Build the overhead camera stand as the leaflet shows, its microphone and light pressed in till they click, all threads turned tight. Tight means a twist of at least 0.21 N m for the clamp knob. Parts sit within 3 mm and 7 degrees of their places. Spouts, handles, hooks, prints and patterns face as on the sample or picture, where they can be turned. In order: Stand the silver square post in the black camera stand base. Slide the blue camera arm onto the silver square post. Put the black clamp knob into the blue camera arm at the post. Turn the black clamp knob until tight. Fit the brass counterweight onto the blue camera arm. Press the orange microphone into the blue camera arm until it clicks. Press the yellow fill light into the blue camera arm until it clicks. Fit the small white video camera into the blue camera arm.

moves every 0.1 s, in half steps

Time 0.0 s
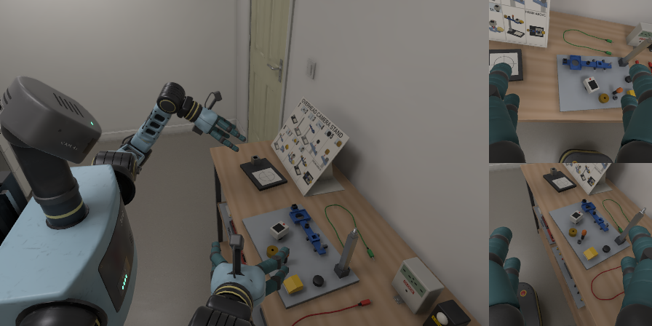C535 R504614339519545587598491483112t519434631i519566631m481566631r481434631e465618226 L494613452580560508525480405112t519566631i519434631m481434631r481566631e406640467

R498500498 L498498500
R498496498 L498496500
R498488500e500490500 L498488498e500490500
R498478500e500478500 L498478498e500478500
R498466500e500464500 L498464498e498466500
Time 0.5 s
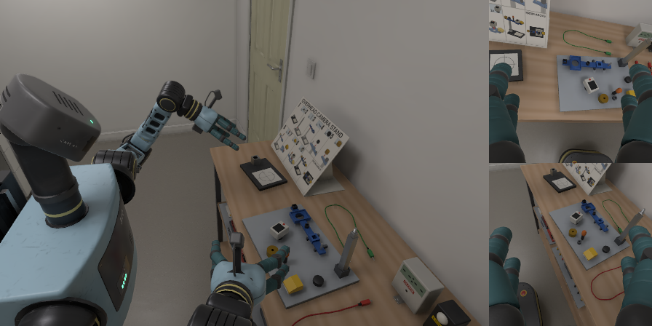C535 R504613339519545587598491483112t519434631i519566631m481566631r481434631e465617226 L494611452580560508525480405112t519566631i519434631m481434631r481566631e406638467

R498454498e500454500 L496454500e500454500
R498442498e504452502 L496442500e502444502
R498434498e508450504 L498434500e504436504
R498434500e506446502 L498434498e504434504
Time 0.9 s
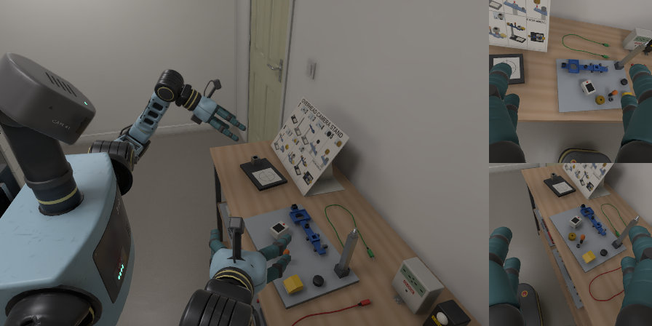C535 R504604338519545587598491483112t519434631i519566631m481566631r481434631e465609226 L494603452580560508525480405112t519566631i519434631m481434631r481566631e407629468

R498438500e504446502 L498438498e502438502
R498442500e500444500 L498442498e500444500
R496442498e498442500 L498442500e500444500
R496442498e500444500 L498442500e500444500
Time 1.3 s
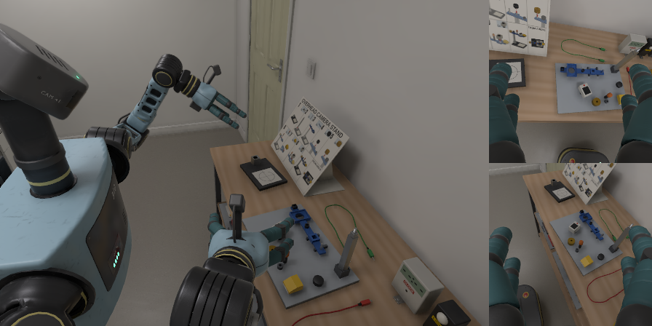C535 R504594339519545587598491483112t519434631i519566631m481566631r481434631e466600227 L494593452579560508525480405112t519566631i519434631m481434631r481566631e407619468

R498442498e500444500 L498442500e500442500
R498442500e502444500 L498440498e500442500
R498442500e500442500 L498440498e500442500
R498442500e500442500 L498440498e500442500
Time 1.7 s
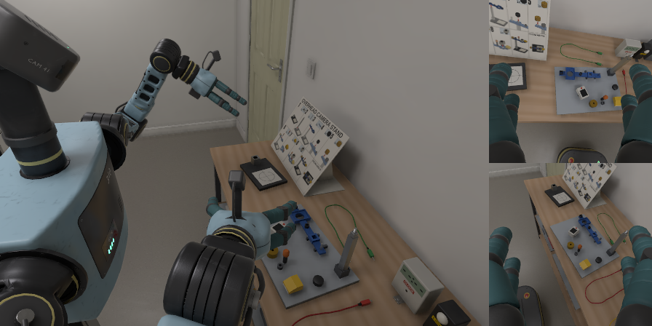C535 R504584339519545587598491483112t519434631i519566631m481566631r481434631e466590227 L494583452580560508525480405112t519566631i519434631m481434631r481566631e407610468

R498442498e498440500 L496442500e498444500
R498442498e500444500 L496444500e498444500
R498444498e500446500 L498444498e500446500
R498444500e500446500 L498444498e500444500
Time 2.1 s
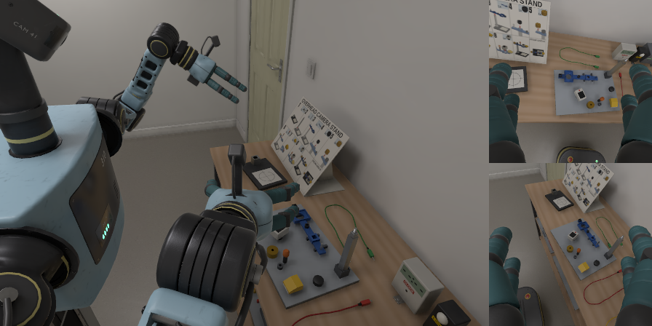C535 R504575339519545587598491483112t519434631i519566631m481566631r481434631e466581227 L494574452580560508525480405112t519566631i519434631m481434631r481566631e407600468

R498444500e500444500 L498442498e500444500
R496442500e500442500 L498442500e500444500
R496442498e500444500 L498442500e500444500
R496444498e498444500 L498444500e498444500
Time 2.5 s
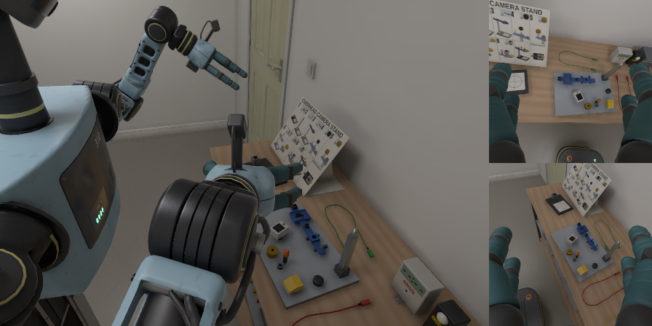C535 R504566339519545587598491483112t519434631i519566631m481566631r481434631e466572227 L494564452580560508525480405112t519566631i519434631m481434631r481566631e407591468

R498450498e496442498 L496450498e496450498
R498460498e492444496 L496458498e496460494
R498472500e494460498 L496472498e496472496
L498484498
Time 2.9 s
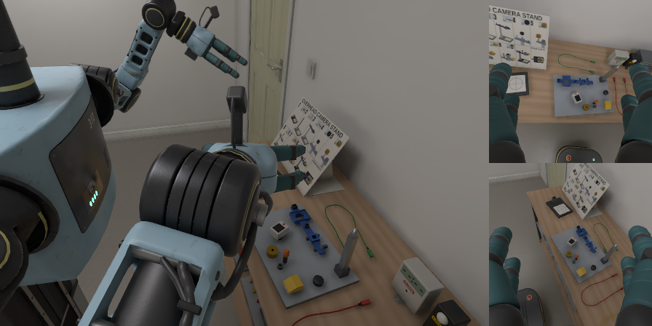C535 R504559339519545587598491483112t519434631i519566631m481566631r481434631e465563226 L494558452580560508525480405112t519566631i519434631m481434631r481566631e406584467

hold
R498496498
hold
hold
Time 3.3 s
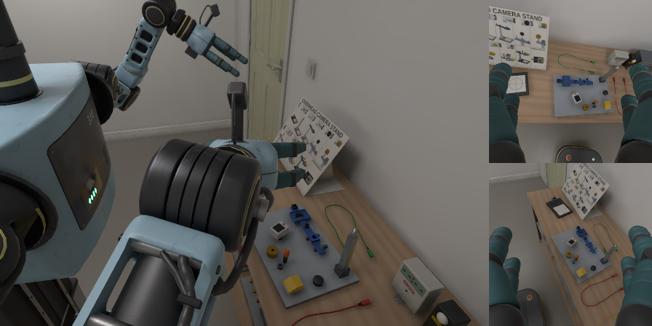C535 R505558339519545587598491483112t519434631i519566631m481566631r481434631e465562226 L494557452580560508525480405112t519566631i519434631m481434631r481566631e406583467

hold
B500500499
B499502494
B498505485
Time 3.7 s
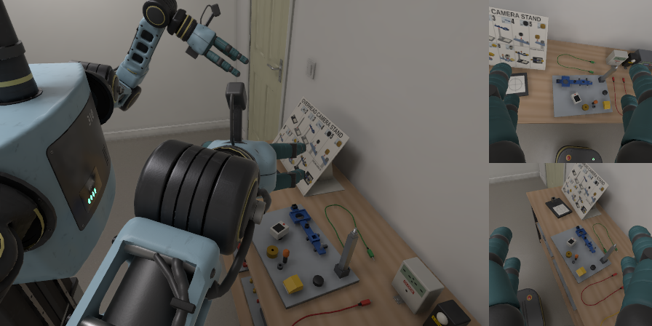C535 R504558338520545587598491482112t519434631i519566631m481566631r481434631e464562226 L495557451580560507523480405112t519566631i519434631m481434631r481566631e407583468

B498508474
B497512464
B496515454
B495517446
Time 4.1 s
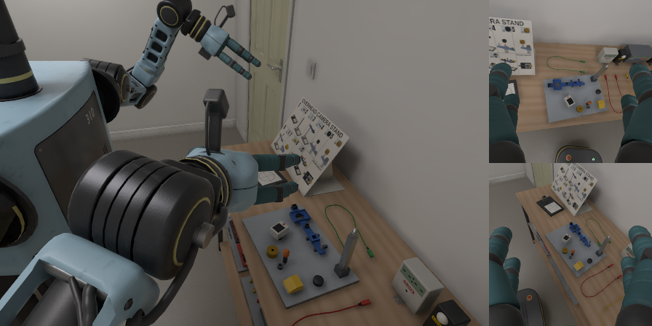C535 R501558333529545584596491472112t519434631i519566631m481566631r481434631e449562226 L504557447580560499514480403112t519566631i519434631m481434631r481566631e418583472

B495519439
B494522434
B494523429
B494524425
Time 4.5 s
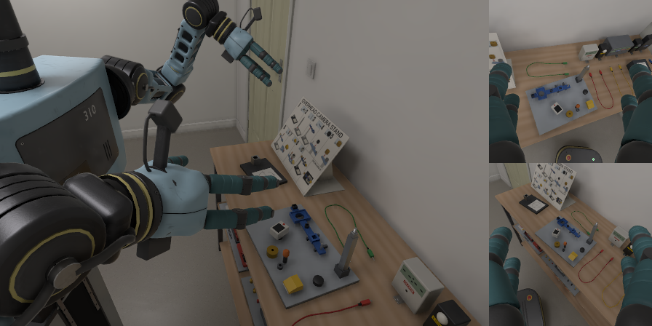C535 R492558322548545575587491451112t519434631i519566631m481566631r481434631e421562229 L520557433578560481491480402112t519566631i519434631m481434631r481566631e440583477

B494525422
B494525421
B494525422
B494524425
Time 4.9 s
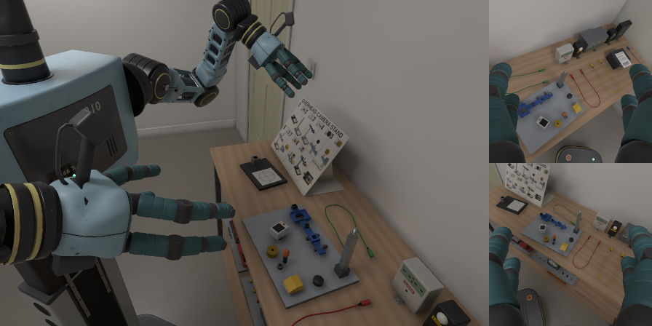C535 R482558315562545564574491434112t519434631i519566631m481566631r481434631e389562240 L533557417572560465471480407112t519566631i519434631m481434631r481566631e467583476

B494523428
B495522433
B495520439
B495517446
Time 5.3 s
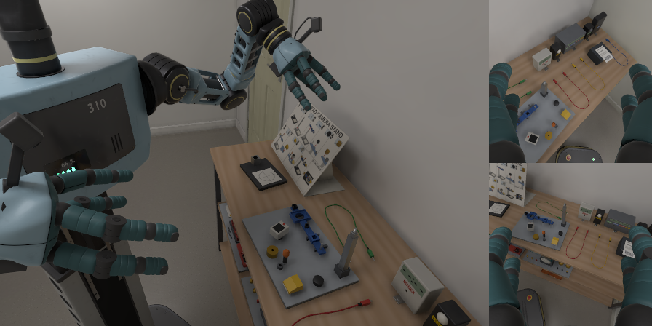C535 R470558310575545548557491419112t519434631i519566631m481566631r481434631e365562256 L543557398562560449450480416112t519566631i519434631m481434631r481566631e490583471

B496514454
B497512463
B497509473
B498505483
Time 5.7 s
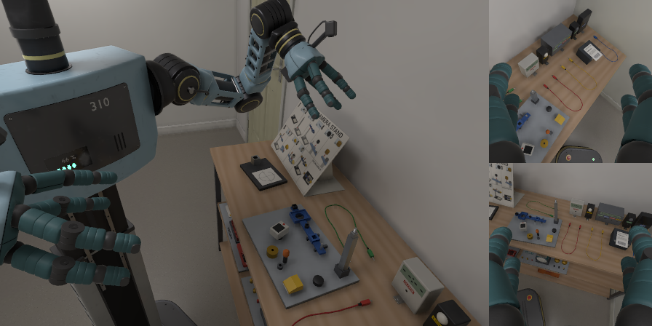C535 R464558308580545540549491413112t519434631i519566631m481566631r481434631e352562268 L546557388556560443442480421112t519566631i519434631m481434631r481566631e502583466

hold
hold
hold
hold
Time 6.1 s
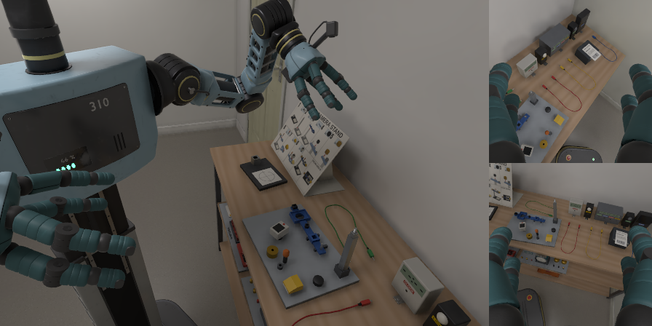C535 R464558308580545539548491413112t519434631i519566631m481566631r481434631e351562269 L546557387556560443441480421112t519566631i519434631m481434631r481566631e503583465

hold
hold
L502504504498502498500t500488500i500512500m500512500r500488500
L508514506498506496500
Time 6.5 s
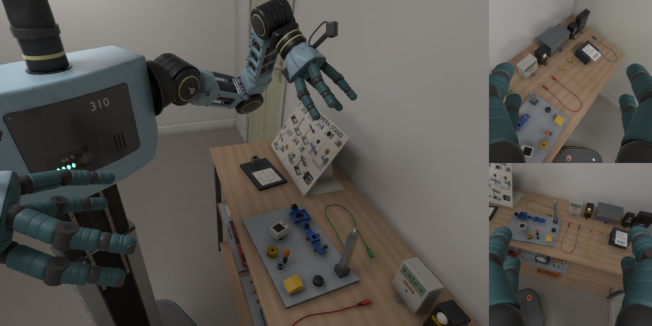C535 R464558308580545539548491413112t519434631i519566631m481566631r481434631e351562269 L546557387556560442441480422104t519560632i519439632m481439632r481561632e502583465

L517548511496510492500t500489500i500511500m500511500r500489500
L527582516497514488500t500489499i500511499m500511499r500489499
L533612520495518486500t500489500i500511500m500511500r500489500
L535626524495520486500t500489500i500511500m500511500r500489500
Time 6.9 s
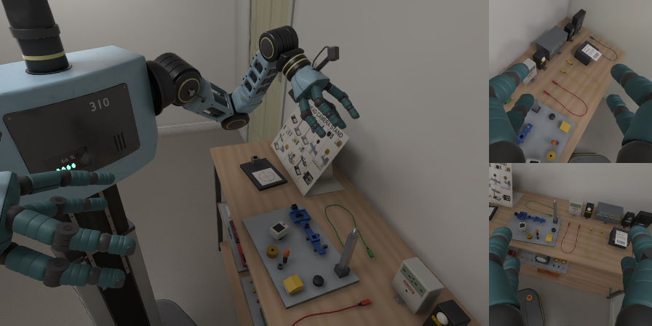C535 R464558308580545539548491413112t519434631i519566631m481566631r481434631e351562269 L551570389554555436433482428077t519546631i519453631m481453631r481547631e493597463

L535634524495520486500t500488500i500512500m500512500r500488500e377586479
L535636524495518484500t500488500i500511500m500511500r500489500e387562477
L535638522495518484500t500489500i500511500m500511500r500489500
L537638522495518484500t500495500i500505500m500505500r500495500
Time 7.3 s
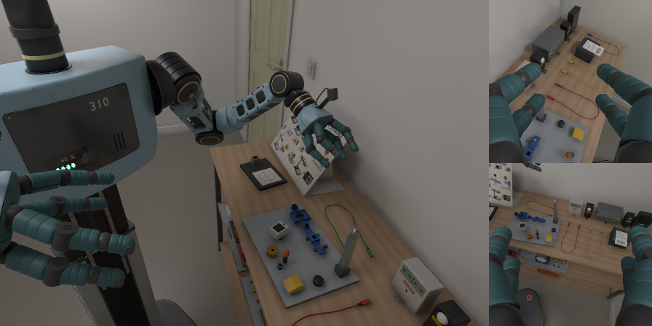C535 R464558308580545539548491413112t519434631i519566631m481566631r481434631e351562269 L557590392551548429425485436054t519533631i519464631m481463631r481537631e474609459

L537638522495518484500t500497500i500505500m500505500r500495500
L537636524495518484500t500496499i500505499m500505499r500495499
L535636524495518484500t500485497i500522495m500522495r500478495
L535636522495518484500t500494499i500509499m500509499r500491499
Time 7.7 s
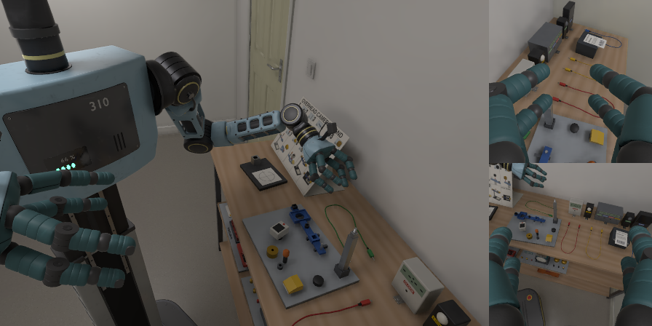C535 R464558308580545539548491413112t519434631i519566631m481566631r481434631e351562269 L564615396546540421416491446030t519523630i519477630m481477630r481523630e466614454

L535636522495518486500t500504501i500498501m500498501r500502501
L533636520495518486500i500491502m500491502r500509502
L533638520497518486500t500506501
L529638518497516486500
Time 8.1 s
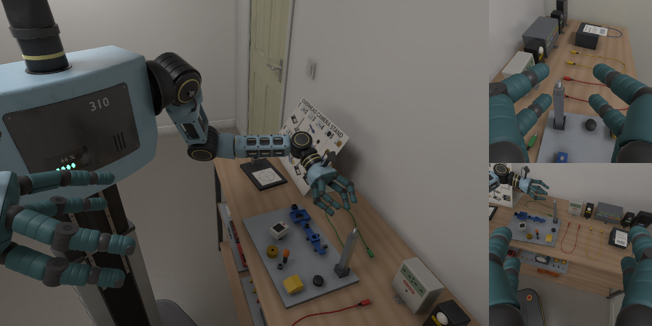C535 R464558308580545539548491413112t519434631i519566631m481566631r481434631e351562269 L570638399540534415410496456043t519530631i519471631m481471631r481529631e470617448

L525632516499514488500
L519624513498510492500
L512600509500506494500
L504574504
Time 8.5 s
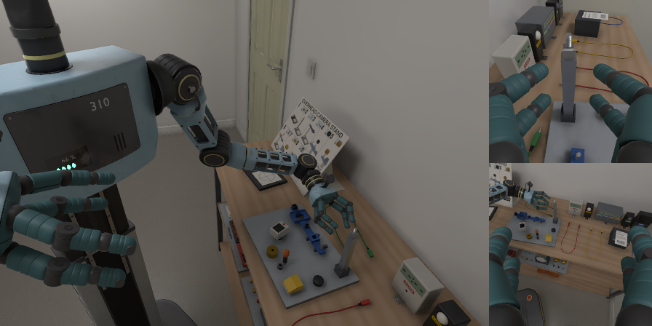C535 R464558308580545539548491413112t519434631i519566631m481566631r481434631e351562269 L573657401537530412408500462043t519530631i519470631m481470631r481530631e480617442

L500542502
L498520502
hold
hold
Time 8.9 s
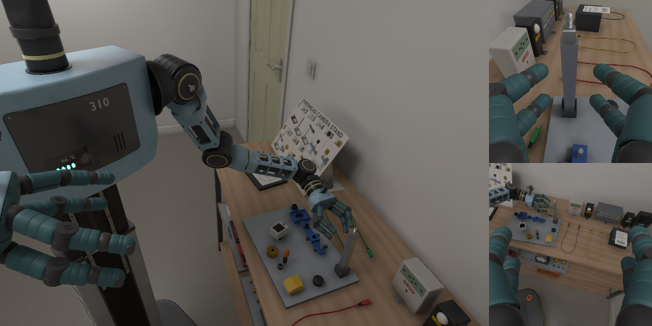C535 R464558308580545539548491413112t519434631i519566631m481566631r481434631e351562269 L573661401537531412408500462043t519530631i519470631m481470631r481530631e482617440

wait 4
L498498502
hold
hold
L502502494498496500500t500496499i500507499m500507499r500494499
L507506484498494500500t500482495i500527491m500527491r500473491
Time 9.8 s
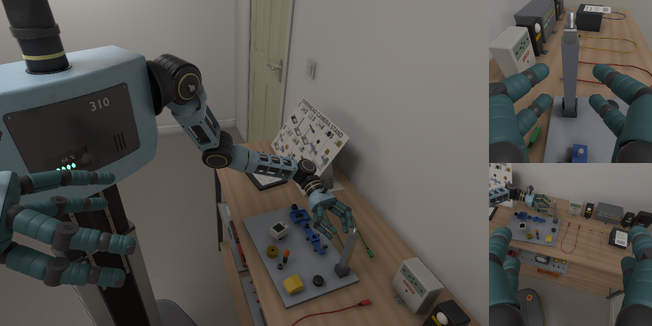C535 R464558308580545539548491413112t519434631i519566631m481566631r481434631e351562269 L573662401537531413408500461038t519528631i519473631m481473631r481527631e482617440

L510514473t500493499i500510498m500510498r500490498
L512518469500496500500t500480493i500528488m500528488r500472488
L512518469t500508503i500487504m500487504r500512504
L512516473t500509503
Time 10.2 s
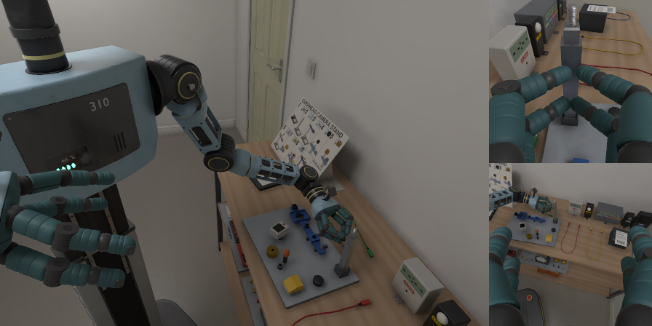C535 R464558308580545539548491413112t519434631i519566631m481566631r481434631e351562269 L576664396539530413409500459012t519517629i519489627m481488627r481512627e484618437

L509514477i500481506
L507512478m500491502
L507512480
L505510484
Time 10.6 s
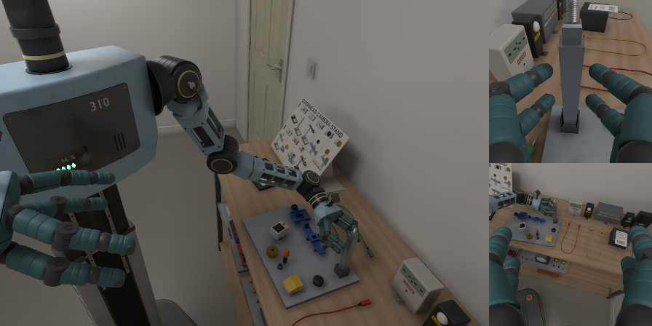C535 R464558308580545539548491413112t519434631i519566631m481566631r481434631e351562269 L577667392539530413409500459035t519526631i519475631m481475631r481525631e486618434

L505506490
hold
hold
L498498500
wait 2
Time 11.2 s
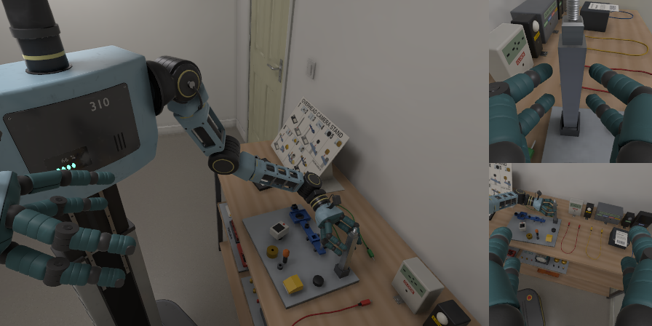C535 R464558308580545539548491413112t519434631i519566631m481566631r481434631e351562269 L578667391539531413409500459035t519526631i519475631m481475631r481525631e487618433

L498500498t500489500i500511500m500511500r500489500
L500502498t500490497i500515496m500515496r500485496
L500502498t500496500i500503500m500503500r500496500
Lt500496500i500503500m500504500r500496500
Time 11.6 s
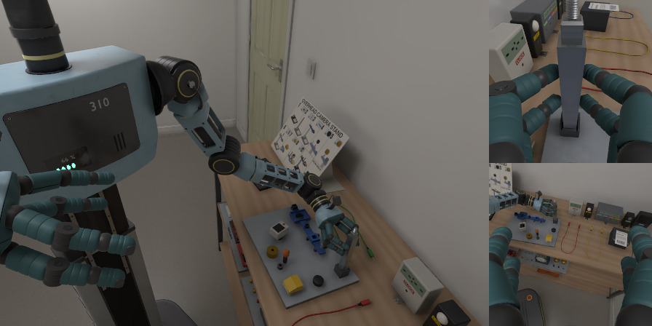C535 R464558308580545539548491413112t519434631i519566631m481566631r481434631e351562269 L578668390539531413409500459019t519518630i519483630m481482630r481518630e488617433

Lt500487495i500519492m500519492r500480491
Lt500472485i500540474m500540474r500460473
Lt500465475i500548456m500548456r500452455
Lt500467477i500547458m500547458r500453458
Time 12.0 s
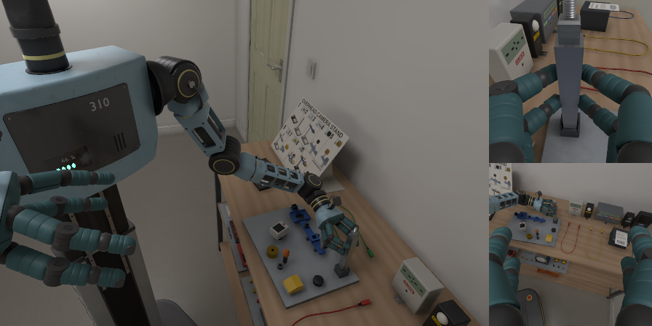C535 R464558308580545539548491413112t519434631i519566631m481566631r481434631e351562269 L578668390539531413409500459013t519514629i519485630m481485630r481514629e488617432

Li500547457m500547457
Li500548456m500548456r500454458
Lm500548455r500454457
hold
L498488500
L498472500
L496446504
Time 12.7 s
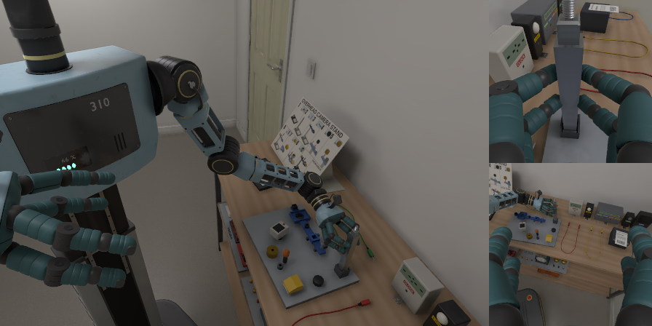C535 R464558308580545539548491413112t519434631i519566631m481566631r481434631e351562269 L578666390539531413409500459012t519514629i519485630m481485630r481514629e487618433

L493416510500498500500
L484404531500490500500
L468412562500480500500
L454434593498472500500
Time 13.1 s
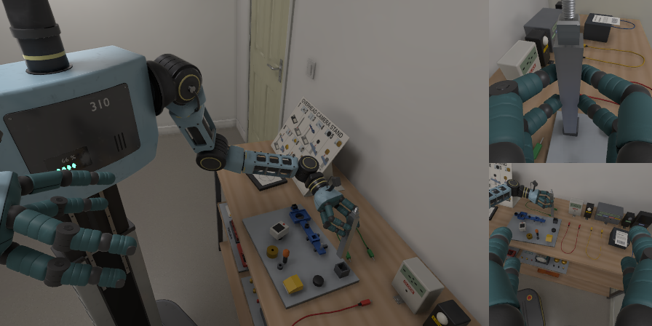C535 R464558308580545539548491413112t519434631i519566631m481566631r481434631e351562269 L576653395544532416411500454012t519514629i519485630m481485630r481514629e478619439

L445458613498466498500
L443476623498462498500
L442490627498460498500
L442498629498458500500
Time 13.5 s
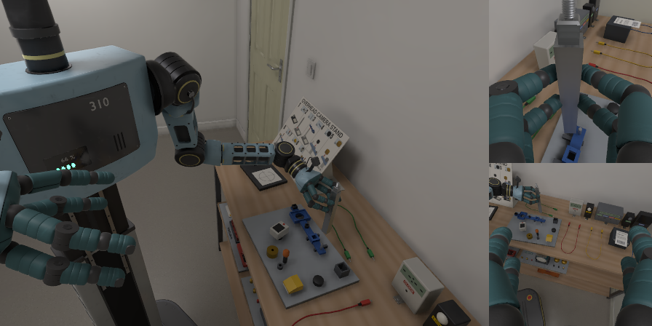C535 R464558308580545539548491413112t519434631i519566631m481566631r481434631e351562269 L567648416562531428424500435012t519514629i519485630m481485630r481514629e460619444

L440502629498458500500
L440504629500460500500
L440504629500460500500
L440504629500460500500
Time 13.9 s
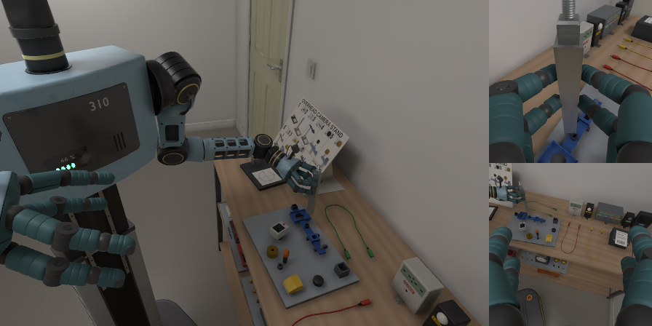C535 R464558308580545539548491413112t519434631i519566631m481566631r481434631e351562269 L559648435575531441439499421012t519514629i519485630m481485630r481514629e446618444

L442504629500458498500
L442506629500458498500
L442506629500458500500t500468479i500548455r500454458
L442506629500458500500
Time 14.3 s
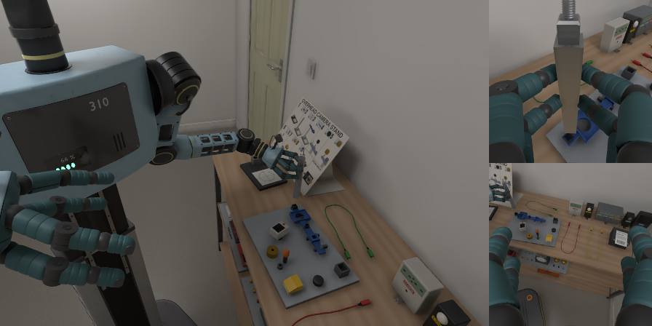C535 R463558308580545539548491413112t519434631i519566631m481566631r481434631e351562269 L549649459588530463461500408012t519514629i519485630m481485630r481514629e438616441

L440506629500458500500
L440506629500458500500
L442506627500458500500
L442506627500458500500
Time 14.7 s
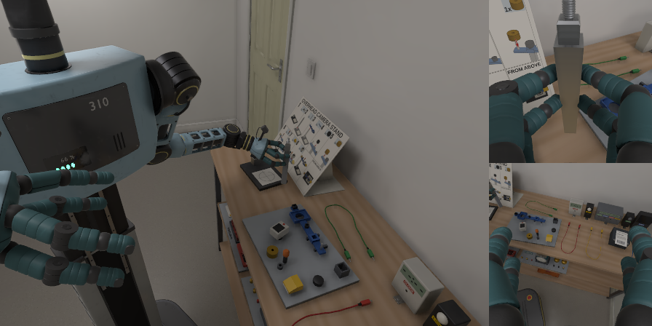C535 R463558308580545539548491413112t519434631i519566631m481566631r481434631e351562269 L540649480594530484483500401012t519514629i519485630m481485630r481514629e433615440

L444506627500458500500
L444504627500458500500e494494508
L445504625500458500500e497494512
L445506623500460500500e501496514
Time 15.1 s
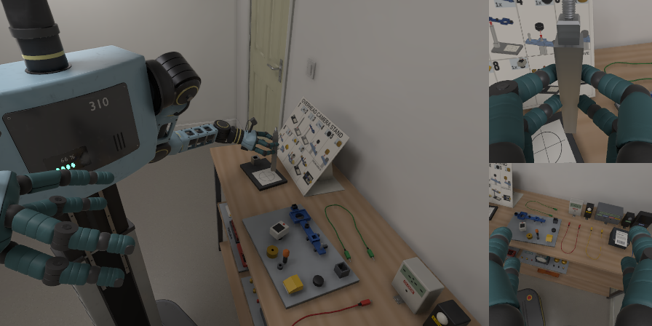C535 R463558308580545539548491413112t519434631i519566631m481566631r481434631e351562269 L531650501595530506506499400012t519514629i519485630m481485630r481514629e432614441

L447506621500460500500e507498514
L449508617500460500500e513498517
L451510613500462500500e515498519
L454512607500464500500
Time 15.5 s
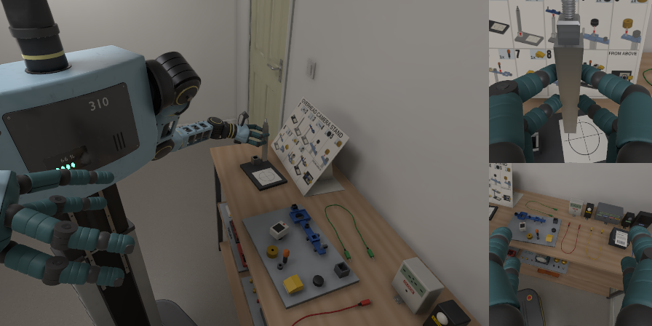C535 R463558308580545539548491413112t519434631i519566631m481566631r481434631e351562269 L523651521592530525527499404012t519514629i519485630m481485630r481514629e434613444

L454514601500466500500
L461518586500470500500i500548454m500548454
L470522564500478502500
L482520539500484502500
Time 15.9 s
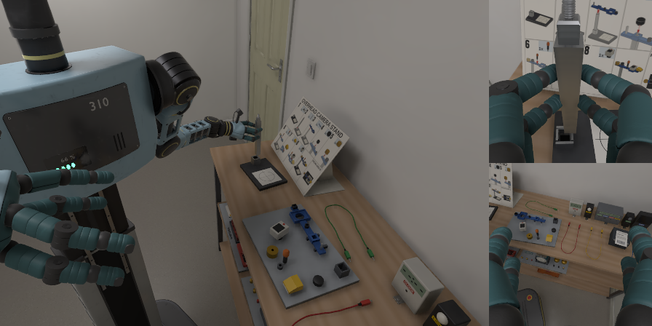C535 R463558308580545539548491413112t519434631i519566631m481566631r481434631e351562269 L517653535587530539541499409012t519514629i519485630m481485630r481514629e438613447

L491514519
hold
hold
hold
hold
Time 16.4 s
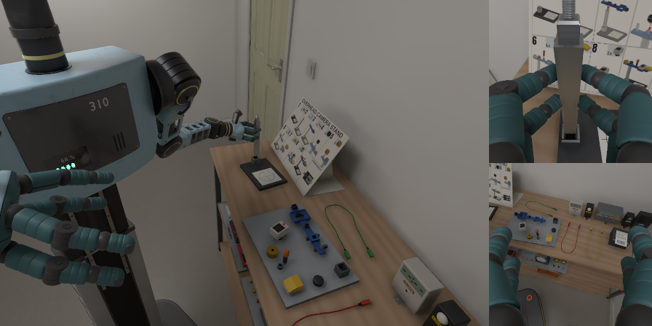C535 R463558308580545539548491413112t519434631i519566631m481566631r481434631e351562269 L516655537586530541544499410012t519514629i519485630m481485630r481514629e439614448

hold
hold
L500500498
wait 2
L500504496502498500500
L500510494
L498516494502496502500
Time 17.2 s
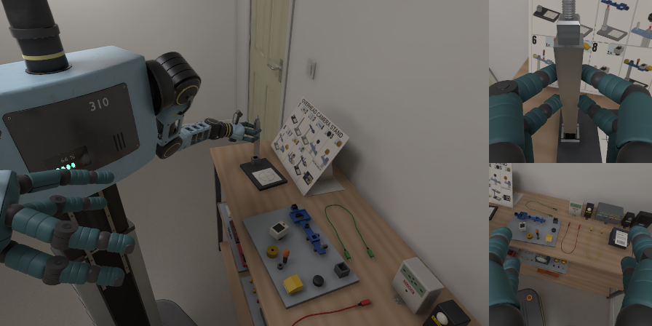C535 R463558308580545539548491413112t519434631i519566631m481566631r481434631e351562269 L516656536585530542544500410012t519514629i519485630m481485630r481514629e440614447

L498518494502496502500
L498518494
L500518496t500469480i500548453m500548453
L500518498
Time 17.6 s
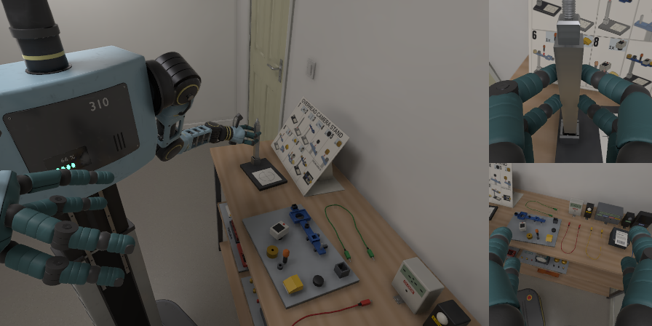C535 R463558308580545539548491413112t519434631i519566631m481566631r481434631e351562269 L516659535584531544546501411012t519514629i519485630m481485630r481514629e441615446

L500520500
L500526500
L500532500
L500534500
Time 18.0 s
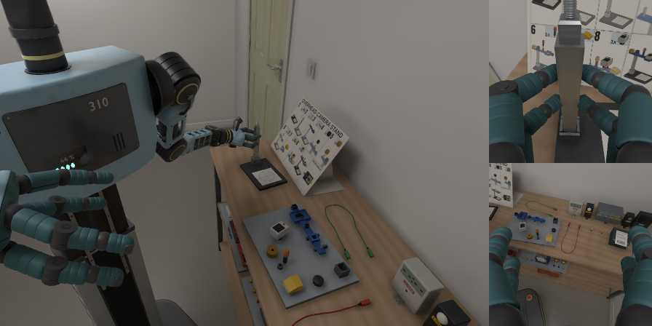C535 R463558308580545539548491413112t519434631i519566631m481566631r481434631e351562269 L516663535584531544546501411012t519514629i519485629m481485630r481514629e444616446

L500534500
L502528500
L500520500
hold
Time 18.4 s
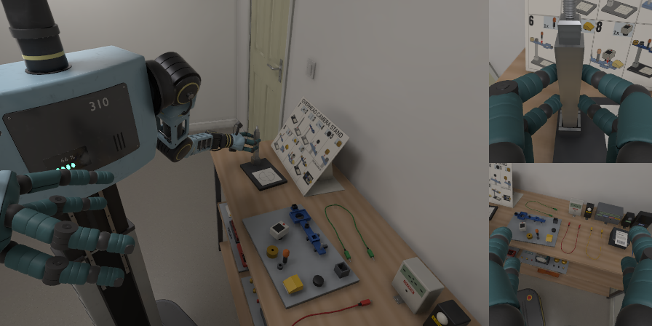C535 R463558308580545539548491413112t519434631i519566631m481566631r481434631e351562269 L516668535584531544546501411012t519514629i519485629m481485630r481514629e447616447

L500506498
hold
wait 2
Lt500483492i500531482m500531482r500471484
Lt499500500i500501500m500499500r500499500
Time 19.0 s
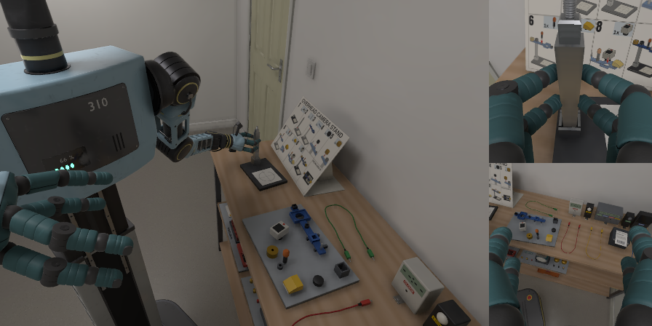C535 R463558308580545539548491413112t519434631i519566631m481566631r481434631e351562269 L516668535584530544546501411013t519514629i519485630m481485630r481514630e448617447

Lt500502500i500498500m500498500r500502500
Lt500504500i500496500m500496500r500504500
Lt500511500i500490500m500490500r500511500
Lt500514501i500487500m500487500r500514500
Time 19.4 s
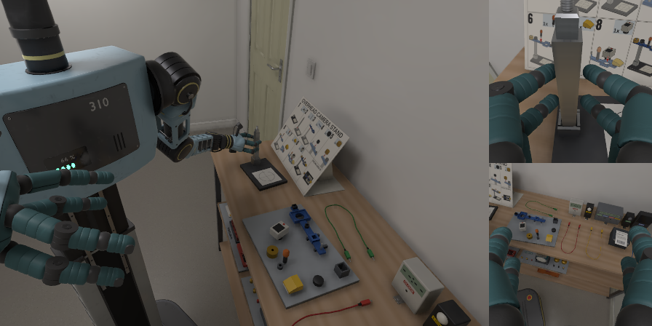C535 R463558308580545539548491413112t519434631i519566631m481566631r481434631e351562269 L516669535584531544546501411028t518522629i519478630m481478630r481521630e448617447

Lt500510502i500490501m500490501r500511501
hold
hold
hold
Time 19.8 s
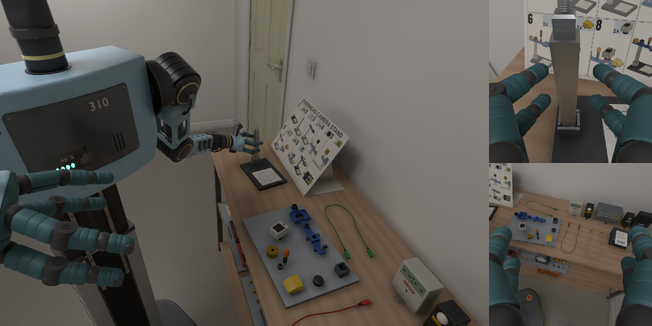C535 R463558308580545539548491413112t519434631i519566631m481566631r481434631e351562269 L516668535584531544546501411043t518530631i519470631m481470631r481529631e448617447

hold
hold
L492498498
L477494489
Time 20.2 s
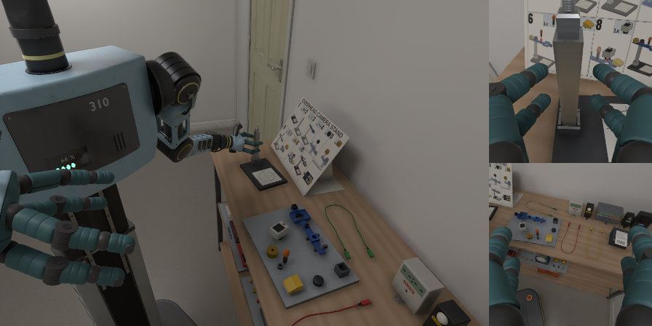C535 R463558308580545539548491413112t519434631i519566631m481566631r481434631e351562269 L516668535584531544546501411043t518530631i519470631m481470631r481529631e448617447

L460488472502504502500
L445484449504508508500
L454484431507516514500
L479488419509526521500
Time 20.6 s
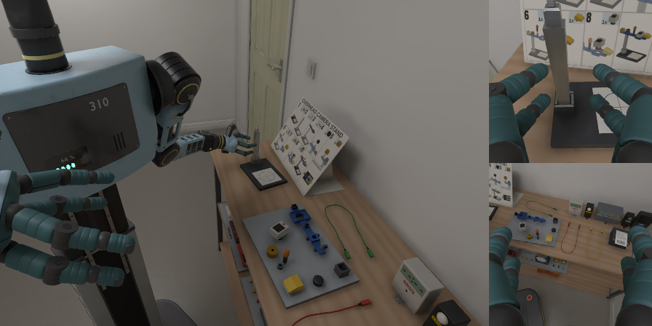C535 R463558308580545539548491413112t519434631i519566631m481566631r481434631e351562268 L508666527585534540541506409043t518530631i519470631m481470631r481529631e438617440

L509494414511532525500
L529500418512536529500
L539504418512536531500
L545506421512538531500
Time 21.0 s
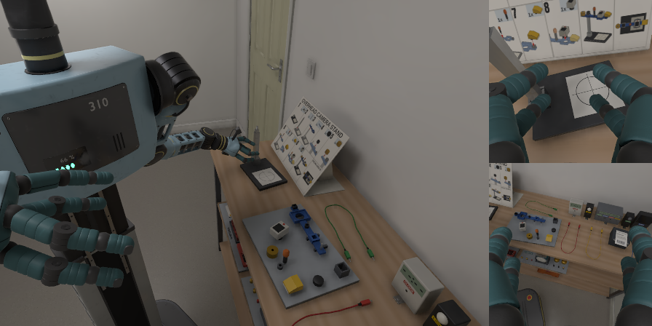C535 R463558308580545539548491413112t519434631i519566631m481566631r481434631e351562269 L512666514585544528524516404043t518530631i519470631m481470631r481529631e430614437

L547506421512538531500e471474522
L547506421512538531500
L547504421512536531500
L547504423512536531500
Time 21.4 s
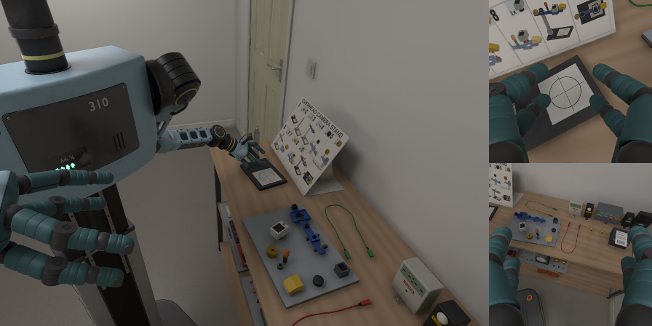C535 R463558308580545539548491413112t519434631i519566631m481566631r481434631e351562269 L520667499579559514497526404043t518530631i519470631m481470631r481530631e426610441

L549504423512536531500
L549506423512536531500
L549506421512538531500
L549506421512538531500
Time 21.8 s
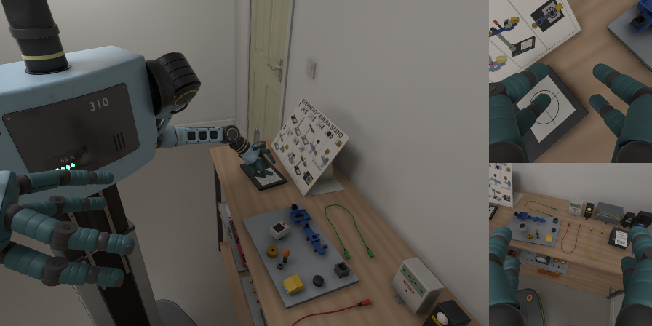C535 R463558308580545539548491413112t519434631i519566631m481566631r481434631e351562269 L528669486569572503472530409043t518530631i519470631m481470631r481530631e427608446

L549504421512536533500
L549504421512536531500
L549504423512536531500
L549506423512536531500
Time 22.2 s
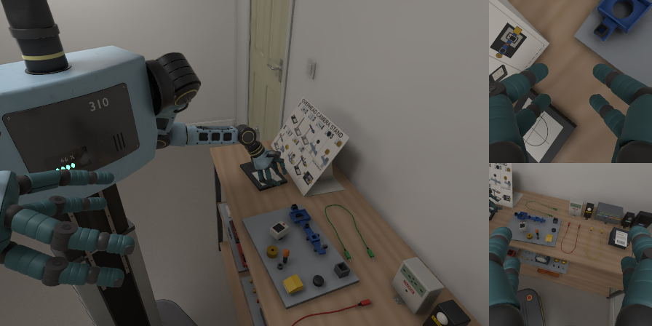C535 R463558308580545539548491413112t519434631i519566631m481566631r481434631e351562269 L536670472555583496449530419043t518530631i519470631m481470631r481530631e433609451

L549506421514536533500
L549504421514536531500
L549504421512536531500
L549504423512536531500
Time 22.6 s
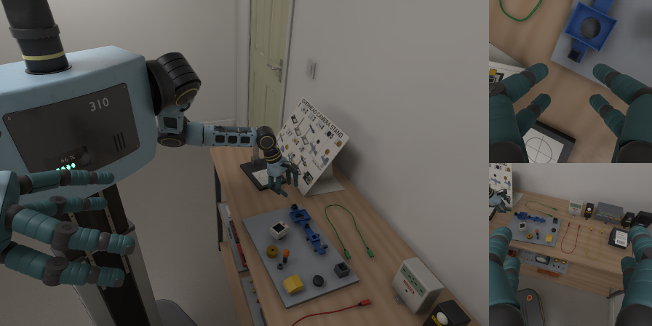C535 R463558308580545539548491413112t519434631i519566631m481566631r481434631e351562269 L544671459538592493429525434043t518530631i519470631m481470631r481530631e445610457

L549506421512536533500
L549506421512536533500
L549508421512536531500
L547510421512536531500
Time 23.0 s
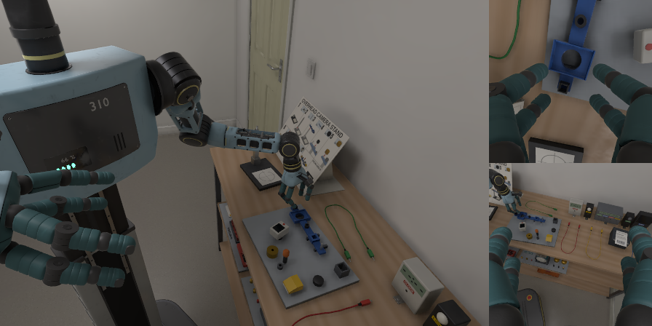C535 R464558308580545539548491413112t519434631i519566631m481566631r481434631e351562269 L551673446519598494413514452043t518530631i519470631m481470631r481530631e463611459

L547516423512534529500
L544522426512532529500
L538526440511528525500
L526530459507520516500
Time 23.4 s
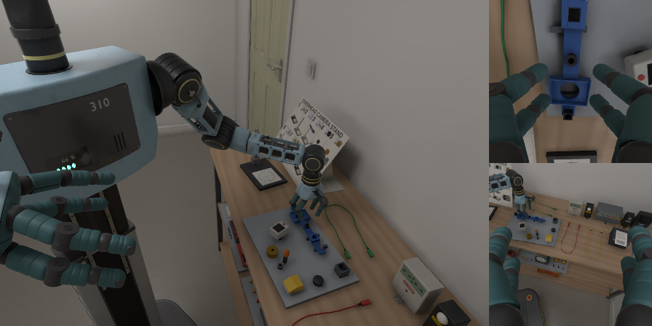C535 R464558308580545539548491413112t519434631i519566631m481566631r481434631e351562269 L558677434503600499405502469043t518530631i519470631m481470631r481530631e482610454

L513526477504512508500
L505518490
hold
hold
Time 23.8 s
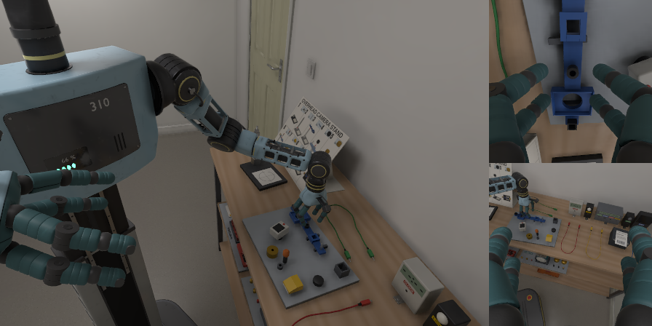C535 R464558308580545539548491413112t519434631i519566631m481566631r481434631e351562269 L560680432500600500404500472043t518530631i519470631m481470631r481530631e487610451

L498500500500500500500
hold
L498500500
L496512500
L494526500
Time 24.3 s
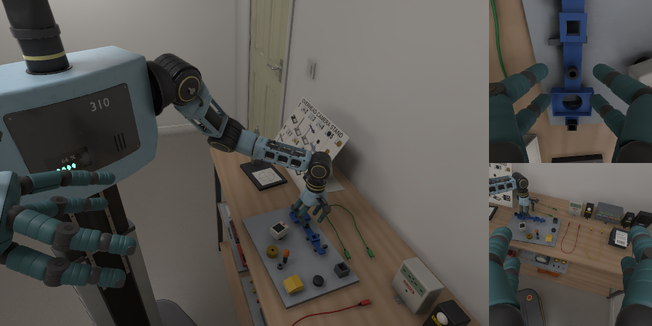C535 R464558308580545539548491413112t519434631i519566631m481566631r481434631e351562269 L560681432500600500404500472043t518530631i519470631m481470631r481530631e487610451

L494538500
L494544500
L496540500
L498534498
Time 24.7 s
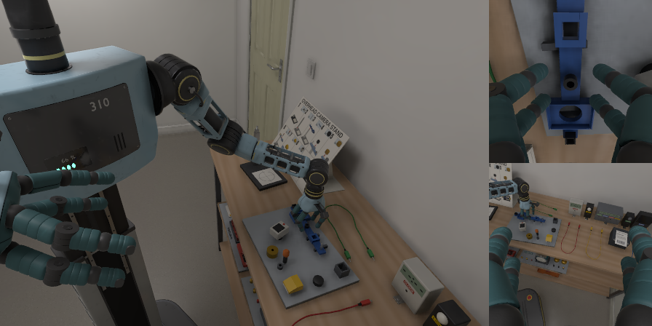C535 R464558308580545539548491413112t519434631i519566631m481566631r481434631e351562269 L559688432500600500404500472043t518530631i519470631m481470631r481530631e487611448

L498528500
L498524500500498500500
hold
hold
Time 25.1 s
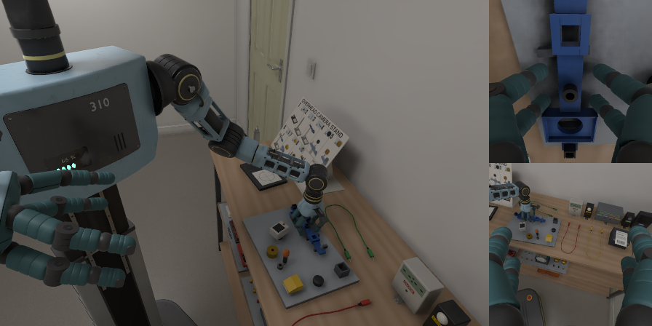C535 R464558308580545539548491413112t519434631i519566631m481566631r481434631e351562269 L559692431500600500404500472043t518530631i519470631m481470631r481530631e488612446

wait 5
L498498502
hold
hold
L498496502t500488500i500512500m500512500r500489500
L498496504
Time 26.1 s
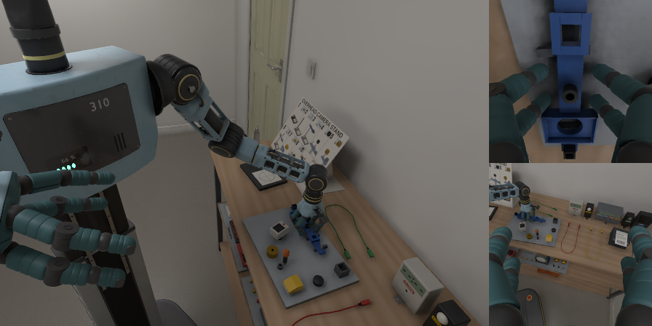C535 R464558308580545539548491413112t519434631i519566631m481566631r481434631e351562269 L559692432500600500404500471039t518527631i519472631m481472631r481528631e488612446

L498496504t500489500i500511500m500512500r500489500
Lt500489496i500516495m500516495r500484495
Lt500477489i500534482m500533482r500466483
Lt500471484i500541473m500540473r500460474
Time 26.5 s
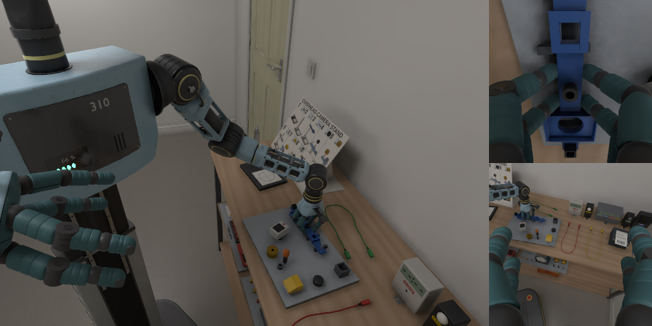C535 R464558308580545539548491413112t519434631i519566631m481566631r481434631e351562269 L559692432500600500404500471018t518517630i519482631m481483631r481517630e488612447

Lt500475486i500538476m500537476r500464477
Lt500476488i500537477m500536478r500465479
Lt500477488
L498498500t500476488i500538476m500537477r500465478
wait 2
L498480500
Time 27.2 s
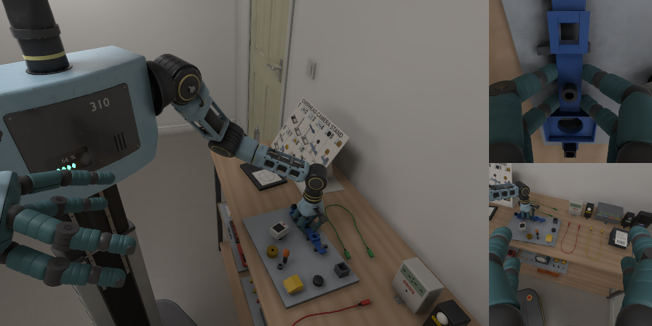C535 R464558308580545539548491413112t519434631i519566631m481566631r481434631e351562269 L559692432500600500404500471017t518516630i519482630m481483630r481516630e488612447

L498458502
L496424508500494500500
L491398514500486500500
L484392525500472502500
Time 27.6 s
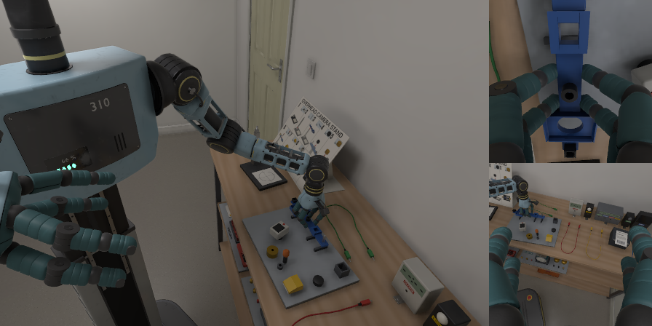C535 R464558308580545539548491413112t519434631i519566631m481566631r481434631e351562269 L558682433500600500405500469017t518516630i519482630m481483630r481516630e486611451

L478400537500462502500
L475422545500452504500
L473442548500450504500
L473460550502448504500
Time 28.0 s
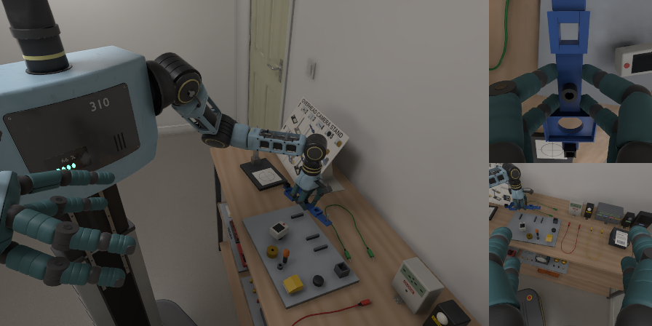C535 R464558308580545539548491413112t519434631i519566631m481566631r481434631e351562269 L555668439499600500415499447017t518516630i519482630m481483630r481516630e481610456

L473472550502446504500
L473476550502446504500
L473478550500446502500
L473478550502446502500
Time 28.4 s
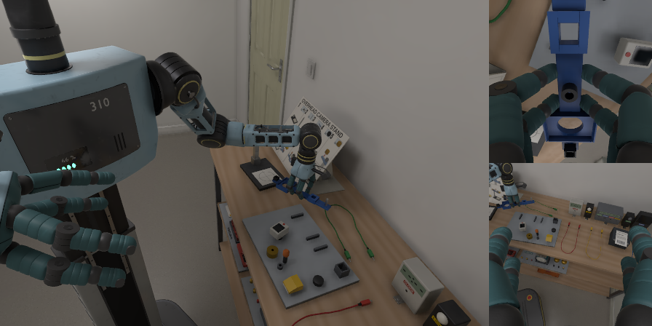C535 R464558308580545539548491413112t519434631i519566631m481566631r481434631e351562269 L551664447497600499435497424017t518516630i519482630m481483630r481516630e476610456

L471478550502446502500
L471478550502446504500
L471478550500446504500
L473478550500446504500
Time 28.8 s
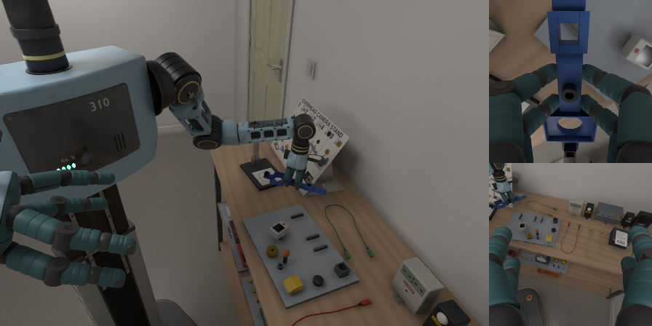C535 R464558308580545539548491413112t519434631i519566631m481566631r481434631e351562269 L547660456496600498462497408017t518516630i519482630m481483630r481516630e472612456

L473478552502446502500
L473478552502446502500
L471478552502446502500t500477489
L471478552502446502500
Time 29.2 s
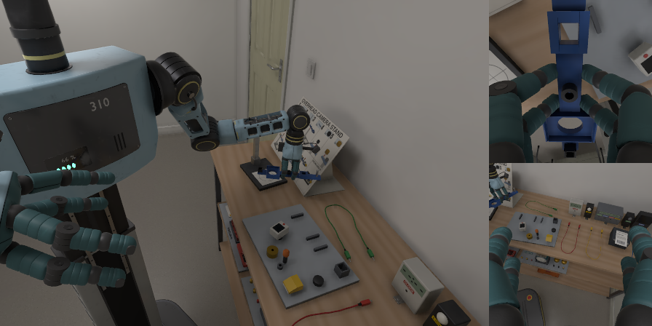C535 R464558308580545539548491413112t519434631i519566631m481566631r481434631e351562269 L542657464496600497492497400017t518516630i519482630m481483630r481516630e470613455

L471478552502446502500
L471476552502446502500e488496507
L469478552502444502500e483486523
L471478552502444502500e478476535
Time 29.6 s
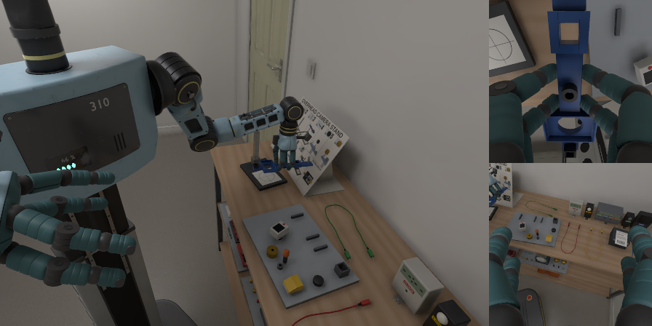C535 R464558308580545539548491413112t519434631i519566631m481566631r481434631e351562269 L538653473496600496524497403017t518516630i519482630m481483630r481516630e467612456

L471478552502444502500e474470541
L471476552502446502500e473466543
L471476552502446502500e471464542
L471476552502446500500e471462542
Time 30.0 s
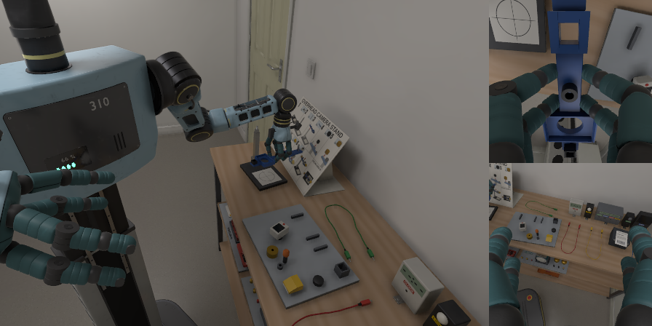C535 R464558308580545539548491413112t519434631i519566631m481566631r481434631e351562269 L533650482496600496553499415017t518516630i519482630m481483630r481516630e463607463

L471476552502446500500e470462540
L471476550502446500500e472464534
L471476550502446500500e481476521
L473476552502446500500e485488509
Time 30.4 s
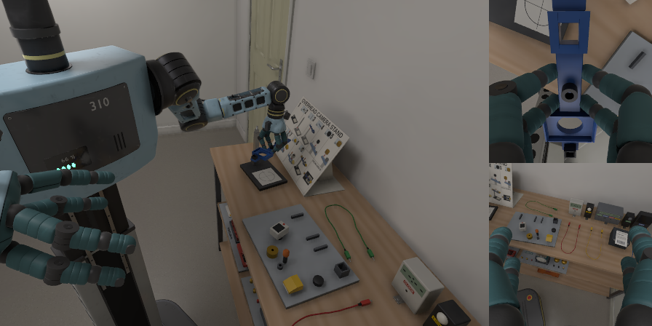C535 R464558308580545539548491413112t519434631i519566631m481566631r481434631e351562269 L529646490497600495576499436017t518516630i519482630m481483630r481516630e459602469

L473478552502446500500e492496504
L471478552502446500500
L471478550504446500500
L471478550504446500500
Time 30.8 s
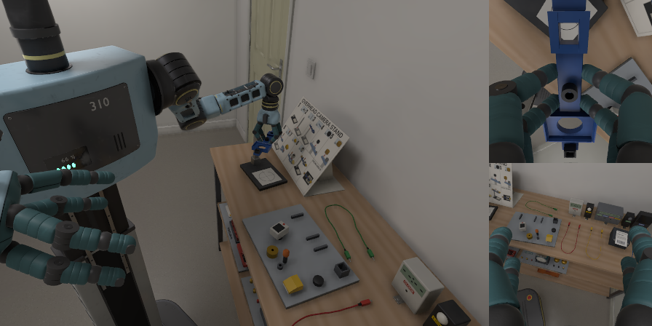C535 R464558308580545539548491413112t519434631i519566631m481566631r481434631e351562269 L525643498499600495591499459017t518516630i519482630m481483630r481516630e457601469

L471478550504446500500
L471478548502448500500
L473478548502448500500
L473478548502448500500
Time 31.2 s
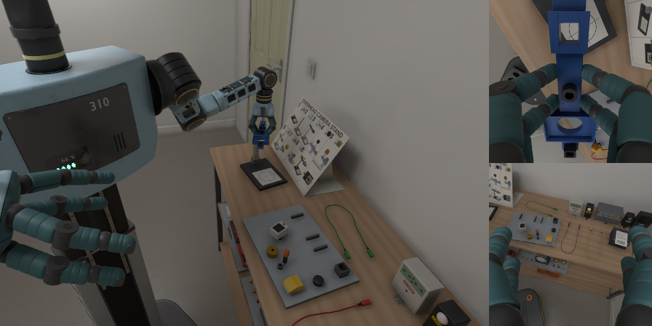C535 R464558308580545539548491413112t519434631i519566631m481566631r481434631e351562269 L520639507500600497600500492017t518516630i519482630m481483630r481516630e457601469

L473480548504448500500t500478490m500536477r500466479
L473486548504448500500
L473492548504448500500e502492506
L475504547502450500500
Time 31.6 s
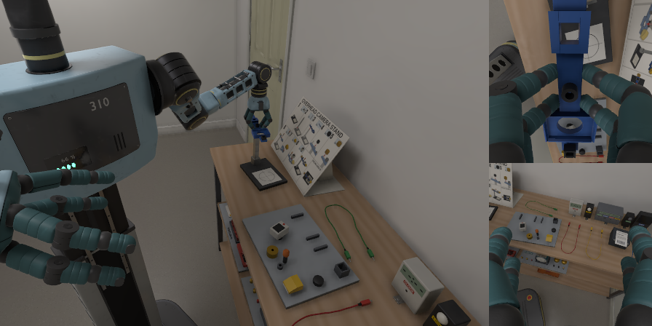C535 R464558308580545539548491413112t519434631i519566631m481566631r481434631e351562269 L516637516501600498598500522017t518516630i519483630m481483630r481516630e458600470

L475518543502456500500
L482532529502468500500t500478490i500537477m500536478r500466480e508510492
L487536517502480500500
L494528508
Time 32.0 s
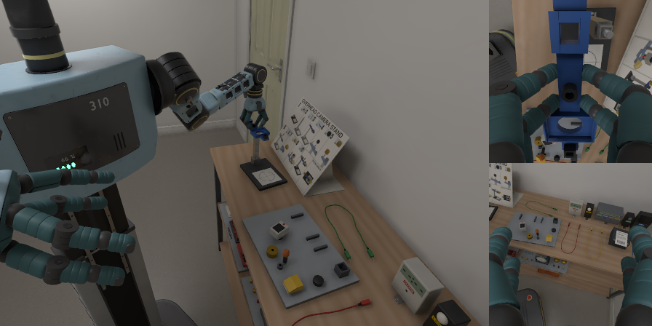C535 R463558308580545539548491413112t519434631i519566631m481566631r481434631e351562269 L513640521501600499591499541017t518516630i519483630m481483630r481516630e459601469

hold
hold
L498500498
hold
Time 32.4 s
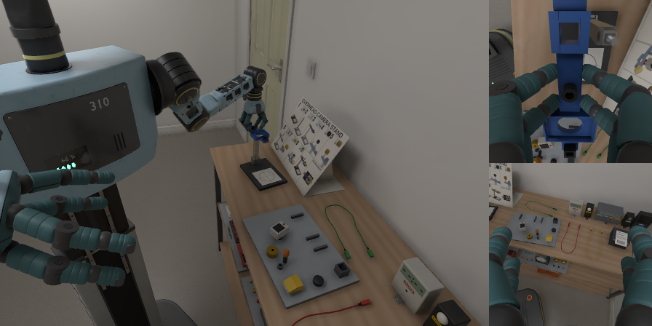C535 R464558308580545539548491413112t519434631i519566631m481566631r481434631e351562269 L513643522501600499590499543017t518516630i519483630m481483630r481516630e459602469

hold
L516500503t500479491i500536478m500535479r500467481
L534500506500500502500
L548500509
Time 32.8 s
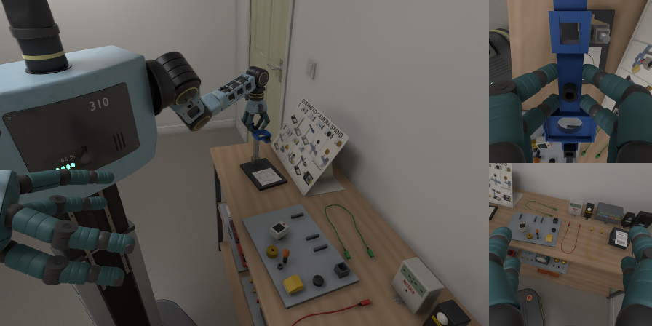C535 R463558308580545539548491413112t519434631i519566631m481566631r481434631e351562269 L516643522501600499590500543017t518516630i519483630m481483630r481516630e461601469

L552500509498500504500
L544504509
L532508506
L516516503t500480491i500535479m500534480r500468482
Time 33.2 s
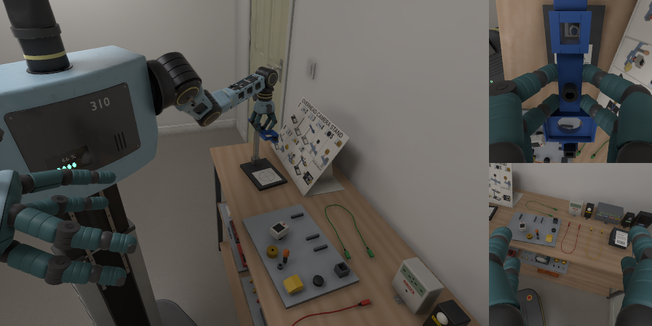C535 R464558308580545539548491413112t519434631i519566631m481566631r481434631e351562269 L523644524499600498590502543017t518516630i519483630m481483630r481516630e469598471

L506520500
L498522498
L498522498
L498522500
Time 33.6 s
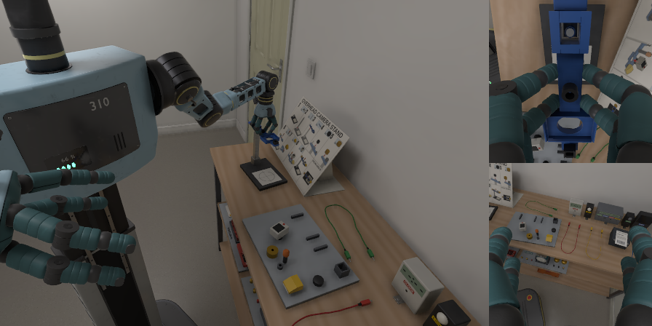C535 R464558308580545539548491413112t519434631i519566631m481566631r481434631e351562269 L523648524499600498590502543017t518516630i519483630m481483630r481516630e470598471

L498524500
L498522500
L498518500
hold
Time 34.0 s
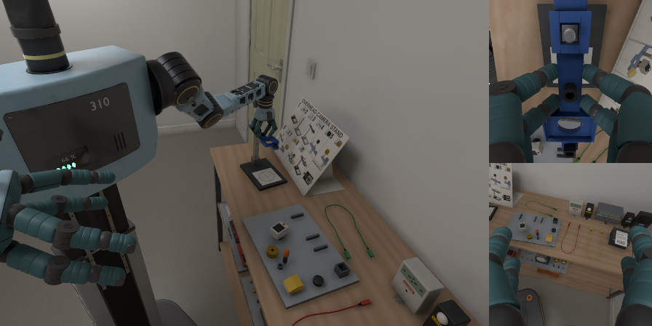C535 R464558308580545539548491413112t519434631i519566631m481566631r481434631e351562269 L523652524499600498590502543017t518516630i519483630m481483630r481516630e471599470

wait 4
L498500498
hold
hold
hold
Lt500489496i500520491m500519492r500482492
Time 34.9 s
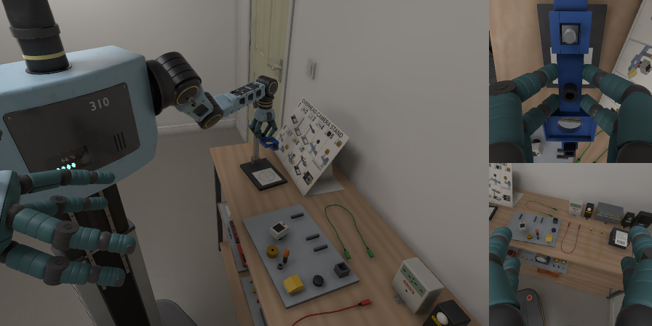C535 R464558308580545539548491413112t519434631i519566631m481566631r481434631e351562269 L523652524499600498590502543017t518516630i519483630m481483630r481516630e470599470

Lt500499500i500499500m500501500r500501500
Lt500502500i500498500m500498500r500502500
Lt500504500i500496500m500496500r500504500
Lt500506500i500495500m500495500r500505500
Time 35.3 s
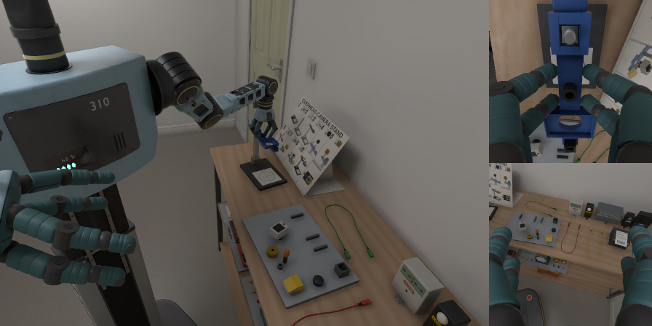C535 R464558308580545539548491413112t519434631i519566631m481566631r481434631e351562269 L523653524499600498590502543024t518520630i519479631m481480631r481520630e471599470

Lt500507500i500495500m500495500r500506500
Lt500504500r500504500
hold
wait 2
L500490498
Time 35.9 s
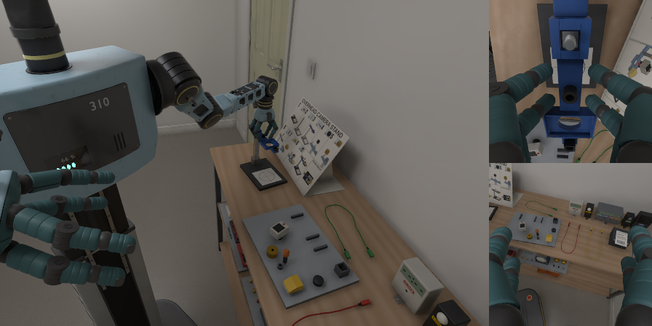C535 R464558308580545539548491413112t519434631i519566631m481566631r481434631e351562269 L523653524499600498590502543034t518525630i519475631m481475631r481525630e471599470

L500474498
L501450490500504500500r500500501
L504428472500512500500
L511426447500524500500e478504499
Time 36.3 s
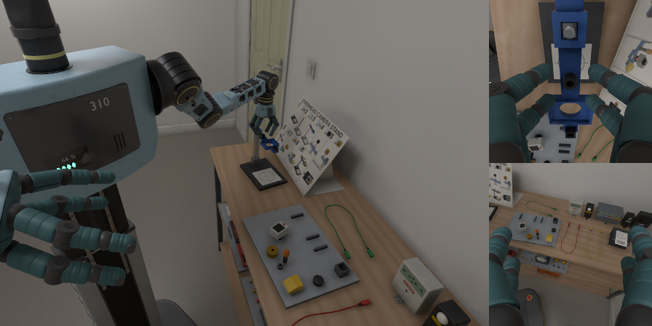C535 R464558308580545539548491413112t519434631i519566631m481566631r481434631e351562269 L524646522499600498591501541034t518525630i519475631m481475631r481525631e470599470

L517444419500534500500e475514490
L522470399500542500500t500500501
L525494387498546500500
L527510383498548500500
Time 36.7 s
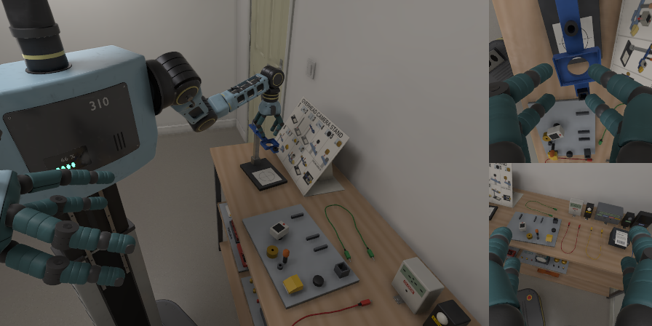C535 R463558308580545539548491413112t519434631i519566631m481566631r481434631e351562269 L527639508499600500598501521034t518525631i519475631m481475631r481525631e465602468

L527522383498548500500
L527526383498548500500
L527528383496548500500e489520479
L527530383496550500500
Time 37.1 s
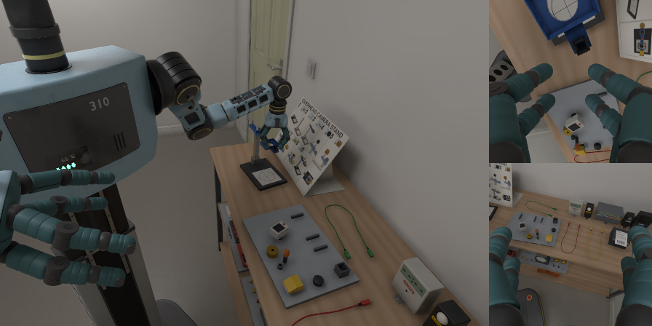C535 R464558308580546539548491413112t519434631i519566631m481566631r481434631e351562269 L532643489499600500600501494034t518525631i519475631m481475631r481525631e463607463

L527530385496550500500
L527530383498550498500
L527530383498548498500
L527530383498548498500
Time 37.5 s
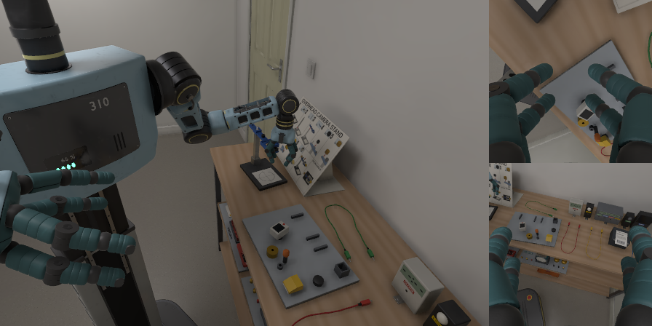C535 R464558308580545539548491413112t519434631i519566631m481566631r481434631e351562269 L536647473499600500595501470034t518525631i519475631m481475631r481525631e463609460

L527530385498548500500e519508489
L527530385498548500500e525506491
L527528385498548500500e529506490
L527528385498548500500e535506486
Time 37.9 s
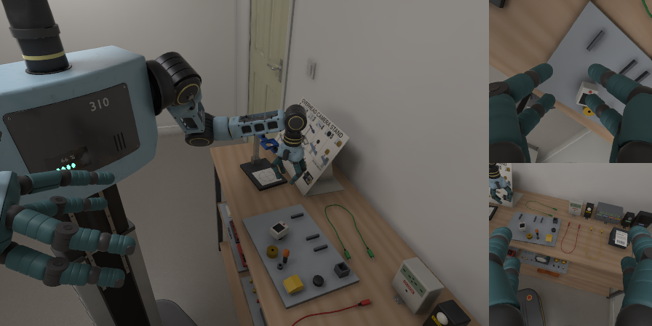C535 R464558308580545539548491413112t519434631i519566631m481566631r481434631e351562269 L541653452499600501582501442034t518525631i519475631m481475631r481525631e467611459

L527528385498550498500e539506484
L527530385498550498500e543506481
L527530385498548498500e547506477
L527528385498548500500e554506473
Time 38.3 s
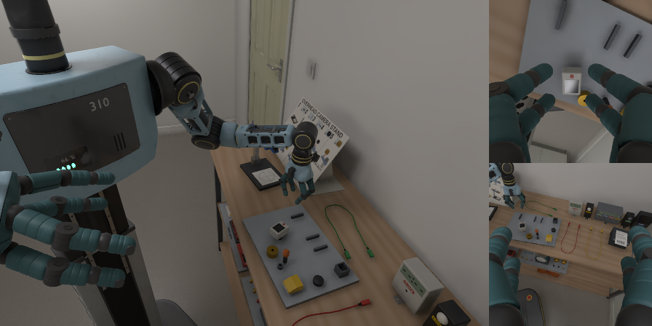C535 R464558308580545539548491413112t519434631i519566631m481566631r481434631e351562269 L546658433499600501563501422034t518525631i519475631m481475631r481525631e474612456

L527528385498548500500e556504467
L527528385498548500500e558504463
L527528385498548498500
L527530387498548498500
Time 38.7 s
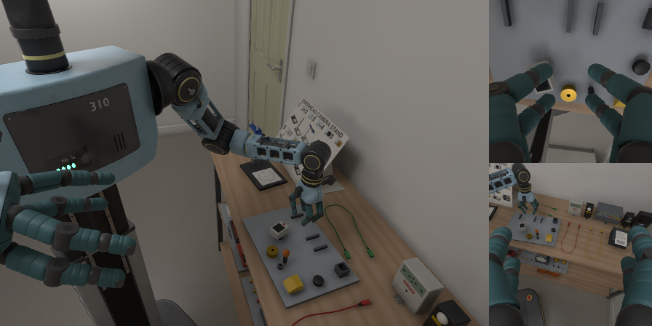C535 R464558308580545539548491413112t519434631i519566631m481566631r481434631e351562269 L550662414499600501539501408034t518525631i519475631m481475631r481525631e484612450

L527532387498548498500
L527536387498550498500
L527542385498550498500
L526552391498546498500
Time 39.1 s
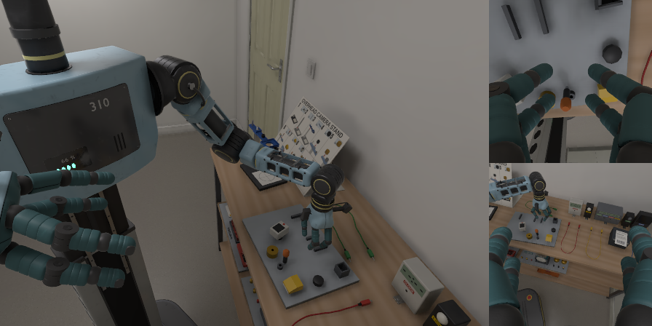C535 R464558308580545539548491413112t519434631i519566631m481566631r481434631e351562269 L555669395499600501513501401034t518525631i519475631m481475631r481525631e493613439

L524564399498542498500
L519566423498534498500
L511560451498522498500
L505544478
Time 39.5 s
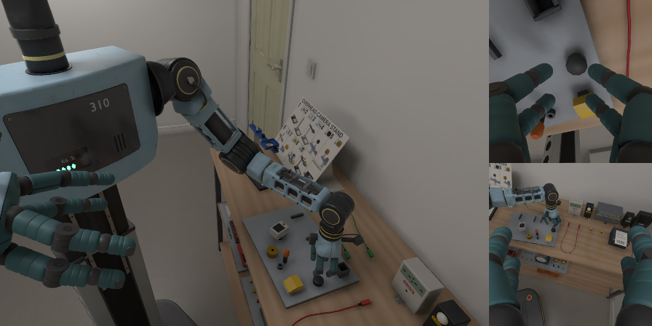C535 R464558308580545539548491413112t519434631i519566631m481566631r481434631e351562269 L559679381499600501493501400034t518525631i519475631m481475631r481525631e498613427

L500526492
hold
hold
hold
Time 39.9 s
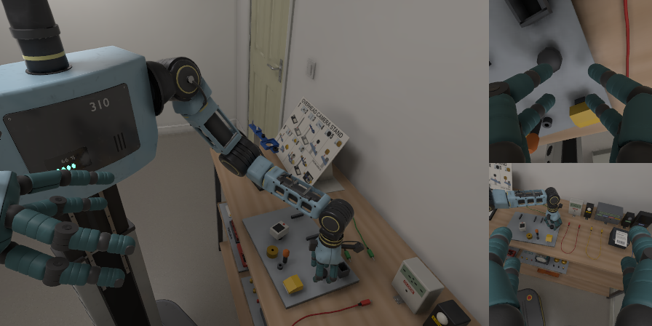C535 R463558308580545539548491413112t519434631i519566631m481566631r481434631e351562269 L559682380500600500491500400034t518525631i519475631m481475631r481525631e498613425

hold
L504492508
L509486519
L524488539
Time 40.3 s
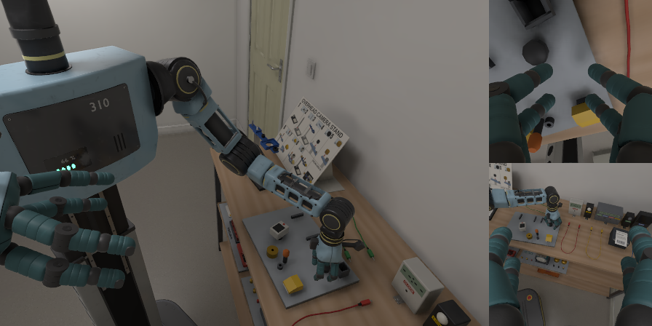C535 R464558308580545539548491413112t519434631i519566631m481566631r481434631e351562269 L560681382500600500491500400034t518525631i519475631m481475631r481525631e499613426

L535498556500498500500
L535506556
L527508544
L516506527
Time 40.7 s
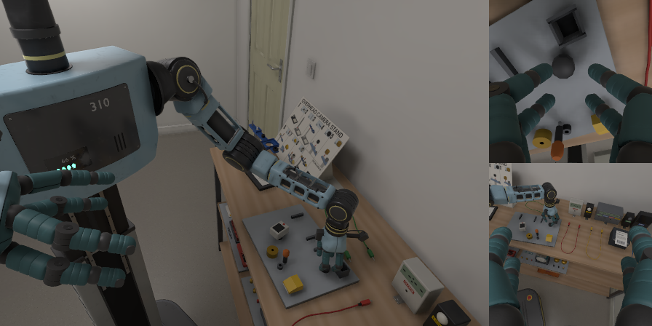C535 R464558308580545539548491413112t519434631i519566631m481566631r481434631e351562269 L565682390500600500492500400034t518525631i519475631m481475631r481525631e501611428

hold
hold
hold
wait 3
L498510504500498500500
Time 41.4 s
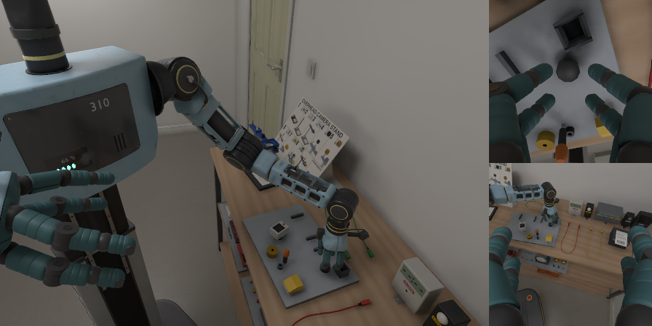C535 R464558308580545539548491413112t519434631i519566631m481566631r481434631e351562269 L566682391500600500492500400034t518525631i519475631m481475631r481525631e501611428

L500522506
L500534506498498500500
L500538504
L500536504
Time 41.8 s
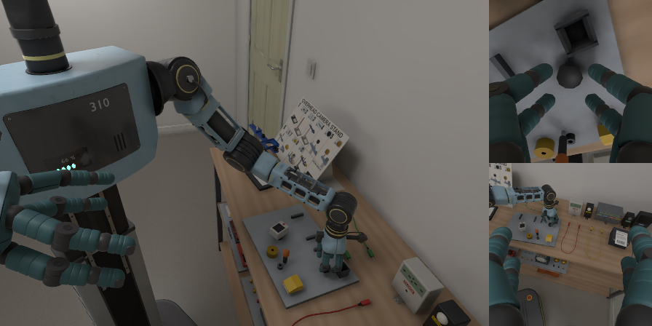C535 R464558308580545539548491413112t519434631i519566631m481566631r481434631e351562269 L566687391500600500493500400034t518525631i519475631m481475631r481525631e501611427

L500530502
L498524502
L498520500
hold
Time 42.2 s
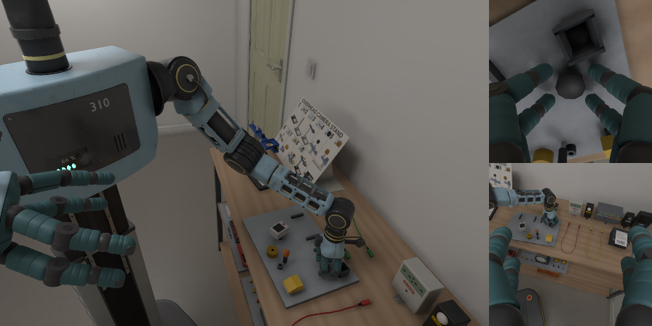C535 R464558308580545539548491413112t519434631i519566631m481566631r481434631e351562269 L566691392500600500493500400034t518525631i519475631m481475631r481525631e502611424

L498506502
hold
hold
hold
hold
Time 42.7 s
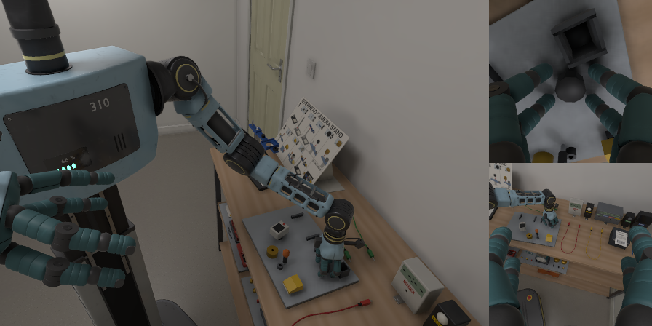C535 R464558308580545539548491413112t519434631i519566631m481566631r481434631e351562269 L566693392500600500493500400034t518525631i519475631m481475631r481525631e502611424

hold
hold
L500498502
hold
hold
L498498502
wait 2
Lt500494499i500504500m500505500r500494499
L498498500
Lt500494500i500504500r500495500
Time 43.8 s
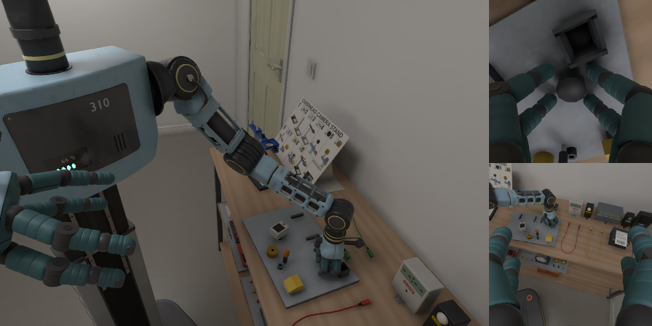C535 R464558308580545539548491413112t519434631i519566631m481566631r481434631e351562269 L566693392500600500493500400027t518521631i519477631m481478631r481521631e502611424

Lt500496500i500504500m500505500r500496500
Lt500496500i500504500m500505500r500496500
Lt500495500i500504500r500495500
Lt500496500i500504500m500505500r500496500
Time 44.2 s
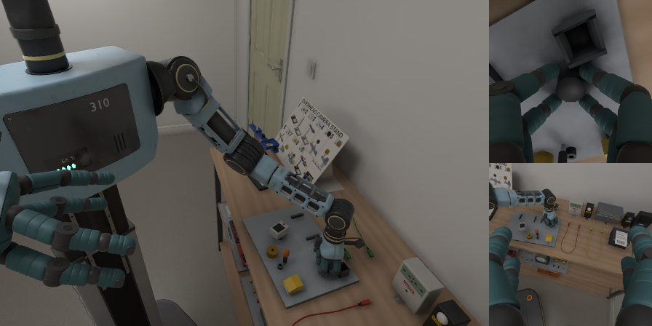C535 R464558308580545539548491413112t519434631i519566631m481566631r481434631e351562269 L566693392500600500493500400018t518516631i519481631m481483631r481517631e502611424

Lt500496500i500504500m500505500r500496500
Lt500496500i500504500r500496500
Li500504500m500504500r500496500
Lt500501500i500504500m500499500r500499500
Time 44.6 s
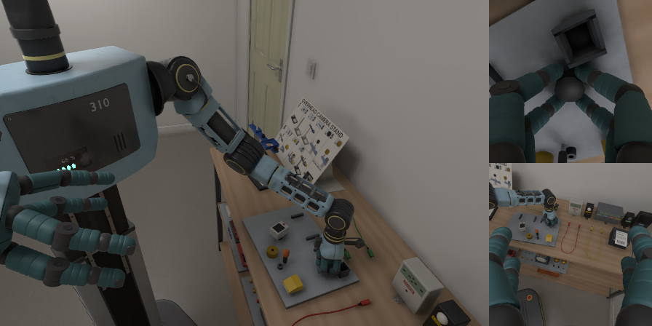C535 R464558308580545539548491413112t519434631i519566631m481566631r481434631e351562269 L566693392500600500493500400010t518511631i519485631m481487631r481513631e502611424

Li500504500m500499500r500501500
Lt500497499i500502499m500504499r500496499
Lt500493498i500507497m500510497r500491497
Lt500490496i500511495m500514494r500486494
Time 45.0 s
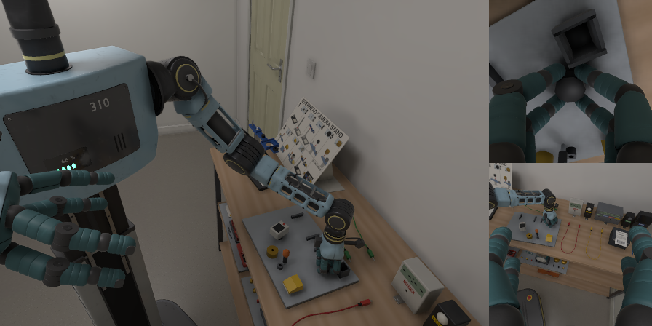C535 R464558308580545539548491413112t519434631i519566631m481566631r481434631e351562269 L566693392500600500493500400007t519510631i519488630m481488631r481512631e502611424

Li500511495
Lt500493497i500511495m500512494
Li500510496m500511496r500490496
hold
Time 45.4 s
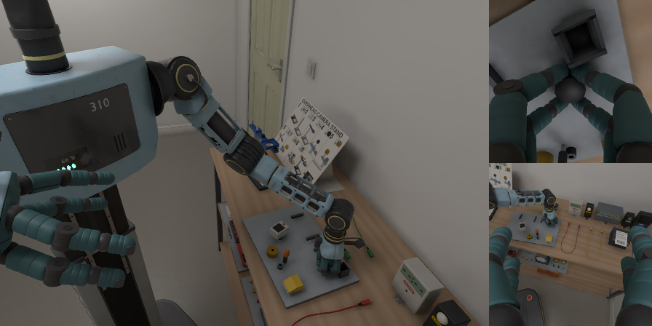C535 R464558308580545539548491413112t519434631i519566631m481566631r481434631e351562269 L566693392500600500493500400002t519508630i519490629m481491630r481509630e502611424

hold
hold
hold
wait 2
L498480502
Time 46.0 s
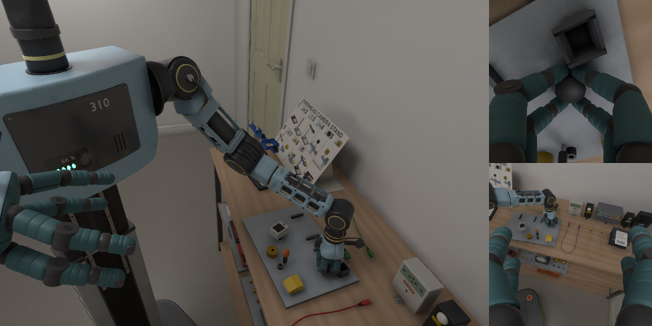C535 R464558308580545539548491413112t519434631i519566631m481566631r481434631e351562269 L566693392500600500493500400002t519508630i519490630m481491630r481509630e502611424

L498458504
L495428514500496500500e493496544
L488404525500490500500e490492562
L481392549500480500500
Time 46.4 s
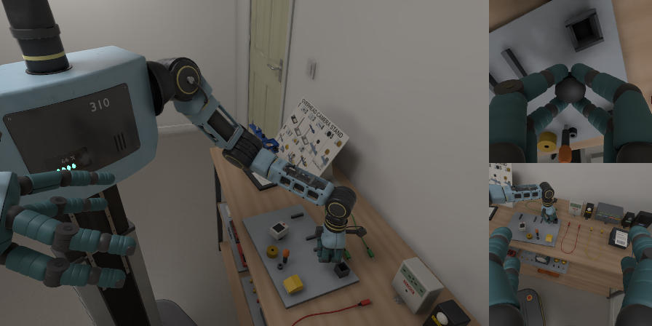C535 R464558308580545539548491413112t519434631i519566631m481566631r481434631e351562269 L566681394501600500496500400002t519508630i519490630m481491630r481509630e500611430

L474394571500470500500
L466406594502462502500
L462420608502456502500
L459438616502454502500
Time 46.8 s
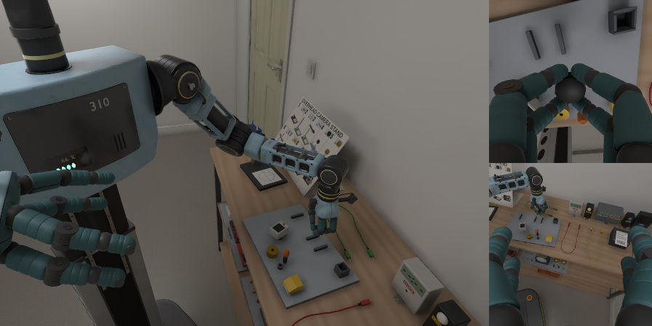C535 R464558308580545539548491413112t519434631i519566631m481566631r481434631e351561269 L560666409501600500518499402002t519508630i519490630m481491630r481509630e494610445

L459450620502452500500
L457458620502450500500
L457462622502450502500
L457464622502450502500
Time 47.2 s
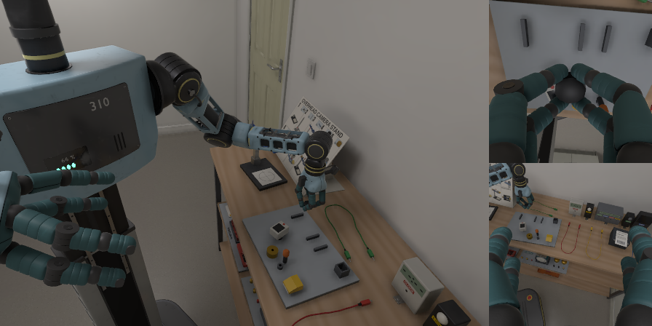C535 R464558308580545539548491413112t519434631i519566631m481566631r481434631e351562269 L554659428501600500544499410002t519508630i519490630m481491630r481509630e483609455

L457464624502450502500
L457464622502450500500e440492533
L457464622502450500500e444492529
L457464622502450500500e448492525
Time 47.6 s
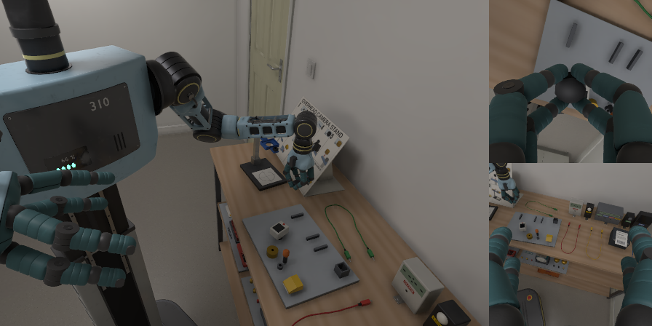C535 R464558308580545539548491413112t519434631i519566631m481566631r481434631e351562269 L547653448501600500567499426002t519508630i519490630m481491630r481509630e473608460

L457464624502450500500e453492519
L455466622502450502500e459492516
L455466622502450502500e465490514
L455466622502448500500
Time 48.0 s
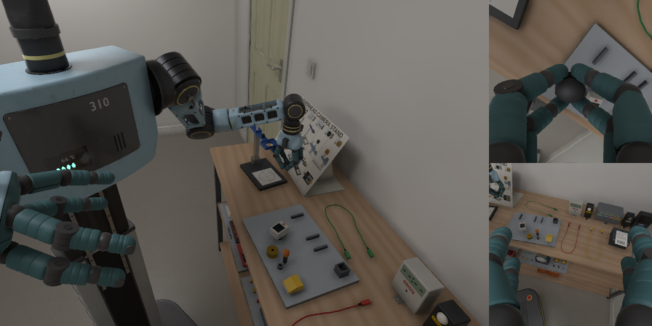C535 R464558308580545539548491413112t519434631i519566631m481566631r481434631e351562269 L541647468501600501585500447002t519508630i519490630m481491630r481509630e466607463

L457464622504448500500
L457464622502450500500
L457464622502450502500
L455466622502450500500e493480522
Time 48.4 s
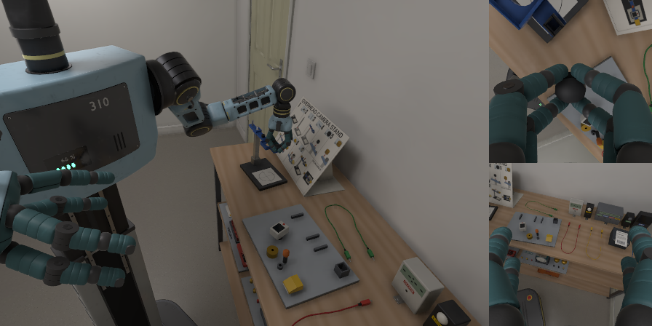C535 R464558308580545539548491413112t519434631i519566631m481566631r481434631e351562269 L534641487500600501596500473002t519508630i519490630m481491630r481509630e463605465

L455466622502450500500e497476524
L455468622502450500500e501474524
L457470620502450500500e507470524
L457474618502450500500
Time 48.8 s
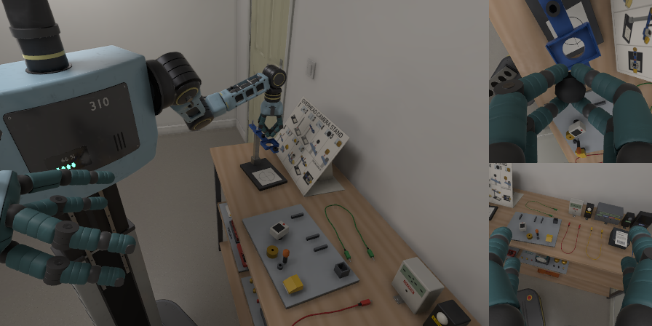C535 R464558308580545539548491413112t519434631i519566631m481566631r481434631e351562269 L527636507500600501600500501002t519508630i519490630m481491630r481509630e463601469

L457480616504452500500
L462494608502454500500
L464508598502460500500
L472524570502470500500
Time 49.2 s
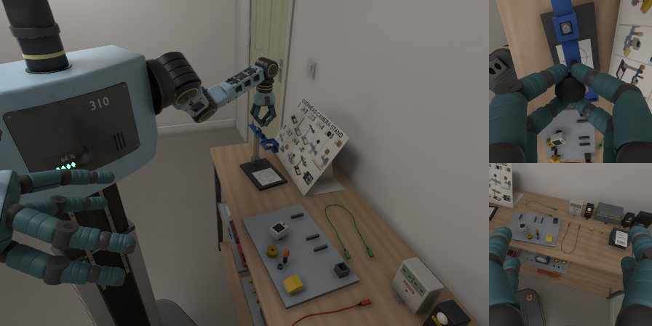C535 R464558308580545539548491413112t519434631i519566631m481566631r481434631e351561269 L521635525500600501597500526002t519508630i519490630m481491630r481509630e466596473

L481532543502480500500
L491526519
L496516508
hold
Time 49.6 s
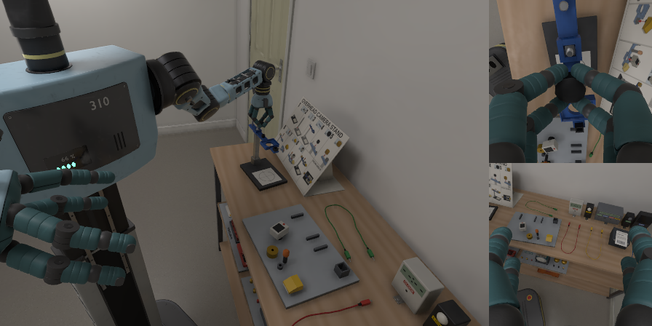C535 R464558308580545539548491413112t519434631i519566631m481566631r481434631e351561269 L520639529499600502595500532002t519508630i519490630m481491630r481509630e467595474

L498502500502500500500
hold
hold
L493502514502494500500
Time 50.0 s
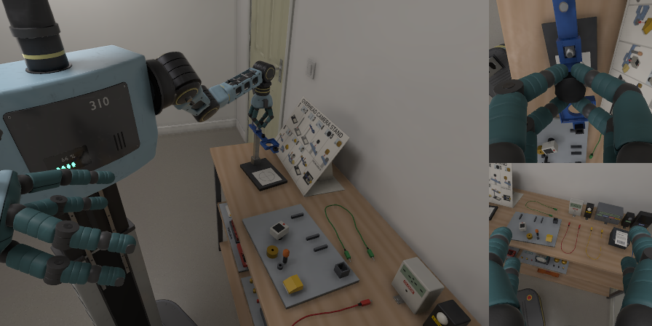C535 R464558308580545539548491413112t519434631i519566631m481566631r481434631e351561269 L520640529499600503595500532002t519508630i519490630m481491630r481509630e467595473

L488504527500490502500
L486506535500488502500
L486506533500490502500
L489510521
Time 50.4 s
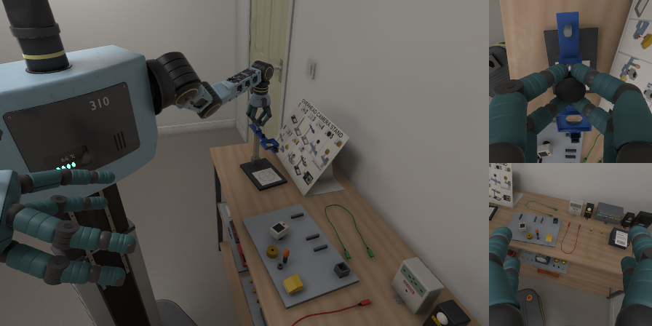C535 R464558308580545539548491413112t519434631i519566631m481566631r481434631e351561269 L518641534498600502593501538002t519508630i519490630m481491630r481509630e469592475

L493512512502496500500
L496514504
L498514500
L498514500
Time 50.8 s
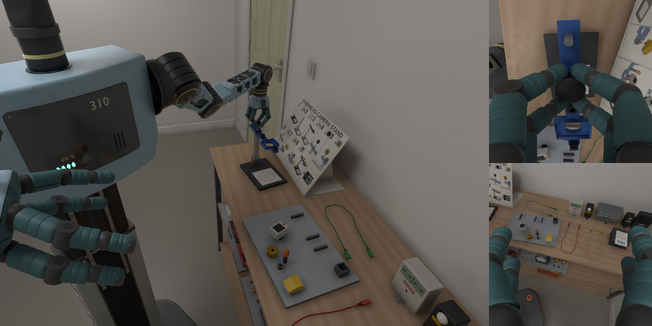C535 R464558308580545539548491413112t519434631i519566631m481566631r481434631e351561269 L518643535498600503592501539002t519508630i519490630m481491630r481509630e470592475

L498514500
hold
hold
hold
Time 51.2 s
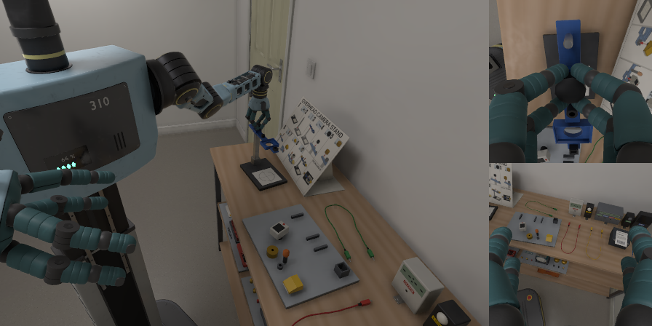C535 R464558308580545539548491413112t519434631i519566631m481566631r481434631e351561269 L518645535498600503592501539001t519508630i519490629m481491630r481509630e470593475

hold
hold
hold
L498500498
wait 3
L498498498500526500500
L498498500500554502500
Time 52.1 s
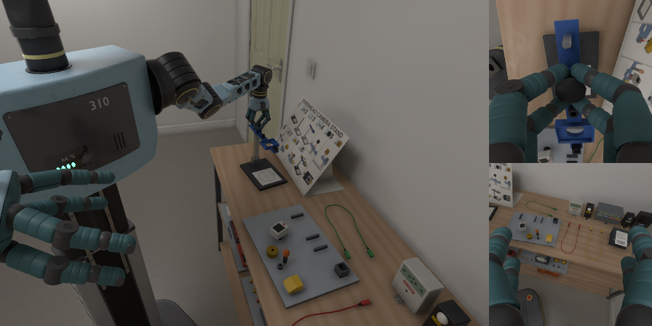C535 R464558308580545539548491413112t519434631i519566631m481566631r481434631e351561269 L517645535498600503595501532001t519508629i519490629m481492630r481509630e470593474

L498498500498588502500
L498498500498612504500e485482515
L498498498498626504500
L498498498498632504500
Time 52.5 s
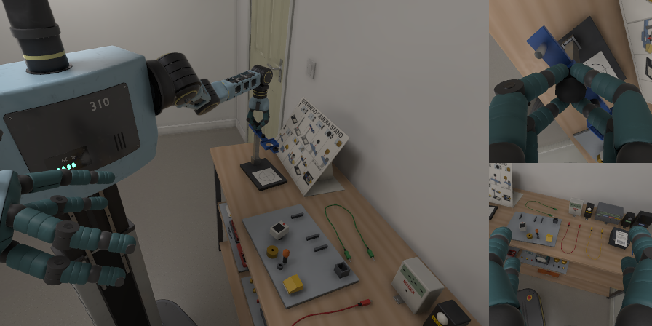C535 R464558308580546539548491413112t519434631i519566631m481566631r481434631e351562269 L517645535497600503596503471001t519508629i519490629m481492630r481509630e468590476

L498498500498634502500
L498498500496636502500
L498500500496636504500
L498500498498636504500
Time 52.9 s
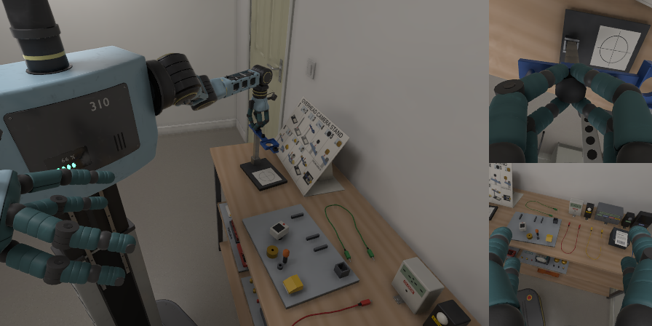C535 R464558308580545539548491413112t519434631i519566631m481566631r481434631e351562268 L517645535498600503556503417001t520507629i519490629m481492630r481509630e466588478

L498498498498636504500e496492504
L498498498496636504500
L498498500496634504500e502500500
L498498500496634502500
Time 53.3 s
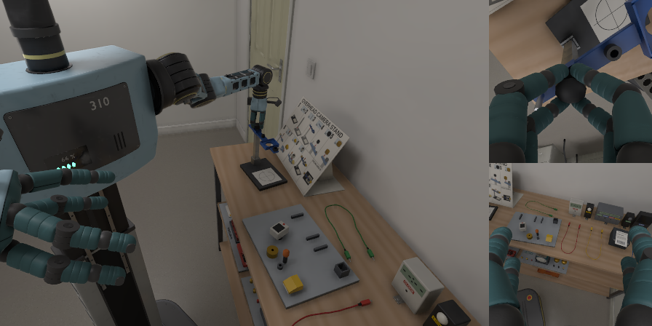C535 R464558308580545539548491413112t519434631i519566631m481566631r481434631e351562269 L517645535498600503474502404001t520507629i519490629m481492630r481509630e465586479

L500498498496636502500e502504498
L498498498498636504500
L498500498498636504500e502502498
L498500498498636504500
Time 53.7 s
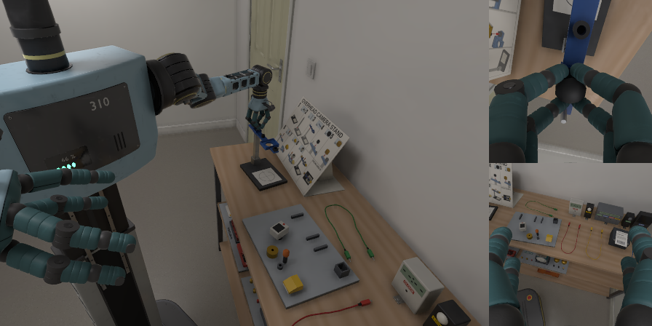C535 R464558308580545539548491413112t519434631i519566631m481566631r481434631e351562269 L517645535498600503414500450001t520507629i519490629m481492630r481509630e465586479

L498498498496636504500e502500500
L498498498496636504500e504504498
L498498498498636504500
L500498498498636504500e502500500
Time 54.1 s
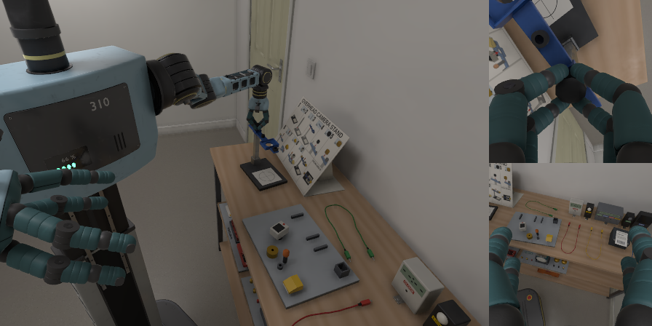C535 R464558308580545539548491413112t519434631i519566631m481566631r481434631e351562269 L517645535498600503403498524001t520507629i519490629m481492630r481509630e465587479

L498498498498636504500
L498498498498634504500e502498502
L498498500498634504500e504502498
L498500498498636504500
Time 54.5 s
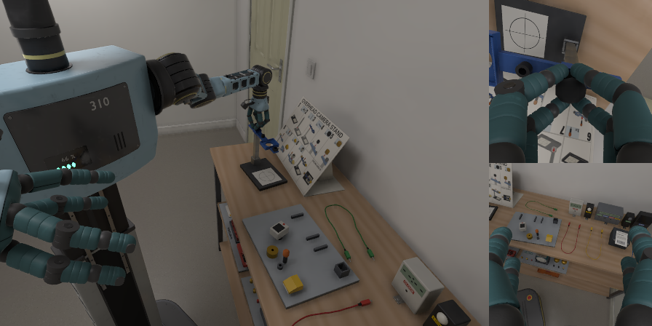C535 R464558308580545539548491413112t519434631i519566631m481566631r481434631e351562269 L518645535498600503439497579001t520507629i519490629m481492630r481509630e465586479

L498498498498636504500e504504500
L498498498498634504500
L498498500498618504500
L498498500498598504500
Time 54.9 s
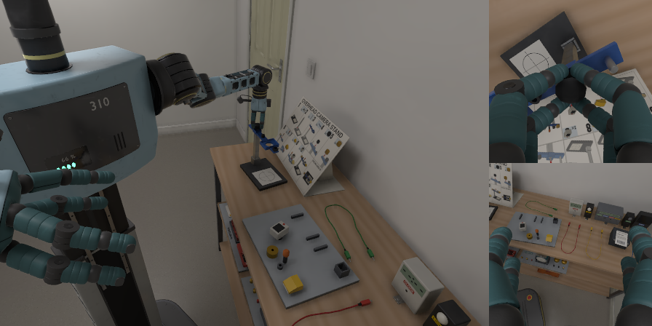C535 R464558308580545539548491413112t519434631i519566631m481566631r481434631e351562269 L518645535498600503517498599001t520507629i519490629m481493630r481509630e465586479

L498498500500564504500
L498498498500534502500
hold
hold
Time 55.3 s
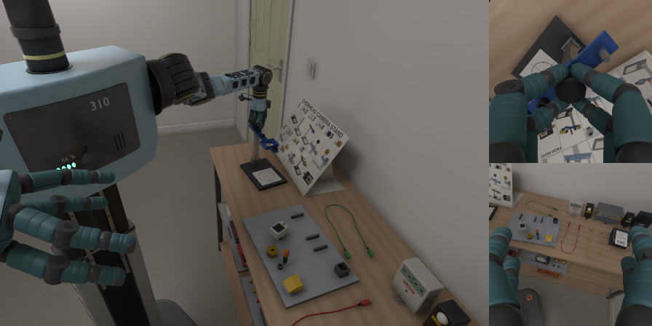C535 R464558308580545539548491413112t519434631i519566631m481566631r481434631e351562269 L518645535498600503537498593001t520507629i519490629m481493630r481509630e465585479

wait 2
Lt499496498i500507497m500508496r500491496
Lt499502500i500501499m500500499r500499499
Lt499508501i500494501m500492501r500507501
Lt499510501i500492501m500490501r500509501
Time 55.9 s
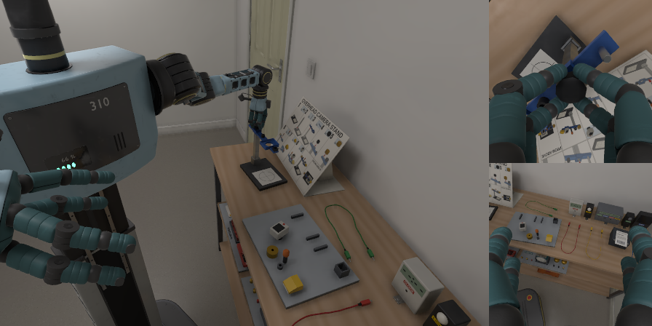C535 R464558308580545539548491413112t519434631i519566631m481566631r481434631e351562269 L517645535498600503537498593008t519512630i519488630m481490630r481512630e465585479

Lt499510501i500492501m500489501r500509501
Lt499507501i500494501m500491501r500507501
Lt500502501i500498501m500497501r500503501
Lt500499500r500501500
Lm500502500r500499500
hold
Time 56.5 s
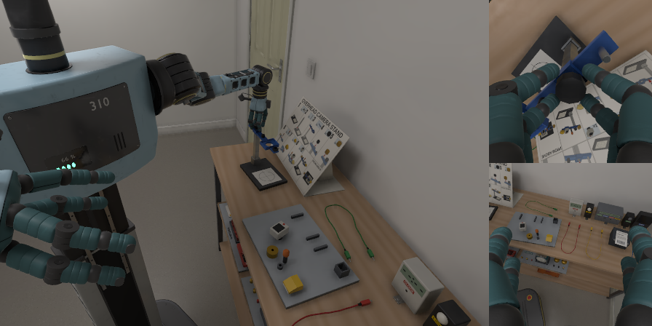C535 R464558308580545539548491413112t519434631i519566631m481566631r481434631e351562269 L517645535498600503537498593021t518519631i519482631m481481631r481519631e465585479

L498500500500486498500
L498500500500460498500
L498500500502426498500
L500498498502394498500
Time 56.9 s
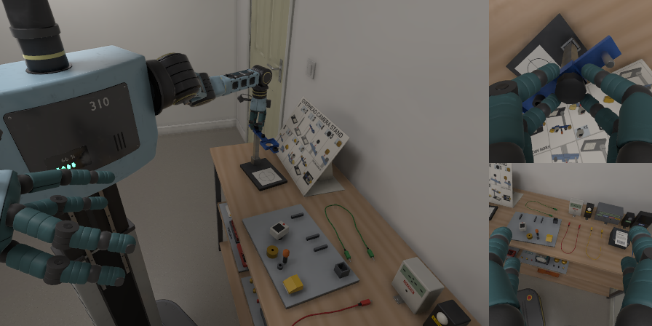C535 R464558308580545539548491413112t519434631i519566631m481566631r481434631e351562269 L517645535498600503525498597021t518518631i519482631m481482631r481518631e465586479

L500498498502372496500
L500498498504362496500
L498498498504358496500
L498498500504358496500e517524485
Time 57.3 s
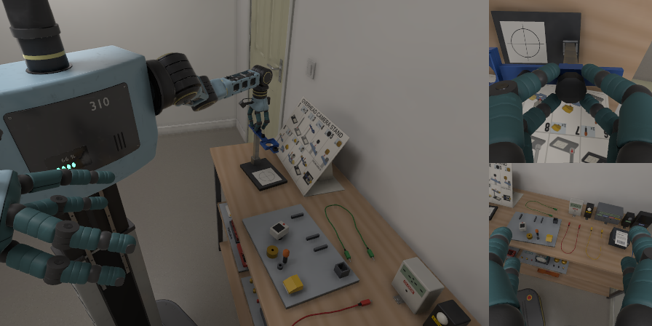C535 R464558308580545539548491413112t519434631i519566631m481566631r481434631e351562269 L518645535498600503447496585021t518518631i519482631m481482631r481518631e466588478

L498498500502356496500
L498500498502356496500
L498500498502356496500
L498500498504358496500
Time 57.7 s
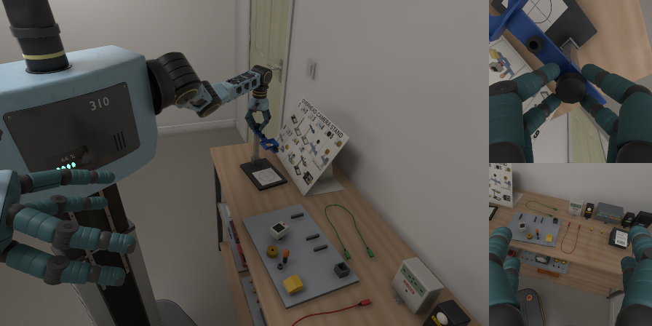C535 R464558308580545539548491413112t519434631i519566631m481566631r481434631e351562269 L517645535498600503402498519020t518518631i519482631m481482631r481518631e469592475

L498498500504358496500
L498498500504356496500
L500498498502356496500
L500498498502356496500
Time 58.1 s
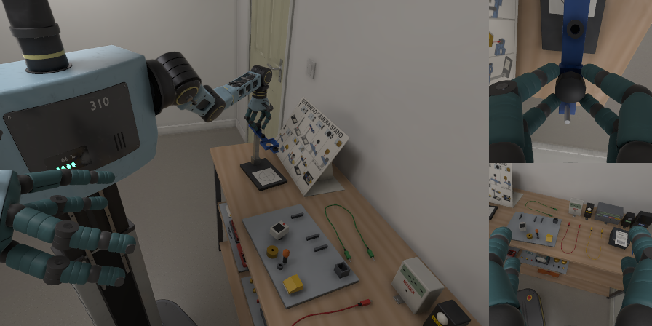C535 R464558308580545539548491413112t519434631i519566631m481566631r481434631e351562269 L517645535498600503419500441020t518518631i519482631m481482631r481518631e473595473

L498498498502356496500
L498500500504356496500
L498500500504356496500
L498498500504358496500
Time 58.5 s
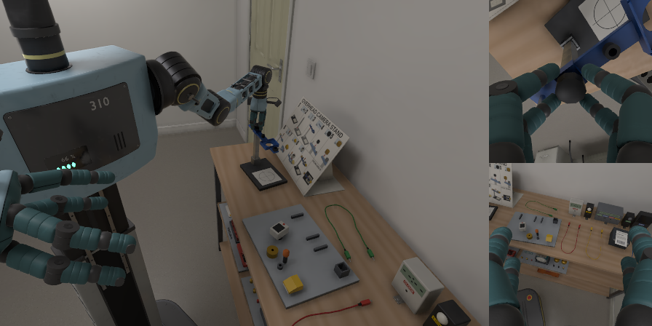C535 R464558308580545539548491413112t519434631i519566631m481566631r481434631e351562269 L518645535498600503488502401020t518518631i519482631m481482631r481518631e477597470

L498498498504358496500
L498498498502358496500
L498498498502356496500
L498498500502356498500
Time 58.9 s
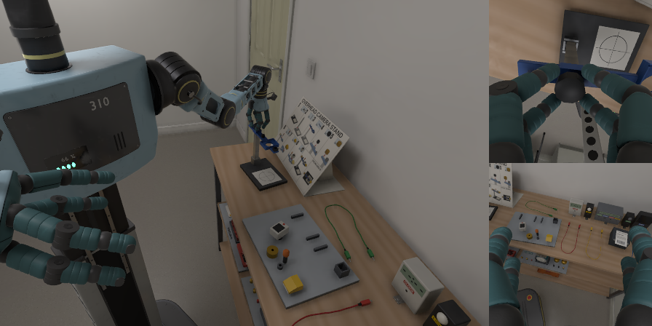C535 R464558308580545539548491413112t519434631i519566631m481566631r481434631e351562269 L518645535499600502564503423020t518518631i519482631m481482631r481518631e482599467

L498500500504356498500
L500498500504356498500
L500498498504366496500
L498498498502384498500
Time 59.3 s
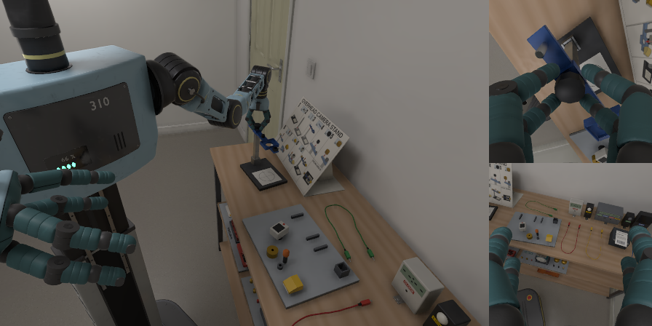C535 R464558308580545539548491413112t519434631i519566631m481566631r481434631e351562269 L518645535498600503600502493020t518518631i519482631m481482631r481518631e487599465

L498498498502416498500
L498498500502450500500
L498500500
hold
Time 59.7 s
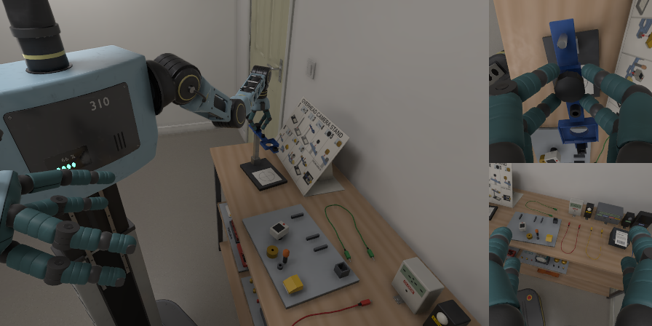C535 R464558308580545539548491413112t519434631i519566631m481566631r481434631e351562269 L518645535498600503595501531020t518518631i519482631m481482631r481518631e489598463

hold
hold
L496498500t500496500i500506500m500505500r500495500
L496496500
Lt500496500i500506500m500505500r500495500
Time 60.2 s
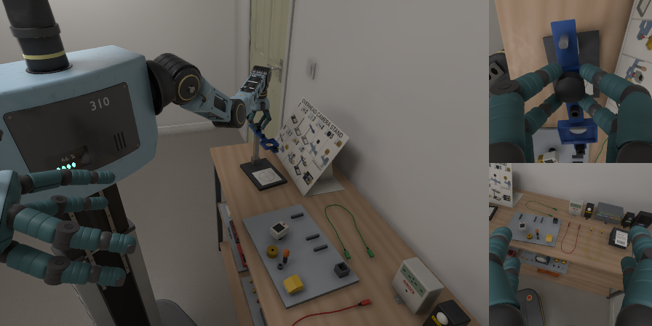C535 R464558308580545539548491413112t519434631i519566631m481566631r481434631e351562269 L517645535498600503595501531014t518516631i519485631m481485631r481515631e489598463

Lt500496500i500505500m500505500r500495500
Lt500495500
L498498500500504500500t500498499i500505498m500505498r500496498
L498498500498528500500t500495498i500509496m500509496r500491496
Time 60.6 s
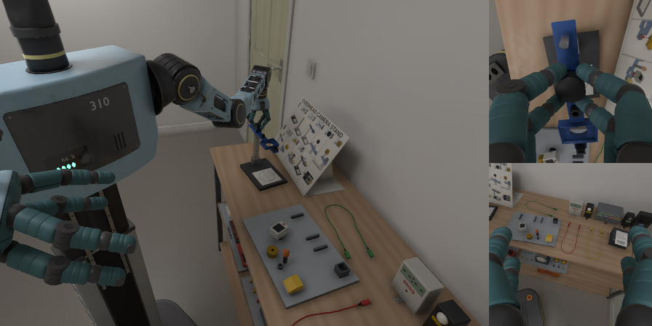C535 R464558308580545539548491413112t519434631i519566631m481566631r481434631e351562269 L517645535498600503595501531008t518513631i519489632m481487632r481512631e489598463

L498498500498558500500t500493496i500513493m500514493r500488494
L498498500498592502500i500512495
L496498498498618502500i500511495m500511495
L496496498498634504500
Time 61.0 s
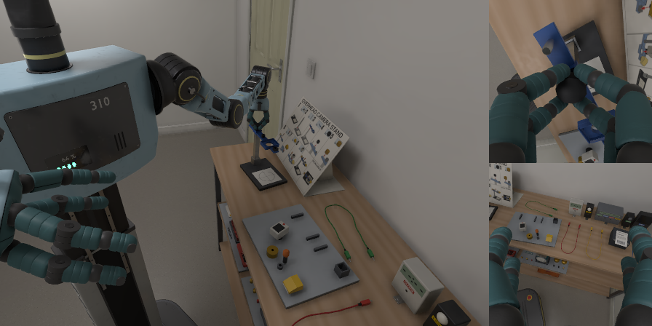C535 R464558308580546539548491413112t519434631i519566631m481566631r481434631e351562269 L517645535498600503599503487003t519511629i519492630m481491630r481510630e487599465

L496496498498642504500
L498496498496644504500
L498496498496644504500
L498496498496644502500
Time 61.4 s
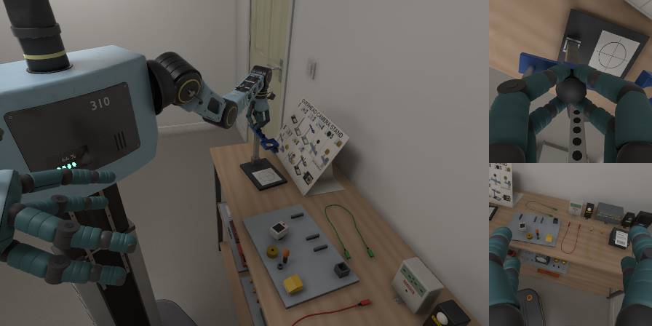C535 R464558308580545539548491413112t519434631i519566631m481566631r481434631e351562269 L517645535497600503559504419002t519511629i519492630m481491630r481510630e482599467

L496496498496644502500
L496496498496646504500
L496496498496646504500
L498496498496646504500
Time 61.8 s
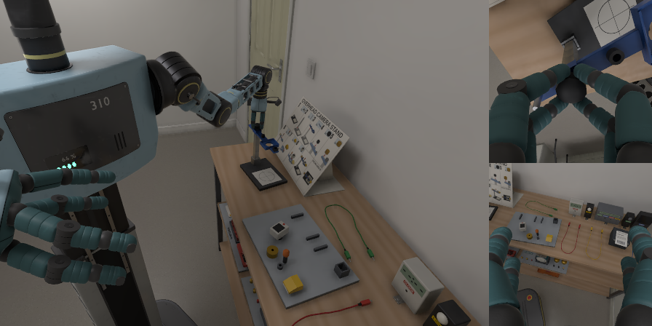C535 R464558308580545539548491413112t519434631i519566631m481566631r481434631e351562269 L517645535498600503480503402002t519511629i519492630m481491630r481510630e477597470

L498496498496644504500
L496496498496644504500
L496496498496644504500
L496496500496644504500
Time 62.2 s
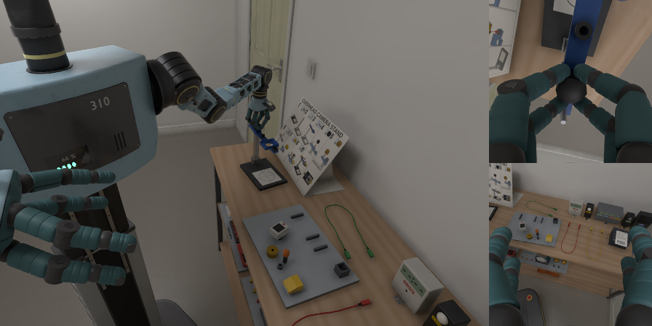C535 R464558308580545539548491413112t519434631i519566631m481566631r481434631e351562269 L517645535498600503421500439002t519511629i519492630m481491630r481510630e473595472

L498498500496644504500
L498498500498644504500
L498498498498646502500
L498498498496646504500
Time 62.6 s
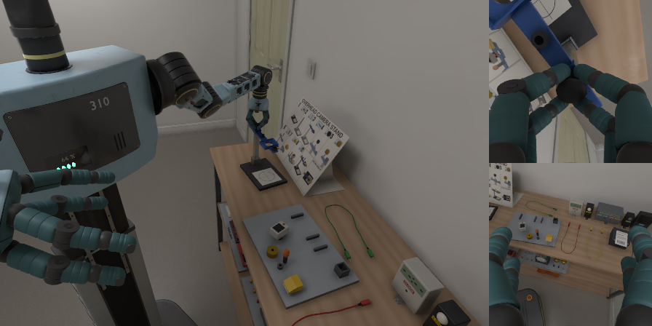C535 R464558308580545539548491413112t519434631i519566631m481566631r481434631e351562269 L517645535498600503404497527002t519511629i519492630m481491629r481510630e469592475

L498498498496646504500
L498496498496644504500
L498496500498642504500
L498496500498626504500
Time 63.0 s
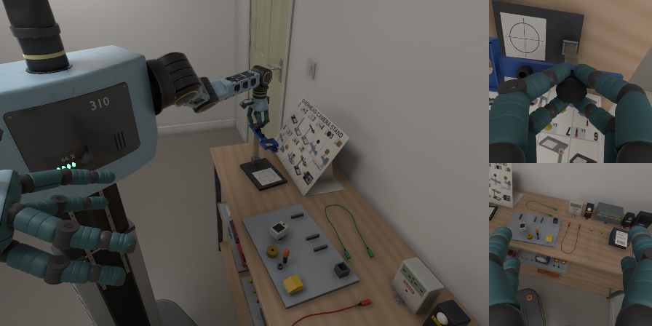C535 R464558308580545539548491413112t519434631i519566631m481566631r481434631e351562269 L517646535498600503446497584002t519511629i519492630m481491629r481510630e467589477

L498498498498604502500
L498496498498568502500
hold
L498496498500514500500
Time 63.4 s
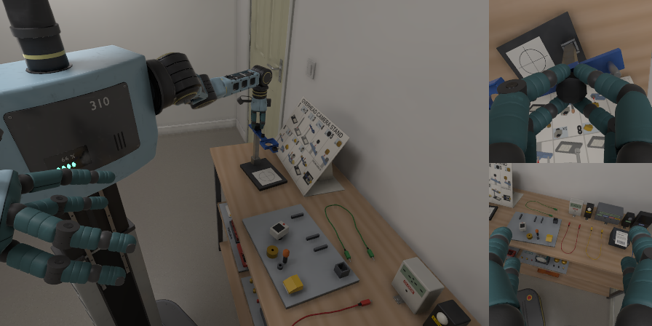C535 R464558308580545539548491413112t519434631i519566631m481566631r481434631e351562269 L517646535498600502500498600002t519511629i519492630m481491629r481510630e466587478

hold
Lm500508497
hold
Lt500498499i500505498m500504498r500495498
Lt500501500i500501500m500500499r500501500
Lt500502500i500498500m500498500r500502500
Lt500504500i500496500m500496500r500504500
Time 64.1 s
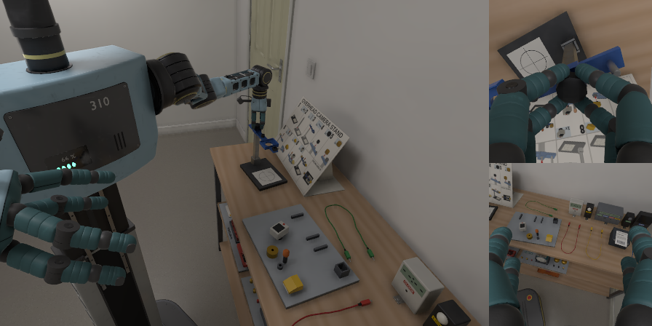C535 R464558308580545539548491413112t519434631i519566631m481566631r481434631e351562269 L517645535498600503501497600005t519512630i519491630m481490629r481511630e465587478

hold
hold
Lt500499500
Li500499499m500499500
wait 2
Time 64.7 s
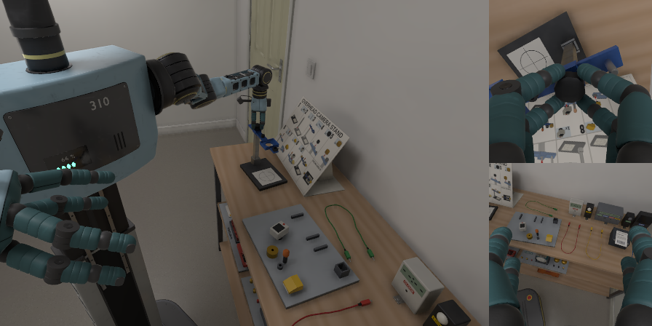C535 R464558308580545539548491413112t519434631i519566631m481566631r481434631e351562269 L517645535498600503501497600011t519514629i519487630m481486630r481514630e465587478

L498498500500486500500
L498498500500458498500i500501500
L498498498502424498500
L498500498502392498500
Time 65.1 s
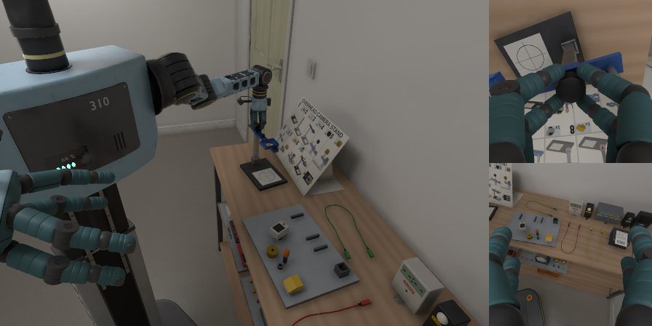C535 R464558308580545539548491413112t519434631i519566631m481566631r481434631e351562269 L517645535498600503482497598011t519514629i519487630m481486630r481514630e466587478

L498498498502372496500
L498498500504360496500m500501500
L498498500504356496500
L498500498502356496500
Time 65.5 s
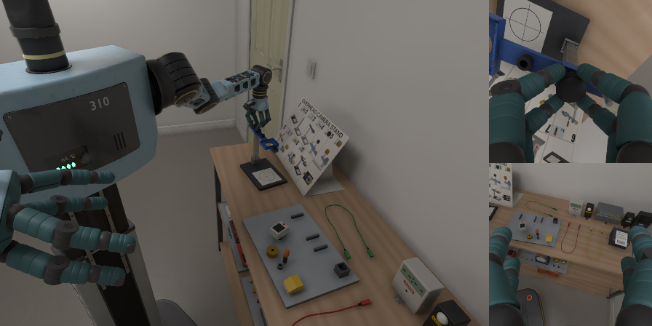C535 R464558308580545539548491413112t519434631i519566631m481566631r481434631e351562269 L517645535498600503419497559010t519514629i519487630m481486630r481514630e468590476

L498500498502354496500
L498500498502354496500
L498498500504354496500
L500498500504354496500
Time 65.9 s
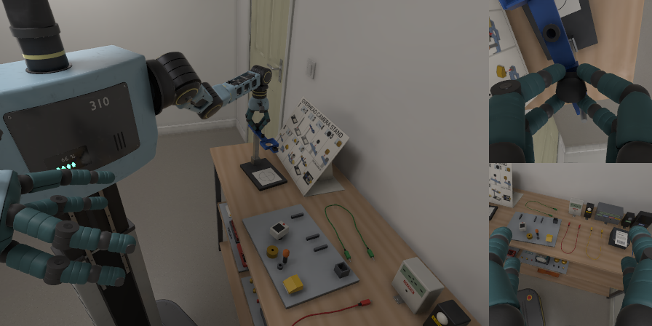C535 R464558308580545539548491413112t519434631i519566631m481566631r481434631e351562269 L517645535498600503402499480010t519514629i519487630m481486630r481515630e470593474

L500498498504356496500
L500498498502356496500
L498498498502354496500
L498498498502354496500
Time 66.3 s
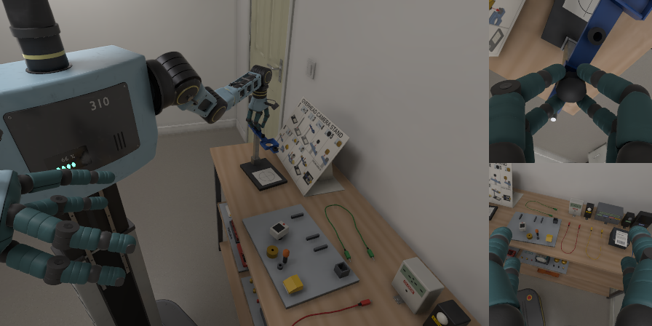C535 R464558308580545539548491413112t519434631i519566631m481566631r481434631e351562269 L517645535498600502448501415010t519514629i519487630m481486630r481515630e474596472

L498498500504354496500
L498498500504354496500
L498498498504354496500
L498500498502354496500
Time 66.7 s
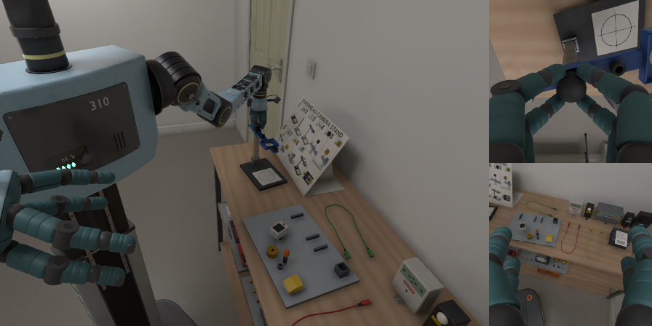C535 R464558308580545539548491413112t519434631i519566631m481566631r481434631e351562269 L517645535498600503518503402010t519514630i519487630m481486630r481515630e478598469

L498500498502356498500
L498500500502356498500
L498498500504356498500
L500498498504354496500
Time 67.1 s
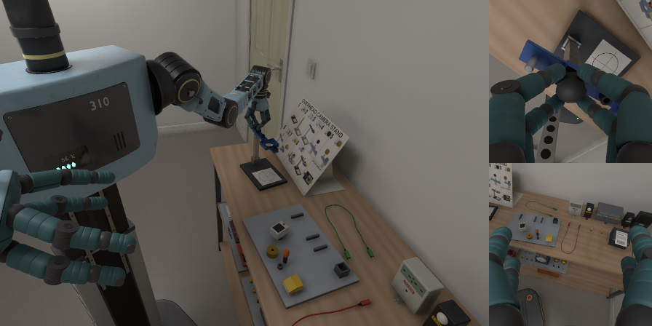C535 R464558308580545539548491413112t519434631i519566631m481566631r481434631e351562269 L517645535498600502590503456010t519514630i519487630m481486630r481515630e484598466

L500498498504364496500
L498498498504382498500
L498498500502414500500
L498498500502450500500
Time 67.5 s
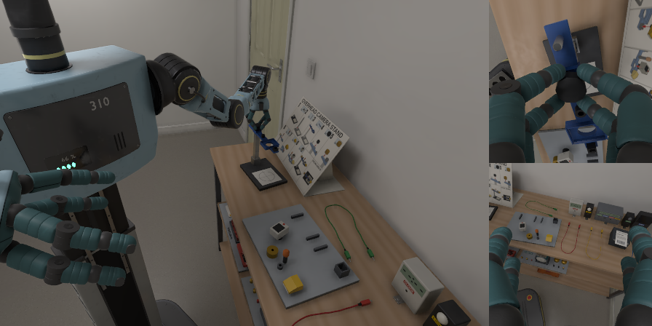C535 R464558308580545539548491413112t519434631i519566631m481566631r481434631e351562269 L517645535498600503597501524010t519514630i519487630m481486630r481515630e488598464

hold
L498498498500492500500
hold
hold
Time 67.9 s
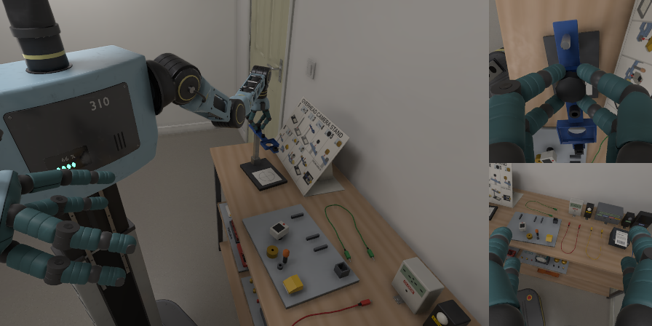C535 R464558308580545539548491413112t519434631i519566631m481566631r481434631e351562269 L517645535498600503594501534010t519514630i519487630m481486630r481515630e489598464

Lt499499501i500497501m500502501r500502501
L498498500
Lt500498501m500502501
Lt500499501m500503501
Lt500499500i500504499m500504499r500495499
Lt500496498i500509497m500508496r500490497
Lt500493496i500513495m500511494r500487495
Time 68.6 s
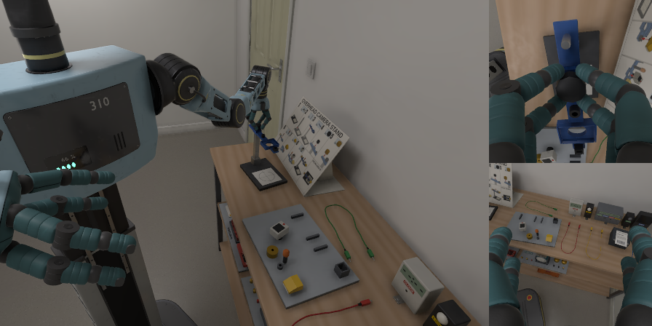C535 R464558308580545539548491413112t519434631i519566631m481566631r481434631e351562269 L517645535498600503594501533009t519512631i519487630m481489631r481514631e489598464

Lt500495497i500508497m500508496r500492496
Lt500496498r500493497
Lt500497499i500505498m500505498r500494498
L498496498500504500500
L498496500500528500500
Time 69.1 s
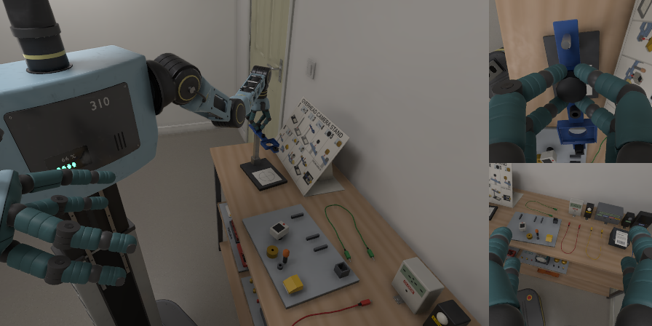C535 R464558308580545539548491413112t519434631i519566631m481566631r481434631e351562269 L517645535498600502594501533006t519511630i519489629m481491630r481513630e489598464

L498496500500558500500
L496498500498592502500
L496496498498618502500
L496496498498634504500t499497499i500507498m500506498r500493498
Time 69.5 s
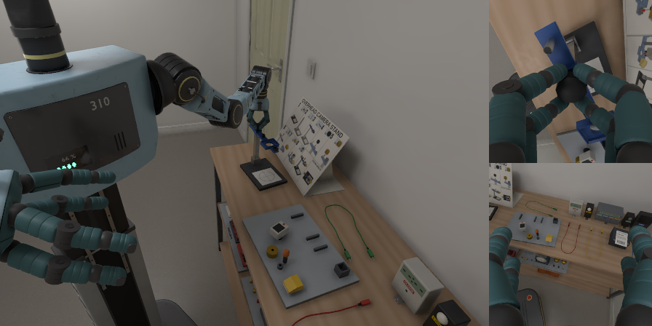C535 R464558308580546539548491413112t519434631i519566631m481566631r481434631e351562269 L517645535498600503599503490005t519510629i519489629m481492630r481511630e486599465

L498496498498642504500t499496499i500508497m500507497r500492497
L498498498496646504500t499495498i500509496m500509496r500491496
L498498498496646504500i500509496r500491496
L496498500496646504500t499495498i500510496m500510496r500490496
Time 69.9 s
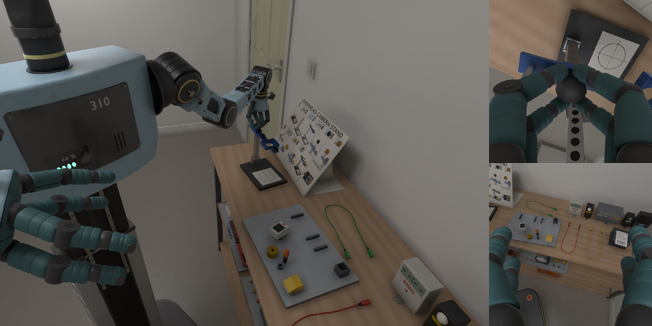C535 R464558308580545539548491413112t519434631i519566631m481566631r481434631e351562269 L518645535497600503560504420003t519509629i519490629m481492630r481510629e481598467

L496496498496646502500
L496496498496646504500m500509496
L498496498496644504500
L498496498496644504500
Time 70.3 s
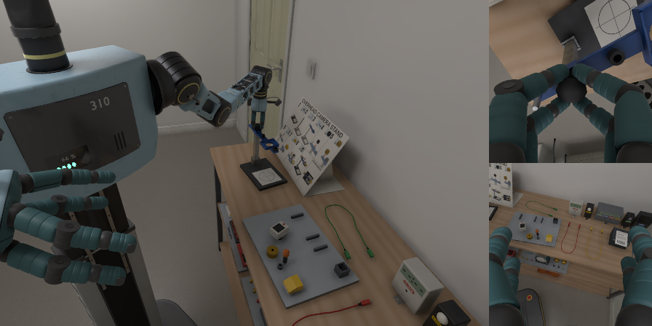C535 R464558308580545539548491413112t519434631i519566631m481566631r481434631e351562269 L517646535498600503482503402002t519509629i519491629m481493630r481510630e477597470

L498496498496646504500
L496496498496646504500
L496496498496646504500
L496498498496646504500
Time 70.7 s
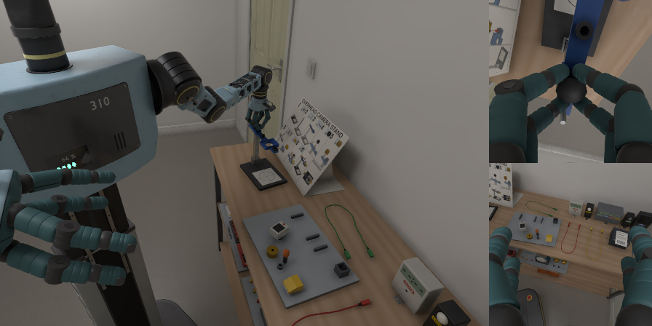C535 R464558308580545539548491413112t519434631i519566631m481566631r481434631e351562269 L517646535498600503415500447002t519509629i519491629m481493630r481510630e472595473

L498498500496646504500
L498498500496646504500
L498496500496644504500
L498496500496644504500
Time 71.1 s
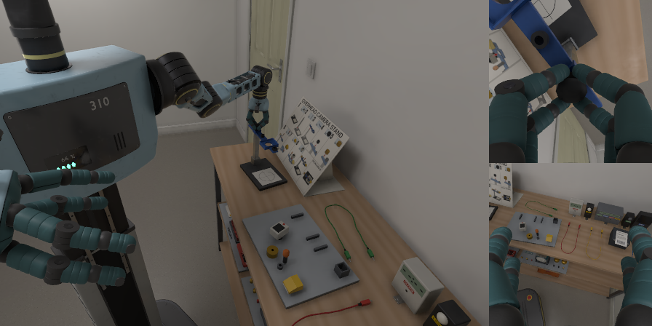C535 R464558308580545539548491413112t519434631i519566631m481566631r481434631e351562269 L517646535498600503404497527002t519509629i519491629m481493629r481510630e469592475

L498496498496646504500
L498498498498646504500
L498498498498642502500
L498498498498626502500
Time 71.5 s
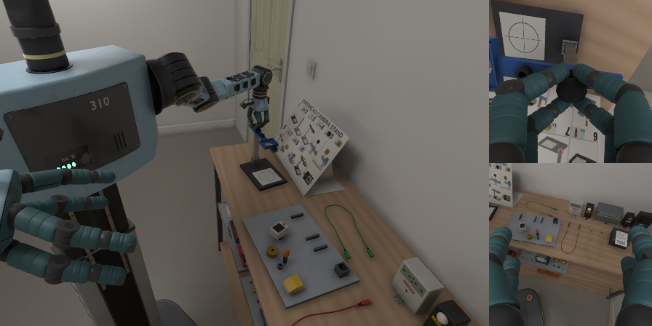C535 R464558308580545539548491413112t519434631i519566631m481566631r481434631e351562269 L517646535498600503454496589002t519509629i519491629m481493629r481510630e467588477

L498498498498606502500
L498496498498570502500
hold
Lt500497499i500505499m500505498r500495498
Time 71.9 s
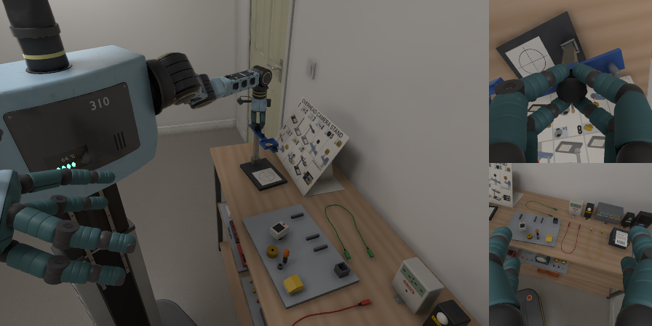C535 R464558308580545539548491413112t519434631i519566631m481566631r481434631e351562269 L517646535498600503498497600002t519509629i519491629m481493629r481510630e465587479

hold
Lr500494498
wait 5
Lt499497499i500504498m500504498r500495498
Lt499502500i500499499m500498500r500500499
Lt499507501i500493501m500492501r500505501
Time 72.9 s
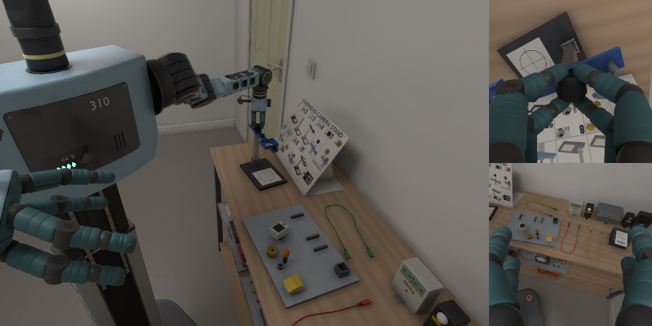C535 R464558308580545539548491413112t519434631i519566631m481566631r481434631e351562269 L517646535498600503501497600005t519511630i519490630m481492630r481511630e465586479

Lt499508501i500492501m500490501r500507501
Lt499507501i500492501m500490501r500508501
Li500494501m500492501r500505501
Lt500501500i500497500m500497500r500502500
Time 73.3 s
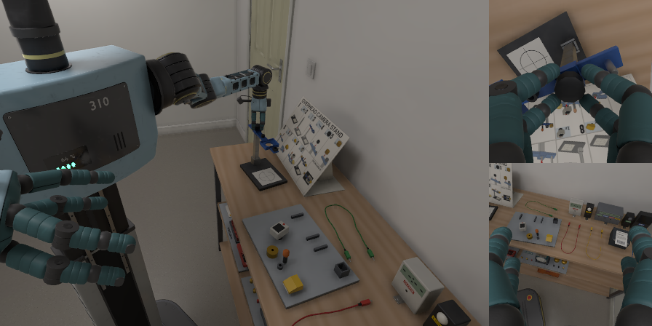C535 R464558308580545539548491413112t519434631i519566631m481566631r481434631e351562269 L517645535498600503501497600021t518518631i519481631m481481631r481518631e465586479

Li500499500
L498498498500486500500i500501500m500501500
L498498498500458500500
L498498498502424498500
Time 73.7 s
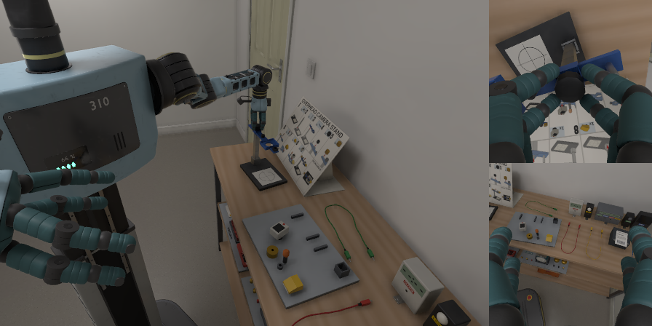C535 R464558308580545539548491413112t519434631i519566631m481566631r481434631e351562269 L517645535498600502488497599021t518518631i519482631m481481631r481518631e466587478

L498498500502392496500
L498498498502372496500
L498498500502362496500
L498500498504358496500
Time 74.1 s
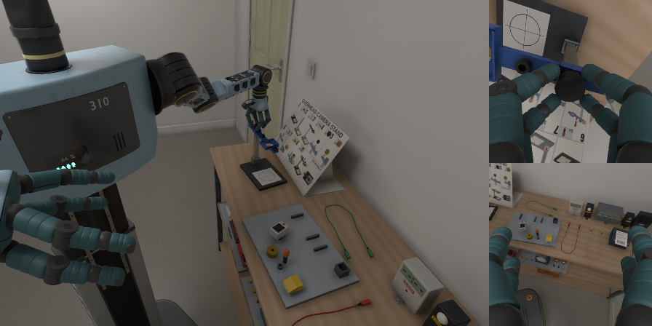C535 R464558308580545539548491413112t519434631i519566631m481566631r481434631e351562269 L517645535498600502426497567020t518518631i519482631m481482631r481518631e467589477

L498500498504356496500
L498500500504354496500
L498498500502354496500
L498498498502354496500
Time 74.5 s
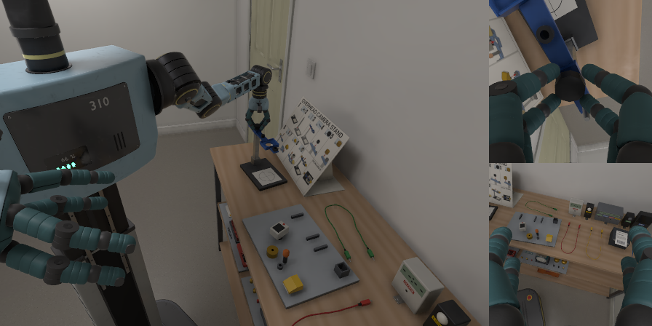C535 R464558308580545539548491413112t519434631i519566631m481566631r481434631e351562269 L517645535498600503400498491020t518518631i519482631m481482631r481518631e469592475

L500498498502354496500
L500498498502354496500
L498498500502354496500
L498500500504356496500
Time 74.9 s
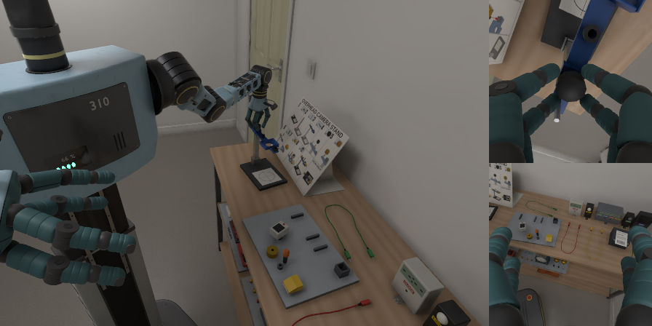C535 R464558308580545539548491413112t519434631i519566631m481566631r481434631e351562269 L517645535498600502432501427020t518518631i519482631m481482631r481518631e473595473

L498500500504356496500
L498498498504354496500
L498498498504354496500
L498498498502354496500
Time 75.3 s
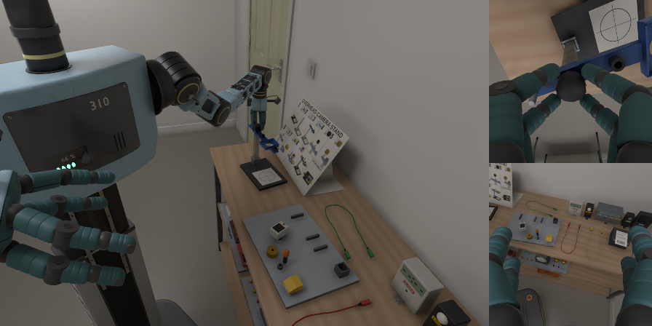C535 R464558308580545539548491413112t519434631i519566631m481566631r481434631e351562269 L517645535498600503518503402020t518518631i519482631m481482631r481518631e477597470

L498500498502354496500
L500498498502356496500
L500498500504356498500
L498498500504356498500
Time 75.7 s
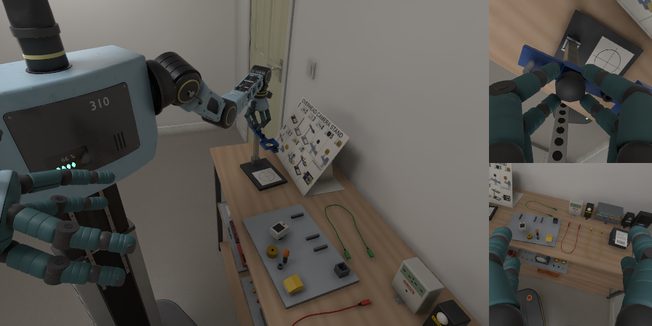C535 R464558308580545539548491413112t519434631i519566631m481566631r481434631e351562269 L517645535498600503579503438020t518518631i519482631m481482631r481518631e482599467

L498500500504354498500
L498498498502364496500
L498498498502382496500
L498498498502414498500
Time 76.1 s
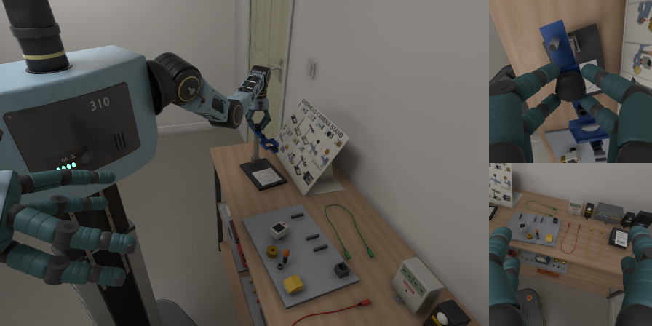C535 R464558308580545539548491413112t519434631i519566631m481566631r481434631e351562269 L517645535499600502598501518020t518518631i519482631m481482631r481518631e487599464

L498498500502450500500
hold
hold
L498500500500498500500
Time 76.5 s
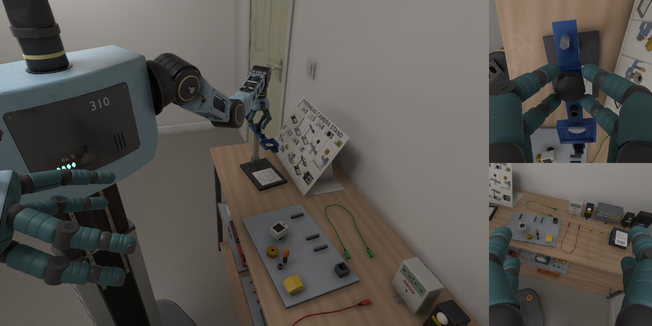C535 R464558308580545539548491413112t519434631i519566631m481566631r481434631e351562269 L517645535498600503594501533020t518518631i519482631m481482631r481518631e489598464

hold
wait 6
Lt500496500i500505500m500504500r500496500
hold
Lt500496500i500505500m500504500r500496500
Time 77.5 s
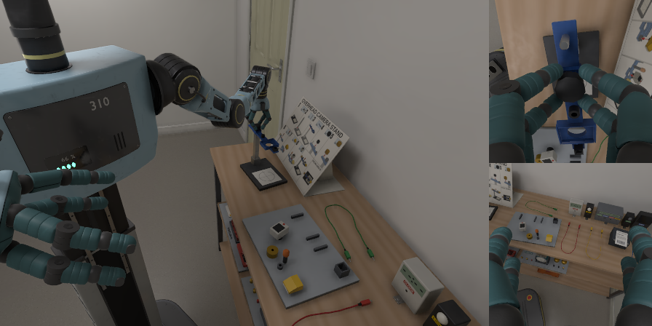C535 R464558308580545539548491413112t519434631i519566631m481566631r481434631e351562269 L517645535498600503594501533013t518515631i519486631m481485631r481515631e489598464

L496500500t500496500i500505500m500504500r500496500
Lt500496500m500504500r500496500
Lt500499500i500502500m500501500r500499500
Lt500498499i500506498m500505498r500495498
Lt500495497i500511495m500510495r500490495
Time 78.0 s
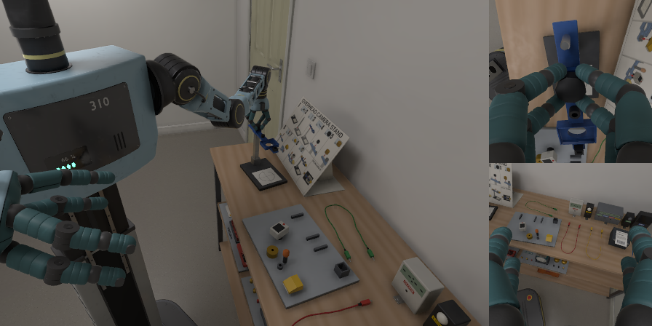C535 R464558308580545539548491413112t519434631i519566631m481566631r481434631e351562269 L517645535498600503594501533008t518512631i519488631m481487631r481513631e488598464

Lt500493497i500512494m500512495r500488495
Li500510495m500510496
L498496498t500495498
hold
L498496498500514500500
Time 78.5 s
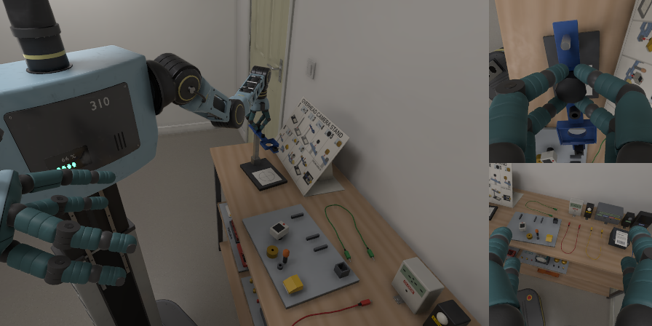C535 R464558308580546539548491413112t519434631i519566631m481566631r481434631e351562269 L517646535498600503594501533004t519511630i519490630m481489630r481512630e488599464

L498496500500538500500
L498496500500570502500
L498496500498600502500
L498498498498620504500
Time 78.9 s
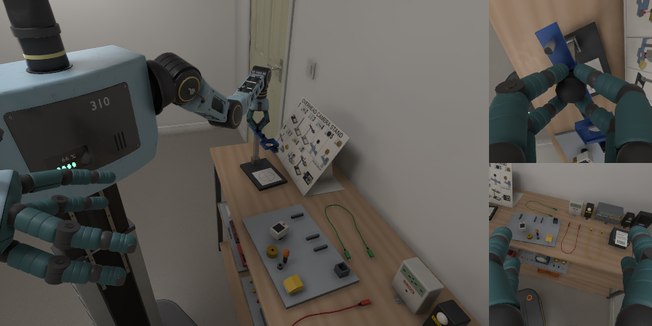C535 R464558308580546539548491413112t519434631i519566631m481566631r481434631e351562269 L517646535498600503600502493004t519511630i519490630m481490630r481512630e487599465

L496498498498628504500
L496498498498632504500
L496498498496634504500
L498498500496634502500
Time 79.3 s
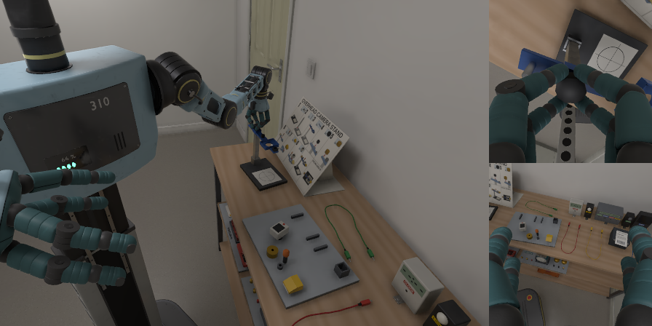C535 R464558308580545539548491413112t519434631i519566631m481566631r481434631e351562269 L517646535497600503568504426004t519511630i519490630m481489630r481512630e482599467

L498498500496634502500
L496498500496634504500
L496498498496636504500
L496498498496636504500
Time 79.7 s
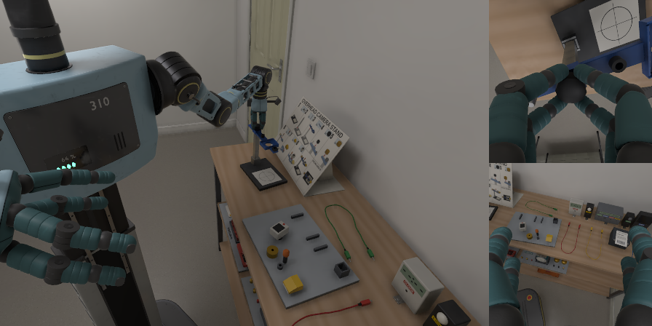C535 R464558308580545539548491413112t519434631i519566631m481566631r481434631e351562269 L517646535498600503497503400004t519511630i519490630m481490630r481512630e478597469

L498498498496634502500
L498498500496634502500
L498498500498634504500
L496498500498634504500
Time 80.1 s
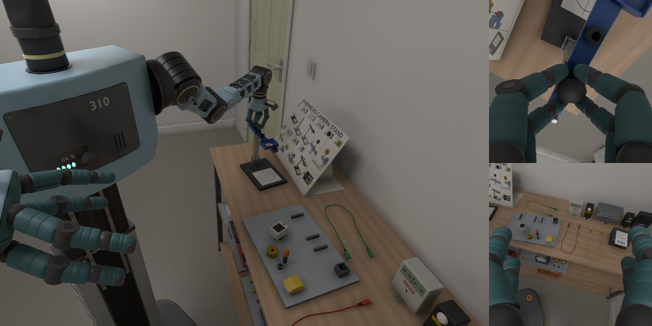C535 R464558308580545539548491413112t519434631i519566631m481566631r481434631e351562269 L517646535498600503429501430004t519511630i519491630m481490630r481512630e474596472

L496498498498634504500
L498498498496634504500
L498498498496636504500
L498498500496636504500
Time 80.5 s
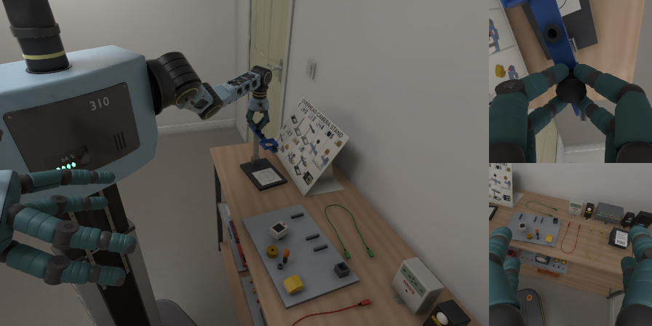C535 R464558308580545539548491413112t519434631i519566631m481566631r481434631e351562269 L517646535498600503400498499004t519511630i519491630m481490630r481512630e470593474

L498498500498634504500
L498498500498634504500
L498498498496634504500
L498498498496634504500
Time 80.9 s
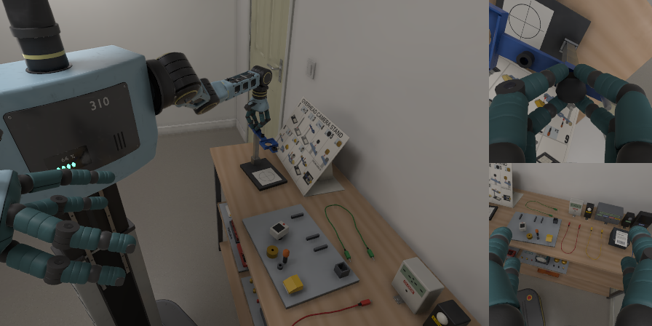C535 R464558308580545539548491413112t519434631i519566631m481566631r481434631e351562269 L517646535498600503428496569004t519511630i519491630m481490630r481512630e467590477

L498498498496634504500
L498498500498626502500
L498498500498610502500
L498498498498580502500
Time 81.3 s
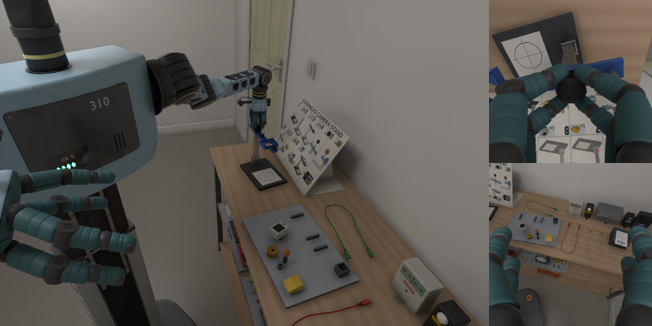C535 R464558308580545539548491413112t519434631i519566631m481566631r481434631e351562269 L517646535498600503488497599004t519511630i519491630m481490630r481512630e466587478

L498498498498548502500
hold
Lm500507497r500488495
hold
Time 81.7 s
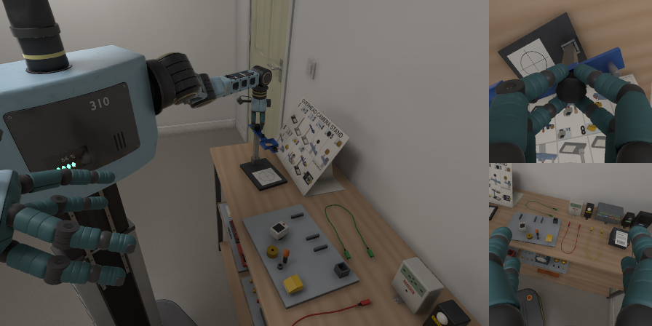C535 R464558308580545539548491413112t519434631i519566631m481566631r481434631e351562269 L517646535498600502502498600004t519511630i519490630m481490630r481512630e465586479

hold
Lt500497499i500507498m500506498r500491497
Lt500499500i500502499m500502499r500497499
Lt500501500i500499500m500499500r500501500
Lt500503500i500497500m500497500r500503500
Lt500504500i500497500m500497500r500504500
hold
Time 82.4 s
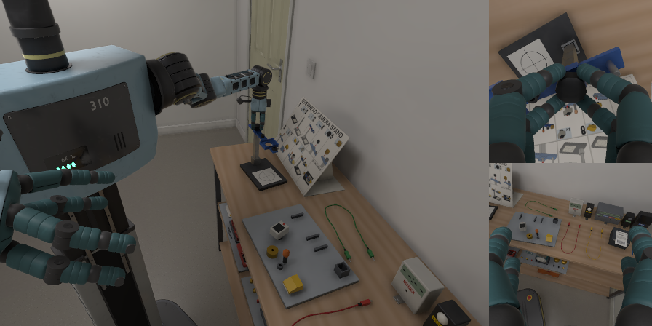C535 R464558308580545539548491413112t519434631i519566631m481566631r481434631e351562269 L517646535498600502502498600010t519514630i519487630m481487630r481514630e465586479

Lm500498500
hold
Lt500499500
hold
L498498500500496498500
L498498500502474498500
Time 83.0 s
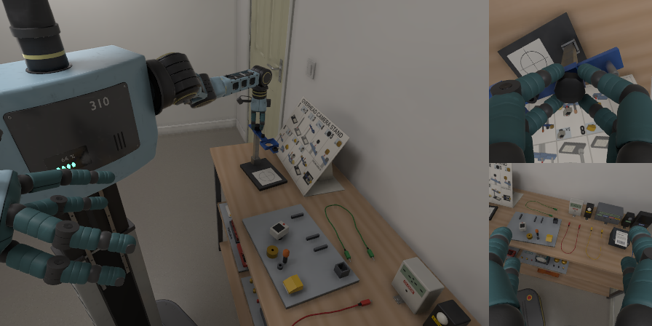C535 R464558308580545539548491413112t519434631i519566631m481566631r481434631e351562269 L517646535498600502501498600012t519514630i519486631m481485630r481516631e465586479

L498498498502446498500
L498498498502414498500
L498498498502390498500
L498500498502376496500
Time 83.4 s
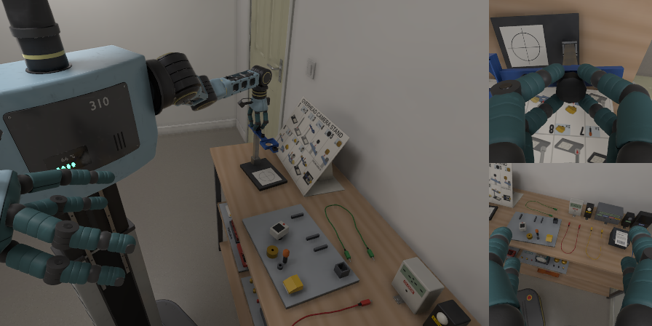C535 R464558308580545539548491413112t519434631i519566631m481566631r481434631e351562269 L517646535498600503454497589012t519514630i519486631m481485630r481516631e466588478

L500498500502368496500
L500500500502366496500
L498498500502366496500
L498498498504366498500t500501500i500498500
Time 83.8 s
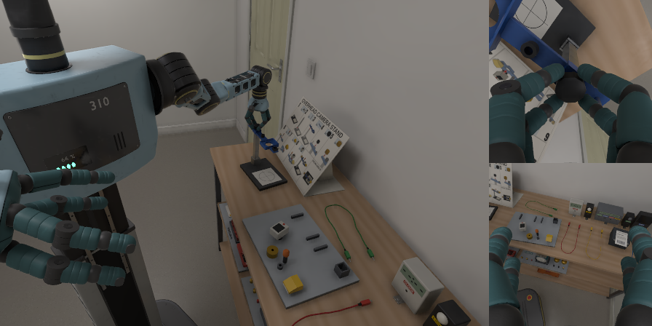C535 R464558308580545539548491413112t519434631i519566631m481566631r481434631e351562269 L517646535498600502405498532012t519514630i519486631m481485630r481516631e468590476

L498498498504366496500
L498498498504366496500
L498500500502364496500e523522483
L498500500502364496500
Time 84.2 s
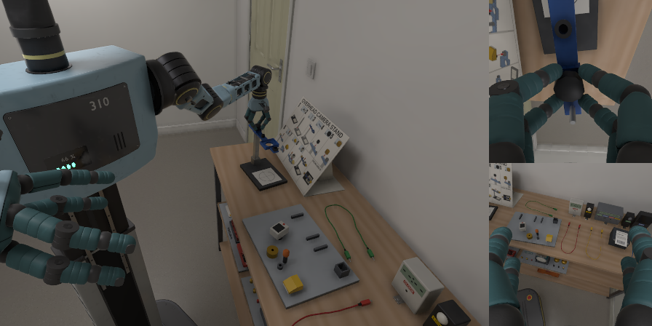C535 R464558308580545539548491413112t519434631i519566631m481566631r481434631e351562269 L517646535498600503406499466015t519515630i519484631m481485630r481516631e470594474

L498500498502366496500
L500498498502366496500
L498498498502366498500m500499500
L498498500502366498500t500501500i500499500
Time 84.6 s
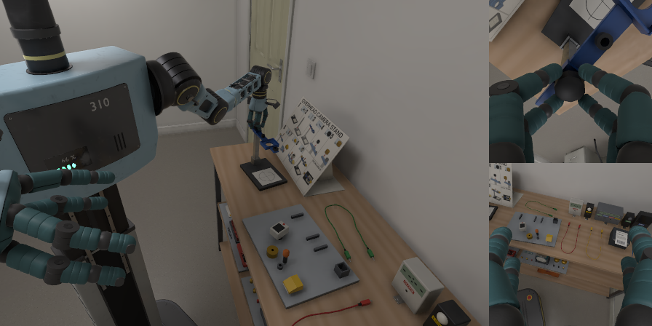C535 R464558308580545539548491413112t519434631i519566631m481566631r481434631e351562268 L517646535498600502465501406015t519515630i519484631m481485630r481516631e474596471

L498498500504366498500r500501500
L498498500504366496500t500501500m500499500
L498498498504366496500i500499500
L498498498504364496500
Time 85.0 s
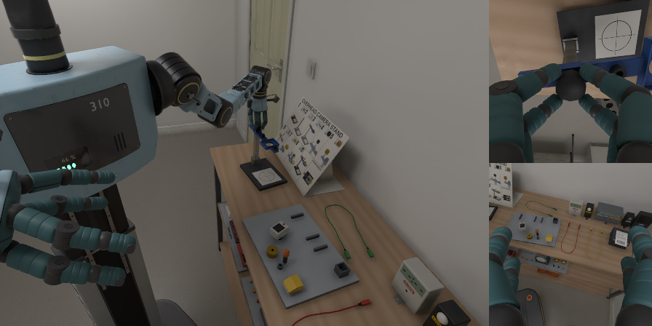C535 R464558308580545539548491413112t519434631i519566631m481566631r481434631e351562268 L517646535498600502539503408017t519516630i519483631m481484630r481517631e479598469

L498500498504364498500t500501500
L498500500502366498500m500499500
L498500500502366496500t500501501m500499501
L500498500504366496500
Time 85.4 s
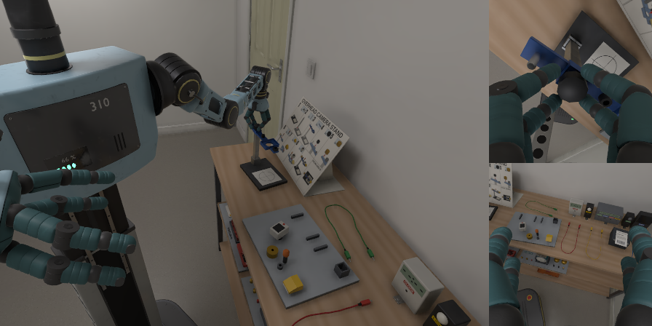C535 R464558308580545539548491413112t519434631i519566631m481566631r481434631e351562268 L517646535498600502592502462019t519518631i519483631m481483631r481517631e483599466

L500498498504368496500
L498498498502382498500i500499500
L498498498502404498500r500501500
L498498500502438500500
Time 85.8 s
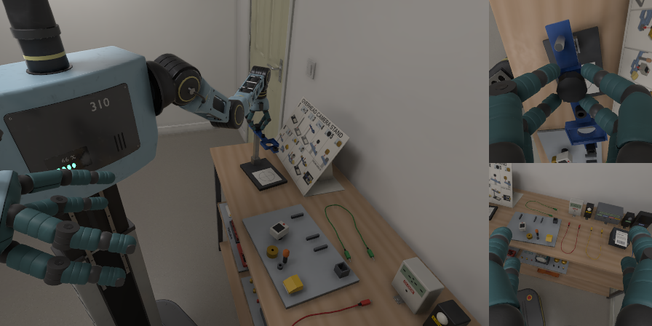C535 R464558308580545539548491413112t519434631i519566631m481566631r481434631e351562268 L517646535498600503597501525019t519518631i519482631m481482631r481518631e488599464

L498498500502468500500
hold
L498500498500496500500
hold
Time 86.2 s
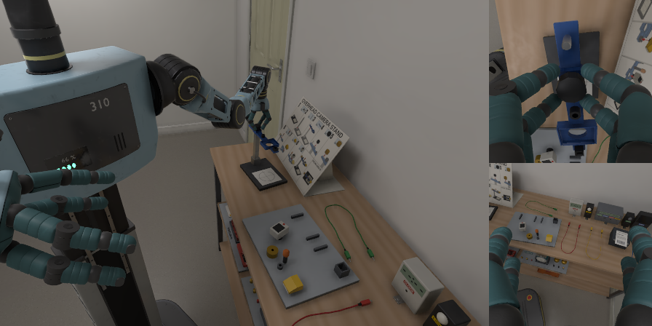C535 R464558308580545539548491413112t519434631i519566631m481566631r481434631e351562268 L517646535498600503594501534020t519518631i519482631m481482631r481518631e489599463

hold
L498498500
Lt500495500i500504500m500505500r500496500
hold
Lt500495500i500504500m500505500
Lt500496500i500504500m500505500r500496500
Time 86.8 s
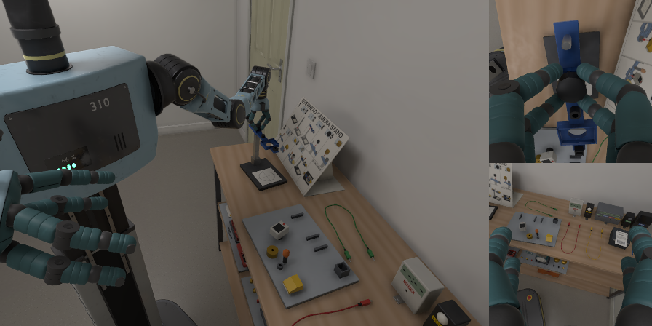C535 R464558308580545539548491413112t519434631i519566631m481566631r481434631e351562268 L517646535498600503594501534012t519513631i519485631m481486631r481515631e489599463

Li500504501m500501500
Li500504500r500496500
Lt500497499i500502499m500505498r500497499
Lt500494497i500507496m500511496r500493497
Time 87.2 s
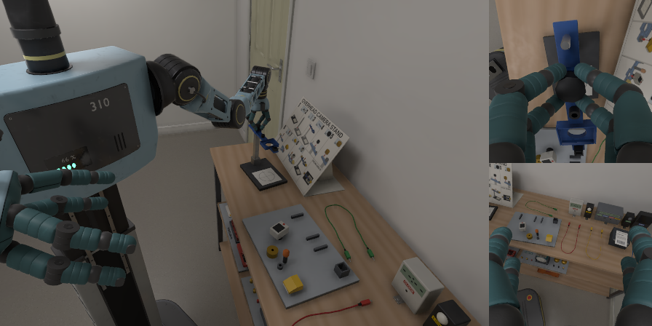C535 R464558308580545539548491413112t519434631i519566631m481566631r481434631e351562268 L517646535498600503594501534006t519511631i519488631m481487631r481513631e489599463

Lt500491496i500511495m500515494r500488495
Li500511495
Lt499495498i500506497m500508497r500493497
Li500506498m500508497
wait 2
L498496500500516500500
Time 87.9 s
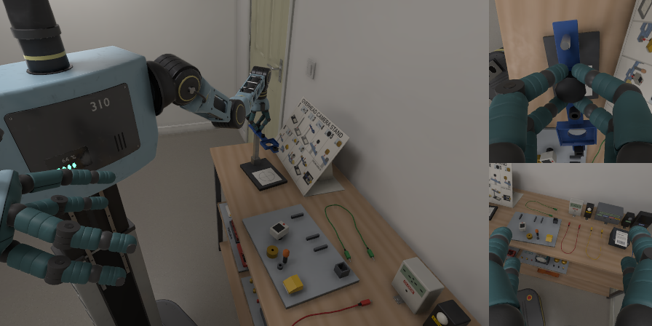C535 R464558308580545539548491413112t519434631i519566631m481566631r481434631e351562268 L517646535498600503594501534002t519509630i519490630m481490631r481511630e489599463

L498496500500542500500
L498498498498576502500
L498498498498606502500
L498496498498628504500
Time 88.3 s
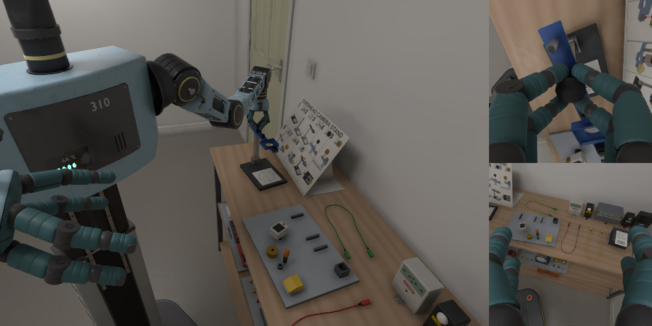C535 R464558308580546539548491413112t519434631i519566631m481566631r481434631e351562268 L517646535498600503600502499002t519509630i519490630m481491631r481511630e487599464

L498496500498640504500t500495498i500507497m500509496r500492497
L498498500496644504500t500494497i500509496m500511495r500491496
L496498500496644502500t500493498i500510496m500512495r500490496
L496496498496644502500t499493498
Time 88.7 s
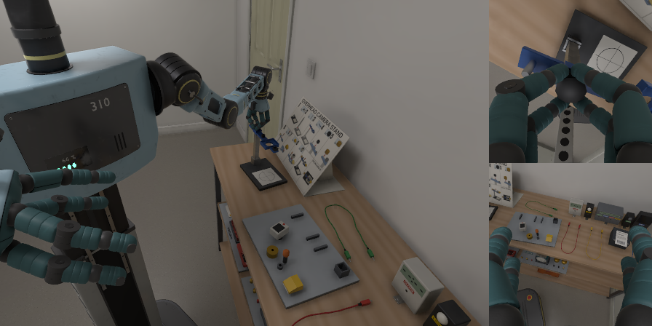C535 R464558308580546539548491413112t519434631i519566631m481566631r481434631e351562268 L517646535497600503569504427001t520508630i519491630m481492630r481510630e482599467

L496496498496646502500r500490496
L496496498496646504500t499493497i500510496m500511495
L496498498496646504500t499494497i500509496m500510495
L498498498496646504500t499495498i500507497m500508496r500493497
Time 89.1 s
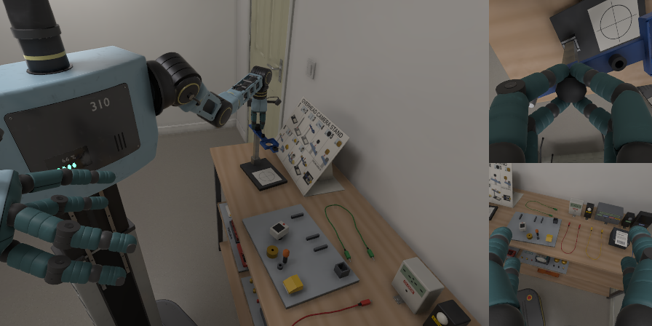C535 R464558308580545539548491413112t519434631i519566631m481566631r481434631e351562268 L517646535498600503492503400000t520507630i519491630m481492630r481510630e477598470

L498498500496646504500t499496499i500506498m500507497r500494498
L498496500496646504500
L496498500498644504500i500505498r500494498
L496498498496644504500t499497499i500504498m500505498r500496498
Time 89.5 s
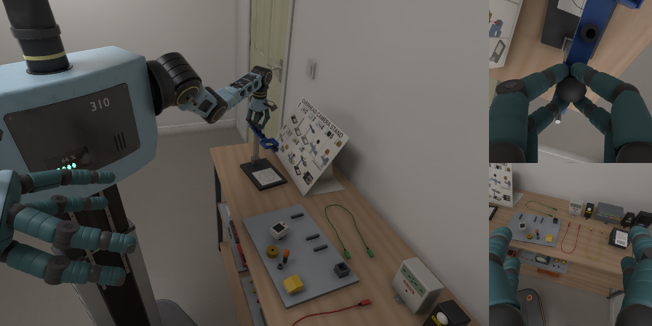C535 R464558308580545539548491413112t519434631i519566631m481566631r481434631e351562268 L518646535498600503421500438001t520508631i519490630m481492630r481510630e473595472

L496498498496646504500t499498499i500503499m500504499r500497499
L498498500496646504500t499499499i500502499m500503499r500498499
L498498500496646504500i500501499m500502499r500499499
L498498500496646504500t499499500i500501500r500499500
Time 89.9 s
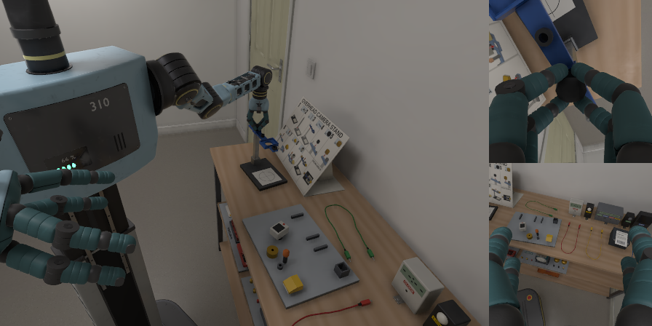C535 R464558308580545539548491413112t519434631i519566631m481566631r481434631e351562268 L517646535498600503401497516002t520508631i519490630m481492631r481511630e470592475

L498498498498646504500t499498499i500503499m500504498r500497499
L498498498498646504500t499495498i500507497m500508497r500492497
L498498498496646502500
L498498498496636504500m500507497r500493497
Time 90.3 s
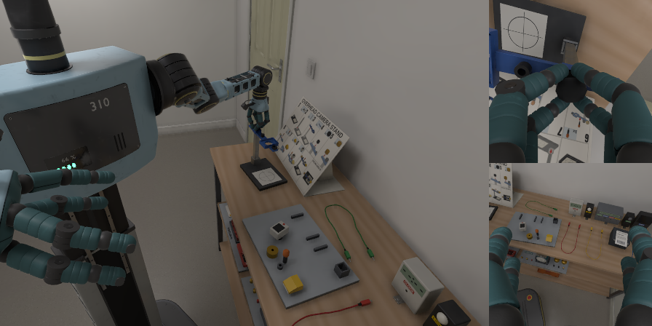C535 R464558308580545539548491413112t519434631i519566631m481566631r481434631e351562268 L517646535498600503446496584001t520508630i519490630m481492630r481510630e467589477

L498498500498618502500i500505498r500494498
L498498500498586502500t499496499m500506498r500495498
L496498500498550502500m500505498
L498498498t499498499i500504499m500503499r500495498
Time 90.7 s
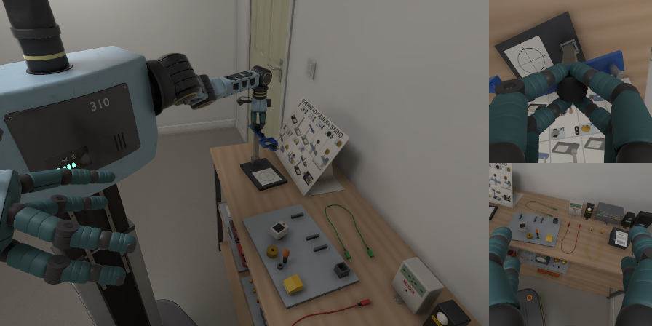C535 R464558308580545539548491413112t519434631i519566631m481566631r481434631e351562268 L517646535498600503495497600000t520507630i519490630m481495630r481511631e466587479

L498496498500508500500i500503500m500501500r500496499
Lt498500500i500502499m500499500r500497499
Lt498500500i500502499r500498499
L498498498500506500500t498500500i500502499m500498500r500499499
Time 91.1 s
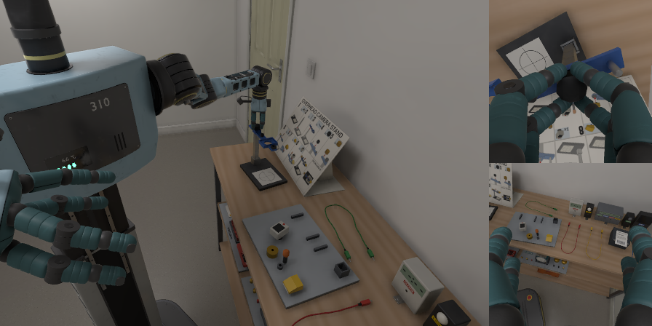C535 R464558308580545539548491413112t519434631i519566631m481566631r481434631e351562268 L517646535498600502500498600003t521507631i519488631m481495630r481511631e466587479

L498498498500522500500t498500500m500498501
L498498498500542500500i500502500r500499500
L498498498500556502500
L498498498500558502500
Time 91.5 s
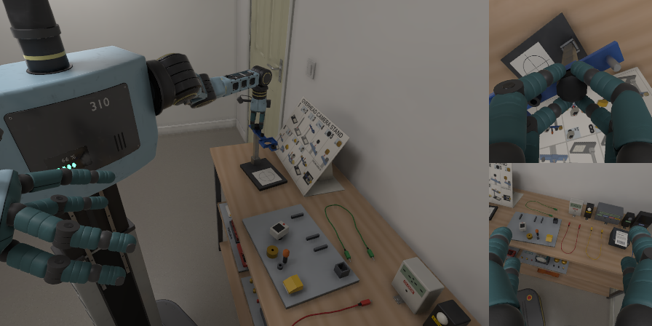C535 R464558308580545539548491413112t519434631i519566631m481566631r481434631e351562268 L517646535498600503518498598004t521508631i519488631m481495630r481513631e465586479

L498498498500544502500i500502499
Lm500498500
Li500502499m500499500
Lt498502500m500498500
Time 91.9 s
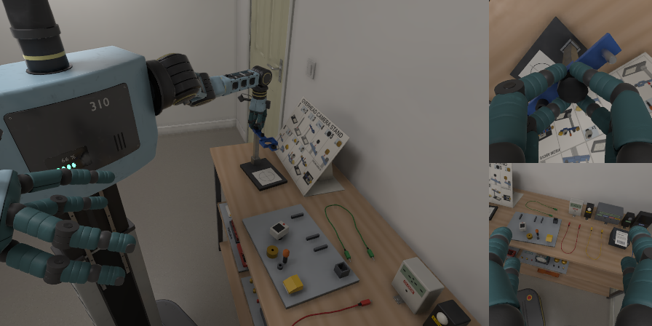C535 R463558308580545539548491413112t519434631i519566631m481566631r481434631e351562268 L517646535498600503536498593002t520507630i519489631m481494630r481514632e465585479

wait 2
Li500503499m500499500r500495498
L500498496t498498500i500507498m500504499r500491497
Lt498497499i500509497m500507498r500488496
L500496496m500507497
Lt498497499i500505498m500505498r500491497
Lt498500500i500503499m500502499r500493498
Lt498501500i500502499m500501499r500495498
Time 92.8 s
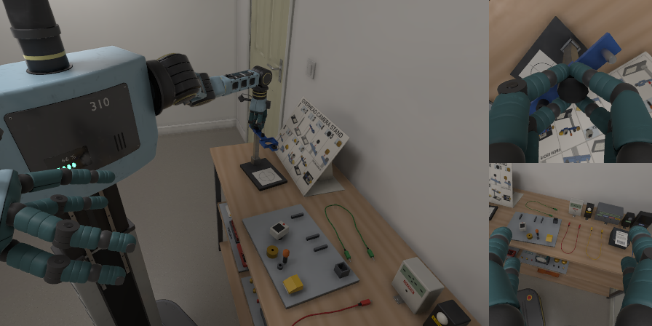C535 R464558308580545539548490413112t519434631i519566631m481566631r481434631e351562268 L517646535498600503536498593000t520507630i519491630m481493630r481513631e465586479

Li500501499m500500499
Lt498499500i500501500m500501500r500496499
L500498496500506500500t498495498i500507497m500507497r500489496
L500498496500516500500t498490495i500516492m500516492r500480491
L500500498500520500500t498484491i500525485m500525485r500471484
Li500525485r500472484
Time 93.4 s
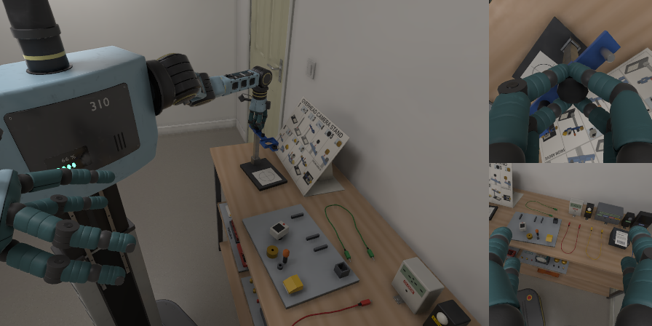C535 R464558308580545539548490413112t519434631i519566631m481566631r481434631e351562268 L517646535498600503542498591000t520504629i519493630m481496629r481509631e465585479

L498498498r500474484
hold
hold
hold
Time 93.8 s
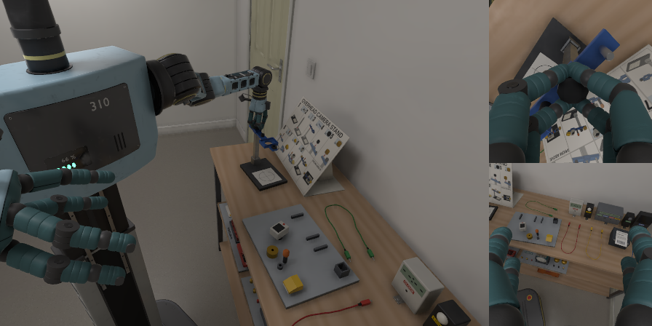C535 R464558308580545539548490413112t519434631i519566631m481566631r481434631e351562268 L517646535498600503545498590000t521504629i519493630m481497629r481508630e465585479

L500498498498510500500
L500498498498518500500
L500498498500518500500
hold
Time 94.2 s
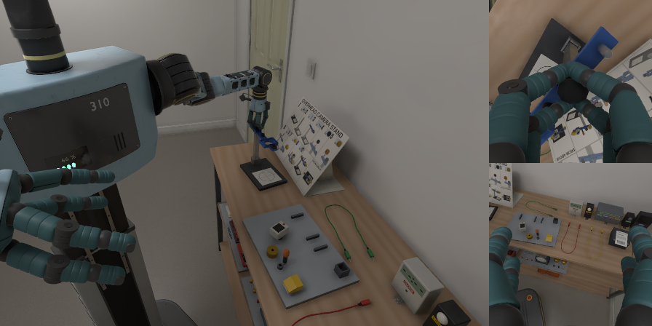C535 R463558308580545539548490413112t519434631i519566631m481566631r481434631e351562268 L517647535498600503550499586000t521503629i519493630m481498629r481508630e465585479

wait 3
Lt498489494i500522488m500518489r500477487
Lt499499498i500510495m500505496r500489494
Lt499510501i500495500m500489501r500504499
Lt498515503i500489502m500484503r500509501
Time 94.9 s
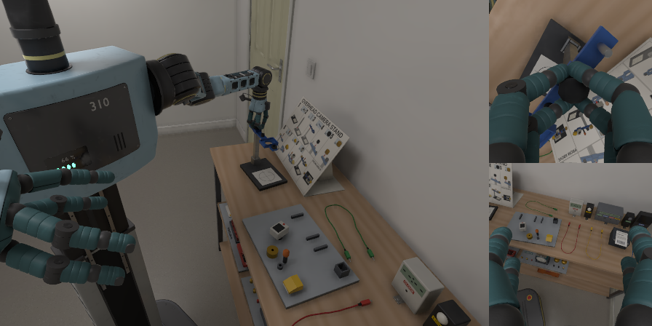C535 R463558308580545539548490413112t519434631i519566631m481566631r481434631e351562268 L517647535498600503552498586000t522505628i519492630m481497628r481511630e465585479

Lt498516503i500489502m500482503r500509501
L498498498t498514503i500490502m500484503r500508501
Lt497506501i500496500m500493501r500503500
Lt498500500i500499500m500499500
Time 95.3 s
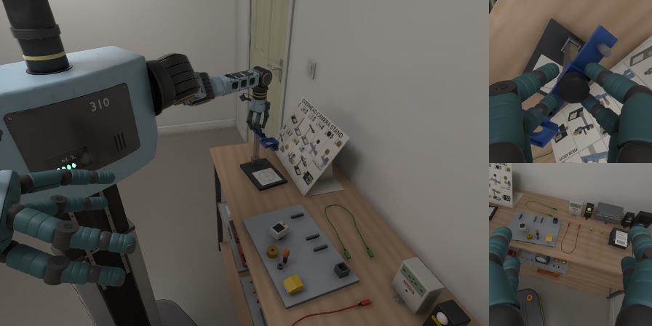C535 R464558308580545539548491413112t519434631i519566631m481566631r481434631e351562268 L517646535498600503552498585024t518521632i519481631m481480631r481519631e465585479

Lt499497500m500502500r500499500
Li500501500
L498498500500486500500t501498500m500502500
L498498500500462500500
L500498498500430498500
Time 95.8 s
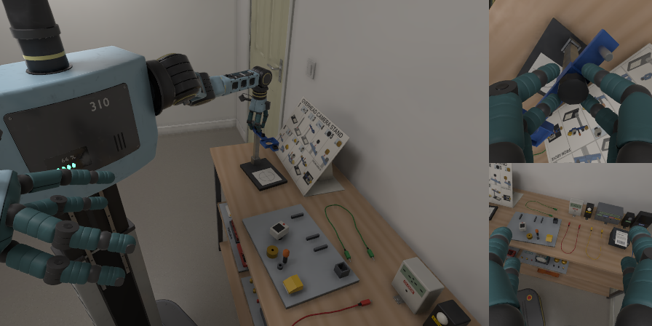C535 R464558308580545539548491413112t519434631i519566631m481566631r481434631e351562268 L517646535498600503542499591020t519519632i519482631m481482631r481518631e465585479

L500498498502400496500
L498498498502378496500
L498498498502368496500
L498498500502364496500
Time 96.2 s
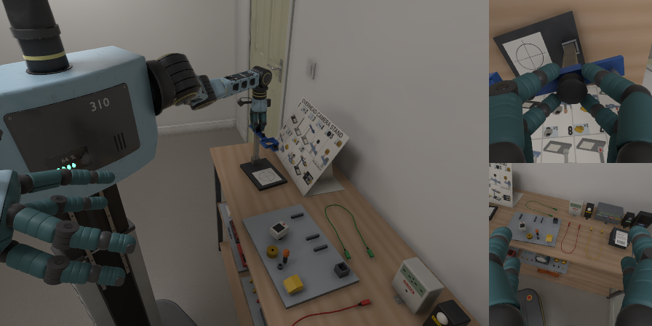C535 R464558308580545539548491413112t519434631i519566631m481566631r481434631e351562268 L517646535498600503476497597020t519518632i519482631m481482631r481518631e466588478

L498500500504364498500
L498500500502362498500
L500500498502362496500
L500498498504362496500
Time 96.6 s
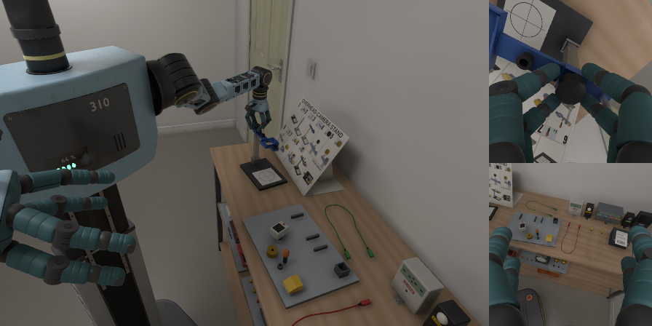C535 R464558308580545539548491413112t519434631i519566631m481566631r481434631e351562268 L517646535498600502414497551020t519518632i519482631m481482631r481518631e468590477

L498498498504362496500
L498498500504364496500
L498498500502364496500
L498498498502362496500
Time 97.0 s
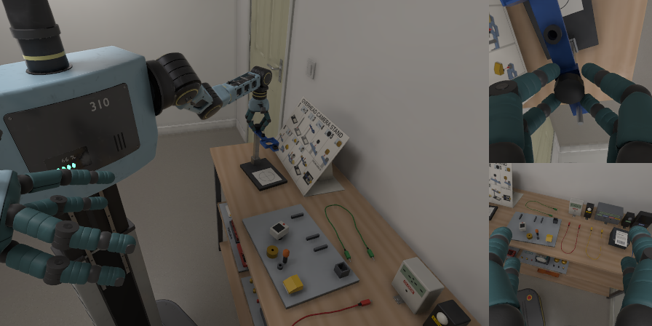C535 R464558308580545539548491413112t519434631i519566631m481566631r481434631e351562268 L517646535498600503403499476020t519518632i519482631m481482631r481518631e470593474

L498500498502362496500
L498500498502362496500
L498498500502364496500
L500498500504364496500
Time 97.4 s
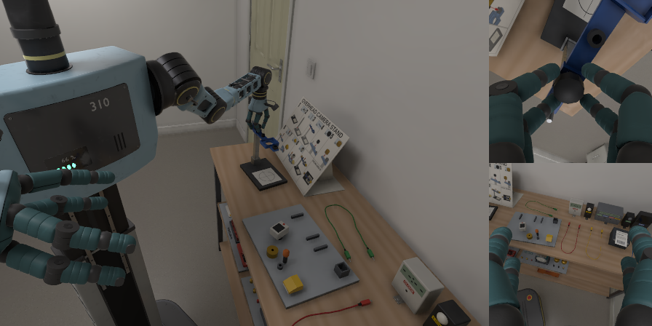C535 R464558308580545539548491413112t519434631i519566631m481566631r481434631e351562268 L517646535499600502448501414020t519518632i519482631m481482631r481518631e473596472

L500498498504362498500
L498500498504362498500
L498500498502362496500
L498498500502364496500
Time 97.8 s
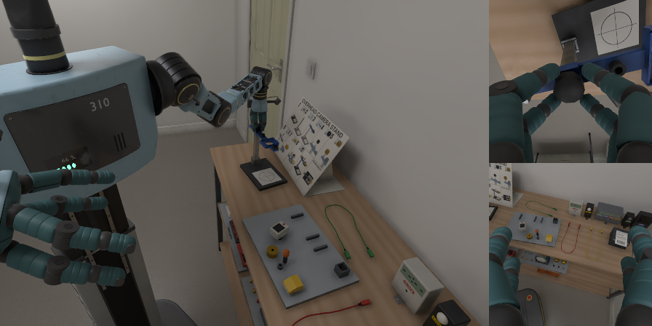C535 R464558308580545539548491413112t519434631i519566631m481566631r481434631e351562268 L517646535498600502524503403020t519518632i519482631m481482631r481518631e477598470

L498498500504364496500
L498498498504364496500
L498498498504362498500
L498498498502362496500
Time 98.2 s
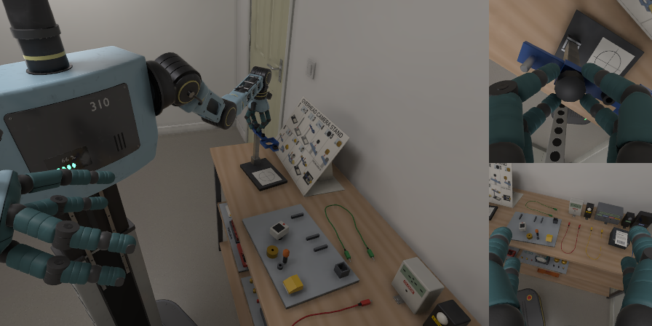C535 R464558308580545539548491413112t519434631i519566631m481566631r481434631e351562268 L517646535498600503586503448020t519518632i519482631m481482631r481518631e482599467

L500498500502362496500
L500500500502372498500
L500500500502390498500
L498500498502418498500
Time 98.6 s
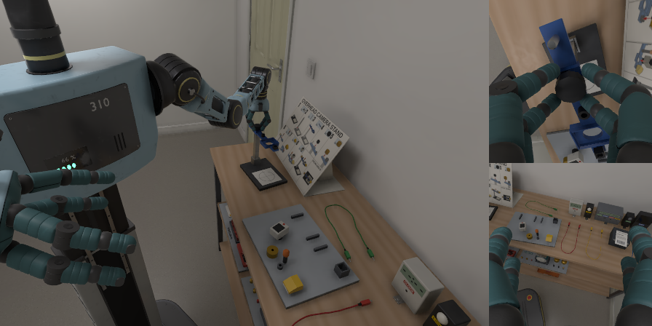C535 R464558308580545539548491413112t519434631i519566631m481566631r481434631e351562268 L518646535498600502599501516020t519518632i519482631m481482631r481518631e487599465

L498498498502452500500
hold
hold
hold
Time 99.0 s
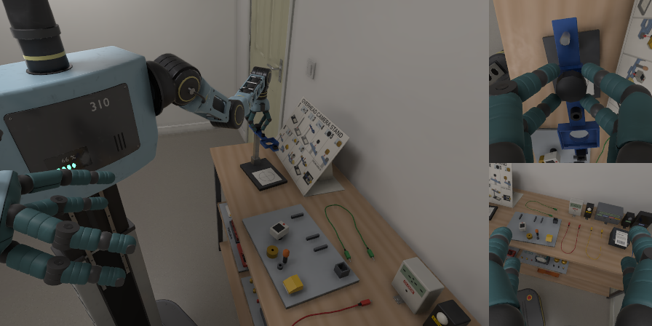C535 R464558308580545539548491413112t519434631i519566631m481566631r481434631e351562268 L517646535498600503595502530020t519518632i519482631m481482631r481518631e488599464

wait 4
L496500502
hold
hold
hold
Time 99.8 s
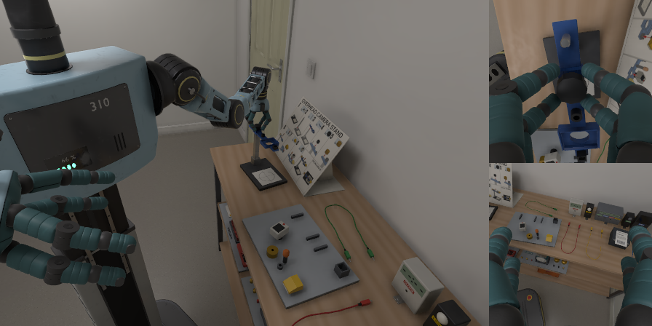C535 R464558308580545539548491413112t519434631i519566631m481566631r481434631e351562268 L517646535498600503595502530020t519518632i519482631m481482631r481518631e488599464

hold
L500498498t500494500i500506500m500506500r500495500
L500496500
Lt500494500i500506500m500506500r500495500
Lt500494500i500506500m500506500r500495500
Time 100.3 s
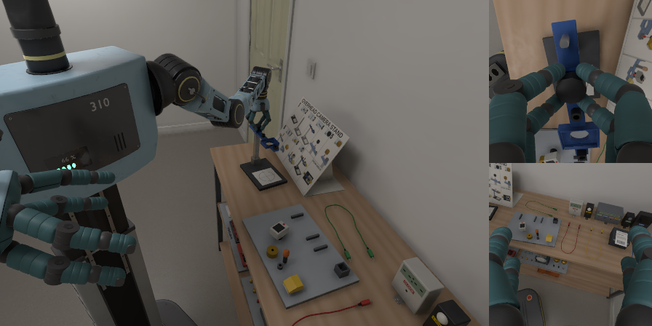C535 R464558308580545539548491413112t519434631i519566631m481566631r481434631e351562268 L518646535498600503595502530010t519513632i519487631m481486632r481514631e488598464

Lt500493500i500506500m500501500r500495500
L498498500500502500500t500493499i500506500m500500499r500494500
L498498500500510500500t499494499i500506499r500494499
L498500500500518500500i500501499r500493499
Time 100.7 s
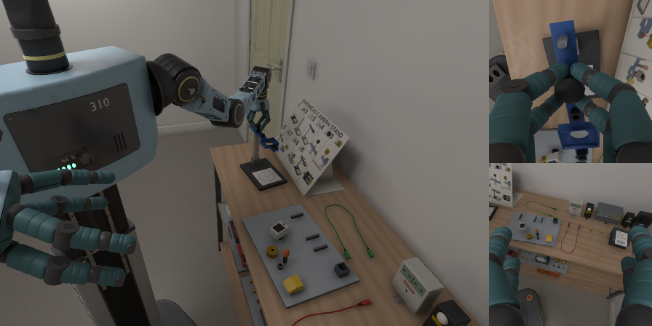C535 R464558308580545539548491413112t519434631i519566631m481566631r481434631e351562268 L518646535498600503596502527000t519507632i519490632m481485632r481511632e488598464

L498500498500516500500i500505498m500504499r500496499
Lt500491496i500515493m500515495r500486494
Lt500485491i500526486m500525488r500477487
Lt500481488i500531481m500530483r500471481
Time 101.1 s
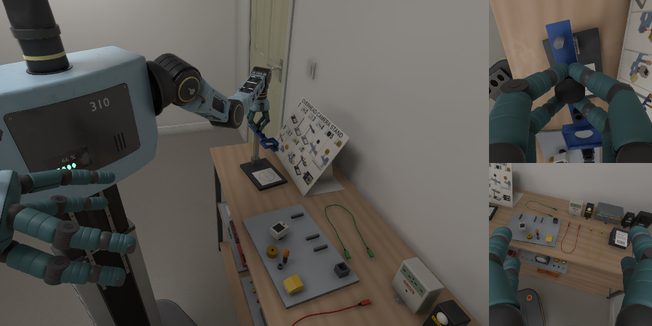C535 R464558308580545539548491413112t519434631i519566631m481566631r481434631e351562268 L518646535498600503598502522000t520504630i519492631m481489631r481509631e488599464

hold
L498496500t499484490m500525485r500473483
hold
L498496498500508500500t498489494i500528482r500474484
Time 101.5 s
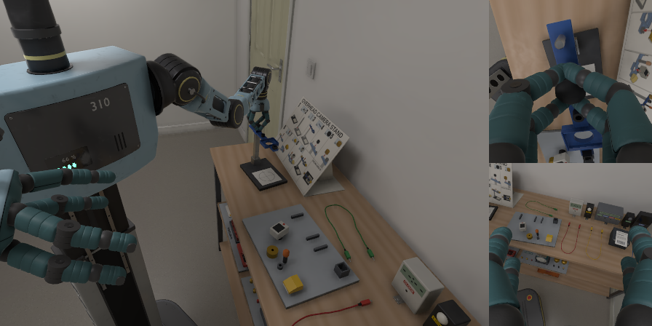C535 R464558308580545539548491413112t519434631i519566631m481566631r481434631e351562268 L518646535498600503598502522000t521499627i519493631m481493629r481508630e488599464

L498496498500516500500
L498496498500518500500
Lm500522487
hold
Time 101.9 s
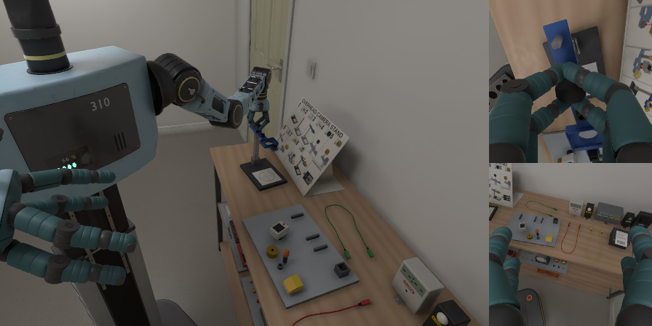C535 R464558308580545539548491413112t519434631i519566631m481566631r481434631e351562269 L517646536498600503599502514000t521498627i519492632m481494629r481508630e487599465

Lt497490494
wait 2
L498498498500512500500
L498498498500520500500
L498498498500520500500
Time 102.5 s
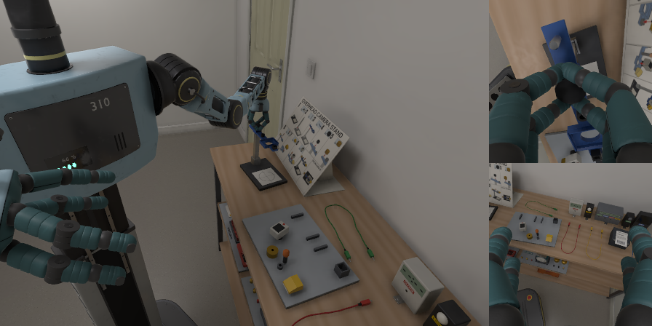C535 R464558308580545539548491413112t519434631i519566631m481566631r481434631e351562269 L518646536498600503600502510000t521498627i519491632m481494629r481508631e487599465

hold
hold
hold
hold
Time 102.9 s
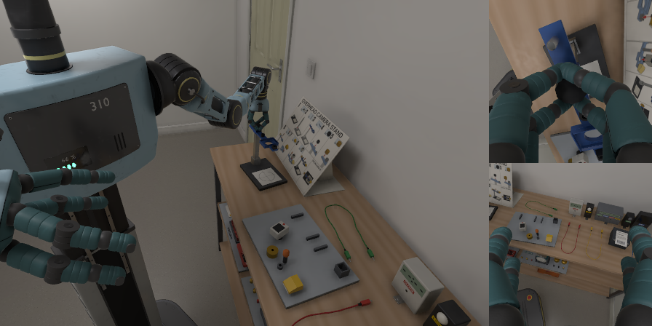C535 R464558308580545539548490413112t519434631i519566631m481566631r481434631e351562268 L517646536498600503600502505000t522497626i519491632m481495629r481509631e487599465

L498498498498512500500
L498498498498520500500
hold
L498500496500512500500
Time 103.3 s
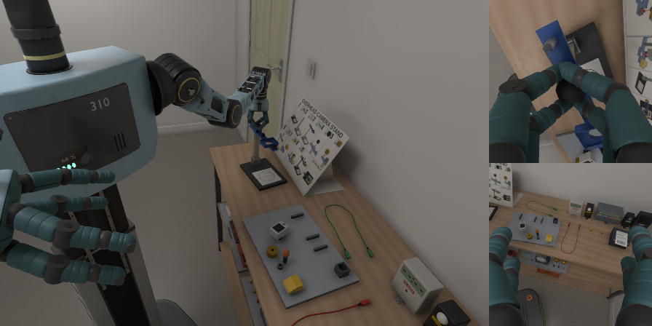C535 R464558308580545539548490413112t519434631i519566631m481566631r481434631e351562268 L517646536498600503600502498000t522496626i519491632m481497628r481509631e486599465

hold
hold
hold
L500500498500512502500
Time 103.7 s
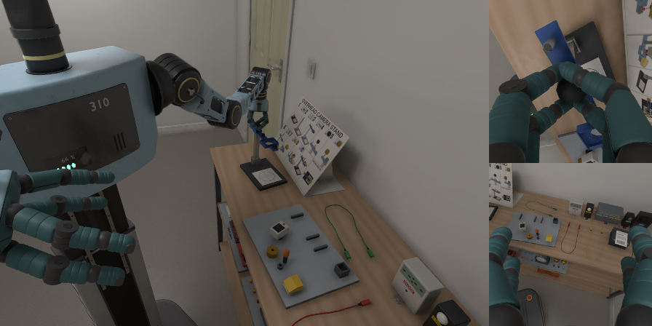C535 R463558308580545539548491413112t519434631i519566631m481566631r481434631e351562268 L517646535498600503600502496000t522496626i519490632m481497628r481508631e486599465

L500500498500520502500i500532481r500473484
L498500498498520502500
L498500498498512500500
L500500498
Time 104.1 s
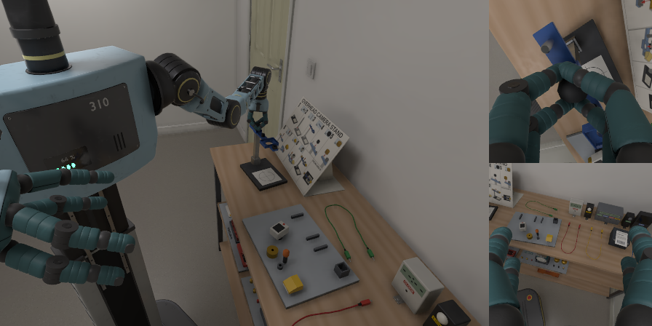C535 R463558308580545539548490413112t519434631i519566631m481566631r481434631e351562268 L517646536498600503599503488000t522496626i519490632m481498628r481508631e486599465

hold
Li500532480
hold
L500500498500508500500
L500500498500516500500
L500500498500520500500
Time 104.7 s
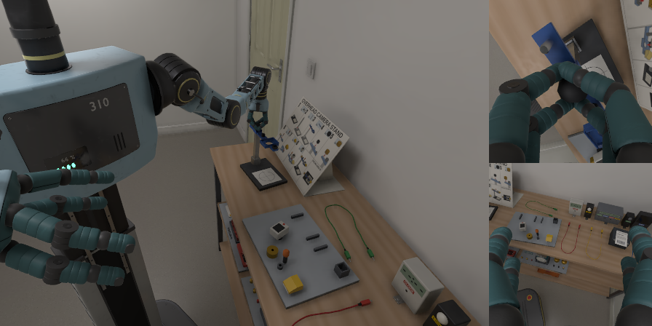C535 R463558308580545539548491413112t519434631i519566631m481566631r481434631e351562268 L517646536498600503599502485000t522496626i519490632m481498628r481508631e485599465

hold
Lr500472483
hold
hold
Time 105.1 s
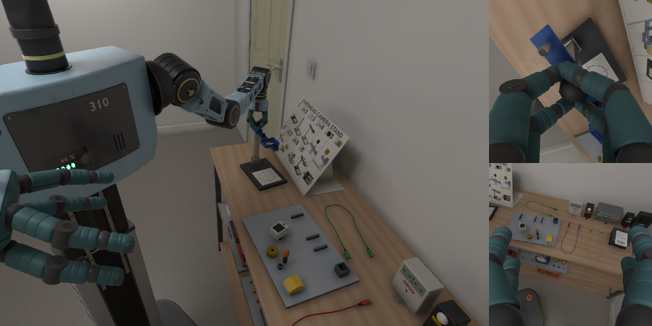C535 R463558308580545539548490413112t519434631i519566631m481566631r481434631e351562268 L517646536498600503598502479000t522496626i519490632m481498628r481508631e485599466

L500502498498512500500
L500502498498520502500
L500502498500520502500t496492496
L500500498500512500500
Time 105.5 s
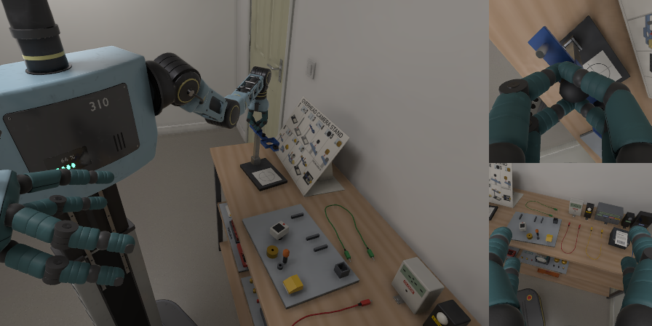C535 R463558308580545539548490413112t519434631i519566631m481566631r481434631e351562268 L517646536498600503596503472000t522496626i519489633m481500627r481507630e485599466

Lm500515490
Li500533480
hold
hold
L500500498500512502500
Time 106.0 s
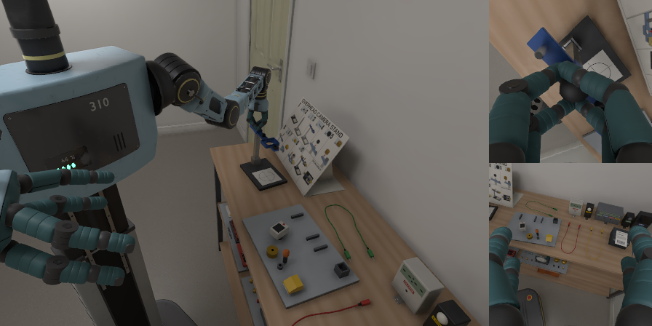C535 R463558308580545539548490413112t519434631i519566631m481566631r481434631e351562268 L517646536498600503596503470000t522495626i519489633m481500627r481507631e484599466

L500500498500520502500m500515490
Lt496492495
L500500498498512500500i500534479
hold
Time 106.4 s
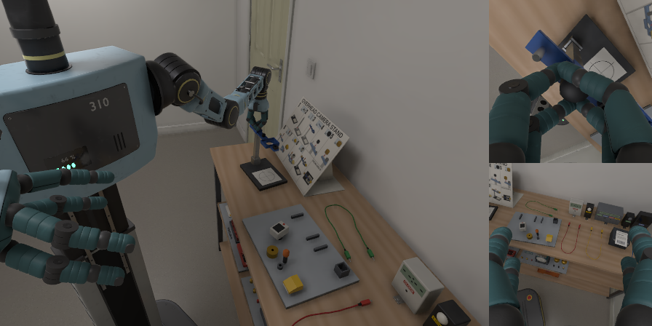C535 R463558308580545539548490413112t519434631i519566631m481566631r481434631e351562268 L517646536498600503593503463000t522495626i519489633m481501626r481508631e484599466

Lr500472482
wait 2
Lt498495497i500530482m500510493r500475485
Lt498508502i500513492m500495500r500492494
Lt498525505i500491497m500477504r500512499
Lt497531506i500483498m500471505r500520500
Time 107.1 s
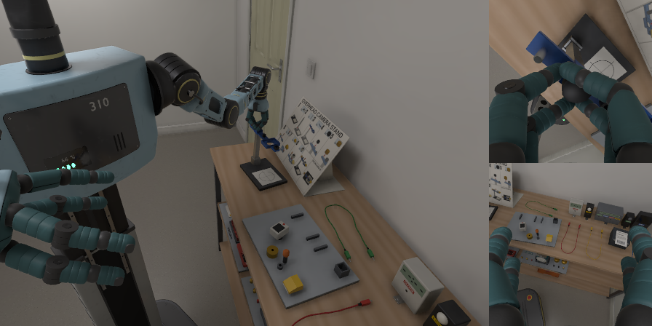C535 R463558308580545539548490413112t519434631i519566631m481566631r481434631e351562268 L517646536498600503593503462000t522500625i519486631m481492628r481514631e484599466

Lt497536506m500469504r500520500
Lt498537505m500484502r500517500
Lt498536504m500494501r500512499
L515504487t497535503r500508499
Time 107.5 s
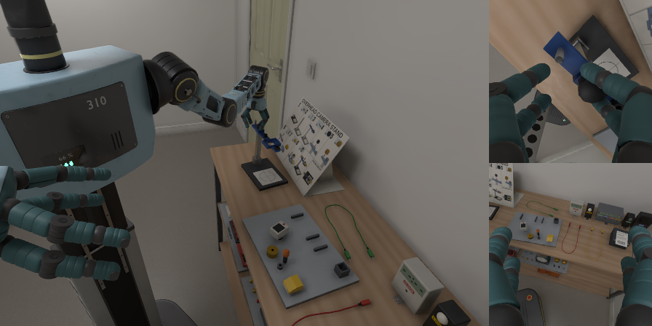C535 R462557309580545539548490413112t519434631i519566631m481566631r481434631e351562268 L515646537498600503593503463031t521519628i519472631m481471631r481533631e484598467

Lt497533502m500501500
Lt496530501r500500499
Lt497500501i500511498m500512497r500487499
L505502488t498479495i500532488m500532488r500463491
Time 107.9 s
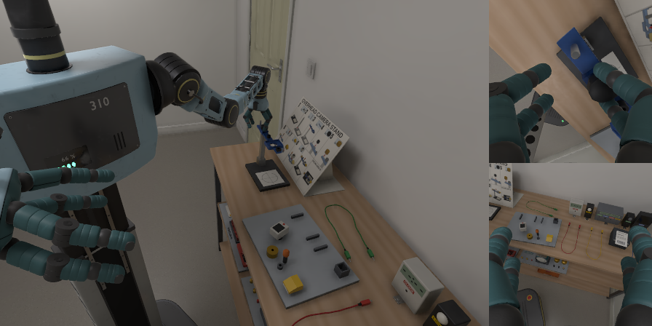C535 R463558309580545539548490413112t519434631i519566631m481566631r481434631e351562268 L517646537499600503593502463035t521527629i519477630m481477630r481538631e484598466

Lt498464485i500548471m500547471r500443474
L506498494t498468484i500542469m500542469r500445467
L500494498t498487494i500517489m500517489r500462477
L494490498t498486496i500516493m500506501r500473486
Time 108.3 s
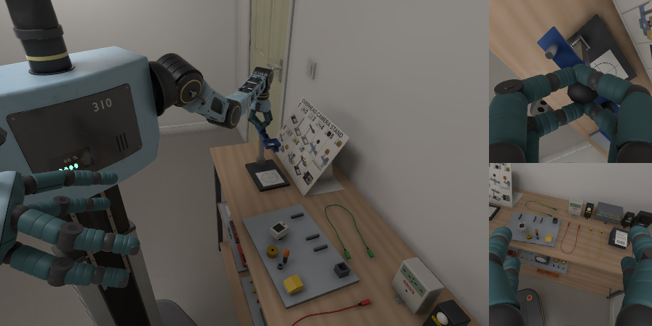C535 R464558308580546539548491413112t519434631i519566631m481566631r481434631e351562269 L519647535498600503592503462000t521508624i519499622m481506616r481514627e485598466

L490492495t498491500i500510498m500499506r500481492
L490492491t498496501i500504501m500494508r500488496
L491496487t497499502i500499503m500488510r500495499
L489496485498500500500t497500502i500498503m500487509r500496499
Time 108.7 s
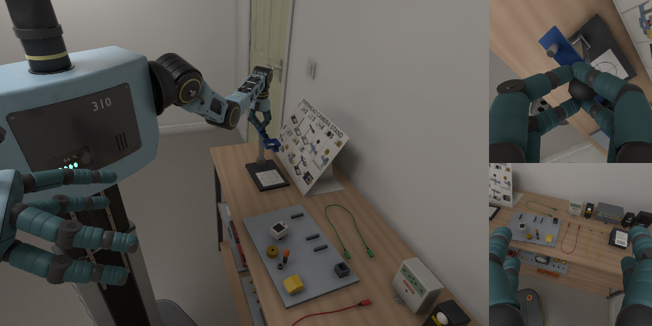C535 R464558308580546539548491413112t519434631i519566631m481566631r481434631e351562269 L519646535498600503592503462000t521508628i519496627m481501625r481518630e484599466

L487498483t497511503i500485504m500476508r500503500
L485498481t497516502i500483503m500479504r500504500
L485498479t497516501i500484502m500483502r500503499
L489498477i500490501m500490501r500500499
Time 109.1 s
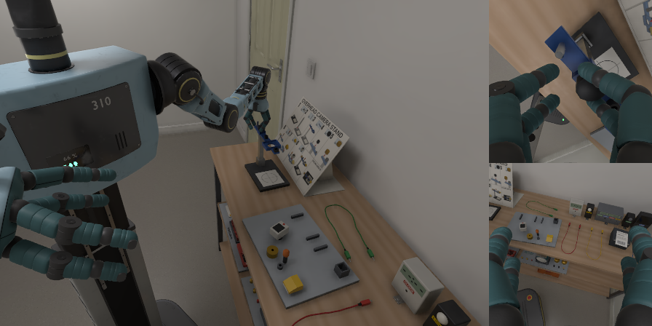C535 R464557309580546539548490413112t519434631i519566631m481566631r481434631e351562269 L516646534498600503593503463019t521515629i519480630m481479630r481527631e483601464

L495496478496502500500i500494500r500499499
Lt498511502m500497500
Li500497500m500498500
Lm500498500r500498499
hold
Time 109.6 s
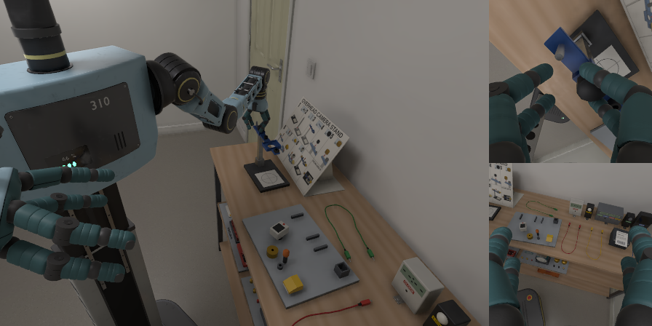C535 R463557309580545539548490413112t519434631i519566631m481566631r481434631e351562269 L516645533498600502593502463025t521516628i519475630m481475630r481528631e483602464

hold
L502502494
L504502498i500499501r500498500
L504502504
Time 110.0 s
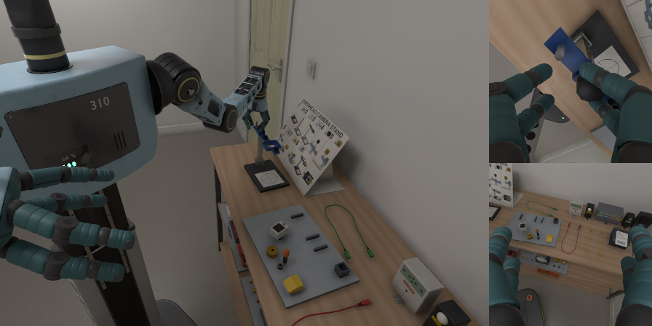C535 R463557309580545539548490413112t519434631i519566631m481566631r481434631e351562269 L516646533498600502593502463025t521516628i519474630m481474631r481528631e483601464

L506500504
L504500504
hold
Lm500499500
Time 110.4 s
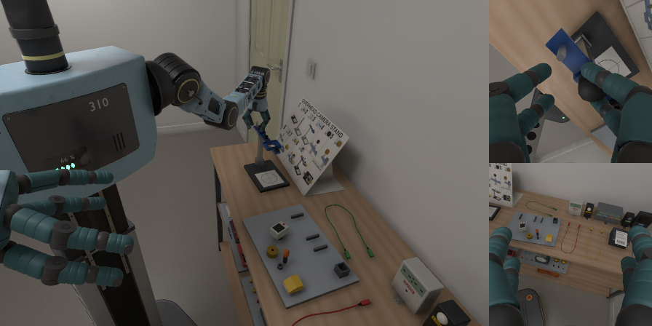C535 R463558308580545539548490413112t519434631i519566631m481566631r481434631e351562268 L516646534498600501592502462028t521518628i519474631m481474631r481530632e484600466

hold
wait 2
Lt498487501r500516499
Lt498484500r500525498
L502502498r500525498
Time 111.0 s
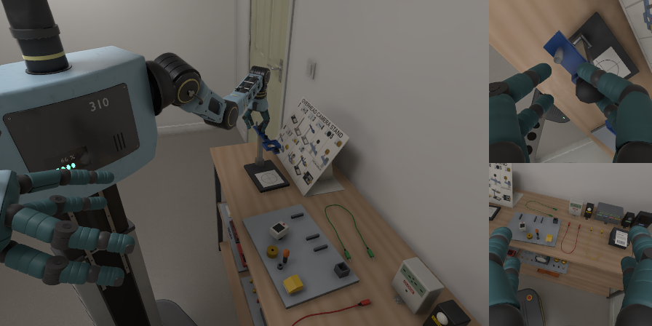C535 R463558308580545539548491413112t519434631i519566631m481566631r481434631e351562268 L517646534498600501592502461021t520510630i519474631m481474631r481541632e484600466

Lt499492500r500517498
Lt499495500r500499500
Lr500491501
Lt499496500r500489502
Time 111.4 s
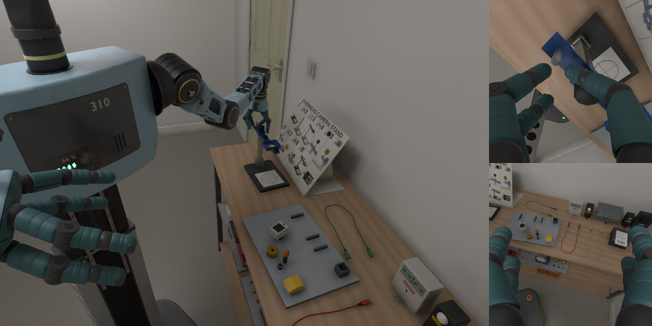C535 R464558308580545539548491413112t519434631i519566631m481566631r481434631e351562268 L517646534498600501592502462011t518501629i519474631m481474631r481552631e484599466

Lt499495499
hold
Lr500498500
hold
hold
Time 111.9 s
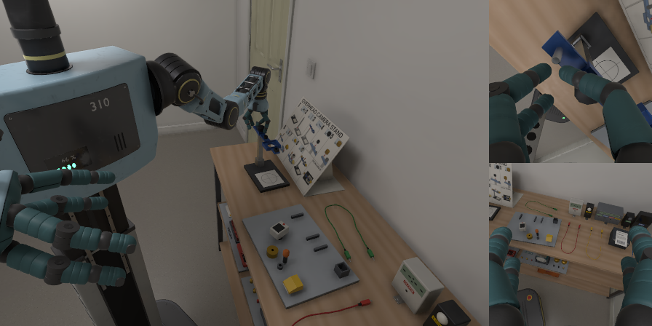C535 R464558308580545539548491413112t519434631i519566631m481566631r481434631e351562268 L517646534498600501592502462007t517496628i519474631m481474631r481544632e484600466

L498488500r500500499
L498476500
L498466500
L500464498
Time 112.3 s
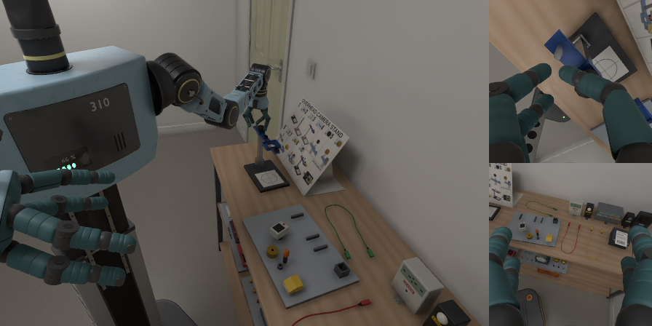C535 R464558308580545539548491413112t519434631i519566631m481566631r481434631e351562268 L517643534498600501592502462006t517496628i519474631m481474631r481544631e484599466

L503472484502504498500
L506484472502508496500
L508496464502510496500
L508502466502510496500
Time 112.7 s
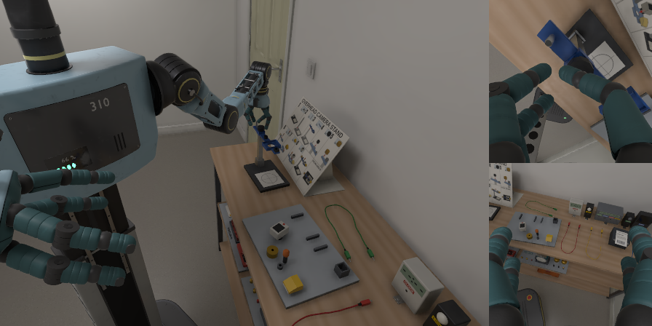C535 R464558308580546539548491413112t519434631i519566631m481566631r481434631e351562268 L518640530500600503591501458006t517496628i519474631m481474631r481544631e483602464

L508502474
hold
hold
hold
hold
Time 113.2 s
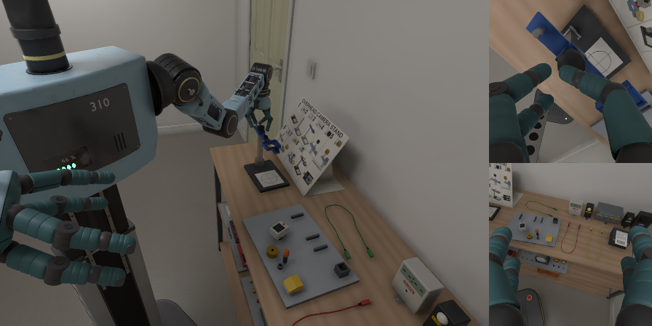C535 R464558308580545539548491413112t519434631i519566631m481566631r481434631e351562268 L519640528501600503590501456006t517496628i519474631m481474631r481544631e483604461

Lt501522502i500497500m500497500r500486500
hold
Lt501523502i500497500
Lt500518501r500494500
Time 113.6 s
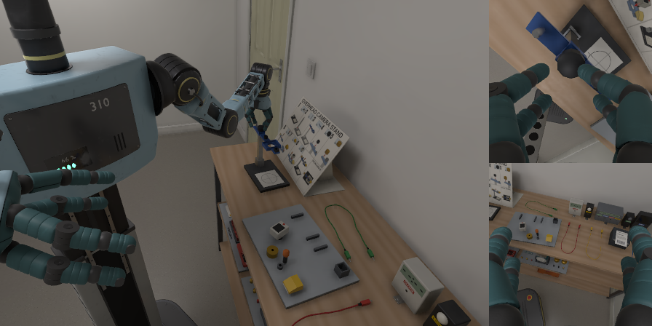C535 R464558308580545539548491413112t519434631i519566631m481566631r481434631e351562268 L519640528501600503590501456027t518515631i519472631m481472630r481534631e483604461

Lm500499501
hold
hold
hold
hold
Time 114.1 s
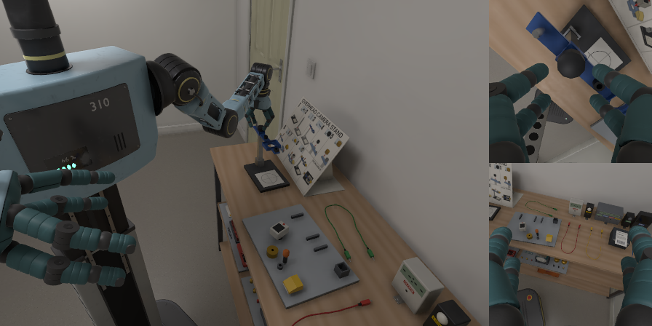C535 R464558308580545539548491413112t519434631i519566631m481566631r481434631e351562268 L519640528501600503590501456042t518529631i519471631m481470631r481530631e483604461

L498510500
L498520500
L498528498
L498528498
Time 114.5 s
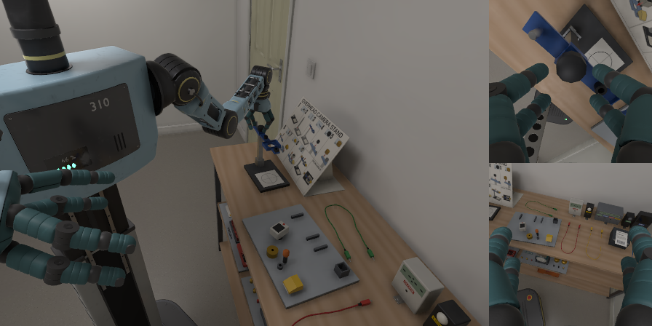C535 R464558308580545539548491413112t519434631i519566631m481566631r481434631e351562268 L519643528501600503590501456042t518529631i519471631m481470631r481530631e483605461

hold
L498508500
hold
hold
hold
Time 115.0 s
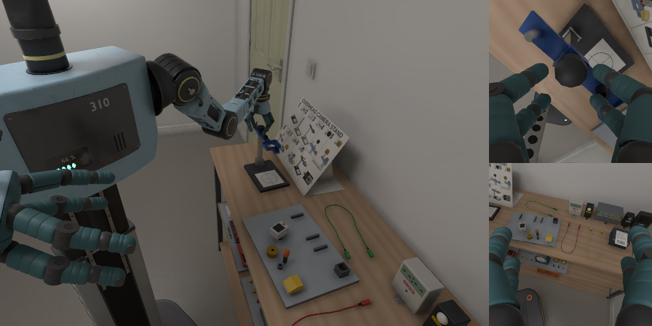C535 R464558308580545539548491413112t519434631i519566631m481566631r481434631e351562268 L519646528501600503590501456042t518529631i519471631m481470631r481530631e483605460

Lt500483500i500514501
Lt500470495i500523494
Lt500470493i500523493
Lt501467486i500523492
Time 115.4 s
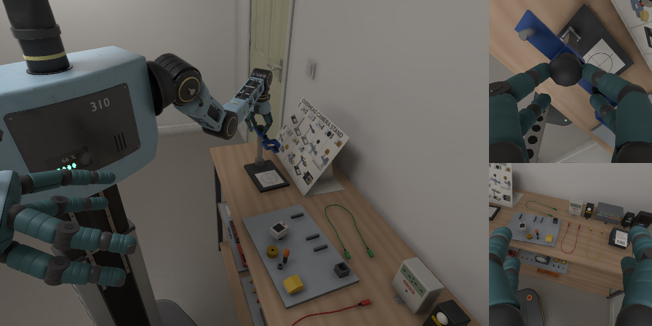C535 R464558308580546539548491413112t519434631i519566631m481566631r481434631e351562268 L519646528501600503590501456026t518516632i519474632m481470631r481530631e483605460

Lt501465480
Lt501464476
Lt500465475
Lt500466474r500502500
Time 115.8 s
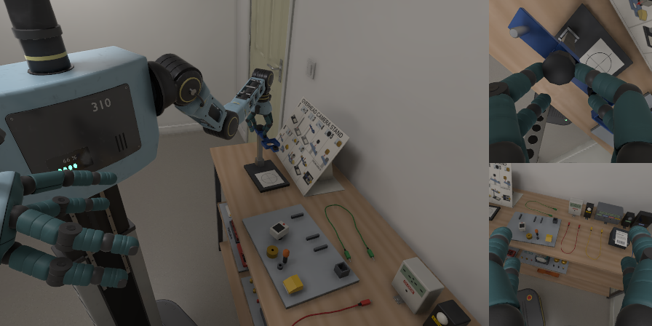C535 R464558308580546539548491413112t519434631i519566631m481566631r481434631e351562269 L520646528501600503589501455024t519508630i519469633m481470631r481528631e483605460

L490498501t499466474r500504501
hold
hold
Lt500480490
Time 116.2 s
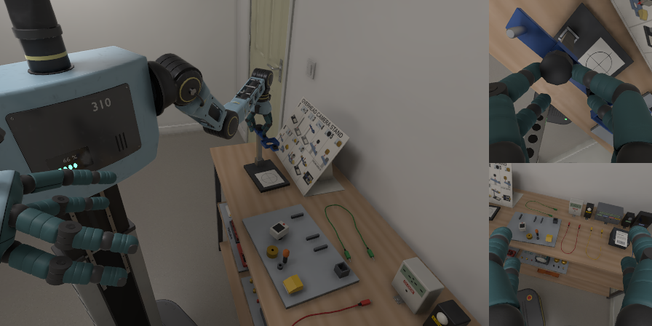C535 R464558308580546539548491413112t519434631i519566631m481566631r481434631e351562269 L520646528501600502590500455023t518506629i519467633m481470631r481527630e483605461

Lt500472483r500508503
Lr500510503
Li500530492r500511503
L490500501502508500500r500512502
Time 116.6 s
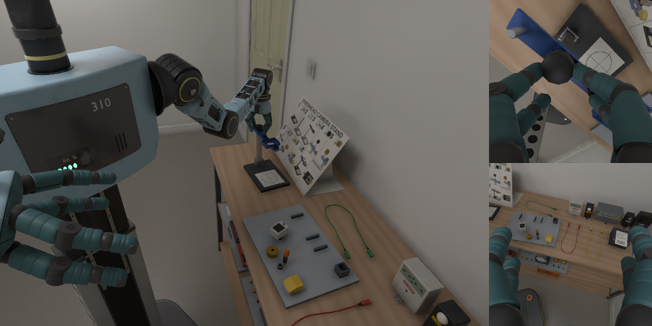C535 R464558308580546539548491413112t519434631i519566631m481566631r481434631e351562269 L520645528501600502590500455024t519507631i519468633m481470631r481529631e483605461

L488500501502520500500r500513502
L488500503502532500500
L486500505502538500500
L488500505502534502500
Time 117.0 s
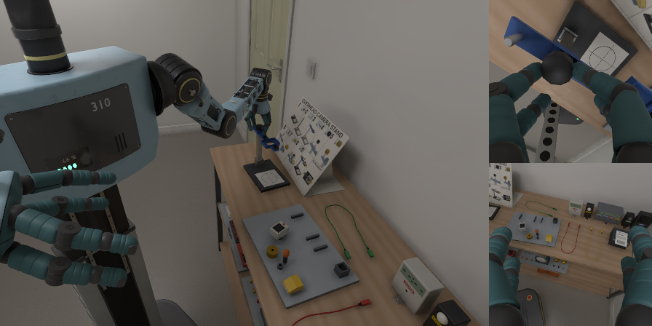C535 R464558308580546539548491413112t519434631i519566631m481566631r481434631e351562269 L519646528501600502581500441024t520506631i519466633m481470631r481538633e482605461

hold
L492498502r500491498
L492498502502504498500t499473482i500533491
hold
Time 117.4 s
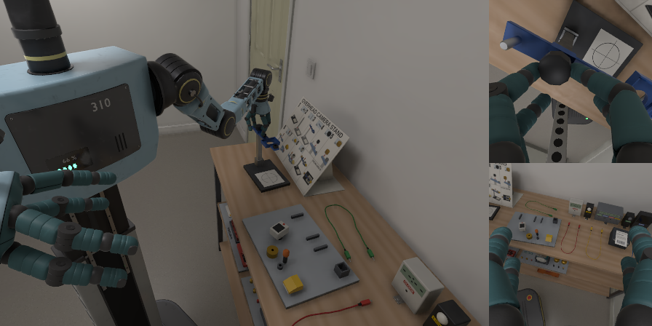C535 R464558308580546539548491413112t519434631i519566631m481566631r481434631e351562269 L519646528501600503576501436023t520505630i519465633m481470631r481533632e480605462

hold
hold
Lt499491495i500503500m500494500r500505500
Lt500522501i500497500
Lt500523500i500496500
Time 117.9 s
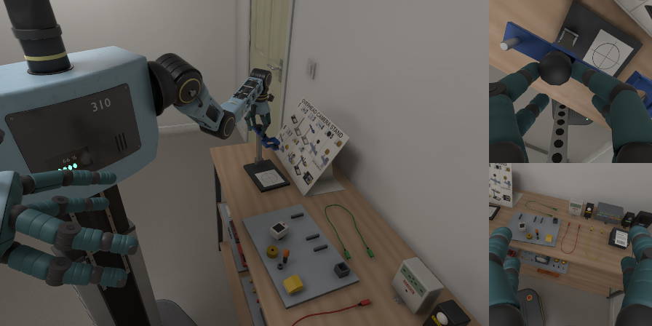C535 R464558308580546539548491413112t519434631i519566631m481566631r481434631e351562269 L518646528501600503576501435028t519508630i519464633m481467631r481534631e480605462

Lt500522499i500496500
L498498500t500526497i500499499
Lt499514500
Lt499505501i500501498
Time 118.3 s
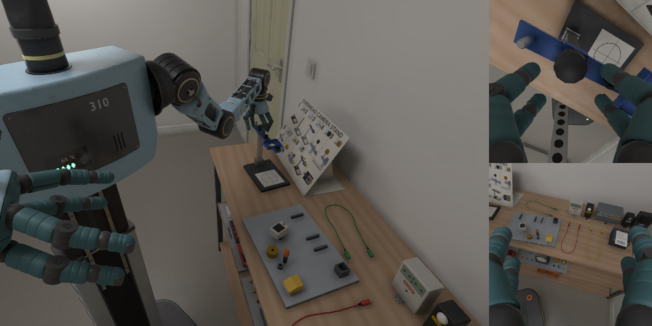C535 R463558308580545539548491413112t519434631i519566631m481566631r481434631e351562268 L518646529501600503576501435061t519540629i519462633m481465631r481536631e480605462

Lt499496502
hold
hold
hold
hold
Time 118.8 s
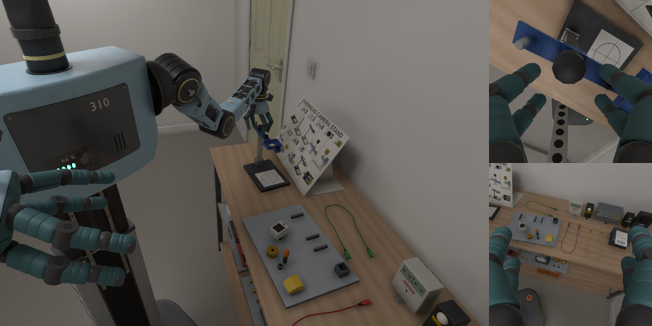C535 R464558308580545539548491413112t519434631i519566631m481566631r481434631e351562268 L518646529502600503576501435057t518536631i519463631m481465631r481536631e480605462

L498480500i500501500
L498462496500502500500
L505446482504510500500
L510442465508520498500
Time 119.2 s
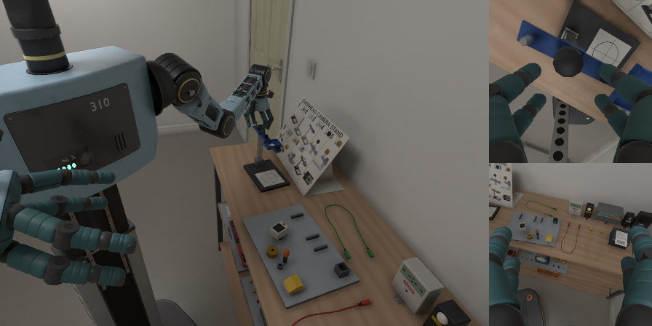C535 R464558308580545539548491413112t519434631i519566631m481566631r481434631e351562268 L518641528502600504575501434056t518536631i519463631m481465631r481536631e480605462

L517458445512532499500
L522480429516540499500
L525500421516544499500e465544450
L527512417518546497500e459544447
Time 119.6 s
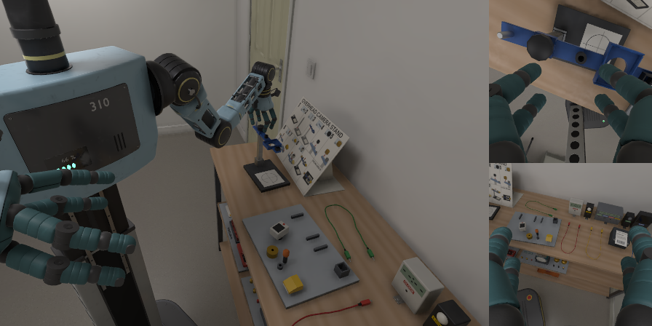C535 R464558308580546539548491413112t519434631i519566631m481566631r481434631e351562268 L522636518504599512561508421056t518536631i519463631m481465631r481536631e477611456

L527518419516546497500
L527522417516546497500
L527524419516546497500
L525524417516548497500
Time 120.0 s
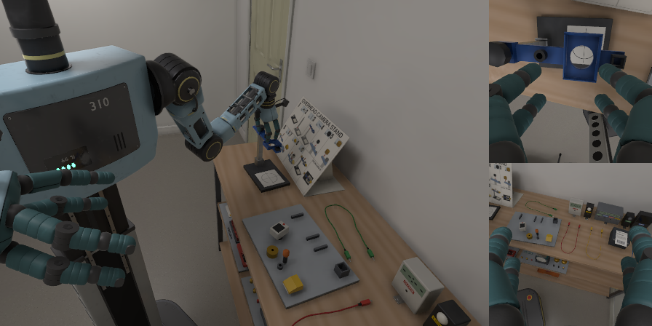C535 R464558308580546539548491413112t519434631i519566631m481566631r481434631e351562269 L526639507508598520542515410056t518536631i519463631m481465631r481536631e470617447

L523524417514548497500
L521524413514548497500
L519524411510548497500
L517524409508548496500
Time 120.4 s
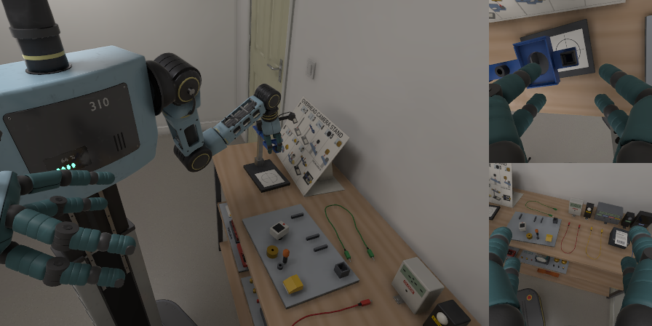C535 R464558308580545539548491413112t519434631i519566631m481566631r481434631e351562269 L530643491517595526513524404056t518536631i519463631m481465631r481536631e462621439

L514524405506548498500e450508469
L512524403504550498500
L508524398502550500500
L506526396500550502500
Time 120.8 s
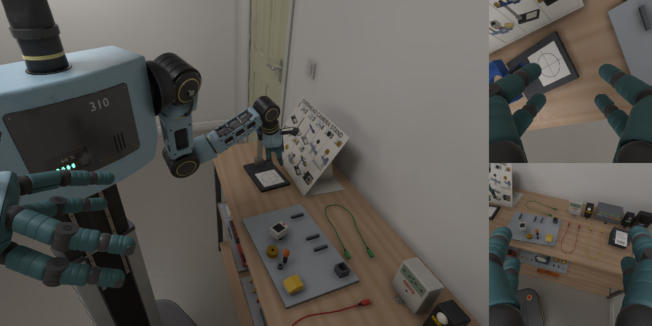C535 R464558308580545539548491413112t519434631i519566631m481566631r481434631e351562268 L533647475525594524486528405056t518536631i519463631m481465631r481536631e453622434

L502526394496550502500
L500526392494550504500
L496524392490548503500
L493524389488548505500
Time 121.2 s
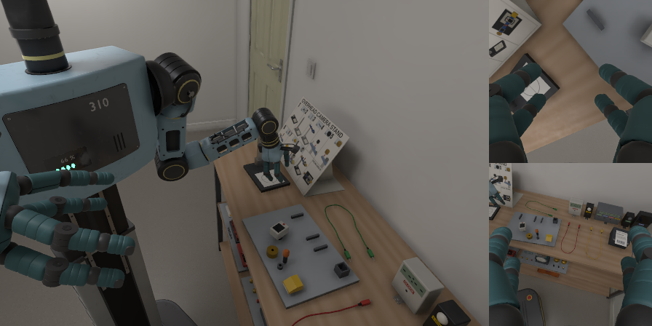C535 R463558308580545539548491413112t519434631i519566631m481566631r481434631e351562268 L533651459528595516463526411056t518536631i519463631m481465631r481536631e447622430

L491524387486548507500
L489524387485548509500
L487526387483548509500
L487526387483546509500
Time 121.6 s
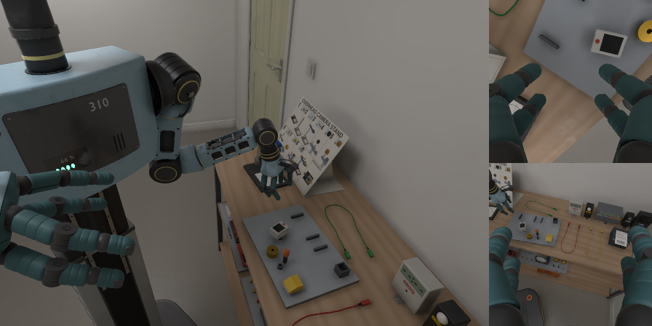C535 R463558308580545539548491413112t519434631i519566631m481566631r481434631e351562268 L532655438526596500436518425056t518536631i519463631m481465631r481536631e444622427

L487532387481546509500
L487538385481546511500
L487552387481546511500
L486566391483544509500
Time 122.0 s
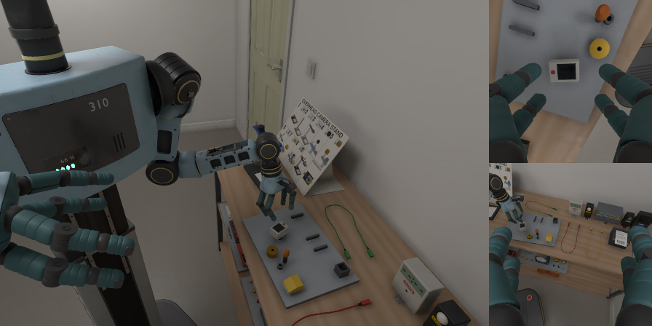C535 R463558308580545539548491413112t519434631i519566631m481566631r481434631e351562269 L530661418519597485418507443056t518536631i519463631m481465631r481536631e444622425

L487584409486538507500
L490596431488528505500
L492588459492518504500
L495568482
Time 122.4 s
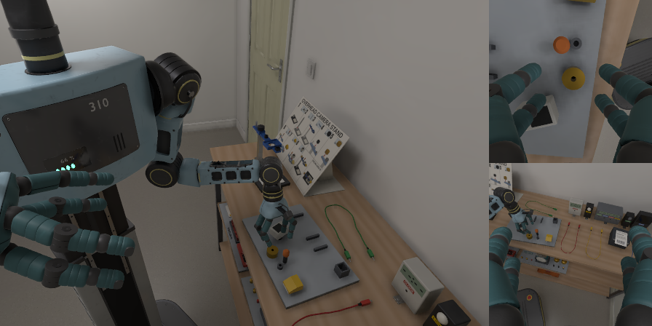C535 R463558308580545539548491413112t519434631i519566631m481566631r481434631e351562269 L528676405512596476409501458056t518536631i519463631m481465631r481536631e445623423

L496542494
hold
hold
hold
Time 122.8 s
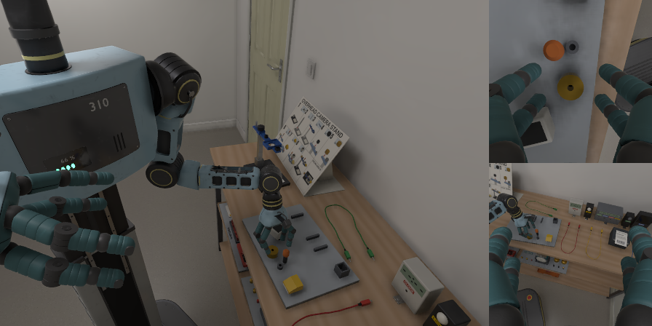C535 R463558308580545539548491413112t519434631i519566631m481566631r481434631e351562269 L528681404511596475408500460056t518536631i519463631m481465631r481536631e445623423

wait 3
L500500504
L500500506
hold
L500500504
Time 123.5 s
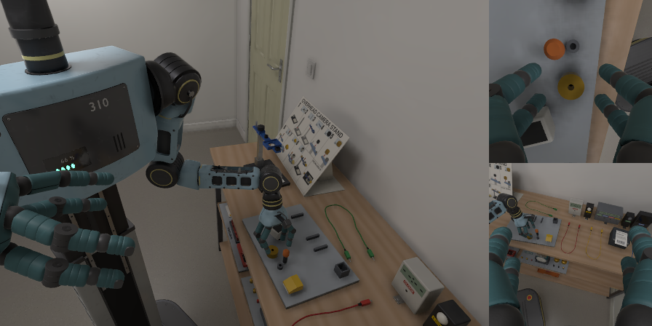C535 R463558308580545539548491413112t519434631i519566631m481566631r481434631e351562269 L528681404511596475408500460056t518536631i519463631m481465631r481536631e445623423

hold
hold
L500506500500494500500
L500514498500490502500
L502526496500488502500
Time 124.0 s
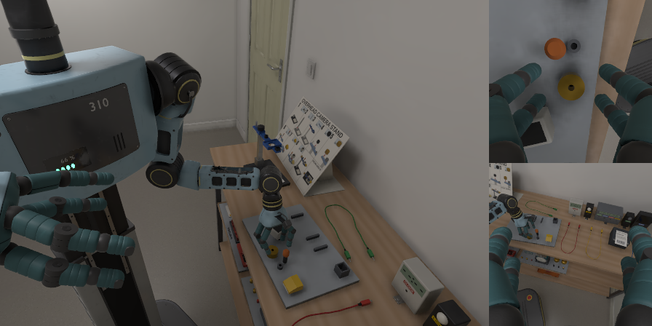C535 R463558308580545539548491413112t519434631i519566631m481566631r481434631e351562269 L528682404512596475409500458056t518536631i519463631m481465631r481536631e446623423

L502534494500490500500
L500538496
L500534498500496500500
L500528498
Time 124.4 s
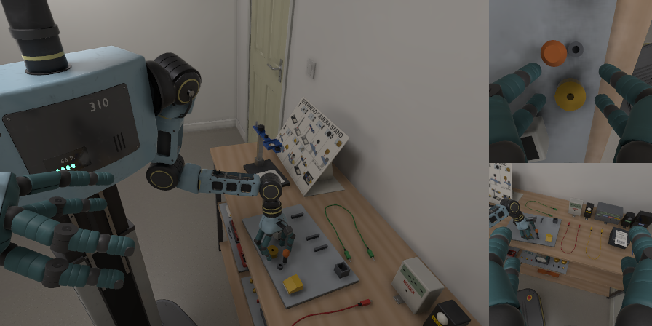C535 R463558308580545539548491413112t519434631i519566631m481566631r481434631e351562269 L528688403512596476411500454056t518536631i519463631m481465631r481536631e446623421

L500524500
L500516500
hold
hold
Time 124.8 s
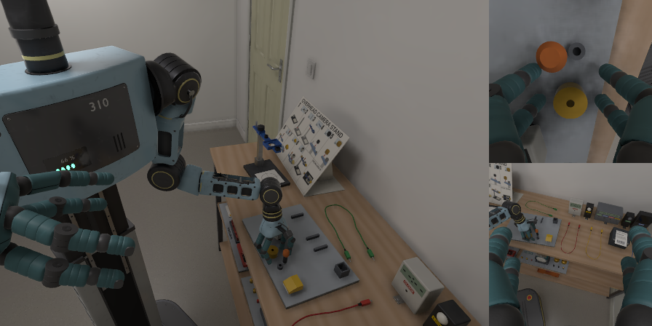C535 R464558308580545539548491413112t519434631i519566631m481566631r481434631e351562269 L529691403512596476412499453056t518536631i519463631m481465631r481536631e447623421

hold
hold
Lm500517500r500484500
Lm500520498r500481499
Lm500524495r500476495
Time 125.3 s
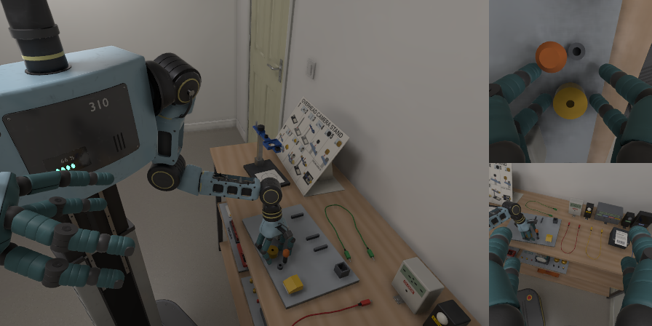C535 R463558308580545539548491413112t519434631i519566631m481566631r481434631e351562269 L529691403512596476412499453056t518536631i519463631m481475632r481526632e447623421

Lm500523493r500477493
Lm500523492r500477492
Lr500477492
hold
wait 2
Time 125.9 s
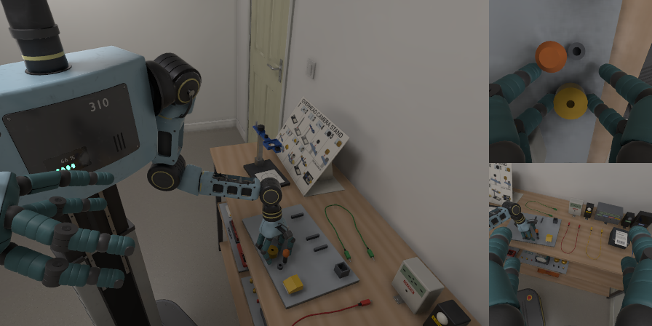C535 R463558308580545539548491413112t519434631i519566631m481566631r481434631e351562269 L528691403512596476412499453056t518536631i519463631m481477631r481523631e447623421

L500480502
L500458504
L499426512500496500500
L497400524500488500500
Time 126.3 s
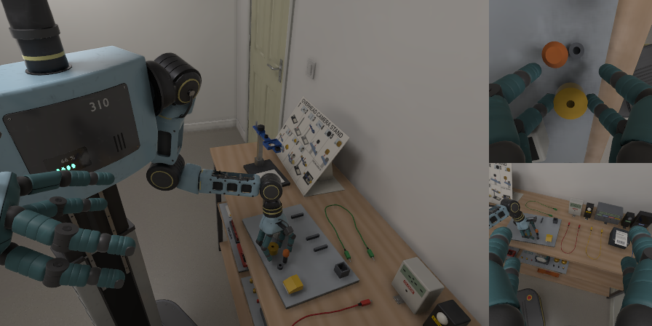C535 R464558308580545539548491413112t519434631i519566631m481566631r481434631e351562269 L529686403512596476412499453056t518536631i519463631m481477631r481523631e446623421

L495388546500478500500
L492388568500468500500e480492527
L491404584500460500500e480490541
L490424594500454500500e482490535
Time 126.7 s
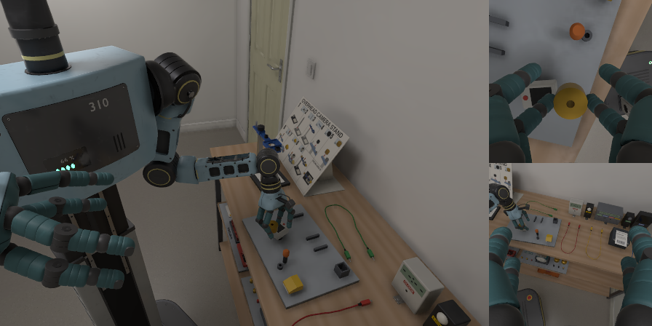C535 R463558308580545539548491413112t519434631i519566631m481566631r481434631e351562269 L528668412516596478420500439056t518536631i519463631m481477631r481523631e443622424

L492442600500452500500
L492454602500450500500
L490462600500450500500
L490464600502450500500
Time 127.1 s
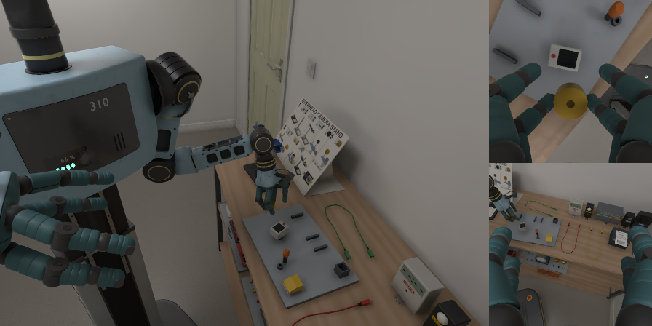C535 R464558308580545539548491413112t519434631i519566631m481566631r481434631e351562269 L527659429522596483440499420056t518536631i519463631m481477631r481523631e440621427

L490466600502450500500
L490466600502450500500
L490466600500450500500
L490466600500450500500
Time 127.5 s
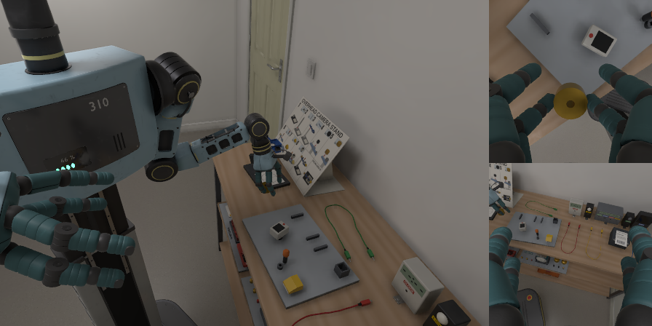C535 R463558308580545539548491413112t519434631i519566631m481566631r481434631e351562269 L525654445526596490465499406056t518536631i519463631m481477631r481523631e441621428

L490466600502450500500
L490466600502450500500
L490466600502450498500
L492466600502450498500
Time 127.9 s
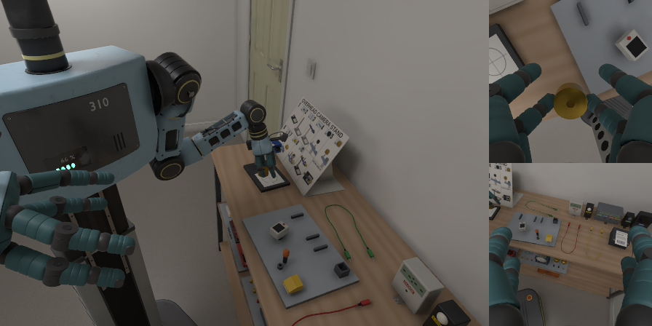C535 R463558308580545539548491413112t519434631i519566631m481566631r481434631e351562269 L524648462528596498493499400056t518536631i519463631m481477631r481523631e445621431

L490466600502450500500
L492466600500450500500
L490466600500450500500
L492466598502450500500
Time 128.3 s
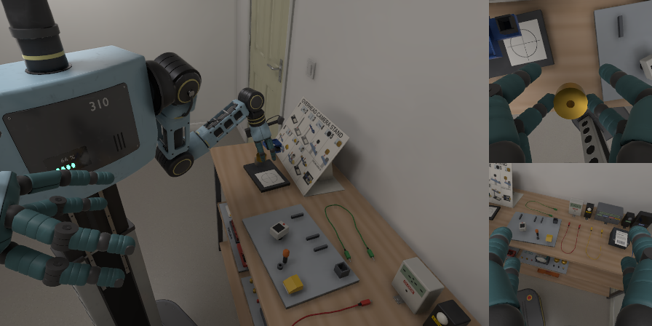C535 R463558308580545539548491413112t519434631i519566631m481566631r481434631e351562269 L523643478528596505522499402056t518536631i519463631m481477631r481523631e450621435

L490466600502450500500
L492466600502450500500e537488546
L490464600502450500500
L492464600502450500500
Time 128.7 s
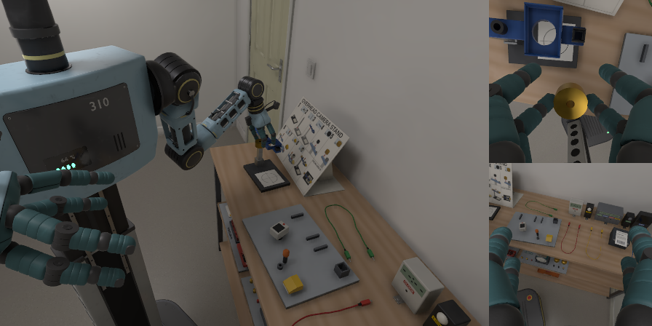C535 R464558308580545539548491413112t519434631i519566631m481566631r481434631e351562269 L522638495525596513548499412056t518536631i519463631m481477631r481523631e457620443

L492464598502450500500
L492464598502450500500
L492464598502450500500
L490464598502450500500
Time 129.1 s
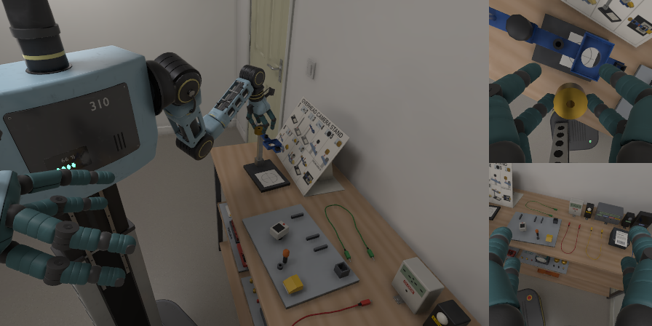C535 R464558308580545539548491413112t519434631i519566631m481566631r481434631e351562269 L520632511521596519571499430056t518536631i519463631m481477631r481523631e464616451

L490466600502450500500
L490466600502450500500
L492470600502450500500
L492476598502452500500
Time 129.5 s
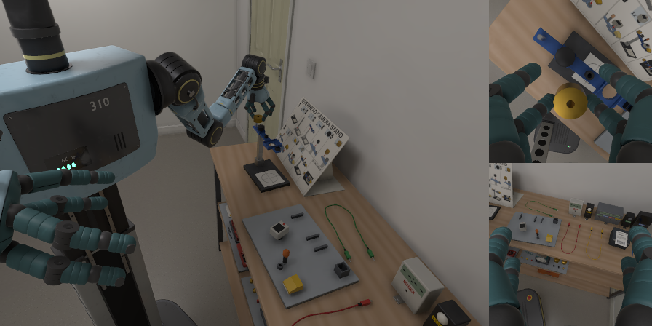C535 R464558308580545539548491413112t519434631i519566631m481566631r481434631e351562269 L519627528514596524588499453056t518536631i519463631m481477631r481523631e472609459

L492488596502452500500e531448550
L492504594502452500500
L493528582502458500500
L494548564504468500500
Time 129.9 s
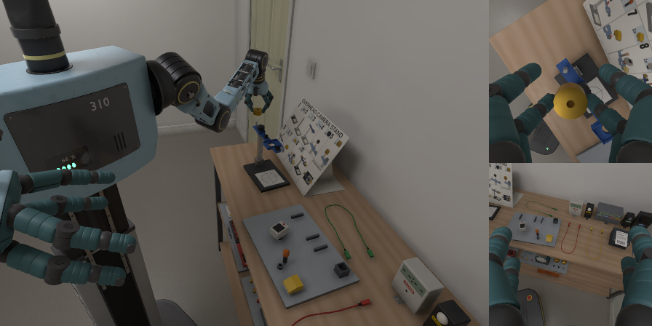C535 R464558308580545539548491413112t519434631i519566631m481566631r481434631e351562269 L518628544508596527598498478056t518536631i519463631m481477631r481523631e477601467

L494556540504480500500
L495552520
L496534506
hold
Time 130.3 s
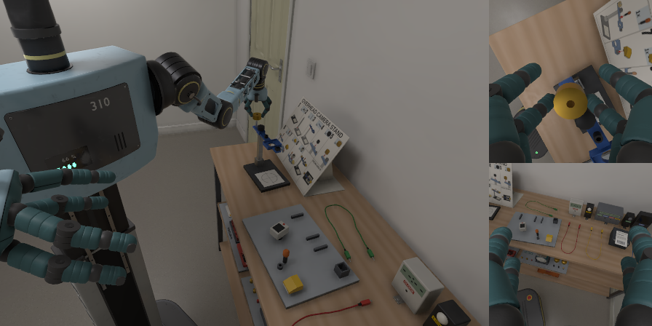C535 R464558308580545539548491413112t519434631i519566631m481566631r481434631e351562269 L518636549505596528599499487056t518536631i519463631m481477631r481523631e479599468

hold
hold
hold
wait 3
L498496496
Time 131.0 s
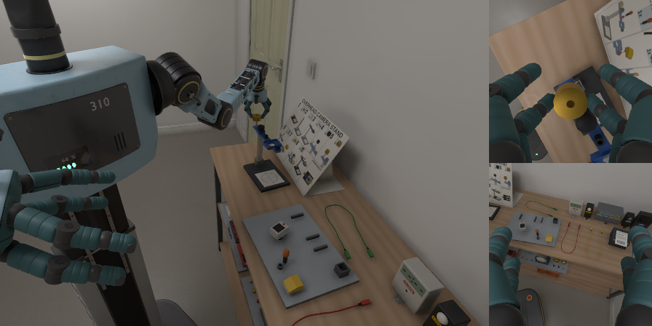C535 R464558308580545539548491413112t519434631i519566631m481566631r481434631e351562269 L517637549505596529599499487056t518536631i519463631m481477631r481523631e478600467

hold
L496496496
hold
hold
hold
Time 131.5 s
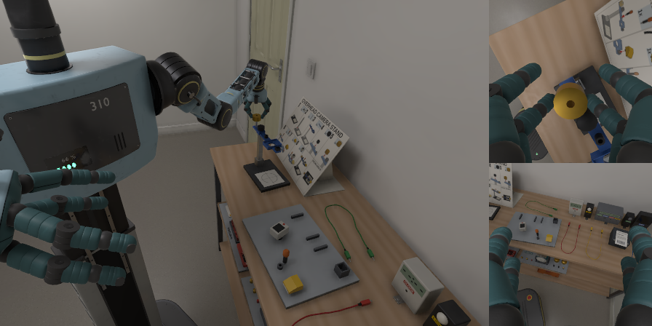C535 R464558308580545539548491413112t519434631i519566631m481566631r481434631e351562269 L517637548505596529599499487056t518536631i519463631m481477631r481523631e478600467

L500502498498498502500
L500508498
L500512498
L498514498
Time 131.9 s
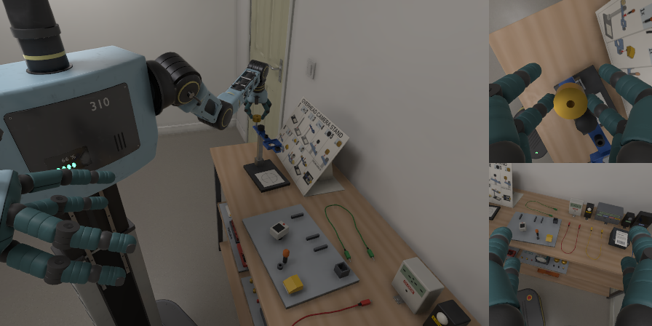C535 R464558308580545539548491413112t519434631i519566631m481566631r481434631e351562269 L518638548504596528599500487056t518536631i519463631m481477631r481523631e479600467

L496518498
L496524498
L498526498
L498526498
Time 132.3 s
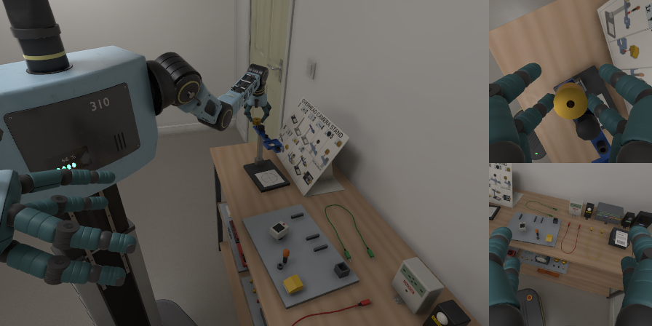C535 R464558308580545539548491413112t519434631i519566631m481566631r481434631e351562269 L517642548504596528599500487056t518536631i519463631m481477631r481523631e479601467

L498520500
L498516500
hold
hold
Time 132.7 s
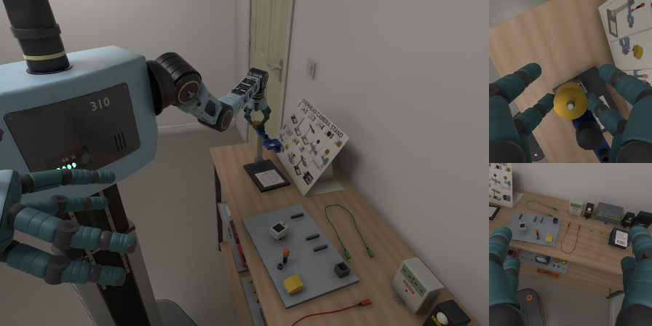C535 R464558308580545539548491413112t519434631i519566631m481566631r481434631e351562269 L517646548504596528599500487056t518536631i519463631m481477631r481523631e479601466

hold
hold
L498498498m500517495r500483495
Lm500506499r500494499
Lt500498500i500502500m500501500r500499500
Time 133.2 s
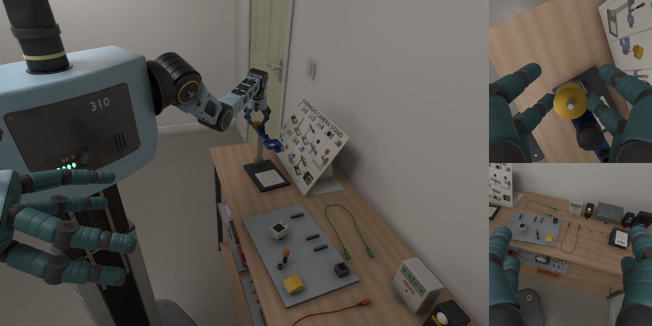C535 R464558308580545539548491413112t519434631i519566631m481566631r481434631e351562269 L517646548504596528599500487056t518536631i519463631m481477632r481524632e479601466

Lt500496500i500505500m500501500r500499500
Lt500496500i500505500
L498498500i500504500e481494511
Le467488520
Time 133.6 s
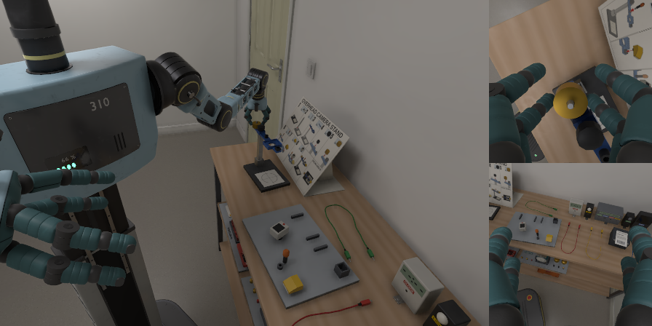C535 R464558308580545539548491413112t519434631i519566631m481566631r481434631e351562269 L518646548504596528599500487048t518532631i519468631m481476632r481525632e478601467

Le456484525
L496492498m500503499r500497499e458482526
L496474498e467482522
L498448496500502500500m500504499r500496499e477484517
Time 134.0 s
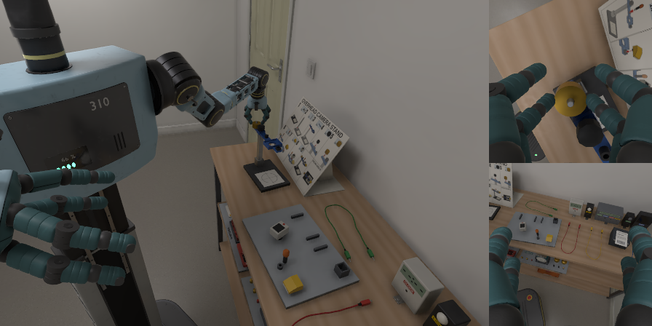C535 R464558308580545539548491413112t519434631i519566631m481566631r481434631e351562269 L517644548504596528599500487047t518532631i519469631m481476632r481525632e472598471

L501418488504504500500e481488513
L508402474510508501500m500498500r500502500
L515404449518516501500m500491500r500509500
L520426429526524502500
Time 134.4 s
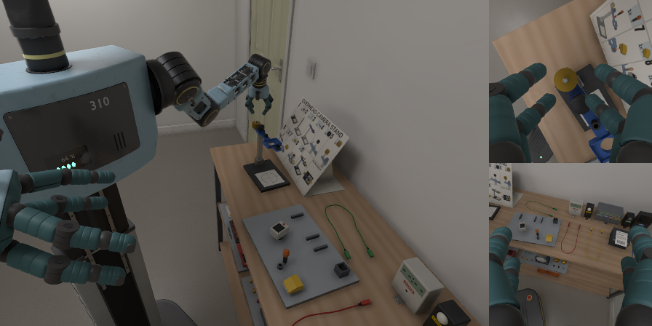C535 R464558308580545539548490413112t519434631i519566631m481566631r481434631e351562269 L519629544505594535598501482047t518532631i519469631m481474631r481527631e467598471

L523456413532530502500m500493500
L526486407534532502500
L530506404534532502500e441546452
L530520404534532502500
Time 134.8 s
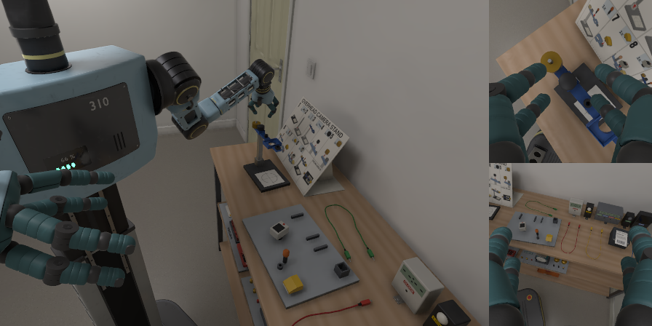C535 R463558308580546539548491413112t519434631i519566631m481566631r481434631e351562269 L524626529511585551594508466047t518532631i519469631m481469631r481531631e459606464

L530528404534532502500
L528530403534534502500
L528530403534534502500
L528530399534536500500e440516456
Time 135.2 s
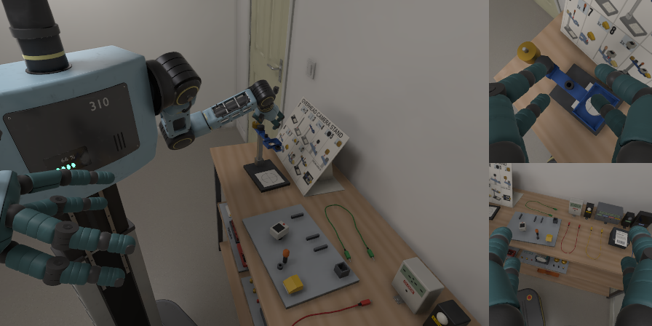C535 R463558308580546539548491413112t519434631i519566631m481566631r481434631e351562269 L529630514521574564586518452047t518532631i519469631m481469631r481531631e449611456

L526532395532536500500e442510459
L524534391528538500500e442504461
L521534387524540499500e444502461
L519536381522544497500e444498463
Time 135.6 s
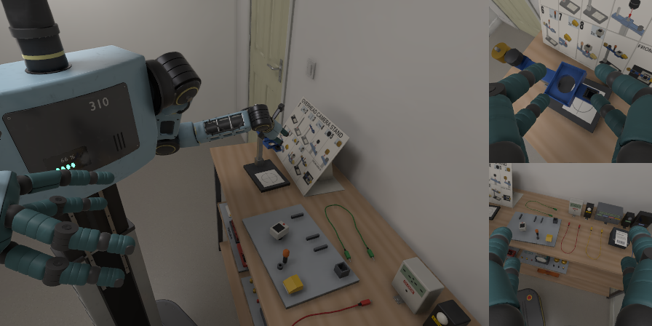C535 R463558308580545539548491413112t519434631i519566631m481566631r481434631e351562269 L532635498533563570575527440047t518532631i519469631m481469631r481531631e440613449

L517536377518546497500e444494465
L514536373512546497500e448490467
L512536368508548498500e450486473
L508536368502548498500e453484477
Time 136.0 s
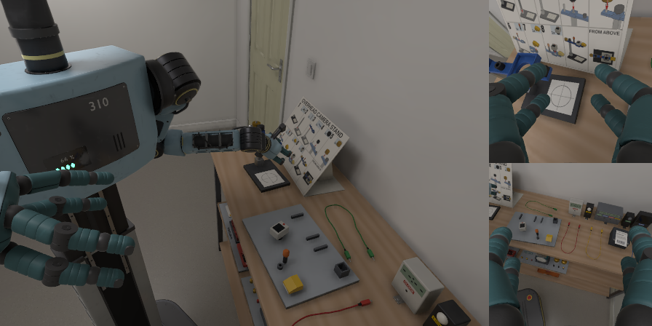C535 R463558308580545539548491413112t519434631i519566631m481566631r481434631e351562269 L536641475554556563556533424047t518532631i519469631m481469631r481531631e431612444

L504534368498550498500e457480485
L502534370494550498500e460478492
L500534372490548499500e466478500
L495532376486548501500e473478508
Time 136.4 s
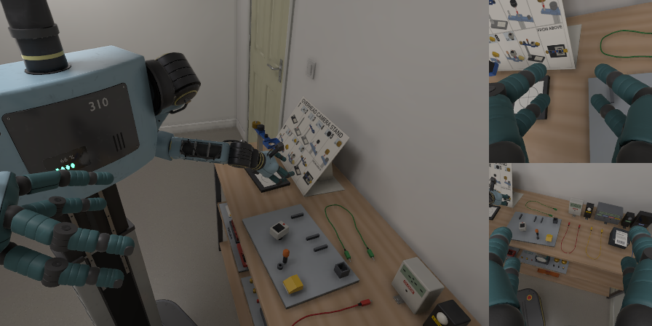C535 R463558308580545539548491413112t519434631i519566631m481566631r481434631e351562269 L537647452569557545533530411047t518532631i519469631m481469631r481531631e424609441

L493530379482546501500e479478517
L493530381480546501500e487478523
L493530383480546503500e493484520
L493532383478546503500
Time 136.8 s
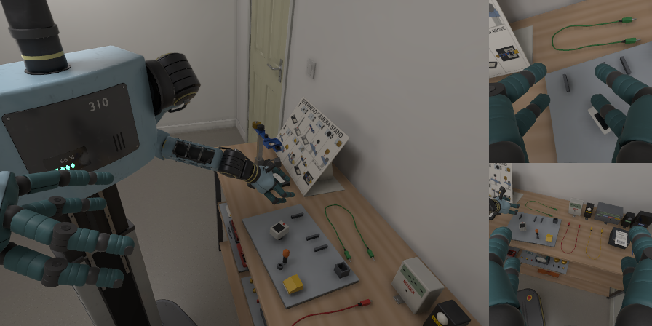C535 R463558308580545539548491413112t519434631i519566631m481566631r481434631e351562269 L536651434576560523512522403047t518532631i519469631m481469631r481531631e421606443

L493532383478546503500
L493536383478546503500
L493540383480546503500
L493548389480544503500e544508539
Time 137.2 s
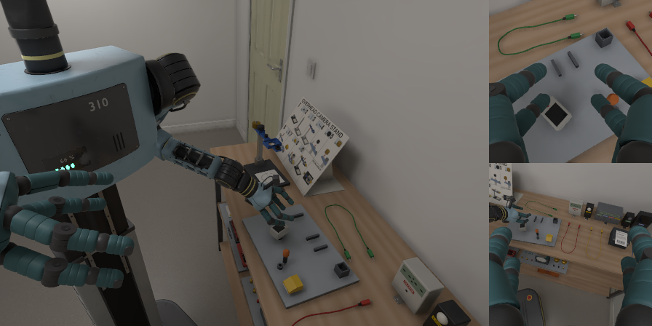C535 R463558308580545539548491413112t519434631i519566631m481566631r481434631e351562269 L534657411578562493484509402047t518532631i519469631m481469631r481531631e424605447

L494558397480540503500e552512535
L495562416484534503500
L495560446490524501500
L498548474
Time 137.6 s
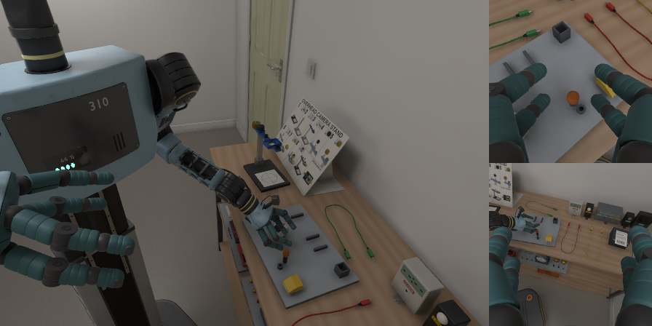C535 R463558308580545539548491413112t519434631i519566631m481566631r481434631e351562269 L534667397575562474467501406047t518532631i519469631m481469631r481531631e431608450

hold
L500512498
hold
hold
hold
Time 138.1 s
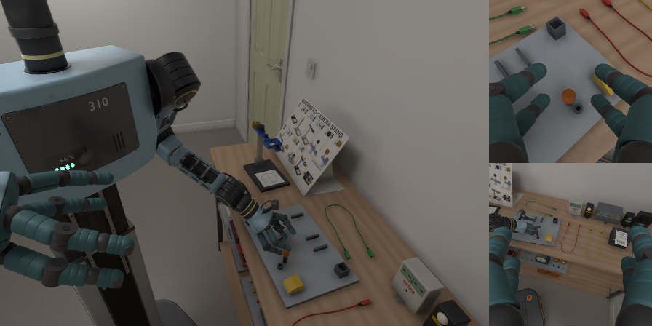C535 R463558308580545539548491413112t519434631i519566631m481566631r481434631e351562269 L533669397574562473466500406047t518532631i519469631m481469631r481531631e432609450

hold
hold
L502502504
L502502506
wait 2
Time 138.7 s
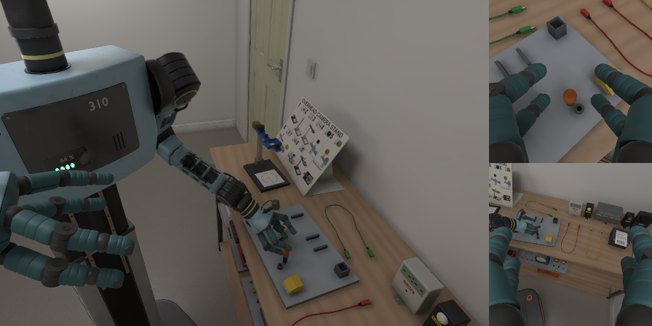C535 R463558308580545539548491413112t519434631i519566631m481566631r481434631e351562269 L534670397574562473466500406047t518532631i519469631m481469631r481531631e432609450

hold
L502514500498500500500
L504526500
L506538498
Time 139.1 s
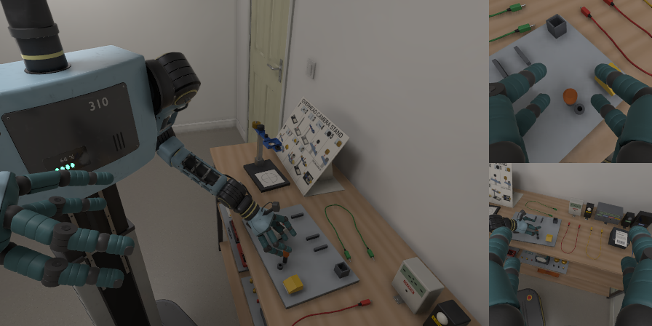C535 R463558308580545539548491413112t519434631i519566631m481566631r481434631e351562269 L534672397574561473466500406047t518532631i519469631m481469631r481531631e433610449

L508542498
L510540497
L508538498
L508532498
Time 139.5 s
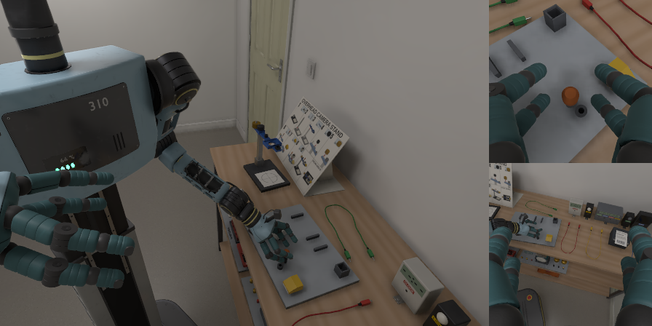C535 R463558308580545539548491413112t519434631i519566631m481566631r481434631e351562269 L536679396574561473466500406047t518532631i519469631m481469631r481531631e435612446

L506528498
L506524498
L504522500
L502514500
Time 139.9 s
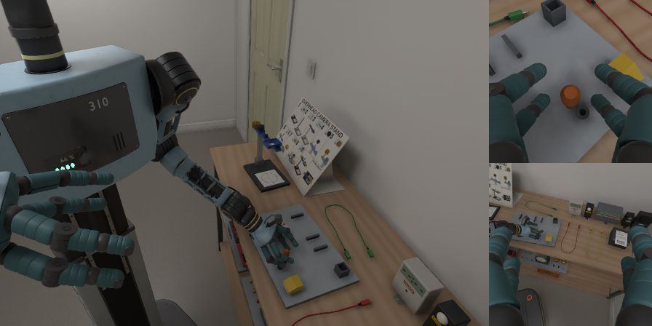C535 R463558308580545539548491413112t519434631i519566631m481566631r481434631e351562269 L537683396574561473466500406047t518532631i519469631m481469631r481531631e436614444

hold
hold
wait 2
Lm500515500r500485500
Lm500523495r500477495
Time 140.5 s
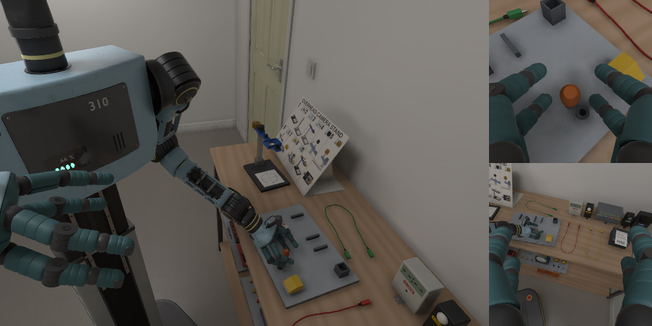C535 R463558308580545539548491413112t519434631i519566631m481566631r481434631e351562269 L537684396574561473466500406047t518532631i519469631m481475631r481525632e437614443

Lm500523493r500477493
Lm500522491r500478491
Lm500521489r500479489
Lm500521489r500479489
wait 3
L500482502
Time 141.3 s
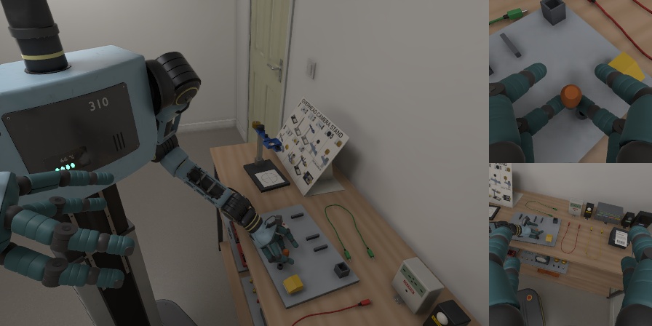C535 R463558308580545539548491413112t519434631i519566631m481566631r481434631e351562269 L537684396574561473466500406047t518532631i519469631m481488628r481512628e437614443

L500462502e500488526
L499430510500498500500e492478540
L499406522500494500500
L495392546500486500500
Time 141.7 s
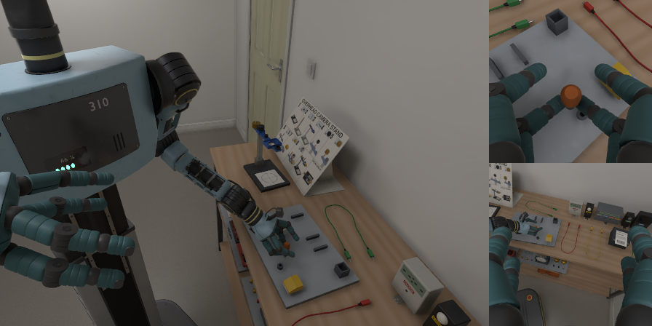C535 R463558308580545539548491413112t519434631i519566631m481566631r481434631e351562269 L537674397574562474467500406047t518532631i519469631m481488628r481512628e435611448

L494392568500476500500
L491404590500468500500
L490418608500462498500e442460503
L489432620500458498500
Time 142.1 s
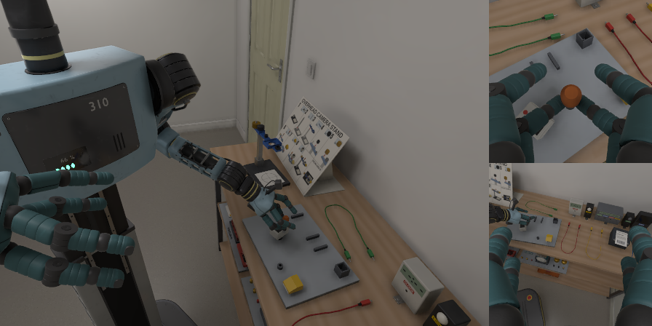C535 R463558308580545539548491413112t519434631i519566631m481566631r481434631e351562269 L536658410577562485481499402047t518532631i519469631m481488628r481512628e427605452

L490444628500454498500
L490454634500452498500
L488460636500452498500
L488462636500452500500e469482480
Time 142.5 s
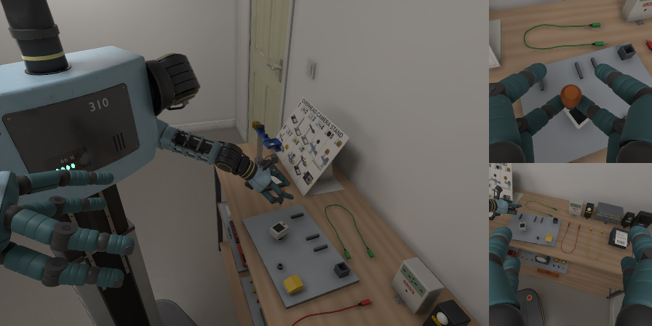C535 R463558308580545539548491413112t519434631i519566631m481566631r481434631e351562268 L534650432579562505507499400047t518532631i519469631m481488628r481512628e419600450

L488462636502450500500e479488485
L488462636502450500500
L490462638502450498500
L490464638500450498500
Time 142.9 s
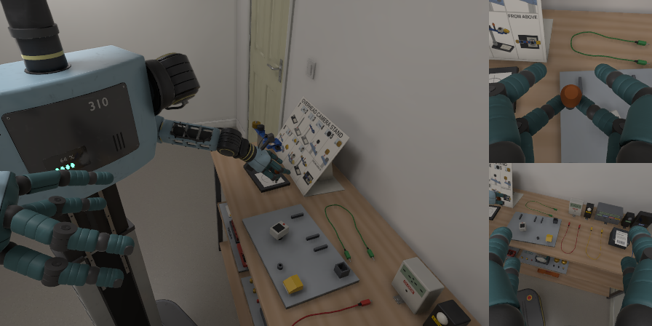C535 R463558308580545539548491413112t519434631i519566631m481566631r481434631e351562269 L532643454574562525533499406047t518532631i519469631m481488628r481512628e417598449

L488464636500450498500e510508503
L488462636502452500500e516520497
L490462636502452500500e526530494
L490464636502452500500e534532498
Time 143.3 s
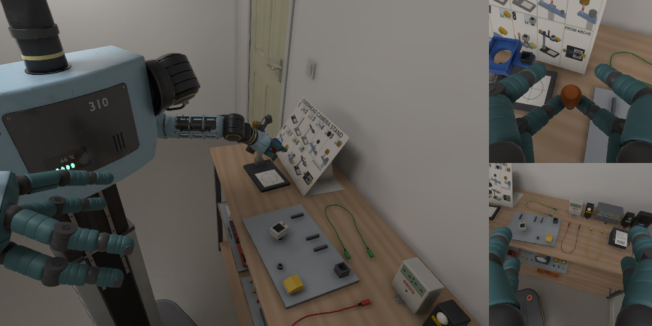C535 R463558308580545539548491413112t519434631i519566631m481566631r481434631e351562269 L531638473567562542554499416047t518532631i519469631m481488628r481512628e419600449

L490464634500452500500e544538499
L488468630500452500500e552542499
L490470628500452498500e558538507
L489476624502454498500e559528520
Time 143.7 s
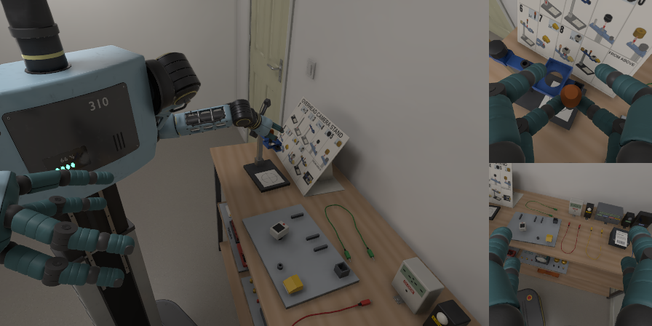C535 R463558308580545539548491413112t519434631i519566631m481566631r481434631e351562269 L529632498552562559576499435047t518531631i519469631m481488628r481512628e426605450

L491482620502456500500
L491496612502460500500
L492508602500464500500
L492522576500472500500
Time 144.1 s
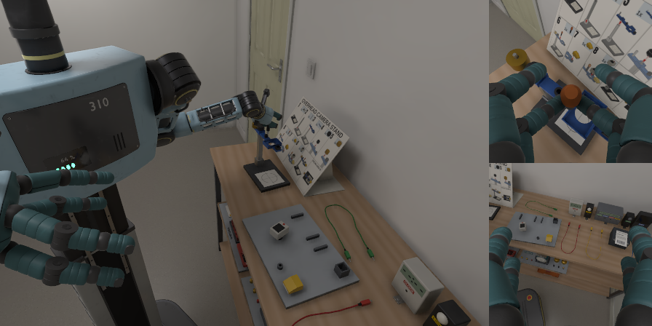C535 R463558308580545539548491413112t519434631i519566631m481566631r481434631e351562269 L528630514539561569587499451047t518531631i519469631m481488628r481512628e436608454

L493532546500482500500
L495526522e512504499
L498516508e504500500
hold
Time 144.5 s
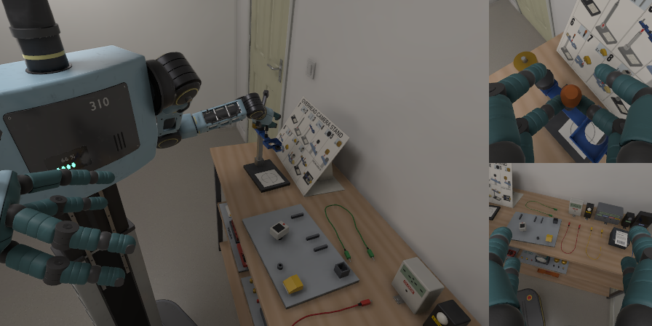C535 R464558308580545539548491413112t519434631i519566631m481566631r481434631e351562269 L527634522532562572592499460047t518531631i519469631m481488628r481512628e439609454

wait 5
L498498498
hold
hold
hold
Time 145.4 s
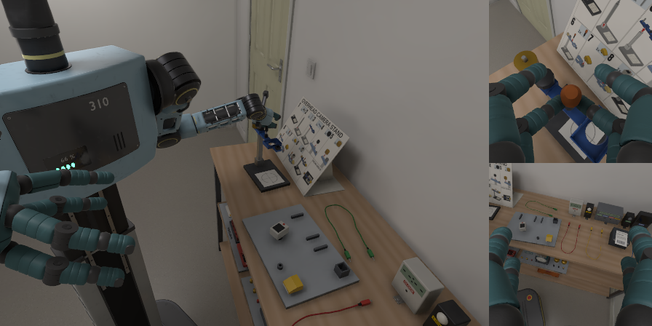C535 R463558308580545539548491413112t519434631i519566631m481566631r481434631e351562269 L527634522532561572592499460047t518531631i519469631m481488628r481512628e439609454

L498504506500500498500
L497508510500500496500
L499512510
L500512506
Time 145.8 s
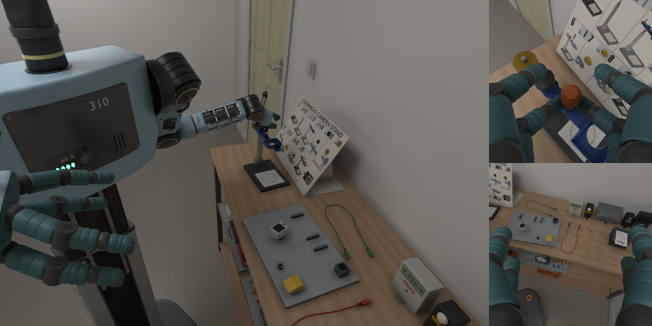C535 R463558308580545539548491413112t519434631i519566631m481566631r481434631e351562269 L527636523533561572592498460047t518531631i519469631m481488628r481512628e439610454

L500514502
L500516498
L500514494502500500500
L502512492504500502500
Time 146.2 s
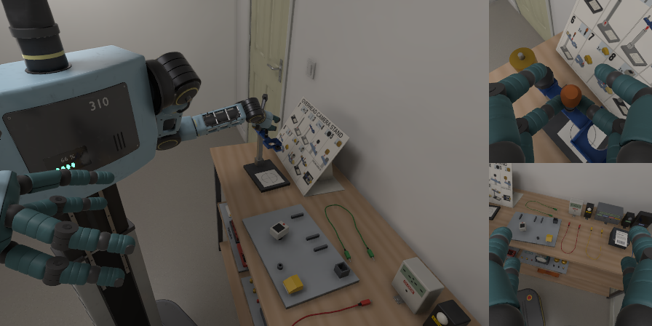C535 R463558308580545539548491413112t519434631i519566631m481566631r481434631e351562269 L527638523533560573592498460047t518531631i519469631m481488628r481512628e439610453

L503510490504500502500
L505506490504500502500
L502504494
hold
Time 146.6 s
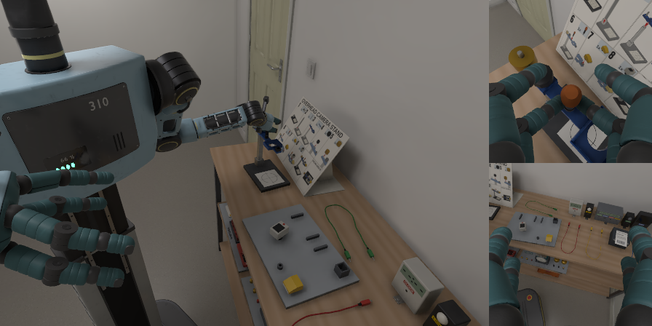C535 R463558308580545539548491413112t519434631i519566631m481566631r481434631e351562269 L528639522532559574592500460047t518531631i519469631m481488628r481512628e440611452

hold
L500502500
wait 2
L500506502
L500510504
L500514504
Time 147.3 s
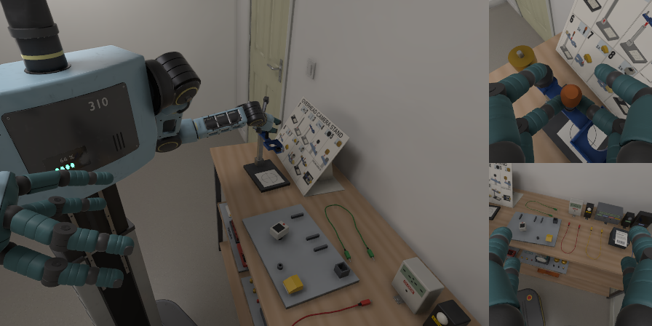C535 R463558308580545539548491413112t519434631i519566631m481566631r481434631e351562269 L528639522532559574592500460047t518531631i519469631m481488628r481512628e440611452

L500516506
L502520506
L502522508
L504524506e502500502
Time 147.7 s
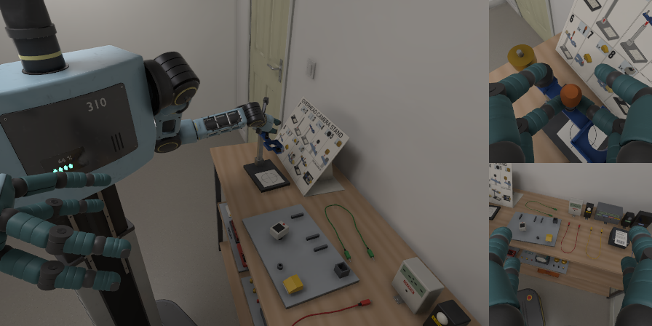C535 R463558307580545539548491413112t519434631i519566631m481566631r481434631e351562269 L528640522532559574592500460047t518531631i519469631m481489627r481512628e440612451

L504524504
L504520504
L504518504
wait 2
L500508504
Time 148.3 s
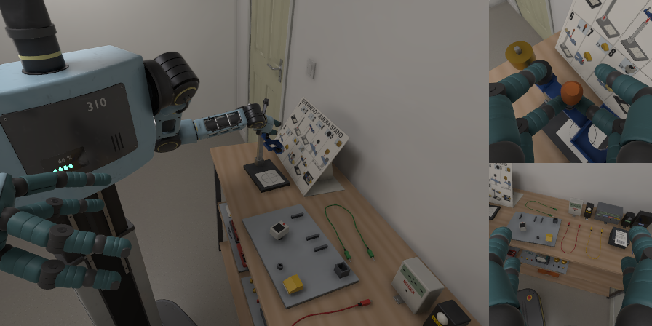C535 R463558307580545539548491413112t519434631i519566631m481566631r481434631e351562268 L528641521532559574592500460047t518531631i519469631m481489627r481511627e440611452

L498502504
L498498506
L496496506498500500500
L496494508
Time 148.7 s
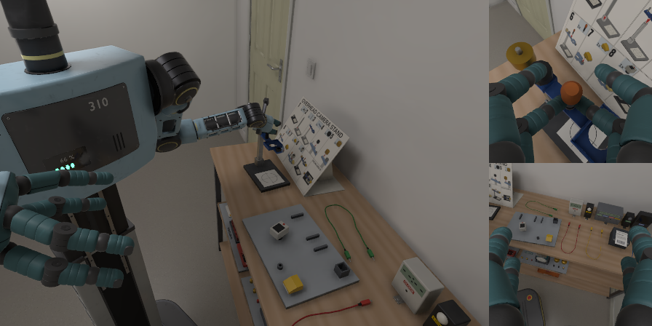C535 R463558308580545539548491413112t519434631i519566631m481566631r481434631e351562269 L528641521532560574592500460047t518532631i519469631m481489627r481511627e440611452

L495492510498500498500
L496494508498500498500
hold
hold
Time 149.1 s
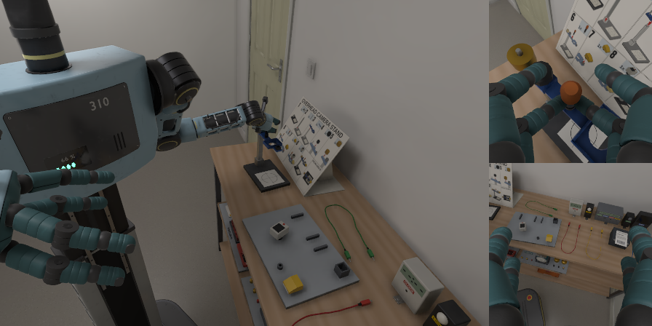C535 R463558308580545539548491413112t519434631i519566631m481566631r481434631e351562269 L527640523532560573592499460047t518531631i519469631m481489627r481511627e439611452

hold
L500500498m500515493r500485493
L500502498m500505498r500495498
Lt500501500i500499500m500499500r500501500
L498498498t500504500i500496500m500497500r500503500
L496484494t500506500i500494500m500495500r500505500
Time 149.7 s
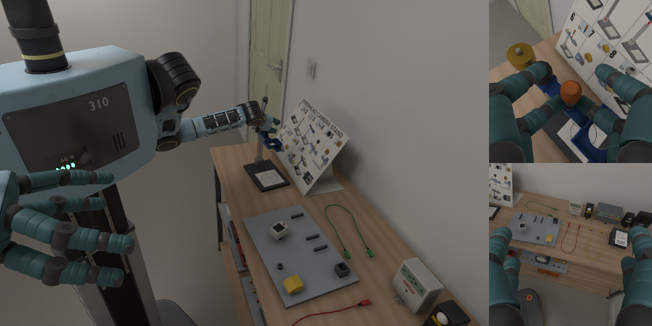C535 R463558308580545539548491413112t519434631i519566631m481566631r481434631e351562269 L527640522533560573592499460049t518533631i519468631m481487628r481513628e439611452

L493464484500502502500t500506500i500494500m500479502r500521502
L490444465500510504500t500501500i500498500m500479503r500520503e473482508
L489434449498522508500e459472514
L492448435497536514500r500508501e449464517
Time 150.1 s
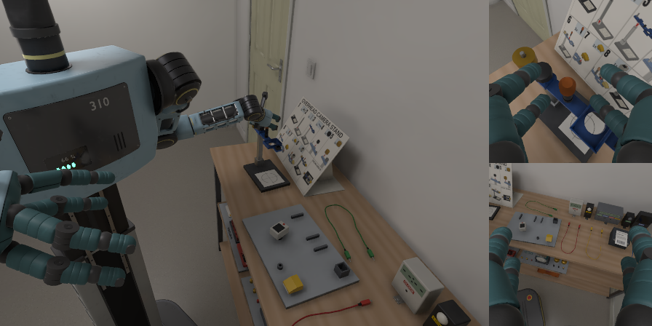C535 R464558308580545539548491413112t519434631i519566631m481566631r481434631e351562269 L526634519534561572590500457057t518537631i519463631m481470630r481530630e435609453

L496472430495546518500r500504501e447460513
L500494428495554520500e454470501
L504508428495560522500m500499500r500502500e460476496
L506514426495562524500e470484492
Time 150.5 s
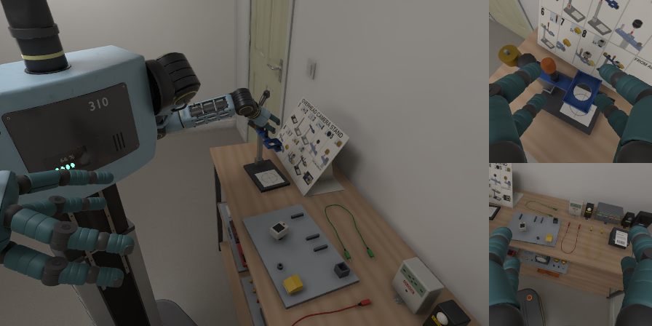C535 R463558308580545539548491413112t519434631i519566631m481566631r481434631e351562269 L526630506546567558573508433056t518536631i519464631m481465631r481535631e428604454

L506518424493564524500e479492491
L508520424493566524500e489498489
L509520422493568524500e494502494
L509520422492570526500e504504498
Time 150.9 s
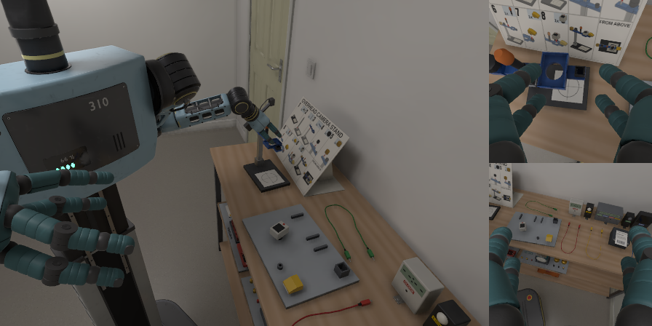C535 R463558308580545539548491413112t519434631i519566631m481566631r481434631e351562269 L527633493554576537543514411056t518536631i519464631m481465631r481536631e425603452

L511522420492572526500e510502509
L511522418492572526500e515496521
L511522417492574526500e525502521
L511522417492574526500e530500528
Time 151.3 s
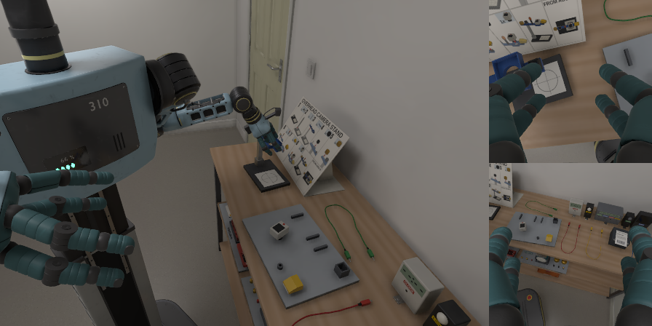C535 R463558308580545539548491413112t519434631i519566631m481566631r481434631e351562269 L529637479552584513503514401056t518536631i519464631m481465631r481536631e427603454

L513522415492576526500
L513524413492576526500
L511524411495578524500
L511526409493578522500
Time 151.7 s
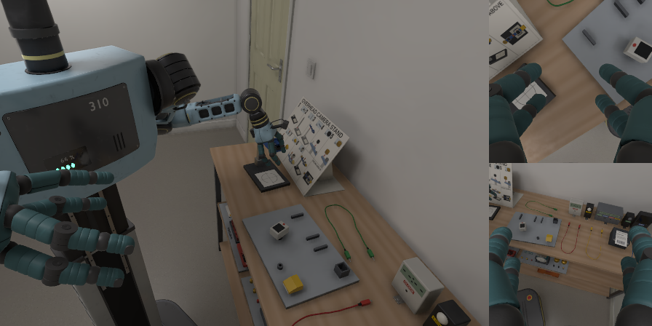C535 R463558308580545539548491413112t519434631i519566631m481566631r481434631e351562269 L531641464540591490460508409056t518536631i519464631m481465631r481536631e434602461

L512526407493578520500
L514526407493578518500
L514524405493578516500
L514524405493580514500
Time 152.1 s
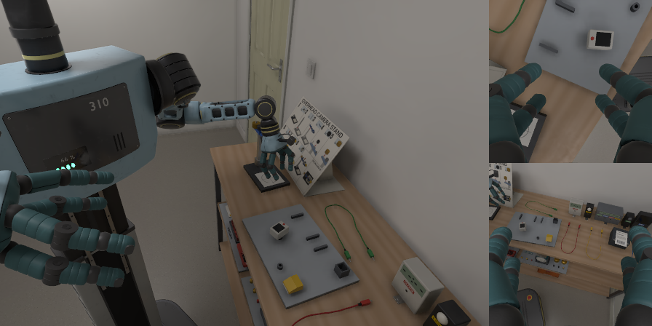C535 R463558308580545539548491413112t519434631i519566631m481566631r481434631e351562269 L533645448522594473424500435056t518536631i519464631m481465631r481536631e444600467

L512526403493578512500
L512526403491578510500
L512526403492578508500
L512524405492578506500
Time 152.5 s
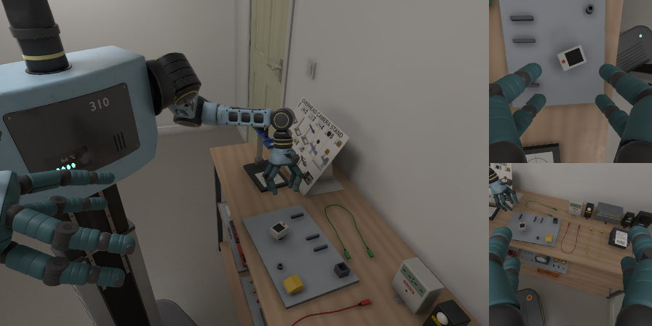C535 R464558308580545539548491413112t519434631i519566631m481566631r481434631e351562269 L534650432502593464404492475056t518536631i519464631m481465631r481536631e459600470

L512524405490576503500
L512524405490574503500
L514524405490574501500
L514524405488572499500
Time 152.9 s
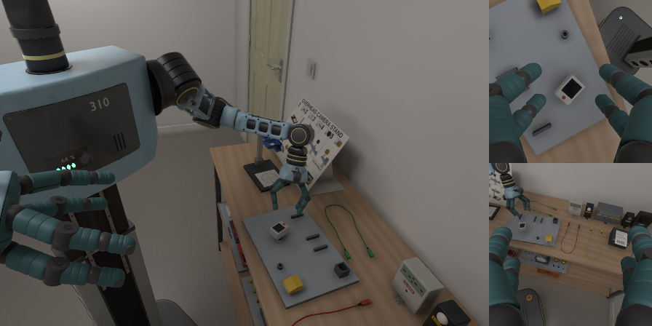C535 R464558308580545539548491413112t519434631i519566631m481566631r481434631e351562269 L536654415483591463402490519056t518536631i519464631m481465631r481536631e476600468

L512524405488572499500
L512524407488570499500e599492454
L511522411488568499500
L511522415488566499500
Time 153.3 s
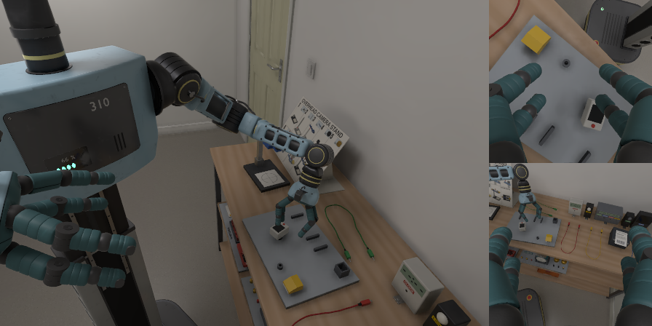C535 R464558308580545539548491413112t519434631i519566631m481566631r481434631e351562269 L538658400468589467418492557056t518536631i519464631m481465631r481536631e492599460

L509524414488564499500
L509530414488564497500
L509538416490562497500
L509556422490556497500
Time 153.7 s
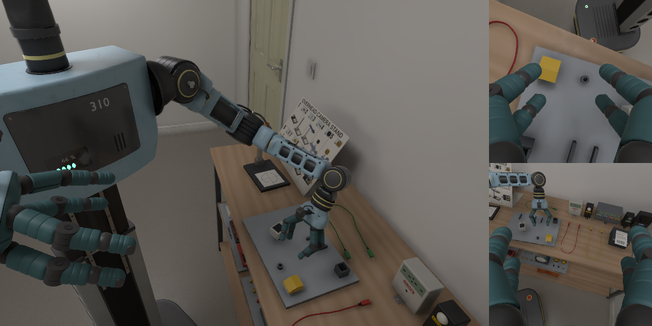C535 R464558308580546539548491413112t519434631i519566631m481566631r481434631e351562269 L539664386457587475444496583056t518536631i519464631m481465631r481536631e503603446

L508570432492548498500
L503570454494534498500
L500560474496520498500
L499538490498510498500
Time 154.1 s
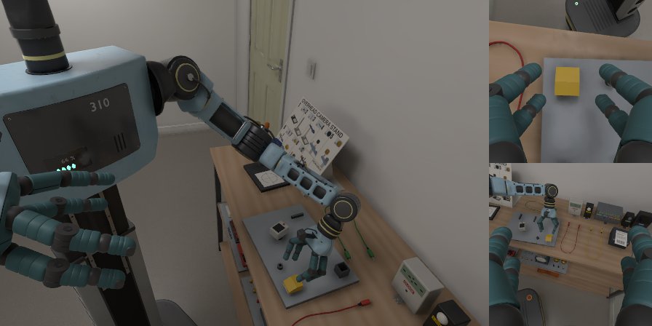C535 R464558308580545539548491413112t519434631i519566631m481566631r481434631e351561269 L540675377452586482464500593056t518536631i519464631m481465631r481536631e507605430

L498520498
hold
hold
hold
hold
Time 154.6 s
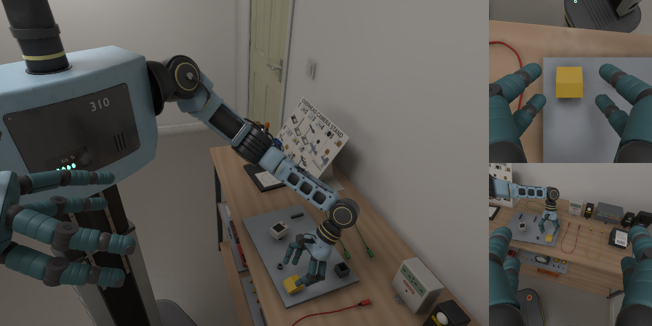C535 R464558308580545539548491413112t519434631i519566631m481566631r481434631e351562269 L540677377453586483466500594056t518536631i519464631m481465631r481536631e507606428

L496510500
L494520498500498498500
L492530496
L490534495
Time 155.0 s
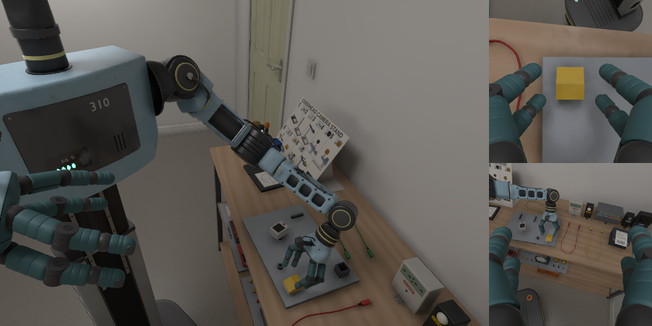C535 R464558308580545539548491413112t519434631i519566631m481566631r481434631e351562269 L540680376453587483465500594056t518536631i519464631m481465631r481536631e507606427

L492534498
L494530500
L494524500
L494520500
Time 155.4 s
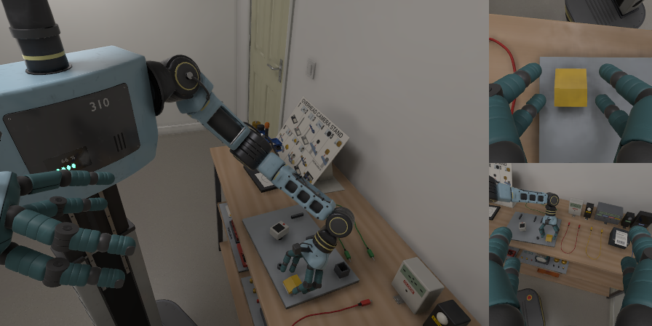C535 R464558308580545539548491413112t519434631i519566631m481566631r481434631e351562269 L539686375453587482465500594056t518536631i519464631m481465631r481536631e506607425

hold
hold
hold
hold
Lm500509500r500492500
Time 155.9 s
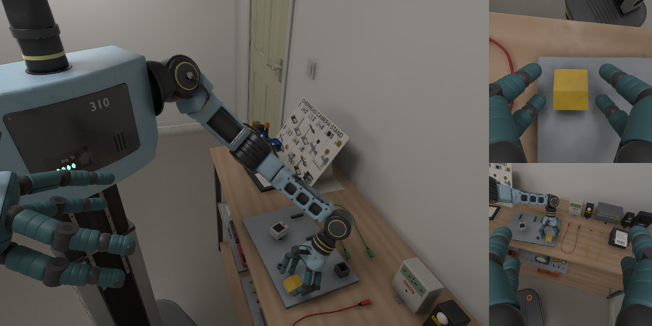C535 R464558308580545539548491413112t519434631i519566631m481566631r481434631e351561269 L539687375454587483465500594056t518536631i519464631m481465631r481536631e506608424

Lm500513502r500486502
Lm500524495r500476495
Lm500523494r500477494
Lm500523492r500477492
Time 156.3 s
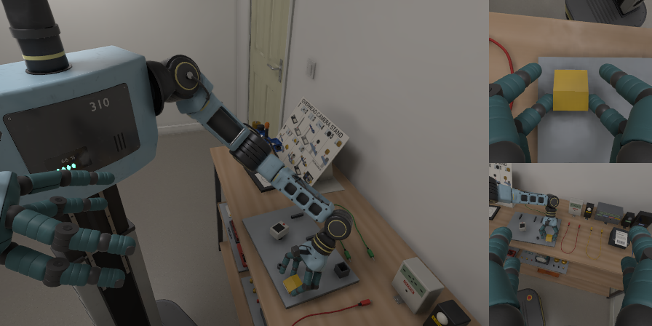C535 R464558308580545539548491413112t519434631i519566631m481566631r481434631e351562269 L539687375454587483465500594056t518536631i519464631m481476631r481525631e506608424

Lm500523492r500477492
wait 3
L498482502
L498462502
L500432508500498500500
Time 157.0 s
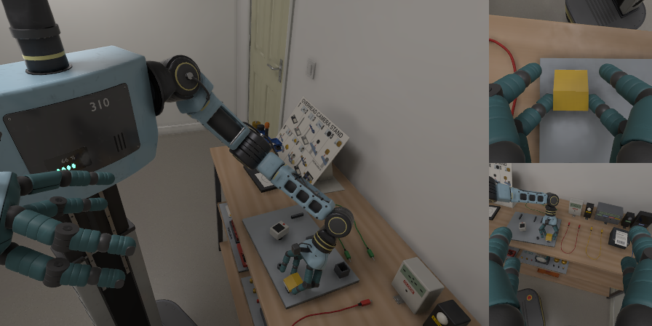C535 R464558308580545539548491413112t519434631i519566631m481566631r481434631e351562269 L539684375454587483465500594056t518536631i519464631m481476631r481525631e506607426

L499408520500492500500
L497394544500484500500
L496392568500476502500
L495404592500466502500
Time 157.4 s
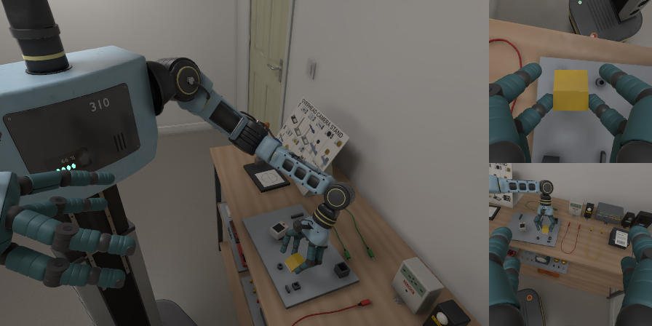C535 R464558308580545539548491413112t519434631i519566631m481566631r481434631e351561269 L539669381456587479458500591056t518536631i519464631m481476631r481525631e505605439

L496420608500460502500
L495436618500456502500
L495448622500454502500
L495458622500454502500
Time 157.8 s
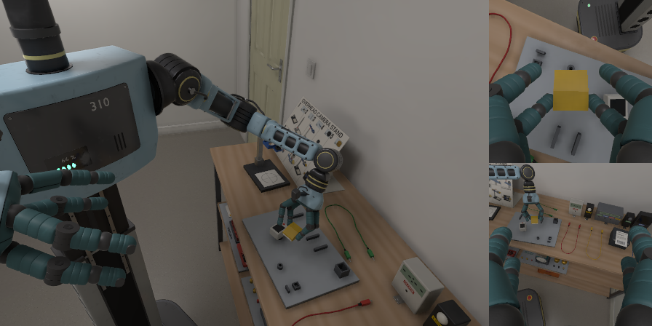C535 R464558308580545539548491413112t519434631i519566631m481566631r481434631e351562269 L538657401463587467435501576056t518536631i519464631m481476631r481525631e497597459

L495464622500454502500
L495468624500454502500
L495468626500452500500
L494468628502452500500
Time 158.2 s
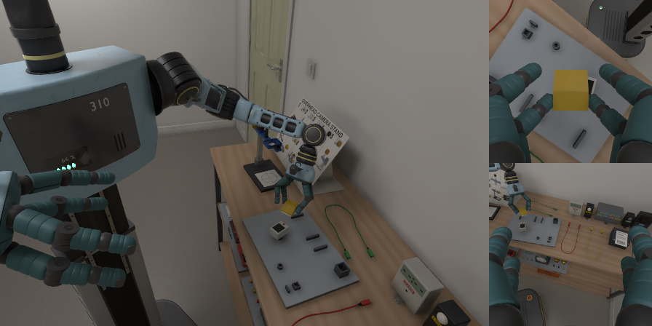C535 R464558308580545539548491413112t519434631i519566631m481566631r481434631e351562269 L538652421472586458417501556056t518536631i519464631m481476631r481525631e485593470

L494468628502452500500
L494470628502452500500
L495470626502452500500
L495470626500452502500
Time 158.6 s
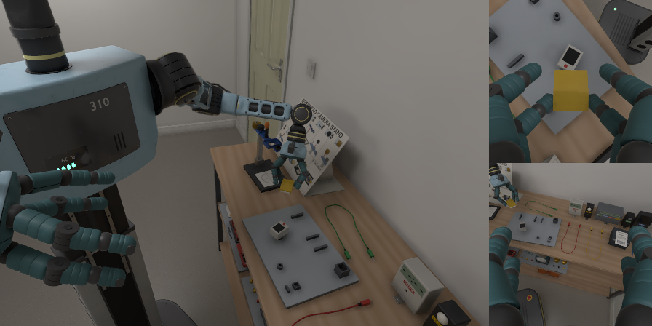C535 R464558308580545539548491413112t519434631i519566631m481566631r481434631e351562269 L538647441485587452405501532056t518536631i519464631m481476631r481525631e472592475

L495470626500452502500
L495470626500452500500
L493470626502452500500
L493472624502452500500
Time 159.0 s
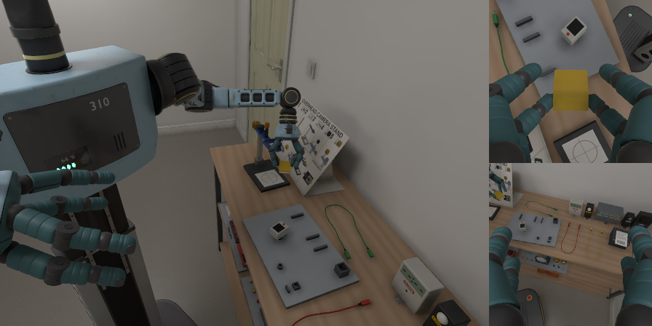C535 R464558308580545539548491413112t519434631i519566631m481566631r481434631e351562269 L538642461498586450400501505056t518536631i519464631m481476631r481525631e465591476

L493472624502452500500
L493474622500452500500
L493476618500452500500
L493480612500456500500
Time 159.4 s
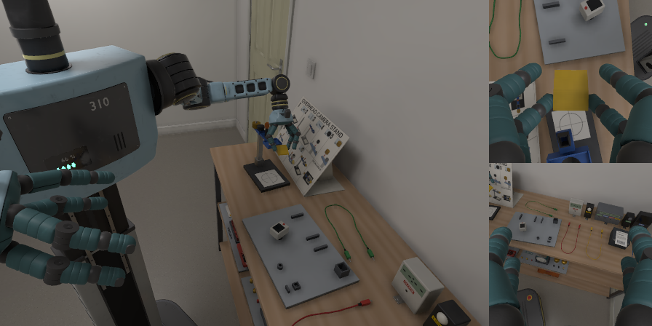C535 R464558308580545539548491413112t519434631i519566631m481566631r481434631e351562269 L538637481511586451402500479056t518536631i519464631m481476631r481525631e462589478

L494486602502460500500e506500500
L495496582502468500500e510506497
L495506558502476500500
L496508532
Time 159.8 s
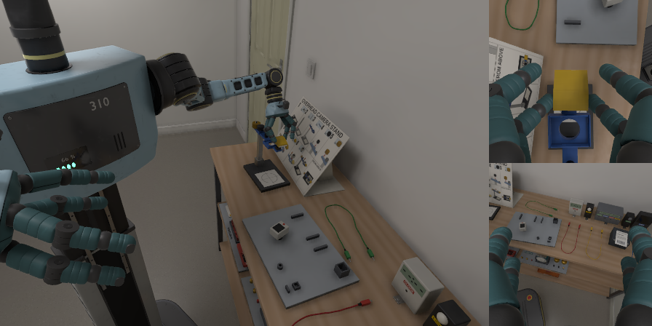C535 R464558308580545539548491413112t519434631i519566631m481566631r481434631e351562269 L538637494519586453407500463056t518536631i519464631m481476631r481525631e463589478

hold
hold
L498500502500498500500
hold
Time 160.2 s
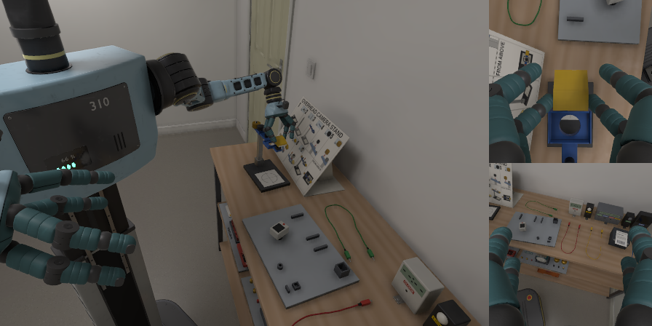C535 R464558308580545539548491413112t519434631i519566631m481566631r481434631e351562269 L538637495520587454408500461056t518536631i519464631m481476631r481525631e463589477

hold
hold
L500504496502500500500
L502510494504500500500
L502514494
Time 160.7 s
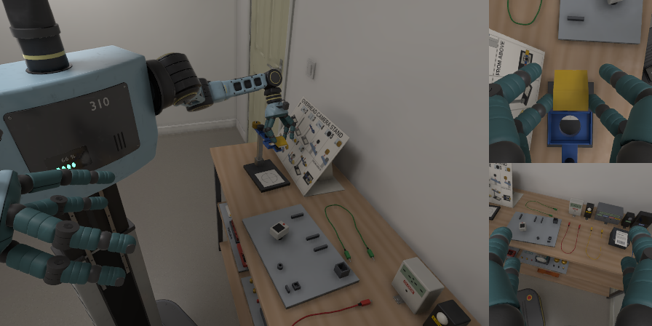C535 R464558308580545539548491413112t519434631i519566631m481566631r481434631e351562269 L538638495520587455408501461056t518536631i519464631m481476631r481525631e463589477

L500514496
L498514498
L498514500
L500514500
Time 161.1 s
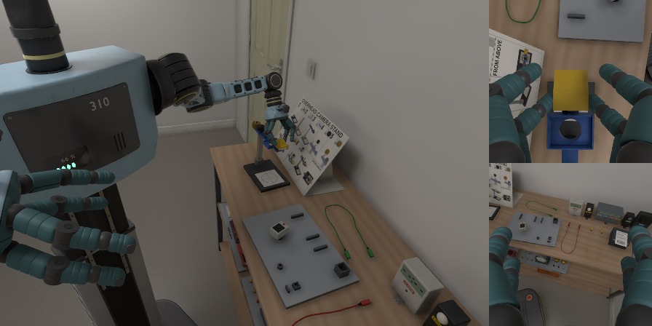C535 R464558308580545539548491413112t519434631i519566631m481566631r481434631e351562269 L538640494520587455408501461056t518536631i519464631m481476631r481525631e463590477

L500514500
hold
L500504498500500502500
hold
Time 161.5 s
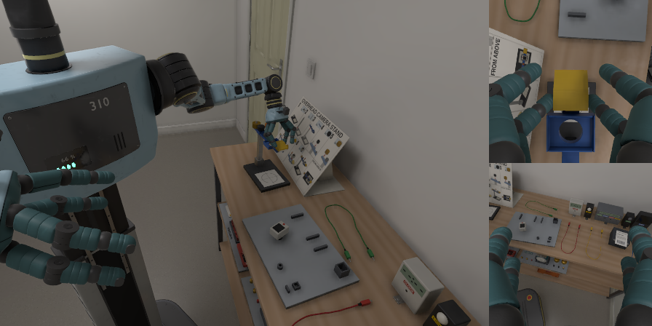C535 R464558308580545539548491413112t519434631i519566631m481566631r481434631e351562269 L538642494520587455408501461056t518536631i519464631m481476631r481525631e464591477

hold
L498500500
hold
L498502500
L498506500
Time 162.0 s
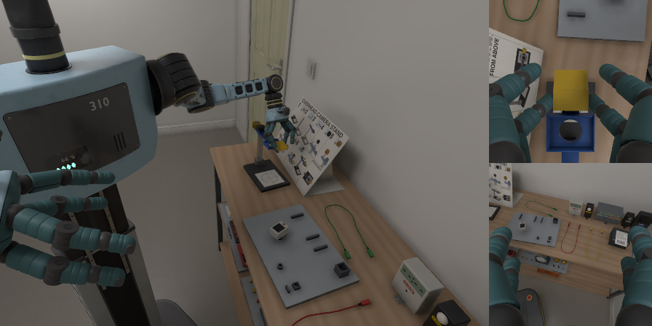C535 R464558308580545539548491413112t519434631i519566631m481566631r481434631e351562269 L539643494519587455408500461056t518536631i519464631m481476631r481525631e464590477

L498510498
L498512498
L498514500
L498516502
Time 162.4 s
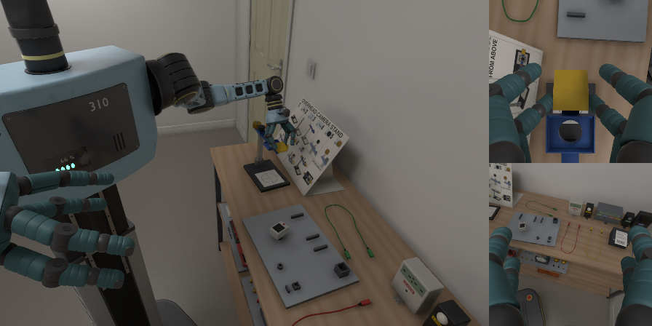C535 R463558308580545539548491413112t519434631i519566631m481566631r481434631e351562269 L539644493519587455408500461056t518536631i519464631m481476631r481525631e465591476

L498518502
L500520502
L502520500
L502520498
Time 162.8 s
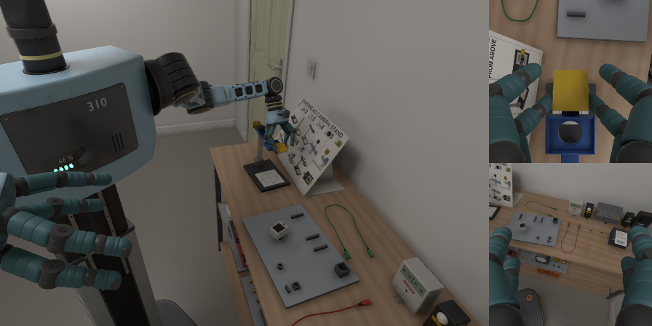C535 R463558307580545539548491413112t519434631i519566631m481566631r481434631e351562269 L539645493519588456408500461056t518536631i519464631m481476631r481524631e465591476

L502520496
hold
L502514500
hold
hold
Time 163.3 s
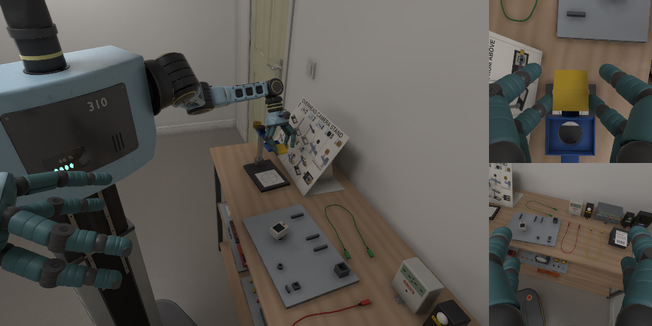C535 R463558308580545539548491413112t519434631i519566631m481566631r481434631e351562269 L539646492519588456408500461056t518536631i519464631m481476631r481524631e465592476

L500506504
L498498508
L497490510
L495486512
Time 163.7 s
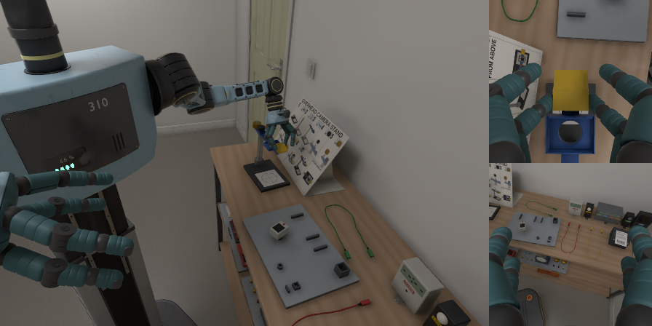C535 R463558308580545539548491413112t519434631i519566631m481566631r481434631e351562269 L539644493519588456408500461056t518536631i519464631m481476631r481525631e465591476

L495484512498500498500
L493484512
L493484510496500498500
L496486508
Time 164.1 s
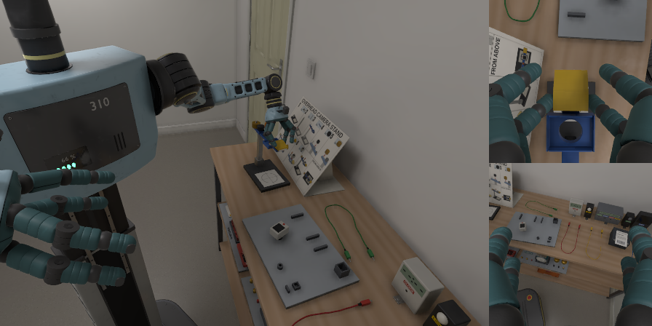C535 R464558308580545539548491413112t519434631i519566631m481566631r481434631e351562269 L538642495520587455408500461056t518536631i519464631m481476631r481525631e464590477

L498490504
hold
hold
hold
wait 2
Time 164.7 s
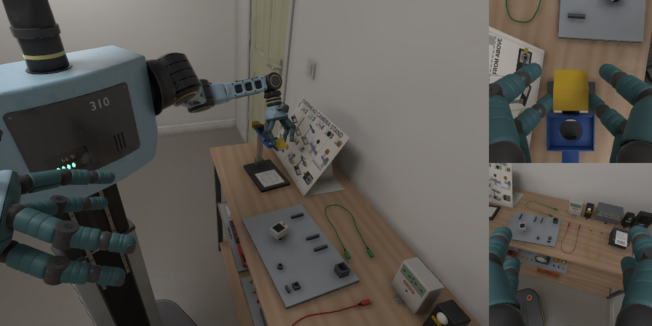C535 R464558308580545539548491413112t519434631i519566631m481566631r481434631e351562269 L538641496520587454408500461056t518536631i519464631m481476631r481525631e465590477

L498498498
L496498498
hold
hold
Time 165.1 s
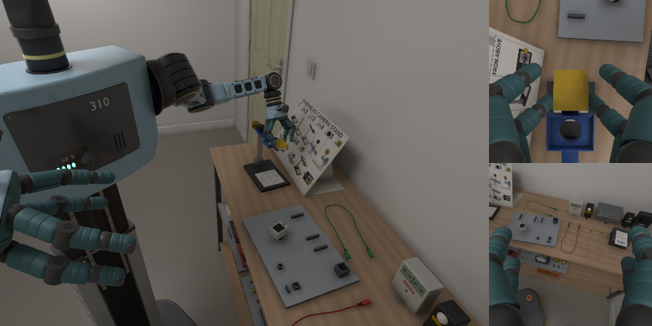C535 R464558308580545539548491413112t519434631i519566631m481566631r481434631e351562269 L538641495520587454408500461056t518536631i519464631m481476631r481525631e464590477

hold
L498502498
L500508496
L500512496
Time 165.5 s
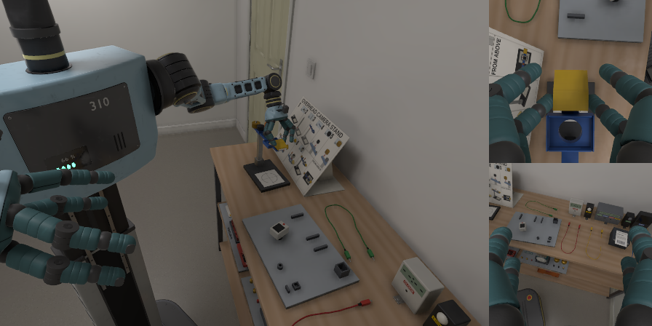C535 R464558308580545539548491413112t519434631i519566631m481566631r481434631e351562269 L538642495520587454408500461056t518536631i519464631m481476631r481525631e464590477

L500512496
L500512496
L500514496502500500500
L498516496
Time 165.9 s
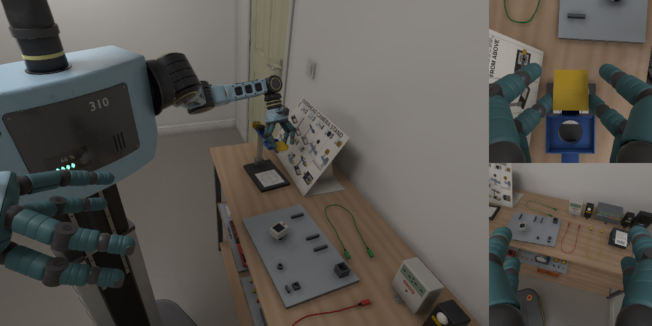C535 R463558308580545539548491413112t519434631i519566631m481566631r481434631e351562269 L538643494520587454408501461056t518536631i519464631m481476631r481525631e465591476

L498518498
L498518500502500502500
L498520502
L500522500
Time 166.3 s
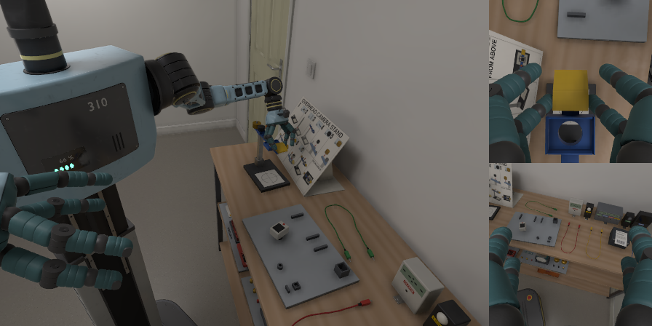C535 R463558307580545539548491413112t519434631i519566631m481566631r481434631e351562269 L539645493520587455408501461056t518536631i519464631m481476631r481524631e465591476

L500526498
L502526496
L504524494
hold
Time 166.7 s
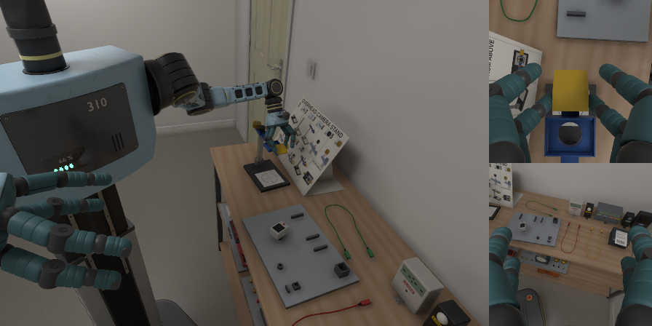C535 R463558307580545539548491413112t519434631i519566631m481566631r481434631e351562269 L539646492519588456408501461056t518536631i519464631m481476631r481524631e465592476

hold
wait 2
L500510502
L498502504
L498496508
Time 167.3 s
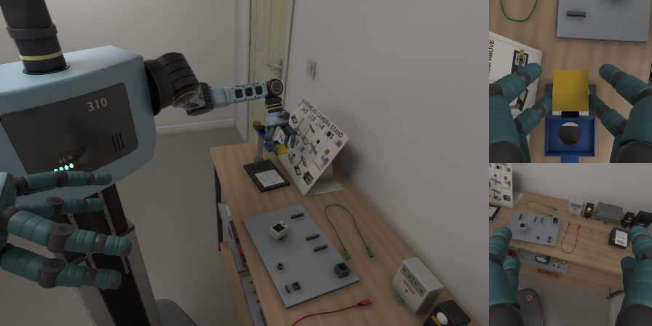C535 R463558308580545539548491413112t519434631i519566631m481566631r481434631e351562269 L539646492519588456408501461056t518536631i519464631m481476631r481524631e465592476

L497492510
L497488510
L495486510
L495486510
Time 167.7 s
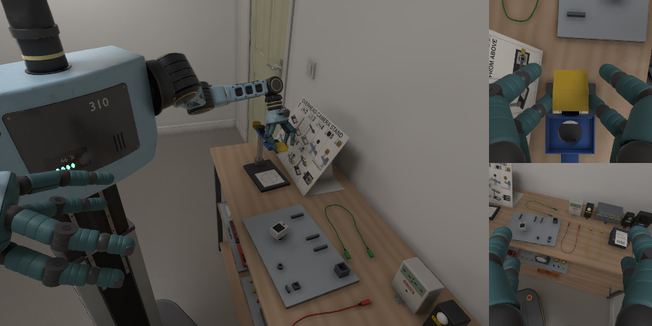C535 R463558308580545539548491413112t519434631i519566631m481566631r481434631e351562269 L539644494519587455408500461056t518536631i519464631m481476631r481524631e464591476

L494486508498500498500
L494486506496500498500
L496486506
hold
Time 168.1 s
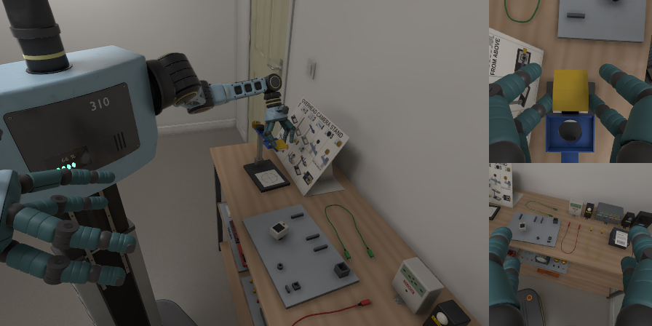C535 R464558308580545539548491413112t519434631i519566631m481566631r481434631e351562269 L538642495520587454408500461056t518536631i519464631m481476631r481524631e464591476

hold
hold
hold
L498502498
L498504500
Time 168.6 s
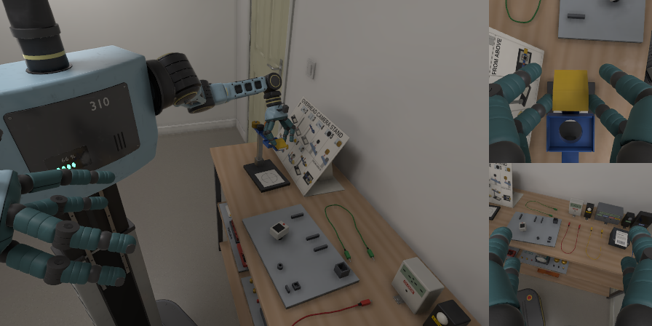C535 R464558308580545539548491413112t519434631i519566631m481566631r481434631e351562269 L538641495520586454408500461056t518536631i519464631m481476631r481524631e465590477

hold
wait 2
Lm500517495r500483495
Lm500506499r500494499
Lt500501500i500499500m500499500r500501500
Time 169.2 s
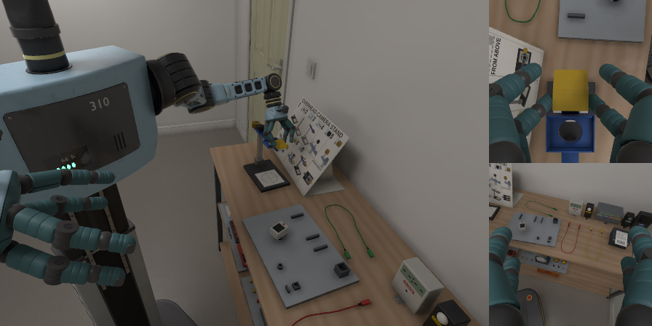C535 R464558308580545539548491413112t519434631i519566631m481566631r481434631e351562269 L538642495520586454408500461056t518536631i519464631m481475631r481525631e465590477

L498498498t500504500i500496500m500497500r500503500
L498490498t500501500i500499500
L496482498t500499500i500501500
L496474500m500495500r500505500
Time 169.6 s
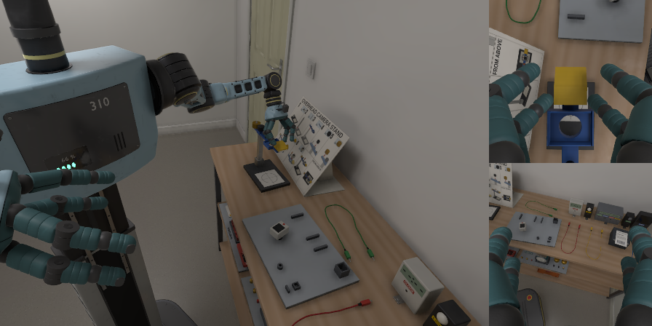C535 R464558308580545539548491413112t519434631i519566631m481566631r481434631e351562269 L538640495520586454408500461058t518537631i519463631m481473631r481528631e464590477

L496470500m500491500r500508500
L498470500
L498474498r500505500
L498482498
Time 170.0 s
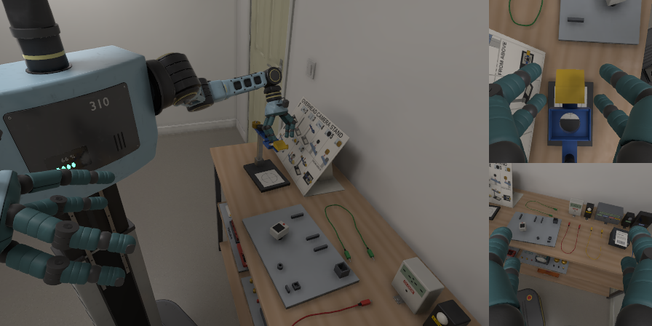C535 R464558308580545539548491413112t519434631i519566631m481566631r481434631e351562269 L538636495520586454408500461057t518536631i519463632m481465631r481535631e464589477

hold
Lr500501500
hold
hold
Lm500516500r500483500
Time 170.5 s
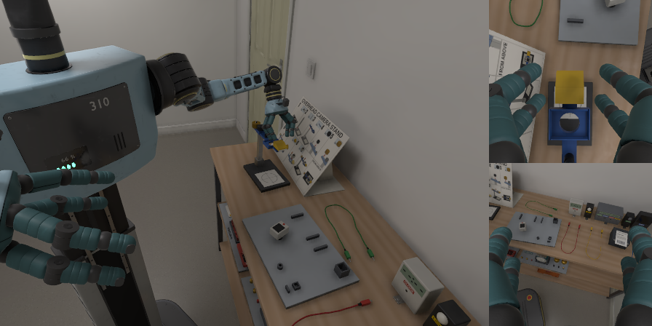C535 R464558308580545539548491413112t519434631i519566631m481566631r481434631e351562269 L538635495520586454408500461057t518536631i519463632m481464631r481535631e463589477

Lm500519499r500482499
Lm500519499r500482499
Lm500518497r500482497
Lm500517497r500483497
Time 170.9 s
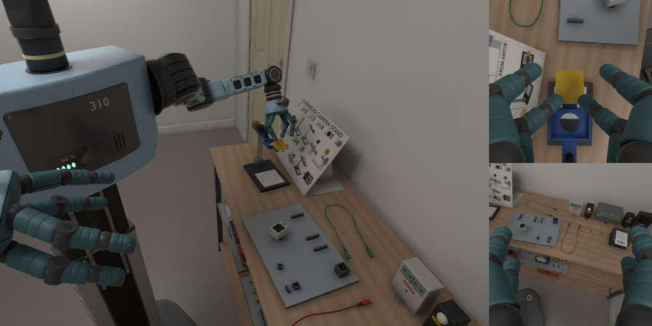C535 R464558308580545539548491413112t519434631i519566631m481566631r481434631e351562269 L538635495520586454408500461057t518536631i519463632m481484630r481516630e463589477

Lm500515497r500485497
Lm500509497
hold
Lr500495498
Lm500505498
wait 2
L498506498
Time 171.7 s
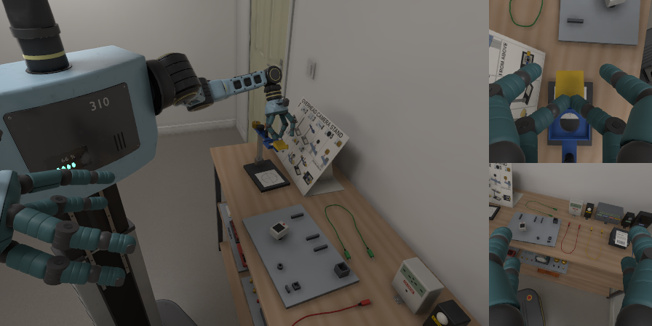C535 R464558308580545539548491413112t519434631i519566631m481566631r481434631e351562269 L538635495520586454408500461057t518536631i519463632m481493629r481506629e463589477

L500512496
L500516494
L502514492
L501512490
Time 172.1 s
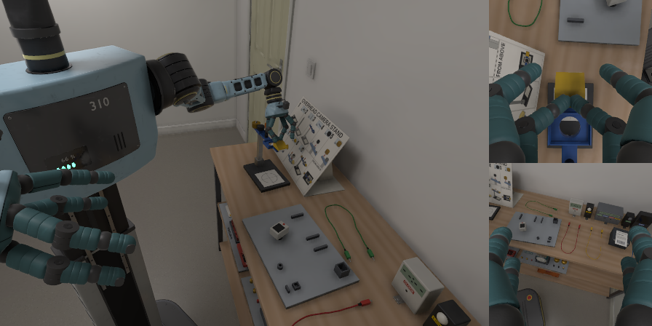C535 R464558308580545539548491413112t519434631i519566631m481566631r481434631e351562269 L538637494520586454408500461057t518536631i519463632m481493629r481506629e464590477

L503510490
L502510492
L502510492
L500512494
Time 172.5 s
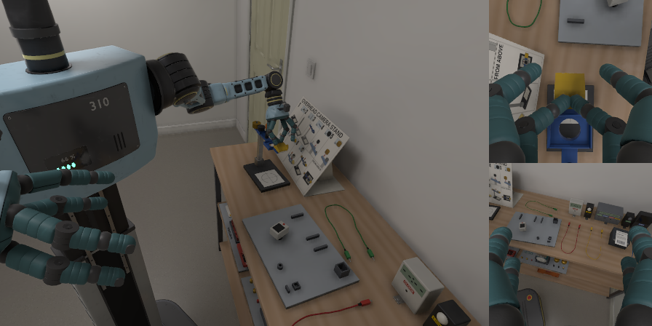C535 R464558308580545539548491413112t519434631i519566631m481566631r481434631e351562269 L539639493520586454408500461057t518536631i519463632m481493629r481506629e464591476

L498514496
L498516498
L498518498m500507497
L500520498m500512495r500492496
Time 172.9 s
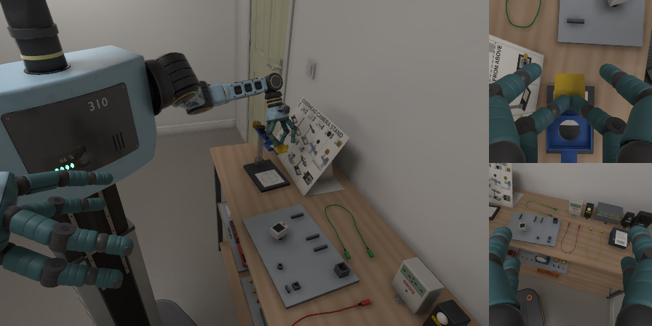C535 R463558308580545539548491413112t519434631i519566631m481566631r481434631e351562269 L539641492520586454408501461057t518536631i519463632m481494629r481506629e464591476

L500522498m500516492r500488494
L502520496m500519489r500484491e500500500
L502520494m500520488r500486492
Lm500510496r500492497
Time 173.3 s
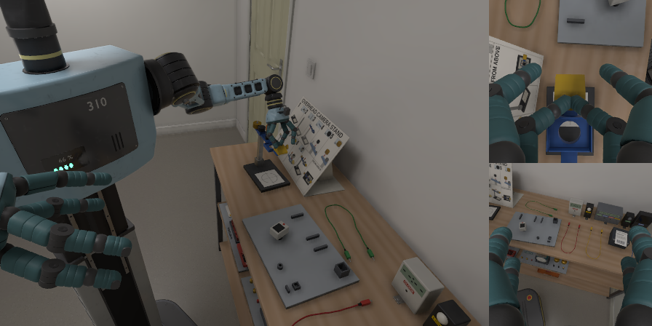C535 R463558308580545539548491413112t519434631i519566631m481566631r481434631e351562269 L539642491520587455408501461057t518536631i519463632m481495628r481506628e464591476

L502516498m500506498r500494498
Lm500504499r500495499
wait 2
L502516504m500504499
L502518506
L500518504
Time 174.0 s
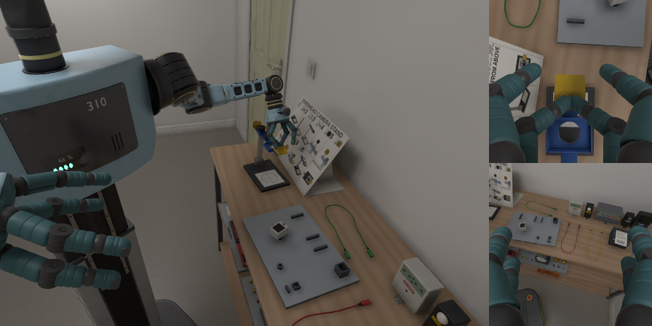C535 R463558307580545539548491413112t519434631i519566631m481566631r481434631e351561269 L539642491520587455408501461057t518536631i519463632m481495628r481506628e464591476

L500518502
L500520498
L504520496
Lm500506498
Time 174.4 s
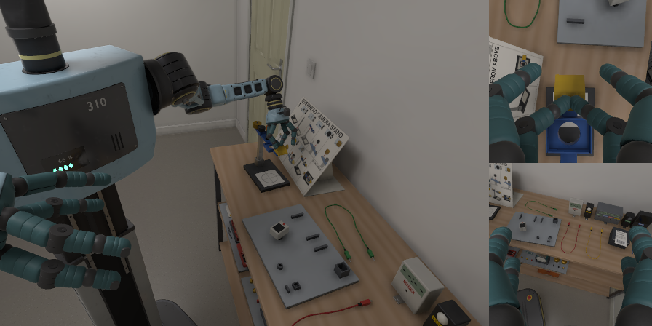C535 R463558307580545539548491413112t519434631i519566631m481566631r481434631e351561269 L539642491520587455408501461057t518536631i519463632m481495628r481506628e464591476

Lm500510497r500496499
Lm500511496r500494498
Lm500514495r500490498
Lm500516494r500486496
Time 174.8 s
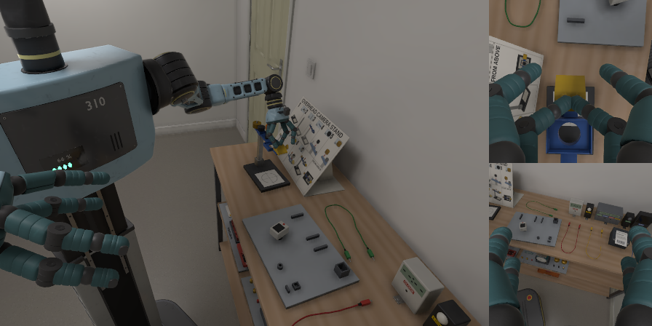C535 R462558308580545539548490413112t519434631i519566631m481566631r481434631e351561269 L539641491520587455408501461057t518536631i519464632m481496628r481506628e464591476

Lr500487497
L504522496r500486496
L504516498m500517492r500485496
L504510498
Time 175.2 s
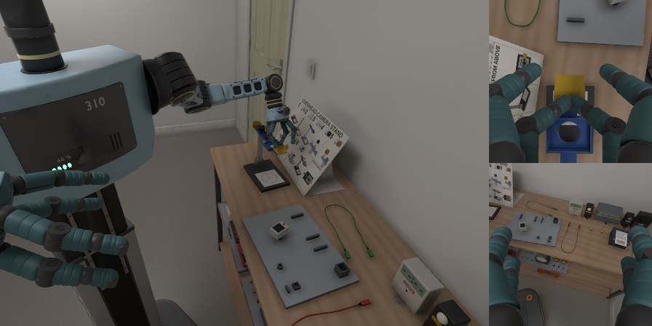C535 R462558308580545539548490413112t519434631i519566631m481566631r481434631e351562269 L539641491520587456408501461057t518536631i519464632m481495629r481505629e464591476

L504504500m500504498r500493496
L504498500r500490493
L502492502r500491493
L500488502r500494496
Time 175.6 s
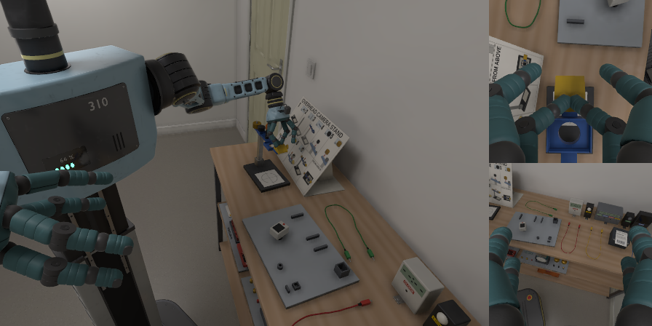C535 R463558308580545539548491413112t519434631i519566631m481566631r481434631e351562269 L539640491520587455408500461057t518536631i519464632m481494629r481505628e463591476

L498484502r500495498
L498484502
Lr500495498
Lr500495498
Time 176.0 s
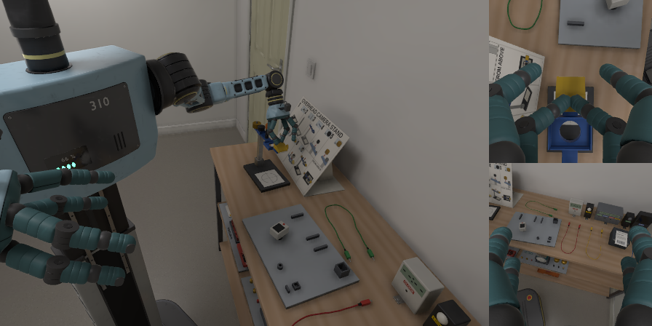C535 R464558308580545539548491413112t519434631i519566631m481566631r481434631e351562269 L539638492520586454408500461057t518536631i519464632m481494629r481506629e463590477

hold
hold
Lt500498500i500503500m500487502r500513502
Lt500500499i500500499m500470502r500530502
hold
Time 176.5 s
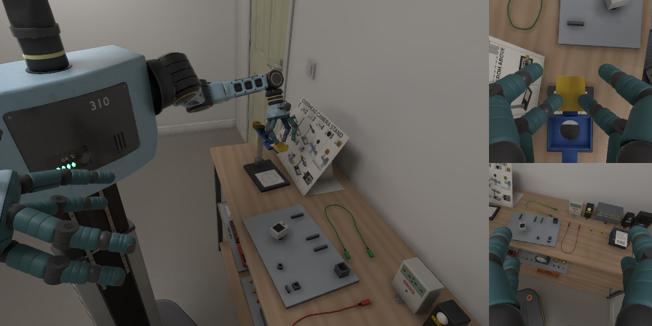C535 R464558308580545539548491413112t519434631i519566631m481566631r481434631e351562269 L539638492520586454408500461055t518535631i519465631m481478631r481522631e463590477

Lt500501500i500499500
hold
hold
hold
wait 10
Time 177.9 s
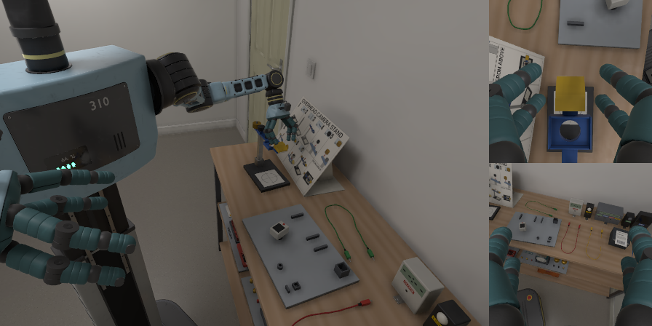C535 R464558308580545539548491413112t519434631i519566631m481566631r481434631e351562269 L539638492520586454408500461056t518536631i519464631m481464631r481536631e463590477

L498506502
L496512502
L496520504
L494522506
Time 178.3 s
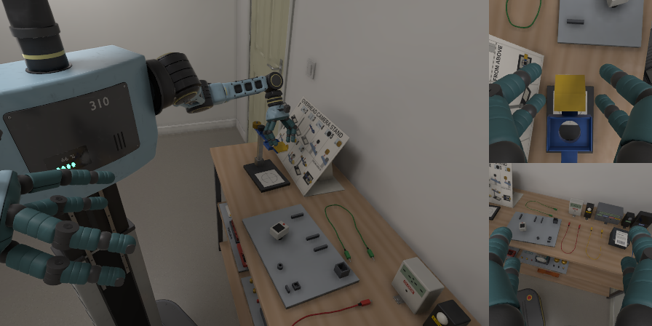C535 R464558308580545539548491413112t519434631i519566631m481566631r481434631e351562269 L539640493520586454408500461056t518536631i519464631m481464631r481536631e463590477

L496522506
L496518506
L498512504
hold
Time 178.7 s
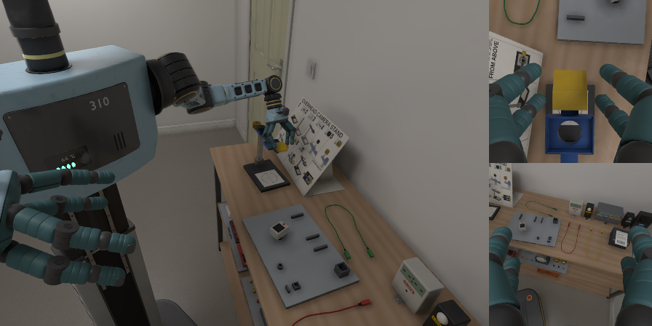C535 R464558308580545539548491413112t519434631i519566631m481566631r481434631e351562269 L538643494520586454408500461056t518536631i519464631m481464631r481536631e464591476

L498502500
hold
hold
Lm500516500r500484500
Lm500518499r500482499
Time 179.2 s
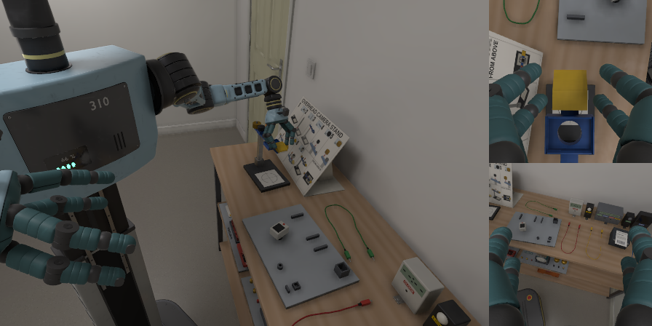C535 R464558308580545539548491413112t519434631i519566631m481566631r481434631e351562269 L538643494520586454408500461056t518536631i519464631m481470631r481530631e464591476

Lm500524495r500476495
Lm500523493r500477493
Lm500523492r500477492
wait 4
L498496500498500500500
L498492500
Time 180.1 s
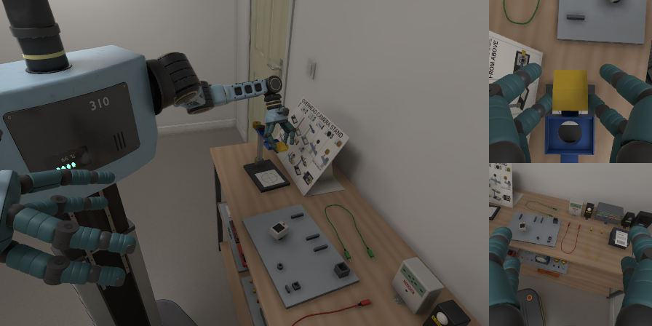C535 R464558308580545539548491413112t519434631i519566631m481566631r481434631e351562269 L538643494520586453408500461056t518536631i519464631m481476631r481524631e464591476

L496488502496500498500
L496486502
hold
L498490498
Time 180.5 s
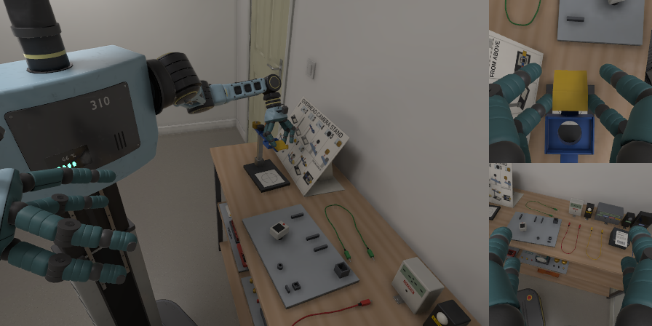C535 R464558309580546539548490413112t519434631i519566631m481566631r481434631e351562269 L538642494521585452408500461056t518536631i519464631m481476631r481524631e464591476

hold
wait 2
L500498496m500512497r500488497
L500500496m500499500r500499500
L500500496t500502500i500498500m500498500r500502500
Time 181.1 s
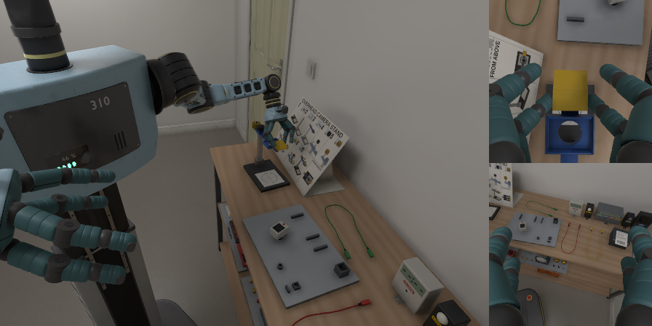C535 R464558309580545539548490413112t519434631i519566631m481566631r481434631e351561269 L538642494521585452408500461056t518536631i519464631m481475631r481525631e464591476

L500496496t500505500i500495500m500496500r500504500
L498482498t500511500i500489500m500484500r500517500
L498460498t500508500i500491500m500480500r500520500
L497430488500498500500t500504500i500496500m500484500r500516500
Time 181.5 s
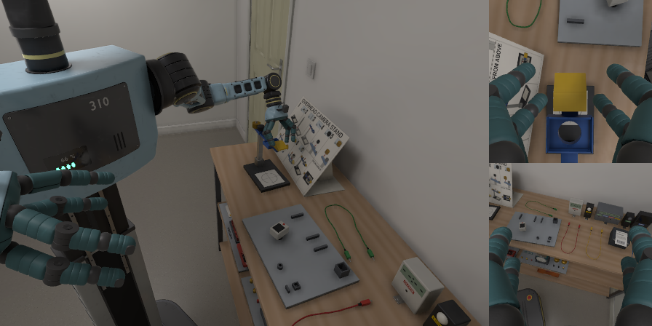C535 R464558308580545539548491413112t519434631i519566631m481566631r481434631e351562269 L538639494521585452408500461073t518545631i519456631m481462632r481537632e464590477

L496412470500496500500m500492500
L494426434500492500500r500503500
L494460397500488500500
L491504375500486500500e442538473
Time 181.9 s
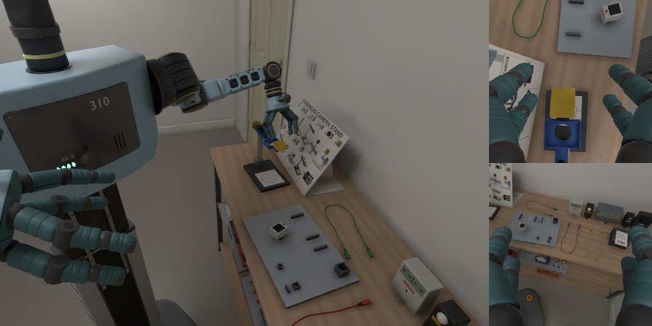C535 R464558308580546539548490413112t519434631i519566631m481566631r481434631e351562269 L538628486523586454410501457074t518546631i519455631m481455632r481545631e458591476

L492536369498486500500
L492558371498486500500
L493570373498486500500
L493576375498486500500
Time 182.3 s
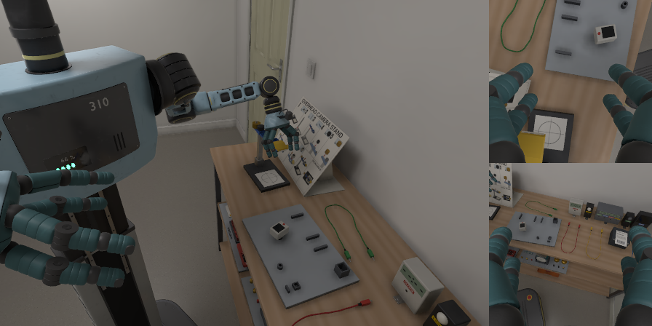C535 R463558308580546539548491413112t519434631i519566631m481566631r481434631e351562269 L537634467526586456413501450074t518545631i519455631m481455632r481545631e449598470

L493578375498486500500
L493580375498486500500
L493582377500486500500
L493586381500488500500
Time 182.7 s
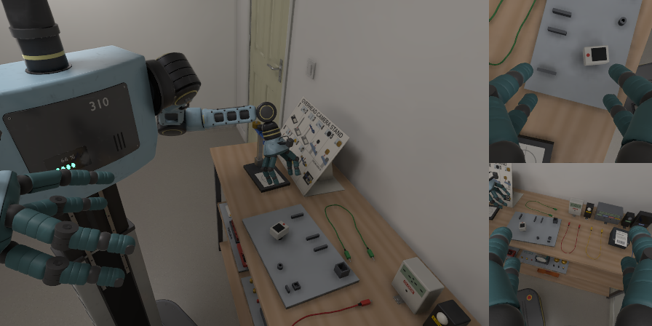C535 R463558308580545539548491413112t519434631i519566631m481566631r481434631e351562269 L536649445529586459418500443074t518545631i519455631m481455632r481545631e444605462

L495590387500488500500
L494592399500490500500
L495592416500490500500
L495580442
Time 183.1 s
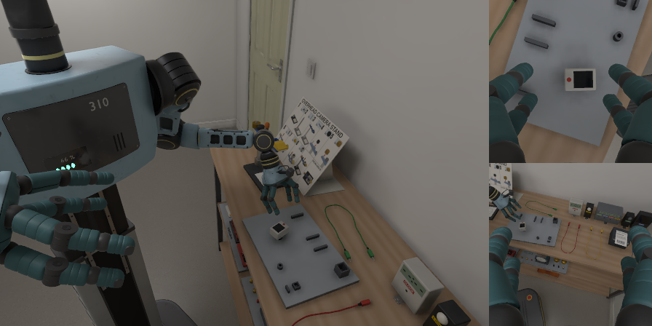C535 R463558308580545539548491413112t519434631i519566631m481566631r481434631e351562269 L535665428532587461422500437074t518545631i519455631m481455632r481545631e442611453

L496564466
L497540486
hold
hold
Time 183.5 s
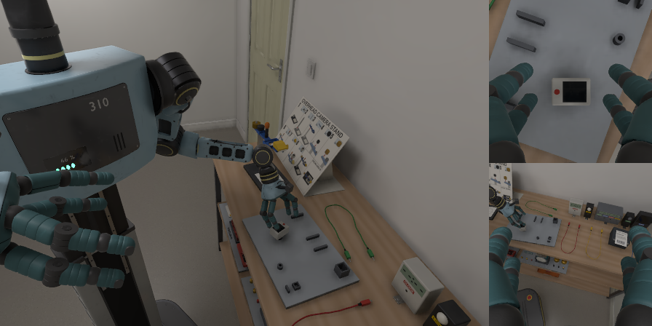C535 R463558308580545539548491413112t519434631i519566631m481566631r481434631e351562269 L535673423532587462423500436074t518545631i519455631m481455632r481545631e442613450

hold
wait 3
L500500502
L502500504
hold
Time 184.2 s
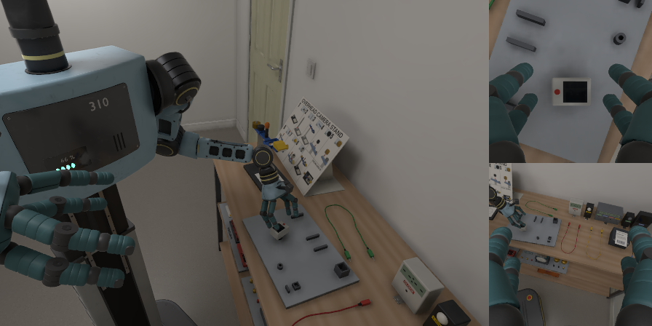C535 R463558308580545539548491413112t519434631i519566631m481566631r481434631e351562269 L535673424532587462423500436074t518545631i519455631m481455632r481545631e442613450

hold
hold
hold
L498510498
L498522494
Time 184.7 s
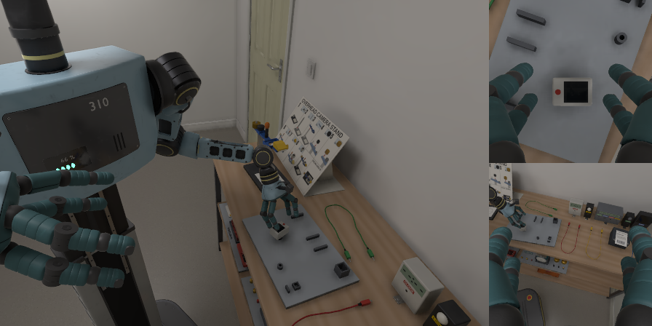C535 R463558308580545539548491413112t519434631i519566631m481566631r481434631e351562269 L535674424532587462423500436074t518545631i519455631m481455632r481545631e442613450

L500534492498498502500
L500538492
L502536496
L502530496500500500500
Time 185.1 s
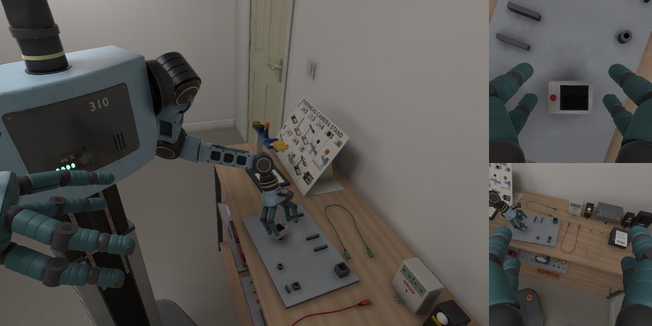C535 R463558308580545539548491413112t519434631i519566631m481566631r481434631e351562269 L535680422532587461423499436074t518545631i519455631m481455632r481545631e443615448

L502524498
L500520498
hold
hold
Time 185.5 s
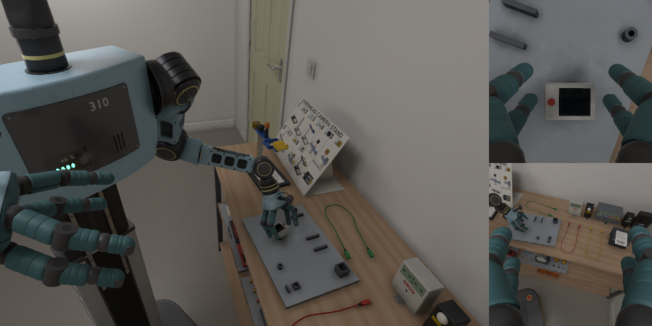C535 R463558308580545539548491413112t519434631i519566631m481566631r481434631e351562269 L536683422532587461423499436074t518545631i519455631m481455632r481545631e444616447

L500502500
hold
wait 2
Lm500517500r500483500
Lm500520501r500481501
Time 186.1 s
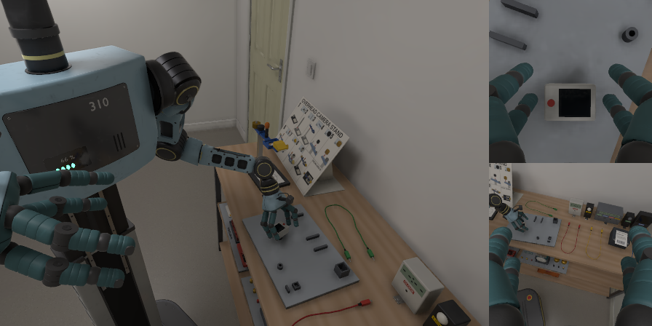C535 R463558308580545539548491413112t519434631i519566631m481566631r481434631e351562269 L536684422532587461423499436074t518545631i519455631m481457632r481543632e445616447

Lm500525498r500476498
Lm500523496r500477496
Lm500524495r500476495
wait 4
L498482502
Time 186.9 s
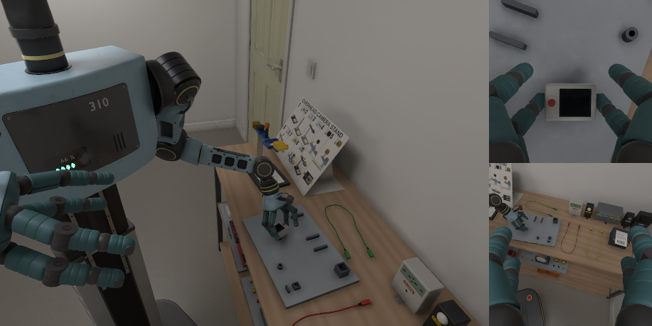C535 R463558308580545539548491413112t519434631i519566631m481566631r481434631e351562269 L536683422532587461423499436074t518545631i519455631m481467633r481533632e445616447

L498460504
L499428512
L499404524500502500500
L498388542500504500500
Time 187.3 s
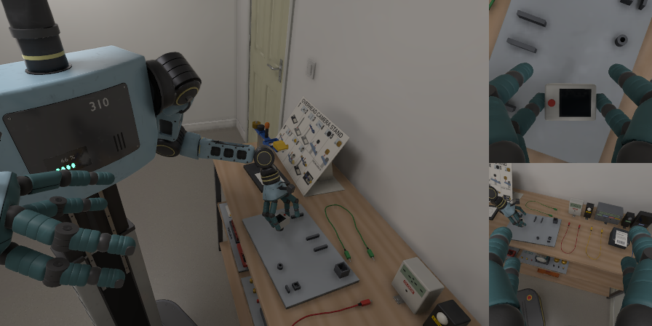C535 R464558308580545539548491413112t519434631i519566631m481566631r481434631e351562269 L536672424532587461423500436074t518545631i519455631m481467633r481533632e443614449

L496386562500508500500
L497390580500510500500
L497396592500510500500
L498404602498510500500
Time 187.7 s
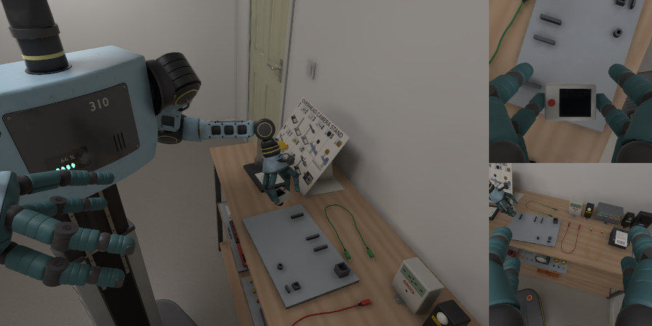C535 R464558308580545539548491413112t519434631i519566631m481566631r481434631e351562269 L535654437530587460420500440074t518545631i519455631m481467633r481533632e442608458

L498412610498512500500
L495418616500512500500
L497420618500512500500
L497422618500512498500
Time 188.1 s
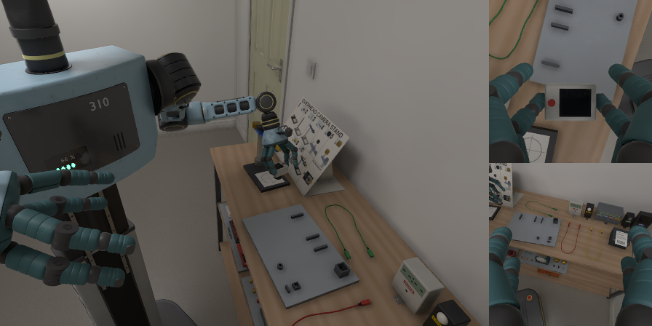C535 R463558308580545539548491413112t519434631i519566631m481566631r481434631e351562269 L535640456527586458416499445074t518545631i519455631m481467633r481533632e444602466

L497424620500512498500
L495424620500512500500
L495426618500512500500
L495430616500512500500
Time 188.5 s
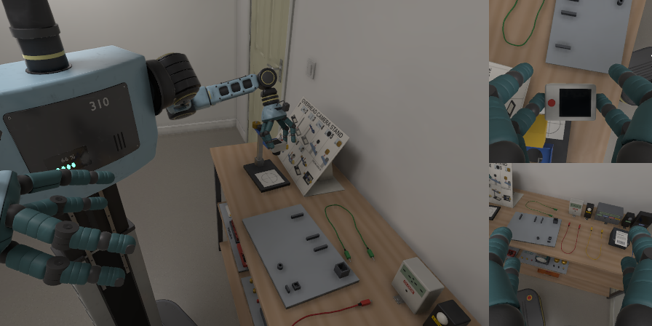C535 R464558308580545539548491413112t519434631i519566631m481566631r481434631e351562269 L534628475524586455413499451074t518545631i519455631m481467633r481533632e449594473

L497438616500512500500
L497450616500512500500
L497466612500512500500
L496494604502510500500
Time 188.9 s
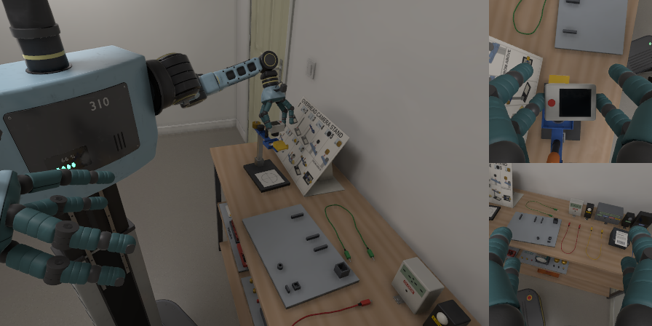C535 R464558308580545539548491413112t519434631i519566631m481566631r481434631e351562269 L534621494521586453409499458074t518545631i519455631m481467633r481533632e457586479

L495524590502508500500
L496552566502506498500
L496570542
L497568522
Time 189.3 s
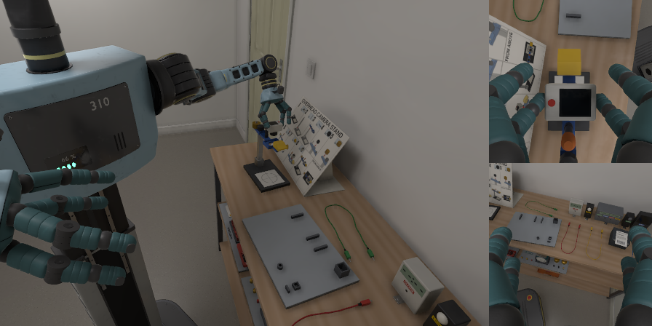C535 R464558308580545539548491413112t519434631i519566631m481566631r481434631e351562269 L533629505520585452408499461074t518545631i519455631m481467633r481533632e465583480

L497558510
L498536504
hold
hold
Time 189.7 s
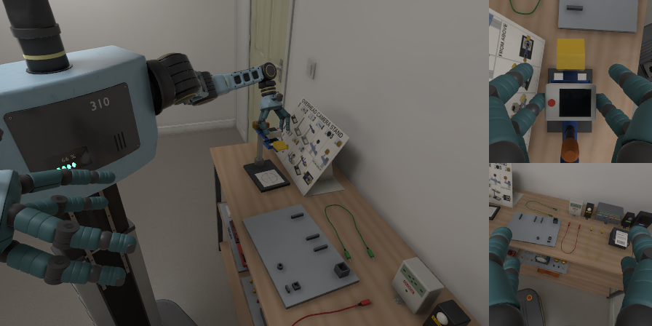C535 R464558308580545539548491413112t519434631i519566631m481566631r481434631e351562269 L533635506520586453408500461074t518545631i519455631m481467633r481533632e467585479

hold
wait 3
L496498498
hold
hold
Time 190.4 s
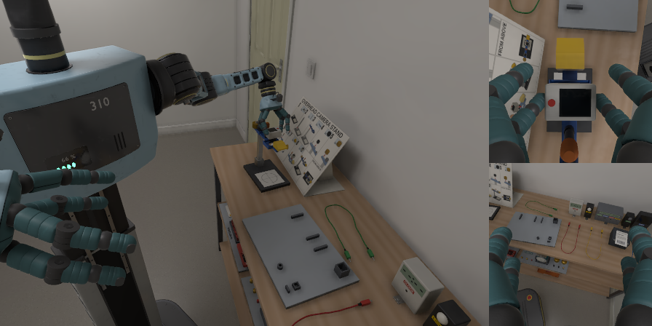C535 R464558308580545539548491413112t519434631i519566631m481566631r481434631e351562269 L533635506520586453408500461074t518545631i519455631m481467633r481533632e466585479

hold
L500502496502500502500
L500508494504502504500
L502516496
L500520498
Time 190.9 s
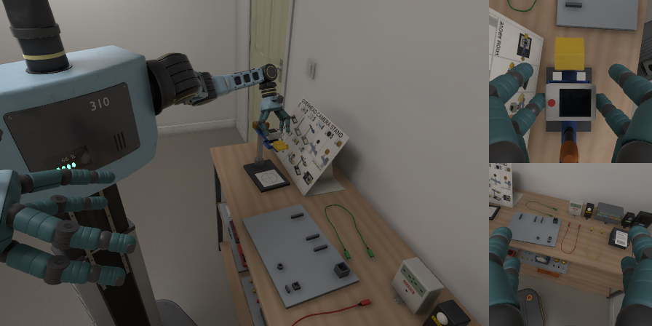C535 R464558308580545539548491413112t519434631i519566631m481566631r481434631e351562269 L533637505518587454408499461074t518545631i519455631m481467633r481533632e467585479

L498524498
L498524498
L498522500
L498518500
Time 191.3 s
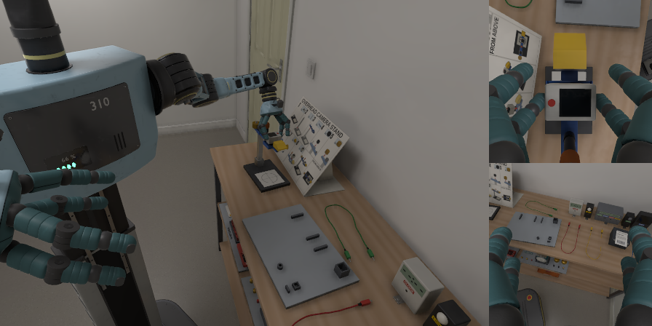C535 R464558308580545539548491413112t519434631i519566631m481566631r481434631e351562269 L533641505518587454408498462074t518545631i519455631m481467633r481533632e468586479

L498514500
L498512498
L498508498
hold
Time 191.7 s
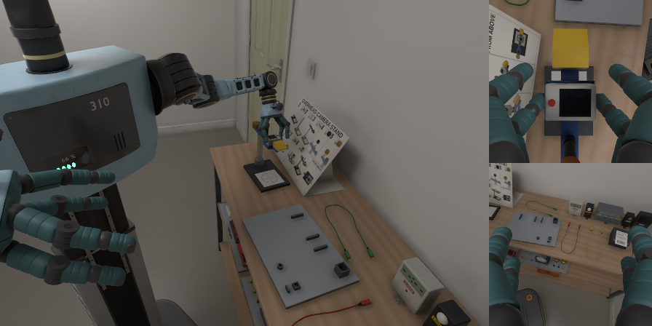C535 R464558308580545539548491413112t519434631i519566631m481566631r481434631e351562269 L533643505518587454408498462074t518545631i519455631m481467633r481533632e468587478

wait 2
Lm500518497r500482497
Lm500506499r500494499
Lt500501500i500499500m500499500r500501500
Lt500504500i500496500m500497500r500503500
Lt500506500i500494500m500495500r500505500
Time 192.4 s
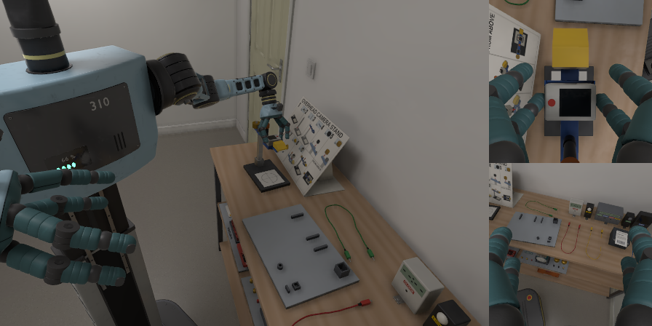C535 R464558308580545539548491413112t519434631i519566631m481566631r481434631e351562269 L533644505518587454408498462076t518547631i519454631m481465633r481535632e468587478

Lt500504500i500496500m500483499r500516499
Lt500499500i500500499m500486499r500513499
Li500501500m500491499r500509499
Lm500498499
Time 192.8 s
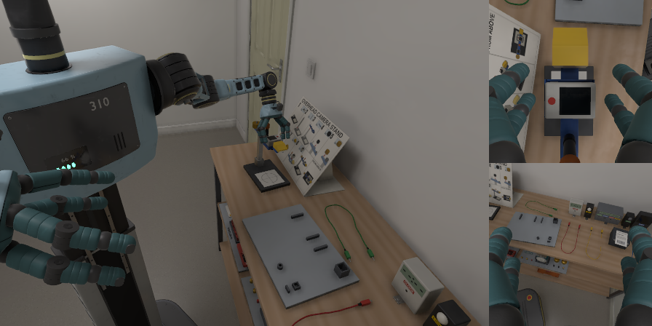C535 R464558308580545539548491413112t519434631i519566631m481566631r481434631e351562269 L533643505518587454408498462081t518549631i519452631m481452632r481548632e468587478

Lm500500499r500500499
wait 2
L498496500
L498484500
L496468496500498500500
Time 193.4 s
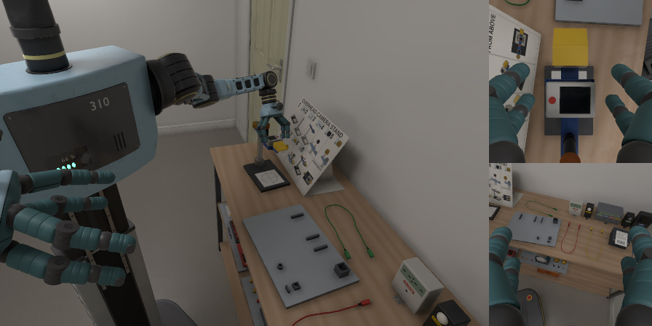C535 R464558308580545539548491413112t519434631i519566631m481566631r481434631e351562269 L533642505518587454408499462080t518548631i519452631m481452631r481548631e468587478

L487444483500490500500
L472428466500482500500e422500501
L453424447500472498500e390512490
L440430432500464498500
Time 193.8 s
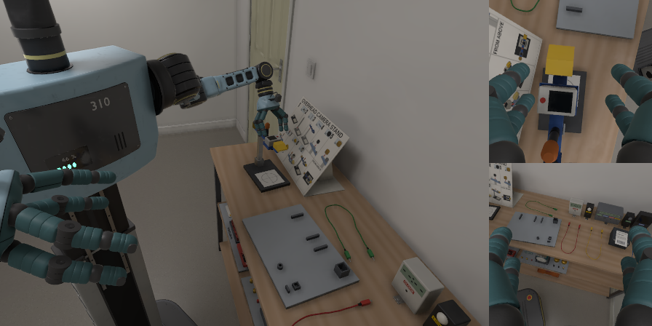C535 R464558308580546539548491413112t519434631i519566631m481566631r481434631e351562269 L529632500523587457413499452080t518548631i519452631m481452631r481548631e457587478

L430438422498458498500
L429446418498456498500e387542441
L431454416498454500500e402552428
L433460418498456500500e413548421
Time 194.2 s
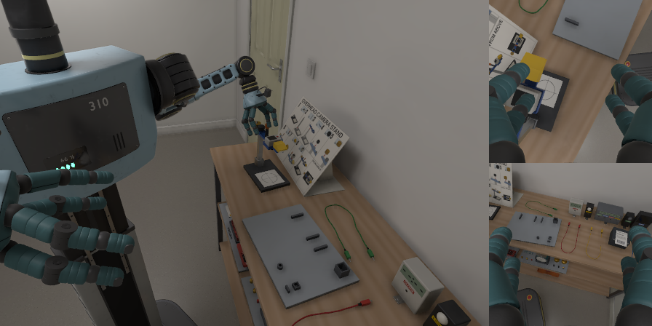C535 R463558308580545539548490413112t519434631i519566631m481566631r481434631e351562268 L518623487534587465427501431080t518548631i519452631m481452631r481548631e438593470

L436466422496458500500
L442470428496462500500
L453482443496470500500
L466492460498478500500
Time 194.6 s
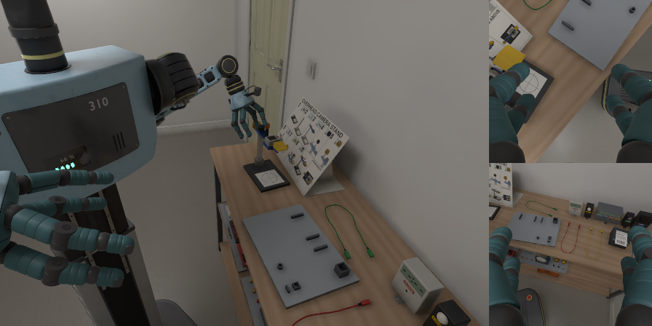C535 R463558308580545539548491413112t519434631i519566631m481566631r481434631e351562269 L509618476541587472443501418080t518548631i519452631m481452631r481548631e426598458

L481498477
L493500490498494500500
hold
hold
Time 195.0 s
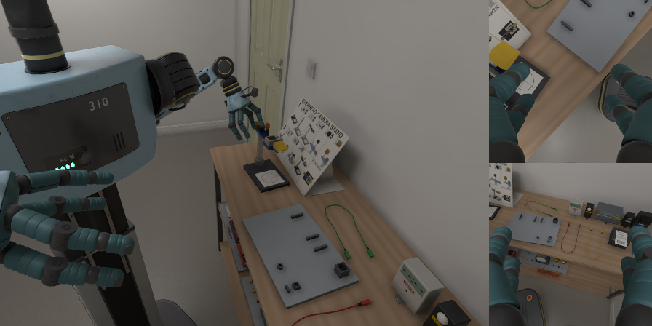C535 R463558308580545539548491413112t519434631i519566631m481566631r481434631e351562269 L508618474542587474447500415080t518548631i519452631m481452631r481548631e423599454

hold
hold
L500500500
hold
L502502502
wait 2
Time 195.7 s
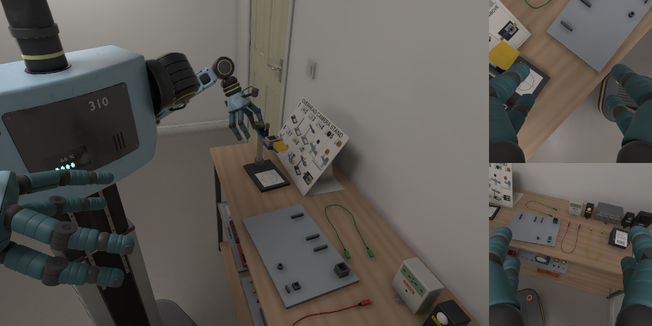C535 R463558308580545539548491413112t519434631i519566631m481566631r481434631e351562269 L508618474542587473447500415080t518548631i519452631m481452631r481548631e423599454

L500502502
hold
hold
L500500500
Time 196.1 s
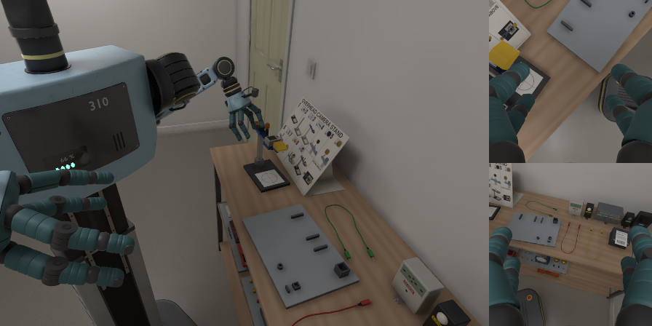C535 R463558308580545539548491413112t519434631i519566631m481566631r481434631e351562269 L508619474542587473447500415080t518548631i519452631m481452631r481548631e423599454

hold
hold
hold
hold
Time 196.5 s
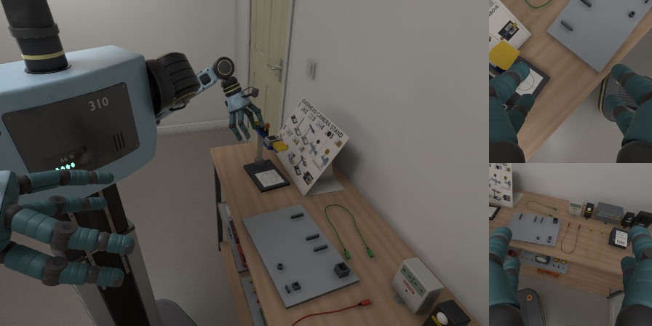C535 R463558308580545539548491413112t519434631i519566631m481566631r481434631e351562269 L508619474542587473447500415080t518548631i519452631m481452631r481548631e423599454

done
